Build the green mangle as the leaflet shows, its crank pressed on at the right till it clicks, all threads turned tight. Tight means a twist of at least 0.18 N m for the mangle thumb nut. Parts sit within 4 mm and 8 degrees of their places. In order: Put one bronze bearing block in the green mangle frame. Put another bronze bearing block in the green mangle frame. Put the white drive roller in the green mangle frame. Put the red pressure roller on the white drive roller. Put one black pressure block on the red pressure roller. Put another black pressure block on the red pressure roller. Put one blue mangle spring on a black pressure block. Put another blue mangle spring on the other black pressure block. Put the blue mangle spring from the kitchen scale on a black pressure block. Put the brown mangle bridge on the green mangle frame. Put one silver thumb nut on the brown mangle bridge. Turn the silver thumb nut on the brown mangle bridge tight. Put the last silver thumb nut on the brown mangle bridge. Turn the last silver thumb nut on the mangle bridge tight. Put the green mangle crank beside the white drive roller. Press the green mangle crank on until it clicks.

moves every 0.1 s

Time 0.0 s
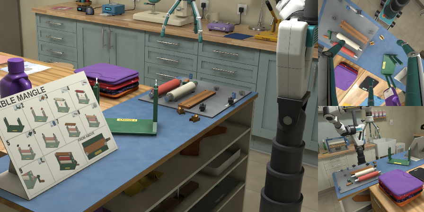C520 R530604735500600500453500412175t500404700i583548700m417548700e603538785

R501499498
R500504498500495500500t500506500i495497500m505497500
R500511498500487499500t500512500i490494500m510494500
R499523498499476498500t500512500i490494500m510494500
R499533497499466496500t500511500i491495500m509495500
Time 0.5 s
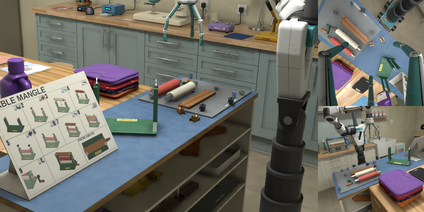C520 R530609734502600499470500405154t500417700i572542700m428542700e602541786

R498540497498459496500t500511500i490495500m510495500
R498542496498456495500t500511500i490495500m510495500
R499543496498455496500t500511500i491495500m509495500
R499543496498455496500t500511500i491494500m509494500
R499543496497455496500t500511500i491494500m509494500e485527501
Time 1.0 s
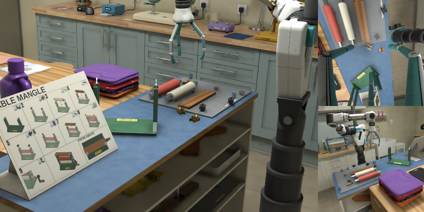C520 R530628733509600500536497407119t500435700i558533700m443533700e594553788

R499543496497455496500t500511500i490494500m510494500e486525500
R499543496496455495500t500511500i490495500m510494500
R499543496495455496500t500511500i490494500m510494500
R498543496494455495500t500512500i490494500m510494500
R498543497493455495500t500512500i490494500m510494500
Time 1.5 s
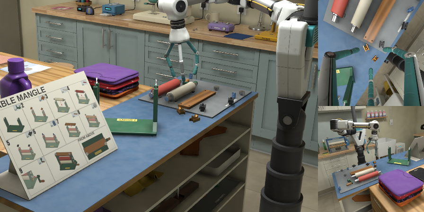C520 R530645733516599501582487445086t500452700i543525700m457525700e587565787

R499543497493455495500t500501500i499499500m501500500
R499543496493455495500t500506499i491495499m509495499
R499541496493458496500t500503500i497499500m503499500
R499538496494461496500i495498500m504497500
R499530497495468497500t500506499i493496499m507496499
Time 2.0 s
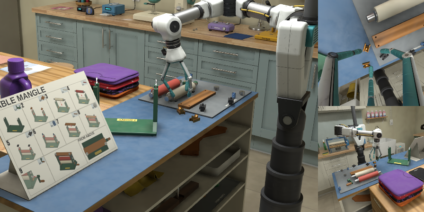C520 R529666732523597503596477514067t500460700i535520700m465520700e581578784

R500522497496477497500t500501500i499499500m501499500
R500512498498486499500t500499500
hold
R501501499500498500500
hold
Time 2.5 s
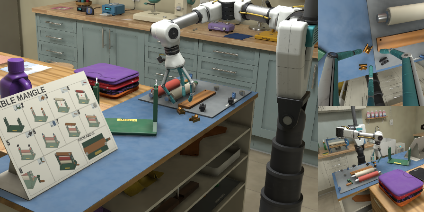C520 R529670732524597505592476530065t500461699i534519700m466519700e579581783

hold
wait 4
R500498497
hold
hold
hold
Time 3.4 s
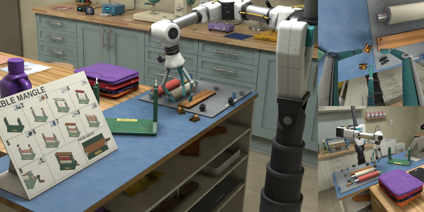C520 R529670731524597505592476530065t500461699i534519700m466519700e579581783

Rt500499500i499499500m501500500
Ri493496500m507496500
hold
R501499499i493496500m507496500
Ri493496500m507496500
Ri493496500m507496500
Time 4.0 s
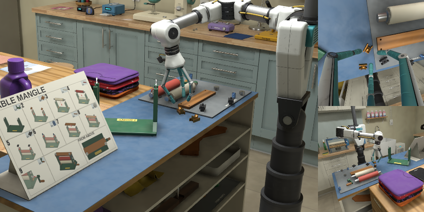C520 R529670731524597505592476530050t500460699i524514700m476514700e579581783

Ri493496500m507496500
Ri495497500m505497500
hold
hold
hold
R500507499502500499500
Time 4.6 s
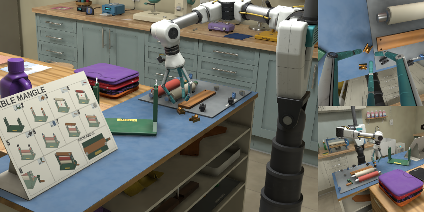C520 R529670731524597505592476530041t500460699i517510700m482510700e579581783

R500516500504500497500e492505492
R500523500e489509490
R501524500503500498500
R503522499501500499500
R503517500
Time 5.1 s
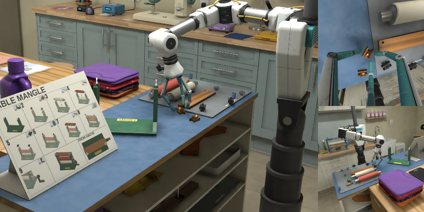C520 R530679732528596509591471529041t500460699i517510700m482510700e576585780

R502510499
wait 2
R501499499
hold
Rt500508500i494497501m506497501
Rt500507501i495497501m505497501
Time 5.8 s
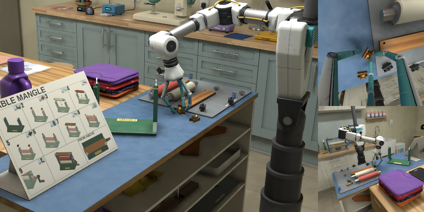C520 R530682732528596508591471529041t500460699i517510700m483510700e576586780

Rt500507501i494497501m506497501
Rt500507500i493496499m507496499
Rt500509500i493496499m507496499
Rt500509499
Rt500509499i496497499m504497499
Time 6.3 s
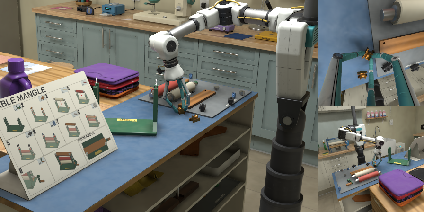C520 R530682732527596508591471529017t500472700i507505700m493505700e576586780

Rt500510498i495495498m504495498
Rt500511498i495493498m505494498
Rt500512497i495492497m505492497
Rt500513497i496491497m506490497
Ri496490497m506489497
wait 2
R500490499
R500480499
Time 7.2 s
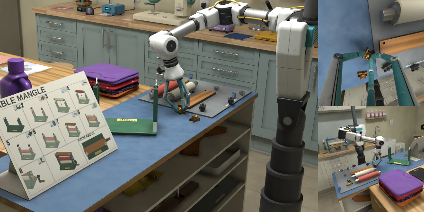C520 R530681732528596508591471529013t500474700i505503700m495504700e576586780

R500466499
R501458498t500498501i500506501
R501449498
R500452498i500507501
R500469498
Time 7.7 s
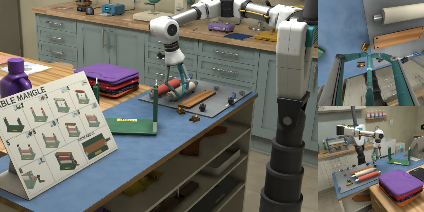C520 R530663732527596508591472529009t500481699i506503700m499494697e578577782

hold
R501497499
hold
R501499499
R500499498500498500500
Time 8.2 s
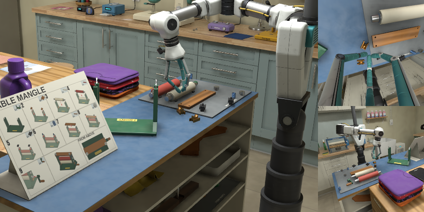C520 R530660732527596508591471529009t500480699i506504700m500494697e578576781

R500501498500491499500
R499502497500481498500
R499503496500470497500
R499504495499462496500
R499504495499457496500
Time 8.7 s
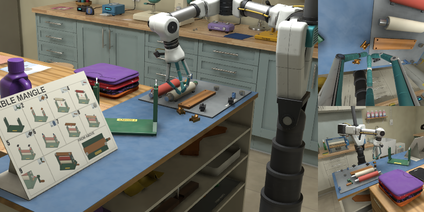C520 R530661732527595516577469556009t500480699i506504700m500494697e575576778

R500504495498456496500
R500504496498455496500
R500504496498455495500
R500504496498455495500
R500504497497455495500e501495501
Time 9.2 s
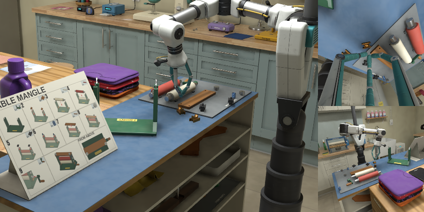C520 R529664731518594529522468592009t500480699i506504700m500494697e573575776

R501504497496455495500
R501504498496456495500
R500504498496456495500
R500504498496456495500
R500504498495455494500
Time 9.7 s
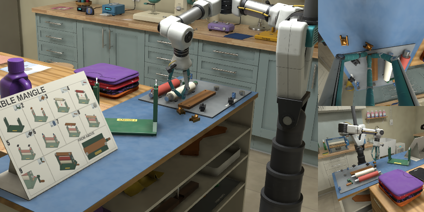C520 R528666731504595531457474586009t500480699i506504700m500494697e575574778

R500504498495455494500
R499504498494455494500
R499504499494456494500
R499504499494456493500
R499504500494456493500
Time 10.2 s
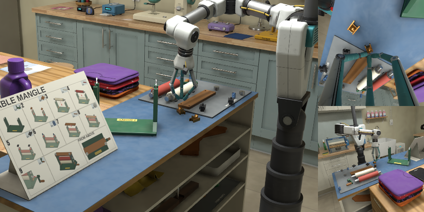C520 R527668730495597523413485547009t500480699i506504700m500494697e581575784

R499504499494456493500e514505513
R499504499494458493500e512505511
R499504499495461493500
R498503499495466493500
R498502499496474495500
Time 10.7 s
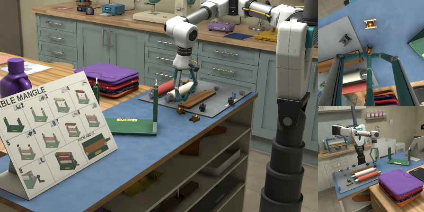C520 R526671730496599510402498481009t500480699i506504700m500494697e585577788

R499501499498482497500
R500500499499491499500
hold
hold
hold
Rt500493500i505503499m497508500
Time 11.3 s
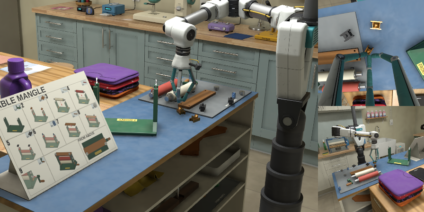C520 R526671730497600507406500466009t500480699i506504700m500494697e586579789

hold
Rt500492500i505503499m496507500
Rt500492500i507504500m493505501
Rt500492500i508504501m492505502
Rt500494500i507504501m492505502
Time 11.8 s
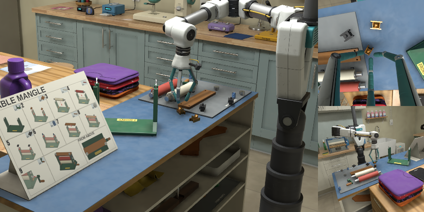C520 R526671730497600507406500466027t500467700i515509699m492504698e586579789

Rm492505501
Rm493505501
Rm494504501
hold
Rm498501500
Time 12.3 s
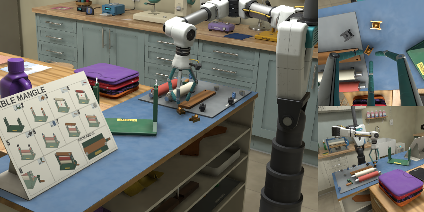C520 R526671730497600507406500466040t500465700i519511699m481511700e586579789

hold
hold
R500509499500499501500
R500518500500499502500
R501526500
R500525500500499501500
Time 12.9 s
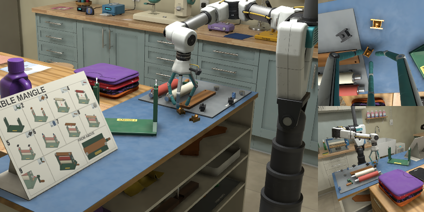C520 R526678730496600507406498465040t500465700i519511699m481511700e586581789

R500522500
R500518499
R500511499
hold
Rt500499500
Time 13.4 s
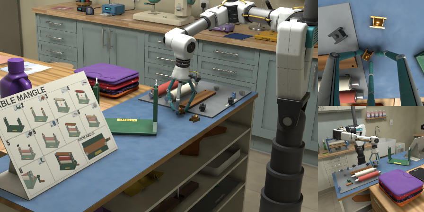C520 R525684730495600507406498465040t500465699i519511699m481511700e585585788

Rt500498500
Rt500497500
Rt500495501i494497501m506496501
Rt500506501
Ri494496500m507496500
Ri495496499m505497499
hold
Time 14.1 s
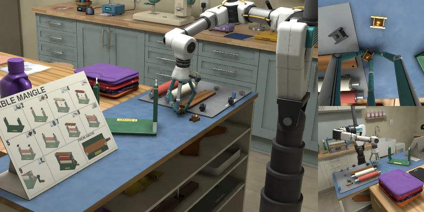C520 R525684730496600507406498465024t500470700i511507700m489507700e585585789

Rt500503500i497498499m503498499
Ri496497499m504497499
Rt500504501i494496499m505496499
Ri494495499m505496498
Rt500504500m504496498
Ri498495498m502496498
Ri500496498m500496499
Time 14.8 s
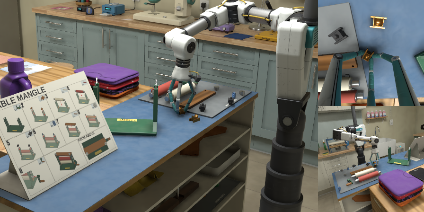C520 R525684730495600507406498465019t500470702i507505700m493505699e585585789

hold
hold
R501489499
R501478499
R500464499
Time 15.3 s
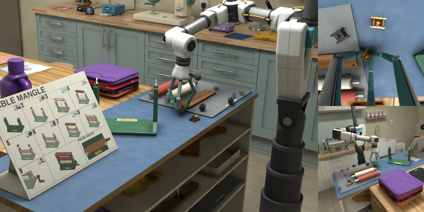C520 R526681730496600507406498465019t500470702i507505699m492504699e586584789

R500454498e506476503
R500444498e506469502
R500438498
R500435499
R500434499
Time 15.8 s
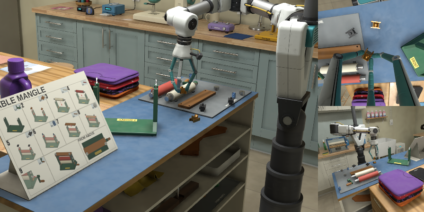C520 R525658730495600507406498465019t500470702i507505698m492504699e589571790

R500434499
R501434498
R501437498
R501443498e506473495
R500456499
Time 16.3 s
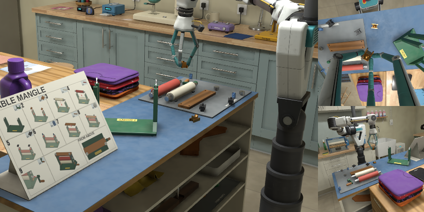C520 R526630730495600507406498465019t500470702i507505698m492504699e591559788

R500469498
R500483498
hold
hold
hold
hold
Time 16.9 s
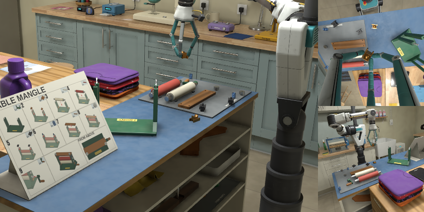C520 R525622730495600507406498465019t500470702i507505698m492504699e592555787

B500506502
B499517505
B499529508
R497499492501500500500 B498541512
B498550515
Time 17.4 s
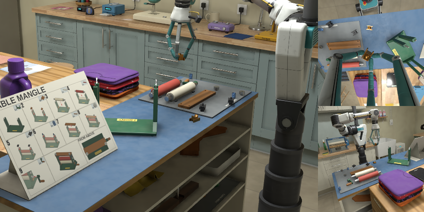C520 R520623720495600506407498463019t500470702i507505698m492504699e583555775

B497558517
R500498496 B497563519
B497566520
B497566520
B496565520
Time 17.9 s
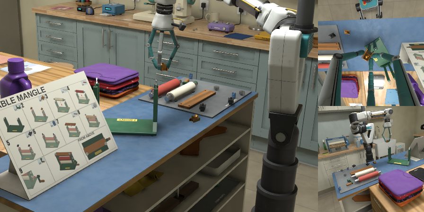C520 R502623680495600507410498456019t500470702i507505698m492504699e562555742

B496562519
B497557517
B498549515
B498540512
B499529509
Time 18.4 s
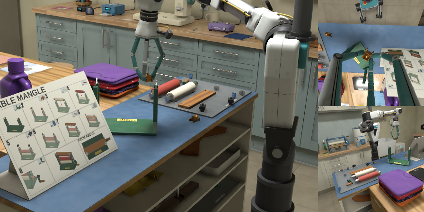C520 R490623647494600507413498451019t500470702i507505698m492504699e548555714

B500517505
hold
hold
hold
hold
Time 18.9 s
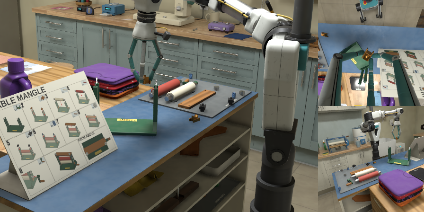C520 R489623643494600506413498451019t500470702i507505698m492504699e546555711

hold
hold
hold
hold
hold
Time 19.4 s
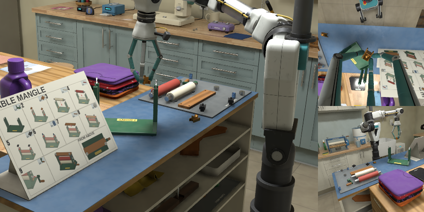C520 R488623642494600506413498450019t500470702i507505698m492504699e545555709

hold
R503501510501504499500
R506504522503509497500
R510509541505516495500
R512512554506521494500
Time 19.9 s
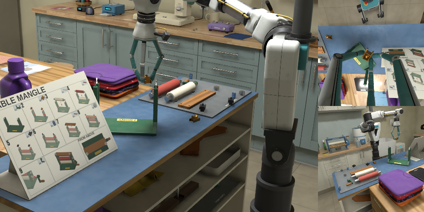C520 R490624650498600509409502459019t500470702i507505698m492504699e548556712

R514514562507524494500e523506522
R514514564508525494500
R513512559508523494500
R512510551508520495500
R509508538506515496500
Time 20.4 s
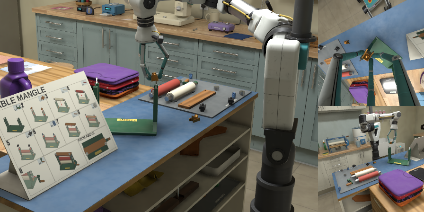C520 R496630677511598518401513493019t500470702i507505698m492504699e557559721

R506505525505510498500
R503502512503505499500
hold
hold
hold
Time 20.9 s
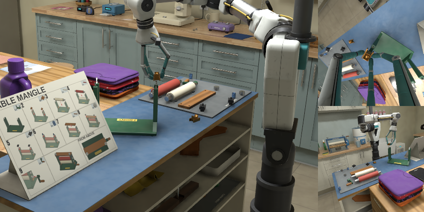C520 R498632684515597521401515503019t500470702i507505698m492504699e558560722

hold
hold
R501498498
R501498497
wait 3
R498505500500500498500
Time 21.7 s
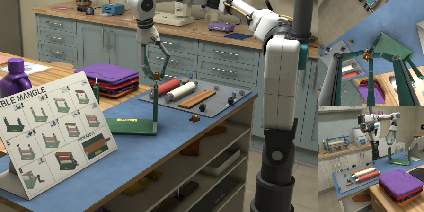C520 R498632684515597521401515503019t500470702i507505698m492504699e558560722

R496512501501500496500
R496517500501500496500
R497517499
R500510499
R501504499
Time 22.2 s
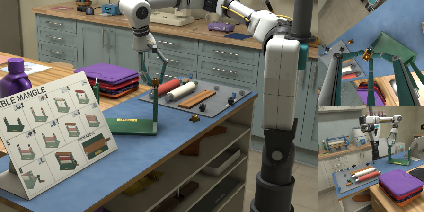C520 R497638685519596522402519503019t500470702i507505698m492504699e555563721

hold
R501499498
hold
hold
R501501498500501500500e501498500
R501503498
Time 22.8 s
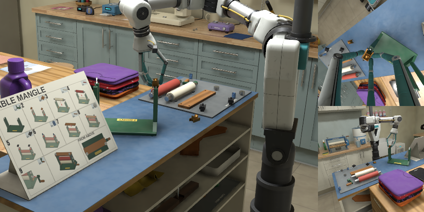C520 R497639685519596522402519503019t500470702i507505698m492504699e555563721

R502503497
R503502496
R504502496498500502500
R504503498496500504500
R504503500494500507500
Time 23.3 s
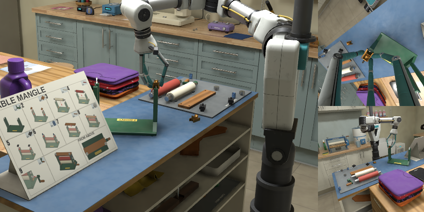C520 R498641684517597520401517503019t500470702i506505698m492504699e557563722

R504504501492500509500
R504504502492500510500
R503504502493500508500
R502502500496500505500
R501501499
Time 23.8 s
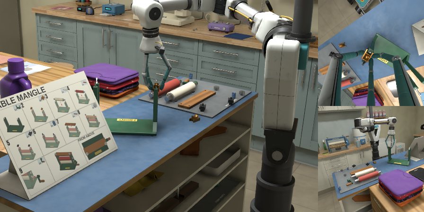C520 R498643685505599509400505502019t500470702i507505698m492505699e566567729

hold
hold
hold
R501509498
R501520498
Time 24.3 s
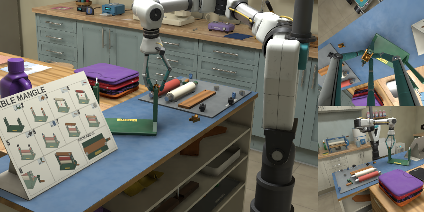C520 R498645684505599509400504502019t500470702i507505698m492505699e567567729

R501532499
R501537499
R501539499500500501500
R501539498
R501538499e500514502
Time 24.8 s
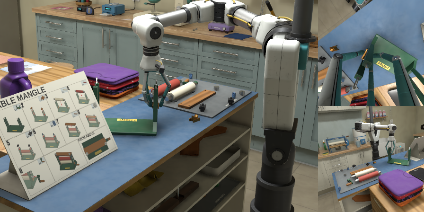C520 R498662685504599509400504502019t500470702i507505698m492505699e566574730

R501536498
R501529499
R501520498
R501510499
hold
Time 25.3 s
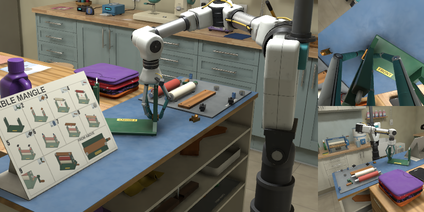C520 R498672685504600509400504502019t500470702i507505698m492505699e564579729

R501500498
hold
hold
Rt500491500i505503500m494503500
Ri505503499m495503499
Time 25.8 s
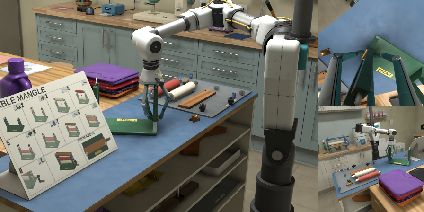C520 R498673684504600509400504502025t500466702i509506698m490506699e564579729

Rt500491500
Rt500493499i506503500m494504500
Rt500496498i508504501m493504501
Rt500499498i507503501m495503501
Rt500502499i504502502
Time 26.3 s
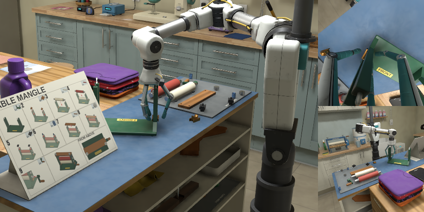C520 R498673684504600509400504502044t500457700i518510698m482511699e564579729

hold
hold
Rt500501500
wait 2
R500487499
R500472499
R500454499
R501442499
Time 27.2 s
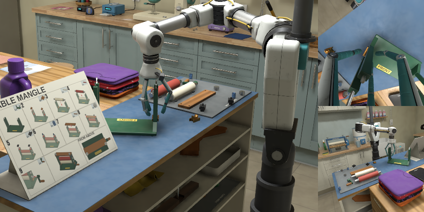C520 R498665685504600509400504502044t500460700i520511700m481511699e565576730

R501435499e508474500
R501434499e508472499
R504438501500502500500
R510449505499505500500
R526476516498512502500
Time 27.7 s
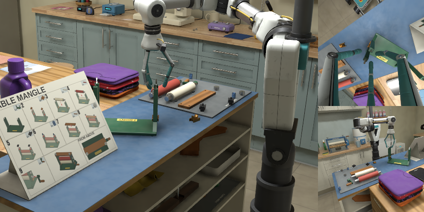C520 R499639685503600508400503504044t500460700i520511700m481511699e569565730

R542503527498518503500
R555517537497522503500
R560518539496523503500
R556523537495524503500
R551534533495525503500
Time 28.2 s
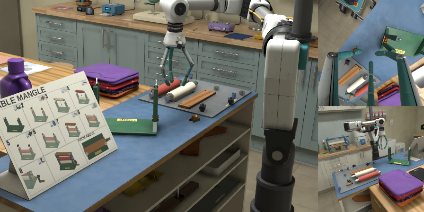C520 R520643700500600502406499534044t500460700i519511700m481511699e598573740

R544547528495525502500
R539554524495523502500
R533552520496521502500
R529547518496518502500
R522535513497514502500
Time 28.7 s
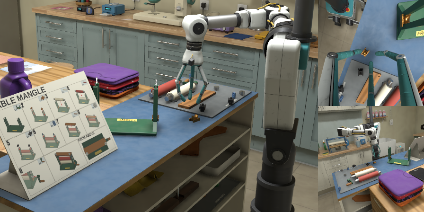C520 R536665711496600496423500564044t500460700i519511700m481511699e623585740

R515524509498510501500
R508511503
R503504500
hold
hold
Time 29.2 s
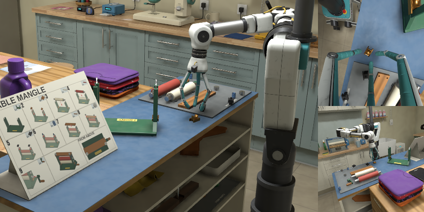C520 R540671713495600494429501571044t500460700i519511700m481511699e629587739

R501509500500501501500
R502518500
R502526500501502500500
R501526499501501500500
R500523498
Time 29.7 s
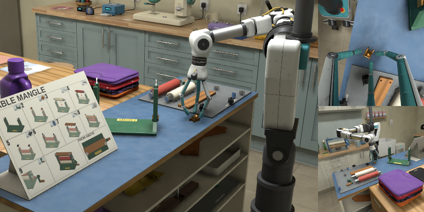C520 R540679714494600495430500572044t500460700i519511700m481511699e628587740

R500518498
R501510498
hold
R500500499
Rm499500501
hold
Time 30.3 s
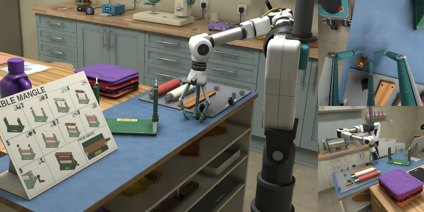C520 R540684714494600495430500572043t500460700i519511700m481510699e627588740

Rm498501502
Rm498502502
R501493499m498503502
R501483499
R504472504m498502500
R510467511500499500500m501499499
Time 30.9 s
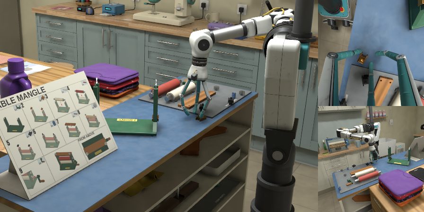C520 R541678715494600495430500572045t500460700i519511700m479513701e629588740

R516471512
R519480507m501498499
R516488500500499500500m501499499
R510495497
hold
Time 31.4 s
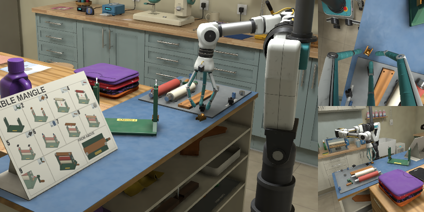C520 R547672717494600495429499571044t500460700i519511700m481511699e638588737

hold
hold
hold
Rt500505500
hold
hold
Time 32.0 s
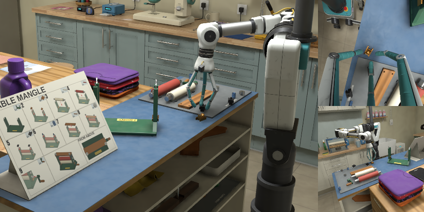C520 R547672717494600495429500571041t500464700i519511700m481511699e638588737

hold
hold
hold
hold
hold
hold
Rt500498500i498499500m502499500
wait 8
R500507498
R500517498
R500524498
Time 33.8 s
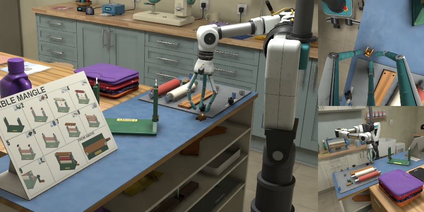C520 R547675717494600494429500571039t500463700i518510700m483510699e637588737

R500524499
R500521499
R500517498
R500510498
hold
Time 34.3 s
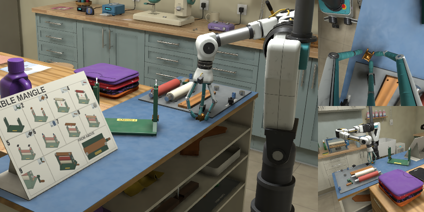C520 R547684717494600494429500571039t500463700i518510700m483510699e635588738

R500500499
hold
R501499499
Rt500509500i494496500m506497500
Rt500508500
Rt500508500i493496500m506496500
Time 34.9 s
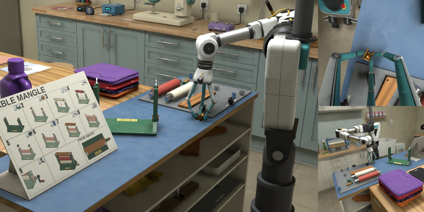C520 R547684717494600495429500571026t500470700i513507700m488507699e635588738

Rt500508500m503498500
Rt500508500i495497499m503498500
Rt500509499i495496499m504497500
Rt500511498i494494498m505494499
Rt500513497i494492498m505492499
Ri495491497m505491497
Rt500513497i496490497m504490497
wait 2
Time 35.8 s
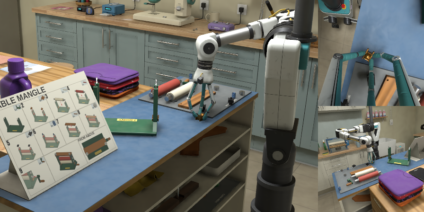C520 R547684717494600495429500571020t500473701i509506700m491506700e635588738

R500488498
R498476497500502500500
R490461495501509500500
R481452492502517500500
R469445488503526499500
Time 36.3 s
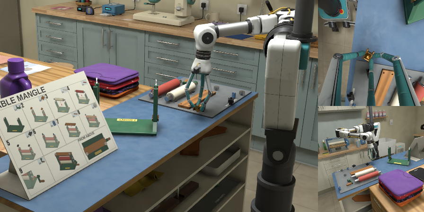C520 R542671716493600497439499579020t500473701i508506700m491506700e634587738

R460442485503533499500
R455441483503538499500
R454441482503540499500
R454441483504540499500
R453441482504540499500e436469496
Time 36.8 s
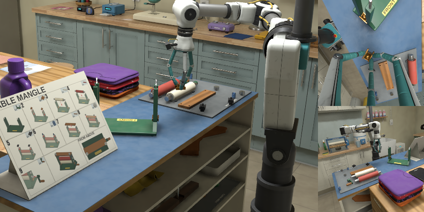C520 R523646710496600505491495600020t500473701i508506700m491506700e610581741

R452442482504540499500e438465492
R450444482504541499500
R445455480504542500500
R438467478505542500500
R432482476506542501500
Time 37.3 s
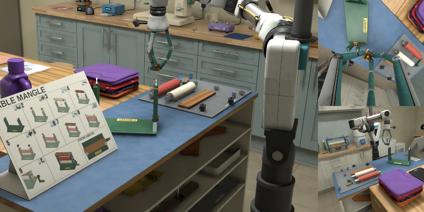C520 R499626702503599511551489585020t500473701i508506700m491506700e579567734

R429492475507541501500
R428498475507540502500
R428500475507539502500e431492449
R429504476507539503500e433496443
R430508476508539503500
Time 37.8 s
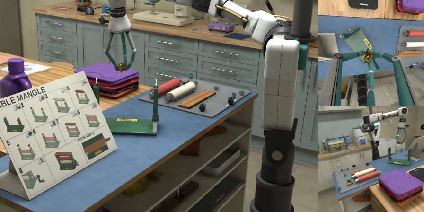C520 R470625693510598517588483544020t500473701i508506700m491506700e546562713

R436512478508536503500
R444514481507532503500
R458511486506524503500
R473508491504516503500
R486504496503508502500
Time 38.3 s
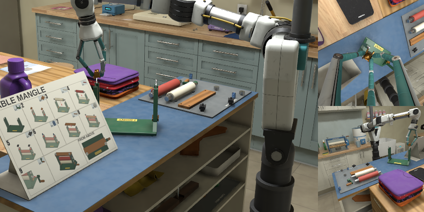C520 R448631685516597520599483500020t500473701i508506700m491506700e525566685

hold
hold
hold
hold
R502498498500500501500
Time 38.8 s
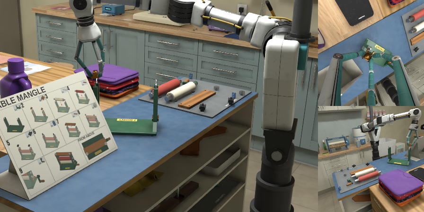C520 R446631686516597521599484497020t500473701i508506700m491506700e524567683

hold
hold
R501498499
hold
hold
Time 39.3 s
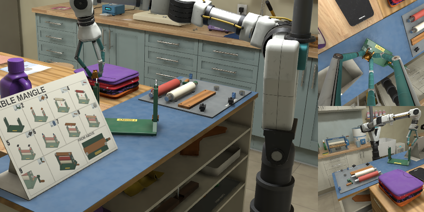C520 R446631685515597520599485497020t500473701i508506700m491506700e524567684

R501505499501500501500
R501512500502499503500
R501517501
R501516500
R501510499
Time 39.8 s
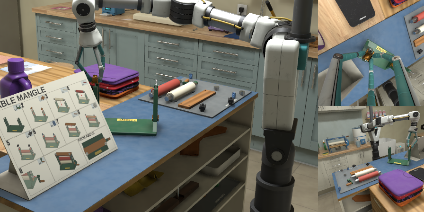C520 R446637686513597522599488498020t500473701i508506700m491506700e525569687

hold
hold
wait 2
R502501498
R502503498500501501500
R503503497
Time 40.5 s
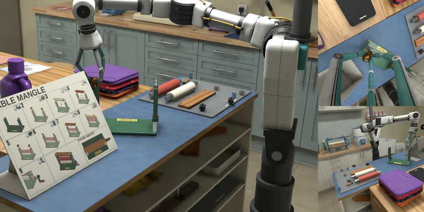C520 R446639686512597522599488498020t500473701i508506700m491506700e525570688

R504502496
R505502496499500502500
R504503498497500504500
R504504501494500507500
R504505502493500509500
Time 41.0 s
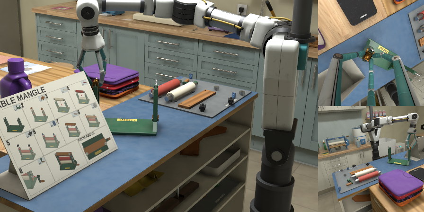C520 R447641685508598519600492497020t500473701i509506700m491506700e528570693

R504505502493500509500
R503505501493500508500
R503503500494500506500
hold
R501499499
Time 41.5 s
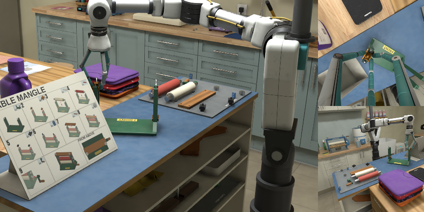C520 R447643686497599510600503498020t500473701i508506700m491506700e535572704

hold
hold
hold
R501509498
R501521498
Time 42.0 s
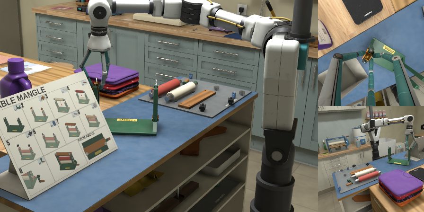C520 R447644686497600509600503498020t500473701i508506700m491506700e535572704

R501533499
R501537499
R501539499
R501539499
R501538499
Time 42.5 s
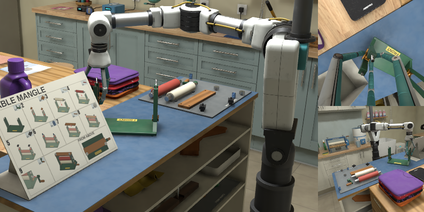C520 R447660686497600509600503498020t500473701i508506700m491506700e534581704

R501536498
R501528498
R501520498
R500510499
hold
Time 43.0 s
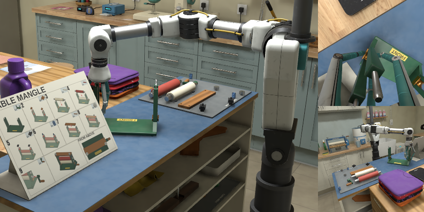C520 R447672686497600509600503498020t500473701i508506700m491506700e534587704

hold
hold
Rt500492500i506503500m494504500
Ri505503499m495503499
Rt500491500
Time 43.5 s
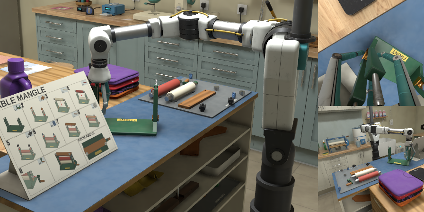C520 R447673686497600509600503498028t500467701i512508699m487508700e534587704

Rt500491500i506503500m494503500
Rt500493499i506503500
Rt500496499
Rt500500499i502501500
Rm499500500
Rt500501500
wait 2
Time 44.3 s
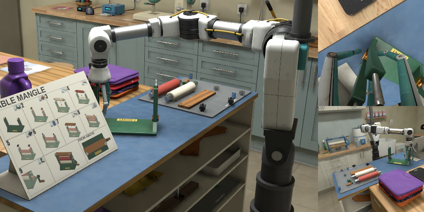C520 R447673686497600509600503498044t500459700i519512699m481511700e534587704

R501485499t500504500i513507500m487507500
R501470499t500498500i518510500m482510500
R501450498t500492500i520511500m480512500
R502439499t500490500i513507500
R501432499t500494500
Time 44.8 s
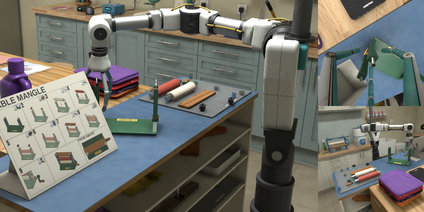C520 R447659686497600509600503498080t500453700i540523699m460523700e535580705

R503432501i502501500
R511442509500502500500
R523458522500504500500m499500500
R536482537499506500500e534490534
R545502548499508500500
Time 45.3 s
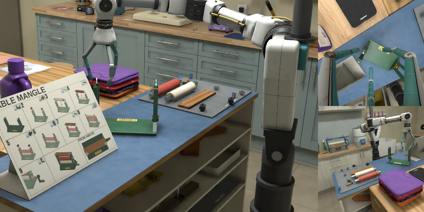C520 R453637693497600509600504494084t500452700i542524699m458524700e541570711

R550515553498509499500
R552519555498509499500
R552519554498509499500
R552518554499509500500
R552518553499510500500
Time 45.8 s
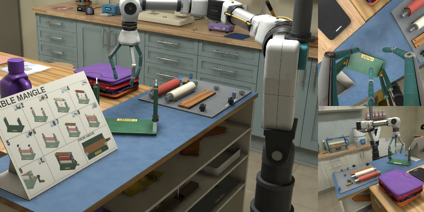C520 R473644715498600507598503482084t500452700i542524699m458524700e564574729

R551518553499510500500
R551518554498509499500
R551518554498509499500
R552518554498509499500e550510515
R552518554499509500500e548508512
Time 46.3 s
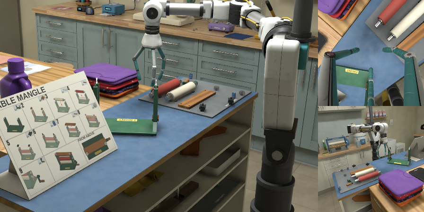C520 R497654741499600504594502466084t500452700i542524699m458524700e588579738

R552518554499509500500
R552518554499509500500
R551519554498510499500
R550518553498510500500
R547516549499509500500
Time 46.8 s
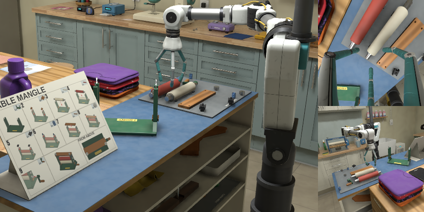C520 R519663766500600501588501453084t500452700i542524699m458524700e606583741

R543514544499507500500
R533510533500505499500
R523507522500504499500
R511503510
R505500503
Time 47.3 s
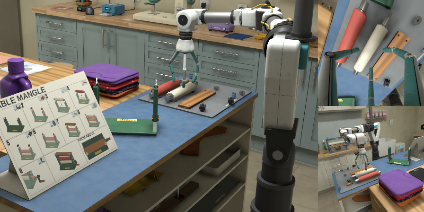C520 R533668780500600500584500446084t500452700i542524699m458524700e614585741

hold
hold
hold
R500507499
R500517499
R500524499
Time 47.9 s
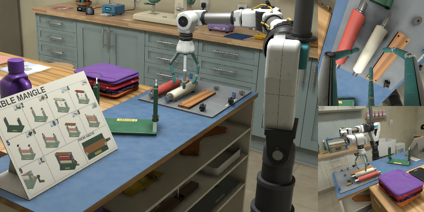C520 R533670780501600500584500446084t500452700i542524699m458524700e613586741

R500524499
R501521499
R501517498
R501510498
hold
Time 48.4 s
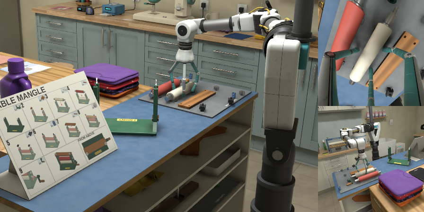C520 R533680781501600500584500446084t500452700i542524699m458524700e612588741

hold
hold
Rt500513500i489494500m511494500
R500499499i488493500m513493499
Rt500512500i489494500
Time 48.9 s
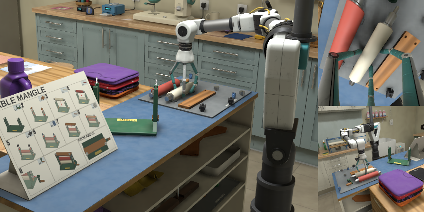C520 R533680781500600500584500446064t500462700i534520699m467519700e612588741

Rt500511500m504497500
Rt500511500i498498500m502498500
Ri497497500m502497501
Ri496495499m503495500
Ri496492499m504494500
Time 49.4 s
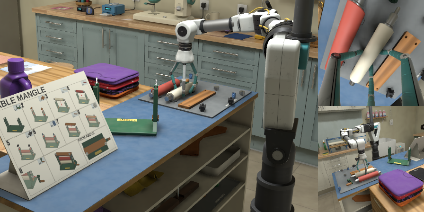C520 R533680781500600501584500446056t500466701i529518700m471518700e612588741

Ri496491499m504493499
Ri496490499m504492498
Ri497490499m503492498
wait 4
R500497499
hold
hold
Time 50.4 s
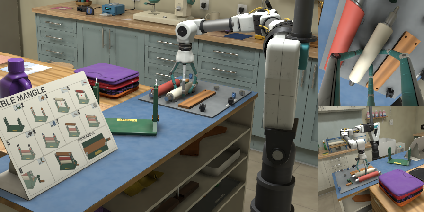C520 R533680781501600500584500446054t500464701i528516700m472516700e612588741

R500487498
R500477498
R500467497
R499460495500499501500
R494454488500493501500
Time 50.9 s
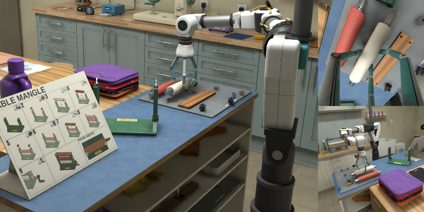C520 R533672781500600500584500446054t500464702i529515700m472516699e613587741

R488449479500486500500
R481446467500477500500
R474445458500471500500
R470445453500466500500
R469445451500465499500
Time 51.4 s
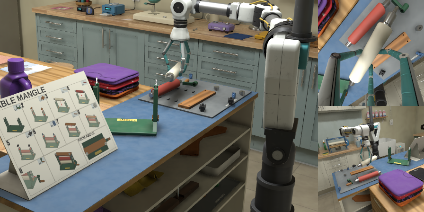C520 R524650767500600500597501477054t500464702i529515700m472516699e610582741

R469445450500465500500e475478497
R469447449500465500500
R468451447500464500500
R466458444500463500500
R463469441500463500500
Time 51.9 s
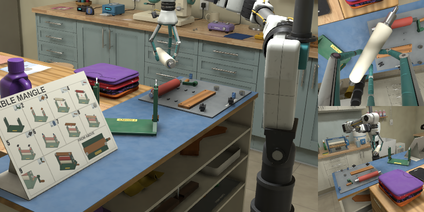C520 R510629745500600501595500531054t500464702i529515700m472516699e597573740

R461479438499463500500
R460488436499464500500e458491489
R459494434499465500500e455492486
R459497434500465500500e453492483
R460498434500465500500e454495481
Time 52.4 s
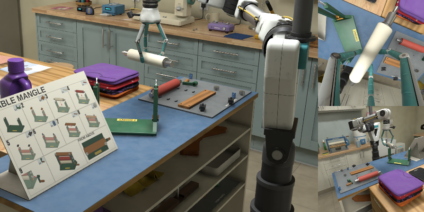C520 R492625718500600500564499577054t500464702i529515700m472516699e577569734

R459497435499465501500e452497478
R460497436499465501500e452497475
R465502443499467501500e457501476
R471508452500469501500e465503479
R482514469500476500500e480508488
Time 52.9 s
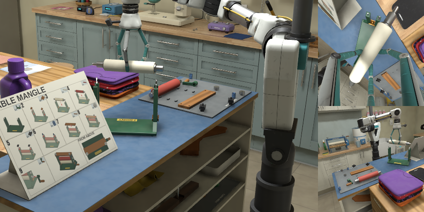C520 R475626692500600500518500598054t500463702i529515700m472515699e557567723

R492515484499483501500e490507495
R499510495499491501500e499507501
hold
hold
R501497498
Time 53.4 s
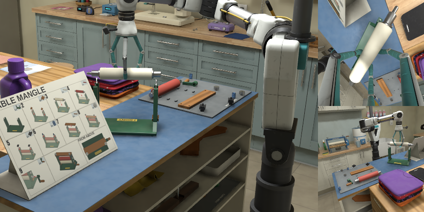C520 R472631688500600500502500600054t500463702i529515700m472515699e555569722

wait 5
R502497498
hold
hold
R501497498
hold
hold
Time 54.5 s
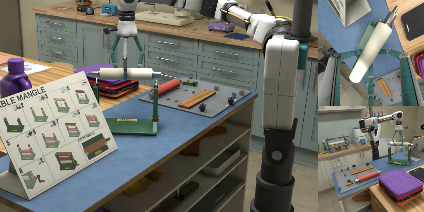C520 R473631688500600500502500600054t500463702i529515700m472515699e555569722

R500504498
R500512498500500501500
R500516498501500502500
R501514498
R502508498
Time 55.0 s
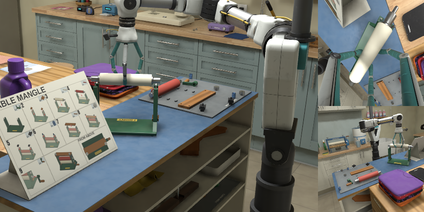C520 R472637688498600500502500600054t500463702i529515700m472515699e555572723

hold
R501498499
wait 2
R501498499
R501500499
R501503499
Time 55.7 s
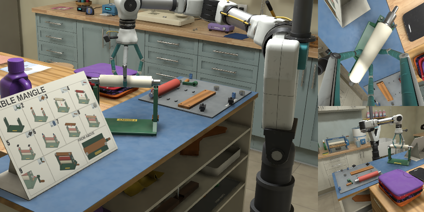C520 R472639688498600500502500600054t500463702i529515700m472515699e555573723

R501504498
R501504498
R501504498499500500500
R501504499
R501504499
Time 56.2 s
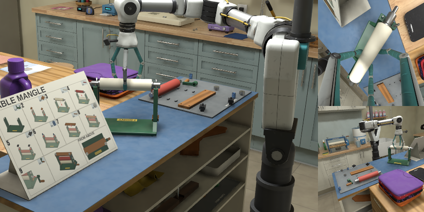C520 R472642688498600500502500600054t500463702i529515700m472515699e555574724

R501504499
R501504498
R501503498
hold
hold
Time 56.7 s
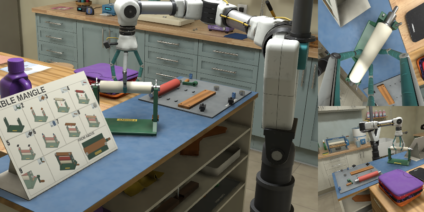C520 R472645688498600500502500600054t500463702i529515700m472515699e555575724

hold
R502509498
R502521498
R502534498
R500539498
R501540498
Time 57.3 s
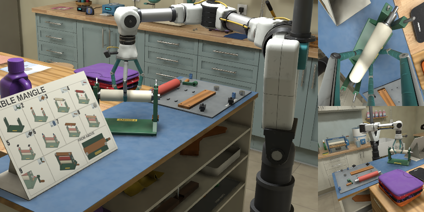C520 R472655688498600500502500600054t500463702i529515700m472516699e555580724

R501538498
R501531498e499514500
R501522498e498508499
R501510498
hold
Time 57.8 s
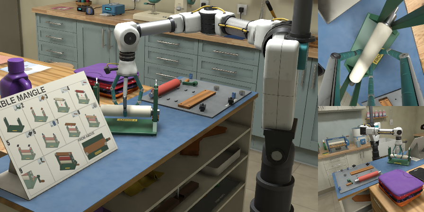C520 R472669688498600500502500600054t500464702i529515700m472516699e555585724

hold
hold
R501499498t500508499i500501500m499501500
R501496498t500503500
R501486499t500499500i501500500
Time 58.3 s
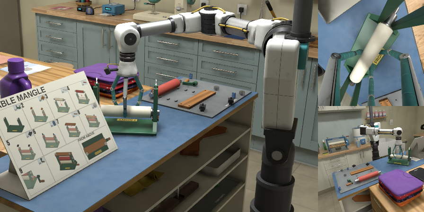C520 R472669688498600500502500600056t500464702i529518700m471518700e555586724

R501471499t500497500
R501453499t500498500i502499500m499499500
R501441498501500500500t500498500i502500500m498500500
R501434499t500495499i506504500m493504500
R502436502501502499500t500491498i510507500m489507500
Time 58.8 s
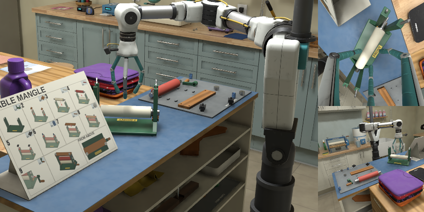C520 R472647688498600500502500600066t500458701i534519700m467519700e556578724

R508452517500511499500t500491498i510507499m489506500
R516472535500522499500t500495499
R524495553499532500500
R527510562499536500500e541505523
R529518565500538500500e539509521
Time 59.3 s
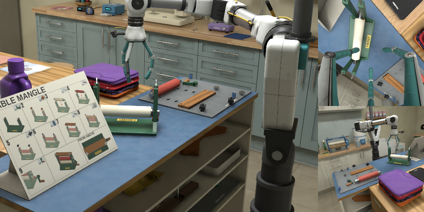C520 R480640707498600500540501592084t500451700i542524699m458524699e566574730

R528520565500539500500e537510518
R528520565500540500500e535513516
R528520565500540500500e534512514
R529520565500539499500e531510511
R529520565500539499500
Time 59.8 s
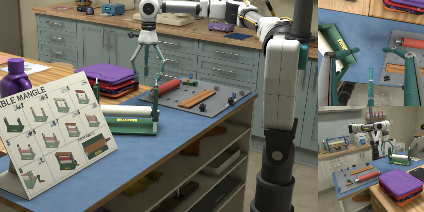C520 R491649734499600500582501558084t500451700i542524699m458524699e582578737

R529520565500539500500
R528520565501539500500
R529520565501539499500
R528520564500539499500
R528520564500539500500
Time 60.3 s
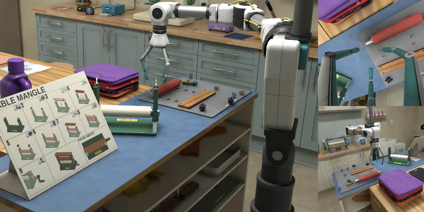C520 R504659766500600499600500496084t500451700i542524699m458524699e590583739

R529520564501538500500
R527518559501536500500
R523515552501531499500
R517511538501524499500
R512507526501516500500
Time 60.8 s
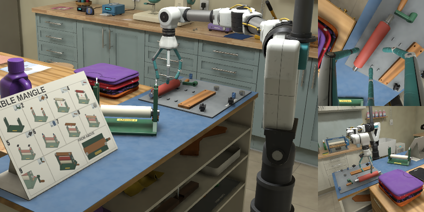C520 R514667790501600499586499450084t500451700i542524699m458524699e589587739

R507503512501509500500
hold
R501498499
hold
hold
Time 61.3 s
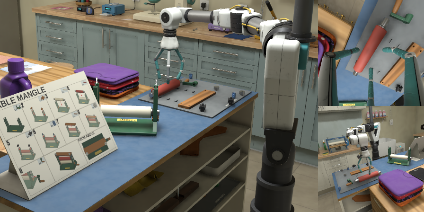C520 R515668792501600499584499445084t500451700i542524699m458524699e588587739

R500507498
R499516497501500501500
R499523497
R500524497
R500521498
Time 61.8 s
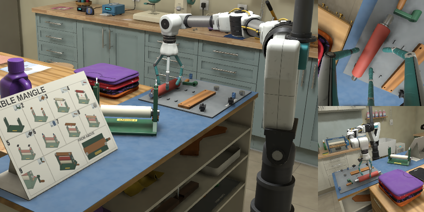C520 R515676792500600500584500445084t500451700i542524699m458524699e588590739

R501517498
R501509498
hold
R501499498
hold
hold
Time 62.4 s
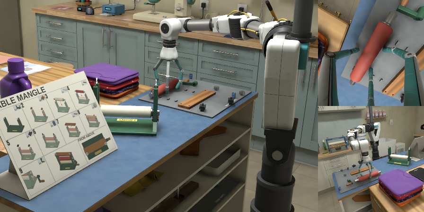C520 R515680792500600500584500445084t500451700i542524699m458524699e587592738

Rt500513500i489494500m511494500
Ri488493500m512493500
Rt500512500i489494500m511494500
Rt500511500
Rt500511500m504498500
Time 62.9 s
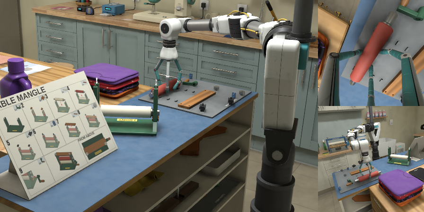C520 R515680792500600500584500445058t500464700i530518699m469518700e587592738

Ri497497501m505496500
Ri496495500m506494499
Ri495492500m507492498
Ri496491499m506491497
Ri496490499m505490498
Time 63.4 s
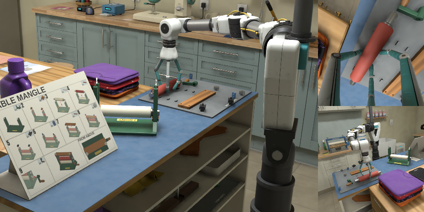C520 R515680792500600500584500445054t500465701i528517700m473517699e587592738

hold
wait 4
R500497498
hold
hold
R500487498
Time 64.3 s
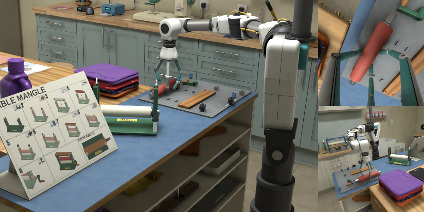C520 R515680792500600500584500445054t500464701i528516700m473516699e587592738

R500477498
R500466497e499486500
R501458494501501500500
R497451485501504500500
R492447473500507500500
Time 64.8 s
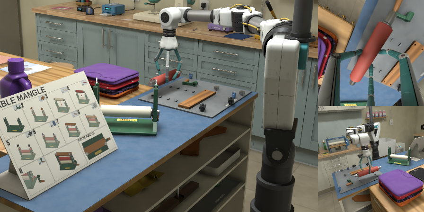C520 R514665790500600501582501443054t500463702i528515700m473516699e589586739

R485446459500511500500
R481445449500514500500
R480445443500516500500
R479445441499516500500
R479445442499516500500
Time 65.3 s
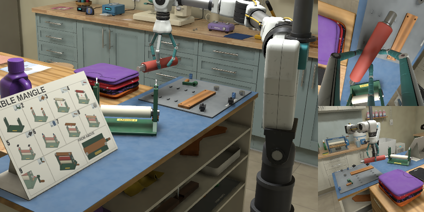C520 R505643768500600501568501427054t500463702i528515700m473516699e591578739

R478447441499517500500
R478452438500517500500e482482494
R476459434500517500500e478482492
R475471430500517499500e476486491
R473482428499517499500e472489489
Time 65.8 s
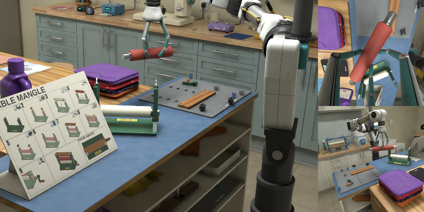C520 R495626740500600501547501412054t500463702i528515700m473516699e584570736

R472490426499517500500
R472494425500517500500
R473495425500517500500
R473497425500517500500
R473497425499517501500
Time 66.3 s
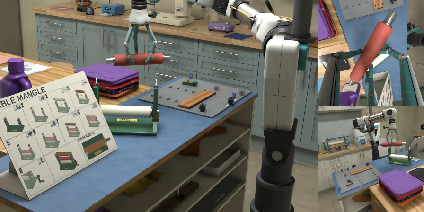C520 R482625708501600501523501403054t500463702i528515700m473516699e569567730

R473498426499517501500
R475502432499516501500
R479509443500515500500
R487514462500512500500
R494516480500508500500e492504495
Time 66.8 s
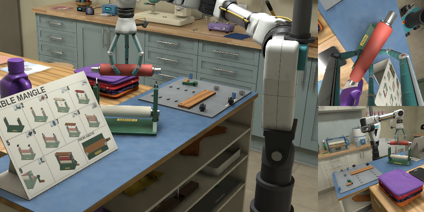C520 R473628684501600500502500400054t500463702i528515700m473516699e553566720

R500511494
hold
hold
R501497498
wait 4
R501497498
hold
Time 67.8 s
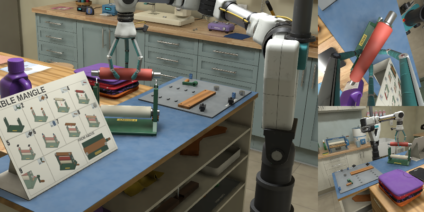C520 R472631683501600500499500400054t500463702i528515700m473516699e553567720

hold
R502505498501501500500
R502512498501502500500
R502516499
R501514499
hold
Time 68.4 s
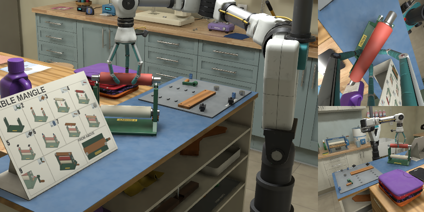C520 R472637683501600501497501400054t500463702i528515700m473516699e553569720

R502502498
hold
hold
R501498499
R500501499
R500503499
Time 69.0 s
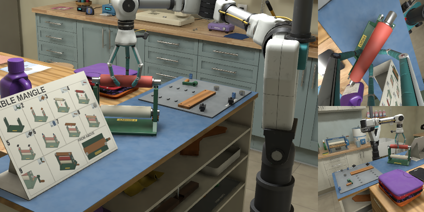C520 R473639683501600501497501400054t500463702i528515700m473516699e553570721

R501504498
R501504498
R501504498
R501504499
R501504499
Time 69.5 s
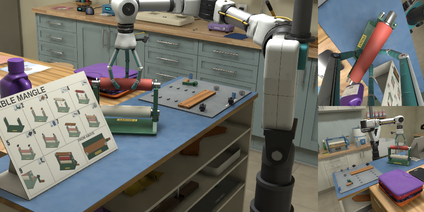C520 R472642683501600501497501400054t500463702i528515700m473516699e552571721

R501504499
R501504498
R501503498
hold
hold
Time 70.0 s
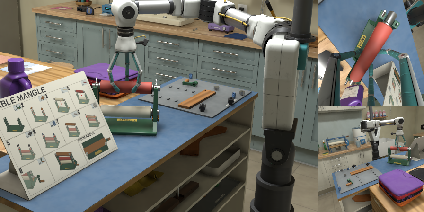C520 R473645683501600501497501400054t500463702i528515700m473516699e552572721

hold
R501507499500499500500
R501517499
R501526499
R501527498
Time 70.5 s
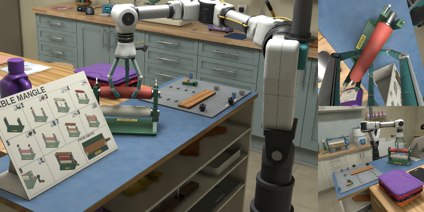C520 R473651683501600500498500400054t500463702i528515700m473516699e552575721

R501523498500500501500
R501516498
R501508499
R501501498500500500500
R501498498
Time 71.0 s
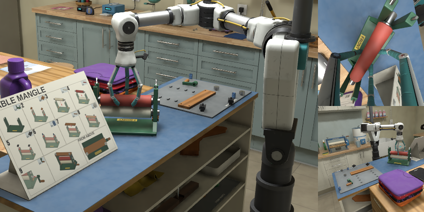C520 R472658683500600500498500400054t500463702i528515700m473516699e552579722

hold
hold
R501499499t500508499i501501499m498501500
R501496499t500503500i500501500m499500500
R501486499t500499500
R501471498t500498500i501499500m500499500
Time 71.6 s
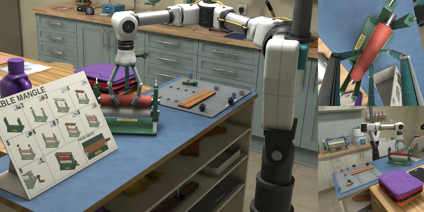C520 R472656683501600500498500400057t500462702i529518700m472517699e552578722

R501454498t500498500i502499500m499499500
R503443500500499500500t500498500i504501500m498501500
R514444507500494500500t500494499i507504500m493504500
R529452517500488500500t500491498i510506499m488507500
R545465527500481500500t500491498i510506499m489506500e544488525
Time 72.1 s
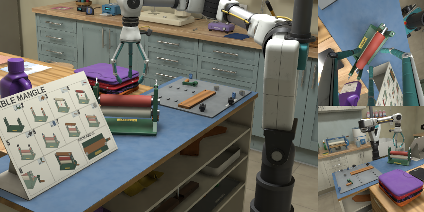C520 R476636685500600500504500400071t500456701i536520700m465520699e557570724

R556476534500477500500t500495499
R562482537500475499500
R563485538500474499500i500501500
R563487538500474499500
R562492537500473499500
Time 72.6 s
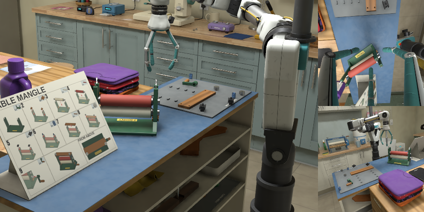C520 R505627704499600500544500410084t500451700i542524699m459524699e583570736

R562499537500473499500
R561508536500473499500
R556523533501473499500
R550538529501473499500
R546549527501474499500
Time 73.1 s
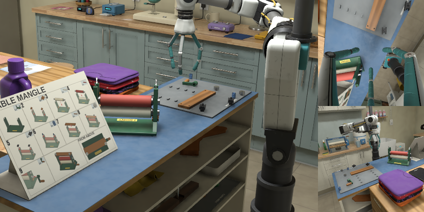C520 R529636719500600500576500435084t500451700i542524699m459524699e611578741

R544552526500474500500
R545552526500474500500
R544551526500474500500
R541547524500476500500
R535541520500479500500
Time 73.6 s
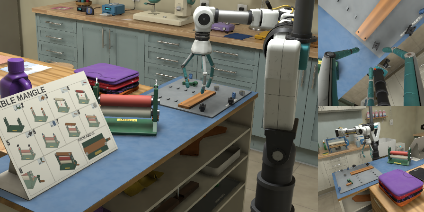C520 R548659731500600500595500469084t500451700i542524699m459524699e635586738

R527531515500484500500
R518521509500489500500
R509510505501494500500
hold
hold
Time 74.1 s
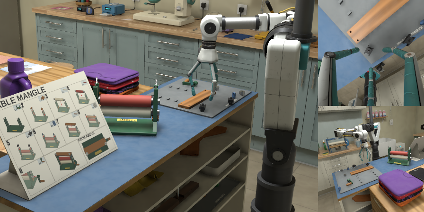C520 R554666735500600500598500481084t500451700i542524699m459524699e643587736

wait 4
R500499499
hold
hold
hold
Rt500511500i491494500m509495500
hold
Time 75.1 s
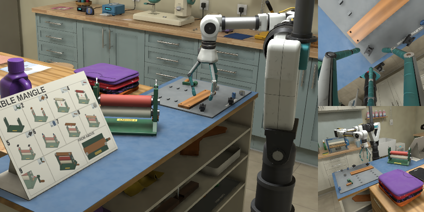C520 R554667735500600500598500481073t500457700i537522699m463521699e642587736

Ri491495500m509495500
Ri492496500m508495500
Ri492496500m508496500
Ri492495500m508496500
Rm505497500
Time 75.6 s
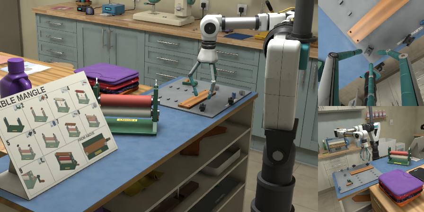C520 R554667735500600500598500481051t500462700i525514699m475515700e642587736

hold
hold
hold
R500508498
R500517497500499501500
R501525497
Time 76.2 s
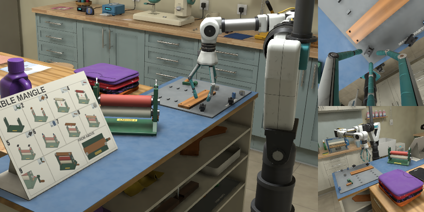C520 R554670735500600500598500482048t500462700i523513699m477513699e642587736

R501525498
R501522499
R501517499
R501510498
hold
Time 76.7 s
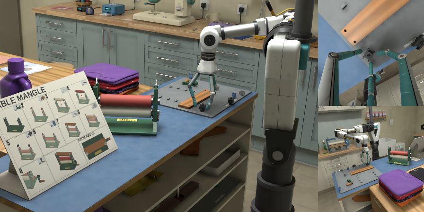C520 R554679735500600500598500482048t500462700i523513699m477513699e641588736

hold
hold
Rt500509500i494496501m506496501
Rt500508500m506496500
Rt500508500i493496500m507496500
Rt500508500i494497499m505497499
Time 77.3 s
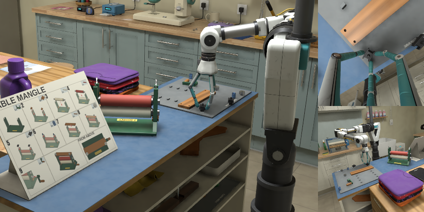C520 R554679735500600500598500482033t500470700i517510700m483509700e641588736

R500499499t500508500i496498499
Rt500508500m503499500
Rt500510499i496497499m504497500
Rt500511498i495495499m506495499
Rt500513496i494492498m506493498
Rt500513496i494490497m507490497
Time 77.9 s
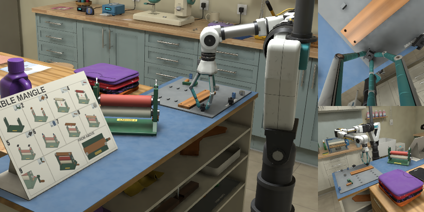C520 R554679735500600500598500482026t500476701i514510700m486510700e641588736

Ri494488496m506488496
Ri494486496m505487496
hold
R500497499
R499487498
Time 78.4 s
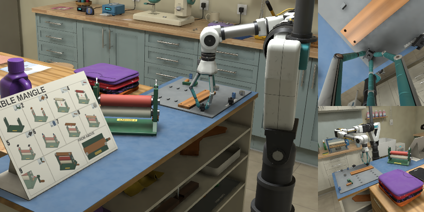C520 R554679735500600500598500482025t500475700i514508700m487508700e641588736

R497476497
R487463492
R475456487501499500500
R460452480501498499500
R451453476502498499500
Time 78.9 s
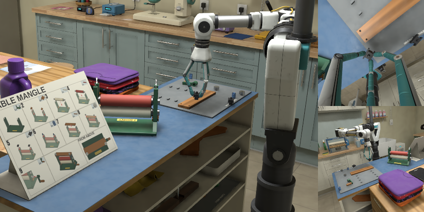C520 R546665731500600501599501483025t500474700i514508700m487508700e635587738

R445453473502497499500
R444453472502497500500
R444453472502497500500
R444454472502498500500
R443458471503498500500
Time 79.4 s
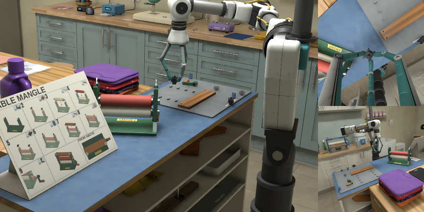C520 R519643719500600504599500487025t500474700i514508700m487508700e606582741

R441463470503497500500e436465489
R438470469503497500500e436462484
R436474469503497500500
R435478468
R434480468502497501500
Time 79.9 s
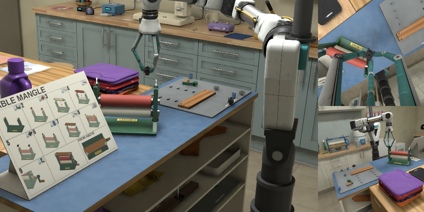C520 R491631706501600507600499491025t500474700i514508700m487508700e576569733

R433486467502497501500
R433493466503497501500
R432498466503497501500
R432500467503497501500
R437500469
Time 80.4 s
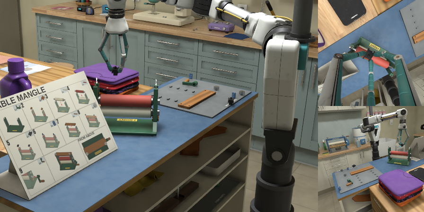C520 R461629692501599510600499496025t500474700i514508700m487508700e547566715

R445500472502498501500
R459500479
R473499486502499501500
R486499493
hold
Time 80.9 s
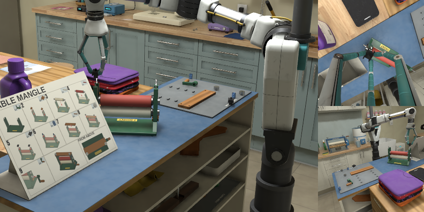C520 R446629685501599512600499497025t500474700i514508700m487508700e532566698

hold
hold
hold
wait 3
R502499498
hold
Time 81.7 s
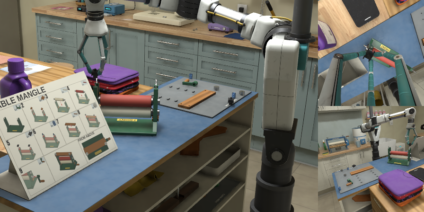C520 R446629685500599513600500497025t500474700i514508700m487508700e532566698

hold
hold
R502501498502500502500
R502504498503500503500
R503509498504500503500
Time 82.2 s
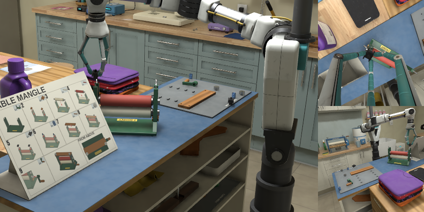C520 R446630685498599515600502497025t500474700i514508700m487508700e533566699

R502513499503500502500
R502515499
R501513499
R501507498
R501502498
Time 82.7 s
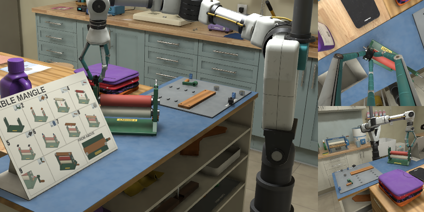C520 R446636685497599517600503497025t500474700i514508700m487508700e534568701

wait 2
R501499499
R501501499
R501503498
R501504497
R500503496
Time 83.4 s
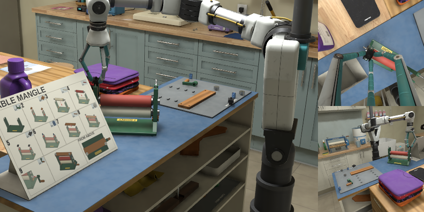C520 R446637685497599517600503497025t500474700i514508700m487508700e534569701

R499502497497500497500
R498502500494501494500
R496503503491501490500
R495503505490501488500
R496503503492500491500
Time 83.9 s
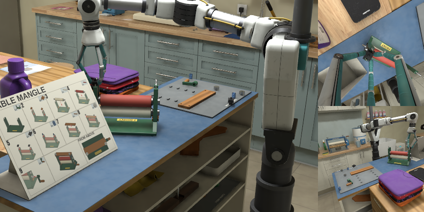C520 R445639686509599506600491497025t500474700i514508700m487508700e529572695

R499503500
R503502499
R505501499
R505502499501500503500
R504504499500500505500
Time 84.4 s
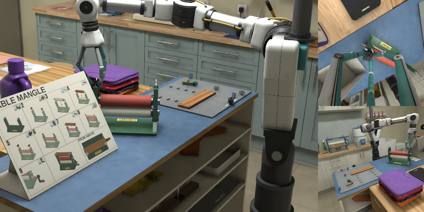C520 R446640686510599504599490497025t500474700i514508700m487508700e527574693

R505505499500501508500
R505505499500501510500
R504505498500500511500
R503503498500500508500
hold
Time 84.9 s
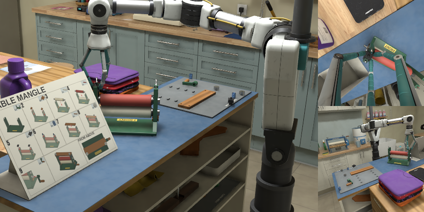C520 R446643686497600504600504497025t500474700i514507700m487508699e535574705

hold
hold
hold
R501507499
R501514499
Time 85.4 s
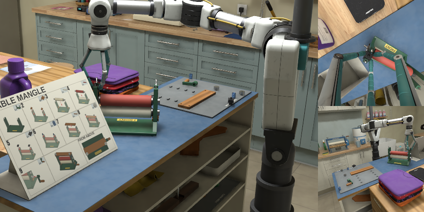C520 R446644686496600504600504497025t500474700i514507700m487508699e536575705

R501518499
R500515498
R501508498500500500500
hold
R501500499
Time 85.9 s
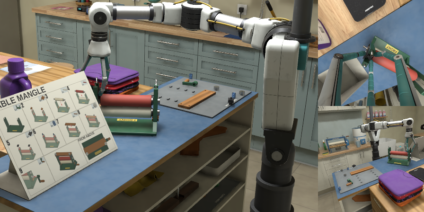C520 R446650686497600504600503497025t500474700i514507700m487508700e535578706

hold
hold
Rt500492500i507504500m494504500
Ri506503500m495503499
Ri506503499m496503498
Rt500492500i505503500m494504500
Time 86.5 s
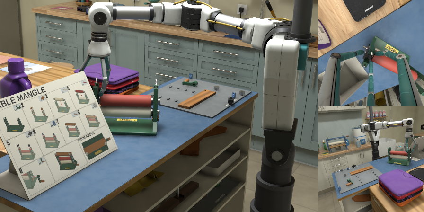C520 R446650686497600504600503497038t500467700i520510699m482510698e535578706

Rt500496499i502502500m496502501
Rt500498499
Rt500501500
Rt500501500
Rt500501500
hold
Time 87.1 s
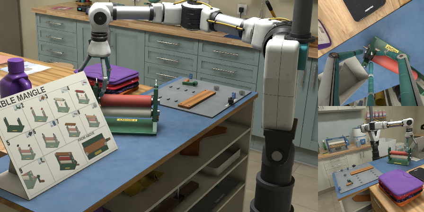C520 R446650686497600504600503497044t500464700i522512699m478512699e535578706

hold
hold
hold
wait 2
R501486498
R503472499
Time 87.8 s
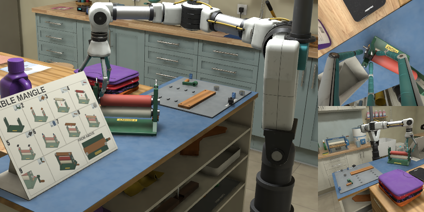C520 R446649686497600504600503497044t500464700i522512699m478512699e535578706

R511457503
R522454509e516475514
R541465519500501499500e532481530
R556480527500502499500
R566492532499502499500
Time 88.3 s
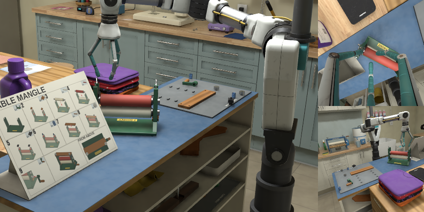C520 R458634691497600504600503496044t500464700i522512699m478512699e546569715

R568495534499502499500
R569495534499502499500
R569496533499502498500
R569496532499502498500
R568496532
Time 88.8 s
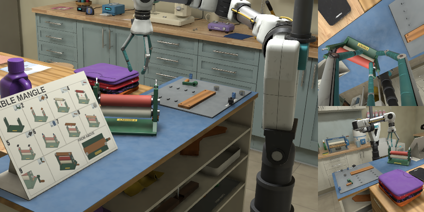C520 R488632707497600503600503493044t500464700i522512699m478512699e574571733

R568496533499502499500
R569497533
R569498533499502498500
R568499532500502498500
R567503532
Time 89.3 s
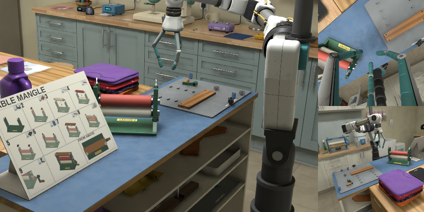C520 R515632721498600502600502490044t500464700i522512699m478512699e604576741

R567509532500502499500
R565519531499502499500
R562527530499502499500
R560533529499502498500
R560535529
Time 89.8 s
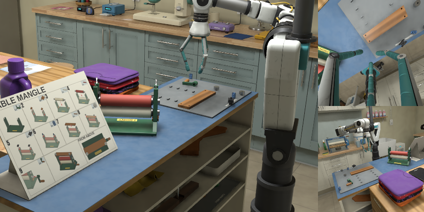C520 R546641737499600501599501487044t500464700i522512699m478512699e634585738

R560536529500502499500
R560535528500502499500e557518475
R560535528500502499500e553517474
R559534528500502499500e548517473
R555532526
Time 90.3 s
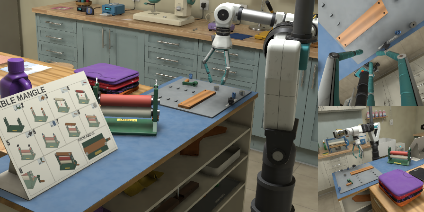C520 R572657750500600500599500484044t500464700i522512699m478512699e658592728

R549529523500502500500
R537522517
R525514512
R513506505
R505502501
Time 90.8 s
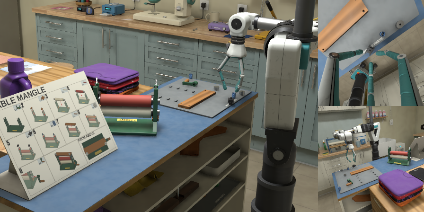C520 R587666757500600500598500483044t500464700i522512699m478512699e669594721

hold
R500499499
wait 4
R499498499
hold
hold
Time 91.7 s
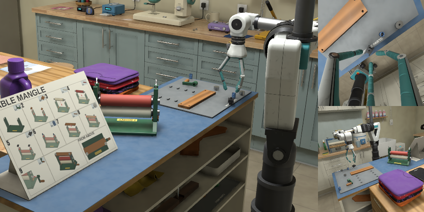C520 R588666758500600500598500483044t500464700i522512699m478512699e669594721

hold
R500508499
R500518499e498503501
R500525499500499499500e499503501
R500525499e499503501
R500522498e499501501
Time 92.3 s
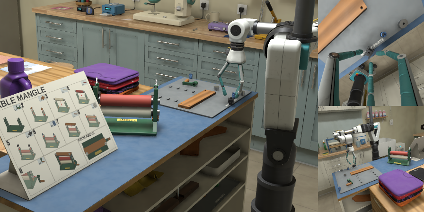C520 R588674758501600500599499483044t500464700i522512699m478512699e668595721

R500518498e499501501
R500511498
R500504499
hold
hold
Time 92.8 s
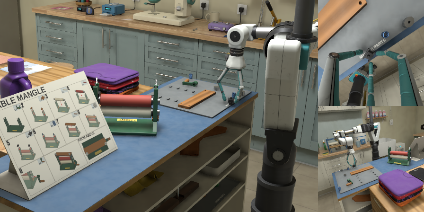C520 R588679758501600500599499483044t500464700i522512699m478512699e668595722

Rt500508500i494497500m506497500
hold
Rt500507500i494496500m506496500
Rt500507500i496498500m504498500
Rt500507500
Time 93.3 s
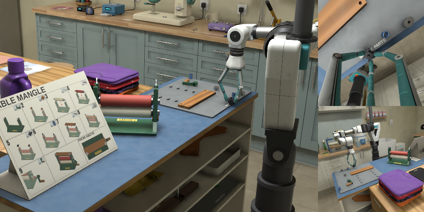C520 R588679758501600500599499483028t500473700i515509700m485509700e668595722

Rt500507500i497498500m503498500
Rt500508500i496496500m504496500
Rt500510499i495493499m505493499
Rt500512497i494492498m506492498
Rt500513497i494490497m506490497
Ri494489496m506489496
hold
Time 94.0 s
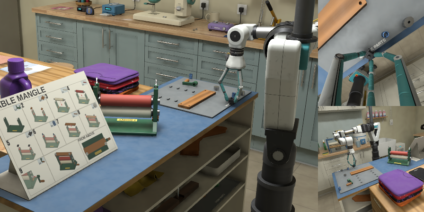C520 R588679758501600500599499483025t500475701i513509700m487509700e668595722

hold
R499488498500499500500
R497475497500496500500
R489461492501487500500
R480454485501477499500e490497508
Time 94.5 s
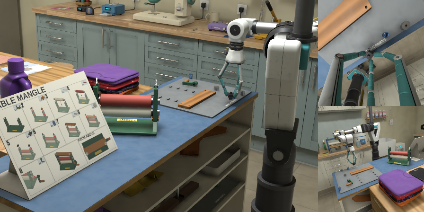C520 R586670757501600501600499492025t500475701i513508700m487508700e668594722

R470451479501467499500e481495514
R464451475501460498500e474496518
R462453473501456498500
R462453472501455498500
R462454472501454498500
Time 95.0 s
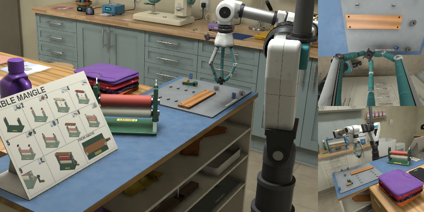C520 R570650746502600504586496551025t500475701i513508700m487508700e657591729

R462454472501454498500
R462454472501454498500
R462455472501455498500
R462458470501455498500
R460464468501455498500
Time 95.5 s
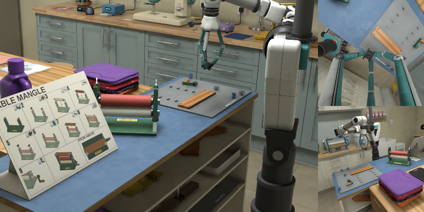C520 R553631735501600507532493594025t500475701i513508700m487508700e639585737

R458474465501455498500
R456483462501455497500e451484508
R455491458501455496500e448483506
R454495455501455496500e446482503
R455498453501455496500
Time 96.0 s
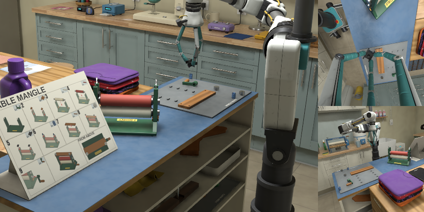C520 R533625718501600509464492593025t500475701i513508700m487508700e614577741

R456499452501455496500
R458500451501455496500
R457501451500455496500
R456503452500455496500
R455505455501456495500
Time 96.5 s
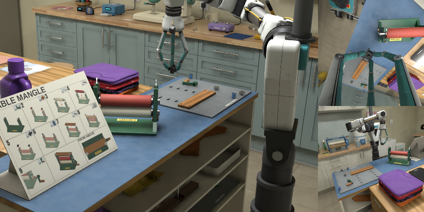C520 R514626697501599511413496549025t500475701i513508700m487508700e587572738

R457507459501458496500e449494483
R461507464501463496500
R471505473500471497500
R481503481500480498500
R490501490
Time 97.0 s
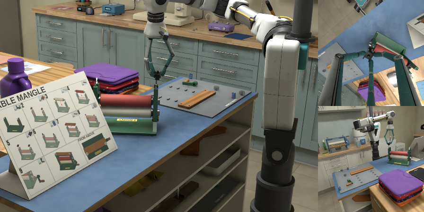C520 R499629685502599513400501504025t500475701i513508700m487508700e568570730

R497500495500496501500
R500499498
hold
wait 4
R502499498
hold
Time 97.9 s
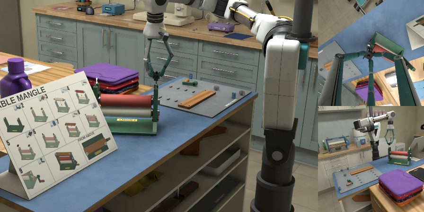C520 R499629684500599513400500502025t500475701i513508700m487508700e567570730

hold
hold
hold
R500500500500500498500
R499503501500500496500
R499509501501500495500
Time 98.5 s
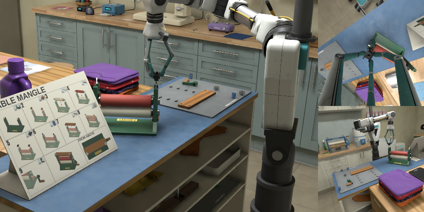C520 R499630685502599513400502502025t500475701i513508700m487508700e566570729

R500513500
R501514499
R501512499
hold
hold
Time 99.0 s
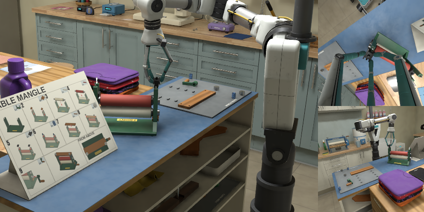C520 R499635685505599514400505502025t500475701i513508700m487508700e565572729

R501500498
hold
hold
hold
R500501499499500500500
R500503499
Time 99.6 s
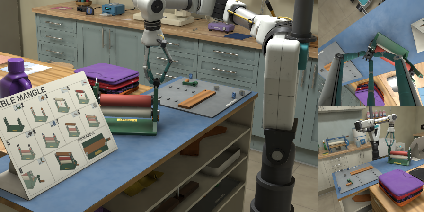C520 R499636685505599513400505502025t500475701i513508700m487508700e565573729

R500503498
R500502496
R499502497497500497500
R498503499494500493500
R497504503491501490500
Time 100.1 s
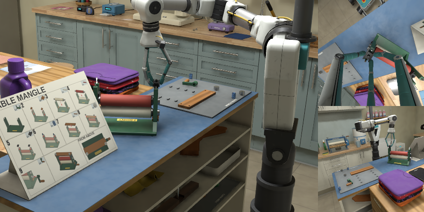C520 R499638684508599510400508502024t500475701i513508700m487508699e564574729

R496505504491501490500
R496505503492501491500
R498504501
R501504500
R503502499
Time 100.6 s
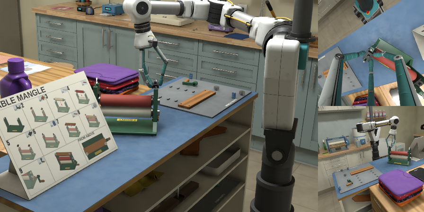C520 R498640685520598499402520502024t500475701i513508700m487508699e561577728

R505501498500500502500
R504502498500500504500
R504503498500500507500
R505505499500500511500
R505504499500500512500
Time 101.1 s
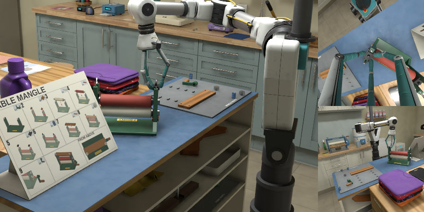C520 R499642685513599499401513502024t500475701i513508700m488508699e566578730

R504502499500500509500
hold
hold
hold
hold
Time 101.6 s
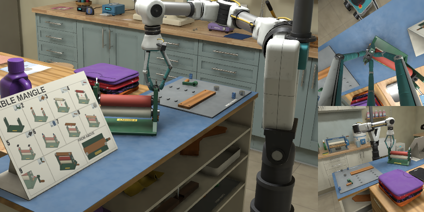C520 R499643685505600499400505502024t500475701i513508700m488508699e570579733

R501507498
R501515498501500499500
R501519498e501505501
R501516498
R501509499
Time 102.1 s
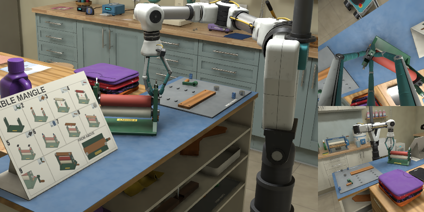C520 R499649685506600500400506502024t500475701i513508700m488508699e570580732

hold
hold
hold
hold
Rt500492500i507504500m494503500
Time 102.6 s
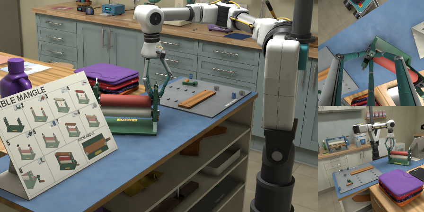C520 R499650685506600500400506502024t500475701i513508700m488508699e570581732

Rt500493500i506503500m495503499
Rt500493499i506503499
Rt500492500i504503500m494503500
R501499498t500494499i502501500
Rt500497499m497501501
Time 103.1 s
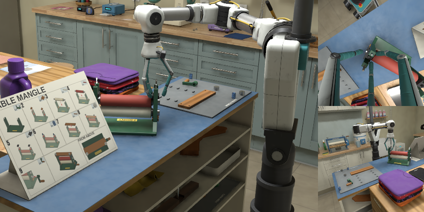C520 R499650685506600500400506502044t500463701i521513699m480512699e570581733

Rt500501499
hold
hold
hold
hold
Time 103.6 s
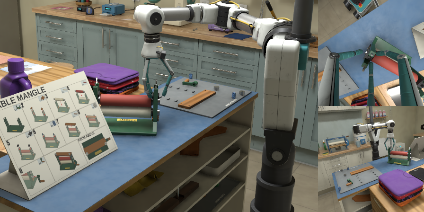C520 R499650685506600500400506502044t500464700i521512699m479513699e570581733

hold
hold
hold
hold
hold
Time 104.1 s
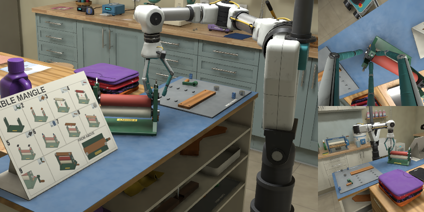C520 R499650685506600500400506502044t500464700i521512699m479513699e570581733

hold
hold
R500486499
R501472500
R507457506500502501500
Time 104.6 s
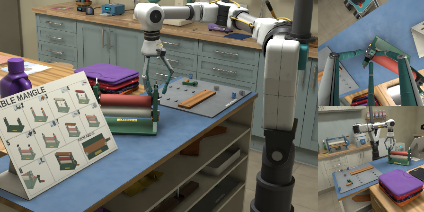C520 R499646686505600500400505502044t500464700i521512699m479513699e570579732

R516455514500506500500
R531466530501511500500
R543481542501516500500
R551493551501519500500
R554497553501520500500e572507516
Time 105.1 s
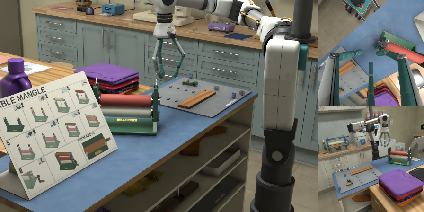C520 R510634697505600500401505516044t500464700i521512699m479513699e587577738

R554498552501519500500e571507511
R553499551501519500500e570508506
R552504551501520500500
R552511550501520500500
R551518550501520500500
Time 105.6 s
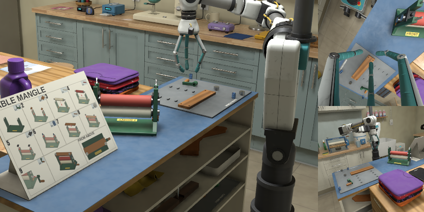C520 R535635723503600499412503547044t500464700i521512699m479512699e618581741

R551521549501520500500
R551520550501520500500
R551517550501520500500
R551519550501520500500
R550524548501520501500
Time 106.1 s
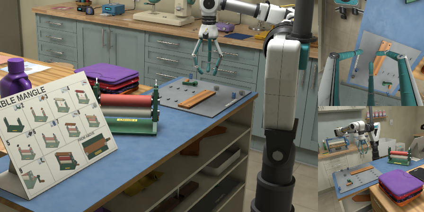C520 R557644746503600499430503572044t500464700i521512699m479512699e642586736

R549529548502520501500
R548530547502519501500
R548531547501519501500
R547530546501519501500
R545528543501518501500
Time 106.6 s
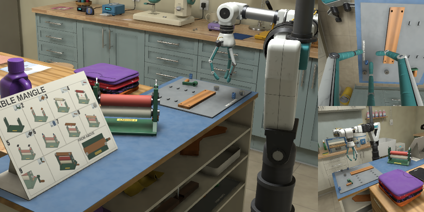C520 R576657765501600499452501588044t500464700i521512699m479512699e658587729

R540524538502516500500
R530518528502512500500
R520512519501508500500
R510506509
R504501503501502501500
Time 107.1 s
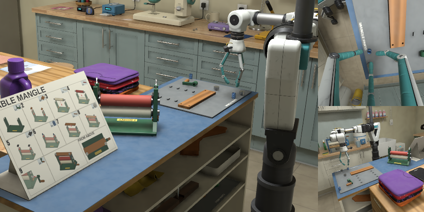C520 R590666780500600500470500596044t500464700i521512699m479512699e662587726

hold
hold
hold
Re497514502
Re497514502
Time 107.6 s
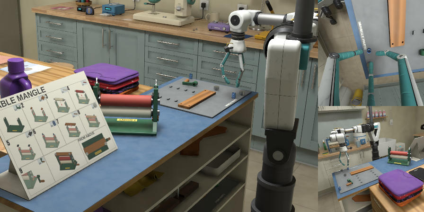C520 R591666780500600500471499596044t500464700i521512699m479512699e663587726

Re497513502
hold
hold
hold
Rt500503500i494497501m506496501
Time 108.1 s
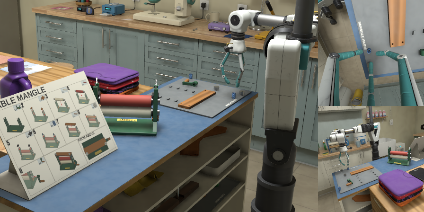C520 R591666780500600500471500596044t500464700i521512699m479512699e663590726

hold
Ri494496500m506496500
Ri495496499m505497499
hold
hold
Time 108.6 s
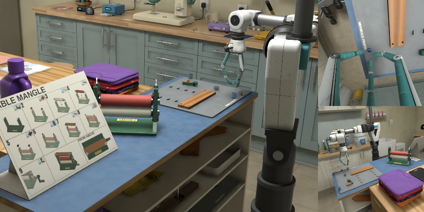C520 R591666780500600500471500596028t500466700i512507699m488507699e663590726

Ri499500500
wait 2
R501508499
R501517499
R501524498500500499500
R500525498
R500522498
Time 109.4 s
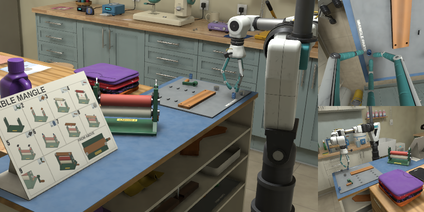C520 R591674780501600500471500596028t500466700i512507699m488507699e662589726

R500517499
R501510499
hold
hold
hold
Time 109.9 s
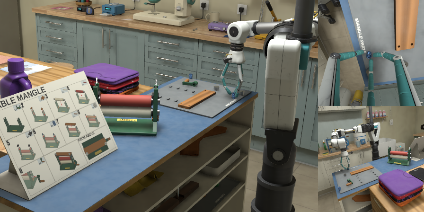C520 R591679780501600500471500596028t500466700i512507699m488507699e661589727

hold
hold
R499498498
hold
R499498499
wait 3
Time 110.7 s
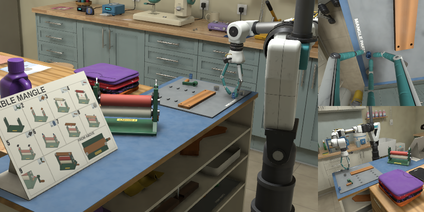C520 R591679780501600500471500596028t500466700i512507699m488507699e661589727

Rt500508500i494497500m506497500
hold
Rt500508500i495497500m505497500
Rt500507499
Rm501499500
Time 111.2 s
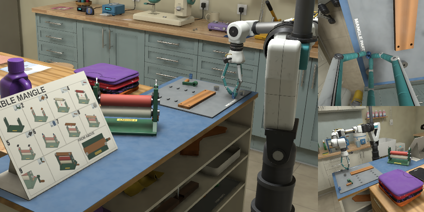C520 R591679780501600500471500596013t500477700i506504700m494504700e661589727

Rt500506499
Rt500508499i499498500m502498500
Ri498497500m503497500
R500499498t500508499i498495499m504495499
Ri497493498m504494498
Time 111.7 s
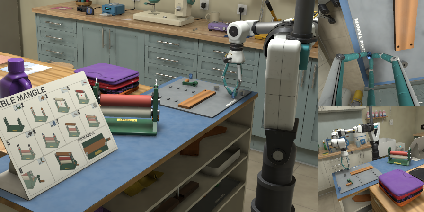C520 R590679780501600500471500596011t500479700i506505700m494505700e661589727

Ri496492497m504493497
hold
hold
R499488498
R496477496500502500500
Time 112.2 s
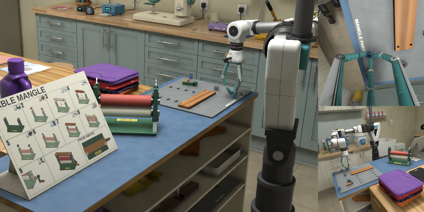C520 R590677780501600500471500596011t500479701i506504700m494503700e661589727

R486465490500506500500
R474460482500510500500
R460460473500515500500
R451462466500519500500
R446464463500522500500
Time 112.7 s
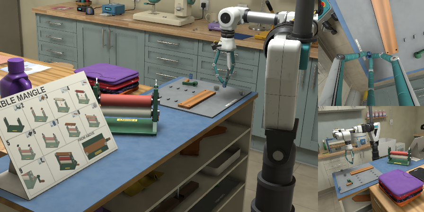C520 R576661771501600501491499600010t500479701i506503700m494503700e657588729

R444464462500522500500
R444465462500522500500
R444465462500522500500
R444465462500523500500
R444464462499523501500
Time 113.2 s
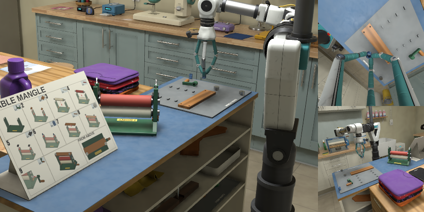C520 R551646755501600501524499597010t500479701i506503700m494503700e639586737

R444465461499523501500
R444468461500523501500
R442475460500523500500
R440482459500523500500
R439485458500523500500
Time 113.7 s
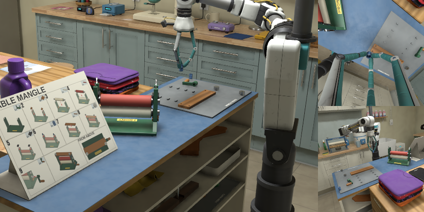C520 R525635738501600500556500583010t500479701i506503700m494503700e614583741

R440485458500522500500
R440482459500522501500
R440481459500523501500
R439485458501523501500
R439491458501523501500
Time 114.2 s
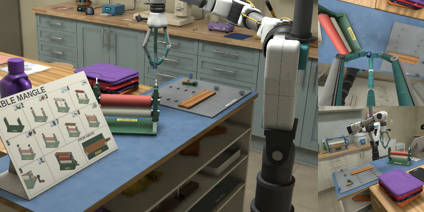C520 R498629720501600500581500559010t500479701i506503700m494503700e585580738

R439496458501522501500
R439499458500522501500
R438500458500522501500
R438500457500522501500
R438499457501522501500
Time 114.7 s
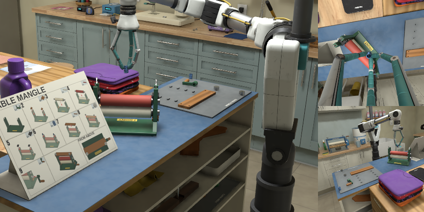C520 R470629702501600499596500529010t500479701i506503700m494503700e557577725

R439499458501522501500
R444499461501521501500
R451499466501518501500
R464499474501513501500
R476499482500509501500
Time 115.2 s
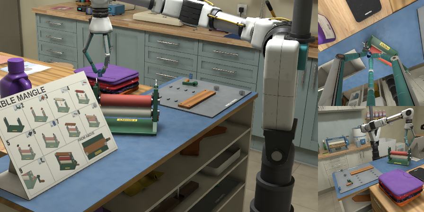C520 R448629687501600500600499502010t500479701i506503700m494503700e535575704

R488499490500505502500e493478486
Re500480496
hold
hold
R501499499500500500500
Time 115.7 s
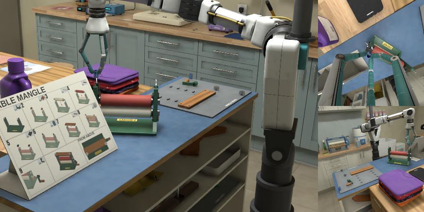C520 R446629686500600500600500499010t500479701i506503700m494503700e534569702

hold
R501498498
hold
R501500499
R501504499502500502500
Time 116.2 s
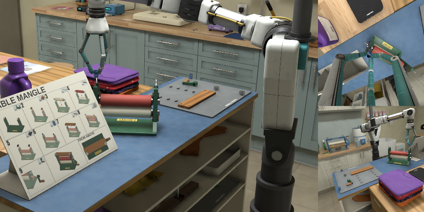C520 R446629686500600500600500499010t500479701i506503700m494503700e534569701

R502509499503501504500
R503514499
R503516499
R501512498
hold
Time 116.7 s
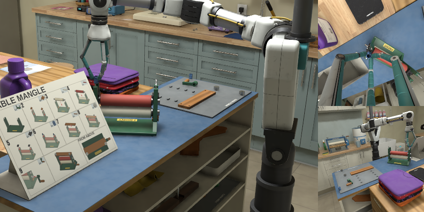C520 R446635686496600503600504498010t500479701i506503700m494503700e536571705

R501501498
hold
hold
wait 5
R502500498
R502502498
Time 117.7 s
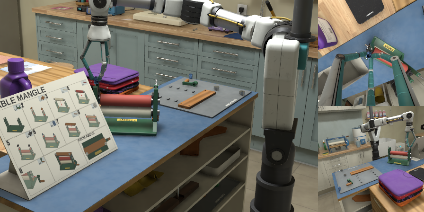C520 R446635686496600503600504498010t500479701i506503700m494503700e536572705

R501504499
R501505499
R501506498
R501506498
R501506498500499500500
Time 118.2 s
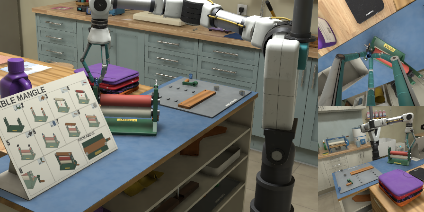C520 R446638686496600503600504498010t500479701i506503700m494503700e536573705

R501506499
R501506499
R501506499
R501505498
R501505498
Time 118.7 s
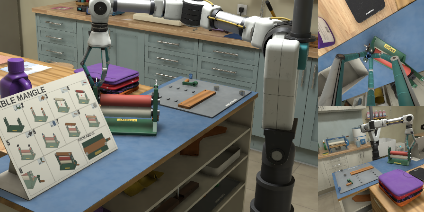C520 R447641686497600503600503499010t500479701i506503700m494503700e536575706

R501505498
R501506499
hold
hold
hold
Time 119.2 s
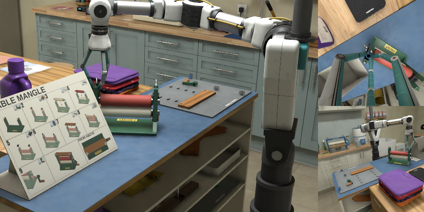C520 R446644686497600503600504499010t500479701i506503700m494503700e536576706

R501499498
Rt500493500i506503500m494503500
Rt500494499i505503499m495503499
Ri505503499m495503499
Rt500493499i503502500m497502500
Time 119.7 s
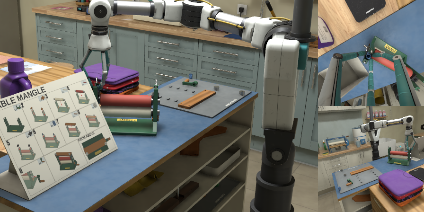C520 R447644686496600503600504499021t500473700i511506699m490506699e536576706

Rt500492500i501501501m499501501
Rt500495500i500500501
hold
hold
hold
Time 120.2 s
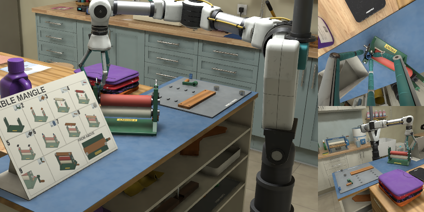C520 R447644686496600503600504499028t500466700i512507700m489507700e536576706

hold
hold
R501492499
R501485499
R501475499
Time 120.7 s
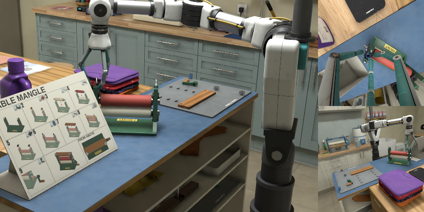C520 R447643686497600503600503499028t500466700i512507700m489507700e536575706

R501469498
R500464498
R501463498
R501468499
R501477499
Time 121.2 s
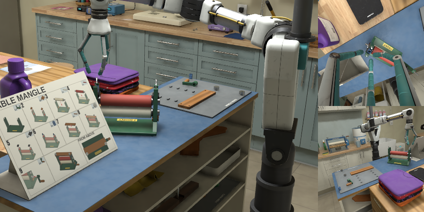C520 R446628686496600502600504499027t500466700i512507700m489507700e536568704

R501487499
hold
hold
hold
hold
B498494500
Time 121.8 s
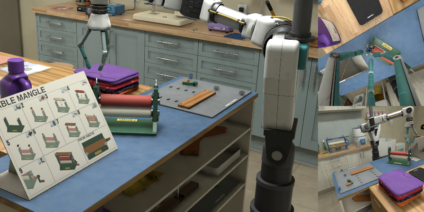C520 R446625686497600503600504499027t500466700i512507700m489507700e535567703

B495484500
B492471500
B489459499
B486449499
B483442499
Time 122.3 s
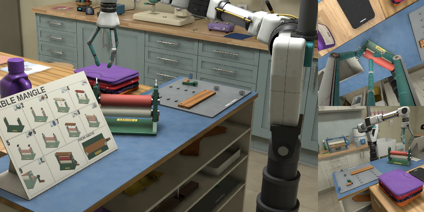C520 R456625699497600503600503498027t500466700i512507700m489507700e546567718

B482438499
B481437499
B482438499
B482440499
B484445499
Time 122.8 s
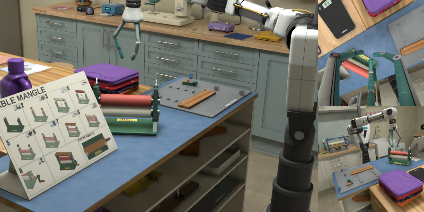C520 R477625730496600502600504498027t500466700i512507700m489507700e566567746

B486452499
B489461499
B492471499
B495484500
hold
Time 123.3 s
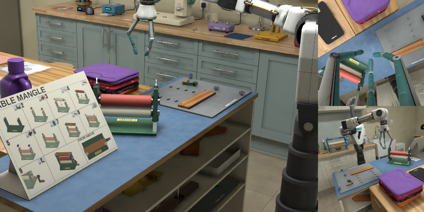C520 R488625745496600502600504498027t500466700i512507700m489507700e576567760

hold
hold
hold
hold
hold
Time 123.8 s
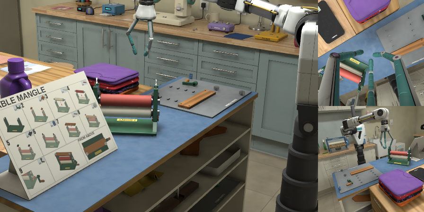C520 R487625744497600503600503498027t500466700i512507700m489507700e577567760

hold
hold
hold
hold
R507503509500501500500
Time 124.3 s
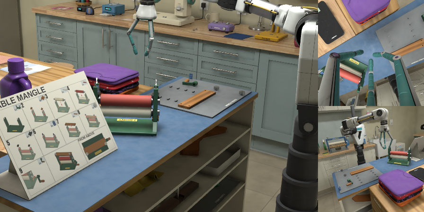C520 R488625745496600503600504498027t500466700i512507700m489507700e577567761

R514508522
R525515540500502500500
R532519552499503500500
R536522559499504499500
R537523561499504499500
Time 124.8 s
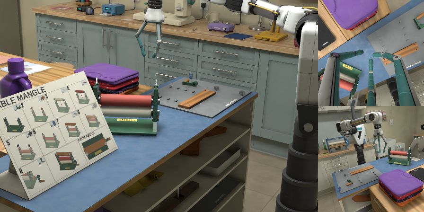C520 R498632762497600502600503494027t500466700i512507700m489507700e588571774

R536523560500503499500
R537523560500503499500
R537523561500503499500
R537523561500504499500
R537523561
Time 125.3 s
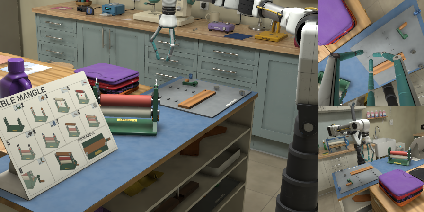C520 R513643790498600501599502489027t500466700i512507700m489507700e604577786

R537523561500503500500
R537523561500503500500
R537523561500504499500
R536523561500504499500
R536523561500504499500
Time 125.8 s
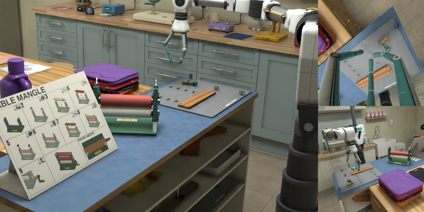C520 R529654817499600501599501484027t500466700i512507700m489507700e617583792

R536523561500504500500
R537522560500504500500
R534520555
R530518549501502499500
R523513536501502499500
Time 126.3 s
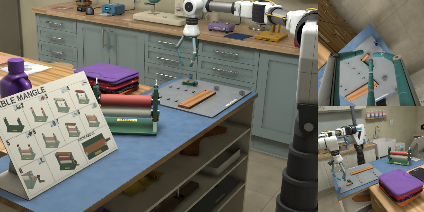C520 R544664843500600499598500479027t500466700i512507700m489507700e620587793

R516508524
R509503511501501500500
hold
hold
hold
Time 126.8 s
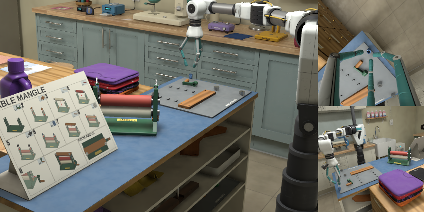C520 R548666850500600500597500477027t500466700i512507700m489507700e618589793

hold
R501508497
R501517497
R502525497
R502525498500501501500
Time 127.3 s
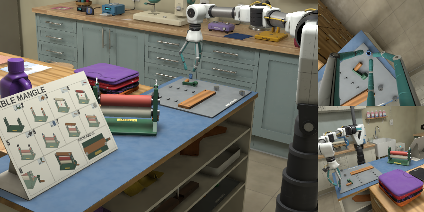C520 R548673850500600500597500478027t500466700i512507700m489507700e618591792

R502522498
R502517498
R501510498
hold
hold
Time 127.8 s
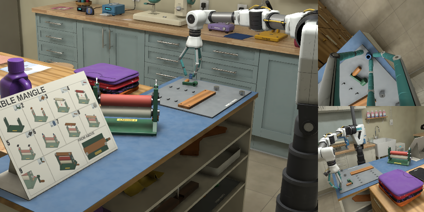C520 R548679850499600500597501477027t500466700i512507700m489507700e617594792

R502498497
hold
hold
Rt500508500i494497500m506497500
hold
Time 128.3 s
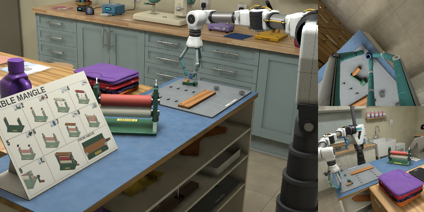C520 R548679850499600500597501477020t500471700i509505700m491505700e618594792

Rt500508500
Rt500508500
Rt500506500
Rt500505500m501499500
Rt500506499i499499499m501497499
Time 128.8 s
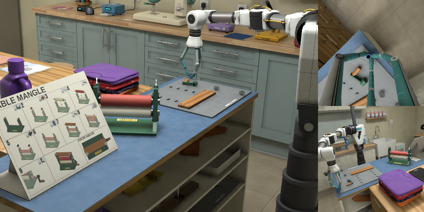C520 R548679850499600500597501477012t500478700i506504700m494505700e618594792

Rt500508498i498498499m502495498
Rt500509498i498497499m502494498
Rt500509497i498496498m503492497
Rt500509497i497495498m504491497
hold
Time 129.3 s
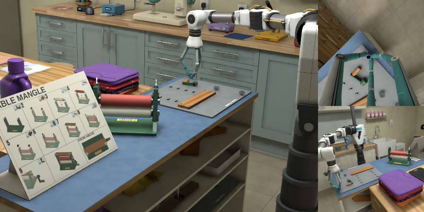C520 R548679850499600500597501477010t500480699i506504699m494505700e618594792

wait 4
R502497498
hold
hold
hold
R501487496
R500475493
R497462482500499500500
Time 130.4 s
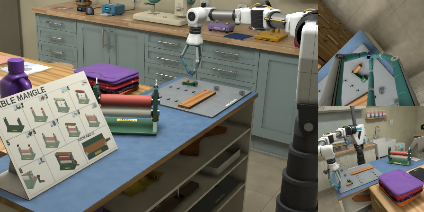C520 R548674849499600500597501477010t500480699i506504699m494505700e619593793

R493456469e512479505
R489454454500498499500
R486454444500497500500
R485456437
R484456436499497500500
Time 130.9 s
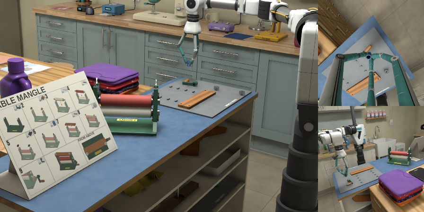C520 R542655828499600501598501480010t500480699i506504699m494504700e627584795

R484456436
R483456436499497499500
R483456436
R484457436499497499500e485484494
R484457436499497500500e482482493
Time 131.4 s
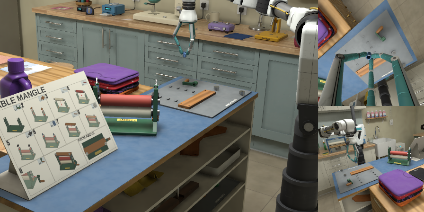C520 R535637801500600501599500484010t500480699i506504699m494504700e624577794

R483460434500497500500
R482467432500497500500
R481475429
R481485427499498499500
R481492425499498499500
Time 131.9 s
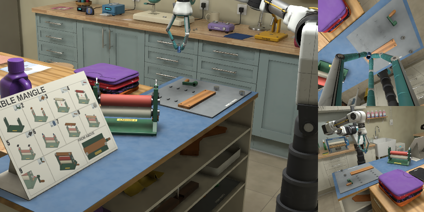C520 R527625771500600501599500487010t500480699i506504699m494504700e614571790

R481496424499497500500
R481498424500497500500
R481499425500497500500e463494477
R480499425500497500500
R480499425
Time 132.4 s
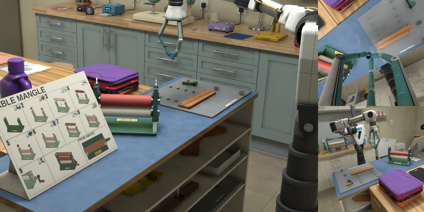C520 R518625738500600501600500492010t500480699i506504699m494504700e597568780

R481499425499498500500
R481499424499497500500
R480499424
R480498424500497501500
R481499426500498501500
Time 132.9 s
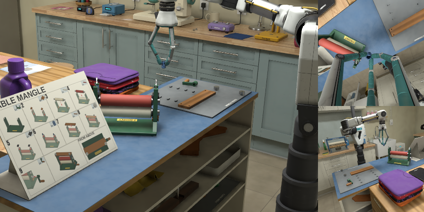C520 R509625705501600501600499496010t500480699i506504699m494504700e578566762

R483499431500497500500
R485501439
R490506458
R495511476500499501500
R499510491
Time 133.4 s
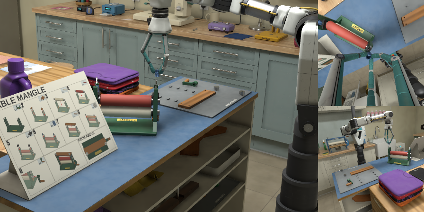C520 R504628685501600501600499498010t500480699i506504699m494504700e567567746

R501505497499499501500
hold
hold
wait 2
R500500499
hold
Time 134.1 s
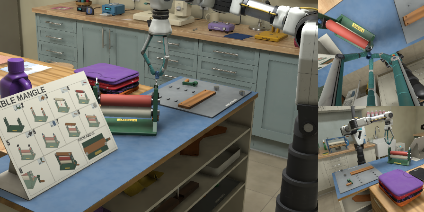C520 R504629685500600500600500499010t500480699i506504699m494504700e567568746

R500500499
hold
hold
R500506500501501501500
R499513501501501502500
R499518501
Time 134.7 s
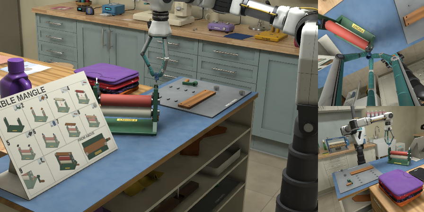C520 R503631686500600501600500498010t500480699i506504699m494504700e567569746

R500517500501500502500
R501511499
hold
hold
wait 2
R500501499
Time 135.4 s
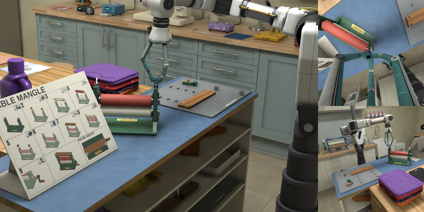C520 R503636686498600501600502498010t500480699i506504699m494504700e567571747

R500504499
R500506499
R500506498
R501506498499500500500
R501506498
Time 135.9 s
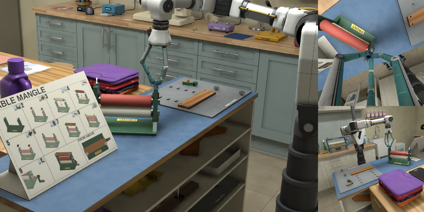C520 R503638686498600501600502498010t500480699i506504699m494504700e567572748

R501506499
R500506499
R501506498
R501506498
R501506498
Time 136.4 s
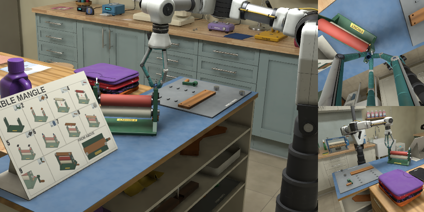C520 R503641686498600500600502498010t500480699i506504699m494504700e567574748

R500506499
R500506499t500501500i500499501m501498500e499500500
R500505499i502498501m503497499
R500503499i503497501m504496499
R501501499i503495500m506494498
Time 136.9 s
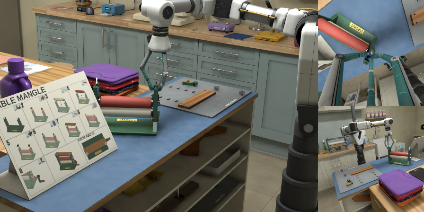C520 R503644686498600500600502498012t500479700i505505700m493505700e567574748

Rt500504499i503494500m507493497
Rt500506499i502493500m507493497
hold
Rt500493500i504503500m494503500
Rt500494499i505503499m495502499
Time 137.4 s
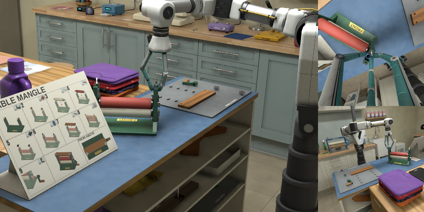C520 R503644686498600500600502498012t500477700i506504700m495504700e567574748

Rt500496498m495503499
Rt500493499i507502499m496503500
Rt500491501i506500501m498502501
Rt500493501i504498501
Ri499497502m501500501
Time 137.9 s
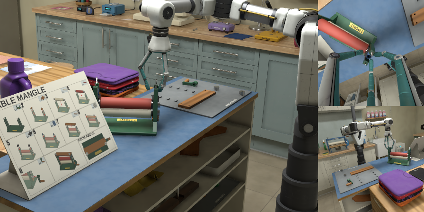C520 R503644686498600500600502498031t500465700i515508700m488508700e567574748

Ri496497501
Ri495497501
Ri492497499
Ri491496497
hold
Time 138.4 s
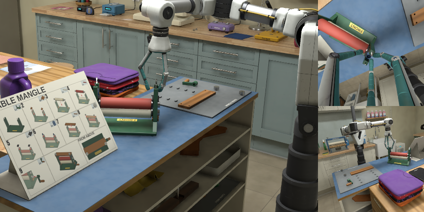C520 R503644686498600500600502498026t500464700i507506701m489507700e567574748

Ri498496497
Ri505498499
Ri509498500
Ri512499501
Ri514499503
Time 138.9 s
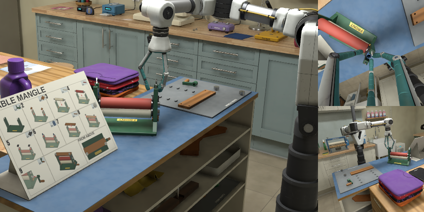C520 R503644686498600500600502498028t500464700i511506699m489507700e567574748

R500495500t500507500i519511501m486507499
R500488499t500501500i522515499m481510499
R502478501500501500500t500494500i523517498m479511499
R506470505500502500500t500486500i515510500m482510500
R514475519500504499500t500484500i510506500m484509500
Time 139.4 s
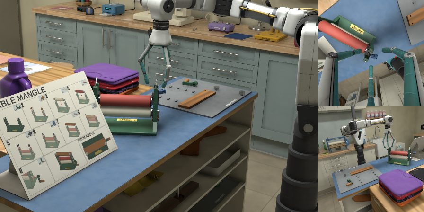C520 R503638687498600500600502497070t500460700i540523699m467520699e568571749

R524494535500507499500t500484500i509505501m485509500
R531513550500509499500i507504500
R535523557500511500500
R536524559500511499500m498501500
R537524558500511499500t500499500
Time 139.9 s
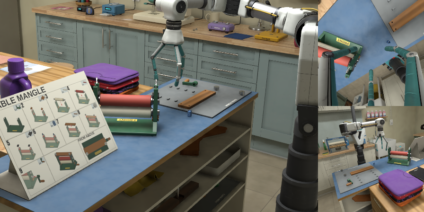C520 R517643710498600500598502482099t500444700i549528699m452528699e581574768

R536524557500511499500
R536525557500511499500
R536525556500511499500
R536524557500511499500e554511534
R536524557500511499500
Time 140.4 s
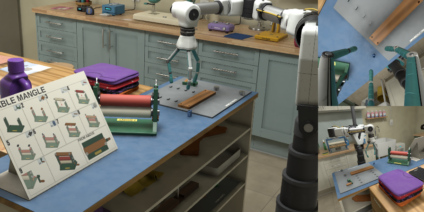C520 R532654736499600500594501466100t500444700i549528699m451528700e603580786

R536524557500511499500
R536525557501511499500
R536524557501511499500
R534523554501510499500
R531520549500509500500
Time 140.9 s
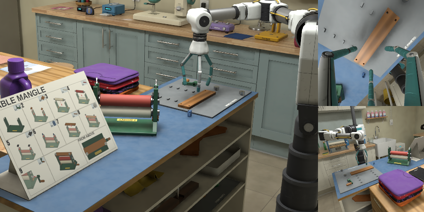C520 R548665761500600500587500451100t500444700i549528699m451528700e627585795

R526517539500507500500
R518511528500506500500
R511506516
R505502507
hold
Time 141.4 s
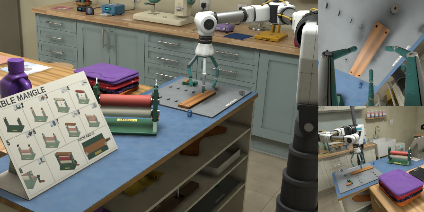C520 R554670771500600500584500446100t500444700i549528699m451528700e638587798

hold
hold
hold
R500485499e501493500
R500470499
R500451498
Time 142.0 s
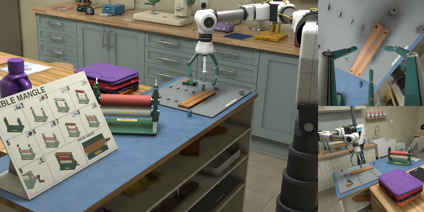C520 R554666772500600500584500446100t500444700i549528699m451528700e638585798

R501440498
R501433498
R501431499
R500434498
R500439498e496482498
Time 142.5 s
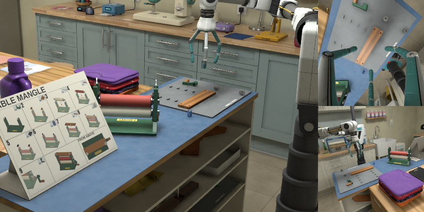C520 R554639771500600500584500446100t500444700i549528699m451528700e638578797

R501452498e494483497
R501466498
R501482498
hold
hold
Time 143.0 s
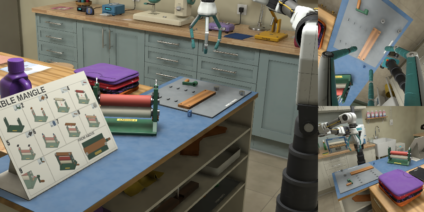C520 R554625771500600500584500446100t500444700i549528699m451528700e636573797

hold
hold
B502505503
B504515508
B507527513
B510538518
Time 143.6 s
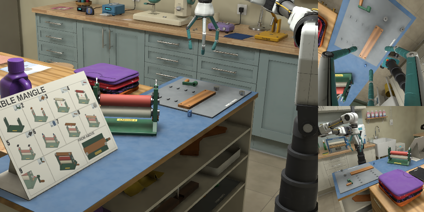C520 R549626767500600499585500447100t500444700i549528699m451528700e629573792

B513548523
B515555528
B516561531
B516564532
B517566533
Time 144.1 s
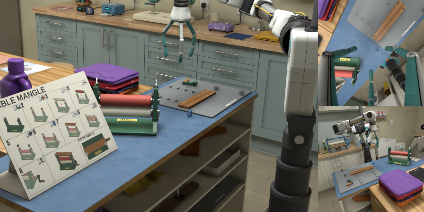C520 R521625729500600500590500456100t500444700i549528699m451528700e598573764

B517565533
B516563532
B515559530
B514553527
B512545523
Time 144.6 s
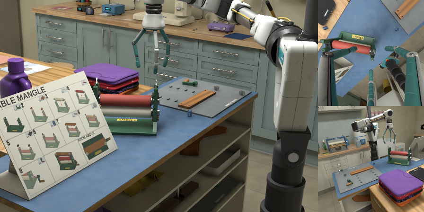C520 R495625687500600500594500467100t500444700i549528699m451528700e570573731

B509535518
R502499503 B507524513
B504513507
hold
hold
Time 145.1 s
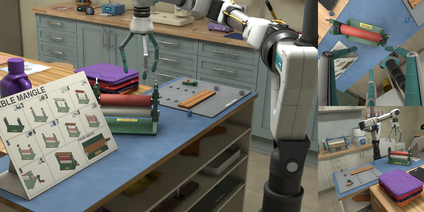C520 R487625671500600500596500470100t500444700i549528699m451528700e561574719

hold
hold
hold
hold
hold
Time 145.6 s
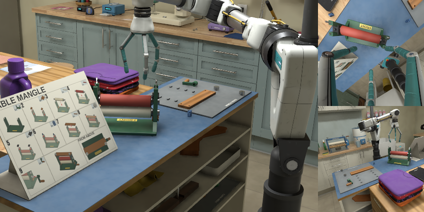C520 R487625672500600500596500470100t500444700i549528699m451528700e560573719

hold
hold
hold
R511498508t500505500i495497500m505497500
R523498519500499500500t500511500i490494500m510494500
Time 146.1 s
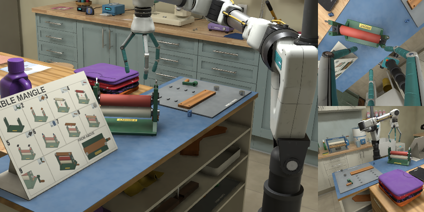C520 R488625673500600500596500470098t500445700i548528699m452528700e561573719

R539500535t500512500i489494500m510494500
R550504545500499500500t500512500i490494500m510494500
R555508551500499500500t500512500i490494500m510494500
R557512551500498500500t500512500i490494500m510494500
R555518549t500504499i495497499m505497499
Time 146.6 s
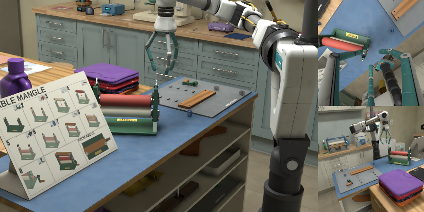C520 R510628694499600499596500473055t500467700i530517699m470517700e586580727

R552525547501498499500t500510497i487493497m513493497
R546538541501498499500t500501500i499500500m501500500
R540551535t500508499i493496499m508495499
R536560531500498500500t500497502i504502502m496502502
R534562530500498500500
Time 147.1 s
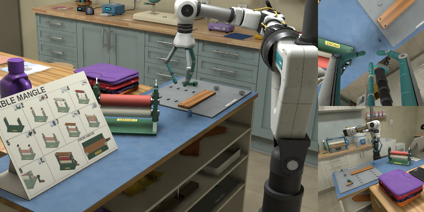C520 R527646710500600500597500475040t500473699i523513698m477513698e613588727

R532558528
R529551525t500499500m498501500
R522539519501499501500
R515526513
R508513506
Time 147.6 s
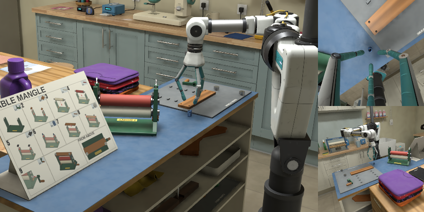C520 R539668721500600500597500477049t500469700i527515700m473516699e628589724

hold
hold
R501499499
Re500514500
Re500514500
hold
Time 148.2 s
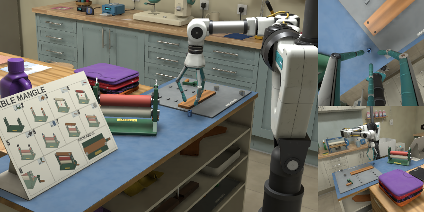C520 R539669722500600500597500477049t500469700i527515700m473516699e629590724

hold
hold
Rt500498500i493496500m507496500
Ri494497501m506497501
Rt500498500i494497501m506497501
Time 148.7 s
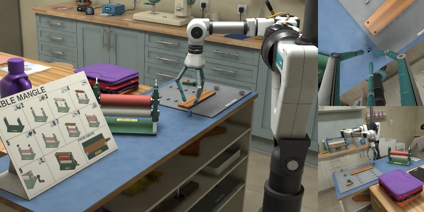C520 R539669722500600500597500477042t500467700i521512700m478513700e629591724

Ri493496500m506496500
Ri492495500m507495500
Ri492495499m508495499
hold
hold
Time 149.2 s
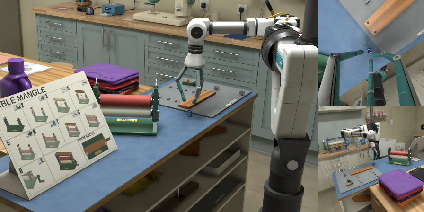C520 R539669722500600500597500477027t500467700i511506700m488507699e629591724

hold
hold
hold
R500498497
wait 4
R501508499
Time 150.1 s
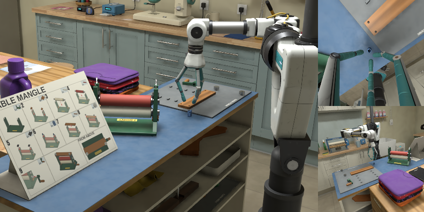C520 R539668721500600500597500477027t500467700i511506700m488507699e629591724

R501518499499499500500
R501525499e497503500
R500525499e496503501
R500522499e498503500
R501518499e498503500
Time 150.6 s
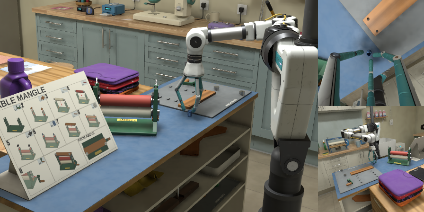C520 R539679721500600499597500478027t500467700i511506700m488507699e627592724

R501510499e498502500
hold
hold
hold
hold
Rt500508500i494497500m506497500
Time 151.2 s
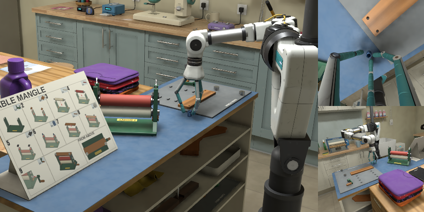C520 R539681721500600499598500478027t500467700i511506699m488507699e627592724

hold
Rt500508500m505497500
Rt500507500
hold
Rt500507500i499499500
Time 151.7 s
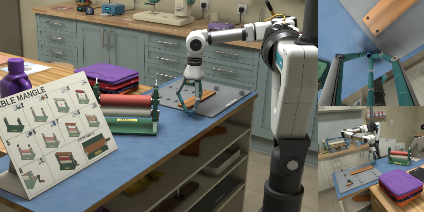C520 R539681721500600499598500478012t500478700i506505700m494504700e627592724

Rt500508499i499497499
Rt500510498i499495499m501499500
Rt500509497i498492498m502499500
Rt500507497i497490497m503498500
Rt500505497i496487496m503497499
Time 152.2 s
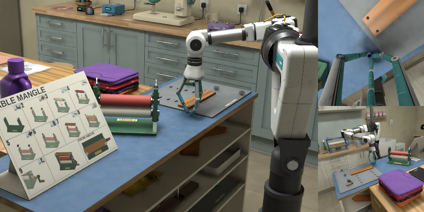C520 R539681721500600499598500478011t500481700i507506700m494504700e627592724

hold
hold
R500488498
R499475497t500503501i495501499m498501500
R496460494501499500500t500504501i493501499
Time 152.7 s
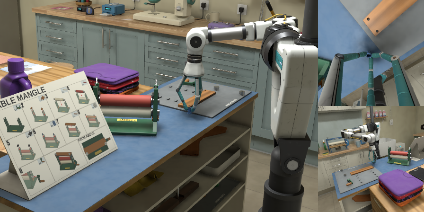C520 R539676721500600499597500478011t500479700i507505700m494503700e628592724

R493449491501498500500t500505501i491501498m497502499
R487439486500497500500t500505500i492497498m499501499e487498504
R483433482500496499500t500505499i495493498m502499499e479498506
R481430478500495499500t500504498i499489498e471495508
R480429477500495499500e466492508
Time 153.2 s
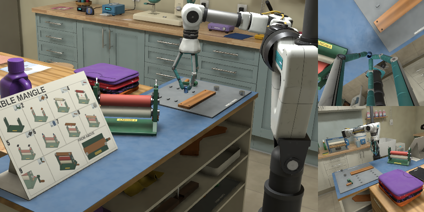C520 R532649715500600500599500483011t500479701i503505700m492504699e621591726

R481429477500495500500
R479431477500495500500t500502498i504497499m502500500
R473441470500495500500i505496499
R464454461501495499500t500503498i505495499
R456473453501495499500t500504498i501494498
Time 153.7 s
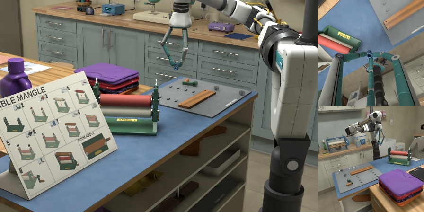C520 R520624702500600500600500491013t500479699i511503700m494504699e601584728

R452488449500495500500t500505498i495494498
R455503452500495500500t500506499i491495498e447485492
R463511459500495500500
R476516473
R489517486500498501500
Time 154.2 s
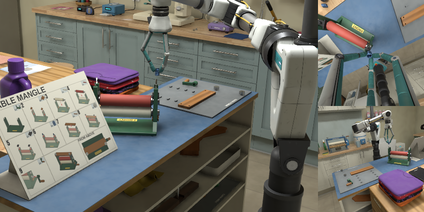C520 R503627685501600501600499497011t500480699i507505700m494504699e578578725

R498512495
hold
hold
hold
hold
R501504498502499499500
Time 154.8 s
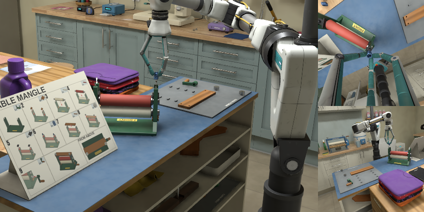C520 R503629684500600501600500498011t500480699i507505700m494504699e578579725

R500510497503499499500
R500516497
R500517498502500499500
R501512499
hold
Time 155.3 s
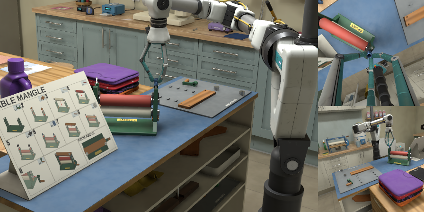C520 R503636684502600504600498499011t500480699i507505700m494504699e577580725

hold
hold
hold
R501500499
R501502499
R501504499
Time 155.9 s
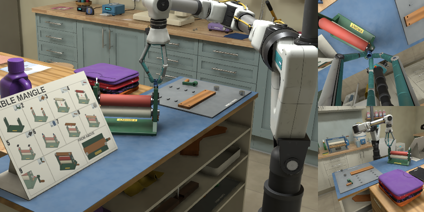C520 R503636684502600504600498499011t500480699i507505700m494504699e577580725

R501505499
R502506498
R502506498
R502506498
R501505499
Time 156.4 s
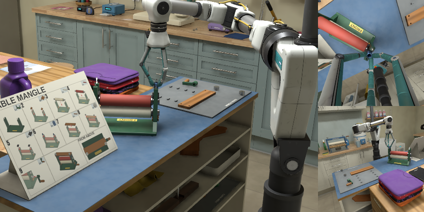C520 R503639684502600504600498499011t500480699i507505700m494504699e577581725

R501506499
R501506499
R501506499500501501500
R501505499
R501505499
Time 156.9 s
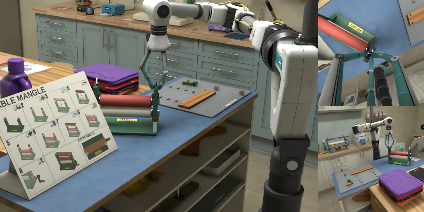C520 R503642685501600504600499498011t500480699i507505700m494504699e578582726

R501506498500500500500t500501500i498498499m500499500
Rt500501501i497497499m500498501
Ri496495498m500497501
Rt500503501i495493498m500496501
Rt500505500i495492497m500495500
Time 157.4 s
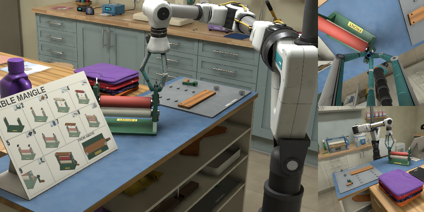C520 R503644684501600504600499498011t500478701i506504700m495503701e578582726

Rt500507499i495492497m500495499
R500499499
Rt500493499i506503500m494503500
Rt500495499m494504500
Rt500495499i506503500m493504501
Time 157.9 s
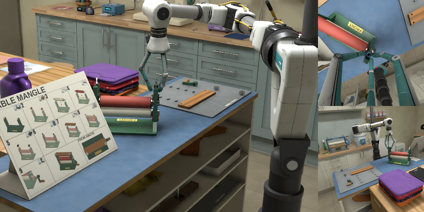C520 R503644685501600504600499498021t500473700i510506700m490507700e578582726

Rt500492500m493502501
Rt500490500i499500500m497500500
Rt500491500m502498500
Rt500498500
Rm503499499
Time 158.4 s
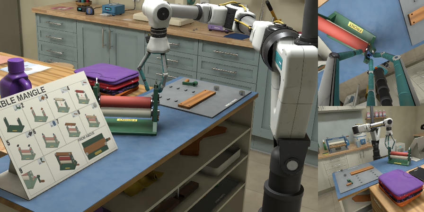C520 R503644684501600504600499498029t500463700i510506700m488507701e578582726

Rm503499498
Rm503498498
Rm502498498
Rm501498499
Rm500498500
Rm499498501
Rm498498502
Rt500505499i499499500m496499501
Rt500509500i495497500m505496500
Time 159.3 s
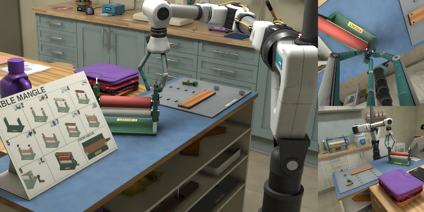C520 R503644684501600504600499498025t500467700i510506700m488506701e578582726

Rt500509500m507495499
Rt500508500i497498500m508495499
Rt500507500m509493497
Rm507494496
Rt500507499m504494497
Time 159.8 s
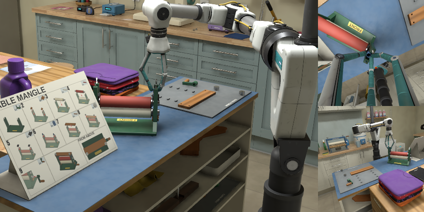C520 R503644684501600504600499498011t500477701i508504700m497503699e578582726

Rt500510498m500495498
Rt500512496m497496498
Ri497498499m495496499
Ri495496498m495495499
Rt500507498i494492497m496493500
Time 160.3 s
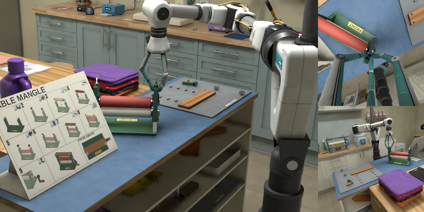C520 R503644685501600504600499498011t500482699i506507700m493505699e578582726

Rt500505499i494488496m498492500
hold
hold
R500499499
R500500500
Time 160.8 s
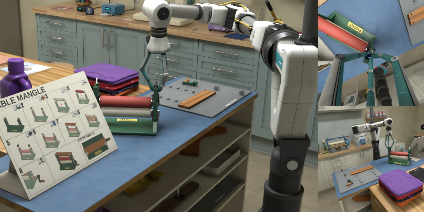C520 R503644685502600504600499498011t500480699i506505700m493503699e578582726

hold
R500500501
R500500500
R500499498
hold
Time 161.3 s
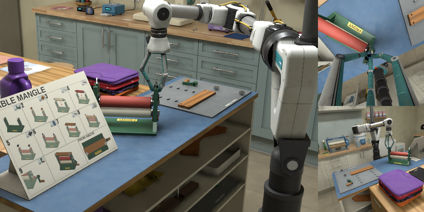C520 R503644685501600504600499498011t500480700i505505700m492503700e578582726

hold
hold
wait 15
R501499498
R501500498
R501501498
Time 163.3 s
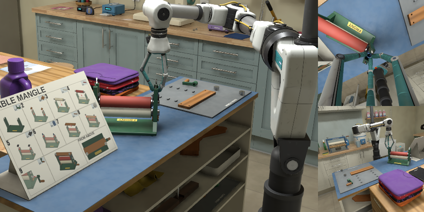C520 R503645685501600504600499498011t500480700i505505700m492502700e578582726

R501502499
R501501499
R501499499
R501496498
R501492498
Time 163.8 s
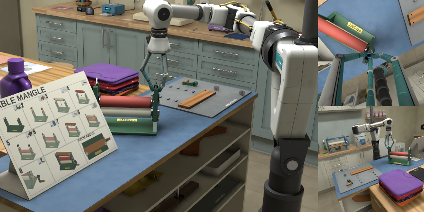C520 R503644685501600504600499498011t500480700i505505699m492502700e579582726

R500488498
R500484498
R500483499
R500485499
R501490499t500501500i501498500m505505500
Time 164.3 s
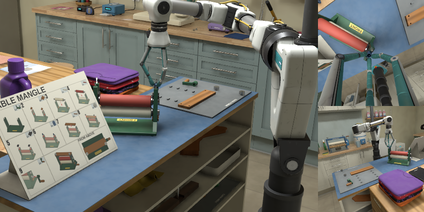C520 R503639685501600504600499498012t500479700i505504699m489499700e578581726

Ri502497500m509506499
Rt500503499i502496500m511504498
R501498498t500504499i501494500m506501499
Rt500506498i497493498m500499500
Rt500506498i493493497m497498501
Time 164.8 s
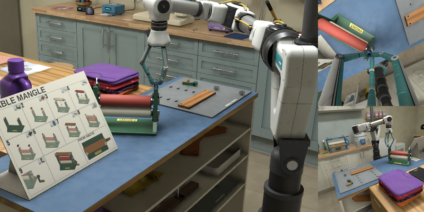C520 R503638685501600504600499498012t500479700i510504701m498505699e578581725

hold
hold
hold
hold
hold
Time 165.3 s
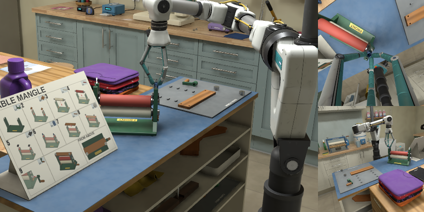C520 R503638685501600504600499498011t500479699i508504701m495504700e578581725

hold
hold
hold
hold
hold
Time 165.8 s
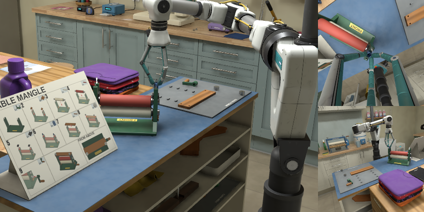C520 R503638685501600504600499498011t500479699i508504701m495504700e578581725

hold
hold
hold
hold
hold
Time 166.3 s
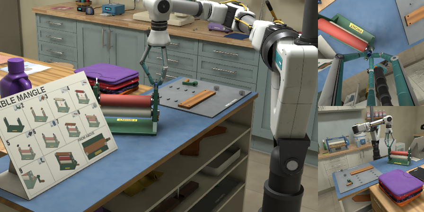C520 R503638685501600504600499498011t500479699i508504701m495504700e578581725

hold
hold
R501499498500497500500
R502501497500492500500
R502503497500492500500
R501504498
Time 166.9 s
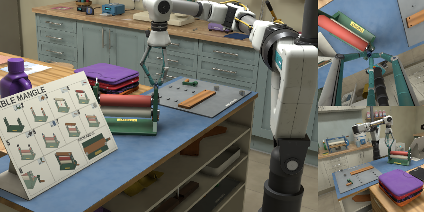C520 R503638684501600504600499503011t500479699i508504701m495504700e578581725

R501505499500498500500
R501506499
R501506499
R501506498
R501505499
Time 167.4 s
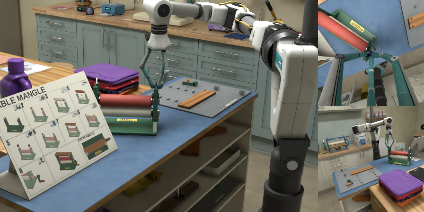C520 R503642684501600504600498506011t500479699i508504701m495504700e578582726

R501504499
R501502499
hold
Rt500501500i497499498m499499499
Rt500502501i495498498m498498499
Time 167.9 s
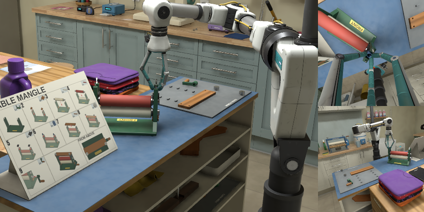C520 R503643684501600504600498506011t500479699i507504700m495504700e578582726

Ri494497497m498497498
Rt500505500i495495497m500497498
Rt500506498i496493497
Rt500507497i497492498m503497500
hold
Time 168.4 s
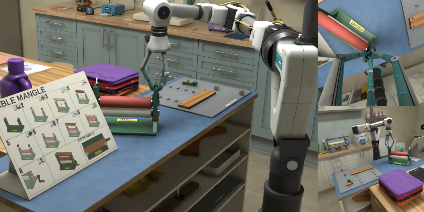C520 R503643684501600504600498506011t500479701i504504699m493503698e578582726

hold
hold
hold
hold
hold
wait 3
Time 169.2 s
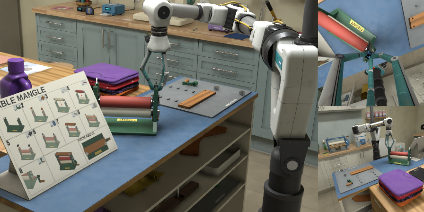C520 R503643684501600504600498506010t500479700i505504699m494503700e578582726

hold
hold
hold
hold
hold
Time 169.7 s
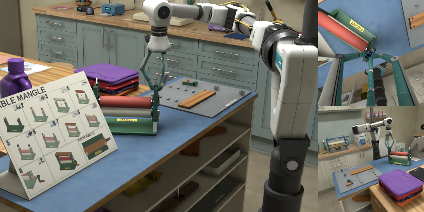C520 R503643684501600504600498506010t500479700i505504699m494503700e578582726

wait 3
R500497499
R499495499
R499494499
hold
hold
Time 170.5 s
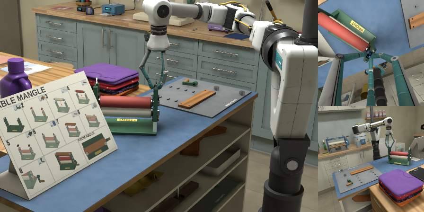C520 R503642685501600504600499506010t500479700i505504699m494503699e578582726

hold
hold
hold
hold
hold
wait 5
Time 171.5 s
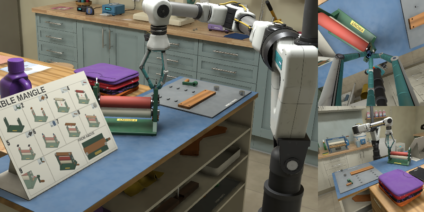C520 R503642685501600504600498506010t500479700i505504699m494503699e578582726

hold
hold
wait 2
R502499499
R503499499
hold
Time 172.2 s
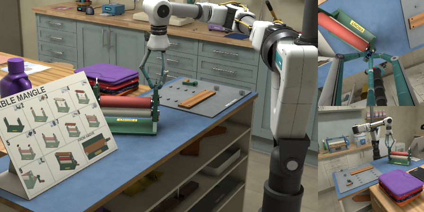C520 R503642685501600504600498506010t500479700i505504699m494503699e578582726

hold
hold
hold
hold
hold
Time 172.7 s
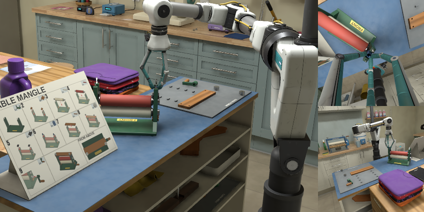C520 R503642685501600504600498506010t500479700i505504699m494502699e578582726

hold
hold
hold
hold
hold
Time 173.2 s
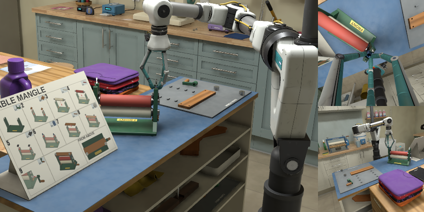C520 R503642685501600504600498506010t500479700i505504699m494502699e578582726

hold
hold
hold
hold
hold
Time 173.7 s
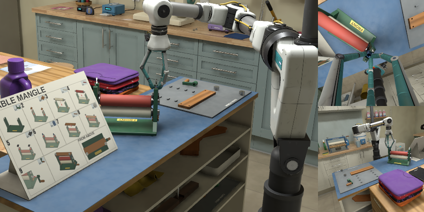C520 R503642685501600504600498506010t500479700i505504699m494502699e578582726

hold
hold
hold
hold
hold
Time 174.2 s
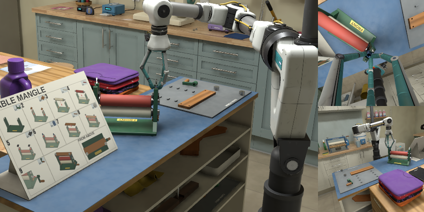C520 R503642685501600504600498506010t500479700i505504699m494502699e578582726

hold
R501499500
R501500501
hold
hold
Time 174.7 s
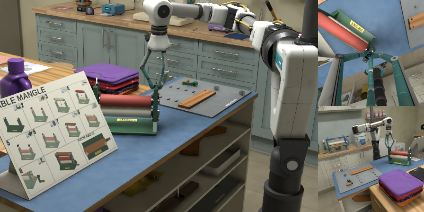C520 R503642685501600504600498506010t500479700i505504699m494502699e579582726

hold
hold
hold
hold
hold
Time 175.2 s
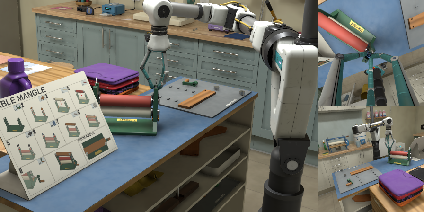C520 R503642685501600504600498506010t500479700i505504699m494502699e579582726

hold
hold
hold
hold
hold
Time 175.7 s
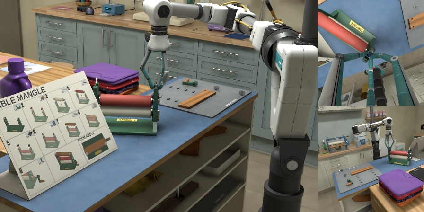C520 R503642685501600504600498506010t500479700i505504699m494502699e579582726

hold
hold
hold
hold
hold
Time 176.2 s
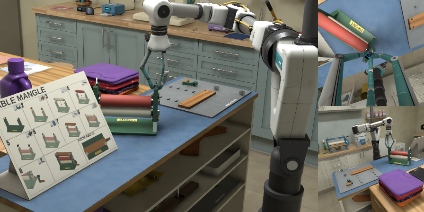C520 R503642685501600504600498506010t500479700i505504699m494502699e579582726

hold
hold
hold
hold
hold
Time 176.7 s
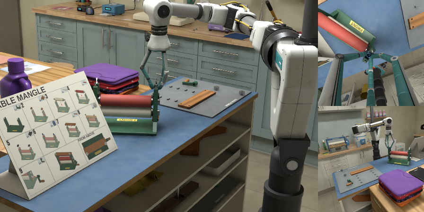C520 R503642685501600504600498506010t500479700i505504699m494502699e579582726

hold
hold
hold
hold
hold
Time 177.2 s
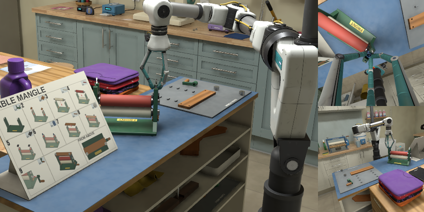C520 R503642685501600504600498506010t500479700i505504699m494502699e579582726

hold
hold
hold
hold
hold
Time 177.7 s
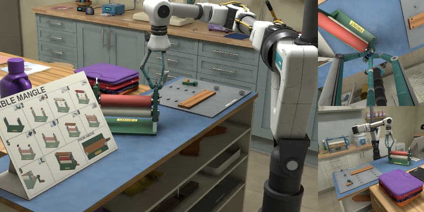C520 R503642685501600504600498506010t500479700i505504699m494502699e579582726

hold
hold
hold
hold
hold
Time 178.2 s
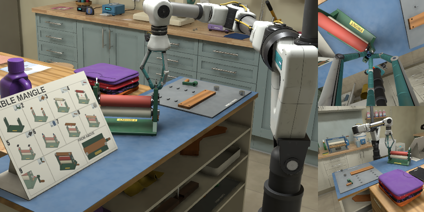C520 R503642685501600504600498506010t500479700i505504699m494502699e579582726

hold
hold
hold
hold
hold
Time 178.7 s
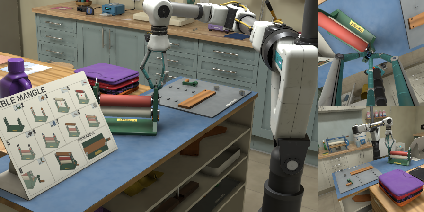C520 R503642685501600504600498506010t500479700i505504699m494502699e579582726

hold
hold
hold
hold
hold
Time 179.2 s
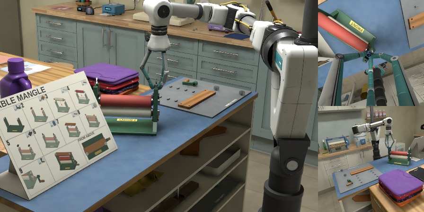C520 R503642685501600504600498506010t500479700i505504699m494502699e579582726

hold
hold
hold
hold
hold
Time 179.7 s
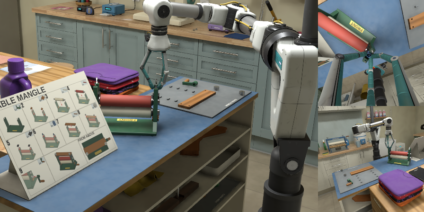C520 R503642685501600504600498506010t500479700i505504699m494502699e579582726

hold
hold
hold
hold
hold
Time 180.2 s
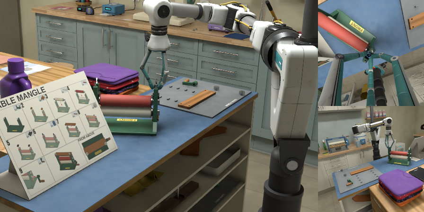C520 R503642685501600504600498506010t500479700i505504699m494502699e579582726

hold
hold
hold
hold
hold
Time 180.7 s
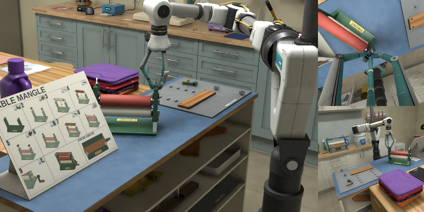C520 R503642685501600504600498506010t500479700i505504699m494502699e579582726

hold
hold
hold
hold
hold
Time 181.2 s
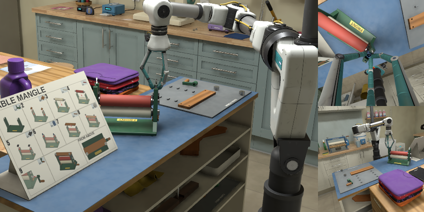C520 R503642685501600504600498506010t500479700i505504699m494502699e579582726

hold
hold
hold
hold
hold
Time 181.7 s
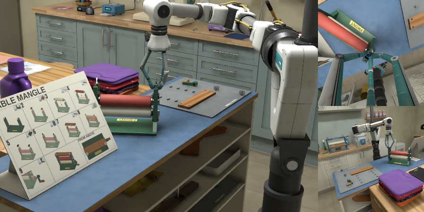C520 R503642685501600504600498506010t500479700i505504699m494502699e579582726

hold
hold
hold
hold
hold
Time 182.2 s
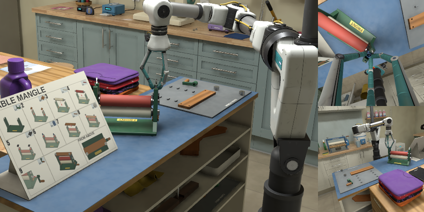C520 R503642685501600504600498506010t500479700i505504699m494502699e579582726

hold
hold
hold
hold
hold
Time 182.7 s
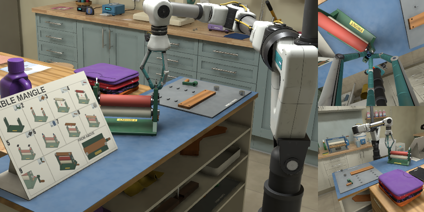C520 R503642685501600504600498506010t500479700i505504699m494502699e579582726

hold
hold
hold
hold
hold
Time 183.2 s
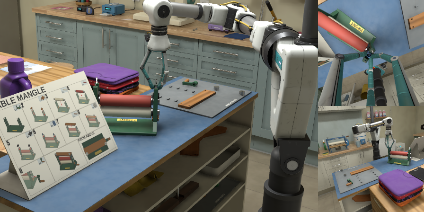C520 R503642685501600504600498506010t500479700i505504699m494502699e579582726

hold
hold
hold
hold
hold
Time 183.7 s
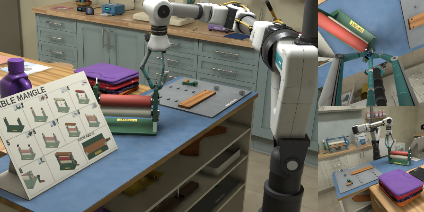C520 R503642685501600504600498506010t500479700i505504699m494502699e579582726

hold
hold
hold
hold
hold
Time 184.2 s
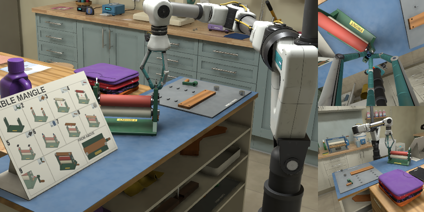C520 R503642685501600504600498506010t500479700i505504699m494502699e579582726

hold
hold
hold
hold
hold
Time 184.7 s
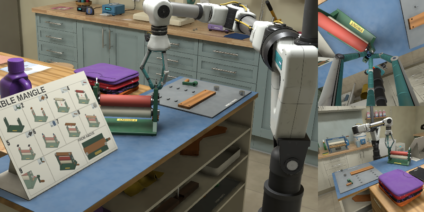C520 R503642685501600504600498506010t500479700i505504699m494502699e579582726

hold
hold
hold
hold
hold
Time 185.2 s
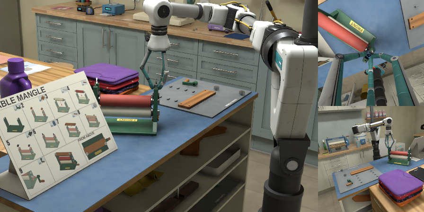C520 R503642685501600504600498506010t500479700i505504699m494502699e579582726

hold
hold
hold
hold
hold
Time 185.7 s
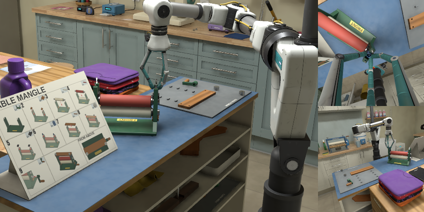C520 R503642685501600504600498506010t500479700i505504699m494502699e579582726

hold
hold
hold
hold
hold
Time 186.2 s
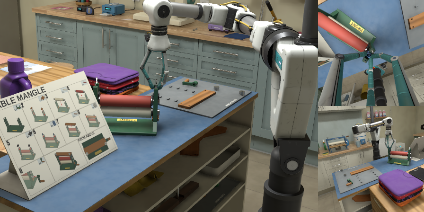C520 R503642685501600504600498506010t500479700i505504699m494502699e579582726

hold
hold
hold
hold
hold
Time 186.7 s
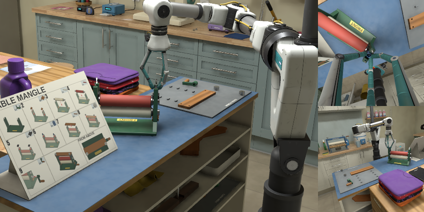C520 R503642685501600504600498506010t500479700i505504699m494502699e579582726

hold
hold
hold
hold
hold
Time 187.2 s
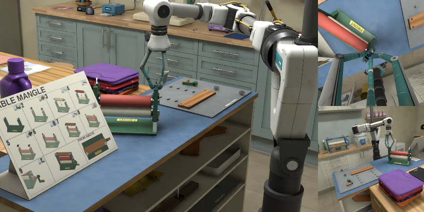C520 R503642685501600504600498506010t500479700i505504699m494502699e579582726

hold
hold
hold
hold
hold
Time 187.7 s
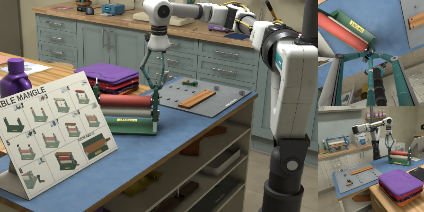C520 R503642685501600504600498506010t500479700i505504699m494502699e579582726

hold
hold
hold
hold
hold
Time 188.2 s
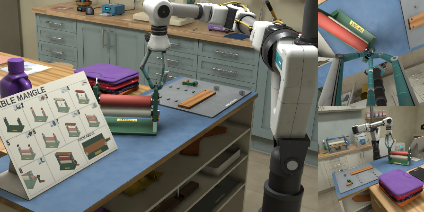C520 R503642685501600504600498506010t500479700i505504699m494502699e579582726

hold
hold
hold
hold
hold
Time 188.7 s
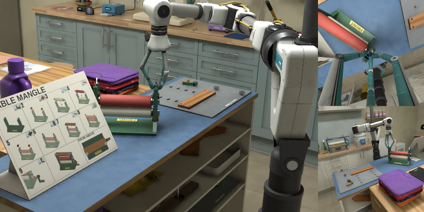C520 R503642685501600504600498506010t500479700i505504699m494502699e579582726

hold
hold
hold
hold
hold
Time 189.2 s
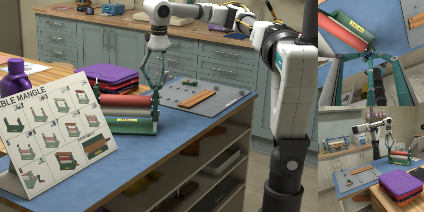C520 R503642685501600504600498506010t500479700i505504699m494502699e579582726

hold
hold
hold
hold
hold
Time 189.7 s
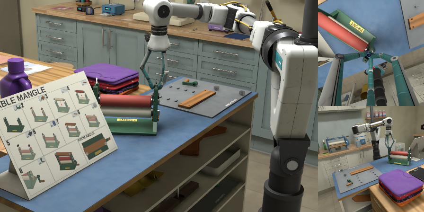C520 R503642685501600504600498506010t500479700i505504699m494502699e579582726

Rt500493500i503502500m497502500
Rt500494499i505503500m495503500
Rt500495499i506504500m494504500
Rt500493499i502501500m499501500
Rt500495500i499499500m502499500
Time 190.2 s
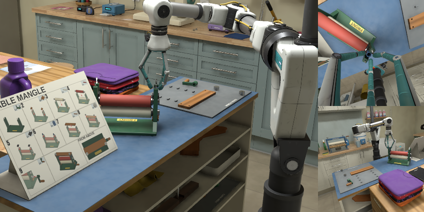C520 R503642685501600504600498506022t500472699i510507699m489506699e579582726

Rt500497501i497498500
Ri498498500m502499500
hold
Rt500501500m501500500
hold
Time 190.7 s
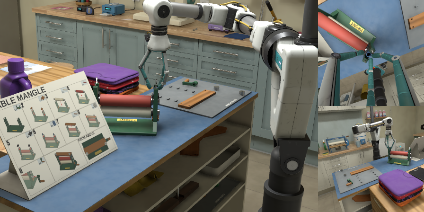C520 R503642685501600504600498506020t500468700i508505699m492504699e579582726

hold
hold
hold
hold
hold
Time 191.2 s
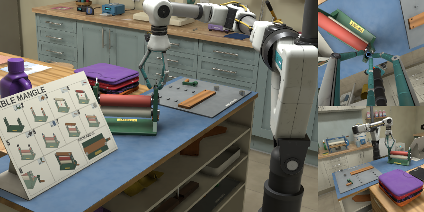C520 R503642685501600504600498506020t500469700i508505699m492504699e579582726

hold
hold
hold
hold
hold
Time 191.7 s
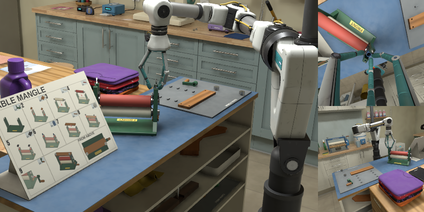C520 R503642685501600504600498506020t500469700i508505699m492504699e579582726

hold
hold
R502493499
R503487499
R503479498e503494500
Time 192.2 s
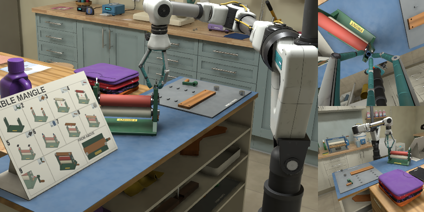C520 R503641685501600504600498506020t500469700i508505699m492504699e579582726

R503474498e501492499
R502474498
R502478498
R501485499
hold
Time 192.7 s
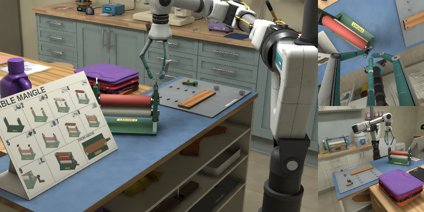C520 R504632685501600504600499506020t500469700i508505699m492504699e578579725

hold
hold
hold
hold
hold
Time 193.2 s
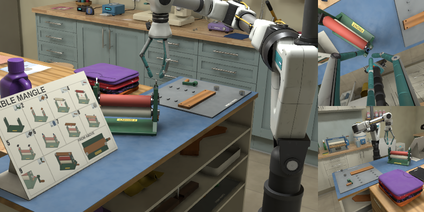C520 R504631685501600504600498506020t500469700i508505699m492504699e578579725

hold
hold
hold
hold
hold
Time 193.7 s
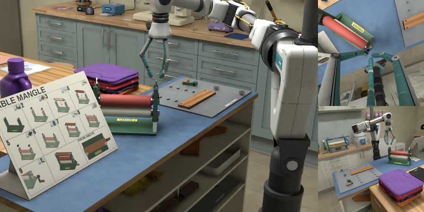C520 R504631685501600504600498506020t500469700i508505699m492504699e578579725

hold
hold
hold
hold
hold
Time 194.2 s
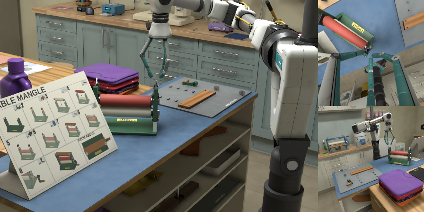C520 R504631685501600504600498506020t500469700i508505699m492504699e578579725

hold
hold
hold
hold
hold
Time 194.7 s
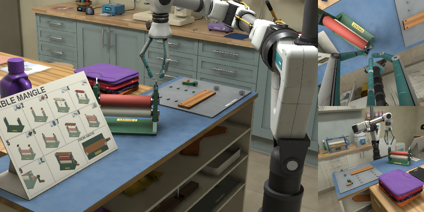C520 R504631685501600504600498506020t500469700i508505699m492504699e578579725

hold
hold
hold
hold
hold
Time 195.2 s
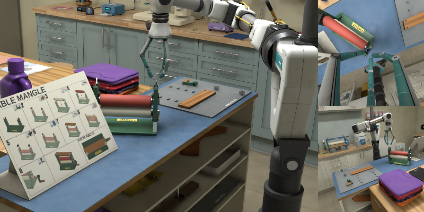C520 R504631685501600504600498506020t500469700i508505699m492504699e578579725

hold
hold
R489497502500503501500
R476494506500507503500
R458491511499511504500
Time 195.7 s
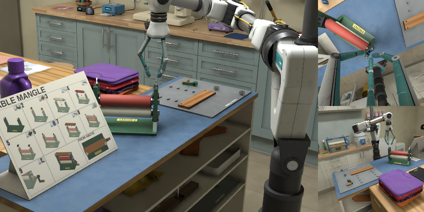C520 R501630686500600504600500503020t500469700i508505699m492504699e576579725

R445489514499515506500
R437488517499517507500
R434489518499518507500e465491486
R433492518498518507500e464491484
R433497518498518508500
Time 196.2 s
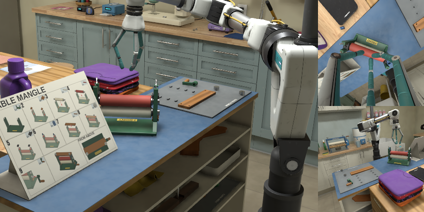C520 R473626694493600501597507478020t500469700i508505699m493504699e561575719

R432502518497517508500
R433506518497517508500
R439507517497516507500
R447507515498514507500
R461505511499511506500
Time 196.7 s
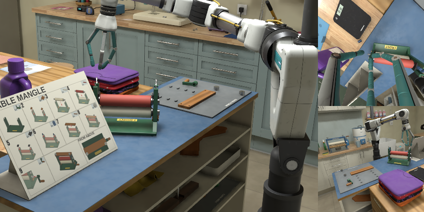C520 R444629701484599499588514455020t500469700i508504699m493504699e543575709

R474502507500508504500
R487500503
hold
hold
R502499499500500501500
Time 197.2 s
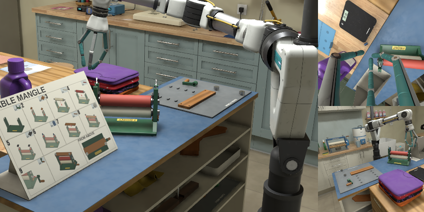C520 R437630703481598500584516448020t500469700i508504699m493504699e539575706

hold
hold
hold
hold
hold
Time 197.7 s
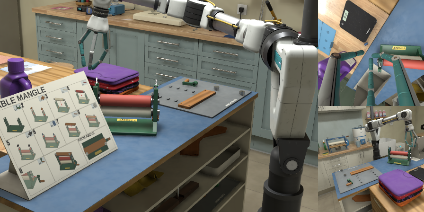C520 R437630704480598500584517448020t500469700i508504699m493504699e539575706

hold
R502498498
hold
hold
hold
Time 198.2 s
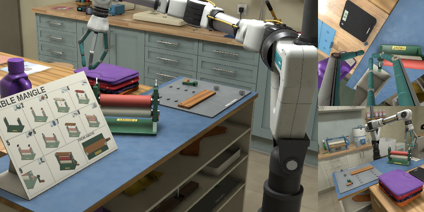C520 R437630703480598500584517448020t500469700i508504699m493504699e539575706

hold
hold
hold
hold
hold
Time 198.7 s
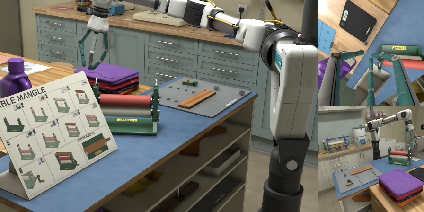C520 R437630703480598500584517448020t500469700i508504699m493504699e539575706

hold
hold
hold
hold
hold
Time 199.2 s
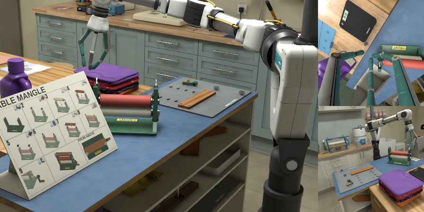C520 R437630703480598500584517448020t500469700i508504699m493504699e539575706

hold
hold
hold
hold
hold
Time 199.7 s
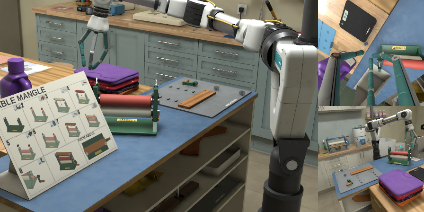C520 R437630703480598500584517448020t500469700i508504699m493504699e539575706

hold
hold
hold
hold
hold
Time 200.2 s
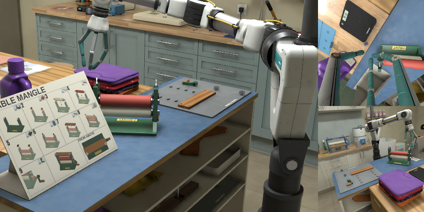C520 R437630703480598500584517448020t500469700i508504699m493504699e539575706

hold
hold
hold
hold
hold
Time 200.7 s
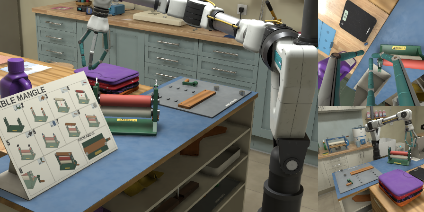C520 R437630703480598500584517448020t500469700i508504699m493504699e539575706

hold
hold
hold
hold
hold
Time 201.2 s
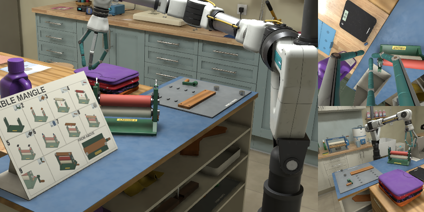C520 R437630703480598500584517448020t500469700i508504699m493504699e539575706

hold
hold
hold
hold
hold
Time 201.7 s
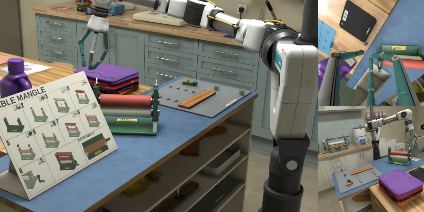C520 R437630703480598500584517448020t500469700i508504699m493504699e539575706

hold
hold
hold
hold
hold
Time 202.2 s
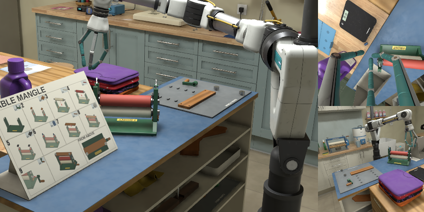C520 R437630703480598500584517448020t500469700i508504699m493504699e539575706

hold
hold
hold
hold
hold
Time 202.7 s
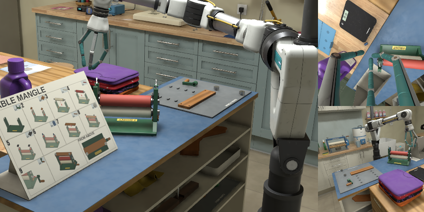C520 R437630703480598500584517448020t500469700i508504699m493504699e539575706

hold
hold
hold
hold
hold
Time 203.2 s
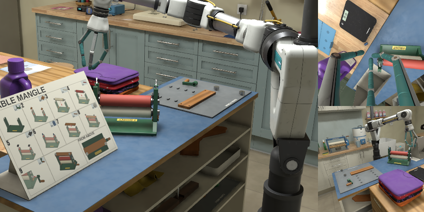C520 R437630703480598500584517448020t500469700i508504699m493504699e539575706

hold
hold
hold
hold
hold
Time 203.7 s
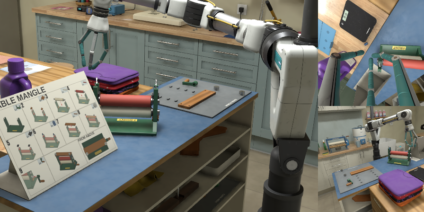C520 R437630703480598500584517448020t500469700i508504699m493504699e539575706

hold
hold
hold
hold
hold
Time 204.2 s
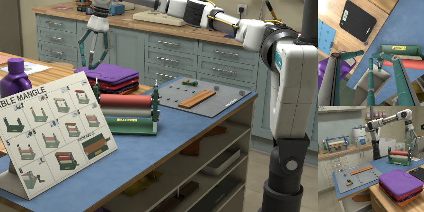C520 R437630703480598500584517448020t500469700i508504699m493504699e539575706

hold
hold
hold
hold
hold
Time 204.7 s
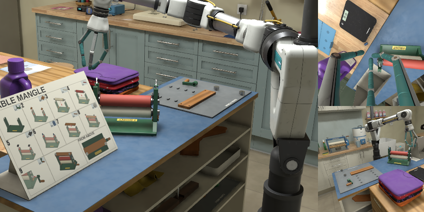C520 R437630703480598500584517448020t500469700i508504699m493504699e539575706

hold
hold
hold
hold
hold
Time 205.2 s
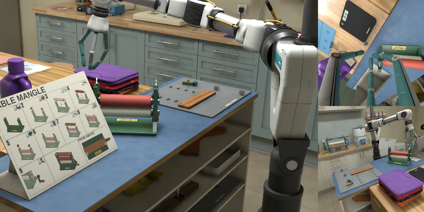C520 R437630703480598500584517448020t500469700i508504699m493504699e539575706

hold
hold
hold
hold
hold
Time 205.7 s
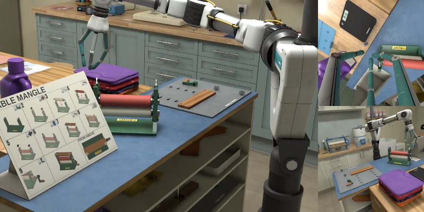C520 R437630703480598500584517448020t500469700i508504699m493504699e539575706

hold
hold
hold
hold
hold
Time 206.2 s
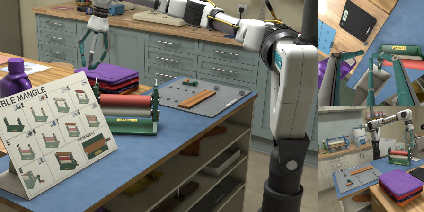C520 R437630703480598500584517448020t500469700i508504699m493504699e539575706

hold
hold
hold
hold
hold
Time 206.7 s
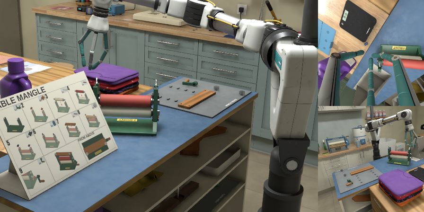C520 R437630703480598500584517448020t500469700i508504699m493504699e539575706

hold
hold
hold
hold
hold
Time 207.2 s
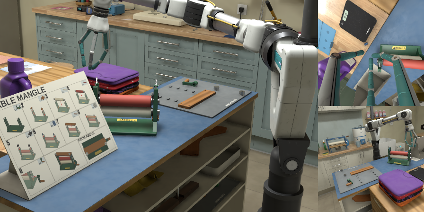C520 R437630703480598500584517448020t500469700i508504699m493504699e539575706

hold
hold
hold
hold
hold
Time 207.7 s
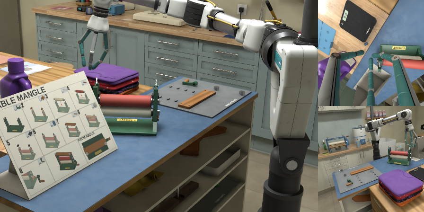C520 R437630703480598500584517448020t500469700i508504699m493504699e539575706

hold
hold
hold
hold
hold
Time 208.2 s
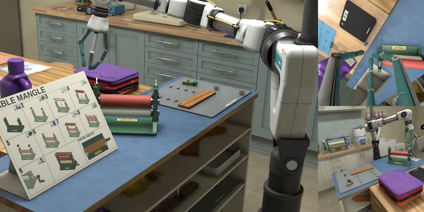C520 R437630703480598500584517448020t500469700i508504699m493504699e539575706

hold
hold
hold
hold
hold
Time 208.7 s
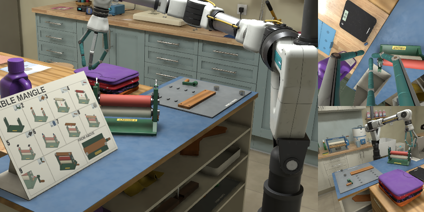C520 R437630703480598500584517448020t500469700i508504699m493504699e539575706

hold
hold
hold
hold
hold
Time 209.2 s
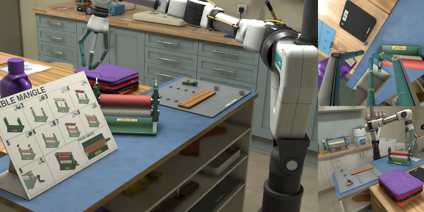C520 R437630703480598500584517448020t500469700i508504699m493504699e539575706

hold
hold
hold
hold
hold
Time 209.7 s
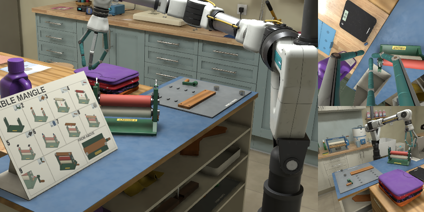C520 R437630703480598500584517448020t500469700i508504699m493504699e539575706

hold
hold
hold
hold
hold
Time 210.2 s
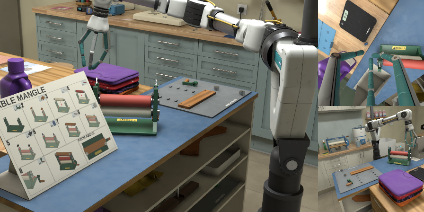C520 R437630703480598500584517448020t500469700i508504699m493504699e539575706

hold
hold
hold
hold
hold
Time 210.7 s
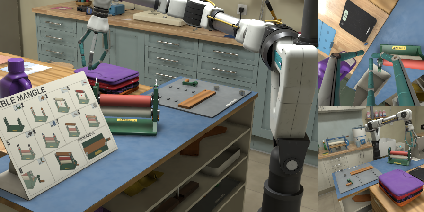C520 R437630703480598500584517448020t500469700i508504699m493504699e539575706

hold
hold
hold
hold
hold
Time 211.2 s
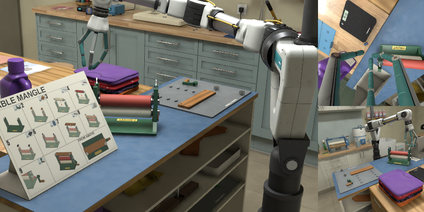C520 R437630703480598500584517448020t500469700i508504699m493504699e539575706

hold
hold
hold
hold
hold
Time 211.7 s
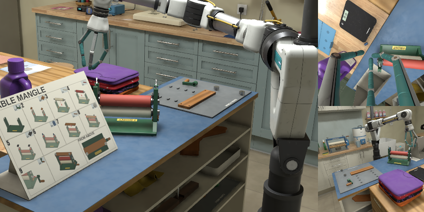C520 R437630703480598500584517448020t500469700i508504699m493504699e539575706

hold
hold
hold
hold
hold
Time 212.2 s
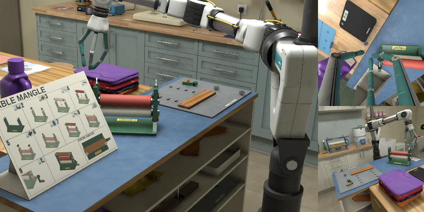C520 R437630703480598500584517448020t500469700i508504699m493504699e539575706

hold
hold
hold
hold
hold
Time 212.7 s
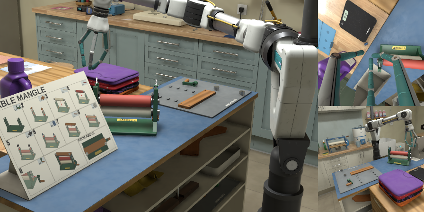C520 R437630703480598500584517448020t500469700i508504699m493504699e539575706

hold
hold
hold
hold
hold
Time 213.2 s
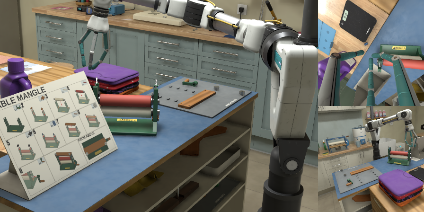C520 R437630703480598500584517448020t500469700i508504699m493504699e539575706

hold
hold
hold
hold
hold
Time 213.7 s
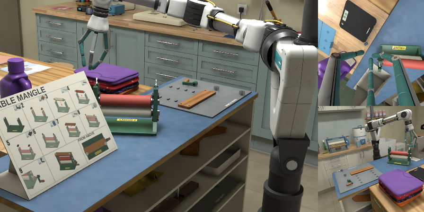C520 R437630703480598500584517448020t500469700i508504699m493504699e539575706

hold
hold
R492500499503494500500
R481503499506487500500
R466512498510477499500
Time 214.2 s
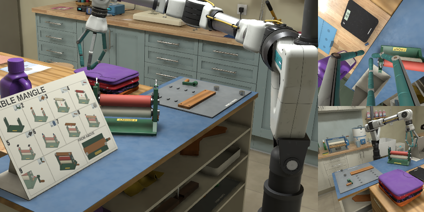C520 R434630704480598501587518454020t500469700i508504699m493504699e537575704

R458522497513470498500
R465537496516466496500
R478549497517464495500
R492559497517464493500
R498563498516464492500
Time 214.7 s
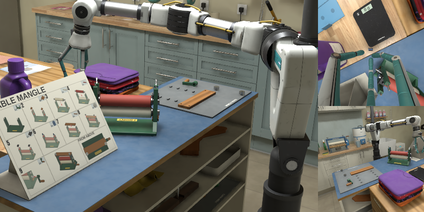C520 R421648704484598513599515505020t500469700i508504699m493504699e523580690

R501560497515468492500
R501552497513472493500
R502538498510479495500
R502525498507486497500
R502513498504492499500
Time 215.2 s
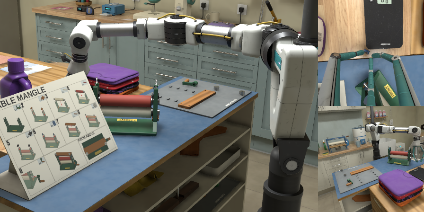C520 R421669704486596525589501545020t500469700i508504699m493504699e521588687

hold
hold
hold
hold
Rt500492500i504502500m496502500
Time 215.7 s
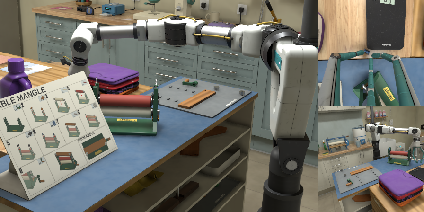C520 R421671704486595526588500547020t500469700i508504699m493504699e521589687

hold
Rt500492500m497502500
Rt500495500
hold
hold
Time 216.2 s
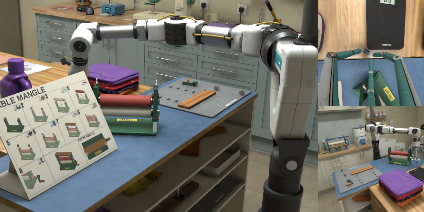C520 R421671704486595526588500547032t500458700i512507699m489506699e521589687

hold
hold
hold
hold
hold
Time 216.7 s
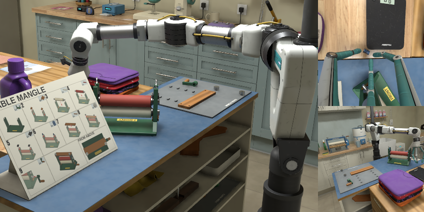C520 R421671704486595526588500547033t500458700i512507699m489506699e521589687

hold
hold
hold
hold
hold
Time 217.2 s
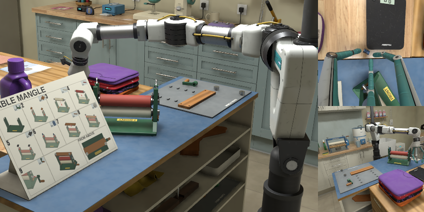C520 R421671704486595526588500547033t500458700i512507699m489506699e521589687

R501507499
R500517500
R500524501
R499524501
R500521501500500500500
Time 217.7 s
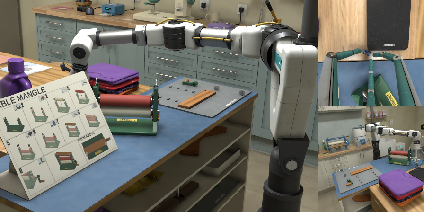C520 R421678705486596526588500547033t500458700i512507699m489506699e520593685

R500516501
R501510500
hold
hold
hold
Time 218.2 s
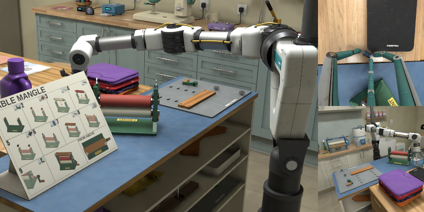C520 R420683705486596526588500547033t500458700i512507699m489506699e519596683

hold
hold
hold
hold
hold
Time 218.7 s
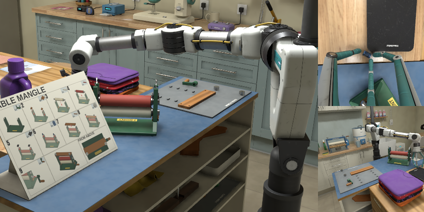C520 R420683705486596526588500547033t500458700i512507699m489506699e519596684

hold
hold
hold
hold
hold
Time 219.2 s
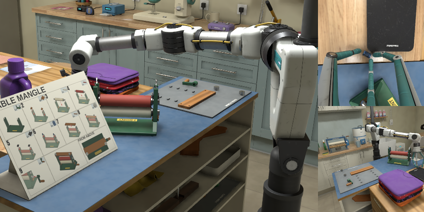C520 R420683705486596526588500547033t500458700i512507699m489506699e519596684

hold
hold
hold
Rt500508500i495497500m505497500
hold
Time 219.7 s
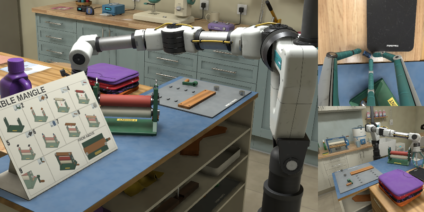C520 R420683705486596526588500547030t500459700i511506699m490506699e519596684

Rt500508500i495497500
Rt500507500m502499500
Rt500507500
Rt500507500i498498500m502498500
Rt500508499i497497500m503497499
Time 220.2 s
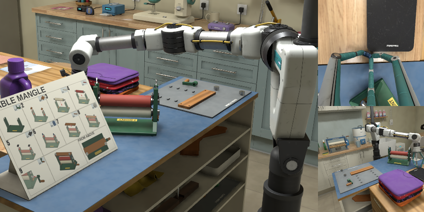C520 R420683705486596526588500547018t500469700i506505700m494504700e519596684

Rt500509499i496496500m503496499
Rt500510498i496495499m503495498
Rt500510498i496493498m504494498
Rt500511498i497493497m504493497
hold
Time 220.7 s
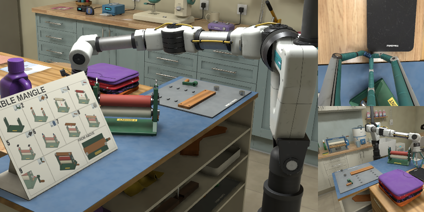C520 R420683705486596526588500547016t500471700i505504701m494504700e519596684

hold
hold
hold
hold
hold
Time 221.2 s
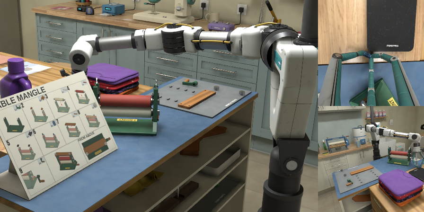C520 R420683705486596526588500547015t500472700i505505700m495504700e519596684

hold
R503488499
R505477500499500500500
R513464505498500499500
R524459510497499498500
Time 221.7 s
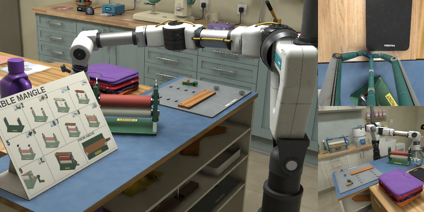C520 R421677706486596525588500547015t500472700i505505700m494504700e521593687

R539461519495500497500
R551468525493500496500
R559479530492500496500
R563490531492500495500
R564498531492500495500e549499538
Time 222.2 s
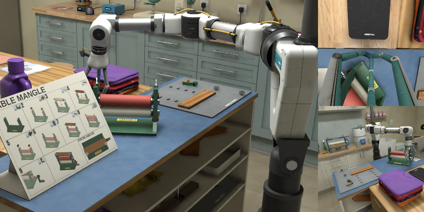C520 R442666716491598516588500548015t500472700i505505700m494504700e539587707

R564504531492500495500
R563511531492500495500
R562517530492499495500
R555519526492500496500
R548518523493500496500
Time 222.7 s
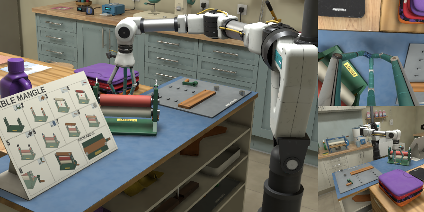C520 R470671729497600505587500548015t500472700i505505700m494504700e561588720

R535513516495500497500
R524508510497500498500
R513503504
R507500501499500499500
R502499499
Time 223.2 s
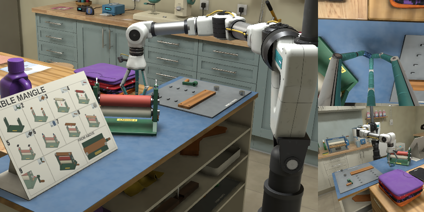C520 R480675734500600500588500548015t500472700i505505700m494504700e569590723

hold
hold
hold
hold
R501498499
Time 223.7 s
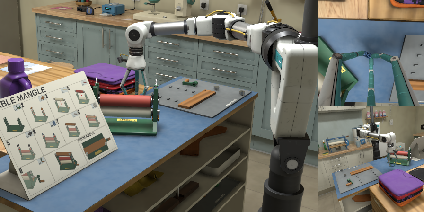C520 R480676734501600499588500548015t500472700i505505700m494504700e568590723

hold
hold
hold
hold
hold
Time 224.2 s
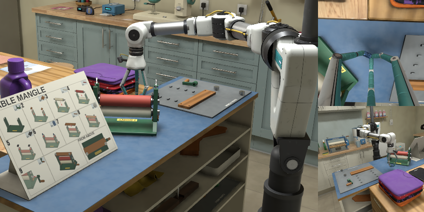C520 R480676734501600499588500548015t500472700i505505700m494504700e568590723

hold
hold
hold
hold
hold
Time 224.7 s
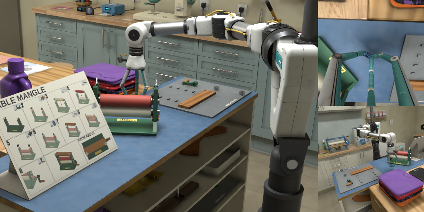C520 R480676734501600499588500548015t500472700i505505700m494504700e568590723

hold
hold
hold
hold
hold
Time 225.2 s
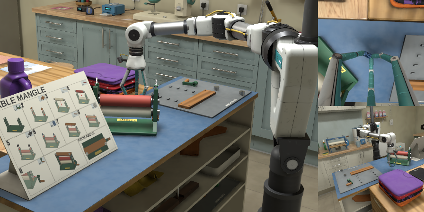C520 R480676734501600499588500548015t500472700i505505700m494504700e568590723

hold
hold
hold
hold
hold
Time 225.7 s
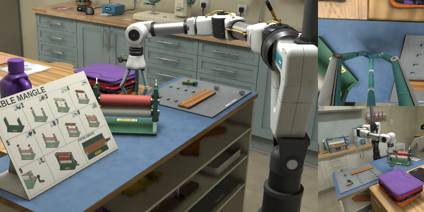C520 R480676734501600499588500548015t500472700i505505700m494504700e568590723

hold
R501505498501501500500
R500512498501502500500
R499516498502503499500
R499515499
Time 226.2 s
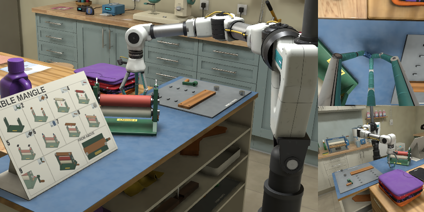C520 R480679734501600500588499547015t500472700i505505700m494504700e567591722

R500509499
R501504499
hold
hold
hold
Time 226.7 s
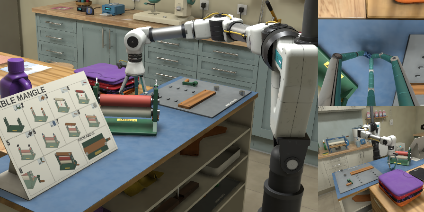C520 R479682734502600501589498546015t500472700i505505700m494504700e566592722

hold
hold
R501499499500501500500
R501502499
R501504499
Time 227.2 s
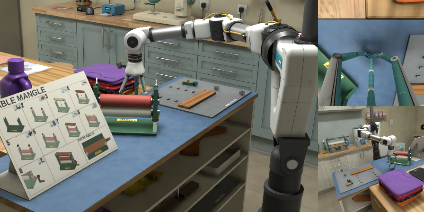C520 R479682734502600501589498545015t500472700i505505700m494504700e566592722

R501503498
hold
R501498499t500508498i501498499m499498500
R501498499i501497499m499497500
Ri501495498m499496500
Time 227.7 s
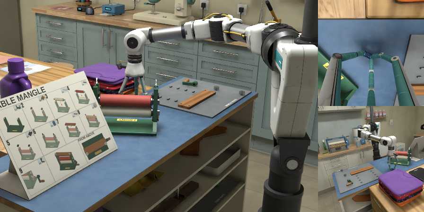C520 R479683734502600501589498545016t500472700i506505700m494505700e566592722

Rt500507499i500492498m500493499
Ri499490498m501491499
Ri497489498m502490498
hold
R501499498t500492500i505503500m495503500
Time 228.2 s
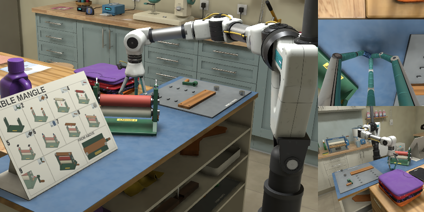C520 R479683734502600501589498545016t500471700i506503699m494503700e566592722

Rt500492500i503503499m497504499
Rt500492500i503504499
Rt500492500i503503500m498503500
Rt500493500i502501501m498500501
hold
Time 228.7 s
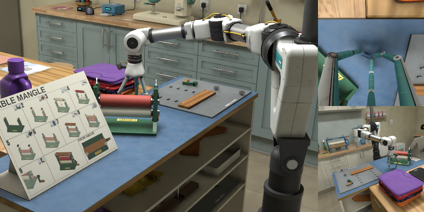C520 R479683734502600501589498545032t500458700i511507699m490507700e566592722

Rt500499499m499499500
Rt500501499i500499500
hold
hold
hold
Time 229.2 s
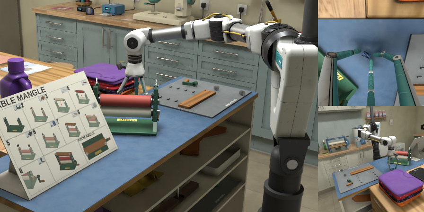C520 R479683734502600501589498545033t500457699i511507699m489506700e566592722

hold
hold
R501498499
hold
hold
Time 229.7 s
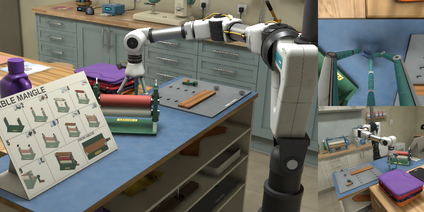C520 R479683734502600501589498545033t500457699i511507699m489506700e566592722

hold
R501497499
R501494499
R501490499
R501487498
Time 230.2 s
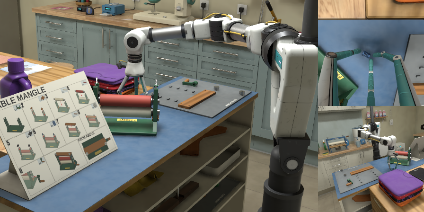C520 R479682734502600501589498545033t500457699i511507699m489506700e566592722

R501486498
R501484499
R501481499
R501475499
R501470498
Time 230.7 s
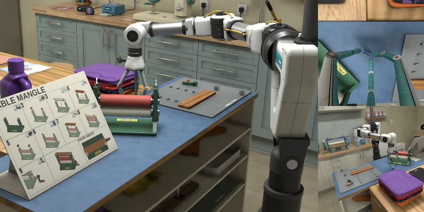C520 R479675734501600501589498545033t500457699i511507699m489506700e567590722

R501471499
R502477499
R501485499
hold
hold
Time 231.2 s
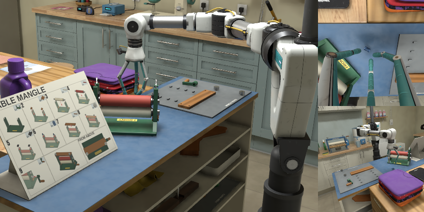C520 R479667734501600501589498545033t500457699i511507699m489506700e567588722

hold
hold
hold
hold
hold
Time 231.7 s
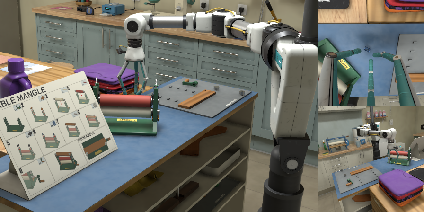C520 R479666734502600501589498545033t500457699i511507699m489506700e567588722

hold
hold
hold
hold
hold
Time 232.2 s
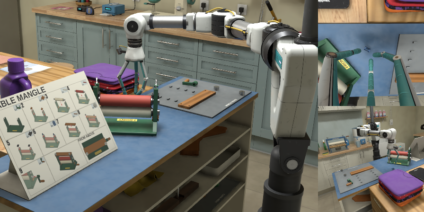C520 R479666734502600501589498545033t500457699i511507699m489506700e567588722

hold
hold
hold
hold
hold
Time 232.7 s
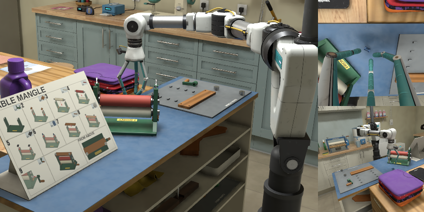C520 R479667734502600501589498545033t500457699i511507699m489506700e567588722

hold
hold
hold
hold
hold
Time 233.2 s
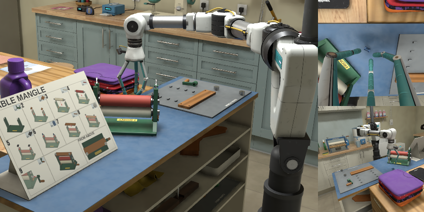C520 R479667734502600501589498545033t500457699i511507699m489506700e567588722

hold
hold
hold
hold
hold
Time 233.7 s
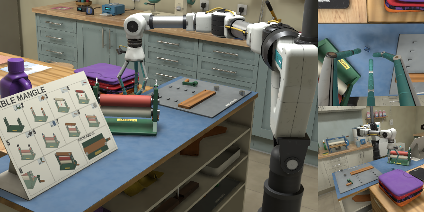C520 R479667734502600501589498545033t500457699i511507699m489506700e567588722

hold
hold
hold
hold
hold
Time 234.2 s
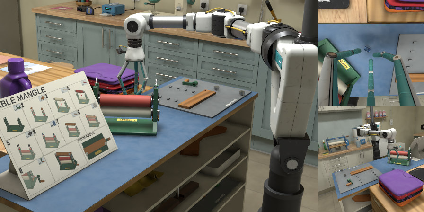C520 R479667734502600501589498545033t500457699i511507699m489506700e567588722

hold
hold
hold
hold
hold
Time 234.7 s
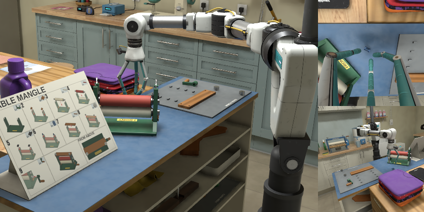C520 R479667734502600501589498545033t500457699i511507699m489506700e567588722

hold
hold
hold
hold
hold
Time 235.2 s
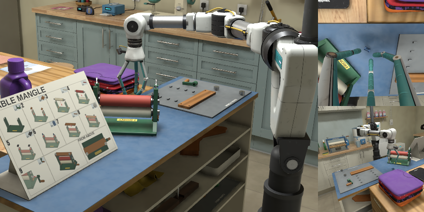C520 R479667734502600501589498545033t500457699i511507699m489506700e567588722

hold
hold
hold
hold
hold
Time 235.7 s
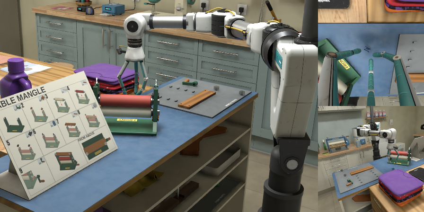C520 R479667734502600501589498545033t500457699i511507699m489506700e567588722

hold
hold
hold
hold
hold
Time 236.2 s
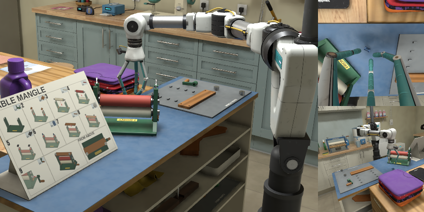C520 R479667734502600501589498545033t500457699i511507699m489506700e567588722

hold
hold
hold
hold
hold
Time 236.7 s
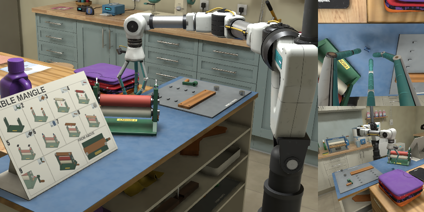C520 R479667734502600501589498545033t500457699i511507699m489506700e567588722

hold
hold
hold
hold
hold
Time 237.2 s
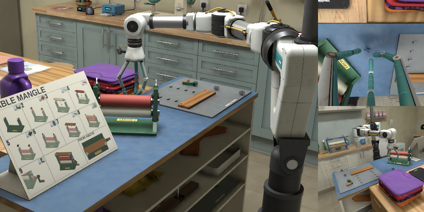C520 R479667734502600501589498545033t500457699i511507699m489506700e567588722

hold
hold
hold
hold
hold
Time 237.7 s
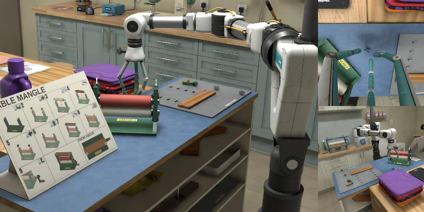C520 R479667734502600501589498545033t500457699i511507699m489506700e567588722

hold
hold
hold
hold
hold
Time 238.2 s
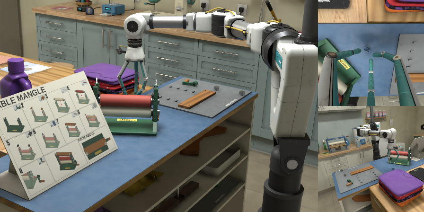C520 R479667734502600501589498545033t500457699i511507699m489506700e567588722

hold
hold
hold
hold
hold
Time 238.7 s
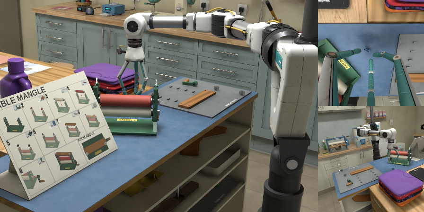C520 R479667734502600501589498545033t500457699i511507699m489506700e567588722

hold
hold
hold
hold
hold
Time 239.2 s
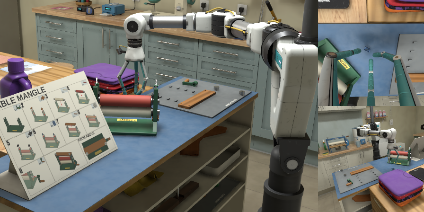C520 R479667734502600501589498545033t500457699i511507699m489506700e567588722

hold
hold
hold
hold
hold
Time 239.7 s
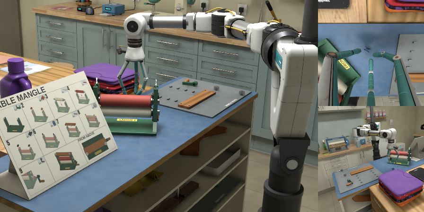C520 R479667734502600501589498545033t500457699i511507699m489506700e567588722

hold
hold
hold
hold
hold
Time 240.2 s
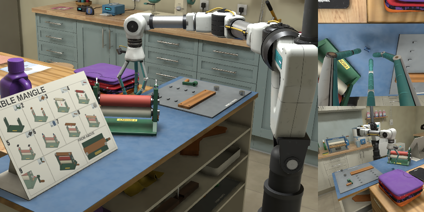C520 R479667734502600501589498545033t500457699i511507699m489506700e567588722

hold
hold
R497497493501506499500
R494496489502514498500
R492496487504524497500
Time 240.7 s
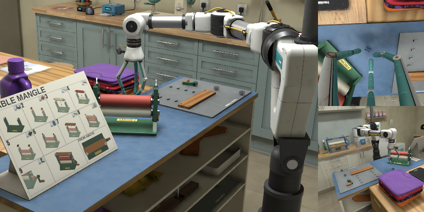C520 R478666733503600502592497539033t500457699i511507699m489506700e565587722

R494497489506532496500
R495498491507538495500
R496499493508540494500
R496499494509541495500
R497499494510540496500
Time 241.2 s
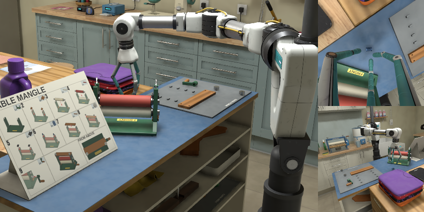C520 R476666730513599508598488485033t500457699i511507699m489506700e556587718

R498498494511540496500e476498487
R497499494511540497500e475498486
R496499494512540497500
R496500494513539497500
R498502494512536498500
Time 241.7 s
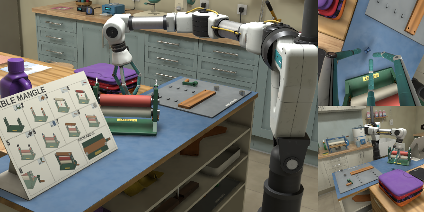C520 R475666728524596513571492430033t500457699i511507699m489506700e547586712

R498505495511531498500
R500510497508522499500
R500513498506514499500
R502511499
hold
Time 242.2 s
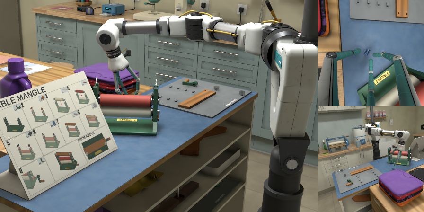C520 R474671728531594515544500410033t500457699i511507699m489506700e541589708

hold
hold
hold
Rt500505500i498499500m502499500
hold
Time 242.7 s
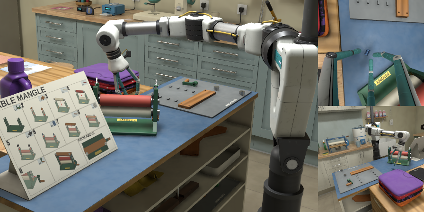C520 R475671728531594515544500410032t500458699i511506699m489506700e541589708

hold
hold
hold
hold
hold
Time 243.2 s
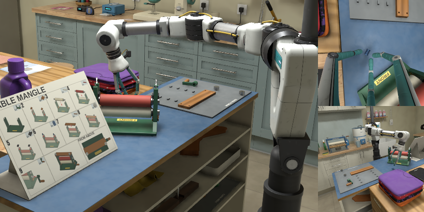C520 R475671728531594515544500410027t500462699i509506699m491505700e541589708

hold
hold
hold
hold
hold
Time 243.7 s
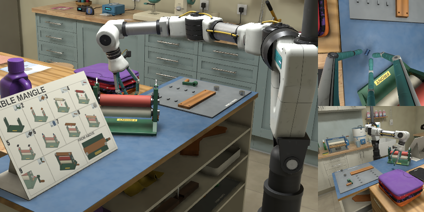C520 R475671728531594515544500410027t500462699i509506699m491505700e541589708

hold
hold
hold
R502507499
R503516499499501501500
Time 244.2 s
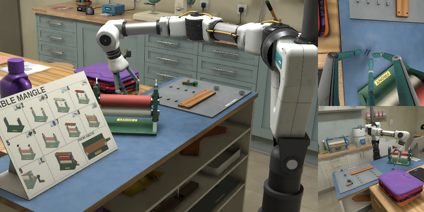C520 R475671728531594515544500410027t500462699i509506699m491505700e541589708

R504524500
R505524500
R505521500
R505517499
R503510500
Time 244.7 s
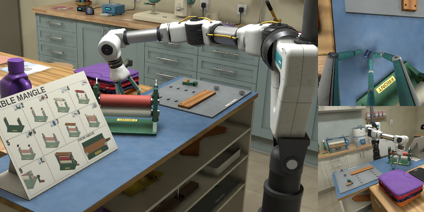C520 R476682728530594514544500410027t500462699i509506699m491505700e542594708

hold
hold
hold
hold
hold
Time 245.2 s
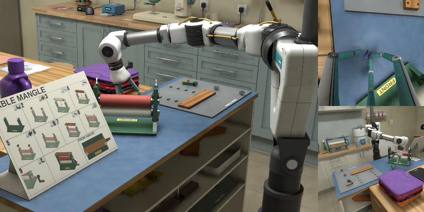C520 R476683728530594514544500410027t500462699i509506699m491505700e542594708

hold
hold
hold
hold
hold
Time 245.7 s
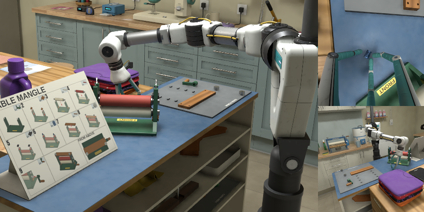C520 R476683728530594514544500410027t500462699i509506699m491505700e542594708

hold
hold
hold
hold
hold
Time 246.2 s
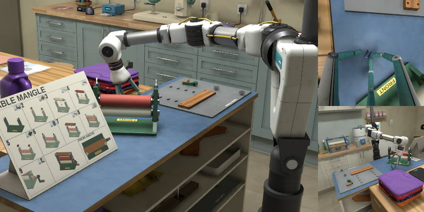C520 R476683728530594514544500410027t500462699i509506699m491505700e542594708

hold
hold
hold
hold
hold
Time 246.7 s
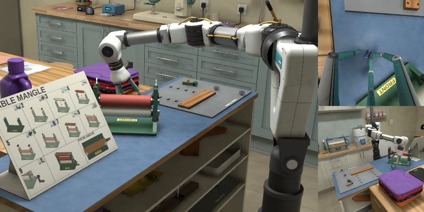C520 R476683728530594514544500410027t500462699i509506699m491505700e542594708

hold
Rt500506501i496498500m504498500
hold
Rt500506501i497498500
Rt500507500
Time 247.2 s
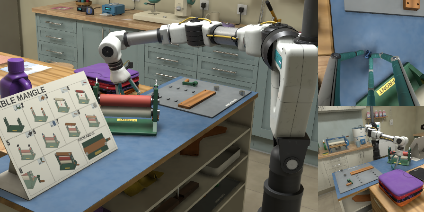C520 R476683728530594514544500410018t500468700i506504699m494504700e542594708

Rt500508500
Rt500508500
Rt500508499
Rt500509499
Rt500510498m501498499
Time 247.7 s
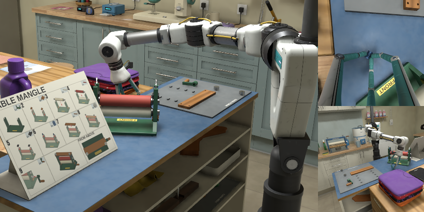C520 R476683728530594514544500410012t500478700i506504700m494505700e542594708

Rt500510498i499499500m501496499
Rt500511497i498497499m502493498
Rt500511497i498495499m502490498
Ri498493499m504489497
Ri498491498m505488496
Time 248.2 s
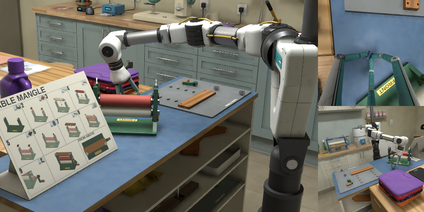C520 R476683728530594514544500410011t500481700i506505700m494506700e542594708

hold
R502497498
R502489498
R502479499
R502475499499500502500t500504499i499499499m498499501
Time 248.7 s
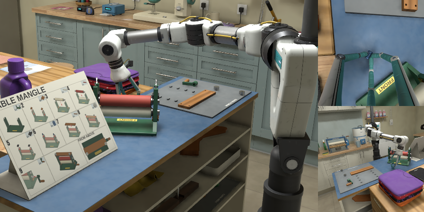C520 R476680728530594514544500410009t500480700i506504700m496504699e542593709

R502476500498500506500t500506498i498498498
R504484501495500511500t500508498i497498498m496498502
R506491502492500516500t500510497i497496497m497496501
R508496503490500519500i497493498m499495500
R508497503489500520500i497490498m502493498
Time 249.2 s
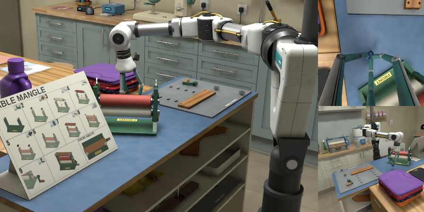C520 R476675729514599506544500410011t500483699i505506699m492505701e556590717

R508497502489500521500
R507498502489500521500
R507498502490500521500
R507499502490500521500
R507499502489500521500
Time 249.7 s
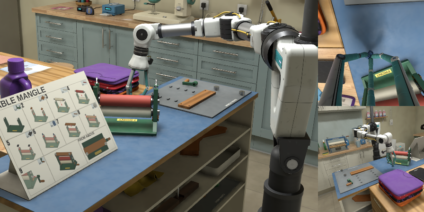C520 R477675729483598491544500410008t500484699i505504700m492502700e578591726

R507500502489500521500
R507500502489500521500t500494502i501505501m502505500
R507500502490500521500
R505500502493500515500
R503499500
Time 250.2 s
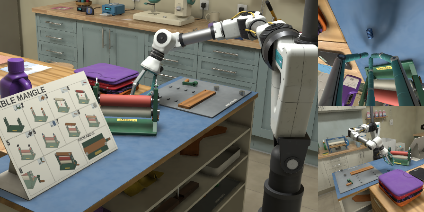C520 R478675729455586477545499411007t500483699i505503699m494503700e596589728

Rt500499500
hold
hold
hold
hold
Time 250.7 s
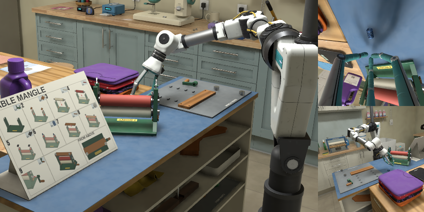C520 R478674729453585476545499411008t500482699i506503699m494503700e597589728

hold
hold
hold
hold
hold
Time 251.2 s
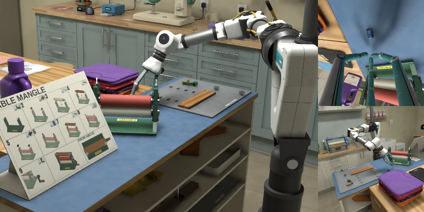C520 R478675729453585476545499411008t500482699i506503699m494503700e597589728

hold
hold
hold
hold
hold
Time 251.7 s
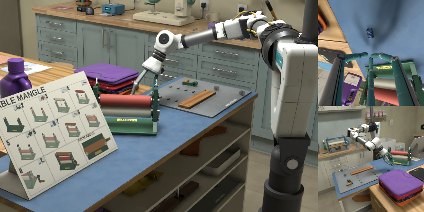C520 R478675729453585476545499411008t500482699i506503699m494503700e597589728

hold
hold
hold
hold
hold
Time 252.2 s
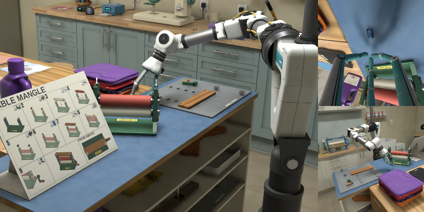C520 R478675729453585476545499411008t500482699i506503699m494503700e597589728

hold
hold
hold
hold
hold
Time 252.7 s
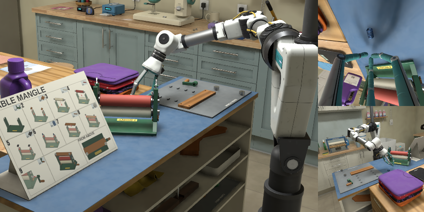C520 R478675729453585476545499411008t500482699i506503699m494503700e597589728

hold
hold
hold
hold
hold
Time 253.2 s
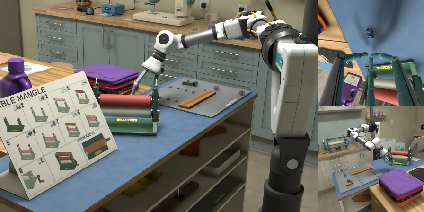C520 R478675729453585476545499411008t500482699i506503699m494503700e597589728

hold
hold
hold
hold
hold
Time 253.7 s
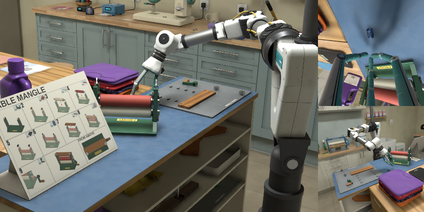C520 R478675729453585476545499411008t500482699i506503699m494503700e597589728

hold
hold
hold
hold
hold
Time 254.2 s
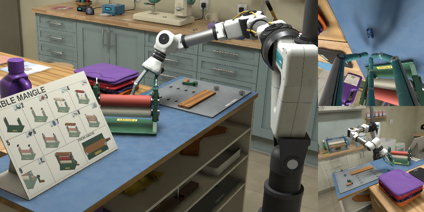C520 R478675729453585476545499411008t500482699i506503699m494503700e597589728

hold
hold
hold
hold
hold
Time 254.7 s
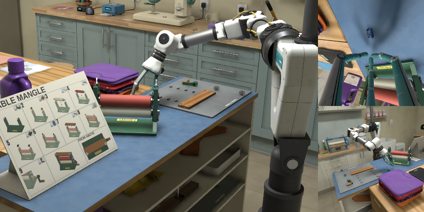C520 R478675729453585476545499411008t500482699i506503699m494503700e597589728

hold
hold
hold
hold
hold
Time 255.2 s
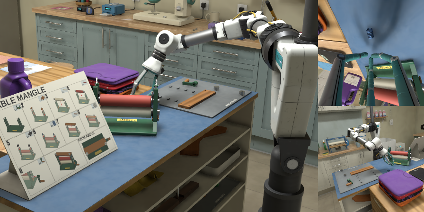C520 R478675729453585476545499411008t500482699i506503699m494503700e597589728

hold
hold
hold
hold
hold
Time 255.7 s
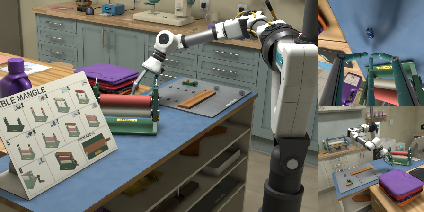C520 R478675729453585476545499411008t500482699i506503699m494503700e597589728

hold
hold
hold
hold
hold
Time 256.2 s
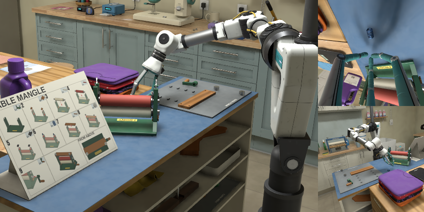C520 R478675729453585476545499411008t500482699i506503699m494503700e597589728

hold
hold
hold
hold
hold
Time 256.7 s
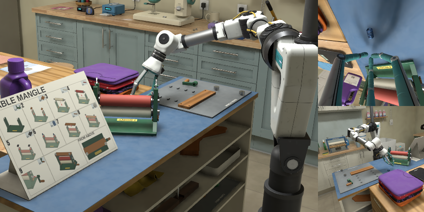C520 R478675729453585476545499411008t500482699i506503699m494503700e597589728

hold
R504496505502492499500
R508495512504484497500
R513492522507472495500
R516491528508465493500
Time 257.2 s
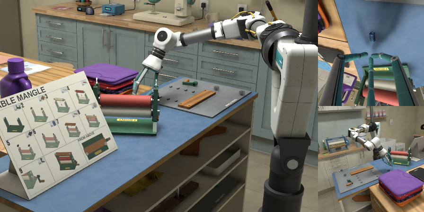C520 R480674733460587472559501419008t500482699i506503699m494504700e594590728

R518490530509463492500
R517491526508465492500
R513493519506473494500
R509494513505481495500
R506496506503490497500
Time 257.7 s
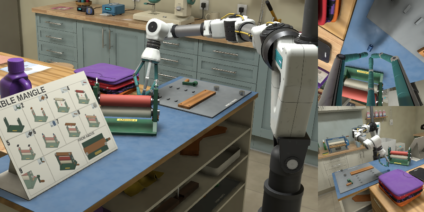C520 R487672743482593468588501453008t500482699i506503699m494504700e580593726

hold
hold
hold
hold
Rt500493500i504502500m497502500
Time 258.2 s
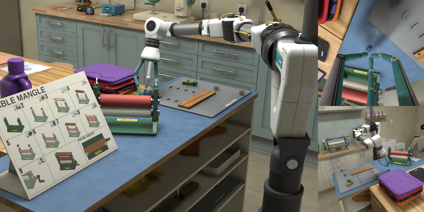C520 R488671745486594469591500458008t500482699i506503699m494504700e579593726

hold
Rt500493500
Rt500492500
Rt500492500
Rt500492500
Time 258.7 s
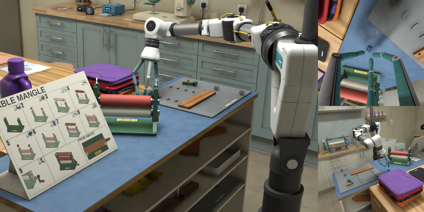C520 R488671745486594469591500458022t500469699i509506699m491505700e579593726

Rt500493500
hold
hold
hold
hold
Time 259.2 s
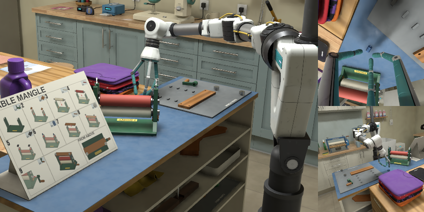C520 R488671745486594469591500458026t500463699i509506699m491505700e579593726

hold
hold
hold
hold
hold
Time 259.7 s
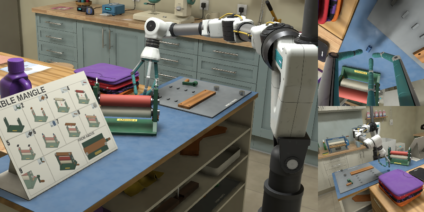C520 R488671745486594469591500458026t500463699i509506699m491505700e579593726

R500508498
R499517497
R499524495
R499524494
R500521495501499500500
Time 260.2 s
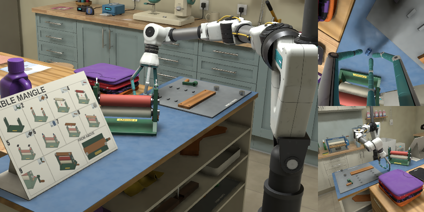C520 R488678744486594469591500458026t500463699i509506699m491505700e577595725

R500516495
R500509497
hold
hold
R501499498
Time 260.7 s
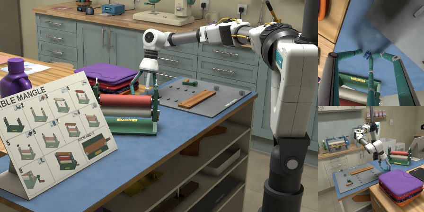C520 R487683743486594469591500459026t500463699i509506699m491505700e577597725

hold
hold
hold
hold
R501500498500501500500
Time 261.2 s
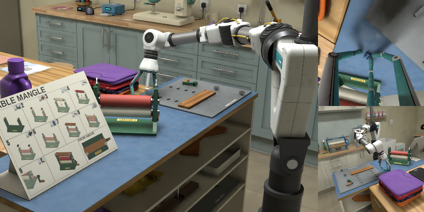C520 R487683743486594469591500459026t500463699i509506699m491505700e577597725

R501501498
R502502498
R502500498
hold
R501498498i502501501
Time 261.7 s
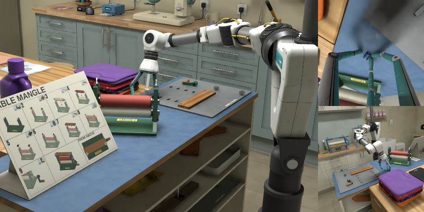C520 R487684743486594469591500458026t500463699i509505699m491505700e577597725

Ri503502502
hold
Ri503503502
hold
hold
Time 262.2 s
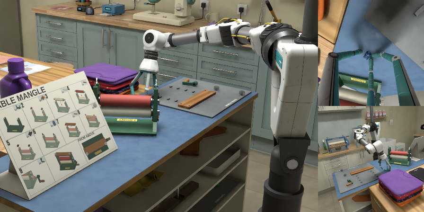C520 R487684743486594469591500458026t500463699i509505700m491505700e577597725

Ri503504501
hold
Ri503504501
hold
Ri503502501
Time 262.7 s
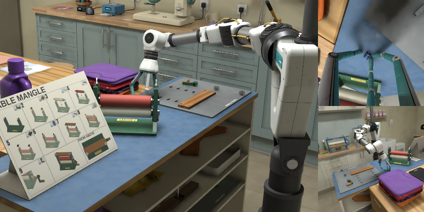C520 R487684743486594469591500458027t500463699i509507699m491505700e577597725

Ri504501501
Ri504500501
Ri504499501
R501499499i504498502
hold
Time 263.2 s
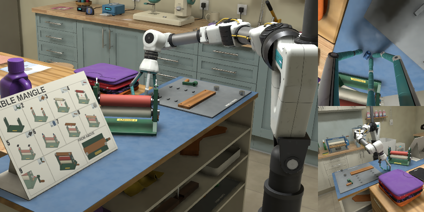C520 R487684743486594469591500458027t500463699i509506699m491505700e577597725

Ri503497501
hold
Ri504498501
Ri504500501
Ri504501501
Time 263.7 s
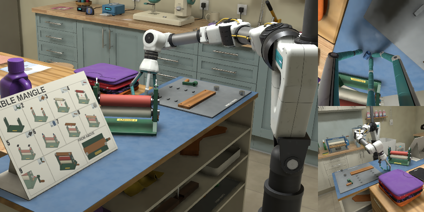C520 R487684743486594469591500458026t500463699i509504700m491505700e577597725

Ri505502500
Ri505503500
Ri504504501
Ri503504502
Ri500503502
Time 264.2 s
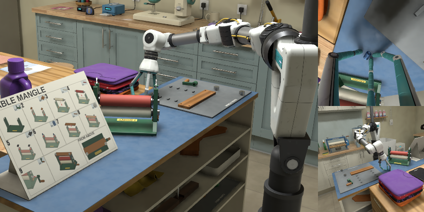C520 R487684743486594469591500458027t500463699i511506699m491505700e577597725

Ri498502501
Ri497501501
Ri497500501
Ri499499501
Ri502498501
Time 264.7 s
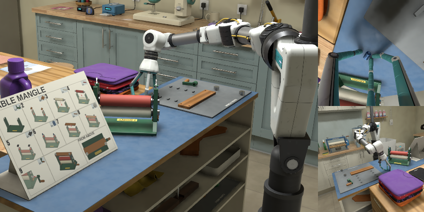C520 R487684743486594469591500458025t500463699i506506700m491505700e577597725

Ri505498500
Ri508497500
Ri508497499
Ri508499500
Ri505502501
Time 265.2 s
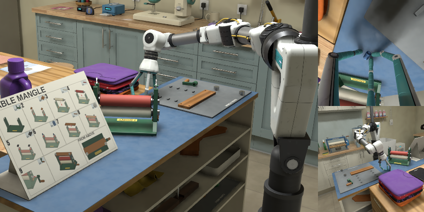C520 R487684743486594469591500458027t500463699i511502698m491505700e577597725

Ri502506502
Ri498508502
Ri495506501
Ri493505501
Ri495501501
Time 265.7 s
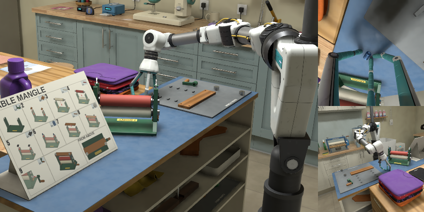C520 R487684743486594469591500458027t500463699i507509699m491505700e577597725

Ri498497501
Ri503494500
Ri507495499
Ri508495499
Rt500506501i503499500m503498500
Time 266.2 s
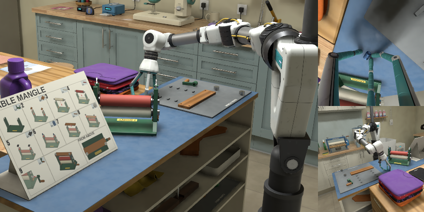C520 R487684743486594469591500458026t500463699i509503699m491505700e577597725

Ri497499501
Rt500507500i494502501
Rt500508500i493504501
Rt500508499i495502500
Rt500507500i499500500
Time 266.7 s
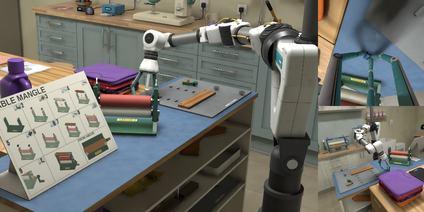C520 R487684743486594469591500458014t500474700i504505700m493504700e577597725

Rt500506499i501498499
Rt500507500m502499499
Rt500508499i501498499
Rt500508499i501496499m503497498
Rt500508498i501494499m504495497
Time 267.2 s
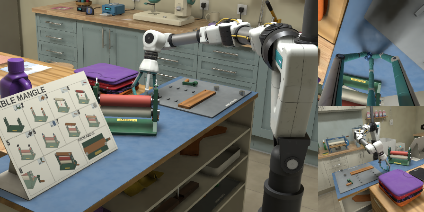C520 R487684743486594469591500458012t500479700i506506700m494505700e577597725

Rt500509497i501492499m504493497
Ri500491499m503491497
Ri498491499m502490498
hold
hold
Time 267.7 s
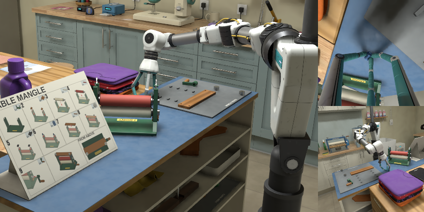C520 R487684743486594469591500458011t500478700i506503700m495503699e577597725

hold
hold
hold
hold
hold
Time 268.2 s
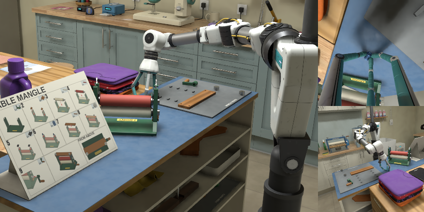C520 R487684743486594469591500458011t500478700i506503700m495503699e577597725

hold
hold
hold
hold
R501491498
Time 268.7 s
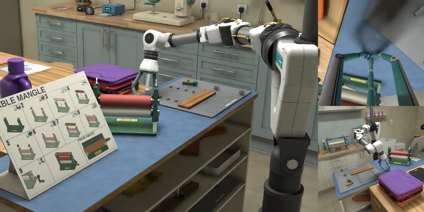C520 R487684743486594469591500458011t500478700i506503700m495503699e577597725

R501484498
R501479497504500498500
R500480496509500496500
R499483494514500494500
R498486494518500492500
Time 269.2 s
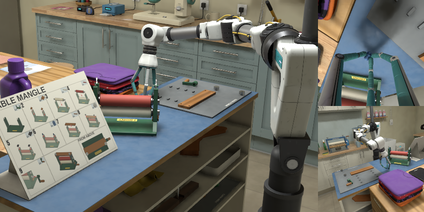C520 R487678743490597477591500458011t500477700i506503700m495503699e578594725

R498489493520500491500
R498490493521500490500
R498491493521500490500
R498491494521500491500
R497493493521499491500
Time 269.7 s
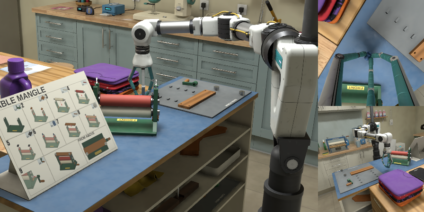C520 R487675742502600505591500458011t500477700i506503700m495503699e573591724

R497494493520499491500
R497498493520500491500
R498502493521500490500
R498505493521500490500
R498506493521500491500
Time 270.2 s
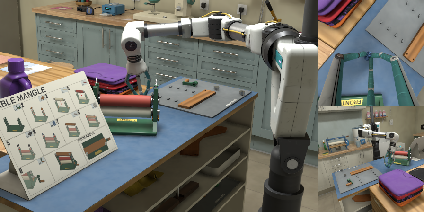C520 R486674742515592535591501459011t500477700i506503700m495503699e562591720

R498507494521500491500
R499507494521500491500
R498506494519500491500
R499506495517500492500
R499504496513500494500
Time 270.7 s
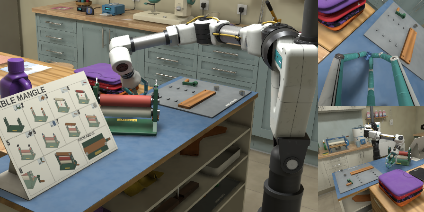C520 R486676742528573562591501459011t500477700i506503700m495503699e549594713

R500503497509500496500e484503489
R501500498505500498500
R501499499
hold
hold
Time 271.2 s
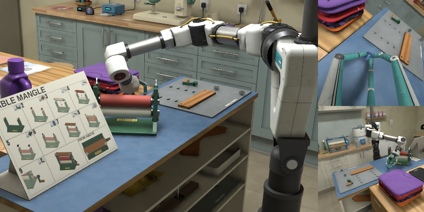C520 R486677742530566568591501459011t500477700i506503700m495503699e545594711

hold
hold
hold
hold
hold
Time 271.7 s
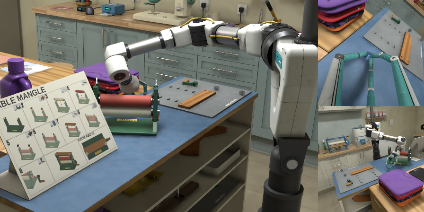C520 R486677742530567568591501459011t500477700i506503700m495503699e545594711

hold
hold
hold
R501503499
R502507499501500501500
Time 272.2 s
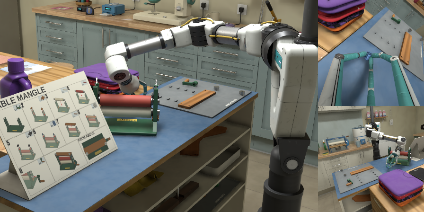C520 R486677742530567568591501459011t500477700i506503700m495503699e545594711

R502510499
R501509499
hold
R501502498
hold
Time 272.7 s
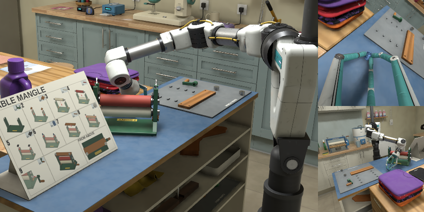C520 R486681742530566569591502459011t500477700i506503700m495503699e545596710

hold
R501498499
hold
R501499499
R501501500
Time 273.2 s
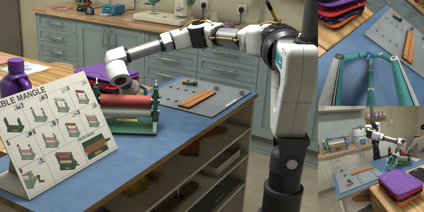C520 R486681742530566569591502459011t500477700i506503700m495503699e545596710

R501504500
R501504500
hold
R501498499
hold
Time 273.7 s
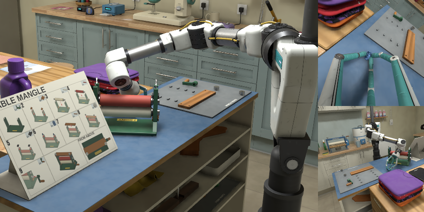C520 R486682742530566569591502459011t500477700i507502700m495503699e544597710

hold
hold
hold
hold
hold
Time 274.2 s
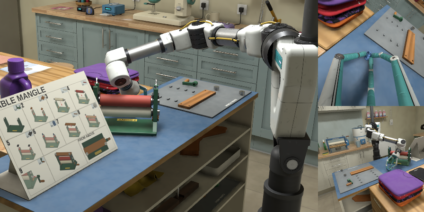C520 R486682742530566569591502459011t500477700i507502700m495503699e545597710

hold
hold
hold
hold
hold
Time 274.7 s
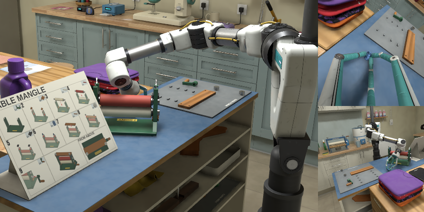C520 R486682742530566569591502459011t500477700i507502700m495503699e545597710

hold
hold
Rt500493500i504502500m495503500
Rt500494500i505503500m496502499
Rt500494500i505503500m496502499
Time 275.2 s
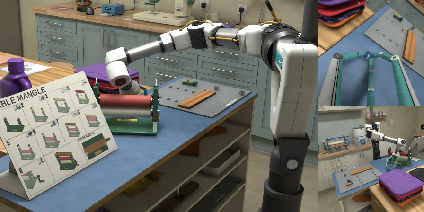C520 R486682742530566569591502459018t500473700i509504700m492504699e545597710

Rt500493500i501502500m497502500
R501498498t500493500i499500500m499501501
Rt500493499
hold
Rt500498500
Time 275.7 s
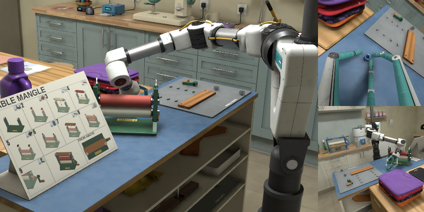C520 R486682742530566569591502459027t500463699i510505700m490506699e545597710

Ri499500499
hold
hold
hold
hold
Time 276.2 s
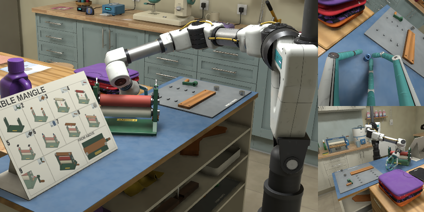C520 R486682742530566569591502459027t500462700i509505699m490506699e545597710

hold
hold
hold
hold
hold
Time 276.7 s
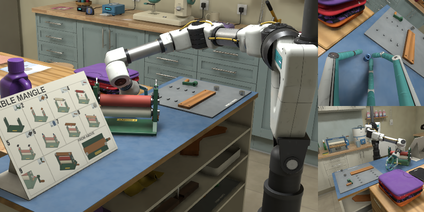C520 R486682742530566569591502459027t500462700i509505699m490506699e545597710

hold
hold
hold
hold
hold
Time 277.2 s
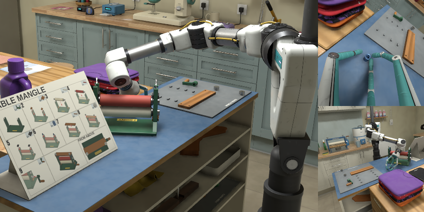C520 R486682742530566569591502459027t500462700i509505699m490506699e545597710

hold
hold
hold
hold
hold
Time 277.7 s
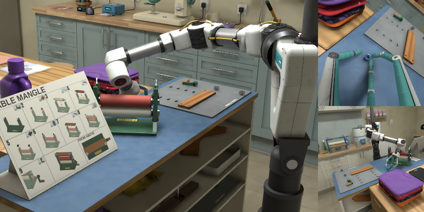C520 R486682742530566569591502459027t500462700i509505699m490506699e545597710

hold
hold
hold
hold
hold
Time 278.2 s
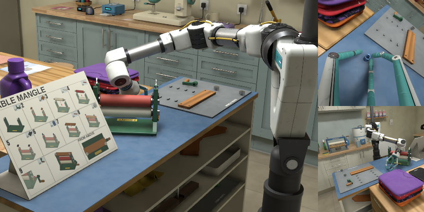C520 R486682742530566569591502459027t500462700i509505699m490506699e545597710

hold
hold
hold
hold
hold
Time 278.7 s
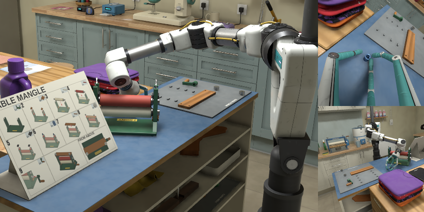C520 R486682742530566569591502459027t500462700i509505699m490506699e545597710

hold
hold
hold
hold
hold
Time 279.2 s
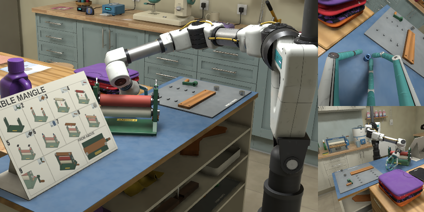C520 R486682742530566569591502459027t500462700i509505699m490506699e545597710

hold
hold
hold
hold
hold
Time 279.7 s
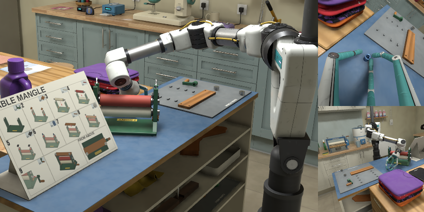C520 R486682742530566569591502459027t500462700i509505699m490506699e545597710

hold
hold
hold
hold
hold
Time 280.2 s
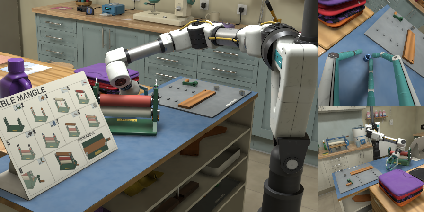C520 R486682742530566569591502459027t500462700i509505699m490506699e545597710

hold
hold
hold
hold
hold
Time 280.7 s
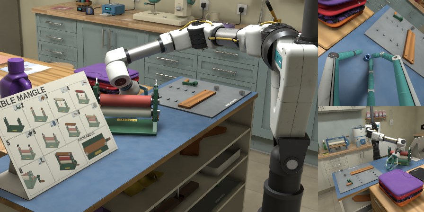C520 R486682742530566569591502459027t500462700i509505699m490506699e545597710

hold
hold
hold
hold
hold
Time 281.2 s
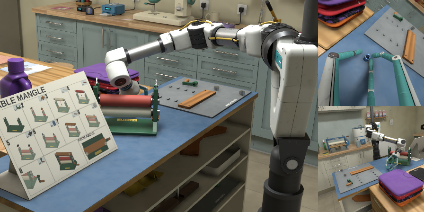C520 R486682742530566569591502459027t500462700i509505699m490506699e545597710

hold
hold
R500494496
R498490493
R497486490
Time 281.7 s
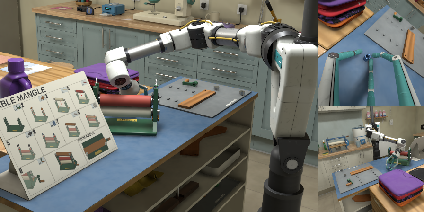C520 R485681741529566569591502459027t500462700i509505699m490506699e544596710

R497484489
R498477491
R498470493
R500469496497500501500
R501474498493501503500
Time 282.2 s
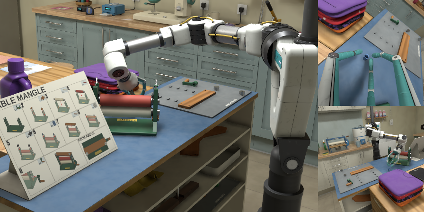C520 R484673738529567569591502459027t500462700i509505699m490506699e545592711

R502483502488501505500
R503490504484502508500
R503494505482502509500
R503495505481502509500
R503496506481501509500
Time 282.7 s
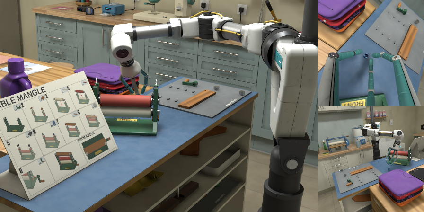C520 R484668738523583550590502457027t500462700i509505699m490506699e555589717

R504497506481501509500
R504497506481501510500
R504497506480502510500
R504497506480502509500
R504498506481501509500
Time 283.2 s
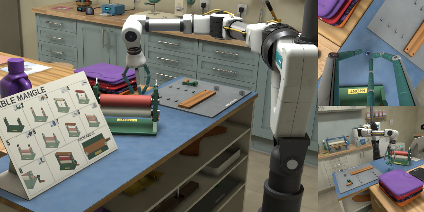C520 R484668740511597523589501454027t500462700i509505699m490506699e566589722

R503498505483501508500
R503498505485501508500
R502497504488501506500
R503498502492501504500
R502498500496500502500
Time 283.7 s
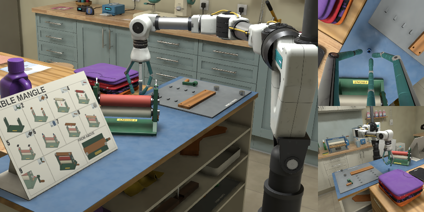C520 R485668741501600502588500453027t500462700i509505699m490506699e572590724

R501498499498500501500
hold
hold
hold
Rt500504500i502502501m498501501
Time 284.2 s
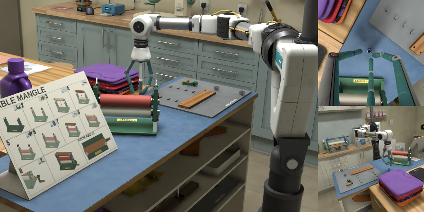C520 R485668741500600500588500453027t500462700i509505699m490506699e573590724

hold
Ri502501500
Rm499500500
hold
hold
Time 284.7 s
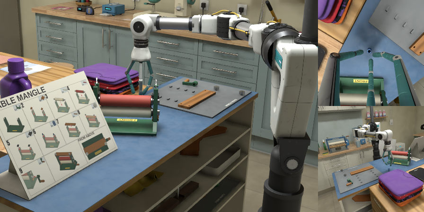C520 R485668741501600500588500453027t500466700i511506699m488506700e573590724

hold
hold
hold
hold
hold
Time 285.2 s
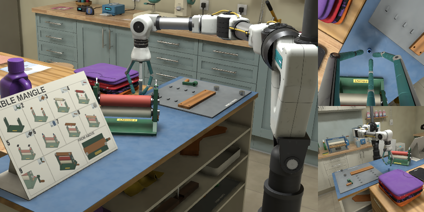C520 R485668741501600500588500453027t500466700i511506699m488506700e573590724

hold
hold
hold
hold
R502508498
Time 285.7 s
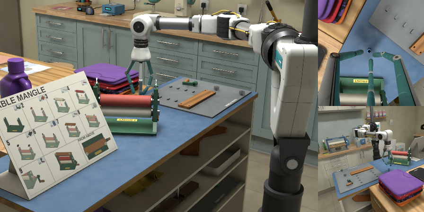C520 R485668741501600500588500453027t500466700i511506699m488506700e573590724

R502518498
R502525498
R501525499
R501521499
R501517499
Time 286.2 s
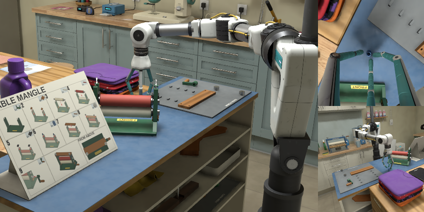C520 R485678741501600500588499453027t500466700i511506699m488506700e572593724

R501510499
hold
hold
hold
hold
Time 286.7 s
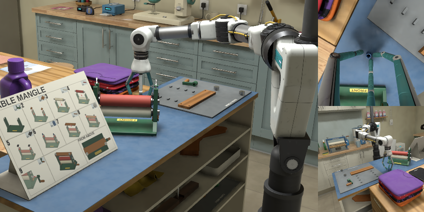C520 R485681741501600500588499453027t500466700i511506699m488506700e572594724

hold
hold
hold
hold
hold
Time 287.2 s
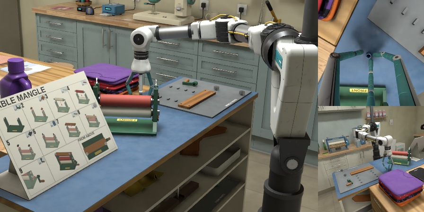C520 R485681741501600500588499453027t500466700i511506699m488506700e572594724

hold
hold
hold
hold
hold
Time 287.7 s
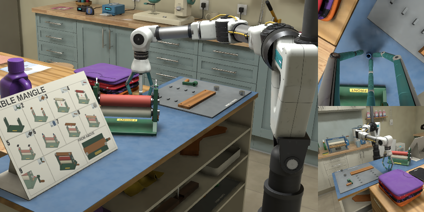C520 R485681741501600500588499453027t500466700i511506699m488506700e572594724

hold
hold
hold
hold
hold
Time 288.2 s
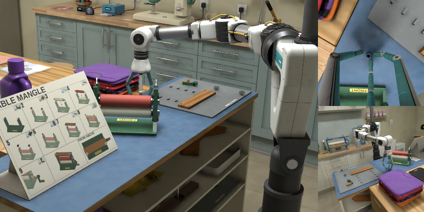C520 R485681741501600500588499453027t500466700i511506699m488506700e572594724

Rt500508500i494497500m506497500
hold
Rt500508500
Rt500508500
Rt500506500
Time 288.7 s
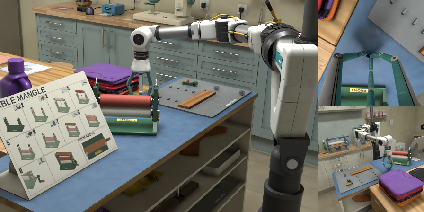C520 R485681741501600500588500453013t500476700i506504700m494504700e572594724

Rt500507499
Rt500508499i499498500m502498499
Rt500510498i499497500m502497498
Rt500510497i499495499m503495497
Ri498493498m503493497
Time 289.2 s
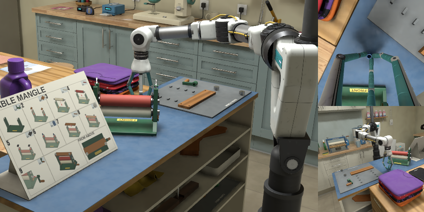C520 R485681741501600500588500453011t500480700i507505701m494505700e572594724

Rt500508497i496491497m504491497
Rt500507497i496489496m504490497
hold
hold
hold
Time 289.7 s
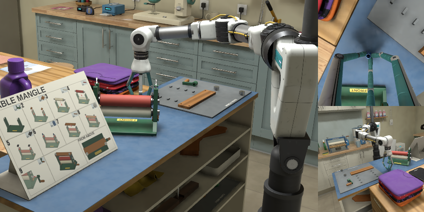C520 R485681741501600500588499453011t500478699i507502699m494502699e572594724

hold
hold
hold
hold
hold
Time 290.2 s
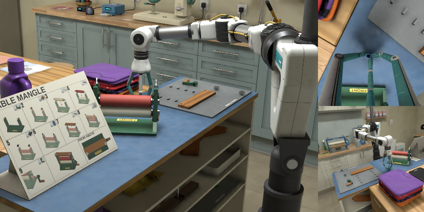C520 R485681741501600500588499453011t500478699i507502699m494502699e572594724

hold
hold
hold
hold
hold
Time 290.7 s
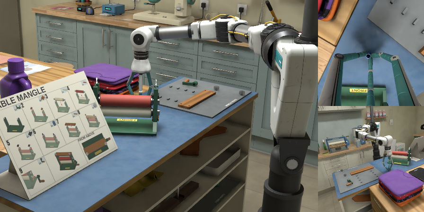C520 R485681741501600500588499453011t500478699i507502699m494502699e572594724

hold
hold
R501488498
R500476497
R497460493500498501500
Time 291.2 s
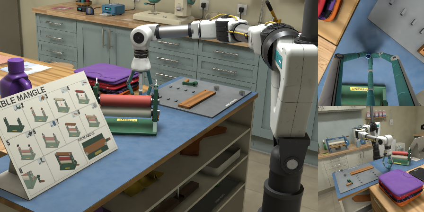C520 R485678740500600500588500453011t500478699i507502699m494502699e572593724

R494450487500496500500
R488441480500494500500
R484436474500492500500e482484495
R481433471500491500500e477483493
R481433469500490500500e475479492
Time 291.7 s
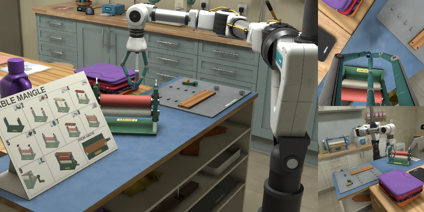C520 R479654732500600500592500461011t500478699i507502699m494502699e569587723

R481433470501490500500e471481489
R480434469501490500500e470480488
R477438464500490500500
R473448457500490500500
R466465449500489499500
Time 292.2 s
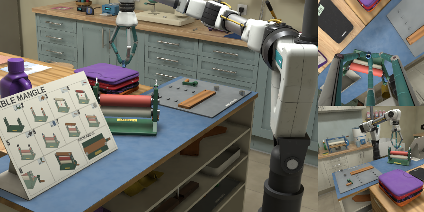C520 R469627718499600500597501476011t500478699i507502699m494502699e556578717

R461481443500489499500
R459493439500490500500
R459498439500491501500
R464504445500491501500
R471511455500491501500
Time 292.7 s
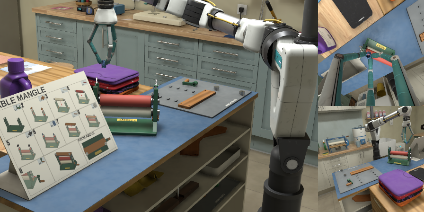C520 R451623693500600500600500491011t500478699i507502699m494502699e537575704

R482516471500493500500
R492517485500495501500
R498511495
hold
hold
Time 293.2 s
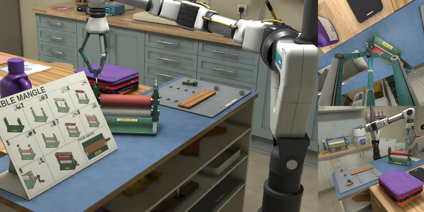C520 R446629686499600500600501498011t500478699i507502699m494502699e533577700

hold
hold
hold
hold
hold
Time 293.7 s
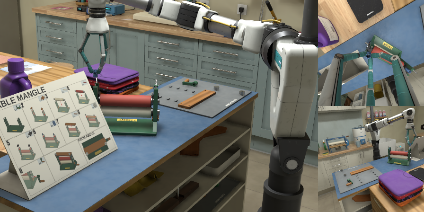C520 R446629686499600500600501498011t500478699i507502699m494502699e533577700

hold
hold
hold
hold
hold
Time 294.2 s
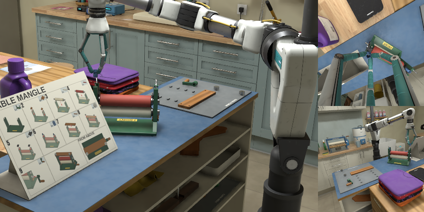C520 R446629686499600500600501498011t500478699i507502699m494502699e533577700

hold
hold
hold
hold
hold
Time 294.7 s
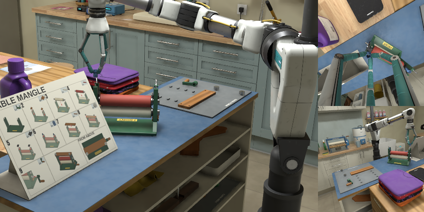C520 R446629686499600500600501498011t500478699i507502699m494502699e533577700

hold
hold
hold
hold
hold
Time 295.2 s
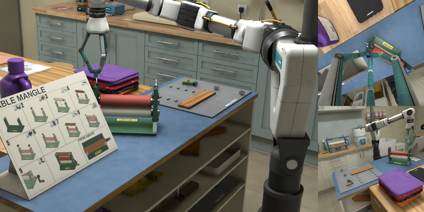C520 R446629686499600500600501498011t500478699i507502699m494502699e533577700

hold
hold
hold
hold
hold
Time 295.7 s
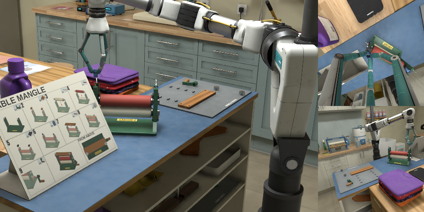C520 R446629686499600500600501498011t500478699i507502699m494502699e533577700

hold
hold
hold
hold
hold
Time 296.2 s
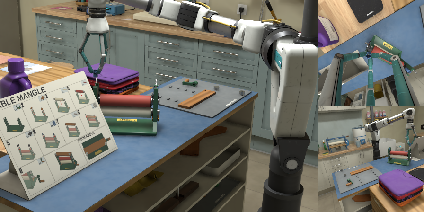C520 R446629686499600500600501498011t500478699i507502699m494502699e533577700

hold
hold
hold
hold
hold
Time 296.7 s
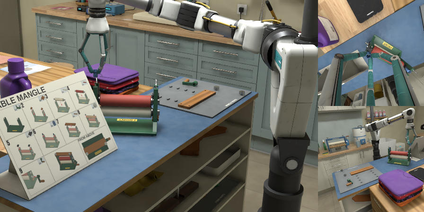C520 R446629686499600500600501498011t500478699i507502699m494502699e533577700

R503505499t500502500i499501500m501501501
R504512500
R503516500
R502514500i499498500m501499499
R501508499t500502500m501498499
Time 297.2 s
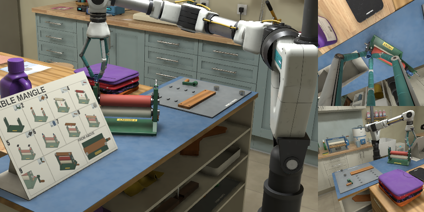C520 R447634686499600500600501498013t500478700i507504700m493504700e534579701

hold
hold
hold
hold
hold
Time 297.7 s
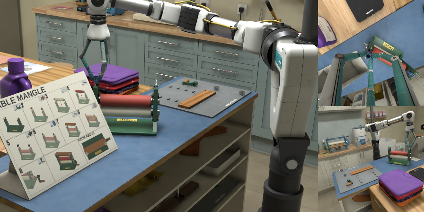C520 R447635686499600500600501498013t500477700i507504700m493503700e534580702

hold
hold
hold
hold
hold
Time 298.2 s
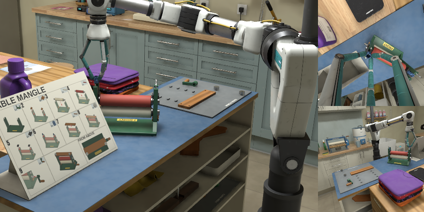C520 R447635686499600500600501498013t500477700i507504700m493503700e534580702

hold
hold
hold
hold
hold
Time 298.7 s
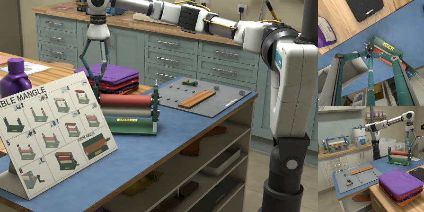C520 R447635686499600500600501498013t500477700i507504700m493503700e534580702

hold
hold
hold
hold
hold
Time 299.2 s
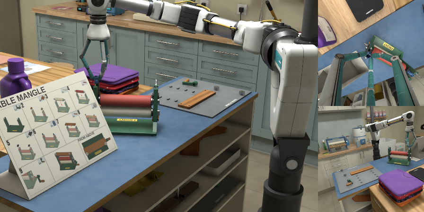C520 R447635686499600500600501498013t500477700i507504700m493503700e534580702

hold
hold
hold
hold
hold
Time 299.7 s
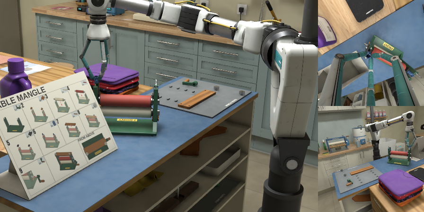C520 R447635686499600500600501498013t500477700i507504700m493503700e534580702

hold
hold
hold
hold
hold
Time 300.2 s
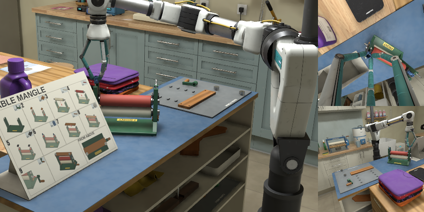C520 R447635686499600500600501498013t500477700i507504700m493503700e534580702

hold
hold
hold
hold
hold
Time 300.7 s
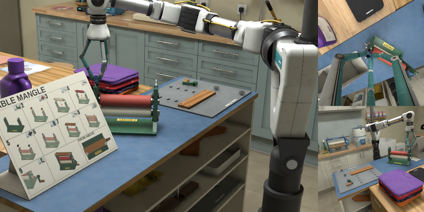C520 R447635686499600500600501498013t500477700i507504700m493503700e534580702

hold
R501501499
R501503499
R501505499
R501506499
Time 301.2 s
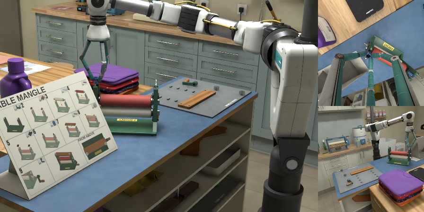C520 R447636686499600500600501498013t500477700i507504700m493503700e534580702

R502506499
R502506499
R501506499
R501506498
R501505498
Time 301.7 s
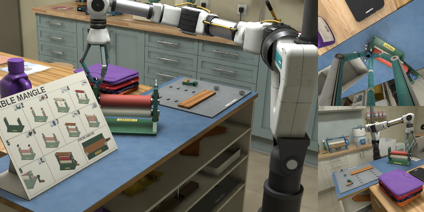C520 R447639686499600500600501498013t500477700i507504700m493503700e534582702

R501504498
R501502499
hold
hold
hold
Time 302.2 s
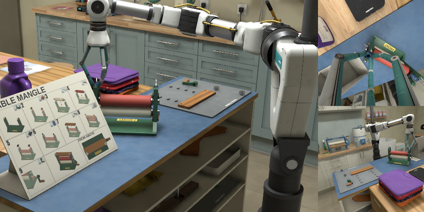C520 R446641686499600500600501498013t500477700i507504700m493503700e534583702

hold
hold
hold
hold
hold
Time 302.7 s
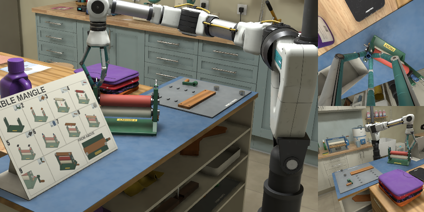C520 R446641686499600500600501498013t500477700i507504700m493503700e534583702

hold
hold
hold
hold
hold
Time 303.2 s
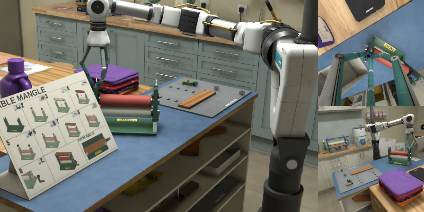C520 R446641686499600500600501498013t500477700i507504700m493503700e534583702

hold
hold
hold
hold
hold
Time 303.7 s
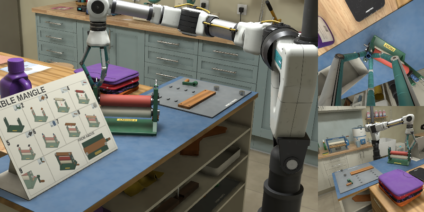C520 R446641686499600500600501498013t500477700i507504700m493503700e534583702

hold
hold
hold
hold
hold
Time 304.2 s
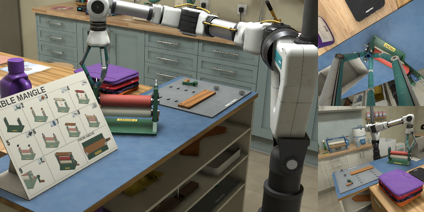C520 R446641686499600500600501498013t500477700i507504700m493503700e534583702

hold
hold
hold
hold
hold
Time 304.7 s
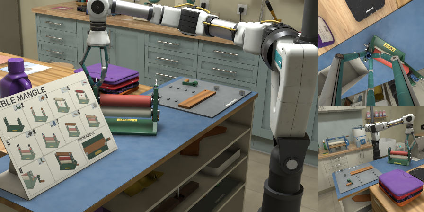C520 R446641686499600500600501498013t500477700i507504700m493503700e534583702

hold
hold
hold
hold
hold
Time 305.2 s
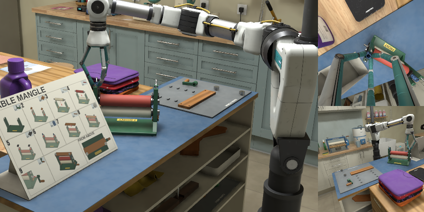C520 R446641686499600500600501498013t500477700i507504700m493503700e534583702

hold
hold
hold
hold
hold
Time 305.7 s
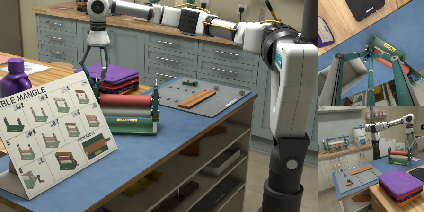C520 R446641686499600500600501498013t500477700i507504700m493503700e534583702

hold
hold
hold
hold
hold
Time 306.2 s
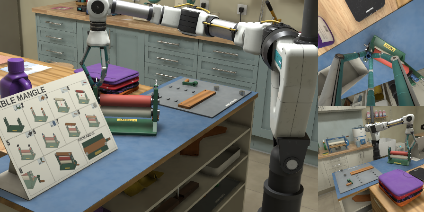C520 R446641686499600500600501498013t500477700i507504700m493503700e534583702

hold
hold
hold
hold
R502499499
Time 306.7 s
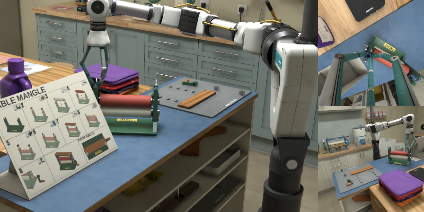C520 R446641686499600500600501498013t500477700i507504700m493503700e534583702

R502500498
R502502498
R502503498
R502504499
R502503499
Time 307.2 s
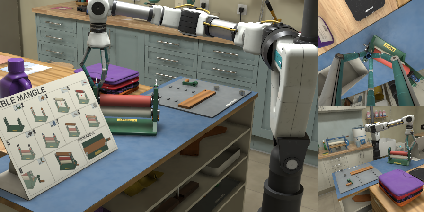C520 R447642686499600500600501498013t500477700i507504700m493503700e534583703

hold
hold
hold
hold
hold
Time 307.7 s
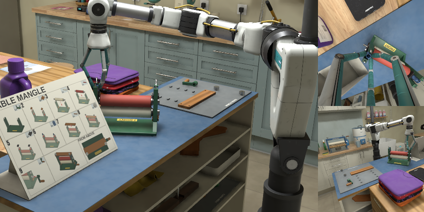C520 R447643686499600500600501498013t500477700i507504700m493503700e535584703

hold
hold
hold
hold
hold
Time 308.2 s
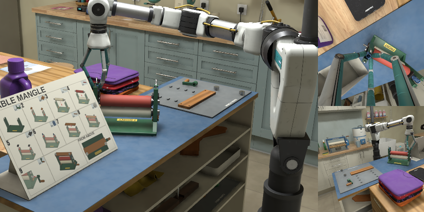C520 R447643686499600500600501498013t500477700i507504700m493503700e535584703

hold
hold
hold
hold
hold
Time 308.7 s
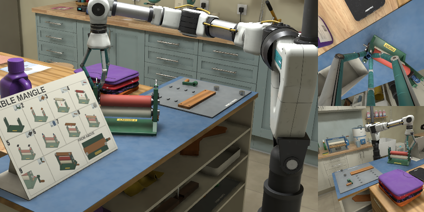C520 R447643686499600500600501498013t500477700i507504700m493503700e535584703

hold
hold
hold
hold
hold
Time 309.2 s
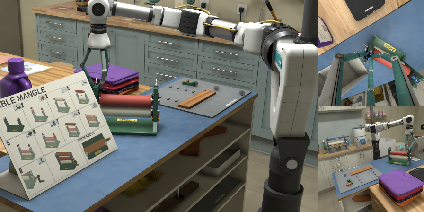C520 R447643686499600500600501498013t500477700i507504700m493503700e535584703

hold
hold
hold
hold
hold
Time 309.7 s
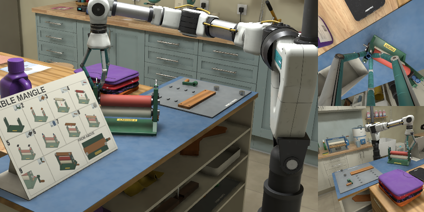C520 R447643686499600500600501498013t500477700i507504700m493503700e535584703

hold
hold
hold
hold
hold
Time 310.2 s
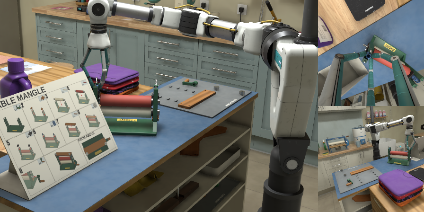C520 R447643686499600500600501498013t500477700i507504700m493503700e535584703

hold
hold
hold
hold
hold
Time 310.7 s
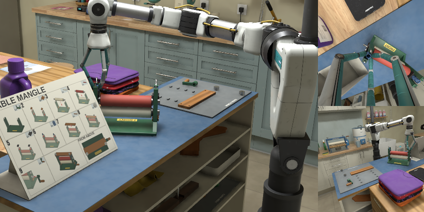C520 R447643686499600500600501498013t500477700i507504700m493503700e535584703

hold
hold
hold
hold
hold
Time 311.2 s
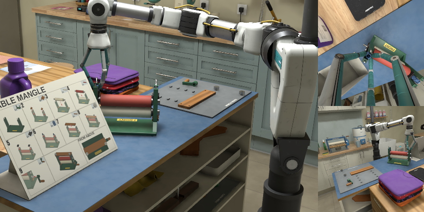C520 R447643686499600500600501498013t500477700i507504700m493503700e535584703

hold
hold
hold
hold
hold
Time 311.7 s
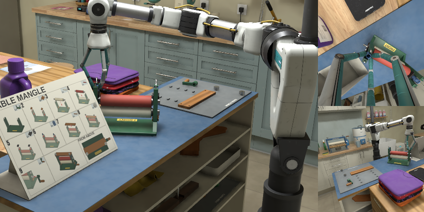C520 R447643686499600500600501498013t500477700i507504700m493503700e535584703

hold
hold
hold
hold
hold
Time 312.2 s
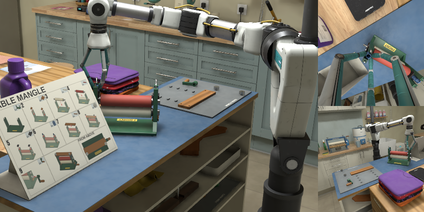C520 R447643686499600500600501498013t500477700i507504700m493503700e535584703

hold
hold
hold
hold
hold
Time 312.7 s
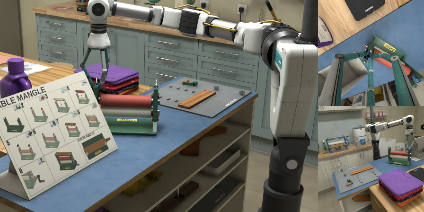C520 R447643686499600500600501498013t500477700i507504700m493503700e535584703

hold
hold
hold
hold
hold
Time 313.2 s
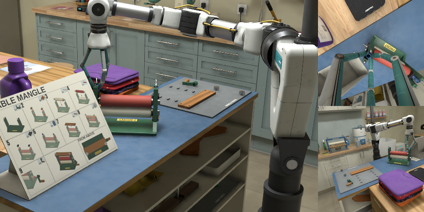C520 R447643686499600500600501498013t500477700i507504700m493503700e535584703

hold
hold
hold
hold
hold
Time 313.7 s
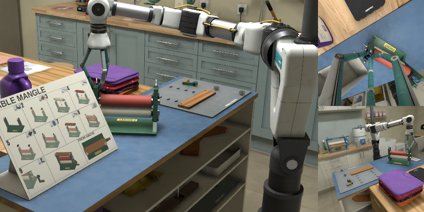C520 R447643686499600500600501498013t500477700i507504700m493503700e535584703

hold
hold
hold
hold
Rt500497500i499499500m501499500
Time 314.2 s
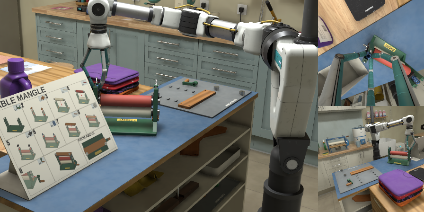C520 R447643686499600500600501498013t500477700i507504700m493503700e535584703

Rt500497499m501500500
Ri499500500
Rt500497500
Rt500495501
Rt500495500
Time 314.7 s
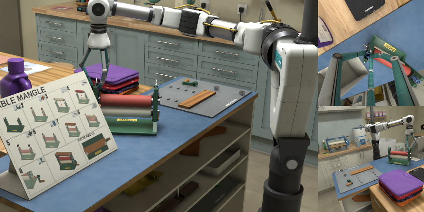C520 R447643686499600500600501498015t500472700i506504700m494503700e535584703

Rt500496500
Rt500497500
Rt500498500
hold
hold
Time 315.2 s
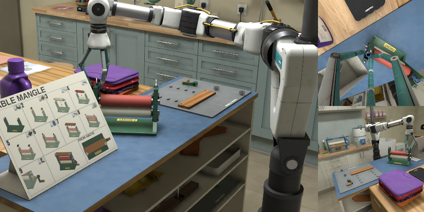C520 R447643686499600500600501498019t500467700i506504700m494503700e535584703

hold
hold
hold
hold
hold
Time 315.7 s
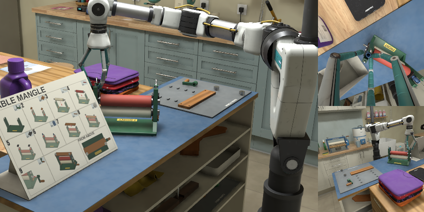C520 R447643686499600500600501498019t500467700i506504700m494503700e535584703

hold
hold
hold
hold
hold
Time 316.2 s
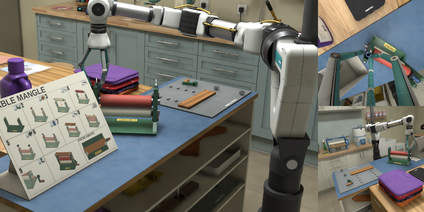C520 R447643686499600500600501498019t500467700i506504700m494503700e535584703

hold
hold
hold
hold
hold
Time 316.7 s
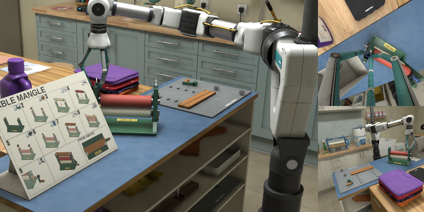C520 R447643686499600500600501498019t500467700i506504700m494503700e535584703

hold
hold
hold
hold
hold
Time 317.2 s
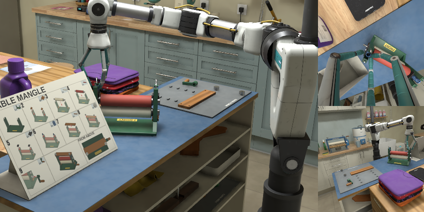C520 R447643686499600500600501498019t500467700i506504700m494503700e535584703

hold
hold
hold
hold
hold
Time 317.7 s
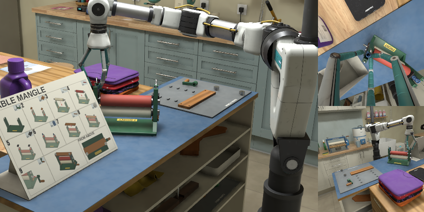C520 R447643686499600500600501498019t500467700i506504700m494503700e535584703

hold
hold
R502492498
R502486498
R502477498
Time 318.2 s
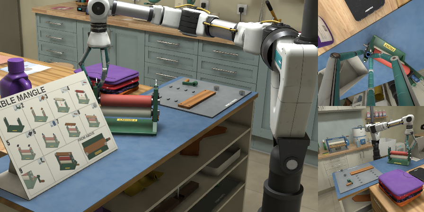C520 R447641686499600500600501498019t500467700i506504700m494503700e535583703

R502473499
R502474499
R502479499
R502487498
hold
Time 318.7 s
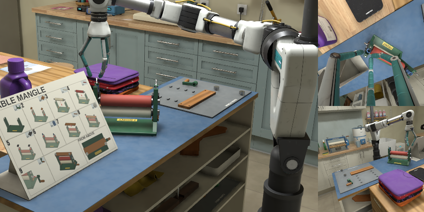C520 R447632686499600500600501498019t500467700i506504700m494503700e534579702

hold
hold
hold
hold
hold
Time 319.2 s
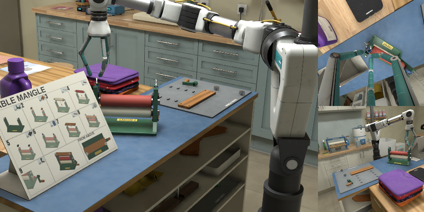C520 R447632686499600500600501498019t500467700i506504700m494503700e534579702

hold
hold
hold
R501498499
hold
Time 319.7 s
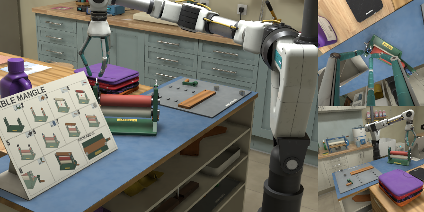C520 R447632686499600500600501498019t500467700i506504700m494503700e534579702

hold
hold
hold
hold
hold
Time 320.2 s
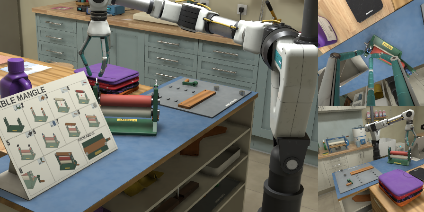C520 R447632686499600500600501498019t500467700i506504700m494503700e534579702

hold
hold
hold
hold
hold
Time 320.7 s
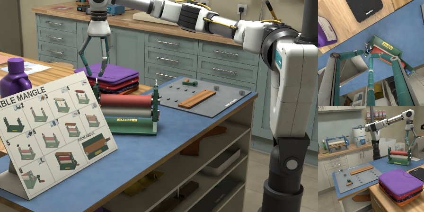C520 R447632686499600500600501498019t500467700i506504700m494503700e534579702

hold
hold
hold
hold
hold
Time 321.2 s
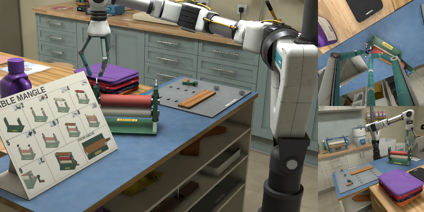C520 R447632686499600500600501498019t500467700i506504700m494503700e534579702

hold
hold
hold
hold
hold
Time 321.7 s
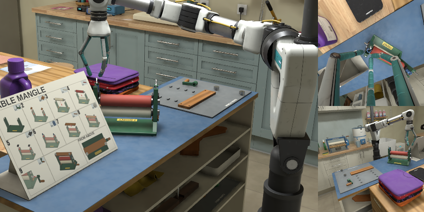C520 R447632686499600500600501498019t500467700i506504700m494503700e534579702

hold
hold
hold
hold
hold
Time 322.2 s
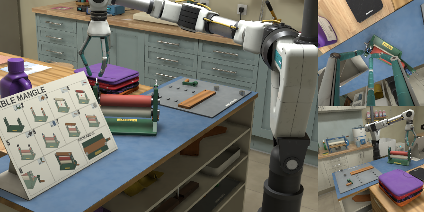C520 R447632686499600500600501498019t500467700i506504700m494503700e534579702

hold
hold
hold
hold
hold
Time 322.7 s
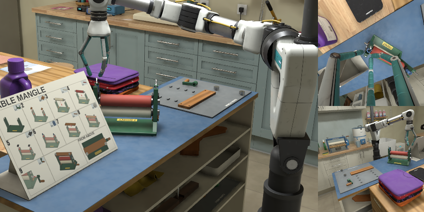C520 R447632686499600500600501498019t500467700i506504700m494503700e534579702

hold
hold
hold
hold
hold
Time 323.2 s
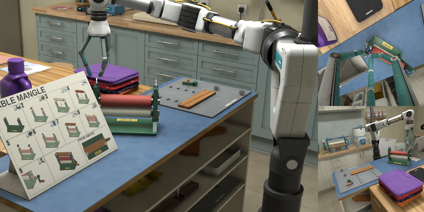C520 R447632686499600500600501498019t500467700i506504700m494503700e534579702

hold
hold
hold
hold
hold
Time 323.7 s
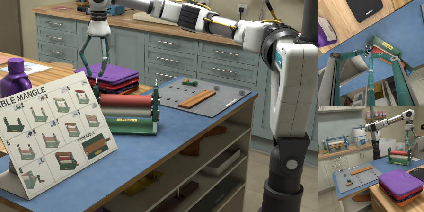C520 R447632686499600500600501498019t500467700i506504700m494503700e534579702

hold
hold
hold
hold
hold
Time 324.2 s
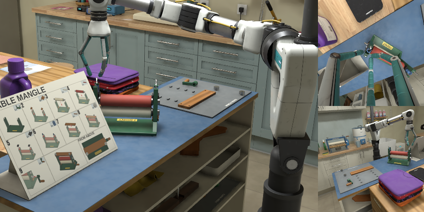C520 R447632686499600500600501498019t500467700i506504700m494503700e534579702

hold
hold
hold
hold
hold
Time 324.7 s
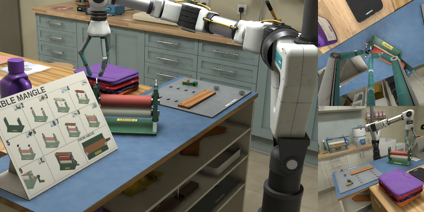C520 R447632686499600500600501498019t500467700i506504700m494503700e534579702

hold
R503498500t500505500i504502500m496503500
R509495505500501500500t500508500i516509500m484509500
R519492512500503500500t500501500i520511500m480512500
R534492525500505500500t500492500i520512499m479512500
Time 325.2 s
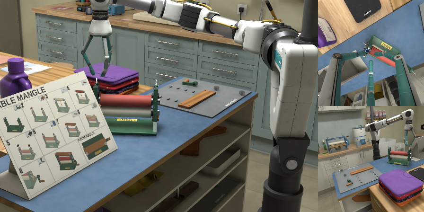C520 R449631688499600500600501497035t500473700i520511700m481511700e536579704

R547495535500507500500t500485500i517510499m483510500
R556498543500508499500t500484500i516509500m484509500
R559499544500508499500t500483500i516509500m485509500
R559498544500508499500t500486500i513508500m487508500
R559498544500508499500
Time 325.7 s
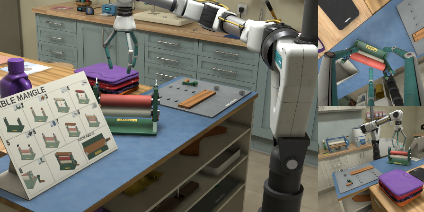C520 R469630704499600500599501487087t500449700i543525700m457525700e558581718

R560498544500508499500
R560499544500508499500
R559499544500507500500
R559499544500508500500
R558504544500508499500
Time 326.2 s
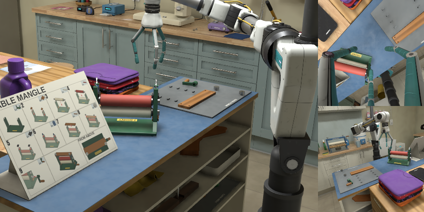C520 R498630726499600500597501474099t500444700i548528700m452528700e584583727

R557510543500508499500
R555520542500508499500
R553528540500508499500
R552535538500508499500e548504498
R549539536500508500500e544505496
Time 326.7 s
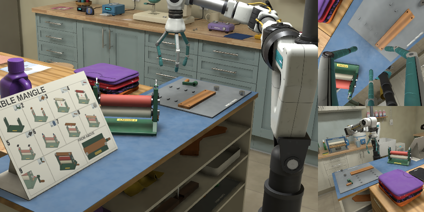C520 R521640745500600500593500462099t500444700i548528700m452528700e607584728

R548541536500508500500e541504495
R548542536500508500500e537504494
R548542536500508500500
R547542535500508500500
R544538532501507500500
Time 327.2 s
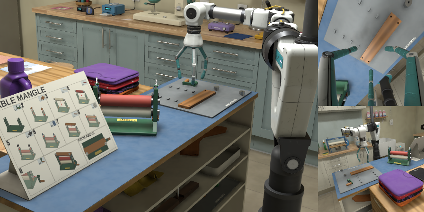C520 R542659762501600499587499451099t500444700i548528700m452528700e624585725

R538533527501506500500
R529524520501504500500
R520516514500503500500
R510508507
hold
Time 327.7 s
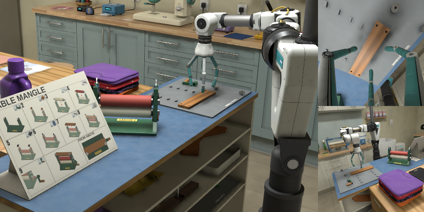C520 R554670771501600499584499446099t500444700i548528700m452528700e629585724

hold
hold
hold
hold
hold
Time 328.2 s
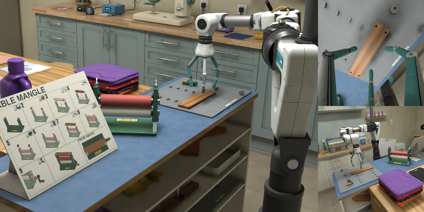C520 R554670771501600499584499446099t500444700i548528700m452528700e629585724

R500498498
hold
hold
hold
hold
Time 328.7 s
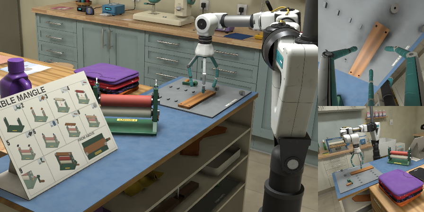C520 R554670771501600500584499446099t500444700i548528700m452528700e629585724

hold
hold
hold
hold
R500508498
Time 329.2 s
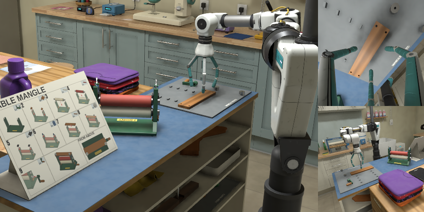C520 R554670771501600499584499446099t500444700i548528700m452528700e629585724

R500517498501500501500
R500524498
R500524498e495506502
R500521498
R500517498
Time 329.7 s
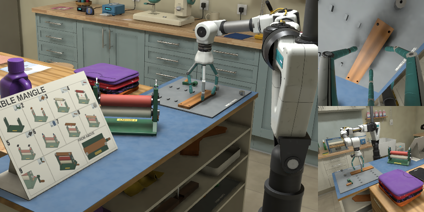C520 R554679771500600500584500446099t500444700i548528700m452528700e629586724

R501511498
hold
hold
hold
hold
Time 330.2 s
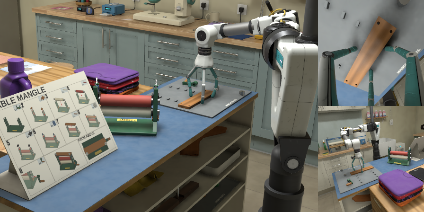C520 R554682771500600500584500446099t500444700i548528700m452528700e628586724

hold
hold
hold
hold
hold
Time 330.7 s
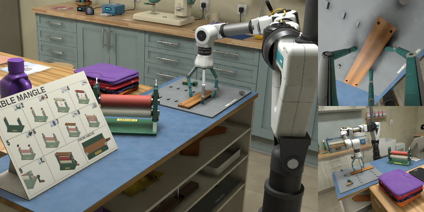C520 R554682771500600500584500446099t500444700i548528700m452528700e628586724

hold
hold
hold
hold
hold
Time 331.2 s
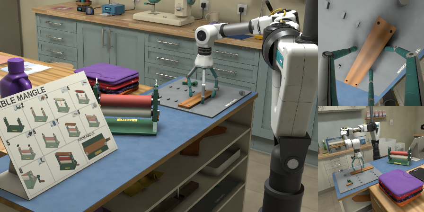C520 R554682771500600500584500446099t500444700i548528700m452528700e628586724

hold
hold
hold
Ri498498500m502498500
Rt500517500i488493500m512493500
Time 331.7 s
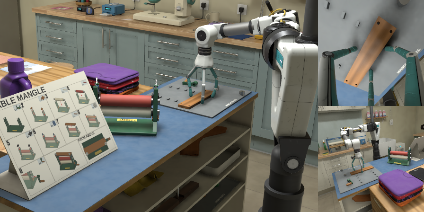C520 R554682771500600500584500446099t500444700i548528700m452528700e628586724

hold
Rt500516500
Rt500516499i496497500m504497500
Rt500517498i495494500m505494499
Ri493490499m506491498
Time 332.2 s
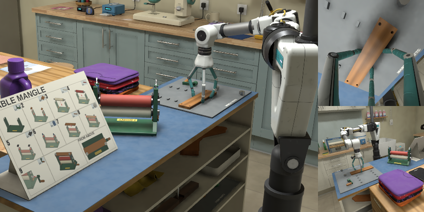C520 R554682771500600500584500446076t500460701i538526700m462526700e628586724

Ri492485498m506487498
Ri492482498m506484498
Ri491481498m507482498
R500498499
hold
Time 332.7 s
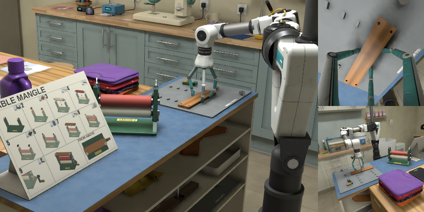C520 R554682771500600500584500446074t500456701i537521700m462521700e628586724

hold
hold
hold
hold
hold
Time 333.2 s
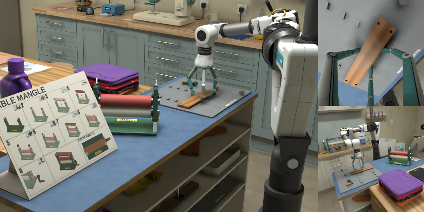C520 R554682771500600500584500446074t500455701i537521700m462521700e628586724

hold
hold
hold
R500489498
R500479498
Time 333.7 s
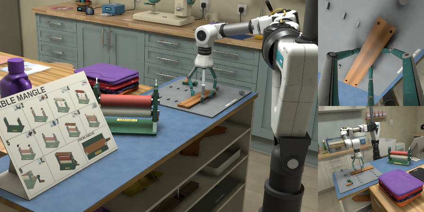C520 R554682771500600500584500446074t500455701i537521700m462520700e628586724

R500469498
R499464496500499500500
R493459491500494500500
R485455483500488500500e494499502
R474452472500479500500e490502503
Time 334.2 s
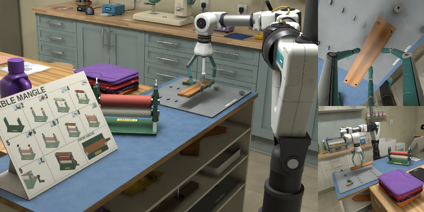C520 R552669769500600500586500449074t500455701i537521700m462520700e630585723

R466451463500473500500
R461451458500469499500
R460451457500468499500
R460451457500468499500
R460452457499468500500
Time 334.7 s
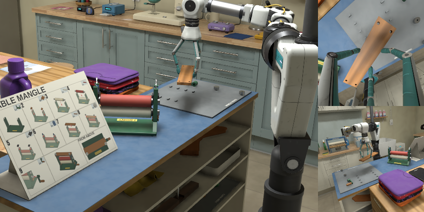C520 R535646752500600501600500493074t500455701i536521700m462520700e621584726

R459454455499467500500
R457457454499467500500
R455464451500466500500
R452473449500466500500
R451484446500467500500
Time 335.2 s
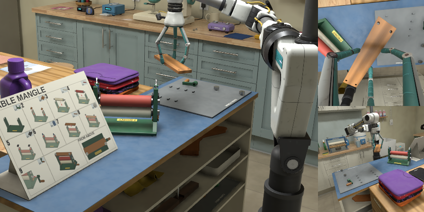C520 R516629732500600501590500543074t500455701i536521700m462520700e601583728

R450491445500468500500
R449496445500468500500e446497494
R449498445500467500500
R449498445500467500500
R449499444499468500500
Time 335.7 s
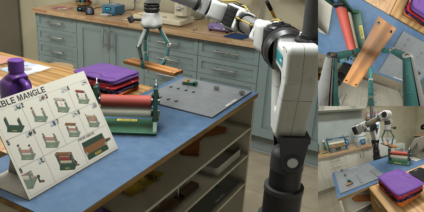C520 R493627708500600501558499581074t500455701i536521700m462520700e575582725

R449498445499468500500e443495481
R450498445500468500500
R454498450500470501500
R460499456500474501500
R473505470500480501500
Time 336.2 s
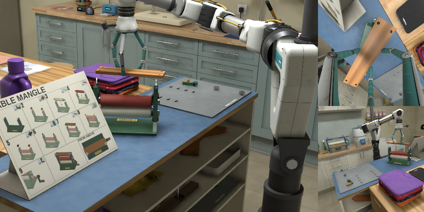C520 R471627686501600501516499599074t500455701i536521700m462520700e551580715

R486510482500485501500
R496509493
hold
hold
hold
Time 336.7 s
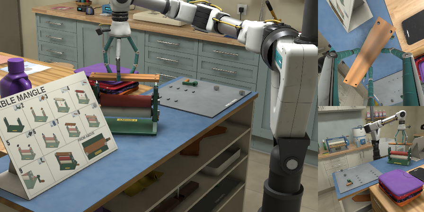C520 R467631682500600501502499600074t500455701i536521700m462520700e547581713

hold
hold
R502498499
R503498499
hold
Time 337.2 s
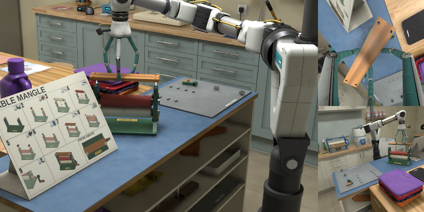C520 R467631682500600501502499600074t500455701i536521700m462520700e548581713

hold
hold
hold
hold
hold
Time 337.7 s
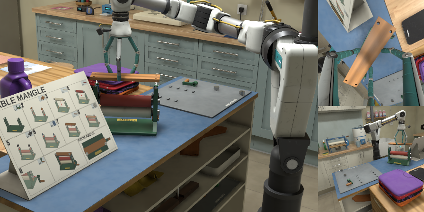C520 R468631682500600501502499600074t500455701i536521700m462520700e548581713

hold
hold
hold
hold
hold
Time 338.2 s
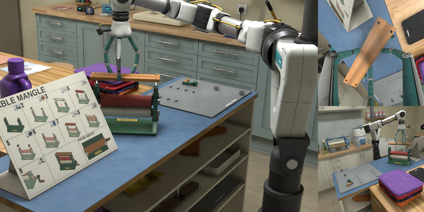C520 R468631682500600501502499600074t500455701i536521700m462520700e548581713

hold
hold
hold
hold
hold
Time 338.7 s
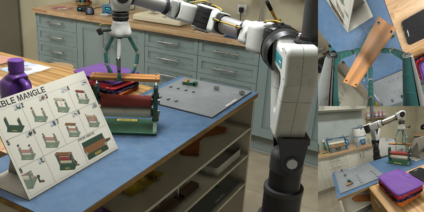C520 R468631682500600501502499600074t500455701i536521700m462520700e548581713

hold
hold
hold
hold
hold
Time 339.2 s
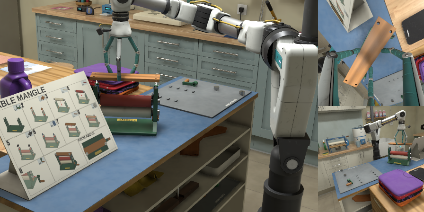C520 R468631682500600501502499600074t500455701i536521700m462520700e548581713

hold
hold
hold
hold
hold
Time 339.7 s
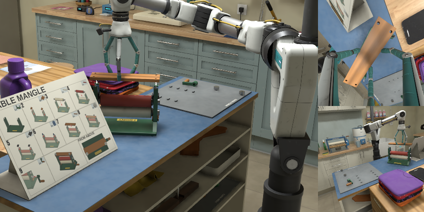C520 R468631682500600501502499600074t500455701i536521700m462520700e548581713

hold
hold
hold
hold
R502499508500499500500
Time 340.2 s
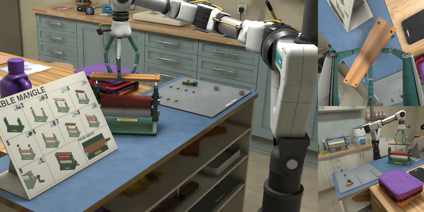C520 R468631682500600501502499600074t500455701i536521700m462520700e548581713

R502500517500498500500
R502504521
R502507517
R502506508500499501500
hold
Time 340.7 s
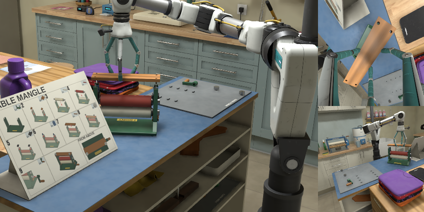C520 R468633689500600500501500600074t500455701i536521700m462520700e551582715

hold
R501498499500500500500
R501498499
hold
hold
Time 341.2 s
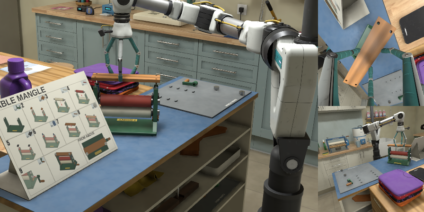C520 R468633689499600500500500600074t500455701i536521700m462520700e551582715

hold
hold
hold
hold
hold
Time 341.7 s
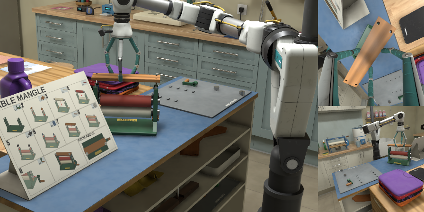C520 R468633689499600500500500600074t500455701i536521700m462520700e551582715

R501498498
hold
hold
hold
hold
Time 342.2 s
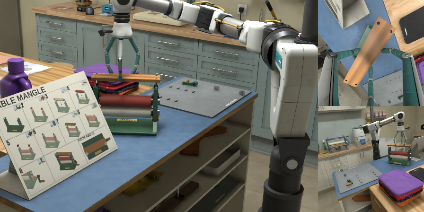C520 R468633689499600500500500600074t500455701i536521700m462520700e551582715

hold
hold
hold
hold
hold
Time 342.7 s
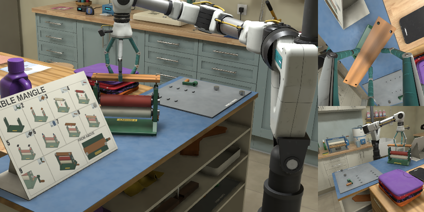C520 R468633689499600500500500600074t500455701i536521700m462520700e551582715

hold
hold
hold
hold
hold
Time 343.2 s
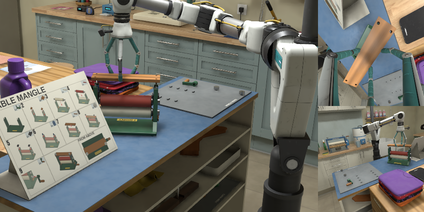C520 R468633689499600500500500600074t500455701i536521700m462520700e551582715

hold
hold
hold
hold
hold
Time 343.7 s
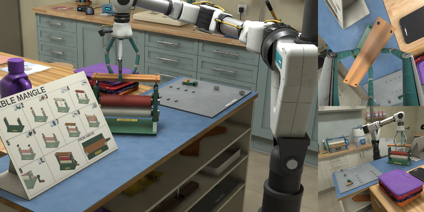C520 R468633689499600500500500600074t500455701i536521700m462520700e551582715

hold
hold
hold
hold
hold
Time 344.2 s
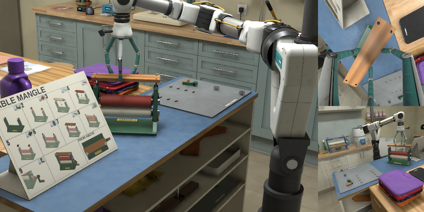C520 R468633689499600500500500600074t500455701i536521700m462520700e551582715

hold
hold
hold
hold
hold
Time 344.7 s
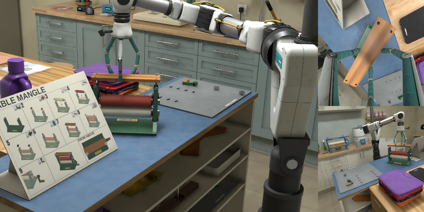C520 R468633689499600500500500600074t500455701i536521700m462520700e551582715

hold
hold
hold
hold
hold
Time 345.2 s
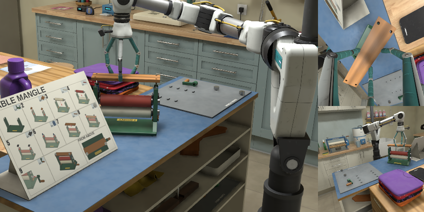C520 R468633689499600500500500600074t500455701i536521700m462520700e551582715

hold
hold
hold
hold
hold
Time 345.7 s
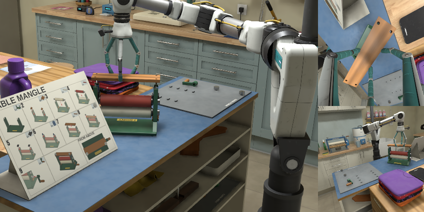C520 R468633689499600500500500600074t500455701i536521700m462520700e551582715

hold
hold
hold
hold
hold
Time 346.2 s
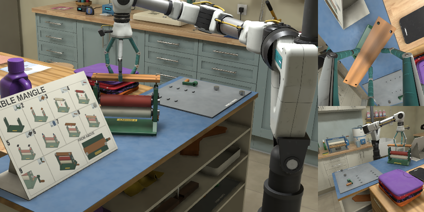C520 R468633689499600500500500600074t500455701i536521700m462520700e551582715

hold
hold
hold
hold
hold
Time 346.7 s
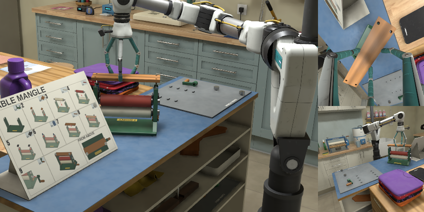C520 R468633689499600500500500600074t500455701i536521700m462520700e551582715

hold
hold
hold
hold
hold
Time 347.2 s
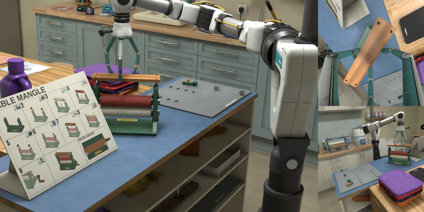C520 R468633689499600500500500600074t500455701i536521700m462520700e551582715

hold
hold
hold
hold
hold
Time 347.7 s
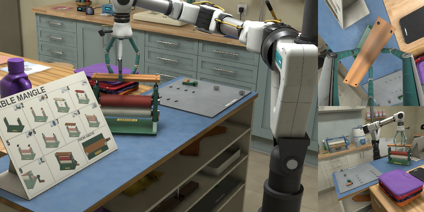C520 R468633689499600500500500600074t500455701i536521700m462520700e551582715

hold
hold
hold
hold
hold
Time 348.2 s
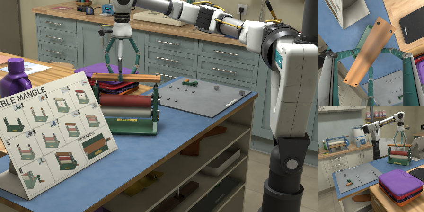C520 R468633689499600500500500600074t500455701i536521700m462520700e551582715

hold
hold
hold
hold
hold
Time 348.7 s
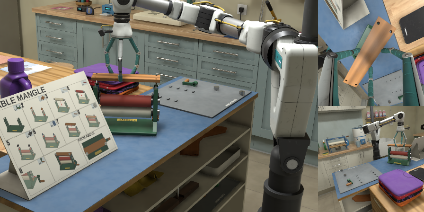C520 R468633689499600500500500600074t500455701i536521700m462520700e551582715

R501498499500501500500
hold
hold
hold
hold
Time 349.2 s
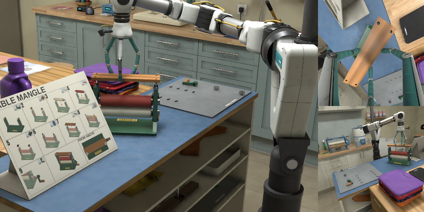C520 R468633689499600500501500600074t500455701i536521700m462520700e551582715

hold
R502500498
R502502499
R502504499
R501505499
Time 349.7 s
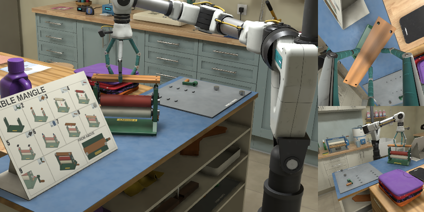C520 R468634689499600500501500600074t500455701i536521700m462520700e551583715

R501505498
R501505498
R501505499
R501506499
R501506499
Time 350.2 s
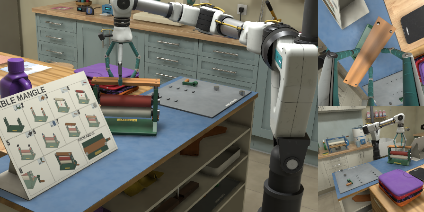C520 R468637689499600500501500600074t500455701i536521700m462520700e551584715

R501505498500500501500
R502504498
R502503499
hold
hold
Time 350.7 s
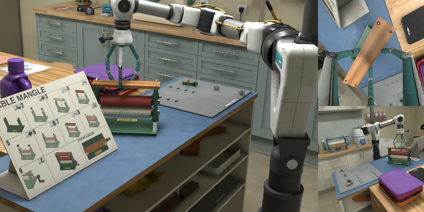C520 R468640689499600500501500600073t500455701i536521700m462520700e552585716

hold
hold
R501499498
hold
hold
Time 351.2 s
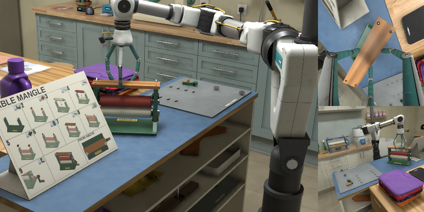C520 R468640689499600500501500600073t500455701i536521700m462520700e552585716

hold
hold
hold
hold
hold
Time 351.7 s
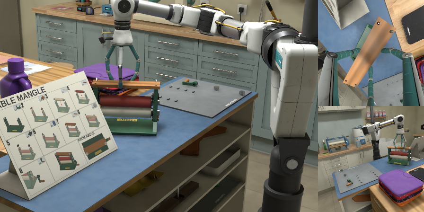C520 R468640689499600500501500600073t500455701i536521700m462520700e552585716

hold
hold
hold
hold
hold
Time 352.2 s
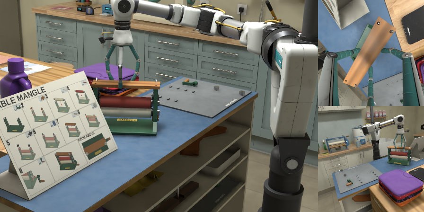C520 R468640689499600500501500600073t500455701i536521700m462520700e552585716

hold
hold
hold
hold
hold
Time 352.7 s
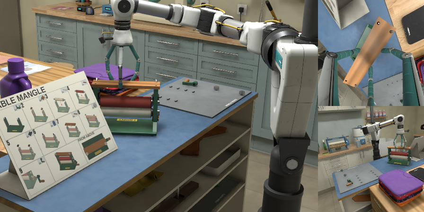C520 R468640689499600500501500600073t500455701i536521700m462520700e552585716

hold
hold
hold
hold
hold
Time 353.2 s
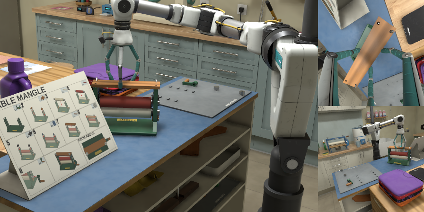C520 R468640689499600500501500600073t500455701i536521700m462520700e552585716

hold
hold
Rt500516498i500501500m501501500
R501497499t500507500i500501500
R503487501t500499500i500499500m500499500
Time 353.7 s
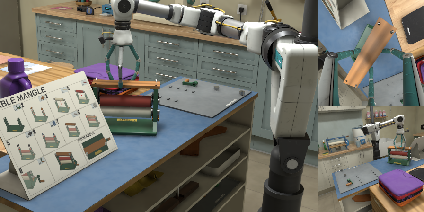C520 R468640689499600500501500600074t500457701i537524700m462523700e552585716

R508476505t500497500i501497500m499497500
R525474517t500497500i502498500m498498500
R543481530t500497500i504501500m497501500
R557491541t500492500i508505500m493505500
R562496545500499499500t500490499i510506500m490507500
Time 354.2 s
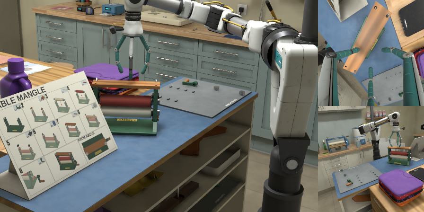C520 R480632698498600500501500600083t500450701i541523700m459522700e564583721

R562501544t500493499i508505499
R561504543m496503500
R561507543
R561510543
R561511543500499499500
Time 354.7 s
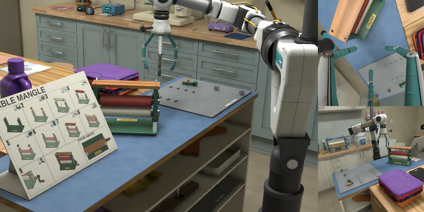C520 R506635718499600500500500600100t500443700i549528699m451528700e593584728

R561510543
R561508544e562501496
R562505544e559501492
R561503544e555504490
R561503544
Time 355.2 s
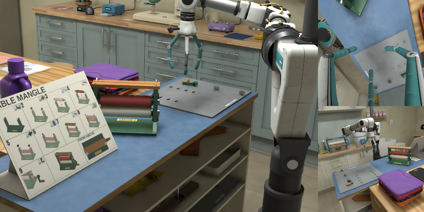C520 R533639738499600500499500600100t500443700i549528699m451528700e621584726

R561506544500499500500
R561511544
R560517543500499499500e539502485
R558522542
R557526541
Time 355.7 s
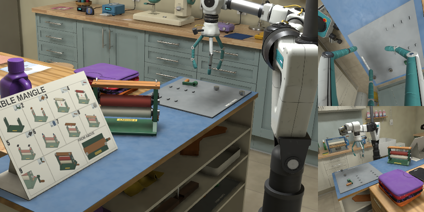C520 R559645758499600499498501600100t500443700i549528699m451528700e640584719

R556528540
R557529540e519505490
R556529540501499500500e516508491
R556530540e512510493
R555529540e506508496
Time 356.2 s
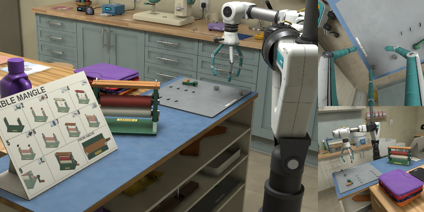C520 R581657774500600499497501600100t500443700i549528699m451528700e650586714

R552527537e502508498
R545523532e496509503
R533516524501500499500e494508504
R523511516
R512506508
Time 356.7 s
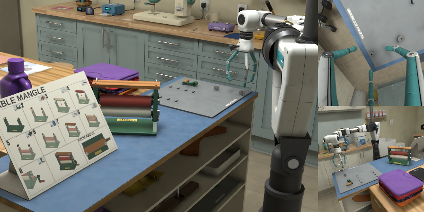C520 R602668790500600499497501600100t500443700i549528699m451528700e651589714

hold
hold
hold
hold
hold
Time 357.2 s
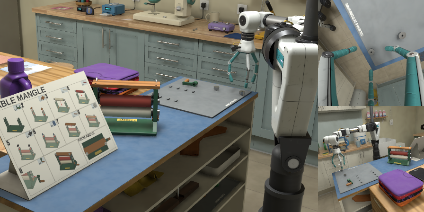C520 R604669791500600500497500600100t500443700i549528699m451528700e651589714

R498498498
R497498498
hold
R498499498
hold
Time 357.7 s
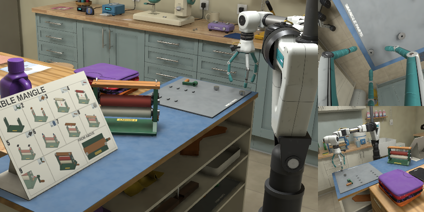C520 R603669791500600500497500600100t500443700i549528699m451528700e651589714

hold
hold
hold
hold
hold
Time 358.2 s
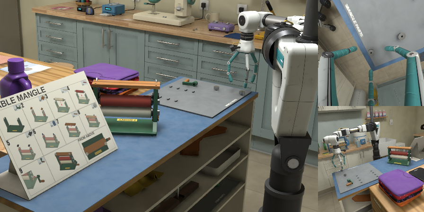C520 R603669791500600500497500600100t500443700i549528699m451528700e651589714

hold
hold
hold
hold
hold
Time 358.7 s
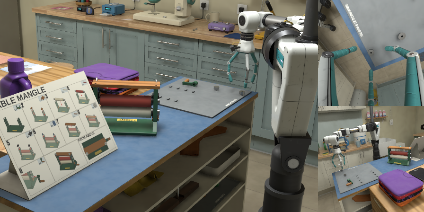C520 R603669791500600500497500600100t500443700i549528699m451528700e651589714

hold
hold
hold
hold
hold
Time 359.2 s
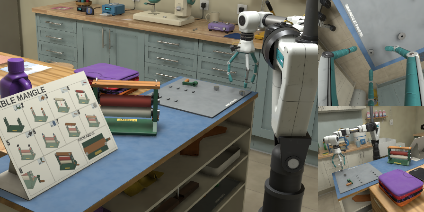C520 R603669791500600500497500600100t500443700i549528699m451528700e651589714

hold
hold
hold
hold
hold
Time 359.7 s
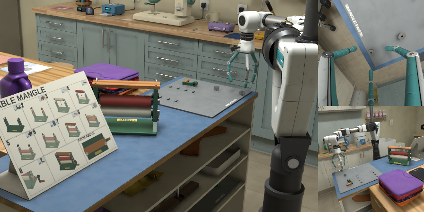C520 R603669791500600500497500600100t500443700i549528699m451528700e651589714

hold
hold
hold
hold
hold
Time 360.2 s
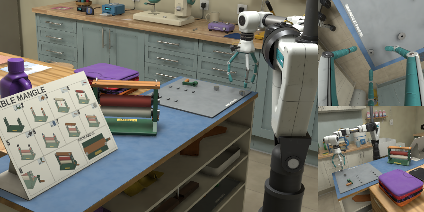C520 R603669791500600500497500600100t500443700i549528699m451528700e651589714

hold
hold
hold
hold
hold
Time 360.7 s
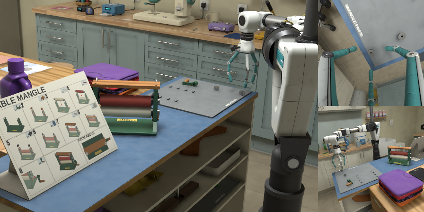C520 R603669791500600500497500600100t500443700i549528699m451528700e651589714

hold
hold
hold
hold
hold
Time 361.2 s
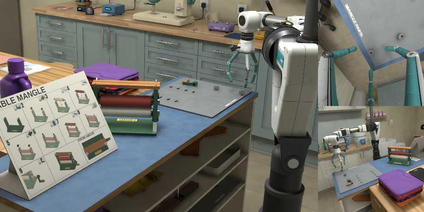C520 R603669791500600500497500600100t500443700i549528699m451528700e651589714

hold
hold
hold
hold
hold
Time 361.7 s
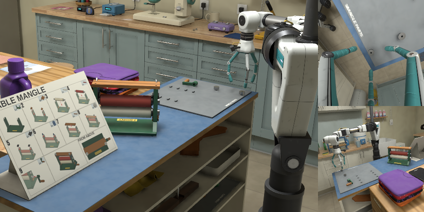C520 R603669791500600500497500600100t500443700i549528699m451528700e651589714

hold
hold
hold
hold
hold
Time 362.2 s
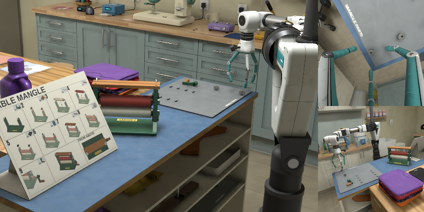C520 R603669791500600500497500600100t500443700i549528699m451528700e651589714

hold
hold
hold
hold
hold
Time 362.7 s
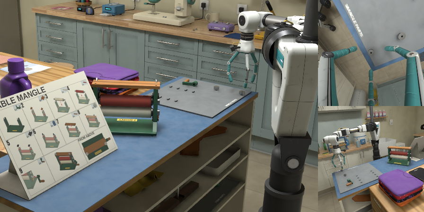C520 R603669791500600500497500600100t500443700i549528699m451528700e651589714

hold
hold
hold
hold
hold
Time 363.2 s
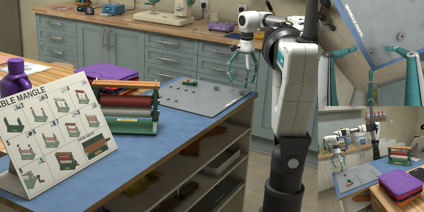C520 R603669791500600500497500600100t500443700i549528699m451528700e651589714

hold
hold
hold
hold
hold
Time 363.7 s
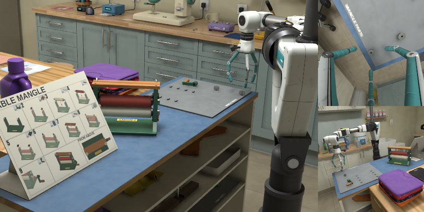C520 R603669791500600500497500600100t500443700i549528699m451528700e651589714

hold
hold
hold
hold
hold
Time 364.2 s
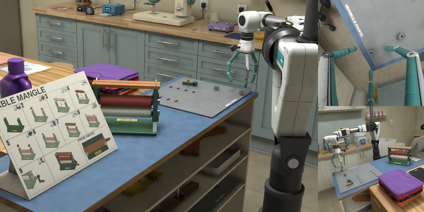C520 R603669791500600500497500600100t500443700i549528699m451528700e651589714

hold
hold
hold
hold
hold
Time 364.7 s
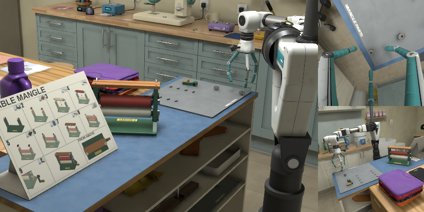C520 R603669791500600500497500600100t500443700i549528699m451528700e651589714

hold
hold
hold
hold
hold
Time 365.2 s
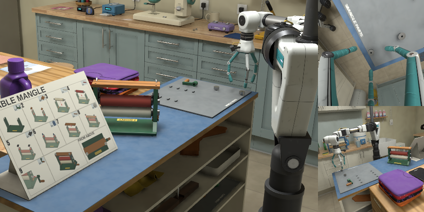C520 R603669791500600500497500600100t500443700i549528699m451528700e651589714

hold
hold
hold
hold
hold
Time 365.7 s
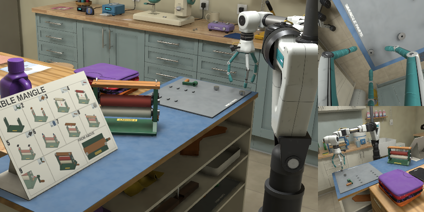C520 R603669791500600500497500600100t500443700i549528699m451528700e651589714

hold
hold
hold
hold
hold
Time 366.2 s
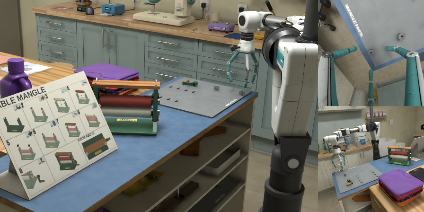C520 R603669791500600500497500600100t500443700i549528699m451528700e651589714

hold
hold
hold
hold
hold
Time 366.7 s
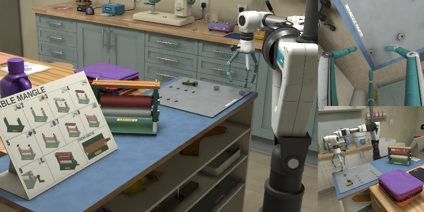C520 R603669791500600500497500600100t500443700i549528699m451528700e651589714

hold
hold
hold
hold
hold
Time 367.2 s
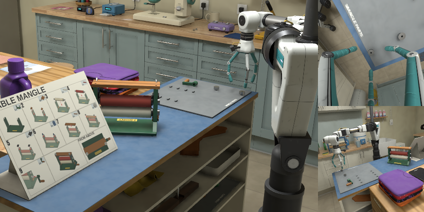C520 R603669791500600500497500600100t500443700i549528699m451528700e651589714

hold
hold
hold
hold
hold
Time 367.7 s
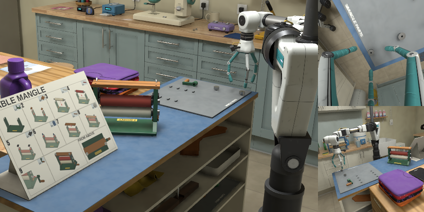C520 R603669791500600500497500600100t500443700i549528699m451528700e651589714

hold
hold
Rt500504500i496498500m504498500
Rt500509500i491495500m508495500
Rt500511500i489494500m510494500
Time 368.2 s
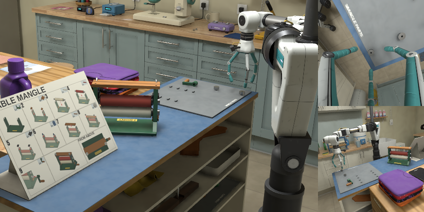C520 R603669791500600500497500600092t500448700i545526699m455526700e651589714

Rt500512500i489494500m510494500
Rt500512500i490494500m511494500
Rt500512500i490494500m511494500
Rt500513500i490494500m511494500
Rt500502499i498499500m502499499
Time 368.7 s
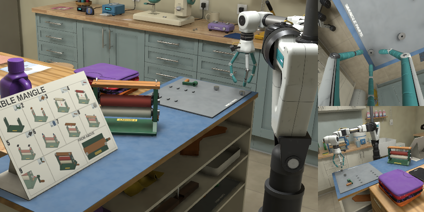C520 R603669791500600500497500600053t500467700i529516699m471516700e651589714

Rt500508498i491495498m510494498
Rt500504500i497499500m504498500
Rt500504501i496498501
Rt500502500i496498500m504498500
R500502499t500501500i499499500m499500500
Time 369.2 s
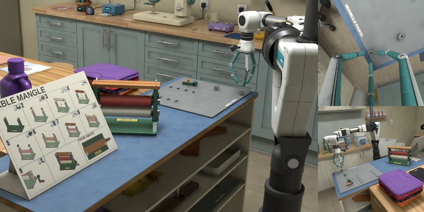C520 R603669791500600500497500600041t500473700i524514700m477513699e651589714

R500511499500499500500t500501500m499500500
R500519499t500499500
R500524499t500499500
R500523498
R499520498
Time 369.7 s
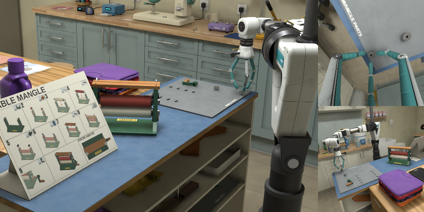C520 R603677791500600500496500600039t500474699i522513699m477513699e650591714

R499515498
hold
R500503498
hold
R500499498
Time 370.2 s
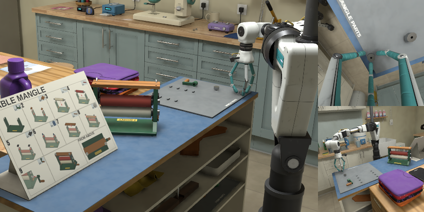C520 R603681791500600500496500600039t500474699i522513699m477513699e649592714

hold
hold
hold
hold
hold
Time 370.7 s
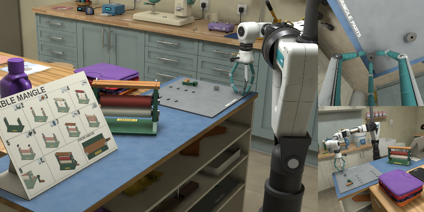C520 R603681791500600500496500600039t500474699i522513699m477513699e649592714

hold
hold
hold
hold
hold
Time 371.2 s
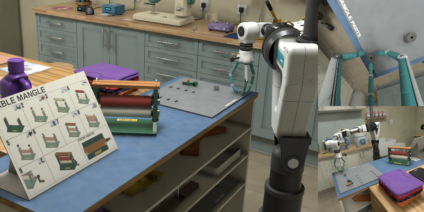C520 R603681791500600500496500600039t500474699i522513699m477513699e649592714

hold
hold
Rt500502500i498499500m502499500
Rt500505500i496498500m504498500
hold
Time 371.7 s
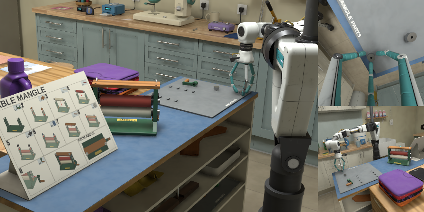C520 R603681791500600500496500600035t500476699i521512699m479512699e649592714

Rt500505500i496498500m504498500
Rt500505500i496498500m504498500
Rm504498500
Rt500504500i496498500m504498500
Rt500501500i501500500m500500501
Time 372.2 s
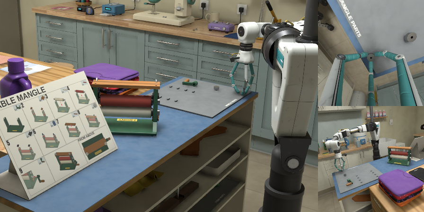C520 R603681791500600500496500600024t500482700i516510699m484509700e649592714

Rt500507498i492495497m508495497
Rt500514495i483490493m518490493
Rt500519493i476486490m525486489
hold
Rt500517494
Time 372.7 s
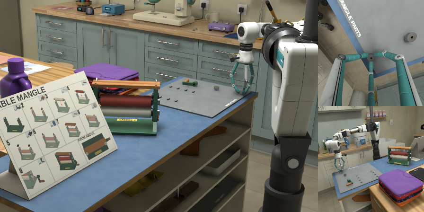C520 R603681791500600500496500600020t500485698i515509699m485509699e649592714

Rt500516494m524485489
Ri477488491
hold
hold
hold
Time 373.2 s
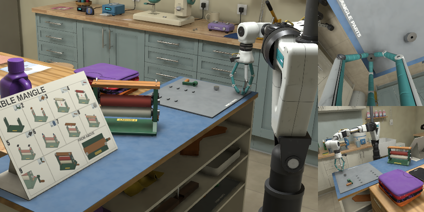C520 R603681791500600500496500600020t500485698i514509699m485509699e649592714

R498487497e497503501
R495475494500498501500
R484466483500494501500
R472464471500488500500
R459466459500484500500
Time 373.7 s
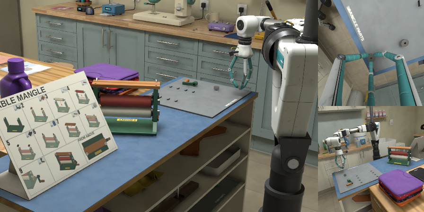C520 R598672786499600500490500599020t500485698i514509699m485509699e652590713

R451469451500480500500e499492501
R447472447500479500500e494497504
R446473446499478500500
R446474446499478500500
R446474446499478500500
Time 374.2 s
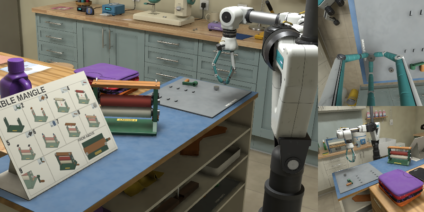C520 R576660765500600501460499591020t500485698i514509699m485509699e651586713

R447474446499479500500i477489491m525486489e476498514
R446473446499479500500e471499516
R446473446499479500500e467500517
R446474446499478500500e462499518
R446474446500478500500e459501518
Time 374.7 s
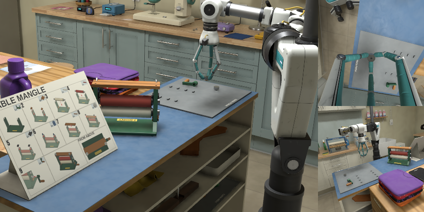C520 R553649741500600500432500574020t500485698i514509699m485509699e639585720

R446473447500478500500
R447473447500478500500
R447474446499478500500t500515495m525487489
R447474446499479500500
R447474446499479500500
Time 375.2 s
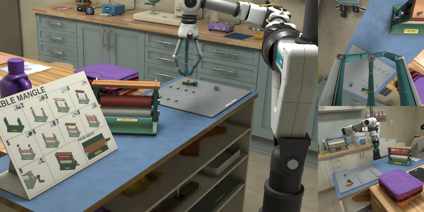C520 R531639720500600500413500550020t500485698i514509699m485509699e615584727

R448473446500479500500
R449473446500478501500
R452475450500480501500
R457478455500482501500
R468483466500487500500
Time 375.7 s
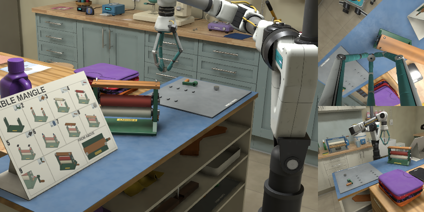C520 R507627696500600500402500518020t500485698i514509699m485509699e585583727

R478487476500490500500
R490492487
hold
hold
hold
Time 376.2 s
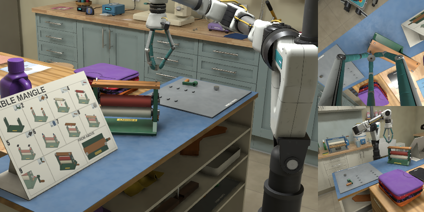C520 R501624690500600500400500509020t500485698i514509699m485509699e576582725

R501499499
Rt500514496m526487489
R502499499
R503499499
Rm527487488
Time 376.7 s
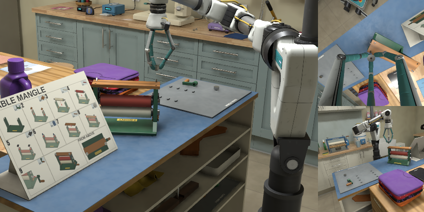C520 R501624690500600500400500509020t500485698i514509699m485509699e577582725

hold
hold
hold
hold
hold
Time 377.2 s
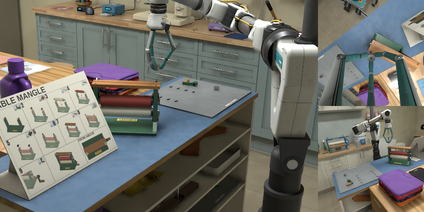C520 R501624690500600500400500509020t500485698i514509699m485509699e577582725

hold
hold
hold
R501508498500500501500
R502517497e510501503
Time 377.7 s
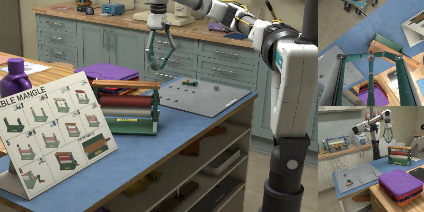C520 R501625690500600500400500509020t500485698i514509699m485509699e577582725

R502522498e512502504
R502518498e510502503
R501511498e507502502
hold
hold
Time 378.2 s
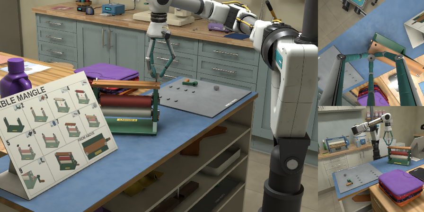C520 R501632690499600500400499509020t500485698i514509699m485509699e580583726

hold
hold
R501500499
R502502499501499501500
R502504499
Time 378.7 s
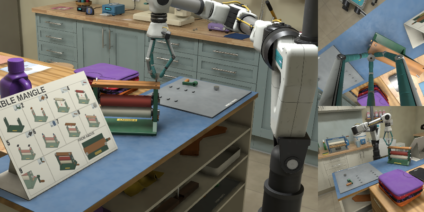C520 R501633690499600500400499509020t500485698i514509699m485509699e580583726

R502505499
R501505499
R501505499
R501503499
hold
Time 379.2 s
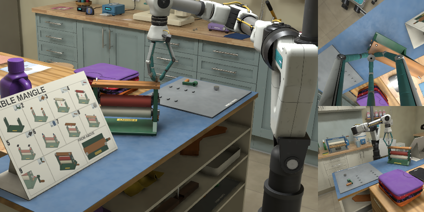C520 R501635690498600501400498508020t500485698i514509699m485509699e581583726

hold
hold
R501500498500504499500t499514496i476490491m526486488
R501501498500524499500
R500501498500547500500
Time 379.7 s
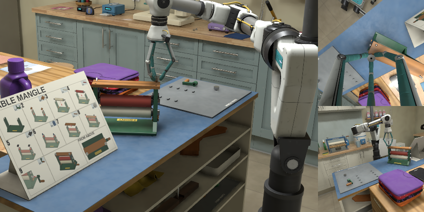C520 R501635690499600501401499516020t500485699i514509699m485509699e580583726

R500501499500563500500
R500501499500570500500
R500501499500571500500
R501501499500572500500
R501501499500571500500e500499500
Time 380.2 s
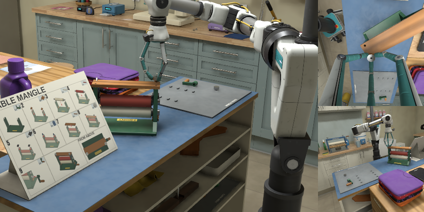C520 R501635690500600501451499587020t500485699i514510699m486509699e579584726

R501500499500571499500t499515495i478487491m525485488
R501500499500571499500
R501501499500572500500
R501501499501572500500
R501500499501572500500t499515495m523484489
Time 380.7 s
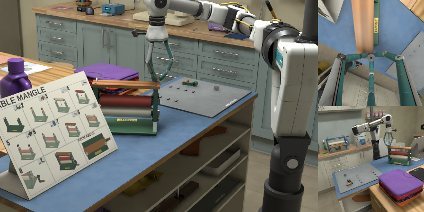C520 R501635690501600500561499579020t500485699i514510699m487510698e578584726

R501500499500572499500
R501500499500572500500e504498502
R502501499500571500500
R502500498500571500500
R502501498500571500500
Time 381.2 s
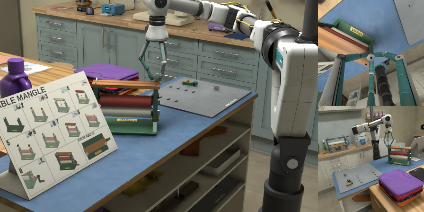C520 R501635690501600499600499495020t500484699i514510699m487509698e579583726

R502501498500572499500t499516495i477487491m522484490
R502501498500572499500
R502501498500572499500
R501501498500571500500
R502501498500571500500
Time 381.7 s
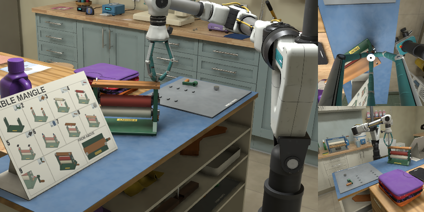C520 R501635690500600499533499406019t500483699i514509699m487508698e580584726

R502501498500571500500
R502501498499571500500
R501501498499571500500t499517495i479488491m522484490
R501501498499568500500
R501501498500548500500
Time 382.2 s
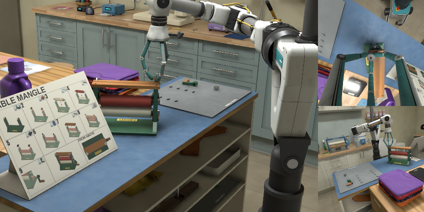C520 R501635690498600499434498425020t500483699i513509699m486508698e581584726

R501501498500525500500
hold
Rt499517494i480486491
hold
hold
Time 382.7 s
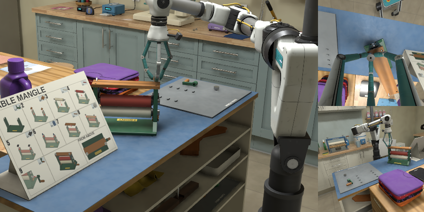C520 R501636690498600500419498441020t500483699i514509699m486508698e580585726

R501499499
hold
hold
hold
R501498499
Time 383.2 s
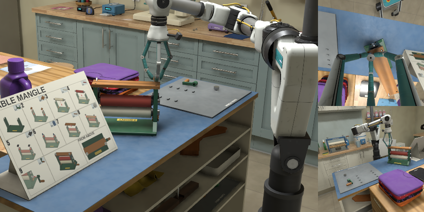C520 R501635690498600500419498441020t500483699i514509699m486508698e580585726

hold
hold
Rt499517495i480485491m521484490
R501499499t499513496i485489494m516488493
R502500498500499500500t500504499i495496498m506496498
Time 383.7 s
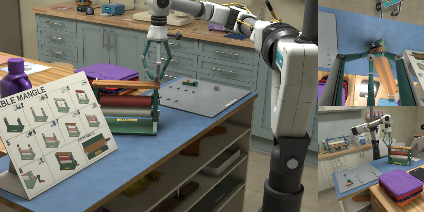C520 R501635690498600500419498441020t500483699i514508699m486508698e580585726

R502501498500494500500t500499500i500501500m500501500
R502501498500474500500t500499500i501501500m499501500
R501501498500452500500t500498500i502501500m499501500
R501500499500435500500t500498500i502500500m499501500
R501499499500429500500t500498500
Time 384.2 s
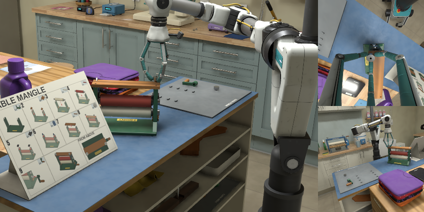C520 R501636690499600499455498411026t500480699i516510699m483510699e581585726

R501498498500428500500
R501498498500428501500i501501500m499500500
R500499499500428501500t500499500i502501500m498501500
R500499499500428500500e500497501
R501498499501428500500
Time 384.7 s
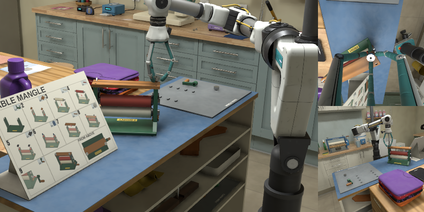C520 R501636690500600498558498419030t500478699i518511699m482511699e580585726

R501498498500428500500i501500500
R501499498500428500500t500499500
R501499499500428500500
R501499499500428501500m499500500
R501498498500427501500
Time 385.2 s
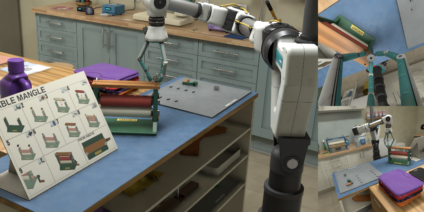C520 R501636690502600499599498514032t500477699i519511699m481511699e578585726

R501498498500427500500
R501498498500428500500
R501499498500428500500
R501499498500428500500
R502499499500428500500e506497502
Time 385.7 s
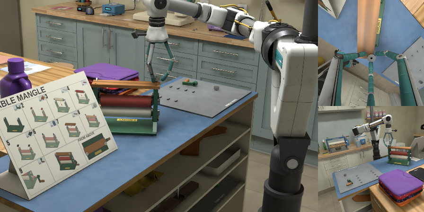C520 R501636690502600501543498590032t500477699i519511699m480511699e578586726

R501498499500428500500
R501498499500428500500
R501499499500428500500
R501499499500428500500
R501499499500427500500
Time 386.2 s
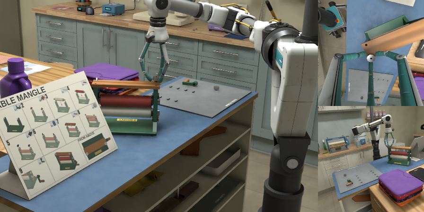C520 R501636690500600502431498572032t500477699i519511699m480511699e579585726

R502498498500427500500
R502499499500432500500
R501498499500452500500
hold
hold
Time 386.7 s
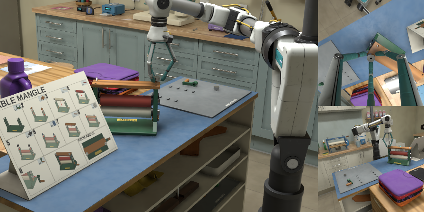C520 R501636690498600501400498495032t500477699i519511699m480511699e580586726

R501499498
R501499498500500500500
Rt500502500i499499500m502500500
Rt500504500i497498500m503499500
hold
Rt500504500i497498500m503498500
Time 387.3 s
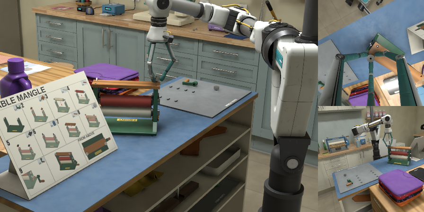C520 R501636690499600501400499494026t500481699i516509699m483510699e580586726

Rt500504500i497498500m503498500
Rt500500501i497498500
Rt500499500i496498500m499500500
Rt500505499i496498499m505497499
Rt500513496i487493495m514492495
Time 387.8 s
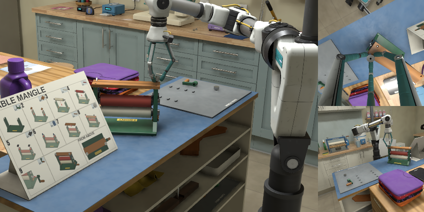C520 R501636690499600501400499494022t500482700i514508699m484509699e580586726

Rt500515495i484491493m518490493
R501499499500504500500i484491493
R501498499500524500500t500512496
R501498499500548500500
R501498499500565500500i483493494m515489494e501497501
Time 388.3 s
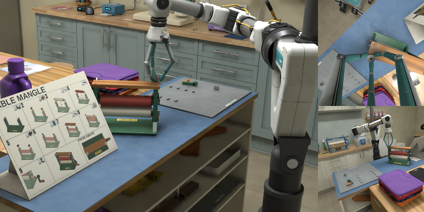C520 R501636690499600501404499529020t500484699i514507699m486510699e580586726

R501498499500571500500
R501498499500572500500t500513496i481493493m516487494
R501498499500572500500t500515495i478491492m518486492
R501498499501572500500t500516494i476490490m521485491
R502498499501573500500t500517494i475489490m522484490
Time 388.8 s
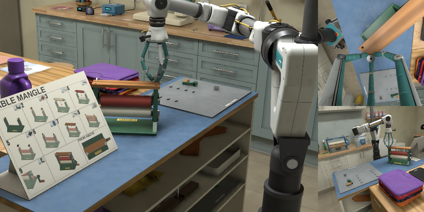C520 R501636690501600502481499598020t500484699i514507699m486510699e578585726

R502498498501573500500i475490490
R502498499500573500500
R502498498500572500500e502497501
R502498498500572500500
R502498498500572500500
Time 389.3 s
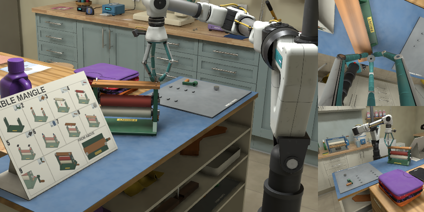C520 R501636690502600500572498570019t500484699i514507699m486510699e578585726

R502499498500573500500
R502498498500573500500i474491490
R502498497500573500500
R502498497500572500500
R502498497500572500500
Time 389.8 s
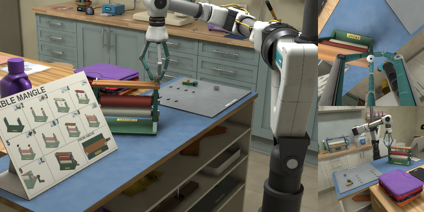C520 R501636691501600499591498458019t500484699i514507699m486510699e579585726

R502498497500572500500
R501498496500573500500
R501498496500573500500e506497502
R501498497500572500500i474492490m522484490
R501498497500572500500
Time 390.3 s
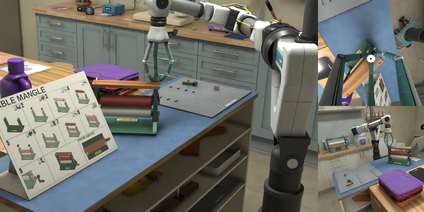C520 R501636690500600498504498400019t500484699i513508699m485509699e580585726

R500499497500572500500
R500499497500573501500
R500498497500569501500
R500498498500548500500
R500499498500525500500
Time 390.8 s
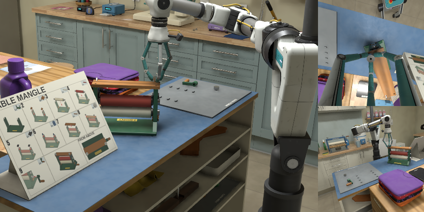C520 R501636690498600500421499439019t500484699i513508699m485509699e581585726

hold
hold
R500498499
hold
R500498499500499500500t500509497i486495495m513492495
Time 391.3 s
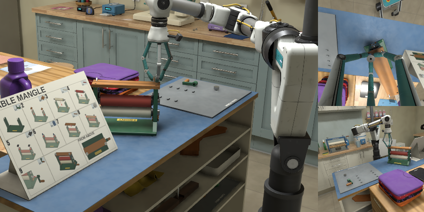C520 R501636690498600500419499442019t500484699i513508699m485509699e581585726

R500498499500498500500t500501500i499499500m501499500
R500499499500486500500t500499500i501500500m499500500
R500499499500464500500t500499500i501501500m499501500
R500499499500443500500t500499500i501501500m498501500
R500498499500432500500t500499500i502501500m498502500
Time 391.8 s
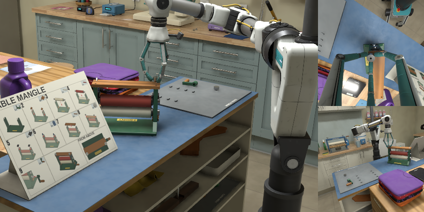C520 R501636690499600499453498412025t500481699i515509699m482510699e580585726

R501498498500428500500t500498500i502501500e502499501
R501499498500428500500t500498499i502501499
R501499499500428500500
R501499499500428500500i500500499
R501499499500427500500t500500501i501501501
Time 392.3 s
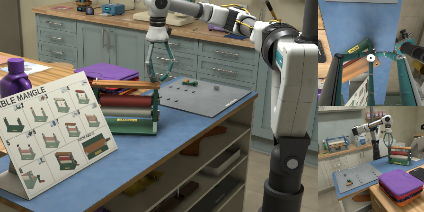C520 R501636690501600498557498418029t500479698i517510698m481511699e579586726

R501498499500427501500t500499501i502501501
R501498499500428501500e500499500
R501498498500428501500
R501499498500428500500
R501499498500427500500
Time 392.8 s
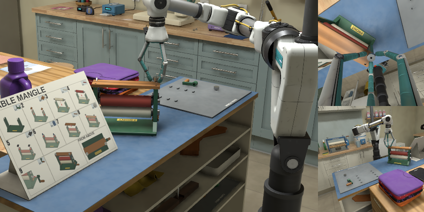C520 R501636690502600499600498502031t500478699i519511699m481511699e578586726

R501499498500428500500
R501498498500428500500e502498501
R501498498500428500500
R501498499500427500500
R501499499500427500500
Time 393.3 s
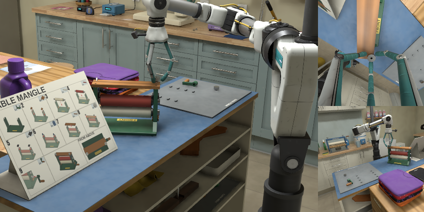C520 R501636690502600501544498590031t500478699i519511699m481511699e578585726

R502499499500427500500
R502499499500428500500
R501499498500428500500
R501498498500428500500
R501498499500428500500e506496502
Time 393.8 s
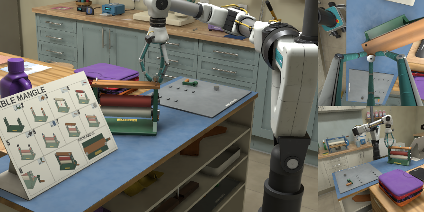C520 R501636690500600502432498573031t500478699i519511699m481511699e578586726

R502499499500428500500
R502499499500427500500
R501499499500438500500
R501498499500461500500
hold
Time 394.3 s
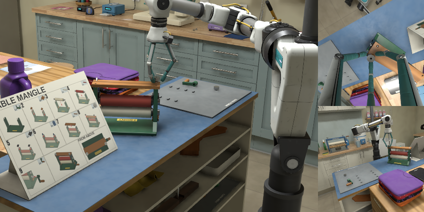C520 R501636690498600501400498494031t500478699i519511699m481511699e580585726

hold
hold
hold
Rt500501500i499499500m501500500
Rt500505500i496497500m504498500
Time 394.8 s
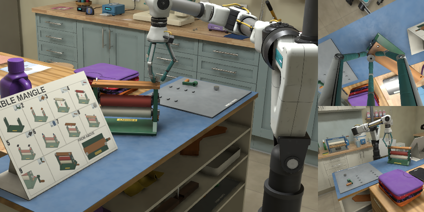C520 R501636690498600501400498493030t500479699i518511699m481511699e580585726

hold
Rt500505500i496498500m504498500
Rt500499500i496498500m499500500
Rt500501500i499500500m501499500
Rt500507498i492495497m509495497
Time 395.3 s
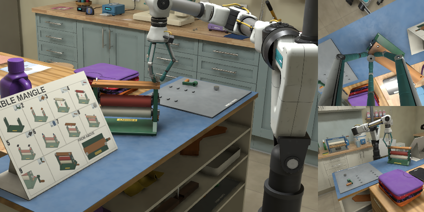C520 R501636690498600501400498493024t500482700i515509700m483510700e580585726

Rt500514496i485491494m517490494
R501499499500501500500t500514495i483490493m518490493
R500499498500518500500
R500499498500541500500
R500499498500558500500
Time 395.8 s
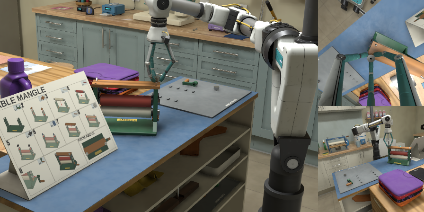C520 R501636690499600501402499521020t500483699i514507699m485509699e580585726

R501499498500565500500t500514495i482491493m517490493
R501499498500567500500t500513496i483493494m515489494
R501499499500568500500i482494494
R501498499500568500500t500513496i479493493m517485493
R501499499500568500500i480494493m515485493e502498501
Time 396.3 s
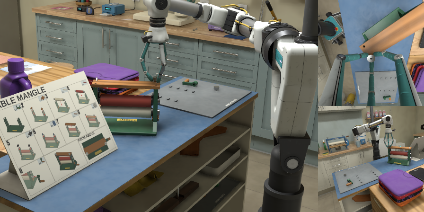C520 R501636690501600501467499594020t500484698i515506699m486511699e578586726

R501499499501567500500t500512496i481495493m514486493
R502499499501567500500i480495493m515485493
R502499499500567500500t500515495i477494492m518484492
R502499499500568500500t500517494i475492490m520483490
R502499499500568500500i474492490m521482490
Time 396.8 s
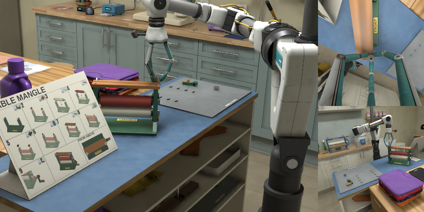C520 R501637690502600500563499578020t500484698i514507699m486510699e578586726

R502499498500568500500
R503499498500567500500m521482490
R503498498500567500500e506497502
R502499497500567500500i473493490
R502498497500568500500
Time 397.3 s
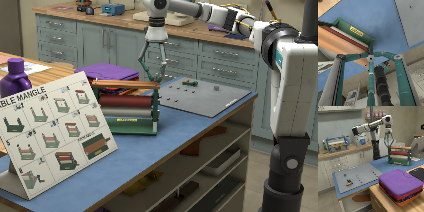C520 R501637691501600499599499487019t500484698i514507699m486510699e579585726

R502499497500568500500
R502499497500568500500
R502499496500567500500
R501499496500567500500i474494490m521482490
R501499496500567500500
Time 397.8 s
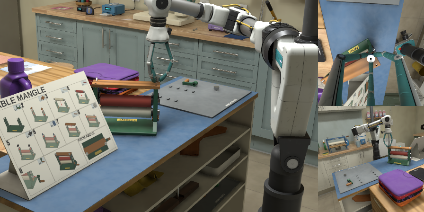C520 R501637691500600498540499409019t500484698i513507699m485509699e580585726

R500499497500567500500
R500499497500567500500
R500499497500567500500e505497502
R500499497500568500500
R500499497500566501500
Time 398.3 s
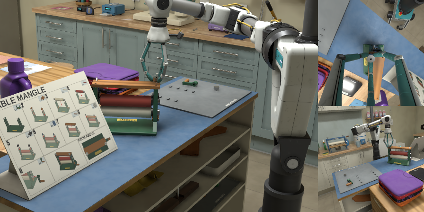C520 R502637690499600500443499418020t500484698i512508698m484508699e581585726

R500499498500549501500
R499499498500527501500
R499499499i476493491m524484489
hold
hold
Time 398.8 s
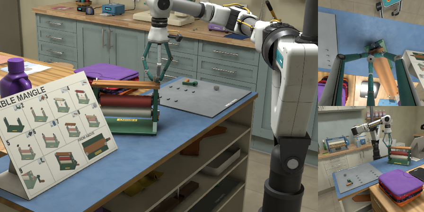C520 R502637690498600500419499441020t500484698i512508698m484508699e581585726

hold
R501499499500500500500
hold
hold
hold
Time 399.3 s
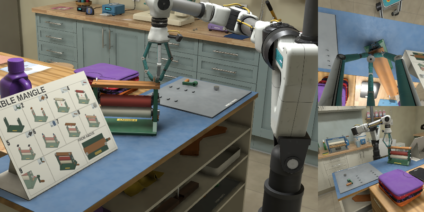C520 R502637690498600500419499442020t500484698i512508698m483508699e581585726

R501499499i477492491m525485489
hold
hold
hold
R500499499500499500500t500514495i480493492m522487491
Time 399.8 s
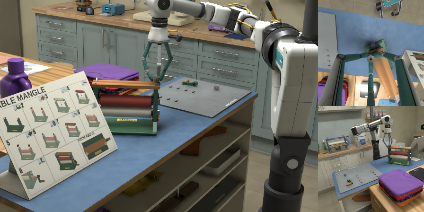C520 R502637690498600500419499441020t500485698i512508698m484509699e581585726

R499499499500494500500t500506498i492497497m509494497
R499498499500473500500t500499500i501500500m499500500
R499499499500451500500t500499500i501501500m499501500
R499499499500434500500t500499500i501501500m499501500
R500499498500429500500t500499500i501501500m498502500
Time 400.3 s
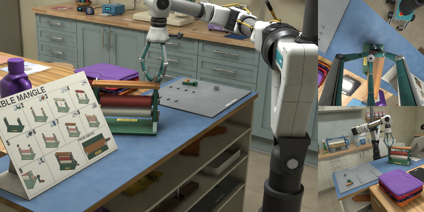C520 R501637690499600499465498406025t500481699i514511699m482509699e581585726

R501498498500428500500t500499500m498501500
R501498499500428500500i501499500m499501500
R501498499500427500500t500500499
R501499499500427500500e499499500
R501499498500427500500
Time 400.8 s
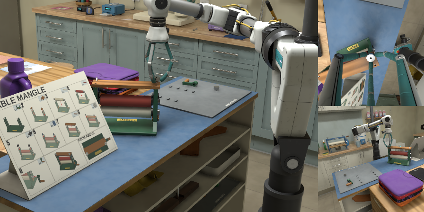C520 R501637690500600498559498419028t500480698i516511699m481511699e580586726

R501499498500428500500
R501498498500428500500t500500501i501501500
R501499499500428501500i502501500
R501498499500428501500
R501498498500428501500e502497501
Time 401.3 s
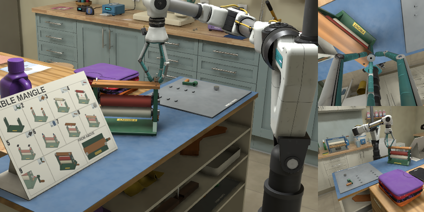C520 R501637690502600499599498515029t500480699i517511699m481511699e578586726

R501498498500427500500t500499500i501500500
R501499498500427500500t500498500i501500500
R501499498500427500500i501500500m500501500
R501499499500428500500
R501498499500428500500i501500500
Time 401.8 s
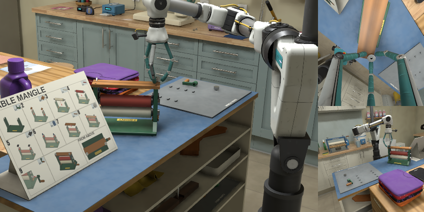C520 R501637690501600501521499598031t500478699i519511699m481511699e578586726

R501498499500428500500
R502499499500428500500
R502499499500428500500
R501499498500427500500e506497502
R501498498500427500500
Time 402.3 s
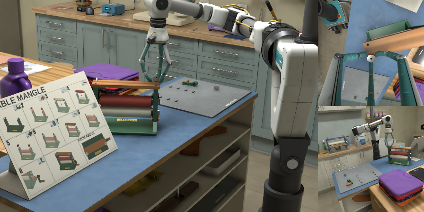C520 R501637690500600502423499563032t500478699i519511699m481511699e579586726

R501498499500427500500
R501499499500432500500
R501499499500452500500
hold
hold
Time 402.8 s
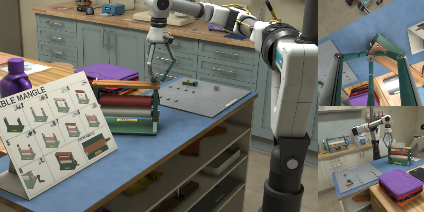C520 R501637690499600501400499494032t500478699i519511699m481511699e580585726

R501499499500499500500
hold
hold
hold
Rt500503500i497498500m504497500
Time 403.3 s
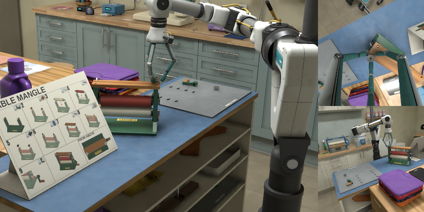C520 R501637690499600501400499493032t500478699i519511699m481511699e580585726

hold
Rt500503500i497498500
Rt500503500i497498500m500501500
Rt500503501i497498501
Rt500499501i497498501
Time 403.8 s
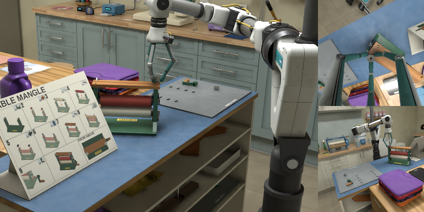C520 R501637690499600501400499493024t500482699i515509700m483510700e580585726

Rt500502499i497498499m504497499
Rt500510496i488493494m513492495
Rt500514495i483490492m518489493
hold
R502498498500512500500i484491494m516491494
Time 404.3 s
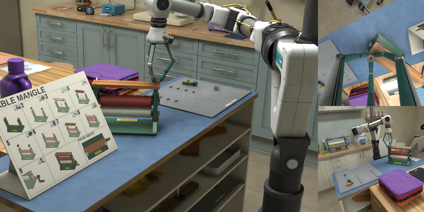C520 R501637690499600501400499494021t500483699i514508699m485509699e580585726

R501498498500534500500
R501498498500553500500
R501498498500564500500
R501498498500567500500
R501498498500567500500
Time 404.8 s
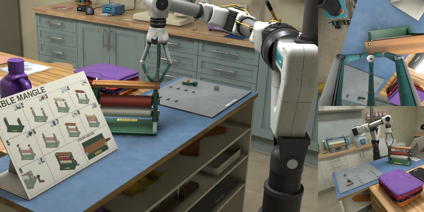C520 R501637690500600501421499561021t500483698i514508699m485510699e579586726

R501498498500567500500t500513496i481489493m518489493e502498501
R501498498501567500500t500514496i480489492m520488492
R501498498501568500500t500515495i478488491m521487491
R501498498501568500500t500516495i476487490m522486491
R501498499500568500500t500516494i476487489m522486490
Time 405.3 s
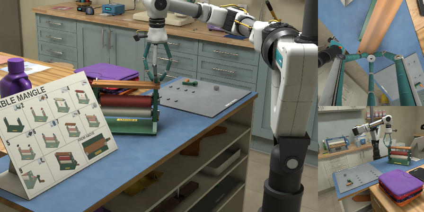C520 R501637690502600501521498598020t500484698i514508699m486509699e578586726

R501498499500567500500
R501498499500567500500i476487490
R501498498500567500500
R502498498500568500500
R502498498501568500500e505496502
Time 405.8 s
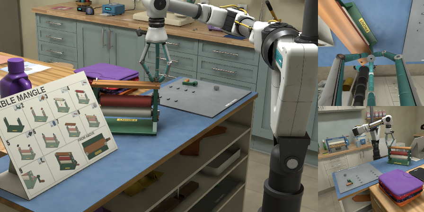C520 R501637690502600499594498533020t500484698i515507699m486509698e578586726

R502498498501568500500
R501498498500567500500
R501498498500567500500i475489490m521488491
R502498499500567500500
R502498498500568500500
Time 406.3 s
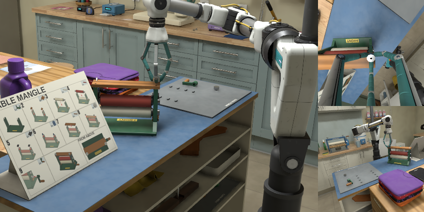C520 R501637690501600498578498437020t500483698i515507699m486509698e579585726

R502498498500568500500
R502498498500568500500
R502498498500567500500
R502498498500567500500
R502498498500567500500
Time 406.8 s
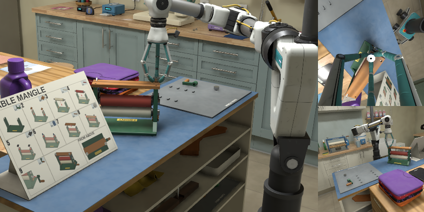C520 R501637690499600498487498401020t500483698i514507699m486509698e581586726

R501498497500567500500
R501498497500568500500e502497501
R501498497500555500500
R501498498500534500500
hold
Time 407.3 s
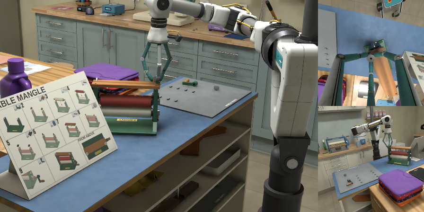C520 R501637690498600500421498439020t500483698i514508699m486509698e581585726

hold
Rt501513496i478491491m519490492
Rt501511497i481492493m517492494
Rt501511497i482492493
R501498498500499500500t500505499i492496498m507496498
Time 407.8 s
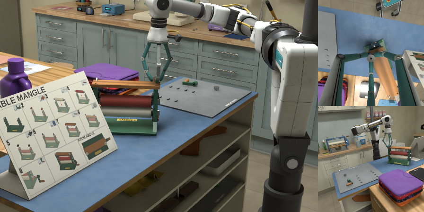C520 R501637690498600500419498441021t500483698i514508699m486509699e581585726

R501498498500496500500t500500499i501500500m500499500
R501498498500479500500t500499500i501501500m499500500
R501499498500457500500t500499500i502501500m499501500
R501499498500440500500t500499500i502501500m499501500
R501499499500433501500
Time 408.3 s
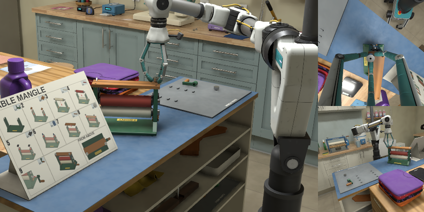C520 R501637690499600499459498409026t500480699i517509699m483510699e580585726

R501498499500431501500
R501498499500430501500t500500499m500500499
R501499499501430500500
R500499499501430500500e498497500
R501499499501431500500
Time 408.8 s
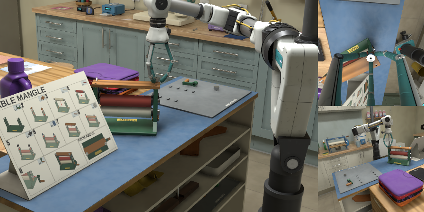C520 R501637690500600498559498420027t500480698i517509699m483510698e580586726

R501498498500431500500
R501499498500431500500t500500501i502501500m499501501
R501499499500430500500t500499501i502502500m498501501
R501499499500430500500t500499501
R501498499500430500500
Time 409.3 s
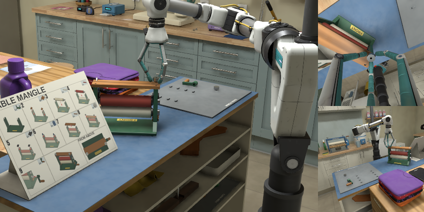C520 R501637690502600499599498512031t500479699i519511699m482511699e579586726

R501498498500430500500t500499501m499500500
R501498498500431500500
R501499498500431500500
R501499499500431500500e503499501
R501499499500430500500
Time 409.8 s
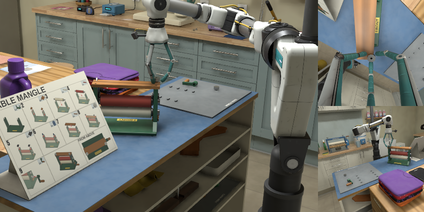C520 R501637690502600501539498592031t500478700i519511699m481511699e578586726

R501498499500430500500
R502499498500430500500t500499500
R502499498500430500500
R501499498500431500500
R501498499500432500500e507498502
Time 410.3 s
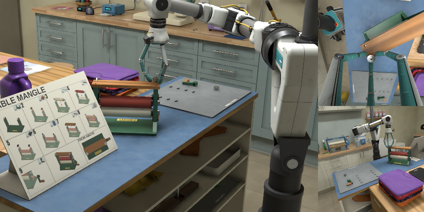C520 R501637690500600502439498579032t500477700i519511699m481511699e579586726

R501499499500450500500
R501498499500472500500
hold
hold
R501499499
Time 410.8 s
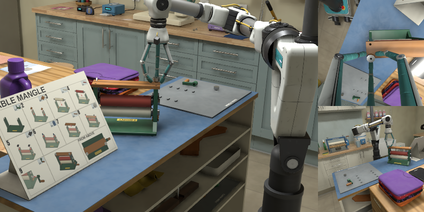C520 R501637690499600502416498554032t500477700i519511699m481511699e579585726

hold
Rt500505500i496498500m503498500
Rm504498500
Rt500505500i496497500
Rt500505500i496497500m504498500
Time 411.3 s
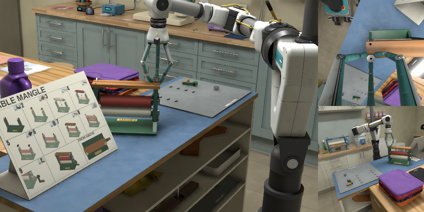C520 R501637690499600502416498554025t500482700i516510700m484509699e579585726

Rt500503499i496497499m503498499
Rt500514495i482490493m518490493
Rt500524490i469482485m530482486
Rt500520492i474485488m526485489
R501498499500509500500m525485489
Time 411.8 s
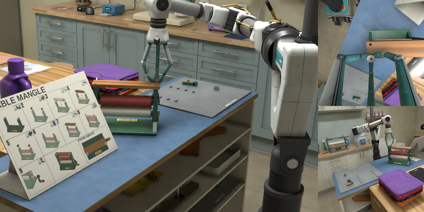C520 R501637690499600502416498554020t500485698i514507699m486509699e579585726

R501498499500531500500i474487489
R501498499500552500500
R501498499500566500500
R501498499500570500500i473488488m524483488
R501498499500571500500t500521492i469486486m528481486
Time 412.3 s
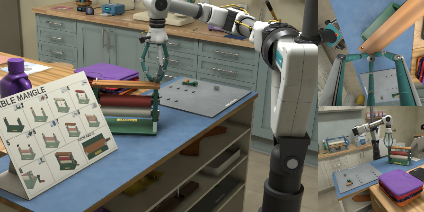C520 R501637690501600502483499598020t500485698i515508699m486509699e578586726

R501498499500571500500t500524491i466485484m531479484e502498501
R502498499500571500500t500527489i463482481m535478481
R502498499500571500500i463483481
R502498498500571500500
R502497498500571500500i462483481
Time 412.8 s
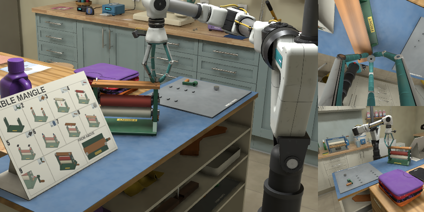C520 R501637690502600500578499562019t500485698i514507699m486509699e578586726

R502497498501571500500
R502497498500565500500
R502497497500551500500
R502497497500536500500
R502497497500526500500i462484481m534477481
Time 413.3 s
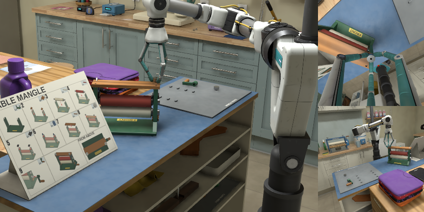C520 R501637691502600499599498486019t500485698i514507699m486509699e579586726

R502497497500523500500
R502497497500523500500
R502497497500523500500
R502497496500523500500e503497501
R502497496500522500500e504496501
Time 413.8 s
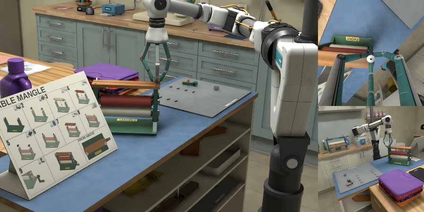C520 R501637691501600499588498452019t500485698i514508699m485508699e579586726

R502497496500522500500
R501497496500522500500i462485481m535478481
R501497496500523500500
R501497496500523501500
R501497496500523501500
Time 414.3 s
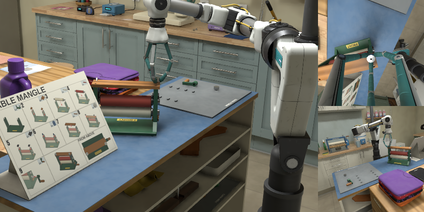C520 R501637691500600498566498425019t500485698i514508699m486509699e580585726

R501497497500522500500
R501497497500522500500
R501497496500523500500
R501497496500523500500
R501497497500521500500i461486481m535476481
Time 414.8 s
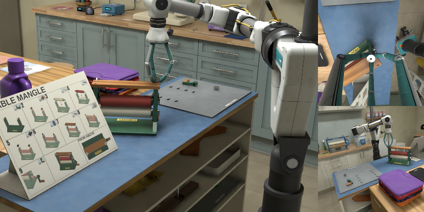C520 R501637690500600498537498407019t500484698i510512698m487509698e580585726

R501497497500516500500i465482482m533476481
R501497498500512501500i468479483m532476482
R501497498500509501500
R501497498500508500500i469478483
R501497498500508500500
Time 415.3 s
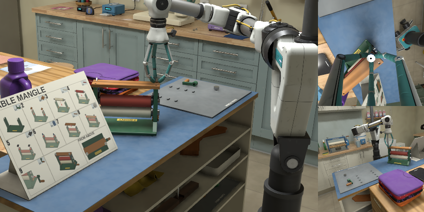C520 R501637690500600498521499402018t500484698i511511698m488509698e580585726

R501497498500508500500i469477483
R502497498500508500500
R502497498500508500500
R502497499500508500500m529475483
R502497499500508500500
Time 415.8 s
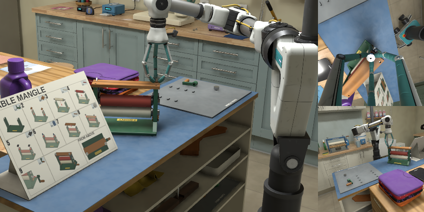C520 R501637690500600498510498400018t500483699i512510698m489509698e580586726

R502497499500508500500
R502497499500508500500i468478483m529474483
R502497499500508500500
R502497499500508500500
R502498499500508500500i468477483m527473483
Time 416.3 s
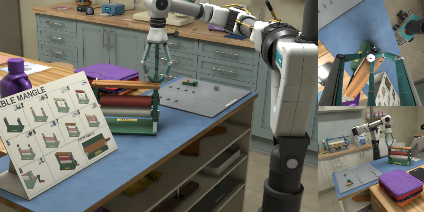C520 R501637690499600498499498400018t500483699i513509698m489509698e580586726

R502498499500499500500
hold
hold
hold
hold
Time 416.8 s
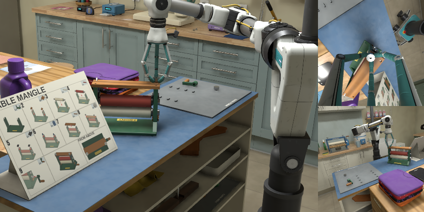C520 R501637690500600498501498400018t500483699i512509698m489508698e580586726

Ri469477483m526473483
R502498499500502500500
R502498499500504500500
R502497500500507500500
R502497500500508500500
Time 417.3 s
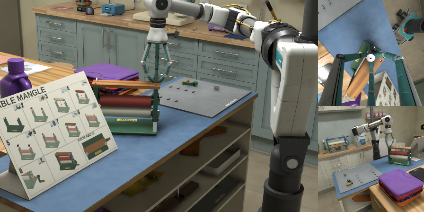C520 R501637690499600498496498400018t500483699i513508698m489508698e580586726

R503497500500509500500
R503496500500509500500i470478483m525472483
R503496500501508500500
R503496500501506500500
R503496500500505500500
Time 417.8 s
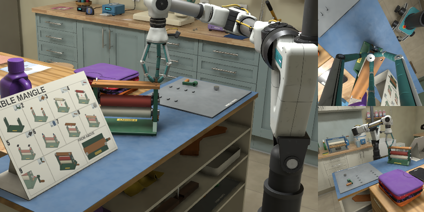C520 R501637690499600499486499401018t500482699i513507698m489509698e580586726

R503496500500504500500i470479484m524470483
R503496500500504500500
hold
R503495500500503500500
R503495500500504500500m523469483
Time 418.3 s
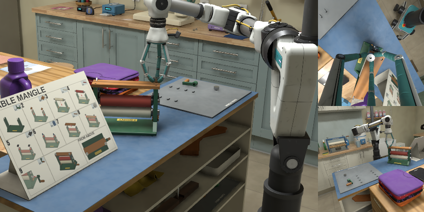C520 R501637690499600498482498402019t500482699i514507698m489509698e580586726

R503495500500504500500
R503495500500504500500
R503495500500504500500m522468483
hold
R503495500501503501500
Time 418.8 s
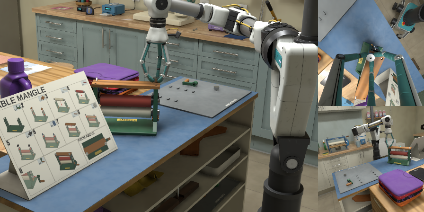C520 R501637690499600498478498403019t500482699i514507698m489509698e580586726

hold
Ri470480485m521467484
R503495500500502500500
hold
hold
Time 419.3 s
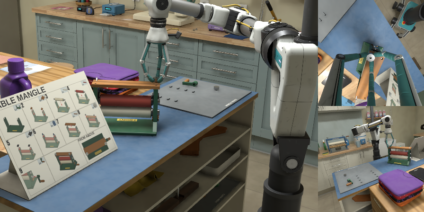C520 R501637690499600498476498403019t500482699i514507699m489509698e581586726

hold
hold
hold
hold
hold
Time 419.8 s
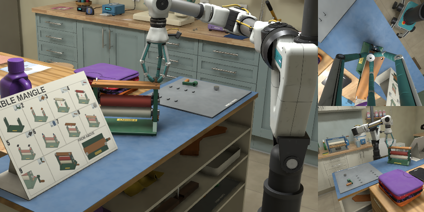C520 R501637690499600498476498403019t500482699i514507699m489509698e581586726

hold
Rm520467484
R502498499500500500500
hold
hold
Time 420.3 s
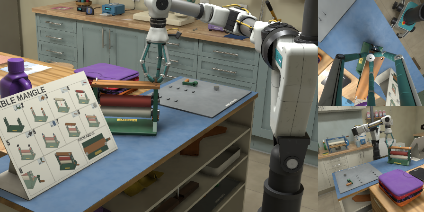C520 R501637690499600498477498403019t500482699i513507698m488508698e581586726

hold
hold
R501498499500500500500
hold
hold
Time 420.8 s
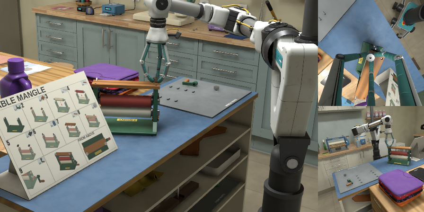C520 R501637690499600498478498403019t500482699i514507698m489508698e580586726

hold
R501498499500500500500
Rt501530488i470480484m519468484
hold
hold
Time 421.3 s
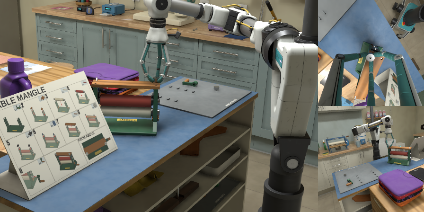C520 R501637690499600498478498402019t500482699i514507698m489507698e580586726

Rt501522492i479485490m515479490
Rt500507498i494496498m504493498
Rt500499500i500501500m499500500
Rt500499500i501501500m498500500
Rt500498500i501501500m498500500
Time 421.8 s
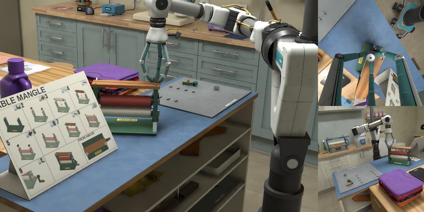C520 R501637690499600498478498402024t500480699i516508699m487510699e580586726

Rt500498500i501501500m498500500
Rt500494500i506503500m492503500
Ri506504500m491504500
R501499498t500497500
Rm497501501
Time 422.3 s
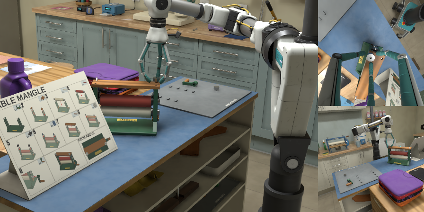C520 R501637690499600498478498403039t500474699i522512699m478513699e580586726

R502496498
R503484500501502500500
R506474505
R516478520501499500500t500500501
R526490537500496500500
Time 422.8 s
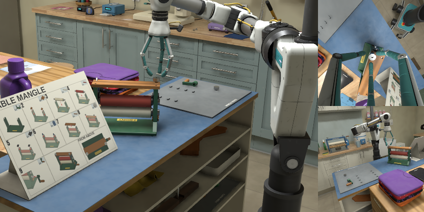C520 R503631694499600499477499403039t500474699i522513699m477513700e581585726

R535505551500493500500i501501500
R538513557500492500500
R539518559501492500500
R539519559501492500500
R540520559501492500500
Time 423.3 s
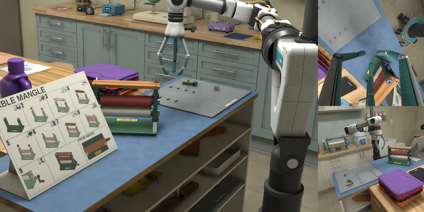C520 R518637717499600499488499401040t500474700i523514699m477513700e605582728

R540519559501492500500e546495495
R540520559501492500500e541494493
R539519559501492500500e535496493
R540520559501492500500
R539519559501492500500
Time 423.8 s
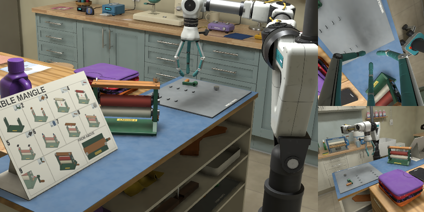C520 R536647746499600499501499400040t500474700i523514699m477513700e623579725

R539519559501492500500
R539519559501492500500
R540520559501492500500e508503498
R539520559501492500500
R539519559501492500500
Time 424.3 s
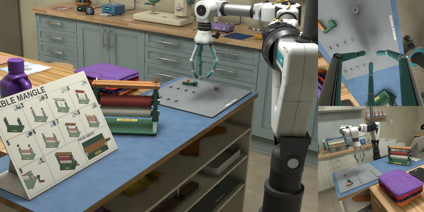C520 R552655770500600499512499401040t500474700i523514699m477513700e629578724

R539519559501492500500
R539519559502492500500
R539519558502492500500
R536518553502493500500
R531515546502494500500
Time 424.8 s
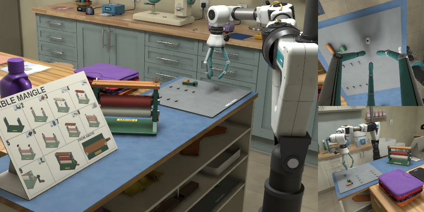C520 R570665799500600499525499403040t500474700i523514699m477513700e623580725

R522510533501496500500
R515505522501497500500
R508501510
hold
hold
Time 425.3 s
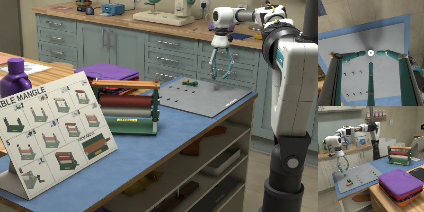C520 R575668807500600499528500404040t500474700i523514699m477513700e617583727

hold
R500509498501499500500
R500519499
R500526499
R500526498
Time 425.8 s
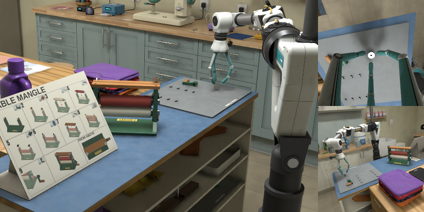C520 R575675808500600500529500404040t500474700i523514699m477513700e615584727

R500523497
R501518497
R501511496
hold
hold
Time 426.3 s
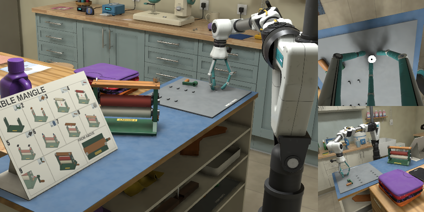C520 R575682808500600500529500404040t500474700i523514699m477513700e613586727

hold
Rt500504500i499499501m503499500
Rt500506500i497498501m505497500
Rt500506500i496498500
Rt500506500i495497500m505497500
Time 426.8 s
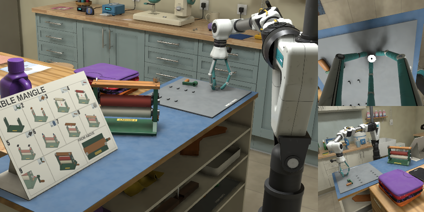C520 R575682808500600501529501404030t500480700i520512700m481511700e613585727

Rt500506500i495497500m505497500
Rt500506500i496497500m505497500
Rt500506500i499499500m501500500
Rt500505498i493496498m506497498
Rt500511495i484491494m516491494
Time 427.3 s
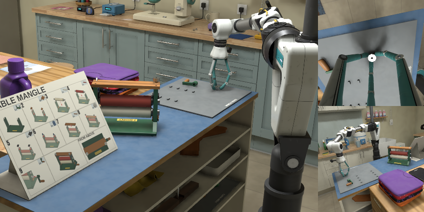C520 R575682808500600501529501404023t500486700i517510700m484510700e613585727

Rt500517492i475486489m525485489
Rt500518493i474485489m526485489
Ri473485489
Ri474485489m525490490
Rt500514495i473486488m526491489
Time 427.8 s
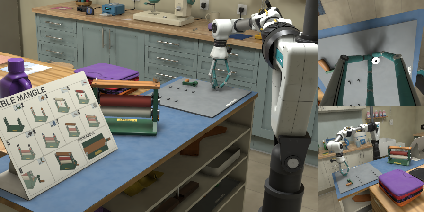C520 R575682808500600501529501404000t500498694i507502696m493502696e613585727

Rt500510497i478491491m522492491
hold
Rt500491505i504504504m496503503
Rt500494505i502502504m499502503
Rt500496504i500501503
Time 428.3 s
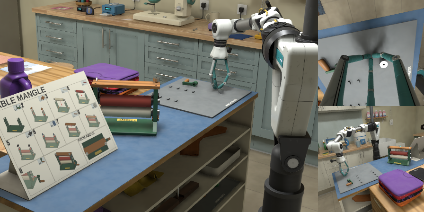C520 R575682808500600500529501404005t500492699i509505699m492504699e613585727

R500497497t500503501i497498501m503499501
Rt500496499i505503499m495503500
Rt500496499i504503499m495503499
R501497496t500496499i505503499
Rt500493500i507504500m493504500
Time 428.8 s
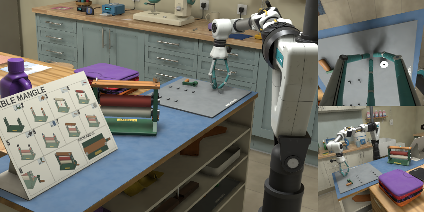C520 R575681808500600500529501404013t500490699i512507699m488507698e612586727

Rt500493500i507504500m492505501
Rt500492501i508504501m492505501
Rt500492501i507504501m494504501
Rt500492500m496502500
Rt500493500
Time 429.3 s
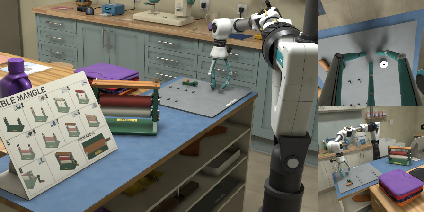C520 R575681808500600500529501404038t500476699i523513700m478513700e613586727

hold
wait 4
R501497494
hold
R501497494
hold
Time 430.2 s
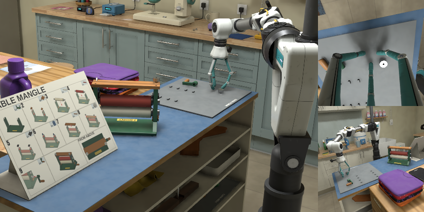C520 R575681808500600501529501404040t500473699i523513700m477513699e613585727

R500498495
hold
hold
R501486496
R501474493500498500500
R506467481500490500500
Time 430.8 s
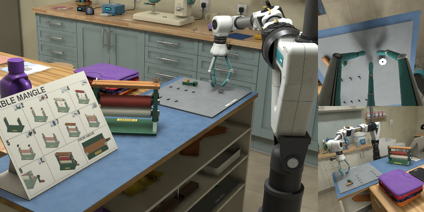C520 R575676807500600501530501405040t500473699i523513700m477513699e615584727

R510469468500482500500
R512477464500479500500
R509485470499482500500
R505493481499489500500
hold
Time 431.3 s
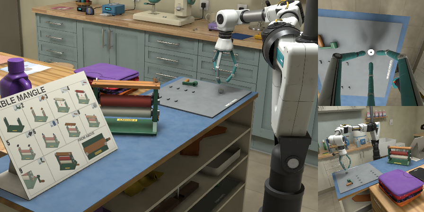C520 R578669796500600501553501415040t500473699i523513700m477513699e631577723

hold
hold
hold
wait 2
R500499499
R500499500
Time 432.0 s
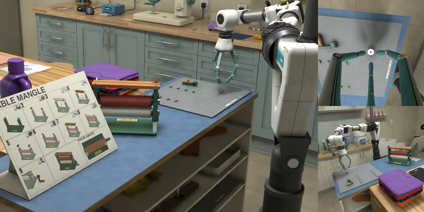C520 R578669796500600500553500415040t500473699i523513700m477513699e631577723

hold
hold
hold
R500508499
R500517500
R500524500
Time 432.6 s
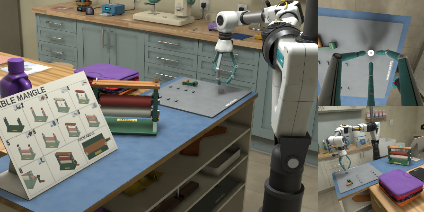C520 R578672796500600500553500415040t500473699i523513700m477513699e630578723

R500524499500500499500
R501521499e488512504
R501517498e489512504
R500510498
R500504498
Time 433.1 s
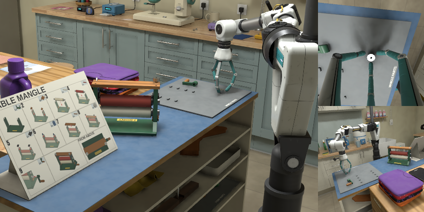C520 R578681797500600500553500415040t500473699i523513700m477513699e627581724

hold
hold
Rt500502500i497498500m502499500
Rt500505500i495497500m504498500
Ri495497500m504498500
Rt500505500i495497500m504498500
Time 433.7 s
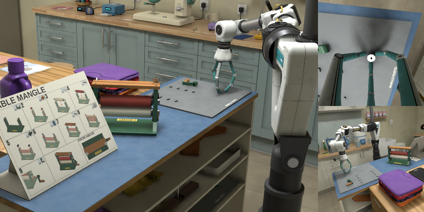C520 R578681797500600500553500415032t500478699i519511700m480511699e627581724

Rt500505500i495497500m504498500
Rt500505500i495497500m504498500
Rt500505500i495497500m504498500
Rt500501500i499500499m499500500
Rt500506498i490494496m509495497
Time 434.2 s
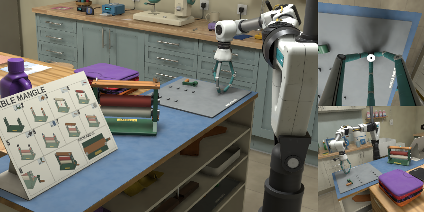C520 R579681797500600500553500415023t500483700i515508700m483510700e627581724

Rt500513495i481489492m518489493
Rt500519493i474485489m526486489
hold
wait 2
Ri474485489m524488490
R500498497
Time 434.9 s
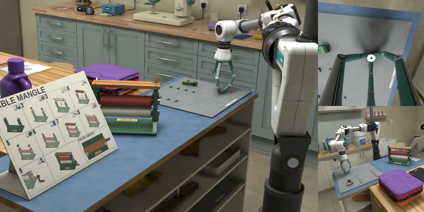C520 R579681797500600500553500415020t500485698i514508700m485509699e627581724

hold
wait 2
R499487497500499500500
R496476494500496500500
R484468485500487500500
R471466474499477500500
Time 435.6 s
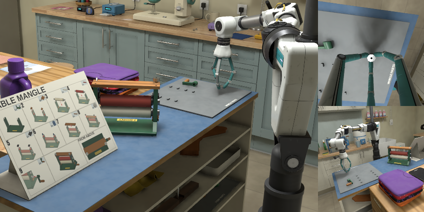C520 R577675795500600500557500418020t500485698i514508700m485509699e629579724

R457470465499466500500
R450474459499460500500
R446478456500456500500t500516494i475485489m525489490e487504504
R445479455500456500500
R445478456500456500500
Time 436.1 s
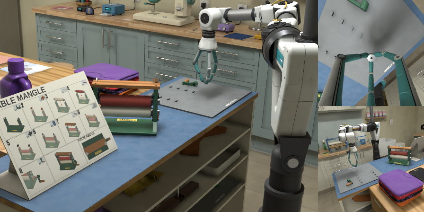C520 R556664778500600500593500464020t500485698i515508700m485510699e627578724

R445478456499456500500
R445479456499456500500
R445479455499456500500
R445479456500456500500
R446479456500456500500i474486489m524487490
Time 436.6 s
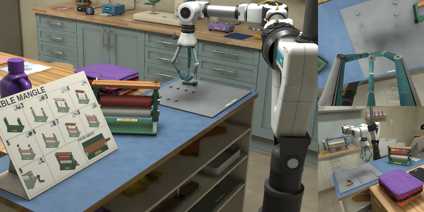C520 R531656759500600500595499530020t500485698i515508700m485510699e615580727

R446479456500456500500
R446479455500455500500
R446478455500455500500
R446478456500456500500
R446478456500456500500e446507497
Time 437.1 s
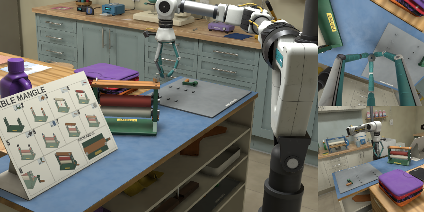C520 R510648742500600501561499579020t500485698i515508700m485510699e595585728

R446479456500456500500t500515495i473487488e444505493
R446479455500456500500e442502490
R447479456500456500500e443500487
R446478456500456500500
R446478456500456500500
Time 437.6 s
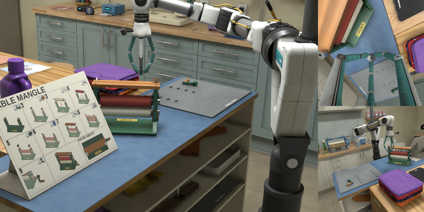C520 R483638722501600500491500600020t500485698i514509700m485509699e570585723

R446478455500456500500
R447479455500455500500
R447479456500455501500
R448479457500456501500
R451480459501460501500
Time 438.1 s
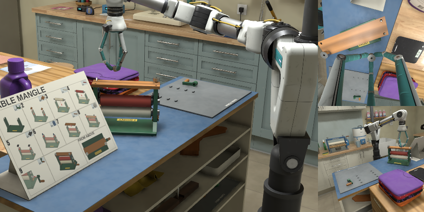C520 R461630705501600500436500576020t500485698i514509700m485509699e544581710

R457482464501464500500
R468486472501472501500
R479490481500481501500i474486488m525489489
R490494490500490501500
hold
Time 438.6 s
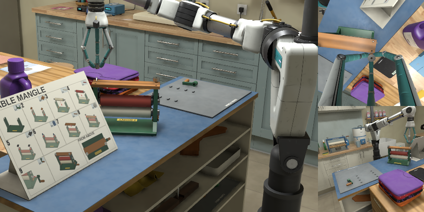C520 R445625692500600501409500541020t500485698i514508700m485510699e531577698

R500498498
hold
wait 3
R502498499
R503498499
Ri472487488m524488490
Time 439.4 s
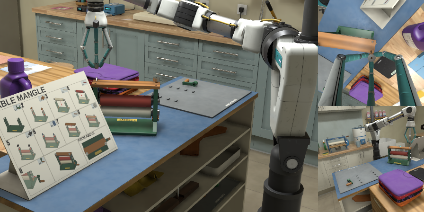C520 R444624691500600501408500539020t500485698i515508700m486510699e530576698

hold
R502499499
hold
hold
R502508498
R502517498499499501500
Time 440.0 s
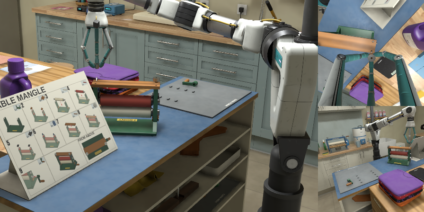C520 R445625692500600501408500539020t500485698i515508700m486510699e531577698

R502522498
R502518498
R502511498
hold
hold
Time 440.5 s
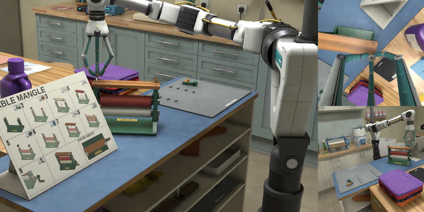C520 R445632691499600500408500538020t500485698i515508700m486510699e532581700

Rt501514495
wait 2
R501500499
R501502499499501500500
R501504499
R501505498
R501498499
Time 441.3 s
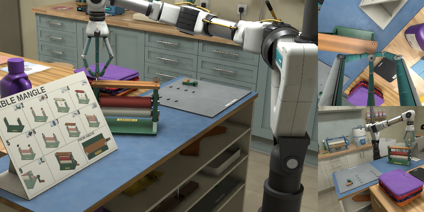C520 R445633691499600499408500539020t500485698i514508699m485509699e532581700

R501498499
hold
hold
hold
hold
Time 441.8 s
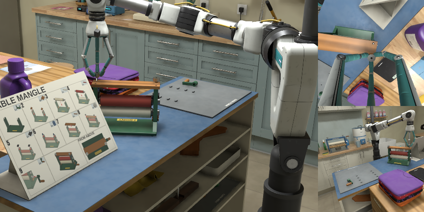C520 R445633691499600499408500539020t500485698i514508699m485509699e532581700

Rt501514496i471487487
R502499498
hold
R501500498
hold
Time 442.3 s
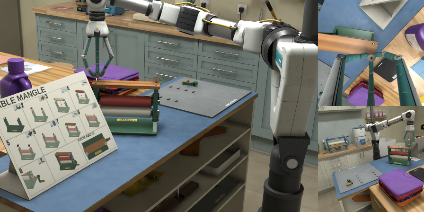C520 R445633691499600499408500539020t500485698i514508699m485509699e532581700

hold
hold
hold
R502498499
hold
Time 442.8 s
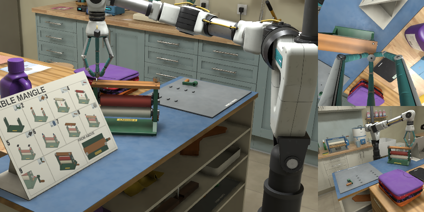C520 R445633691499600499408500539020t500485698i514508699m485509699e532581700

R501498498
R501497497
hold
R501499498
hold
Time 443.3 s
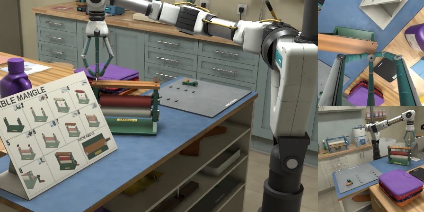C520 R445633691499600499408500539020t500485698i514508699m485509699e532581700

R501501499
R501501499
hold
hold
R501500499
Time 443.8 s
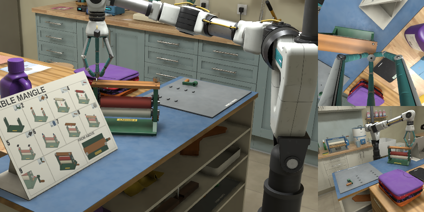C520 R445633691499600499408500539020t500485698i514508699m485509699e532581700

R500499500t501514496i472487488m524490491
R500499501
R501498501
R502497501
R502497499
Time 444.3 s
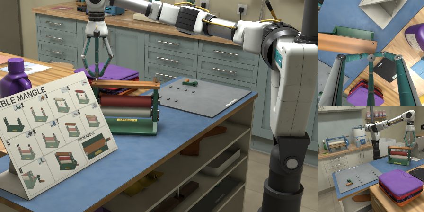C520 R444633691499600498408500539020t500485699i514508699m485509699e532581700

hold
R501500498
R501501498
hold
R502501498
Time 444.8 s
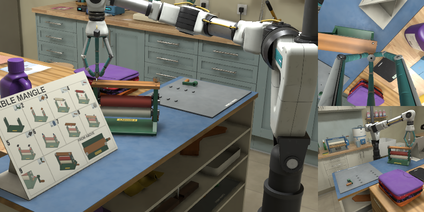C520 R445633692499600499408500539020t500485699i514508699m485509699e532581700

hold
R503499499
R504499499
R503498498
R503497497
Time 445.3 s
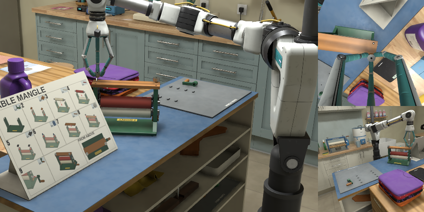C520 R445633692499600499408500539020t500485699i514508699m485509699e533581701

R503498497
R502498497t501514495i473486487
R501497496
hold
R500498497
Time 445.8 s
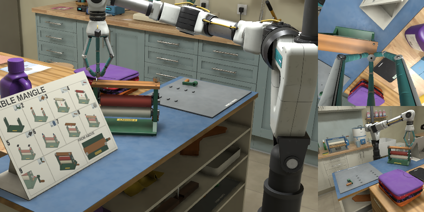C520 R445633691499600499408500539020t500485699i514508699m485509699e533581701

R501500498
R501501499
R501501499
R501501499
hold
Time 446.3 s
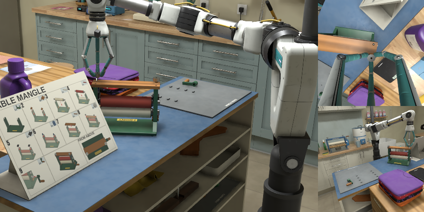C520 R445633691499600499408500539020t500485699i514508699m485509699e532581701

R501501500
R501500500
R500498500
R500499499
R499498499
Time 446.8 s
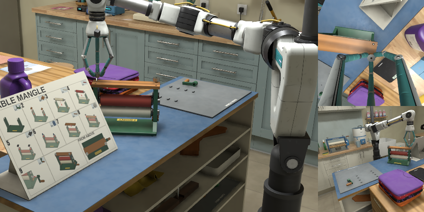C520 R445633691499600499408500539020t500485699i514508699m485509699e532581700

R500497499
R500498499
R500497499
hold
hold
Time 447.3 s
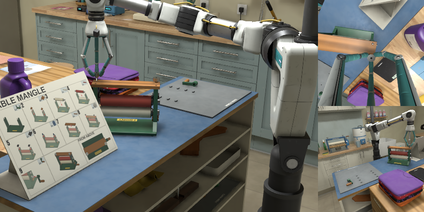C520 R444633691499600499408500539020t500485699i514508699m485509699e532581700

R501499499
R501500499
hold
R501501499
hold
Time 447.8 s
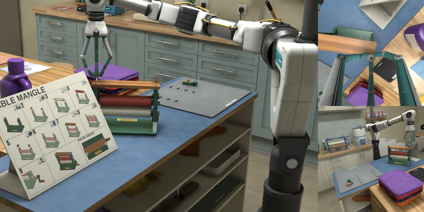C520 R444633691499600499408500539020t500485699i514508699m485509699e532581700

R502501499
R501502498
hold
R501500498
R502500498
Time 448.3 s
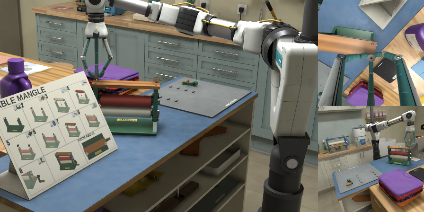C520 R444634691499600499408500539020t500485699i514508699m485509699e532582700

hold
R501501499
Rt501514495i473487488m524491490
R501501498501500500500t501514495
R501500498t501514496m524491491
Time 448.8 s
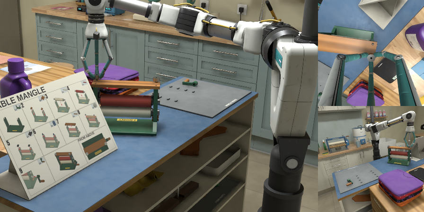C520 R444635691500600499408500539020t500484698i514508699m485509699e532582700

R501501498t501514495
Rt501514496
R501502499t501514496
Rt501514496
R501501499500500499500t501514496
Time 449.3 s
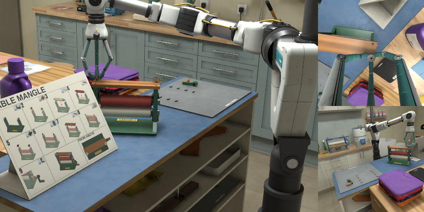C520 R444635691499600499408500539020t500485699i514508699m485509699e532582700

Rt501514495
Rt501514495
R501499499500500500500t501514496
Rt501514496
Rt501514496
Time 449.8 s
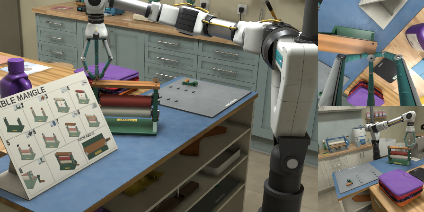C520 R444635691500600499408500539020t500484699i514508699m485509699e532582700

Rt501514495
Rt501514495
Rt501514495
Rt501514496
Rt501514496
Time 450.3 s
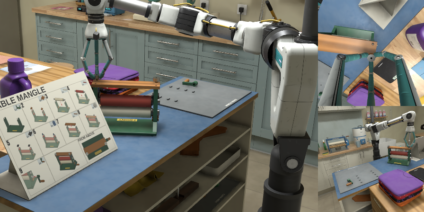C520 R444635691500600499408500539020t500485698i514508699m485509699e532582700

R501499499500505500500t501514496
R501499499500526500500t501514495
R501499499500549500500t501514495
R501499499500565500500t501515495
R501499499500570500500t501514495
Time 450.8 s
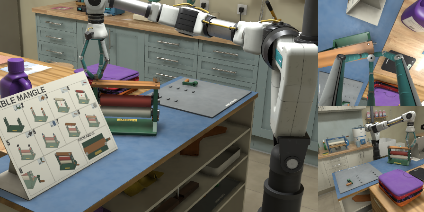C520 R444635691500600499435501576020t500485698i515507699m486510699e532582700

R502499500501571500500t501514495
R502499500501571500500t501514495
R502499500500571500500t501515495
R502499499500571500500t501515495m522490491
R502499500500571500500t501515495i471489488
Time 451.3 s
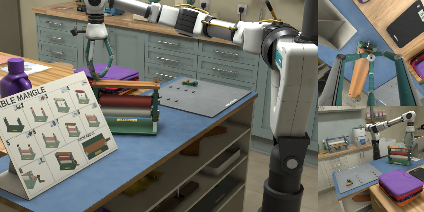C520 R444635691499600500536500593020t500484698i515507699m486510698e532583700

R502499499500571500500t501515495
R502499499500571500500t501515495
R502499499500571500500t501515495m522490491
R502499499500572500500t501515495
R503499499500572500500t501515495
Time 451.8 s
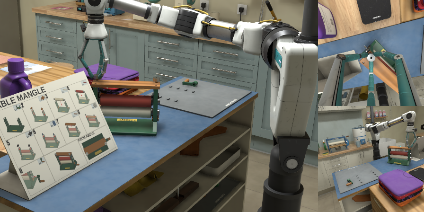C520 R444635691499600500599501513020t500484698i515507699m486509698e531584700

R503499499500571499500t501515495i471490489m522489491
R503499499500571499500t501515495
R502499498500571499500t501516495
R502499498500571500500t501516495
R502499498500571500500t501515495i473489489m523491491
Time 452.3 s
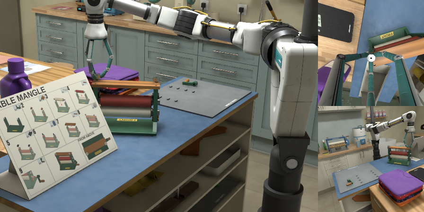C520 R444635692500600500558500418020t500484698i514508699m485508699e531585699

R502499498500571500500t501515495
R502499498500571499500t501515495i473488489
R502499498500571499500t501515495
R502499498500571500500t501515495
R502499498500571500500t501515495
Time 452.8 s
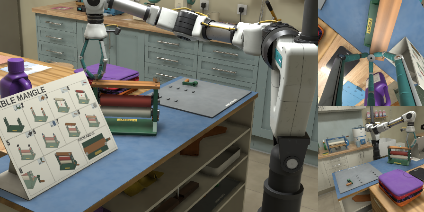C520 R444635692501600500456500410020t500484698i514508699m485509699e530586698

R501499498500571500500t501515495
R501499498500566500500t501515495m523490491
R501499498500545500500t501515495
Rt501515495
R501499499500507500500t501515495
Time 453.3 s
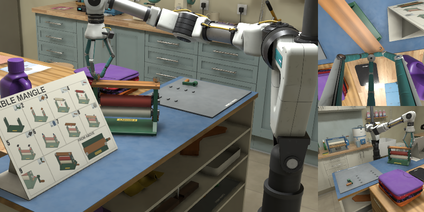C520 R444635691500600499404500471020t500485698i514508699m485509699e530587698

Rt501515495
Rt501515495
Rt501515495
Rt501515495
R501499498500499500500t501508498i486494495m512495496
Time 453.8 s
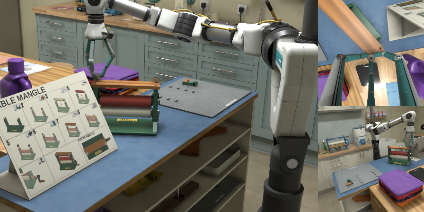C520 R444635691500600499404500472020t500485698i514508699m485509699e530587698

R501499498500498500500t500501500i500500501m500500501
R501499498500485500500t500499500i501500500m499500500
R501500499501462500500t500498500i501501500m499501500
R501500499501442500500i501501499m499501499
R501499499500431500500t500498500i502501500m499502500
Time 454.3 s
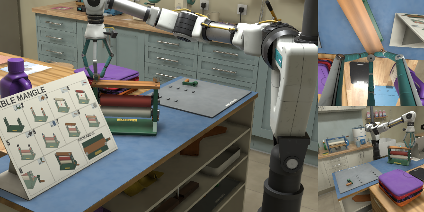C520 R444636691501600500420500439025t500482699i517510700m483510699e530587698

R502498499500429500500m499501500
R502498499500428500500i501500500
R501498498500428500500t500499500i502501500
R501498498500428500500t500498500
R501498498500428500500m499500500
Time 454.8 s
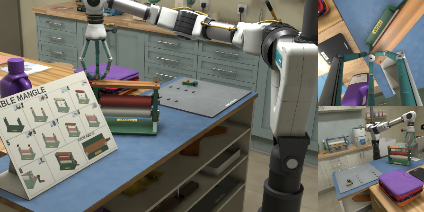C520 R444636691501600500516500401029t500480699i519511700m482511699e530585699

R502499499500428500500t500498501
R502498499500428500500
R501498498500428500500
R501498498500428501500
R501499498500428500500m499500501
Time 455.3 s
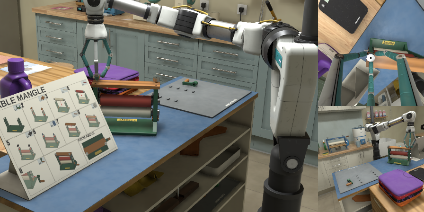C520 R444636691500600501595500469031t500478700i519511700m481511699e531584699

R502499499500428500500
R502498499500428500500
R502498499500428500500
R502498499500428500500
R501499499500428500500
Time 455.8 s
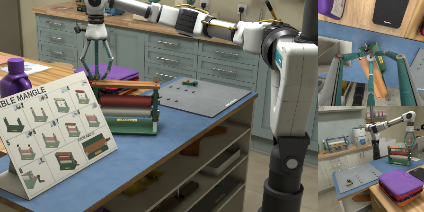C520 R444636692500600501571500570032t500478700i519511700m480511700e532583700

R501499498500428500500
R501499499500428500500
R501498499499428500500
R501498499499428500500
R501498499500428500500
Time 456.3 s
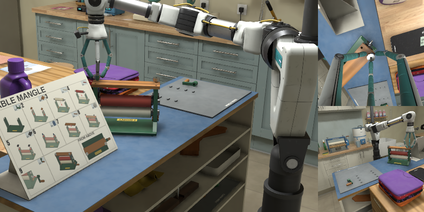C520 R444636692500600499471500596032t500478700i519511700m480511700e532582700

R502498498500427500500
R502498498500427500500
R502499499500441500500
R501499499500464500500
hold
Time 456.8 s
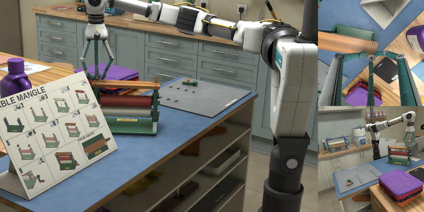C520 R444636691500600499407500536032t500478700i519511700m480511700e532581700

hold
hold
hold
Rt500506500i495498500m505497500
hold
Rt500506500i495498500m505497500
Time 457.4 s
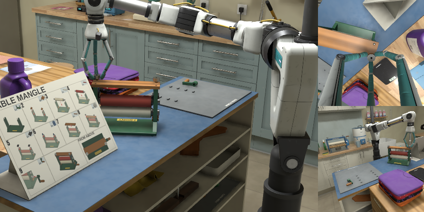C520 R444636691500600499404500529025t500482700i517510700m483509700e532581700

Rt500506500i500499500m501499500
Rt500505498i494496498m507496497
Rt500511495i485491494m516491493
Rt500518492i475486489m525486489
Rt500519493i475485489m526486489
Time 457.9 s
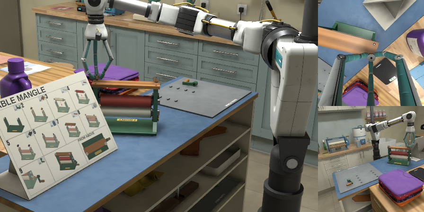C520 R444636692500600499404501529021t500484699i515509699m485508699e532581700

R501498498500513500500m525487490
R501498498500536500500m525488490
R501498498500558500500
R501498498500569500500i474487489
R501498498500572500500
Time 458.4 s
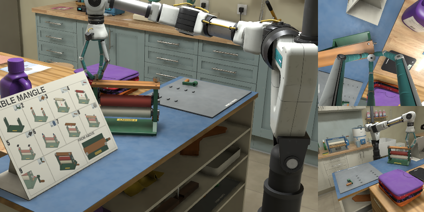C520 R444636691500600499435501576020t500485699i516508699m486508699e532582700

R501498499501572500500
R501498499501572500500
R501498499501572500500
R501498499500573501500
R501498500500573501500
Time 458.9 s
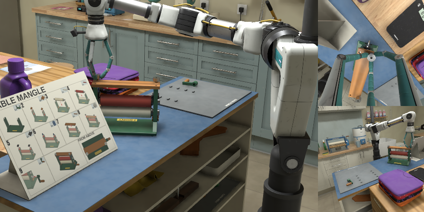C520 R444636691500600500537500593020t500485699i516508699m486508699e532583700

R501498500500573500500
R502498500500573500500
R502498500500573500500i474488489
R502498500501572500500e498507497
R502498500500572500500
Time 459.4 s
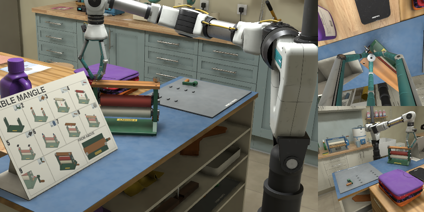C520 R444636691499600500600501509020t500485699i515508699m486508699e532584700

R503498500500572499500
R503498499500573499500
R503498499500573499500
R503498499500573500500
R503498499500572500500
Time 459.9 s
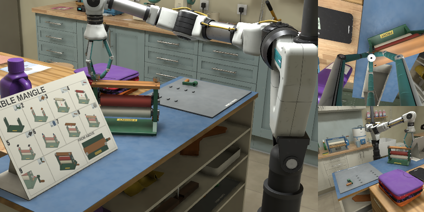C520 R444636692500600500553500415020t500485699i515508699m486508699e531586699

R503498498500572500500
R503498498500572499500
R503498498500573499500
R503498498500573499500
R503498497500573500500
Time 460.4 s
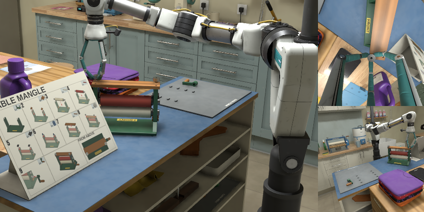C520 R444636692501600500449500414020t500485698i515509699m486508699e530587698

R502498497500572500500
R502498497500559500500
R501498497500536500500
hold
hold
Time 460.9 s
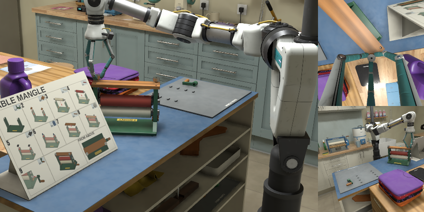C520 R444636692500600499404500472020t500485698i515509699m486508699e530588698

hold
hold
R501498498500498500500t500515495i477489491m521490492
R501498498500493500500t500506498i490495497m509496497
R501498498500473500500t500499500i501500500m499500500
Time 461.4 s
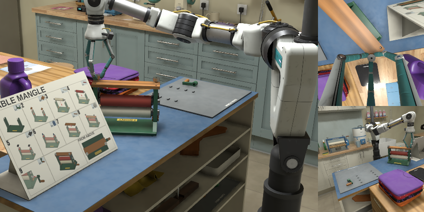C520 R444636692500600499404500470020t500485699i515509699m485508699e530588698

R501498498500451500500t500499500i501500500m499501500
R501498498500435500500t500499500i502500500m500501500
R502498498500430500500t500499500i502501500m500501500
R502499499500429500500t500498500i503502500m498502500
R501499499500428500500i502501500
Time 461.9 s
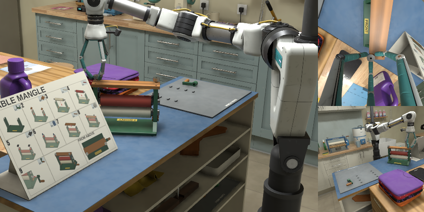C520 R444636691501600499462500407027t500481699i518511699m482510700e530587698

R501499499500428500500
R501498499500428500500t500498500m499501500
R502498498500428501500t500498500
R502498498500428501500
R502499499500428501500t500499500
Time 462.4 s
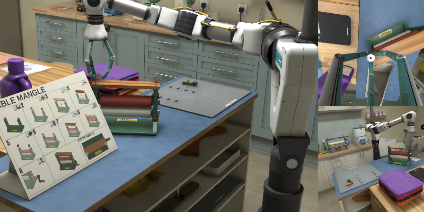C520 R444636691500600500565500424031t500479699i519511699m481511700e531585699

R501499499500428500500
R501499498500427500500
R501498498500427500500
R502498499500428500500
R502498499500428501500
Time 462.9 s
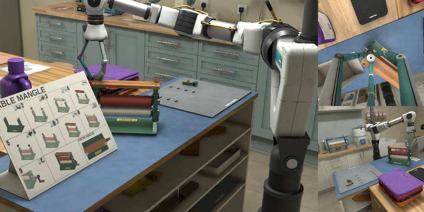C520 R444636691500600500597500523031t500478699i519511699m481511700e531584699

R502498499500428501500
R501498499500428501500
R501498499500428500500
R501499499500428500500
R502499498500428500500
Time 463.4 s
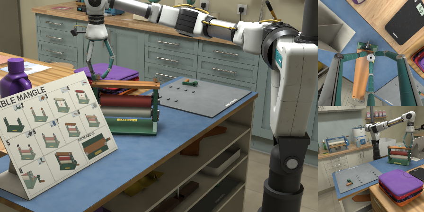C520 R444636691500600500524500597031t500478699i519511699m481511700e532583700

R502499499500428500500
R502498499500428500500
R501498499500428500500
R501498498500428500500
R501498498500431500500
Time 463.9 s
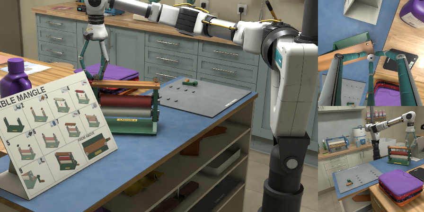C520 R444636691500600499425500566031t500478699i519511699m481511700e532582700

R501499499500452500500
R501499499500475500500
hold
hold
hold
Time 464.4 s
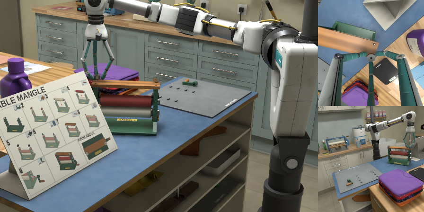C520 R444636691500600499404500529031t500478699i519511699m481511700e532582700

hold
Rt500504500i496498500m505497500
hold
Rt500504500i496498500
Rt500504501i500501500m501499500
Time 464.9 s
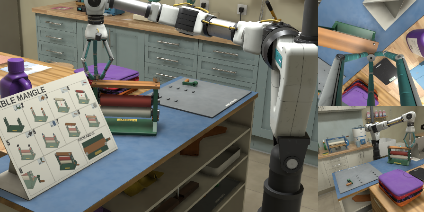C520 R444636691500600499404500529024t500482699i517510700m484509700e532582700

Ri501500500
Rt500502499i496497498m505497498
Rt500508497i487492496m514492495
Rt500510496i485491495m516491494
R502498498500511500500t500512496i484491495m517490494
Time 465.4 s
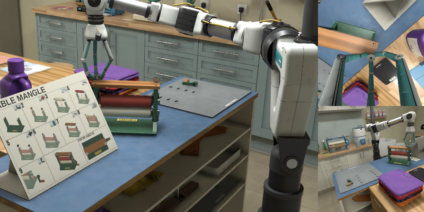C520 R444636692500600499404500529021t500484699i515509699m486509699e532582700

R502498498500534500500t500513495i483491494m517489493
R502498498500556500500m518488493
R502498498500568500500i482490493
R502498499500571500500m518487492
R501498499500572500500t500515495i479488492m520485491
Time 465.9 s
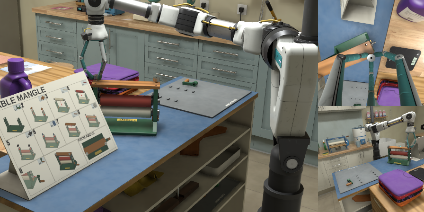C520 R444636691500600499451501587020t500484699i515509699m486509699e532582700

R501498499501573500500t500517494i477487491m522484490
R501498498501573500500i476488490
R502498498501573500500
R502498499500572501500
R502498499500572500500
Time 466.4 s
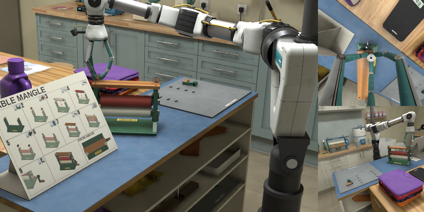C520 R444636691500600500555500584020t500484699i515508699m486508699e532583700

R502498499500572500500
R501498499500573500500
R502498499501573500500
R502498499501573500500
R502498499500573500500
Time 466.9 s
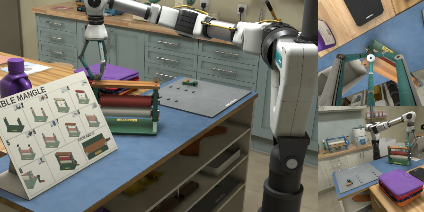C520 R444636691500600501599500489020t500484699i514508699m486508699e531584699

R502498499500572500500i479488491
R502498499500572500500
R502498499500572500500
R502498499500573500500
R502498499500573500500t500519493i479487491m523484489
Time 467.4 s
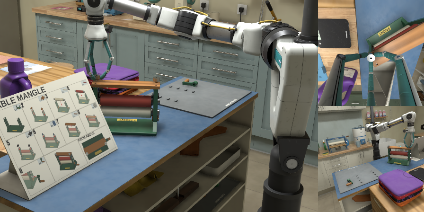C520 R444636691500600500546500411020t500484699i514508699m486508699e531585699

R502498499500573500500
R502498499500572499500e495506495
R502498499500572500500
R502498499500573500500
R502498498501573500500
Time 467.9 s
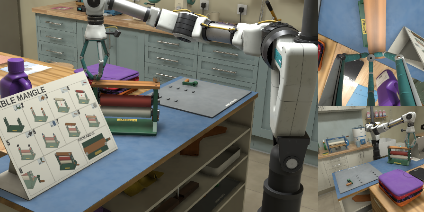C520 R444636691500600499433500426020t500484698i514509699m486508699e531588699

R502498498500562499500
R502498498500538500500
R502498499500517500500
Rt500518494m522483490
hold
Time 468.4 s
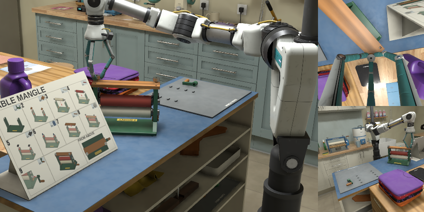C520 R444636692500600499404500473020t500484698i514509699m486508699e530588698

hold
R502498498500498500500t500515495i482488493m519485492
R502498498500493500500t500506498i492495497m508494497
R502498498500474500500t500499500i501500500m500501500
R502498499500451500500t500499500i501500500m499501500
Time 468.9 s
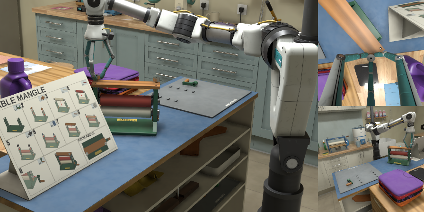C520 R444636691500600499407500463022t500483698i514510699m484508700e530588698

R502498499500435500500t500498500i502500500
R501498499500429500500t500498500i502500500m499501500
R501498498500428500500t500498500i502501500
R501499498500428500500m499502500
R502499498500428500500
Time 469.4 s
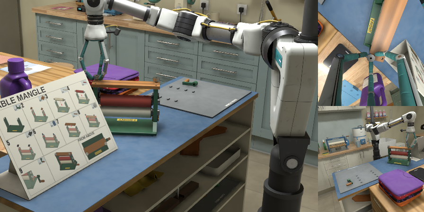C520 R444636691501600500484500401028t500480699i518511699m482510700e530586698

R502498499500428500500t500499500i501500500m498501499
R501498499500428501500t500498500
R501498498500428501500t500498501i501501500m499500500
R501499498500428501500
R501498498500428500500
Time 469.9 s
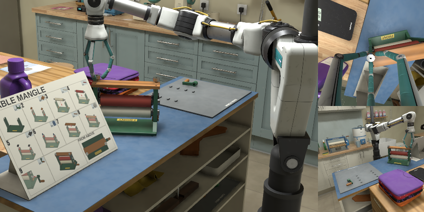C520 R444636691500600500580500440032t500478699i519511699m480511699e531585699

R502499499500428500500i501500500
R502498499500428500500
R502498499500428500500
R501498499500428500500
R501498498500428501500
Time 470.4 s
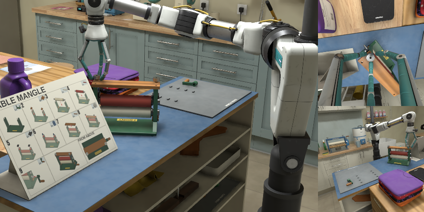C520 R444636692500600500590500543032t500478700i520511699m481511700e531584699

R501499498500428501500
R502499499500428501500
R502498499500428500500
R501498499500427500500
R501498499500427500500
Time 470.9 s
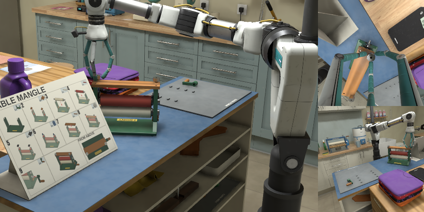C520 R444636691499600500514500599032t500478700i520511699m481511700e532583700

R501499499500428500500
R501498499500428500500
R501498499500428500500
R501498498500432500500
R502499498500452500500
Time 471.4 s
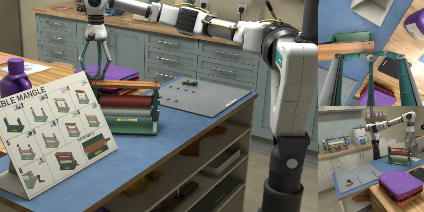C520 R444636691500600499413500549032t500478700i520511699m481511700e532582700

hold
R502499499500492500500
hold
R501498499
hold
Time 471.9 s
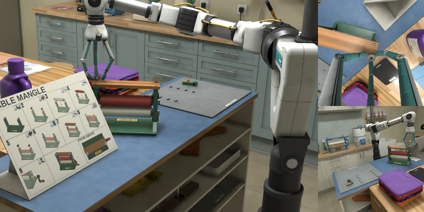C520 R444636691500600499404500529032t500478700i520511699m481511700e532582700

Rt500503500i498499500m503499500
Rt500505500i496498500m504497500
Rt500505500m504497500
Rt500505500i496498500m504497500
Rt500505500i501500500m501500500
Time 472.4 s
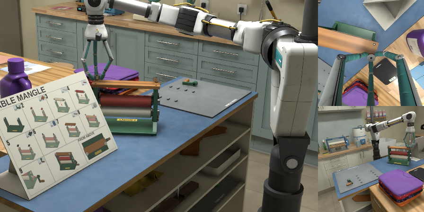C520 R444636691500600499404500529024t500483700i517510700m484509700e532582700

Rt500505498i494497498m506497498
Rt500511495i485491494m516491493
Rt500518492i476486490m524486489
R501499499500504500500t500518493i476486490m524485489
R501498499500525500500i476488491
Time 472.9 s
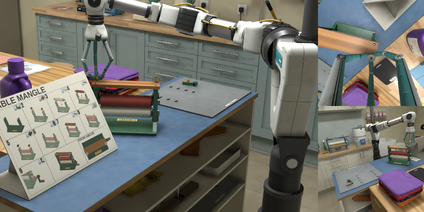C520 R444636691500600499405501530020t500485698i516508699m486509699e532582700

R501498499500548500500
R501498499501565500500
R502498499501571500500i476490491
R502498499501572500500
R502498499500572501500
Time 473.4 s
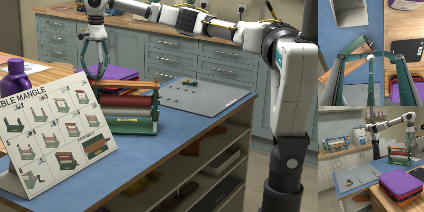C520 R444636691500600500473500596020t500485698i515508699m486509699e532583700

R502498499500572501500
R502498500500573500500
R502498499500573500500
R502498499500573500500
R503498499500573500500
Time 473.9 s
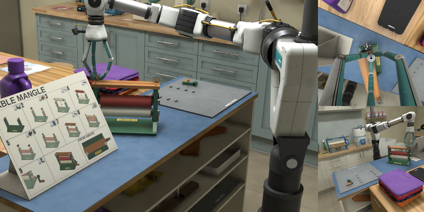C520 R444636691499600500573500568020t500485698i515508699m486508699e532584700

R503498499500572500500i475491491m523485490
R502498499500572500500
R503498499500572500500
R503498498500573500500
R502498498500573499500i478490491m525487490
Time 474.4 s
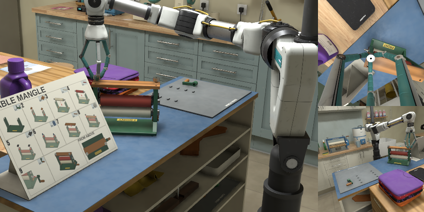C520 R444636692500600500594501466020t500484698i513509699m484507699e532584700

R502498498500573499500
R502498498500572500500
R502498498500572500500
R502498498500572500500
R501499498500573500500
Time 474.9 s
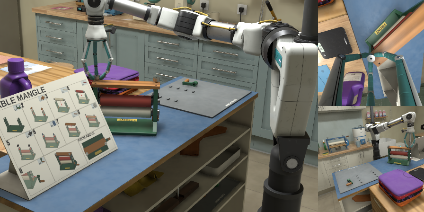C520 R444637692501600500513500401020t500485698i513509699m484507699e531585699

R501499498500573500500
R501498498500573500500i479488491m526488489e496508496
R501498498500572500500
R501499498500572500500
R501498498500568500500
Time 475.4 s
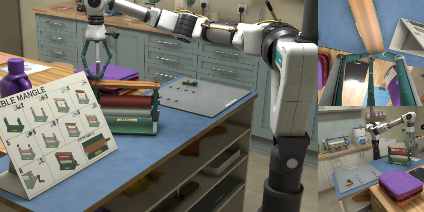C520 R444637691500600499417500444020t500485698i515508699m485508699e531588699

R501498498500548500500i477490490m525486489
R501498499500525500500
hold
hold
hold
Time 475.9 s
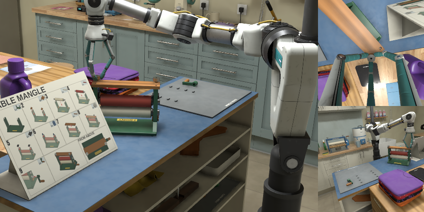C520 R444637691500600499404500472020t500485698i515508699m485508699e530589698

hold
R501498499500499500500t500509498i487494496m514492495
R501498499500494500500t500501500i499499500m501499500
R501498498500475500500t500499500i501500500m499500500
R501499498500453500500t500499500i501501500m499501500
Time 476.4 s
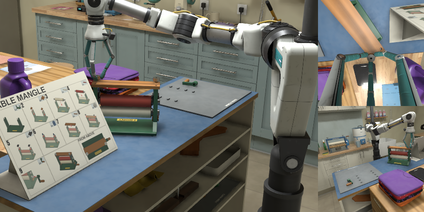C520 R444636691500600499410500457024t500483699i516509699m483508700e530589698

R501499499500437500500t500499499i502501499m499502499
R501499499500431500500t500499500m499502500
R501498499501429500500t500499500
R502498498501429500500t500499500
R502498498500429500500
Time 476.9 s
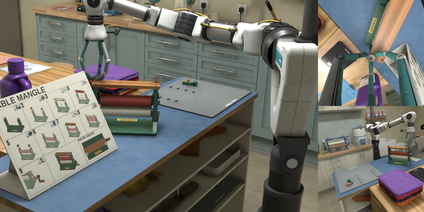C520 R444636691501600500492500400028t500481699i518510698m482510699e530587698

R502499498500430500500
R501499499500430500500
R501498499500430500500t500499500i501501501m499500500
R501498499500429500500t500498501
R501498498500429500500
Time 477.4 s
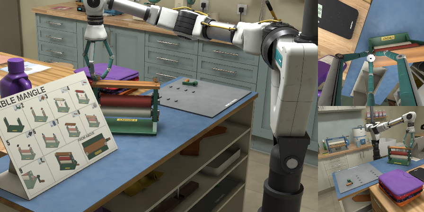C520 R444636692501600500583500445030t500479699i519511699m481510699e531585699

R502499498500430501500m499501500
R502499498500430500500t500499500
R502498499500430500500
R501498499500429500500i501500500
R501498499500429500500
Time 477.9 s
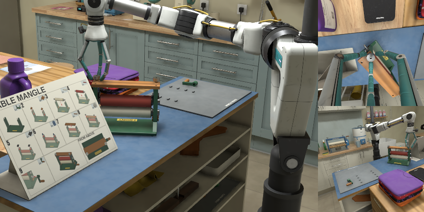C520 R444637691500600501589500546032t500478699i519511699m480511700e531584699

R502498499500429500500
R502498499500430500500
R502499499499430500500
R501499499499430500500
R501499499500430500500
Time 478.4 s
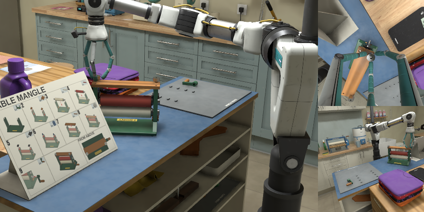C520 R444637692500600500503500600032t500478699i520511699m480511700e532583700

R501498498500429500500
R502498498500433500500
R501498498500453500500
hold
R501498499500493500500
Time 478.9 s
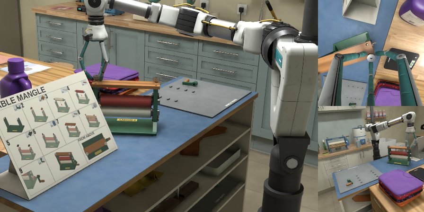C520 R444637691500600500435500576032t500478699i520511699m480511700e532583700

hold
hold
Rt500502500i498499500m503499500
Rt500505500i496498500m504498500
Rm504497500
Rt500504500i496498500m504497500
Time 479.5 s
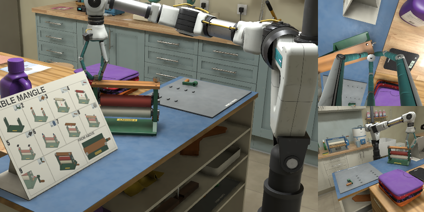C520 R444636691500600500435500576025t500482699i517509699m484510700e532582700

Rt500505500i496498500m504497500
Rt500504499i494497499m506497498
Rt500515494i481489492m520489491
Rt500526489i468481484m533481483
R501499499500503501500t500529488i464479481m536479481
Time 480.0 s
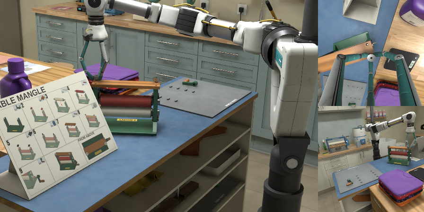C520 R444637691500600500435500576019t500485698i515508699m486507699e532583700

R501498499500521501500t500528488i464479481m536481482
R501498499500541500500
R501498499500556500500
R501498499500561500500
R501498499500563500500
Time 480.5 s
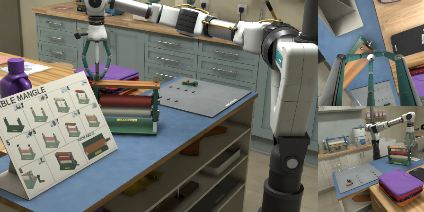C520 R444637691499600500495500600019t500485698i515508699m487507699e532583700

R501498499500563500500
R501498499500563500500
R501498499501563500500
R501498500500563500500
R502498500500563500500
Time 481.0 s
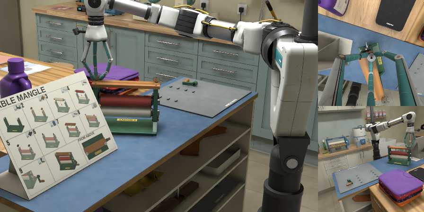C520 R444637691500600500579500562019t500485698i515508699m487507699e532584700

R502498500500563500500
R502498500501563500500
R502498500501563500500
R503498500500560500500
R503498500500549500500
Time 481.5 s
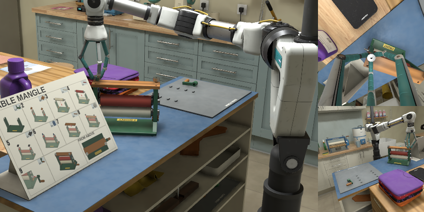C520 R444637691500600500597500474019t500485698i515508699m487507699e531585699

R503498500500537500500t500527489m535483482
R503498500500528500500
R503498499500524500500
R503498499500523500500
R503498499500523499500
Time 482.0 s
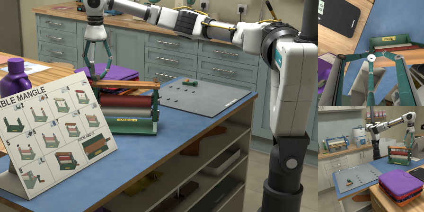C520 R444637691500600500578500437019t500485698i515508699m487507699e531585699

R503498499500523499500
R503498499500523500500
R504498499500523500500
R504498499500523500500i463479480
R504498499500523499500
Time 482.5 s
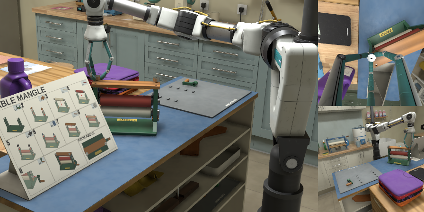C520 R444637691500600500551500414019t500485698i515508699m487508699e531585699

R504498499500523499500
R504498498501523500500
R504498498501523500500
R504497498500523500500
R504497498500523499500
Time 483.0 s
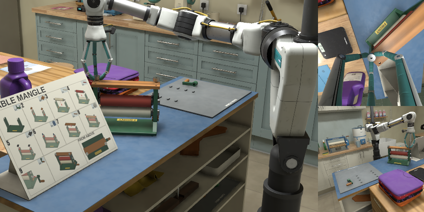C520 R444637692500600500519500402019t500485698i516507699m487509699e531586699

R504497498500524499500
R504497498500524500500
R504497498500523500500i462482480m534480482
R504497498500523500500
R504497497500523500500i460483481m532478483
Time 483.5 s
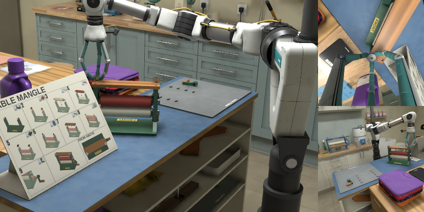C520 R444637692500600500484500401019t500485698i517506699m489510698e531586699

R504497497500523500500
R504497497500518500500t501526490i459485480m530477483
R504497497500513499500
R504497497500510499500t501526490i458486480m530475483
R502498498500500500500
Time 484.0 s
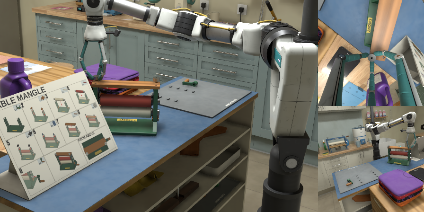C520 R444637692501600500462500407019t500485698i517506699m489511698e531586699

hold
Rt501526490i458487480m529473483
hold
Rt501526490i457487480
hold
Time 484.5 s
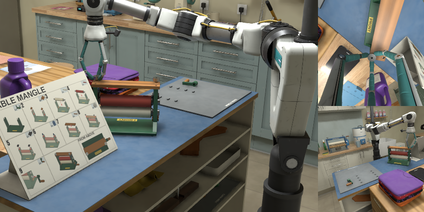C520 R444637692500600500466500406019t500485698i517506699m489510698e531586699

Rt501526490i456488479m528473483
R503497498500503500500t501526490
R504497497500506500500t501526490i456489479
R504497497500508500500t501525490i456489479m528473483
R504496496500509500500t501525490
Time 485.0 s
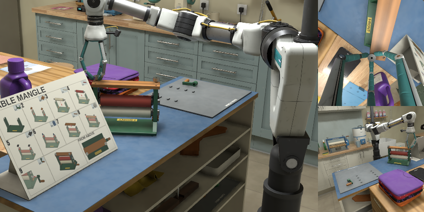C520 R444637692500600500460500408019t500485698i516507699m488509699e531586699

R504496496500509500500t501526490
R504496496500508500500t501526490i457489479m531472482
R502496497t501525490i459490481
R502496497500503500500t501525490i460491481m533472481
Rt501525490i460492481
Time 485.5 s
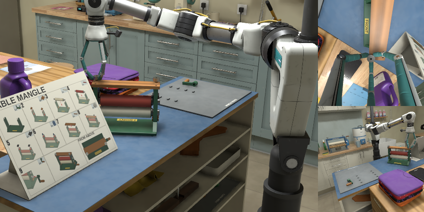C520 R445637691500600500453500412018t500486698i513506698m485510699e531587699

Rt501525490m533471481
R501496498t501525490i460493481
Rt501525490
Rt501525490
Rt501525490i459494481m533470480
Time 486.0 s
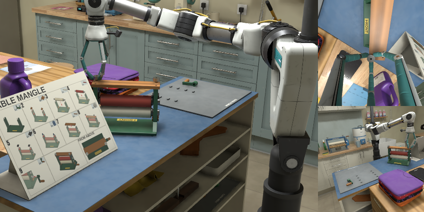C520 R445637691500600500453500412018t500486698i513506698m485510699e531587699

R501496498500502500500
R501496498500504500500
R501496498500507500500
R501496498500509500500
R501496498500509500500t501525490i458495481m532469480
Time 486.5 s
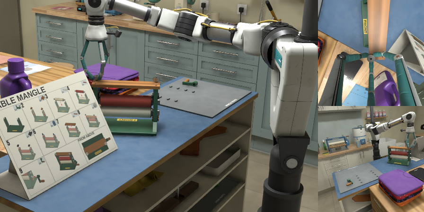C520 R445637691500600500446500416018t500486698i513506698m485510699e531587699

R501496498500509500500
R501497498500509500500
R501497498500509500500t501525491i458497481m532468480
R501497498501508500500
Rt501525490m531467479
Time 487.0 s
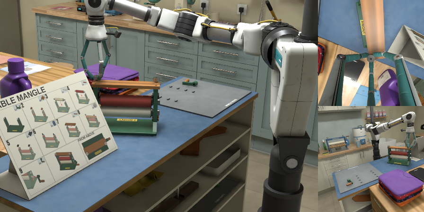C520 R445637691500600500437500422018t500485698i513506698m485510699e531587699

hold
R501497499500502500500t501525490i458498481m531466479
hold
hold
hold
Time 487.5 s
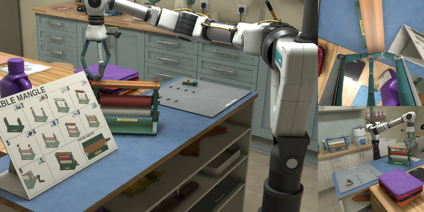C520 R445637691500600500436500423018t500485698i513506698m485510699e531587699

R502498498500500500500t501525491i458499481m531465479
hold
hold
R501498499
Rt501522492i464493484m533473481
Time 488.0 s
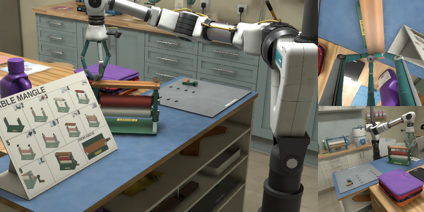C520 R445637691500600500437500422018t500485698i511507698m484509699e531587699

Rt500510497i484497495m514486494
Rt500499500i500500501m500500501
Ri500501500m499500500
Rt500499500i500502500m498500500
Rt500499500i500502499m498500499
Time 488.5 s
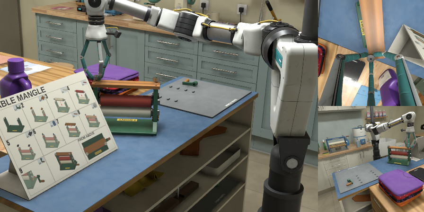C520 R445636691500600500437500423024t500483699i515507699m482511700e531587699

Rt500497499i502503499m496501499
Rt500492500i507505500m495502500
Rt500492501i508505501m496502500
hold
hold
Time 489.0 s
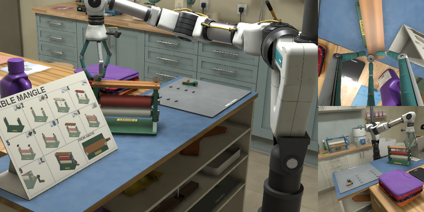C520 R445636691500600500436500423039t500474699i522513699m477513700e531587699

R501492499500501500500
R501483499
R501473499
R502468498
R502471499
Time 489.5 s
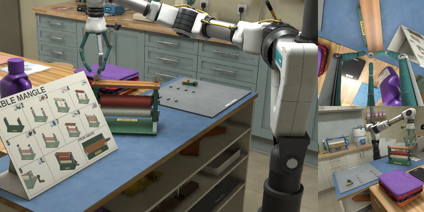C520 R445628691500600500436500423040t500474699i523513699m477513700e530583698

R502477499
R501486499
hold
hold
hold
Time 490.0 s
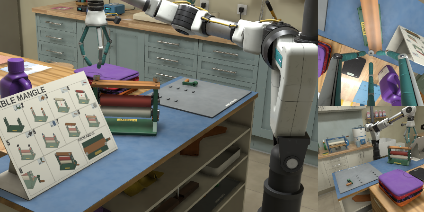C520 R445624691500600500436500423040t500474699i523513699m477513700e529580697

hold
B498497500
B494489500
B488478500
B483467500
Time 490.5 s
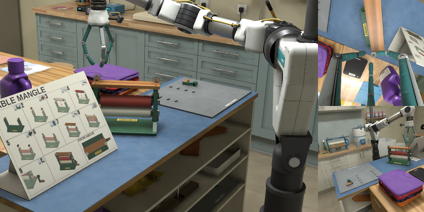C520 R447623694501600501436501423040t500474699i523513699m477513700e532580701

B478458499
B474451499
B471446499
B469442499
B468441499
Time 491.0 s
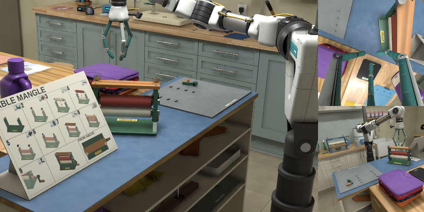C520 R463624721500600500435500424040t500474699i523513699m477513700e548580727

B468441499
B469443499
B471446499
B474452499
B478459500
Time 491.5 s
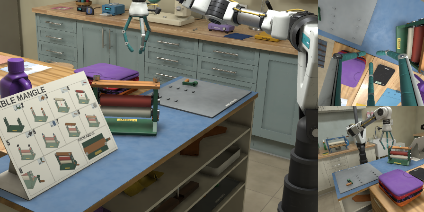C520 R483624752500600500435500424040t500474699i523513699m477513700e566580755

B482468500
B488478499
B494489499
hold
hold
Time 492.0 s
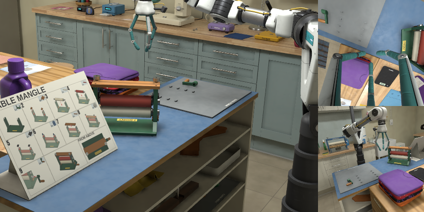C520 R487624759500600500435500424040t500474699i523513699m477513700e572580764

hold
hold
hold
hold
hold
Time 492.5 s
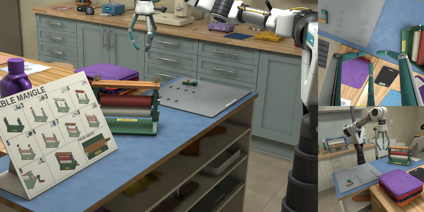C520 R487624759500600500435500424040t500474699i523513699m477513700e572580764

hold
hold
R503499500500499500500t500499500
R510504508499492501500t500493500i506503500m495503500
R520511518497483502500t500488500i511506500m490506500
R533520532496471503500t500489500m490506500
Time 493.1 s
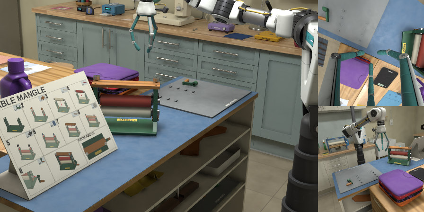C520 R490625762500600499442499419052t500467699i528516699m472516700e575582768

R543527542494462504500
R548531549493457504500
R550532550493455504500
R549531550493455505500
R549532549493454506500
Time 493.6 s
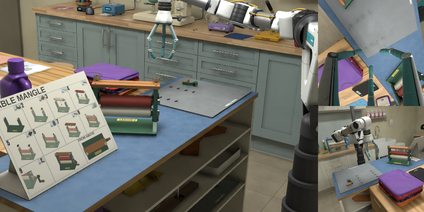C520 R507638780498599489494489401065t500461699i533519699m466520700e597590784

R550531549493454507500
R550532549494455508500
R549532550494455510500
R550532550494455511500
R550532550494455513500
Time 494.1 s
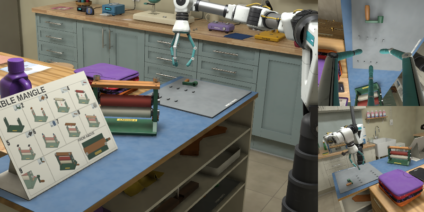C520 R530654804497597476565483426065t500461699i533519699m466520700e617593791

R549532549494456513500
R546530546494459512500
R540526541495463511500
R531520530497471509500
R522513520498480506500
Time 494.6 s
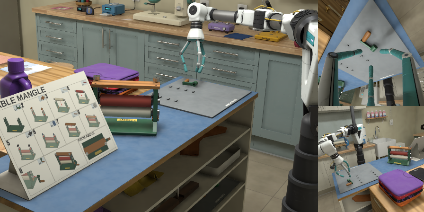C520 R549666823498594465597494476065t500461699i533519699m466520700e622595792

R513506509499489503500
hold
hold
hold
Rt500487501i492496501m509495500
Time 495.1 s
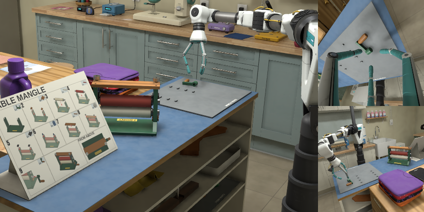C520 R552668826499593464599496485065t500461699i533519699m466520700e621596792

Rt500485501i495497502
R502499498t500485501i494497502m509495500
Rt500485500i493496501m506496500
Rt500485499i492495500
Rt500486499i491495499
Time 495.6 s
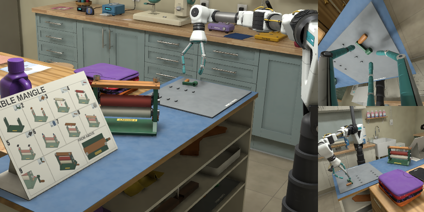C520 R552669826499593464599496485065t500434700i521512701m478512700e621596792

Rt500490500i491495499
Rt500493500i491495499
Rt500493500i492495499
Rt500493500
Rt500494500
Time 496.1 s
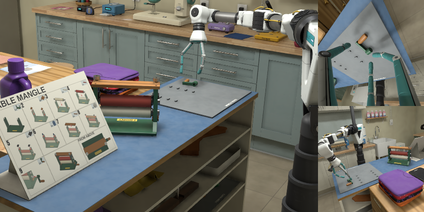C520 R552668826499593464599496485064t500420700i510506699m479512700e621596792

Rt500494500
Rt500494500
Rt500495500
hold
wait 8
R501508495501500500500
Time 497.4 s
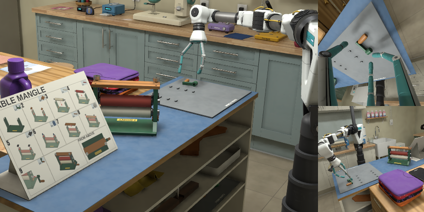C520 R552668826499593464599496485069t500413700i510505699m479512700e621596792

R501518493
R502526492501500501500
R502527493
R502523493
R501519494
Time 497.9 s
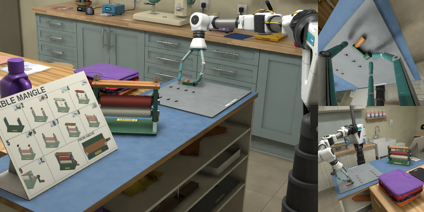C520 R552679824498594465599496485069t500413700i510505699m479512700e623599792

R501511496
hold
hold
hold
Rt500504500i491495497m507496500
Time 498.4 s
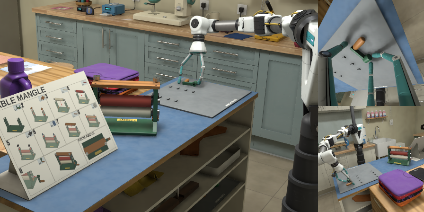C520 R552682823498594465599497485069t500413700i509505699m479512700e623600792

Rt500509501
Rt500509501m508496500
Rt500509501i496498499m505497500
Rt500508500i496498498m505497499
Rt500507500i495498497m507496499
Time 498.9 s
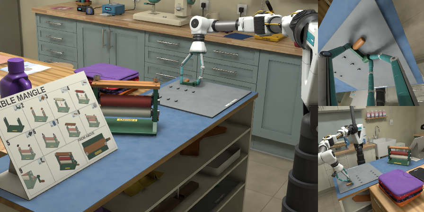C520 R552682823498594465599497485049t500424700i501501697m486508700e623600792

Rt500509501i494497497m509494498
Rt500513501i494497496m510493497
Rt500513501i493496496m510492496
Rt500513501m510490495
Ri492495497m509488495
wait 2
R502488498
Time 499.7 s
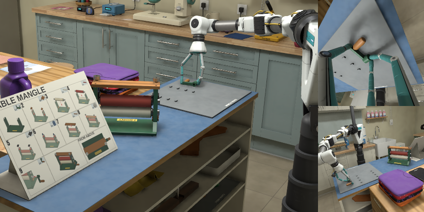C520 R552682823498594465599497485047t500426700i501500696m487509700e623600792

R501475498
R501458498
R501447497
R502438498
R502432498
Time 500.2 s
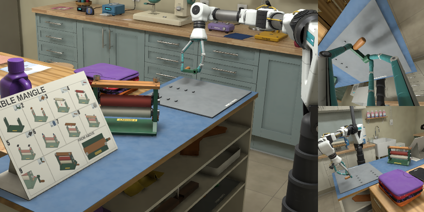C520 R551662823498594465599497485047t500426700i501500696m487509700e625594793

R502428498
R501430497
R501440497
R501453497
R502462498e487486498
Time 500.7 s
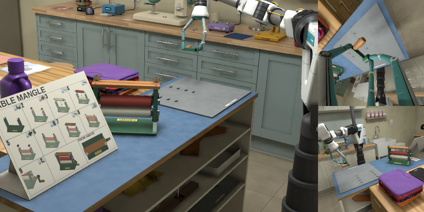C520 R551637823498594465599497485047t500426700i501500696m487509700e623588793

R501466498e489481498
R501466498
R501465497e488476497
R501466498
R501465498e490467495
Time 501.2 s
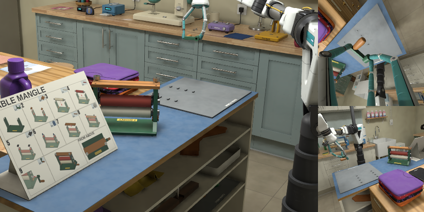C520 R551623823498594465599496485047t500426700i501500696m487509700e620579792

R502462498e491462494
R503459498e491460491
R503457498e487458489
R503459498e485463488
R503465498e485470488
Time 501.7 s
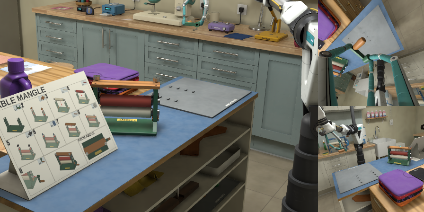C520 R551606823498594465599497485047t500426700i501500696m487509700e618562789

R504476498e487482491
hold
hold
hold
hold
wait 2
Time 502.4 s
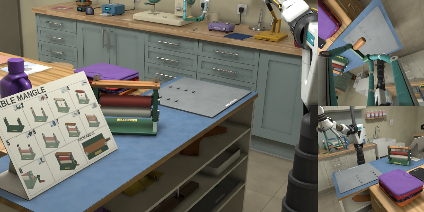C520 R551602823498594465599497485047t500426700i501500696m487509700e616556787

hold
R503499496
hold
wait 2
R502498496 B500500501
B501501509
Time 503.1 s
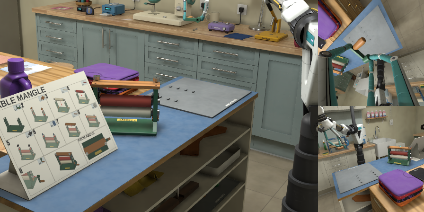C520 R551602823498594465599497485047t500426700i501500696m487509700e617556787

B504505523
B506508539
B508512553
B510514563
B511515570
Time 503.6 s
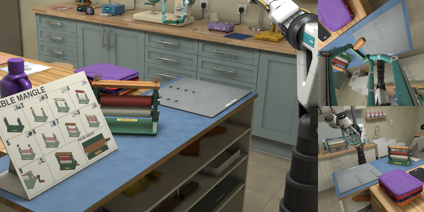C520 R522602803503594465600497500047t500426700i501500696m487509700e593556777

R504498495 B511515573
R505500497 B511515572
B510514567
B509512558
B507510546
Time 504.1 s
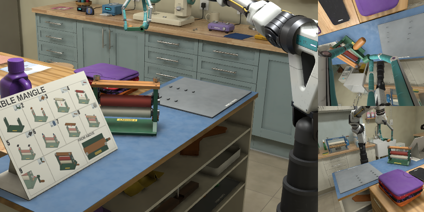C520 R483602759512594468597496525047t500426700i501500696m487509700e558556753

B505506531
B502503516
R504499501 B503499510
R503499502 B507497518
R500499499 B512494534
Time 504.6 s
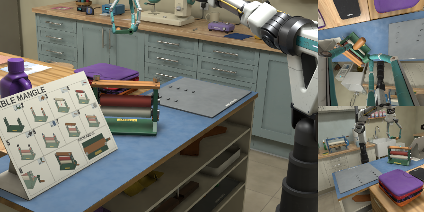C520 R473602745514594468594497533047t500426700i501500696m487509700e546557744

B517493549
R500498496 B522491560
B525490568
B527489572
B527489572
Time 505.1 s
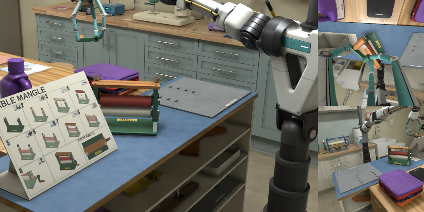C520 R438602706521594472585497553047t500426700i501500696m487509700e511556720

B525490567
B522492559
B518493548
B512495533
R507498500 B506497517
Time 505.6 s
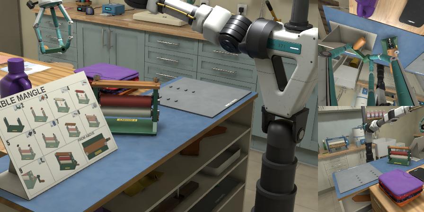C520 R416602665526594477573496568047t500426700i500500696m487509700e486556694

hold
hold
R505499500
hold
hold
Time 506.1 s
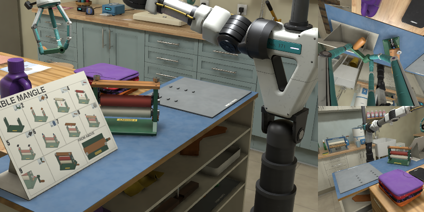C520 R416602663526594477572497569047t500426700i500500696m487509700e485556693

hold
hold
R503499500
hold
hold
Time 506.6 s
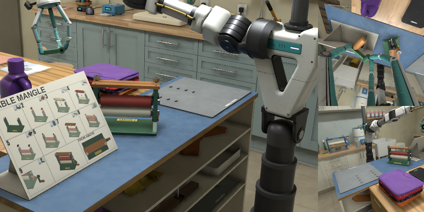C520 R416602663526594477572497569047t500426700i500500696m487509700e485556693

R504498500
hold
R506500502498495502500
R508503505495488505500e501512512
R512509511490479508500e504523525
R514513517486471511500e507531532
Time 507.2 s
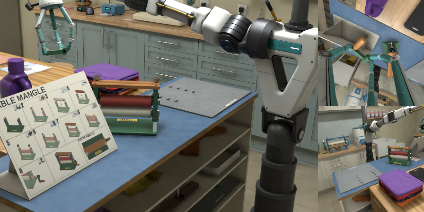C520 R418604665524594474560506580047t500426700i500500696m487509700e486560698

R516519522484465513500e511536536
R516524525484463514500
R515531526486467512500
R513537527489473509500
R510540526492480506500
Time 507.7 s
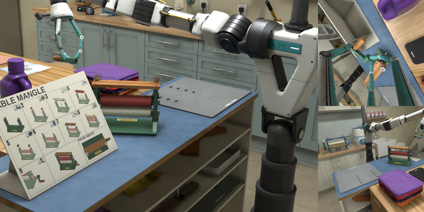C520 R423617676523591466513531594047t500426700i500500696m487509700e492576713

R508541525494485504500
R507541525496488503500
R506542525496490503500
R505541523496490503500
R503541522496489503500
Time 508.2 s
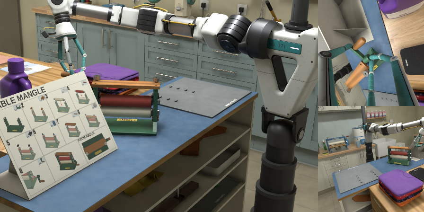C520 R424636686525590464494538592047t500426700i500500696m487509700e496586719

R500540518497489503500
R498539516497488503500
R496538513497489502500
R496537511497489502500e483493476
R498534505497491501500
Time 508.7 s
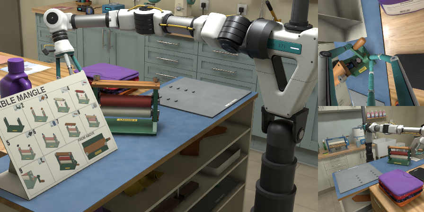C520 R422653693528589464479542588047t500426700i500500696m487509700e493585716

R503532498498492501500
R509527492
R514523488
R516518487499499501500
R515514488499500501500
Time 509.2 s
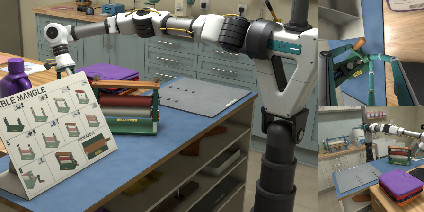C520 R424667689530589465472543586047t500426700i500500696m487509700e492587715

R512509491
hold
hold
hold
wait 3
R505496499
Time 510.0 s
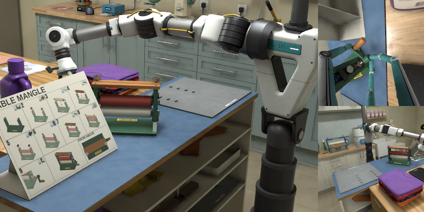C520 R425669688530589465472544586047t500426700i500500696m487509700e494588717

hold
hold
R505497500
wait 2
R509497499500499499500
R512497499500498498500
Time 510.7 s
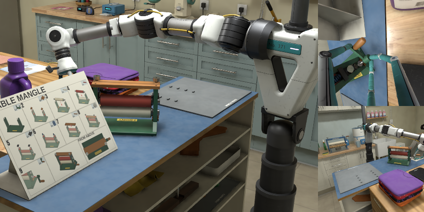C520 R426669688530589465472543586047t500426700i500500696m487509700e495589718

hold
R508497499
R505497499500500499500
hold
hold
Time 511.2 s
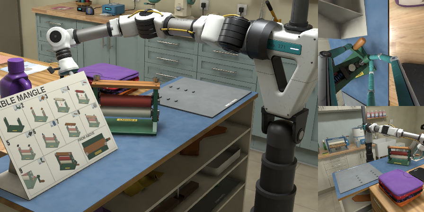C520 R428668688532588465472544585047t500426700i500500696m487509700e495589718

hold
R505498499
R506498499
R507497499
hold
hold
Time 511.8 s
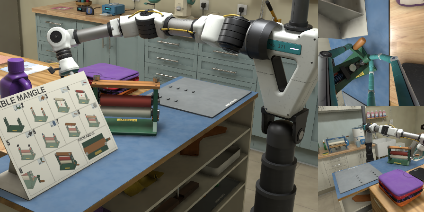C520 R429668687532588465472544585047t500426700i500500696m487509700e495589719

R505497499
R505498498
R505499499
hold
R504499501
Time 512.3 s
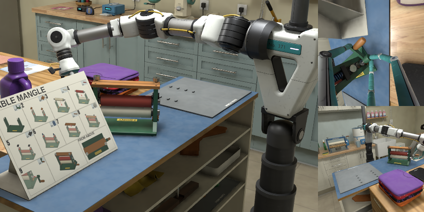C520 R429669687532588465472544585047t500426700i501500696m487509700e495589719

R504497502
hold
R505495500
R505495499
R505495498
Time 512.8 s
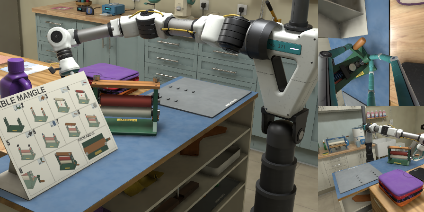C520 R429668688532588465472544585047t500426700i500500696m487509700e496589719

R504496497
R504498497
R504499497
R505500499
R505500501
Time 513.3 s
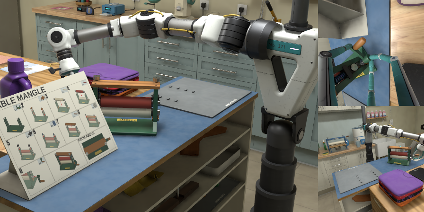C520 R429669687532588465472544585047t500427700i500501696m487509700e496589719

R507498501
R508496501
R509495500
R510496500e502498503
R510497499e502497504
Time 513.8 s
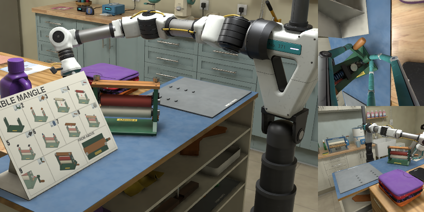C520 R431669687532588465472544585047t500426700i500501696m487509700e497590721

R510497499e502497502
R510498500e501498502
R509497500
R509498500
R510497499
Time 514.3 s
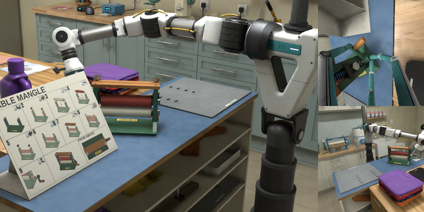C520 R433668687532588465472544585047t500427700i501501696m488509700e500590724

hold
Ri497498499m501495499
R503497500500500500500i495497498m501492498
Ri493495497m501488497
Ri490493496m503486497
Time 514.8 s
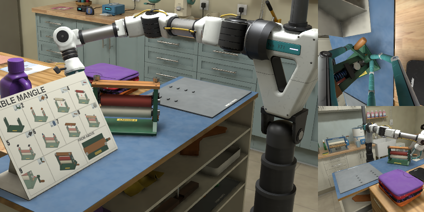C520 R434668687532588465472544586048t500428700i502502697m487510700e501590725

Ri490492496m506485496
Ri490492495m507484496
hold
R504498500
R502498500499499500500
R501498500
R500498500
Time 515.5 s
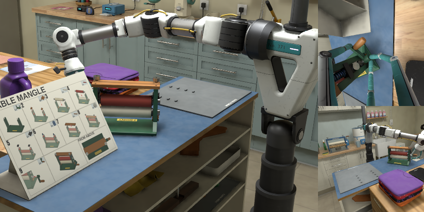C520 R433669687532588465472544585048t500427700i501500696m485508700e500590724

R499497500
R499497499
R499497499
hold
hold
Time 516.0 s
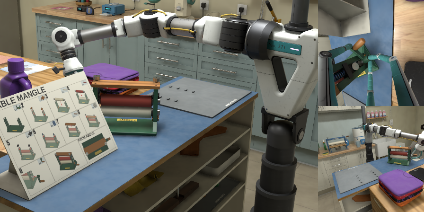C520 R432668687532588465471544585051t500427700i498497695m483507701e499589723

R501498500i504506502
Ri507509503
Ri508511504
Ri503503501
Ri498496499
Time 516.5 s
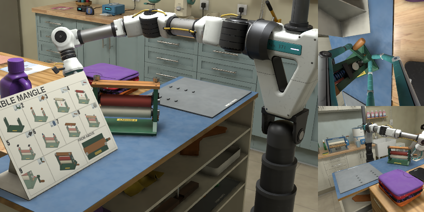C520 R432668687532588465471544585054t500427700i505507698m483507701e499589722

Rt500496501i503498502m497502500
Rt500498501i504500502m495503500
Rm494503500
Rt500495500i501500500
Rt500493499m501501499
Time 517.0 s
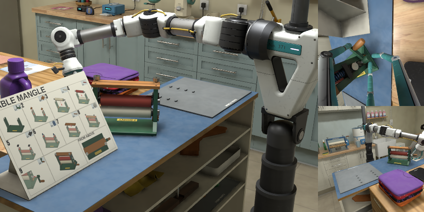C520 R432668687532588465471544585060t500424701i507505699m477510701e498589722

Rt500492499m503501499
Rt500492499m503501499
Rt500493499m502500499
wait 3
Rm500501500
R502498499
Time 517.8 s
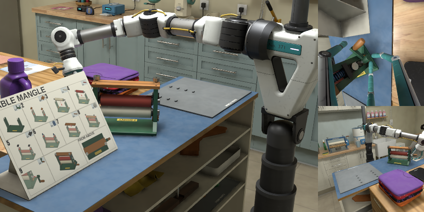C520 R432668687532588465471544585067t500411699i507504699m481511700e499589722

hold
R502499499
hold
hold
hold
R497494504
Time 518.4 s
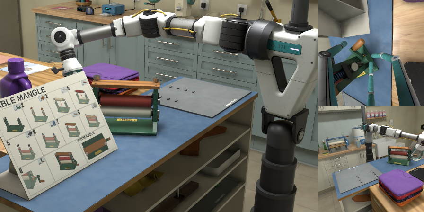C520 R432669687532588465471544585067t500411699i507504699m481511700e498589722

R492491508501500500500
R490487511504501503500
R491485510506502506500
R493482510509504509500
R494481510511504511500
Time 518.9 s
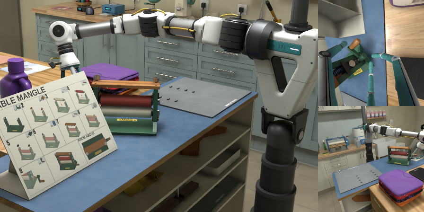C520 R427664692526592470471537588067t500411699i507504699m481511700e498589722

R495481508514505512500
R498483508515505513500
R503485509515506514500
R506488508514505514500
R506493505512504511500
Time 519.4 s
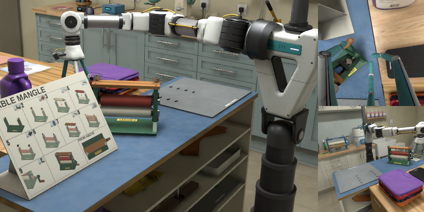C520 R424658697505599489474512596067t500411699i507504699m481511700e507590731

R505499501509503508500e510506507
R503508496
R502515492502501502500
R502519491
R502521491
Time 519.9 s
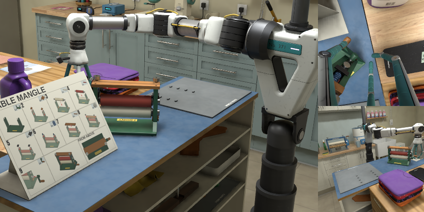C520 R424663696498600497476502597068t500410699i507504699m481511700e510592733

R502521494
R502522497
R502522502
R502521506
R502520509
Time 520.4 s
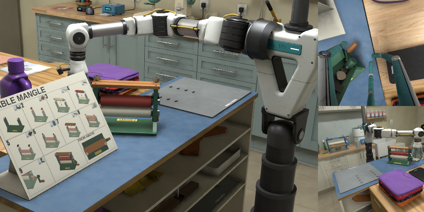C520 R425673695498600497476502597068t500410699i507504699m481511700e509591732

R502518512
R502516516
R502514518e502505501
R502511518
R502508516
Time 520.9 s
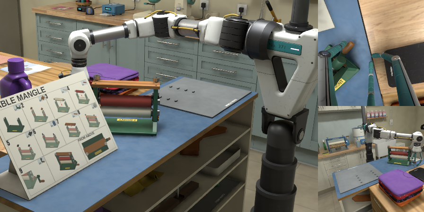C520 R424680702498600497476502597068t500410699i507504699m481511700e511593733

R502504510t500501501
Rt500502501
R502499501t500504502
Rt500505501
Rt500505501
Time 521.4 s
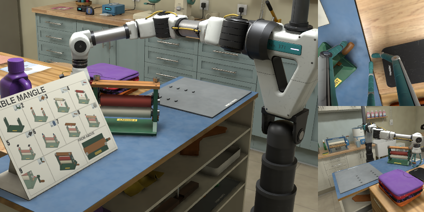C520 R425682705498600497476502597067t500411700i507504699m481511700e511593734

Rt500503500
Rt500500499
Rt500498499
R500499500t500496499
Rt500496499
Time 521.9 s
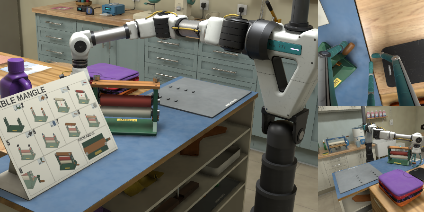C520 R425682705498600497476502597067t500411699i507504699m481511700e511593734

R501498499t500499500
hold
hold
hold
hold
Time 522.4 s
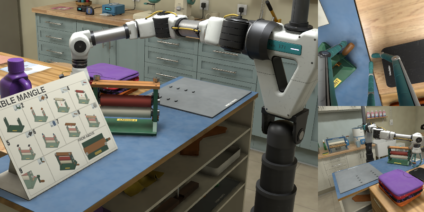C520 R424682705498600497476502597068t500410699i507504699m481511700e511593734

Rt500501500
hold
hold
hold
hold
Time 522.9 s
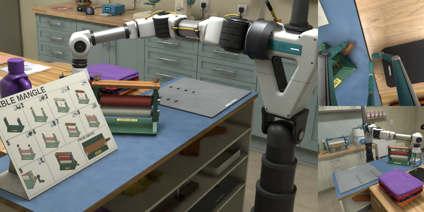C520 R424682705498600497476502597067t500411699i507504699m481511700e511593734

hold
hold
hold
hold
hold
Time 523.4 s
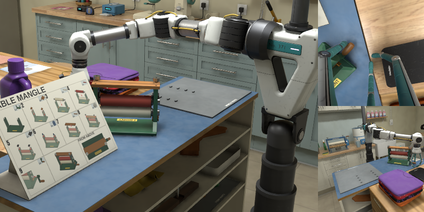C520 R424682705498600497476502597067t500411699i507504699m481511700e511593734

hold
hold
hold
hold
hold
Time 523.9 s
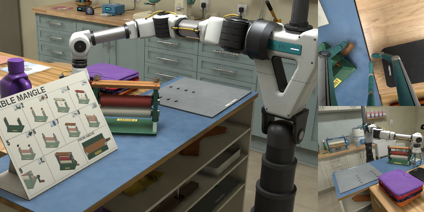C520 R424682705498600497476502597067t500411699i507504699m481511700e511593734

hold
hold
hold
hold
hold
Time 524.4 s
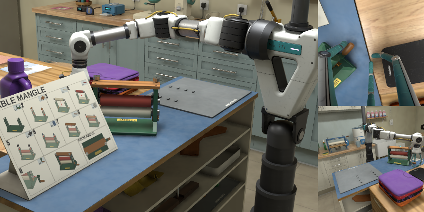C520 R424682705498600497476502597067t500411699i507504699m481511700e511593734

hold
hold
hold
hold
hold
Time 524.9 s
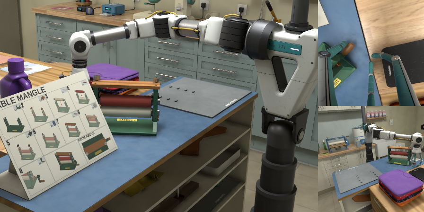C520 R424682705498600497476502597067t500411699i507504699m481511700e511593734

hold
hold
hold
hold
hold
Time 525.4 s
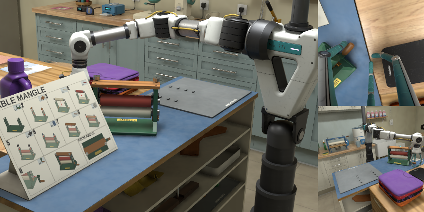C520 R424682705498600497476502597067t500411699i507504699m481511700e511593734

hold
hold
hold
hold
hold
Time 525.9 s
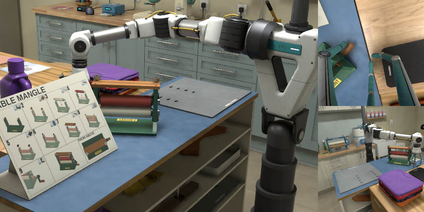C520 R424682705498600497476502597067t500411699i507504699m481511700e511593734

hold
hold
hold
hold
hold
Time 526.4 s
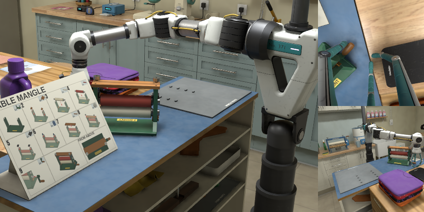C520 R424682705498600497476502597067t500411699i507504699m481511700e511593734

hold
hold
hold
hold
hold
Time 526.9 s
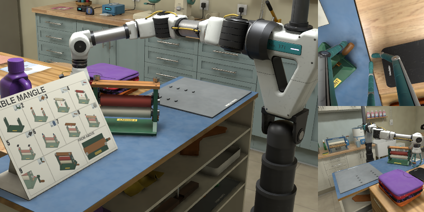C520 R424682705498600497476502597067t500411699i507504699m481511700e511593734

hold
hold
hold
hold
hold
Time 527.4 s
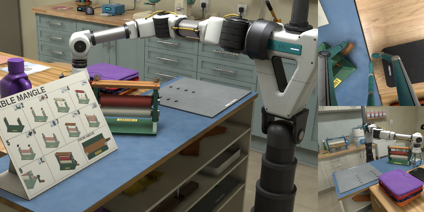C520 R424682705498600497476502597067t500411699i507504699m481511700e511593734

hold
hold
hold
hold
hold
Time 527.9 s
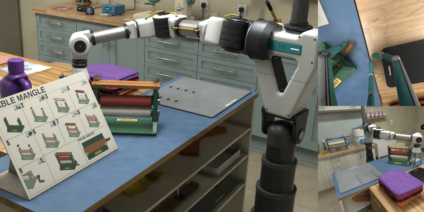C520 R424682705498600497476502597067t500411699i507504699m481511700e511593734

hold
R498491499t500533500i541524500m470517500
R494483499t500527500i546527500m465520500
R488472499t500518499i543525499m467519499
R485465500t500493500i529518498m479512499
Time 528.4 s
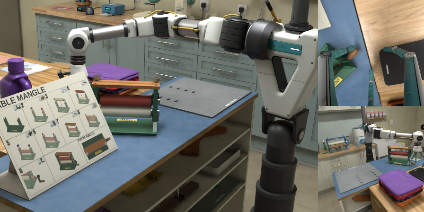C520 R422677705498600497476502597108t500437699i551529700m448530700e510592733

R481458499t500485500i518511499m484509499
R482453500t500481501i515509500m485509500
R488449503t500483500i513507500m486508500
R498445509t500489500e494497494
R509443514i504502500e502502501
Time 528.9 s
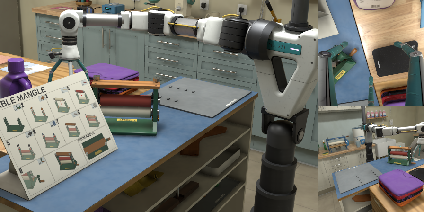C520 R415657706498600497476503597163t500412700i576544699m424544700e505589729

R519442517
R526443517
R530444515
R530448512
R528454509
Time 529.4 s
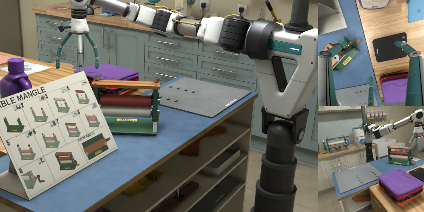C520 R425633713497600497476503597166t500411700i577545699m423545700e510590733

R522465506
R516475504
R509486502
Re504486503
Re504486503
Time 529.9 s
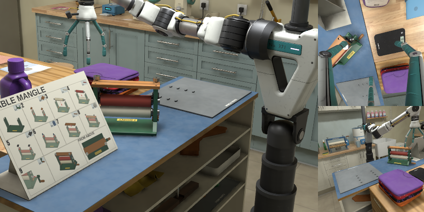C520 R431623715497600497476502597166t500411700i577545699m423545700e512590735

Re504487503
Re504487504
Re505487503
Re505487503
hold
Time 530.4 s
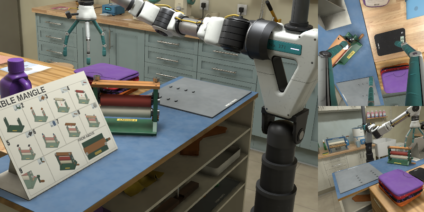C520 R431623715498600497476502597166t500411700i577545699m423545700e512590735

hold
hold
hold
hold
hold
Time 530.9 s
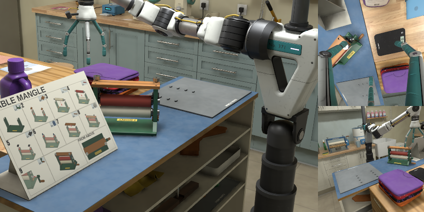C520 R431623715498600497476502597166t500411700i577545699m423545700e512590735

hold
hold
hold
hold
hold
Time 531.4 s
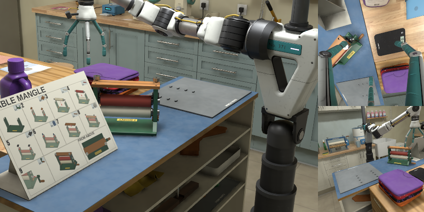C520 R431623715498600497476502597166t500411700i577545699m423545700e512590735

hold
hold
hold
hold
hold
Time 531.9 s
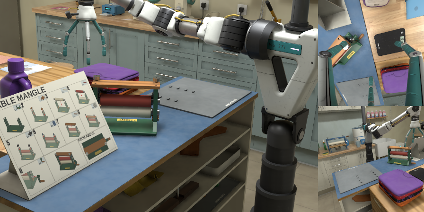C520 R431623715498600497476502597166t500411700i577545699m423545700e512590735

R502499497i499500500
R499502487499500500500t500506500i494497500m505497500e498493500
R496508475497499500500t500512500i490494500m510494500
R492523463495498500500t500511500i490494500m510494500
R491539458493497499500t500511500i490494500m510494500
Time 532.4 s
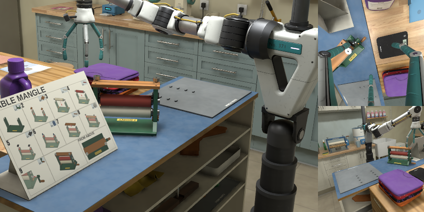C520 R430625709498600495475504597147t500420700i569540700m431540700e511588734

R492557464492497499500t500511500i490494500m510494500
R494567473492497499500t500511500i489494500m510494500e502500502
R496569481492498499500t500511500i490494500m510494500
R498564485492498500500t500511500i489494500m510494500
R499549489t500511500i489494500m510494500
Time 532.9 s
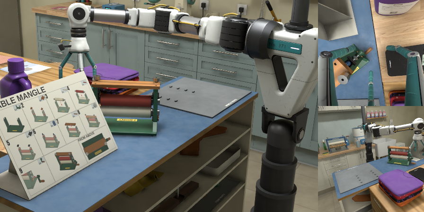C520 R426654694501599484471516594107t500439700i552530699m448530700e511588734

R500533493496499501500t500511500i489494500m510494500
R501516496t500512500i490494500m510494500
R501506498t500512500i490494500m510494500
R501501499499500500500t500512500i490494500m510494500
Rt500512500i490494500m511494500
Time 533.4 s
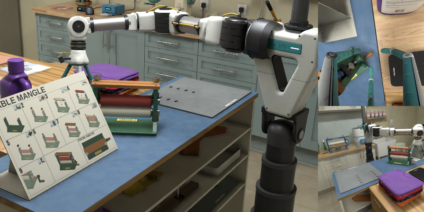C520 R426663692501598480470519594070t500458700i535520699m464521700e511588734

Rt500512500i490494500m511494500
Rt500512500i490494500m511494500
Rt500507500i494497500m506497500
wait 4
R502498500
hold
hold
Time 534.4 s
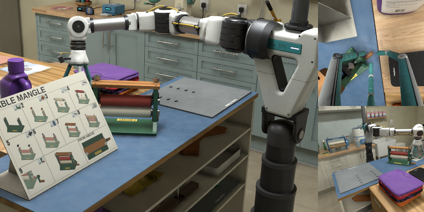C520 R426663692501598480470519593041t500473700i523514699m477514700e511588734

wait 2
R502508499
R502517499
R502526499
R501528499e494505495
R501528498
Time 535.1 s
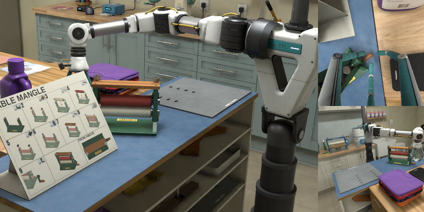C520 R426671692501598480470519593041t500473700i523514699m477514700e511589734

R501526496
R501519491
R502513488
R502507485
R502504486m500499500
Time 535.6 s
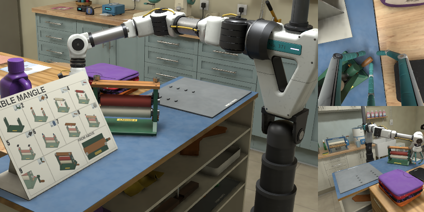C520 R426680689501598480470519594041t500473700i523514699m477514700e509590732

R502502490m501498500
Rm501497500
R502499498m501496499
Rm501496499
hold
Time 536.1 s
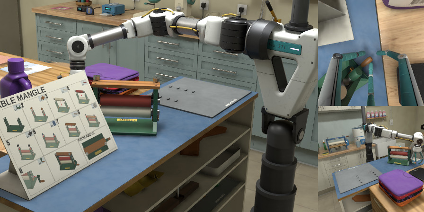C520 R426681686501598480470519593040t500473700i523514699m477513699e508589731

Rm501498499
Rm501499500
Rm500501500
Rm500502501
Rm500502501
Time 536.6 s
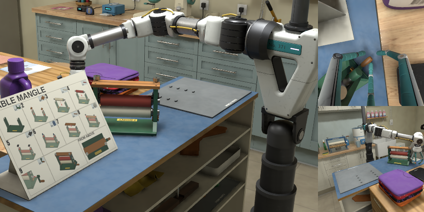C520 R426681686501598480470519593040t500473700i523514699m477513699e508589731

hold
Rm500499500
hold
hold
hold
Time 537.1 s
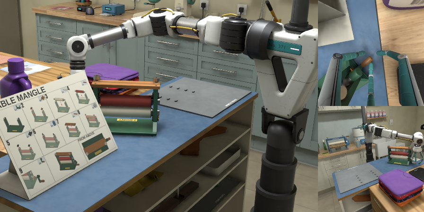C520 R426681686501598480470519593040t500473700i523514699m477513700e508589731

hold
hold
hold
hold
hold
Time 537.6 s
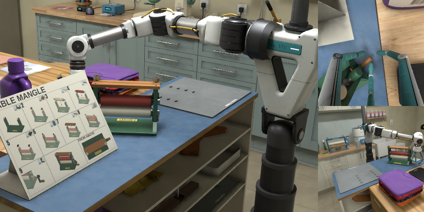C520 R426681686501598480470519593040t500473700i523514699m477513700e508589731

hold
hold
hold
hold
hold
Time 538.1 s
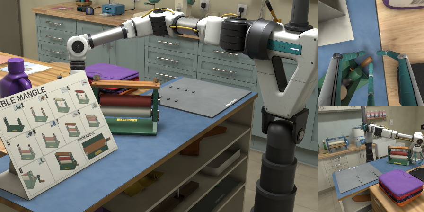C520 R426681686501598480470519593040t500473700i523514699m477513700e508589731

hold
hold
hold
hold
hold
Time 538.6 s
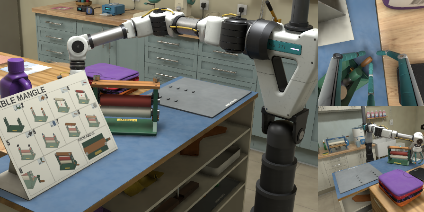C520 R426681686501598480470519593040t500473700i523514699m477513700e508589731

hold
hold
hold
hold
hold
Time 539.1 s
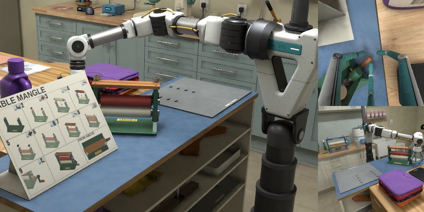C520 R426681686501598480470519593040t500473700i523514699m477513700e508589731

hold
hold
hold
hold
hold
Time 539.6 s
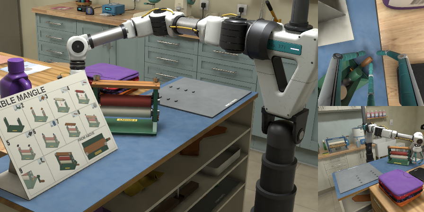C520 R426681686501598480470519593040t500473700i523514699m477513700e508589731

hold
hold
hold
hold
hold
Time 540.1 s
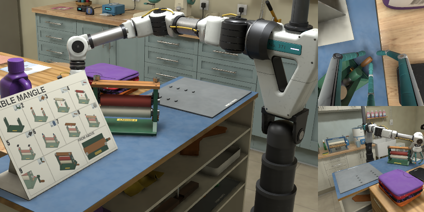C520 R426681686501598480470519593040t500473700i523514699m477513700e508589731

hold
hold
hold
hold
hold
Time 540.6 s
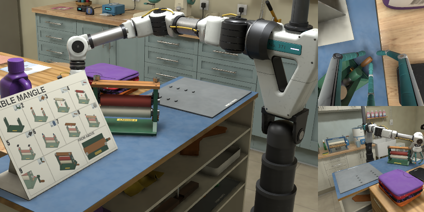C520 R426681686501598480470519593040t500473700i523514699m477513700e508589731

hold
hold
hold
hold
hold
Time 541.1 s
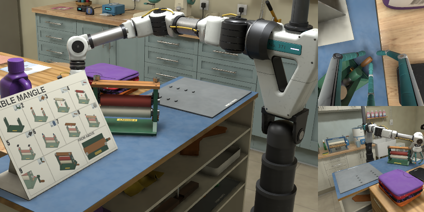C520 R426681686501598480470519593040t500473700i523514699m477513700e508589731

hold
hold
hold
hold
hold
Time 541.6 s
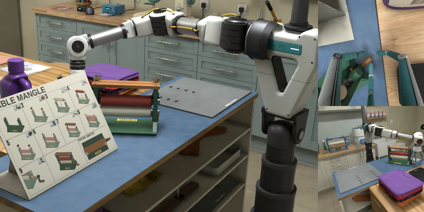C520 R426681686501598480470519593040t500473700i523514699m477513700e508589731

hold
hold
hold
hold
hold
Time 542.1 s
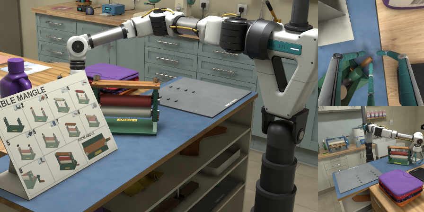C520 R426681686501598480470519593040t500473700i523514699m477513700e508589731

hold
hold
hold
hold
hold
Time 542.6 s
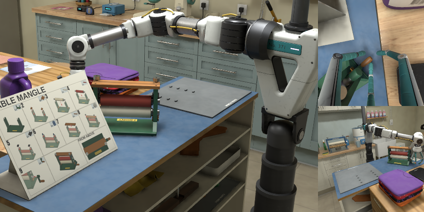C520 R426681686501598480470519593040t500473700i523514699m477513700e508589731

hold
R501497500
R500494505t500494500i505502500m495503500
R499489509t500489500i510505500m490506500
R498482513t500484500i514508500m486508500
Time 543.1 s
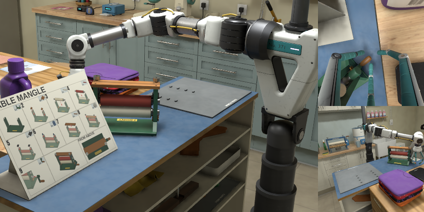C520 R425679687501598480470519594051t500467700i528516700m472516700e508589732

R496476515t500484500i515509500m485509500
R494469517t500483500i515509500m485509500
R493463520t500483500i515509500m485509500
R494455525t500483500i515509500m485509500
R496448530t500483500i515509500m485509500e498500498
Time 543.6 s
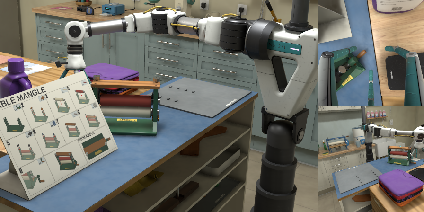C520 R422666696501598480470519593107t500440700i551530700m448530700e509588732

R500444532t500483499i515509499m485508499
R505442531t500483499i515508499m485508499
R512441528t500484500i515508500m485508499
R517441524t500488500i511506500m489507500
R521444520
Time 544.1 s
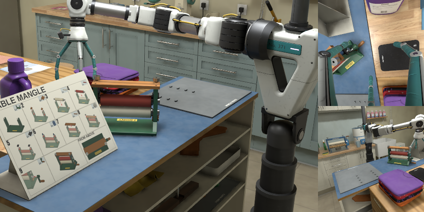C520 R424641709500598480470520593162t500412700i576543699m424543699e512587735

R523450517
R520462512
R514473508e502491501
R508485504e500491500
R504493501
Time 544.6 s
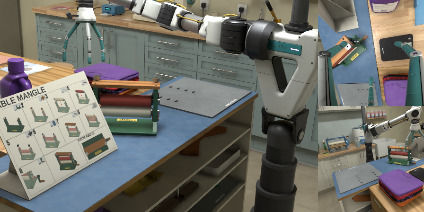C520 R431626714500598480470519593165t500411699i577544699m423545700e515584737

hold
hold
hold
hold
hold
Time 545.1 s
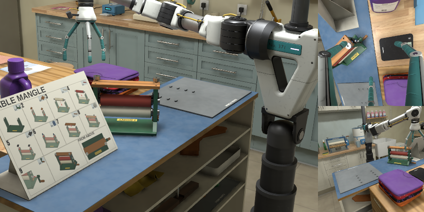C520 R431626715501598480470519593165t500411699i577544699m423545700e516584737

hold
hold
hold
hold
hold
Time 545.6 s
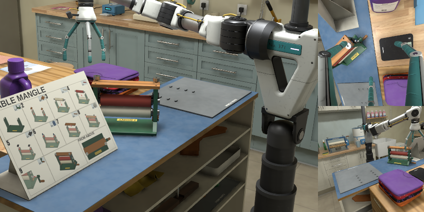C520 R431626715501598480470519593165t500411699i577544699m423545700e516584737

done
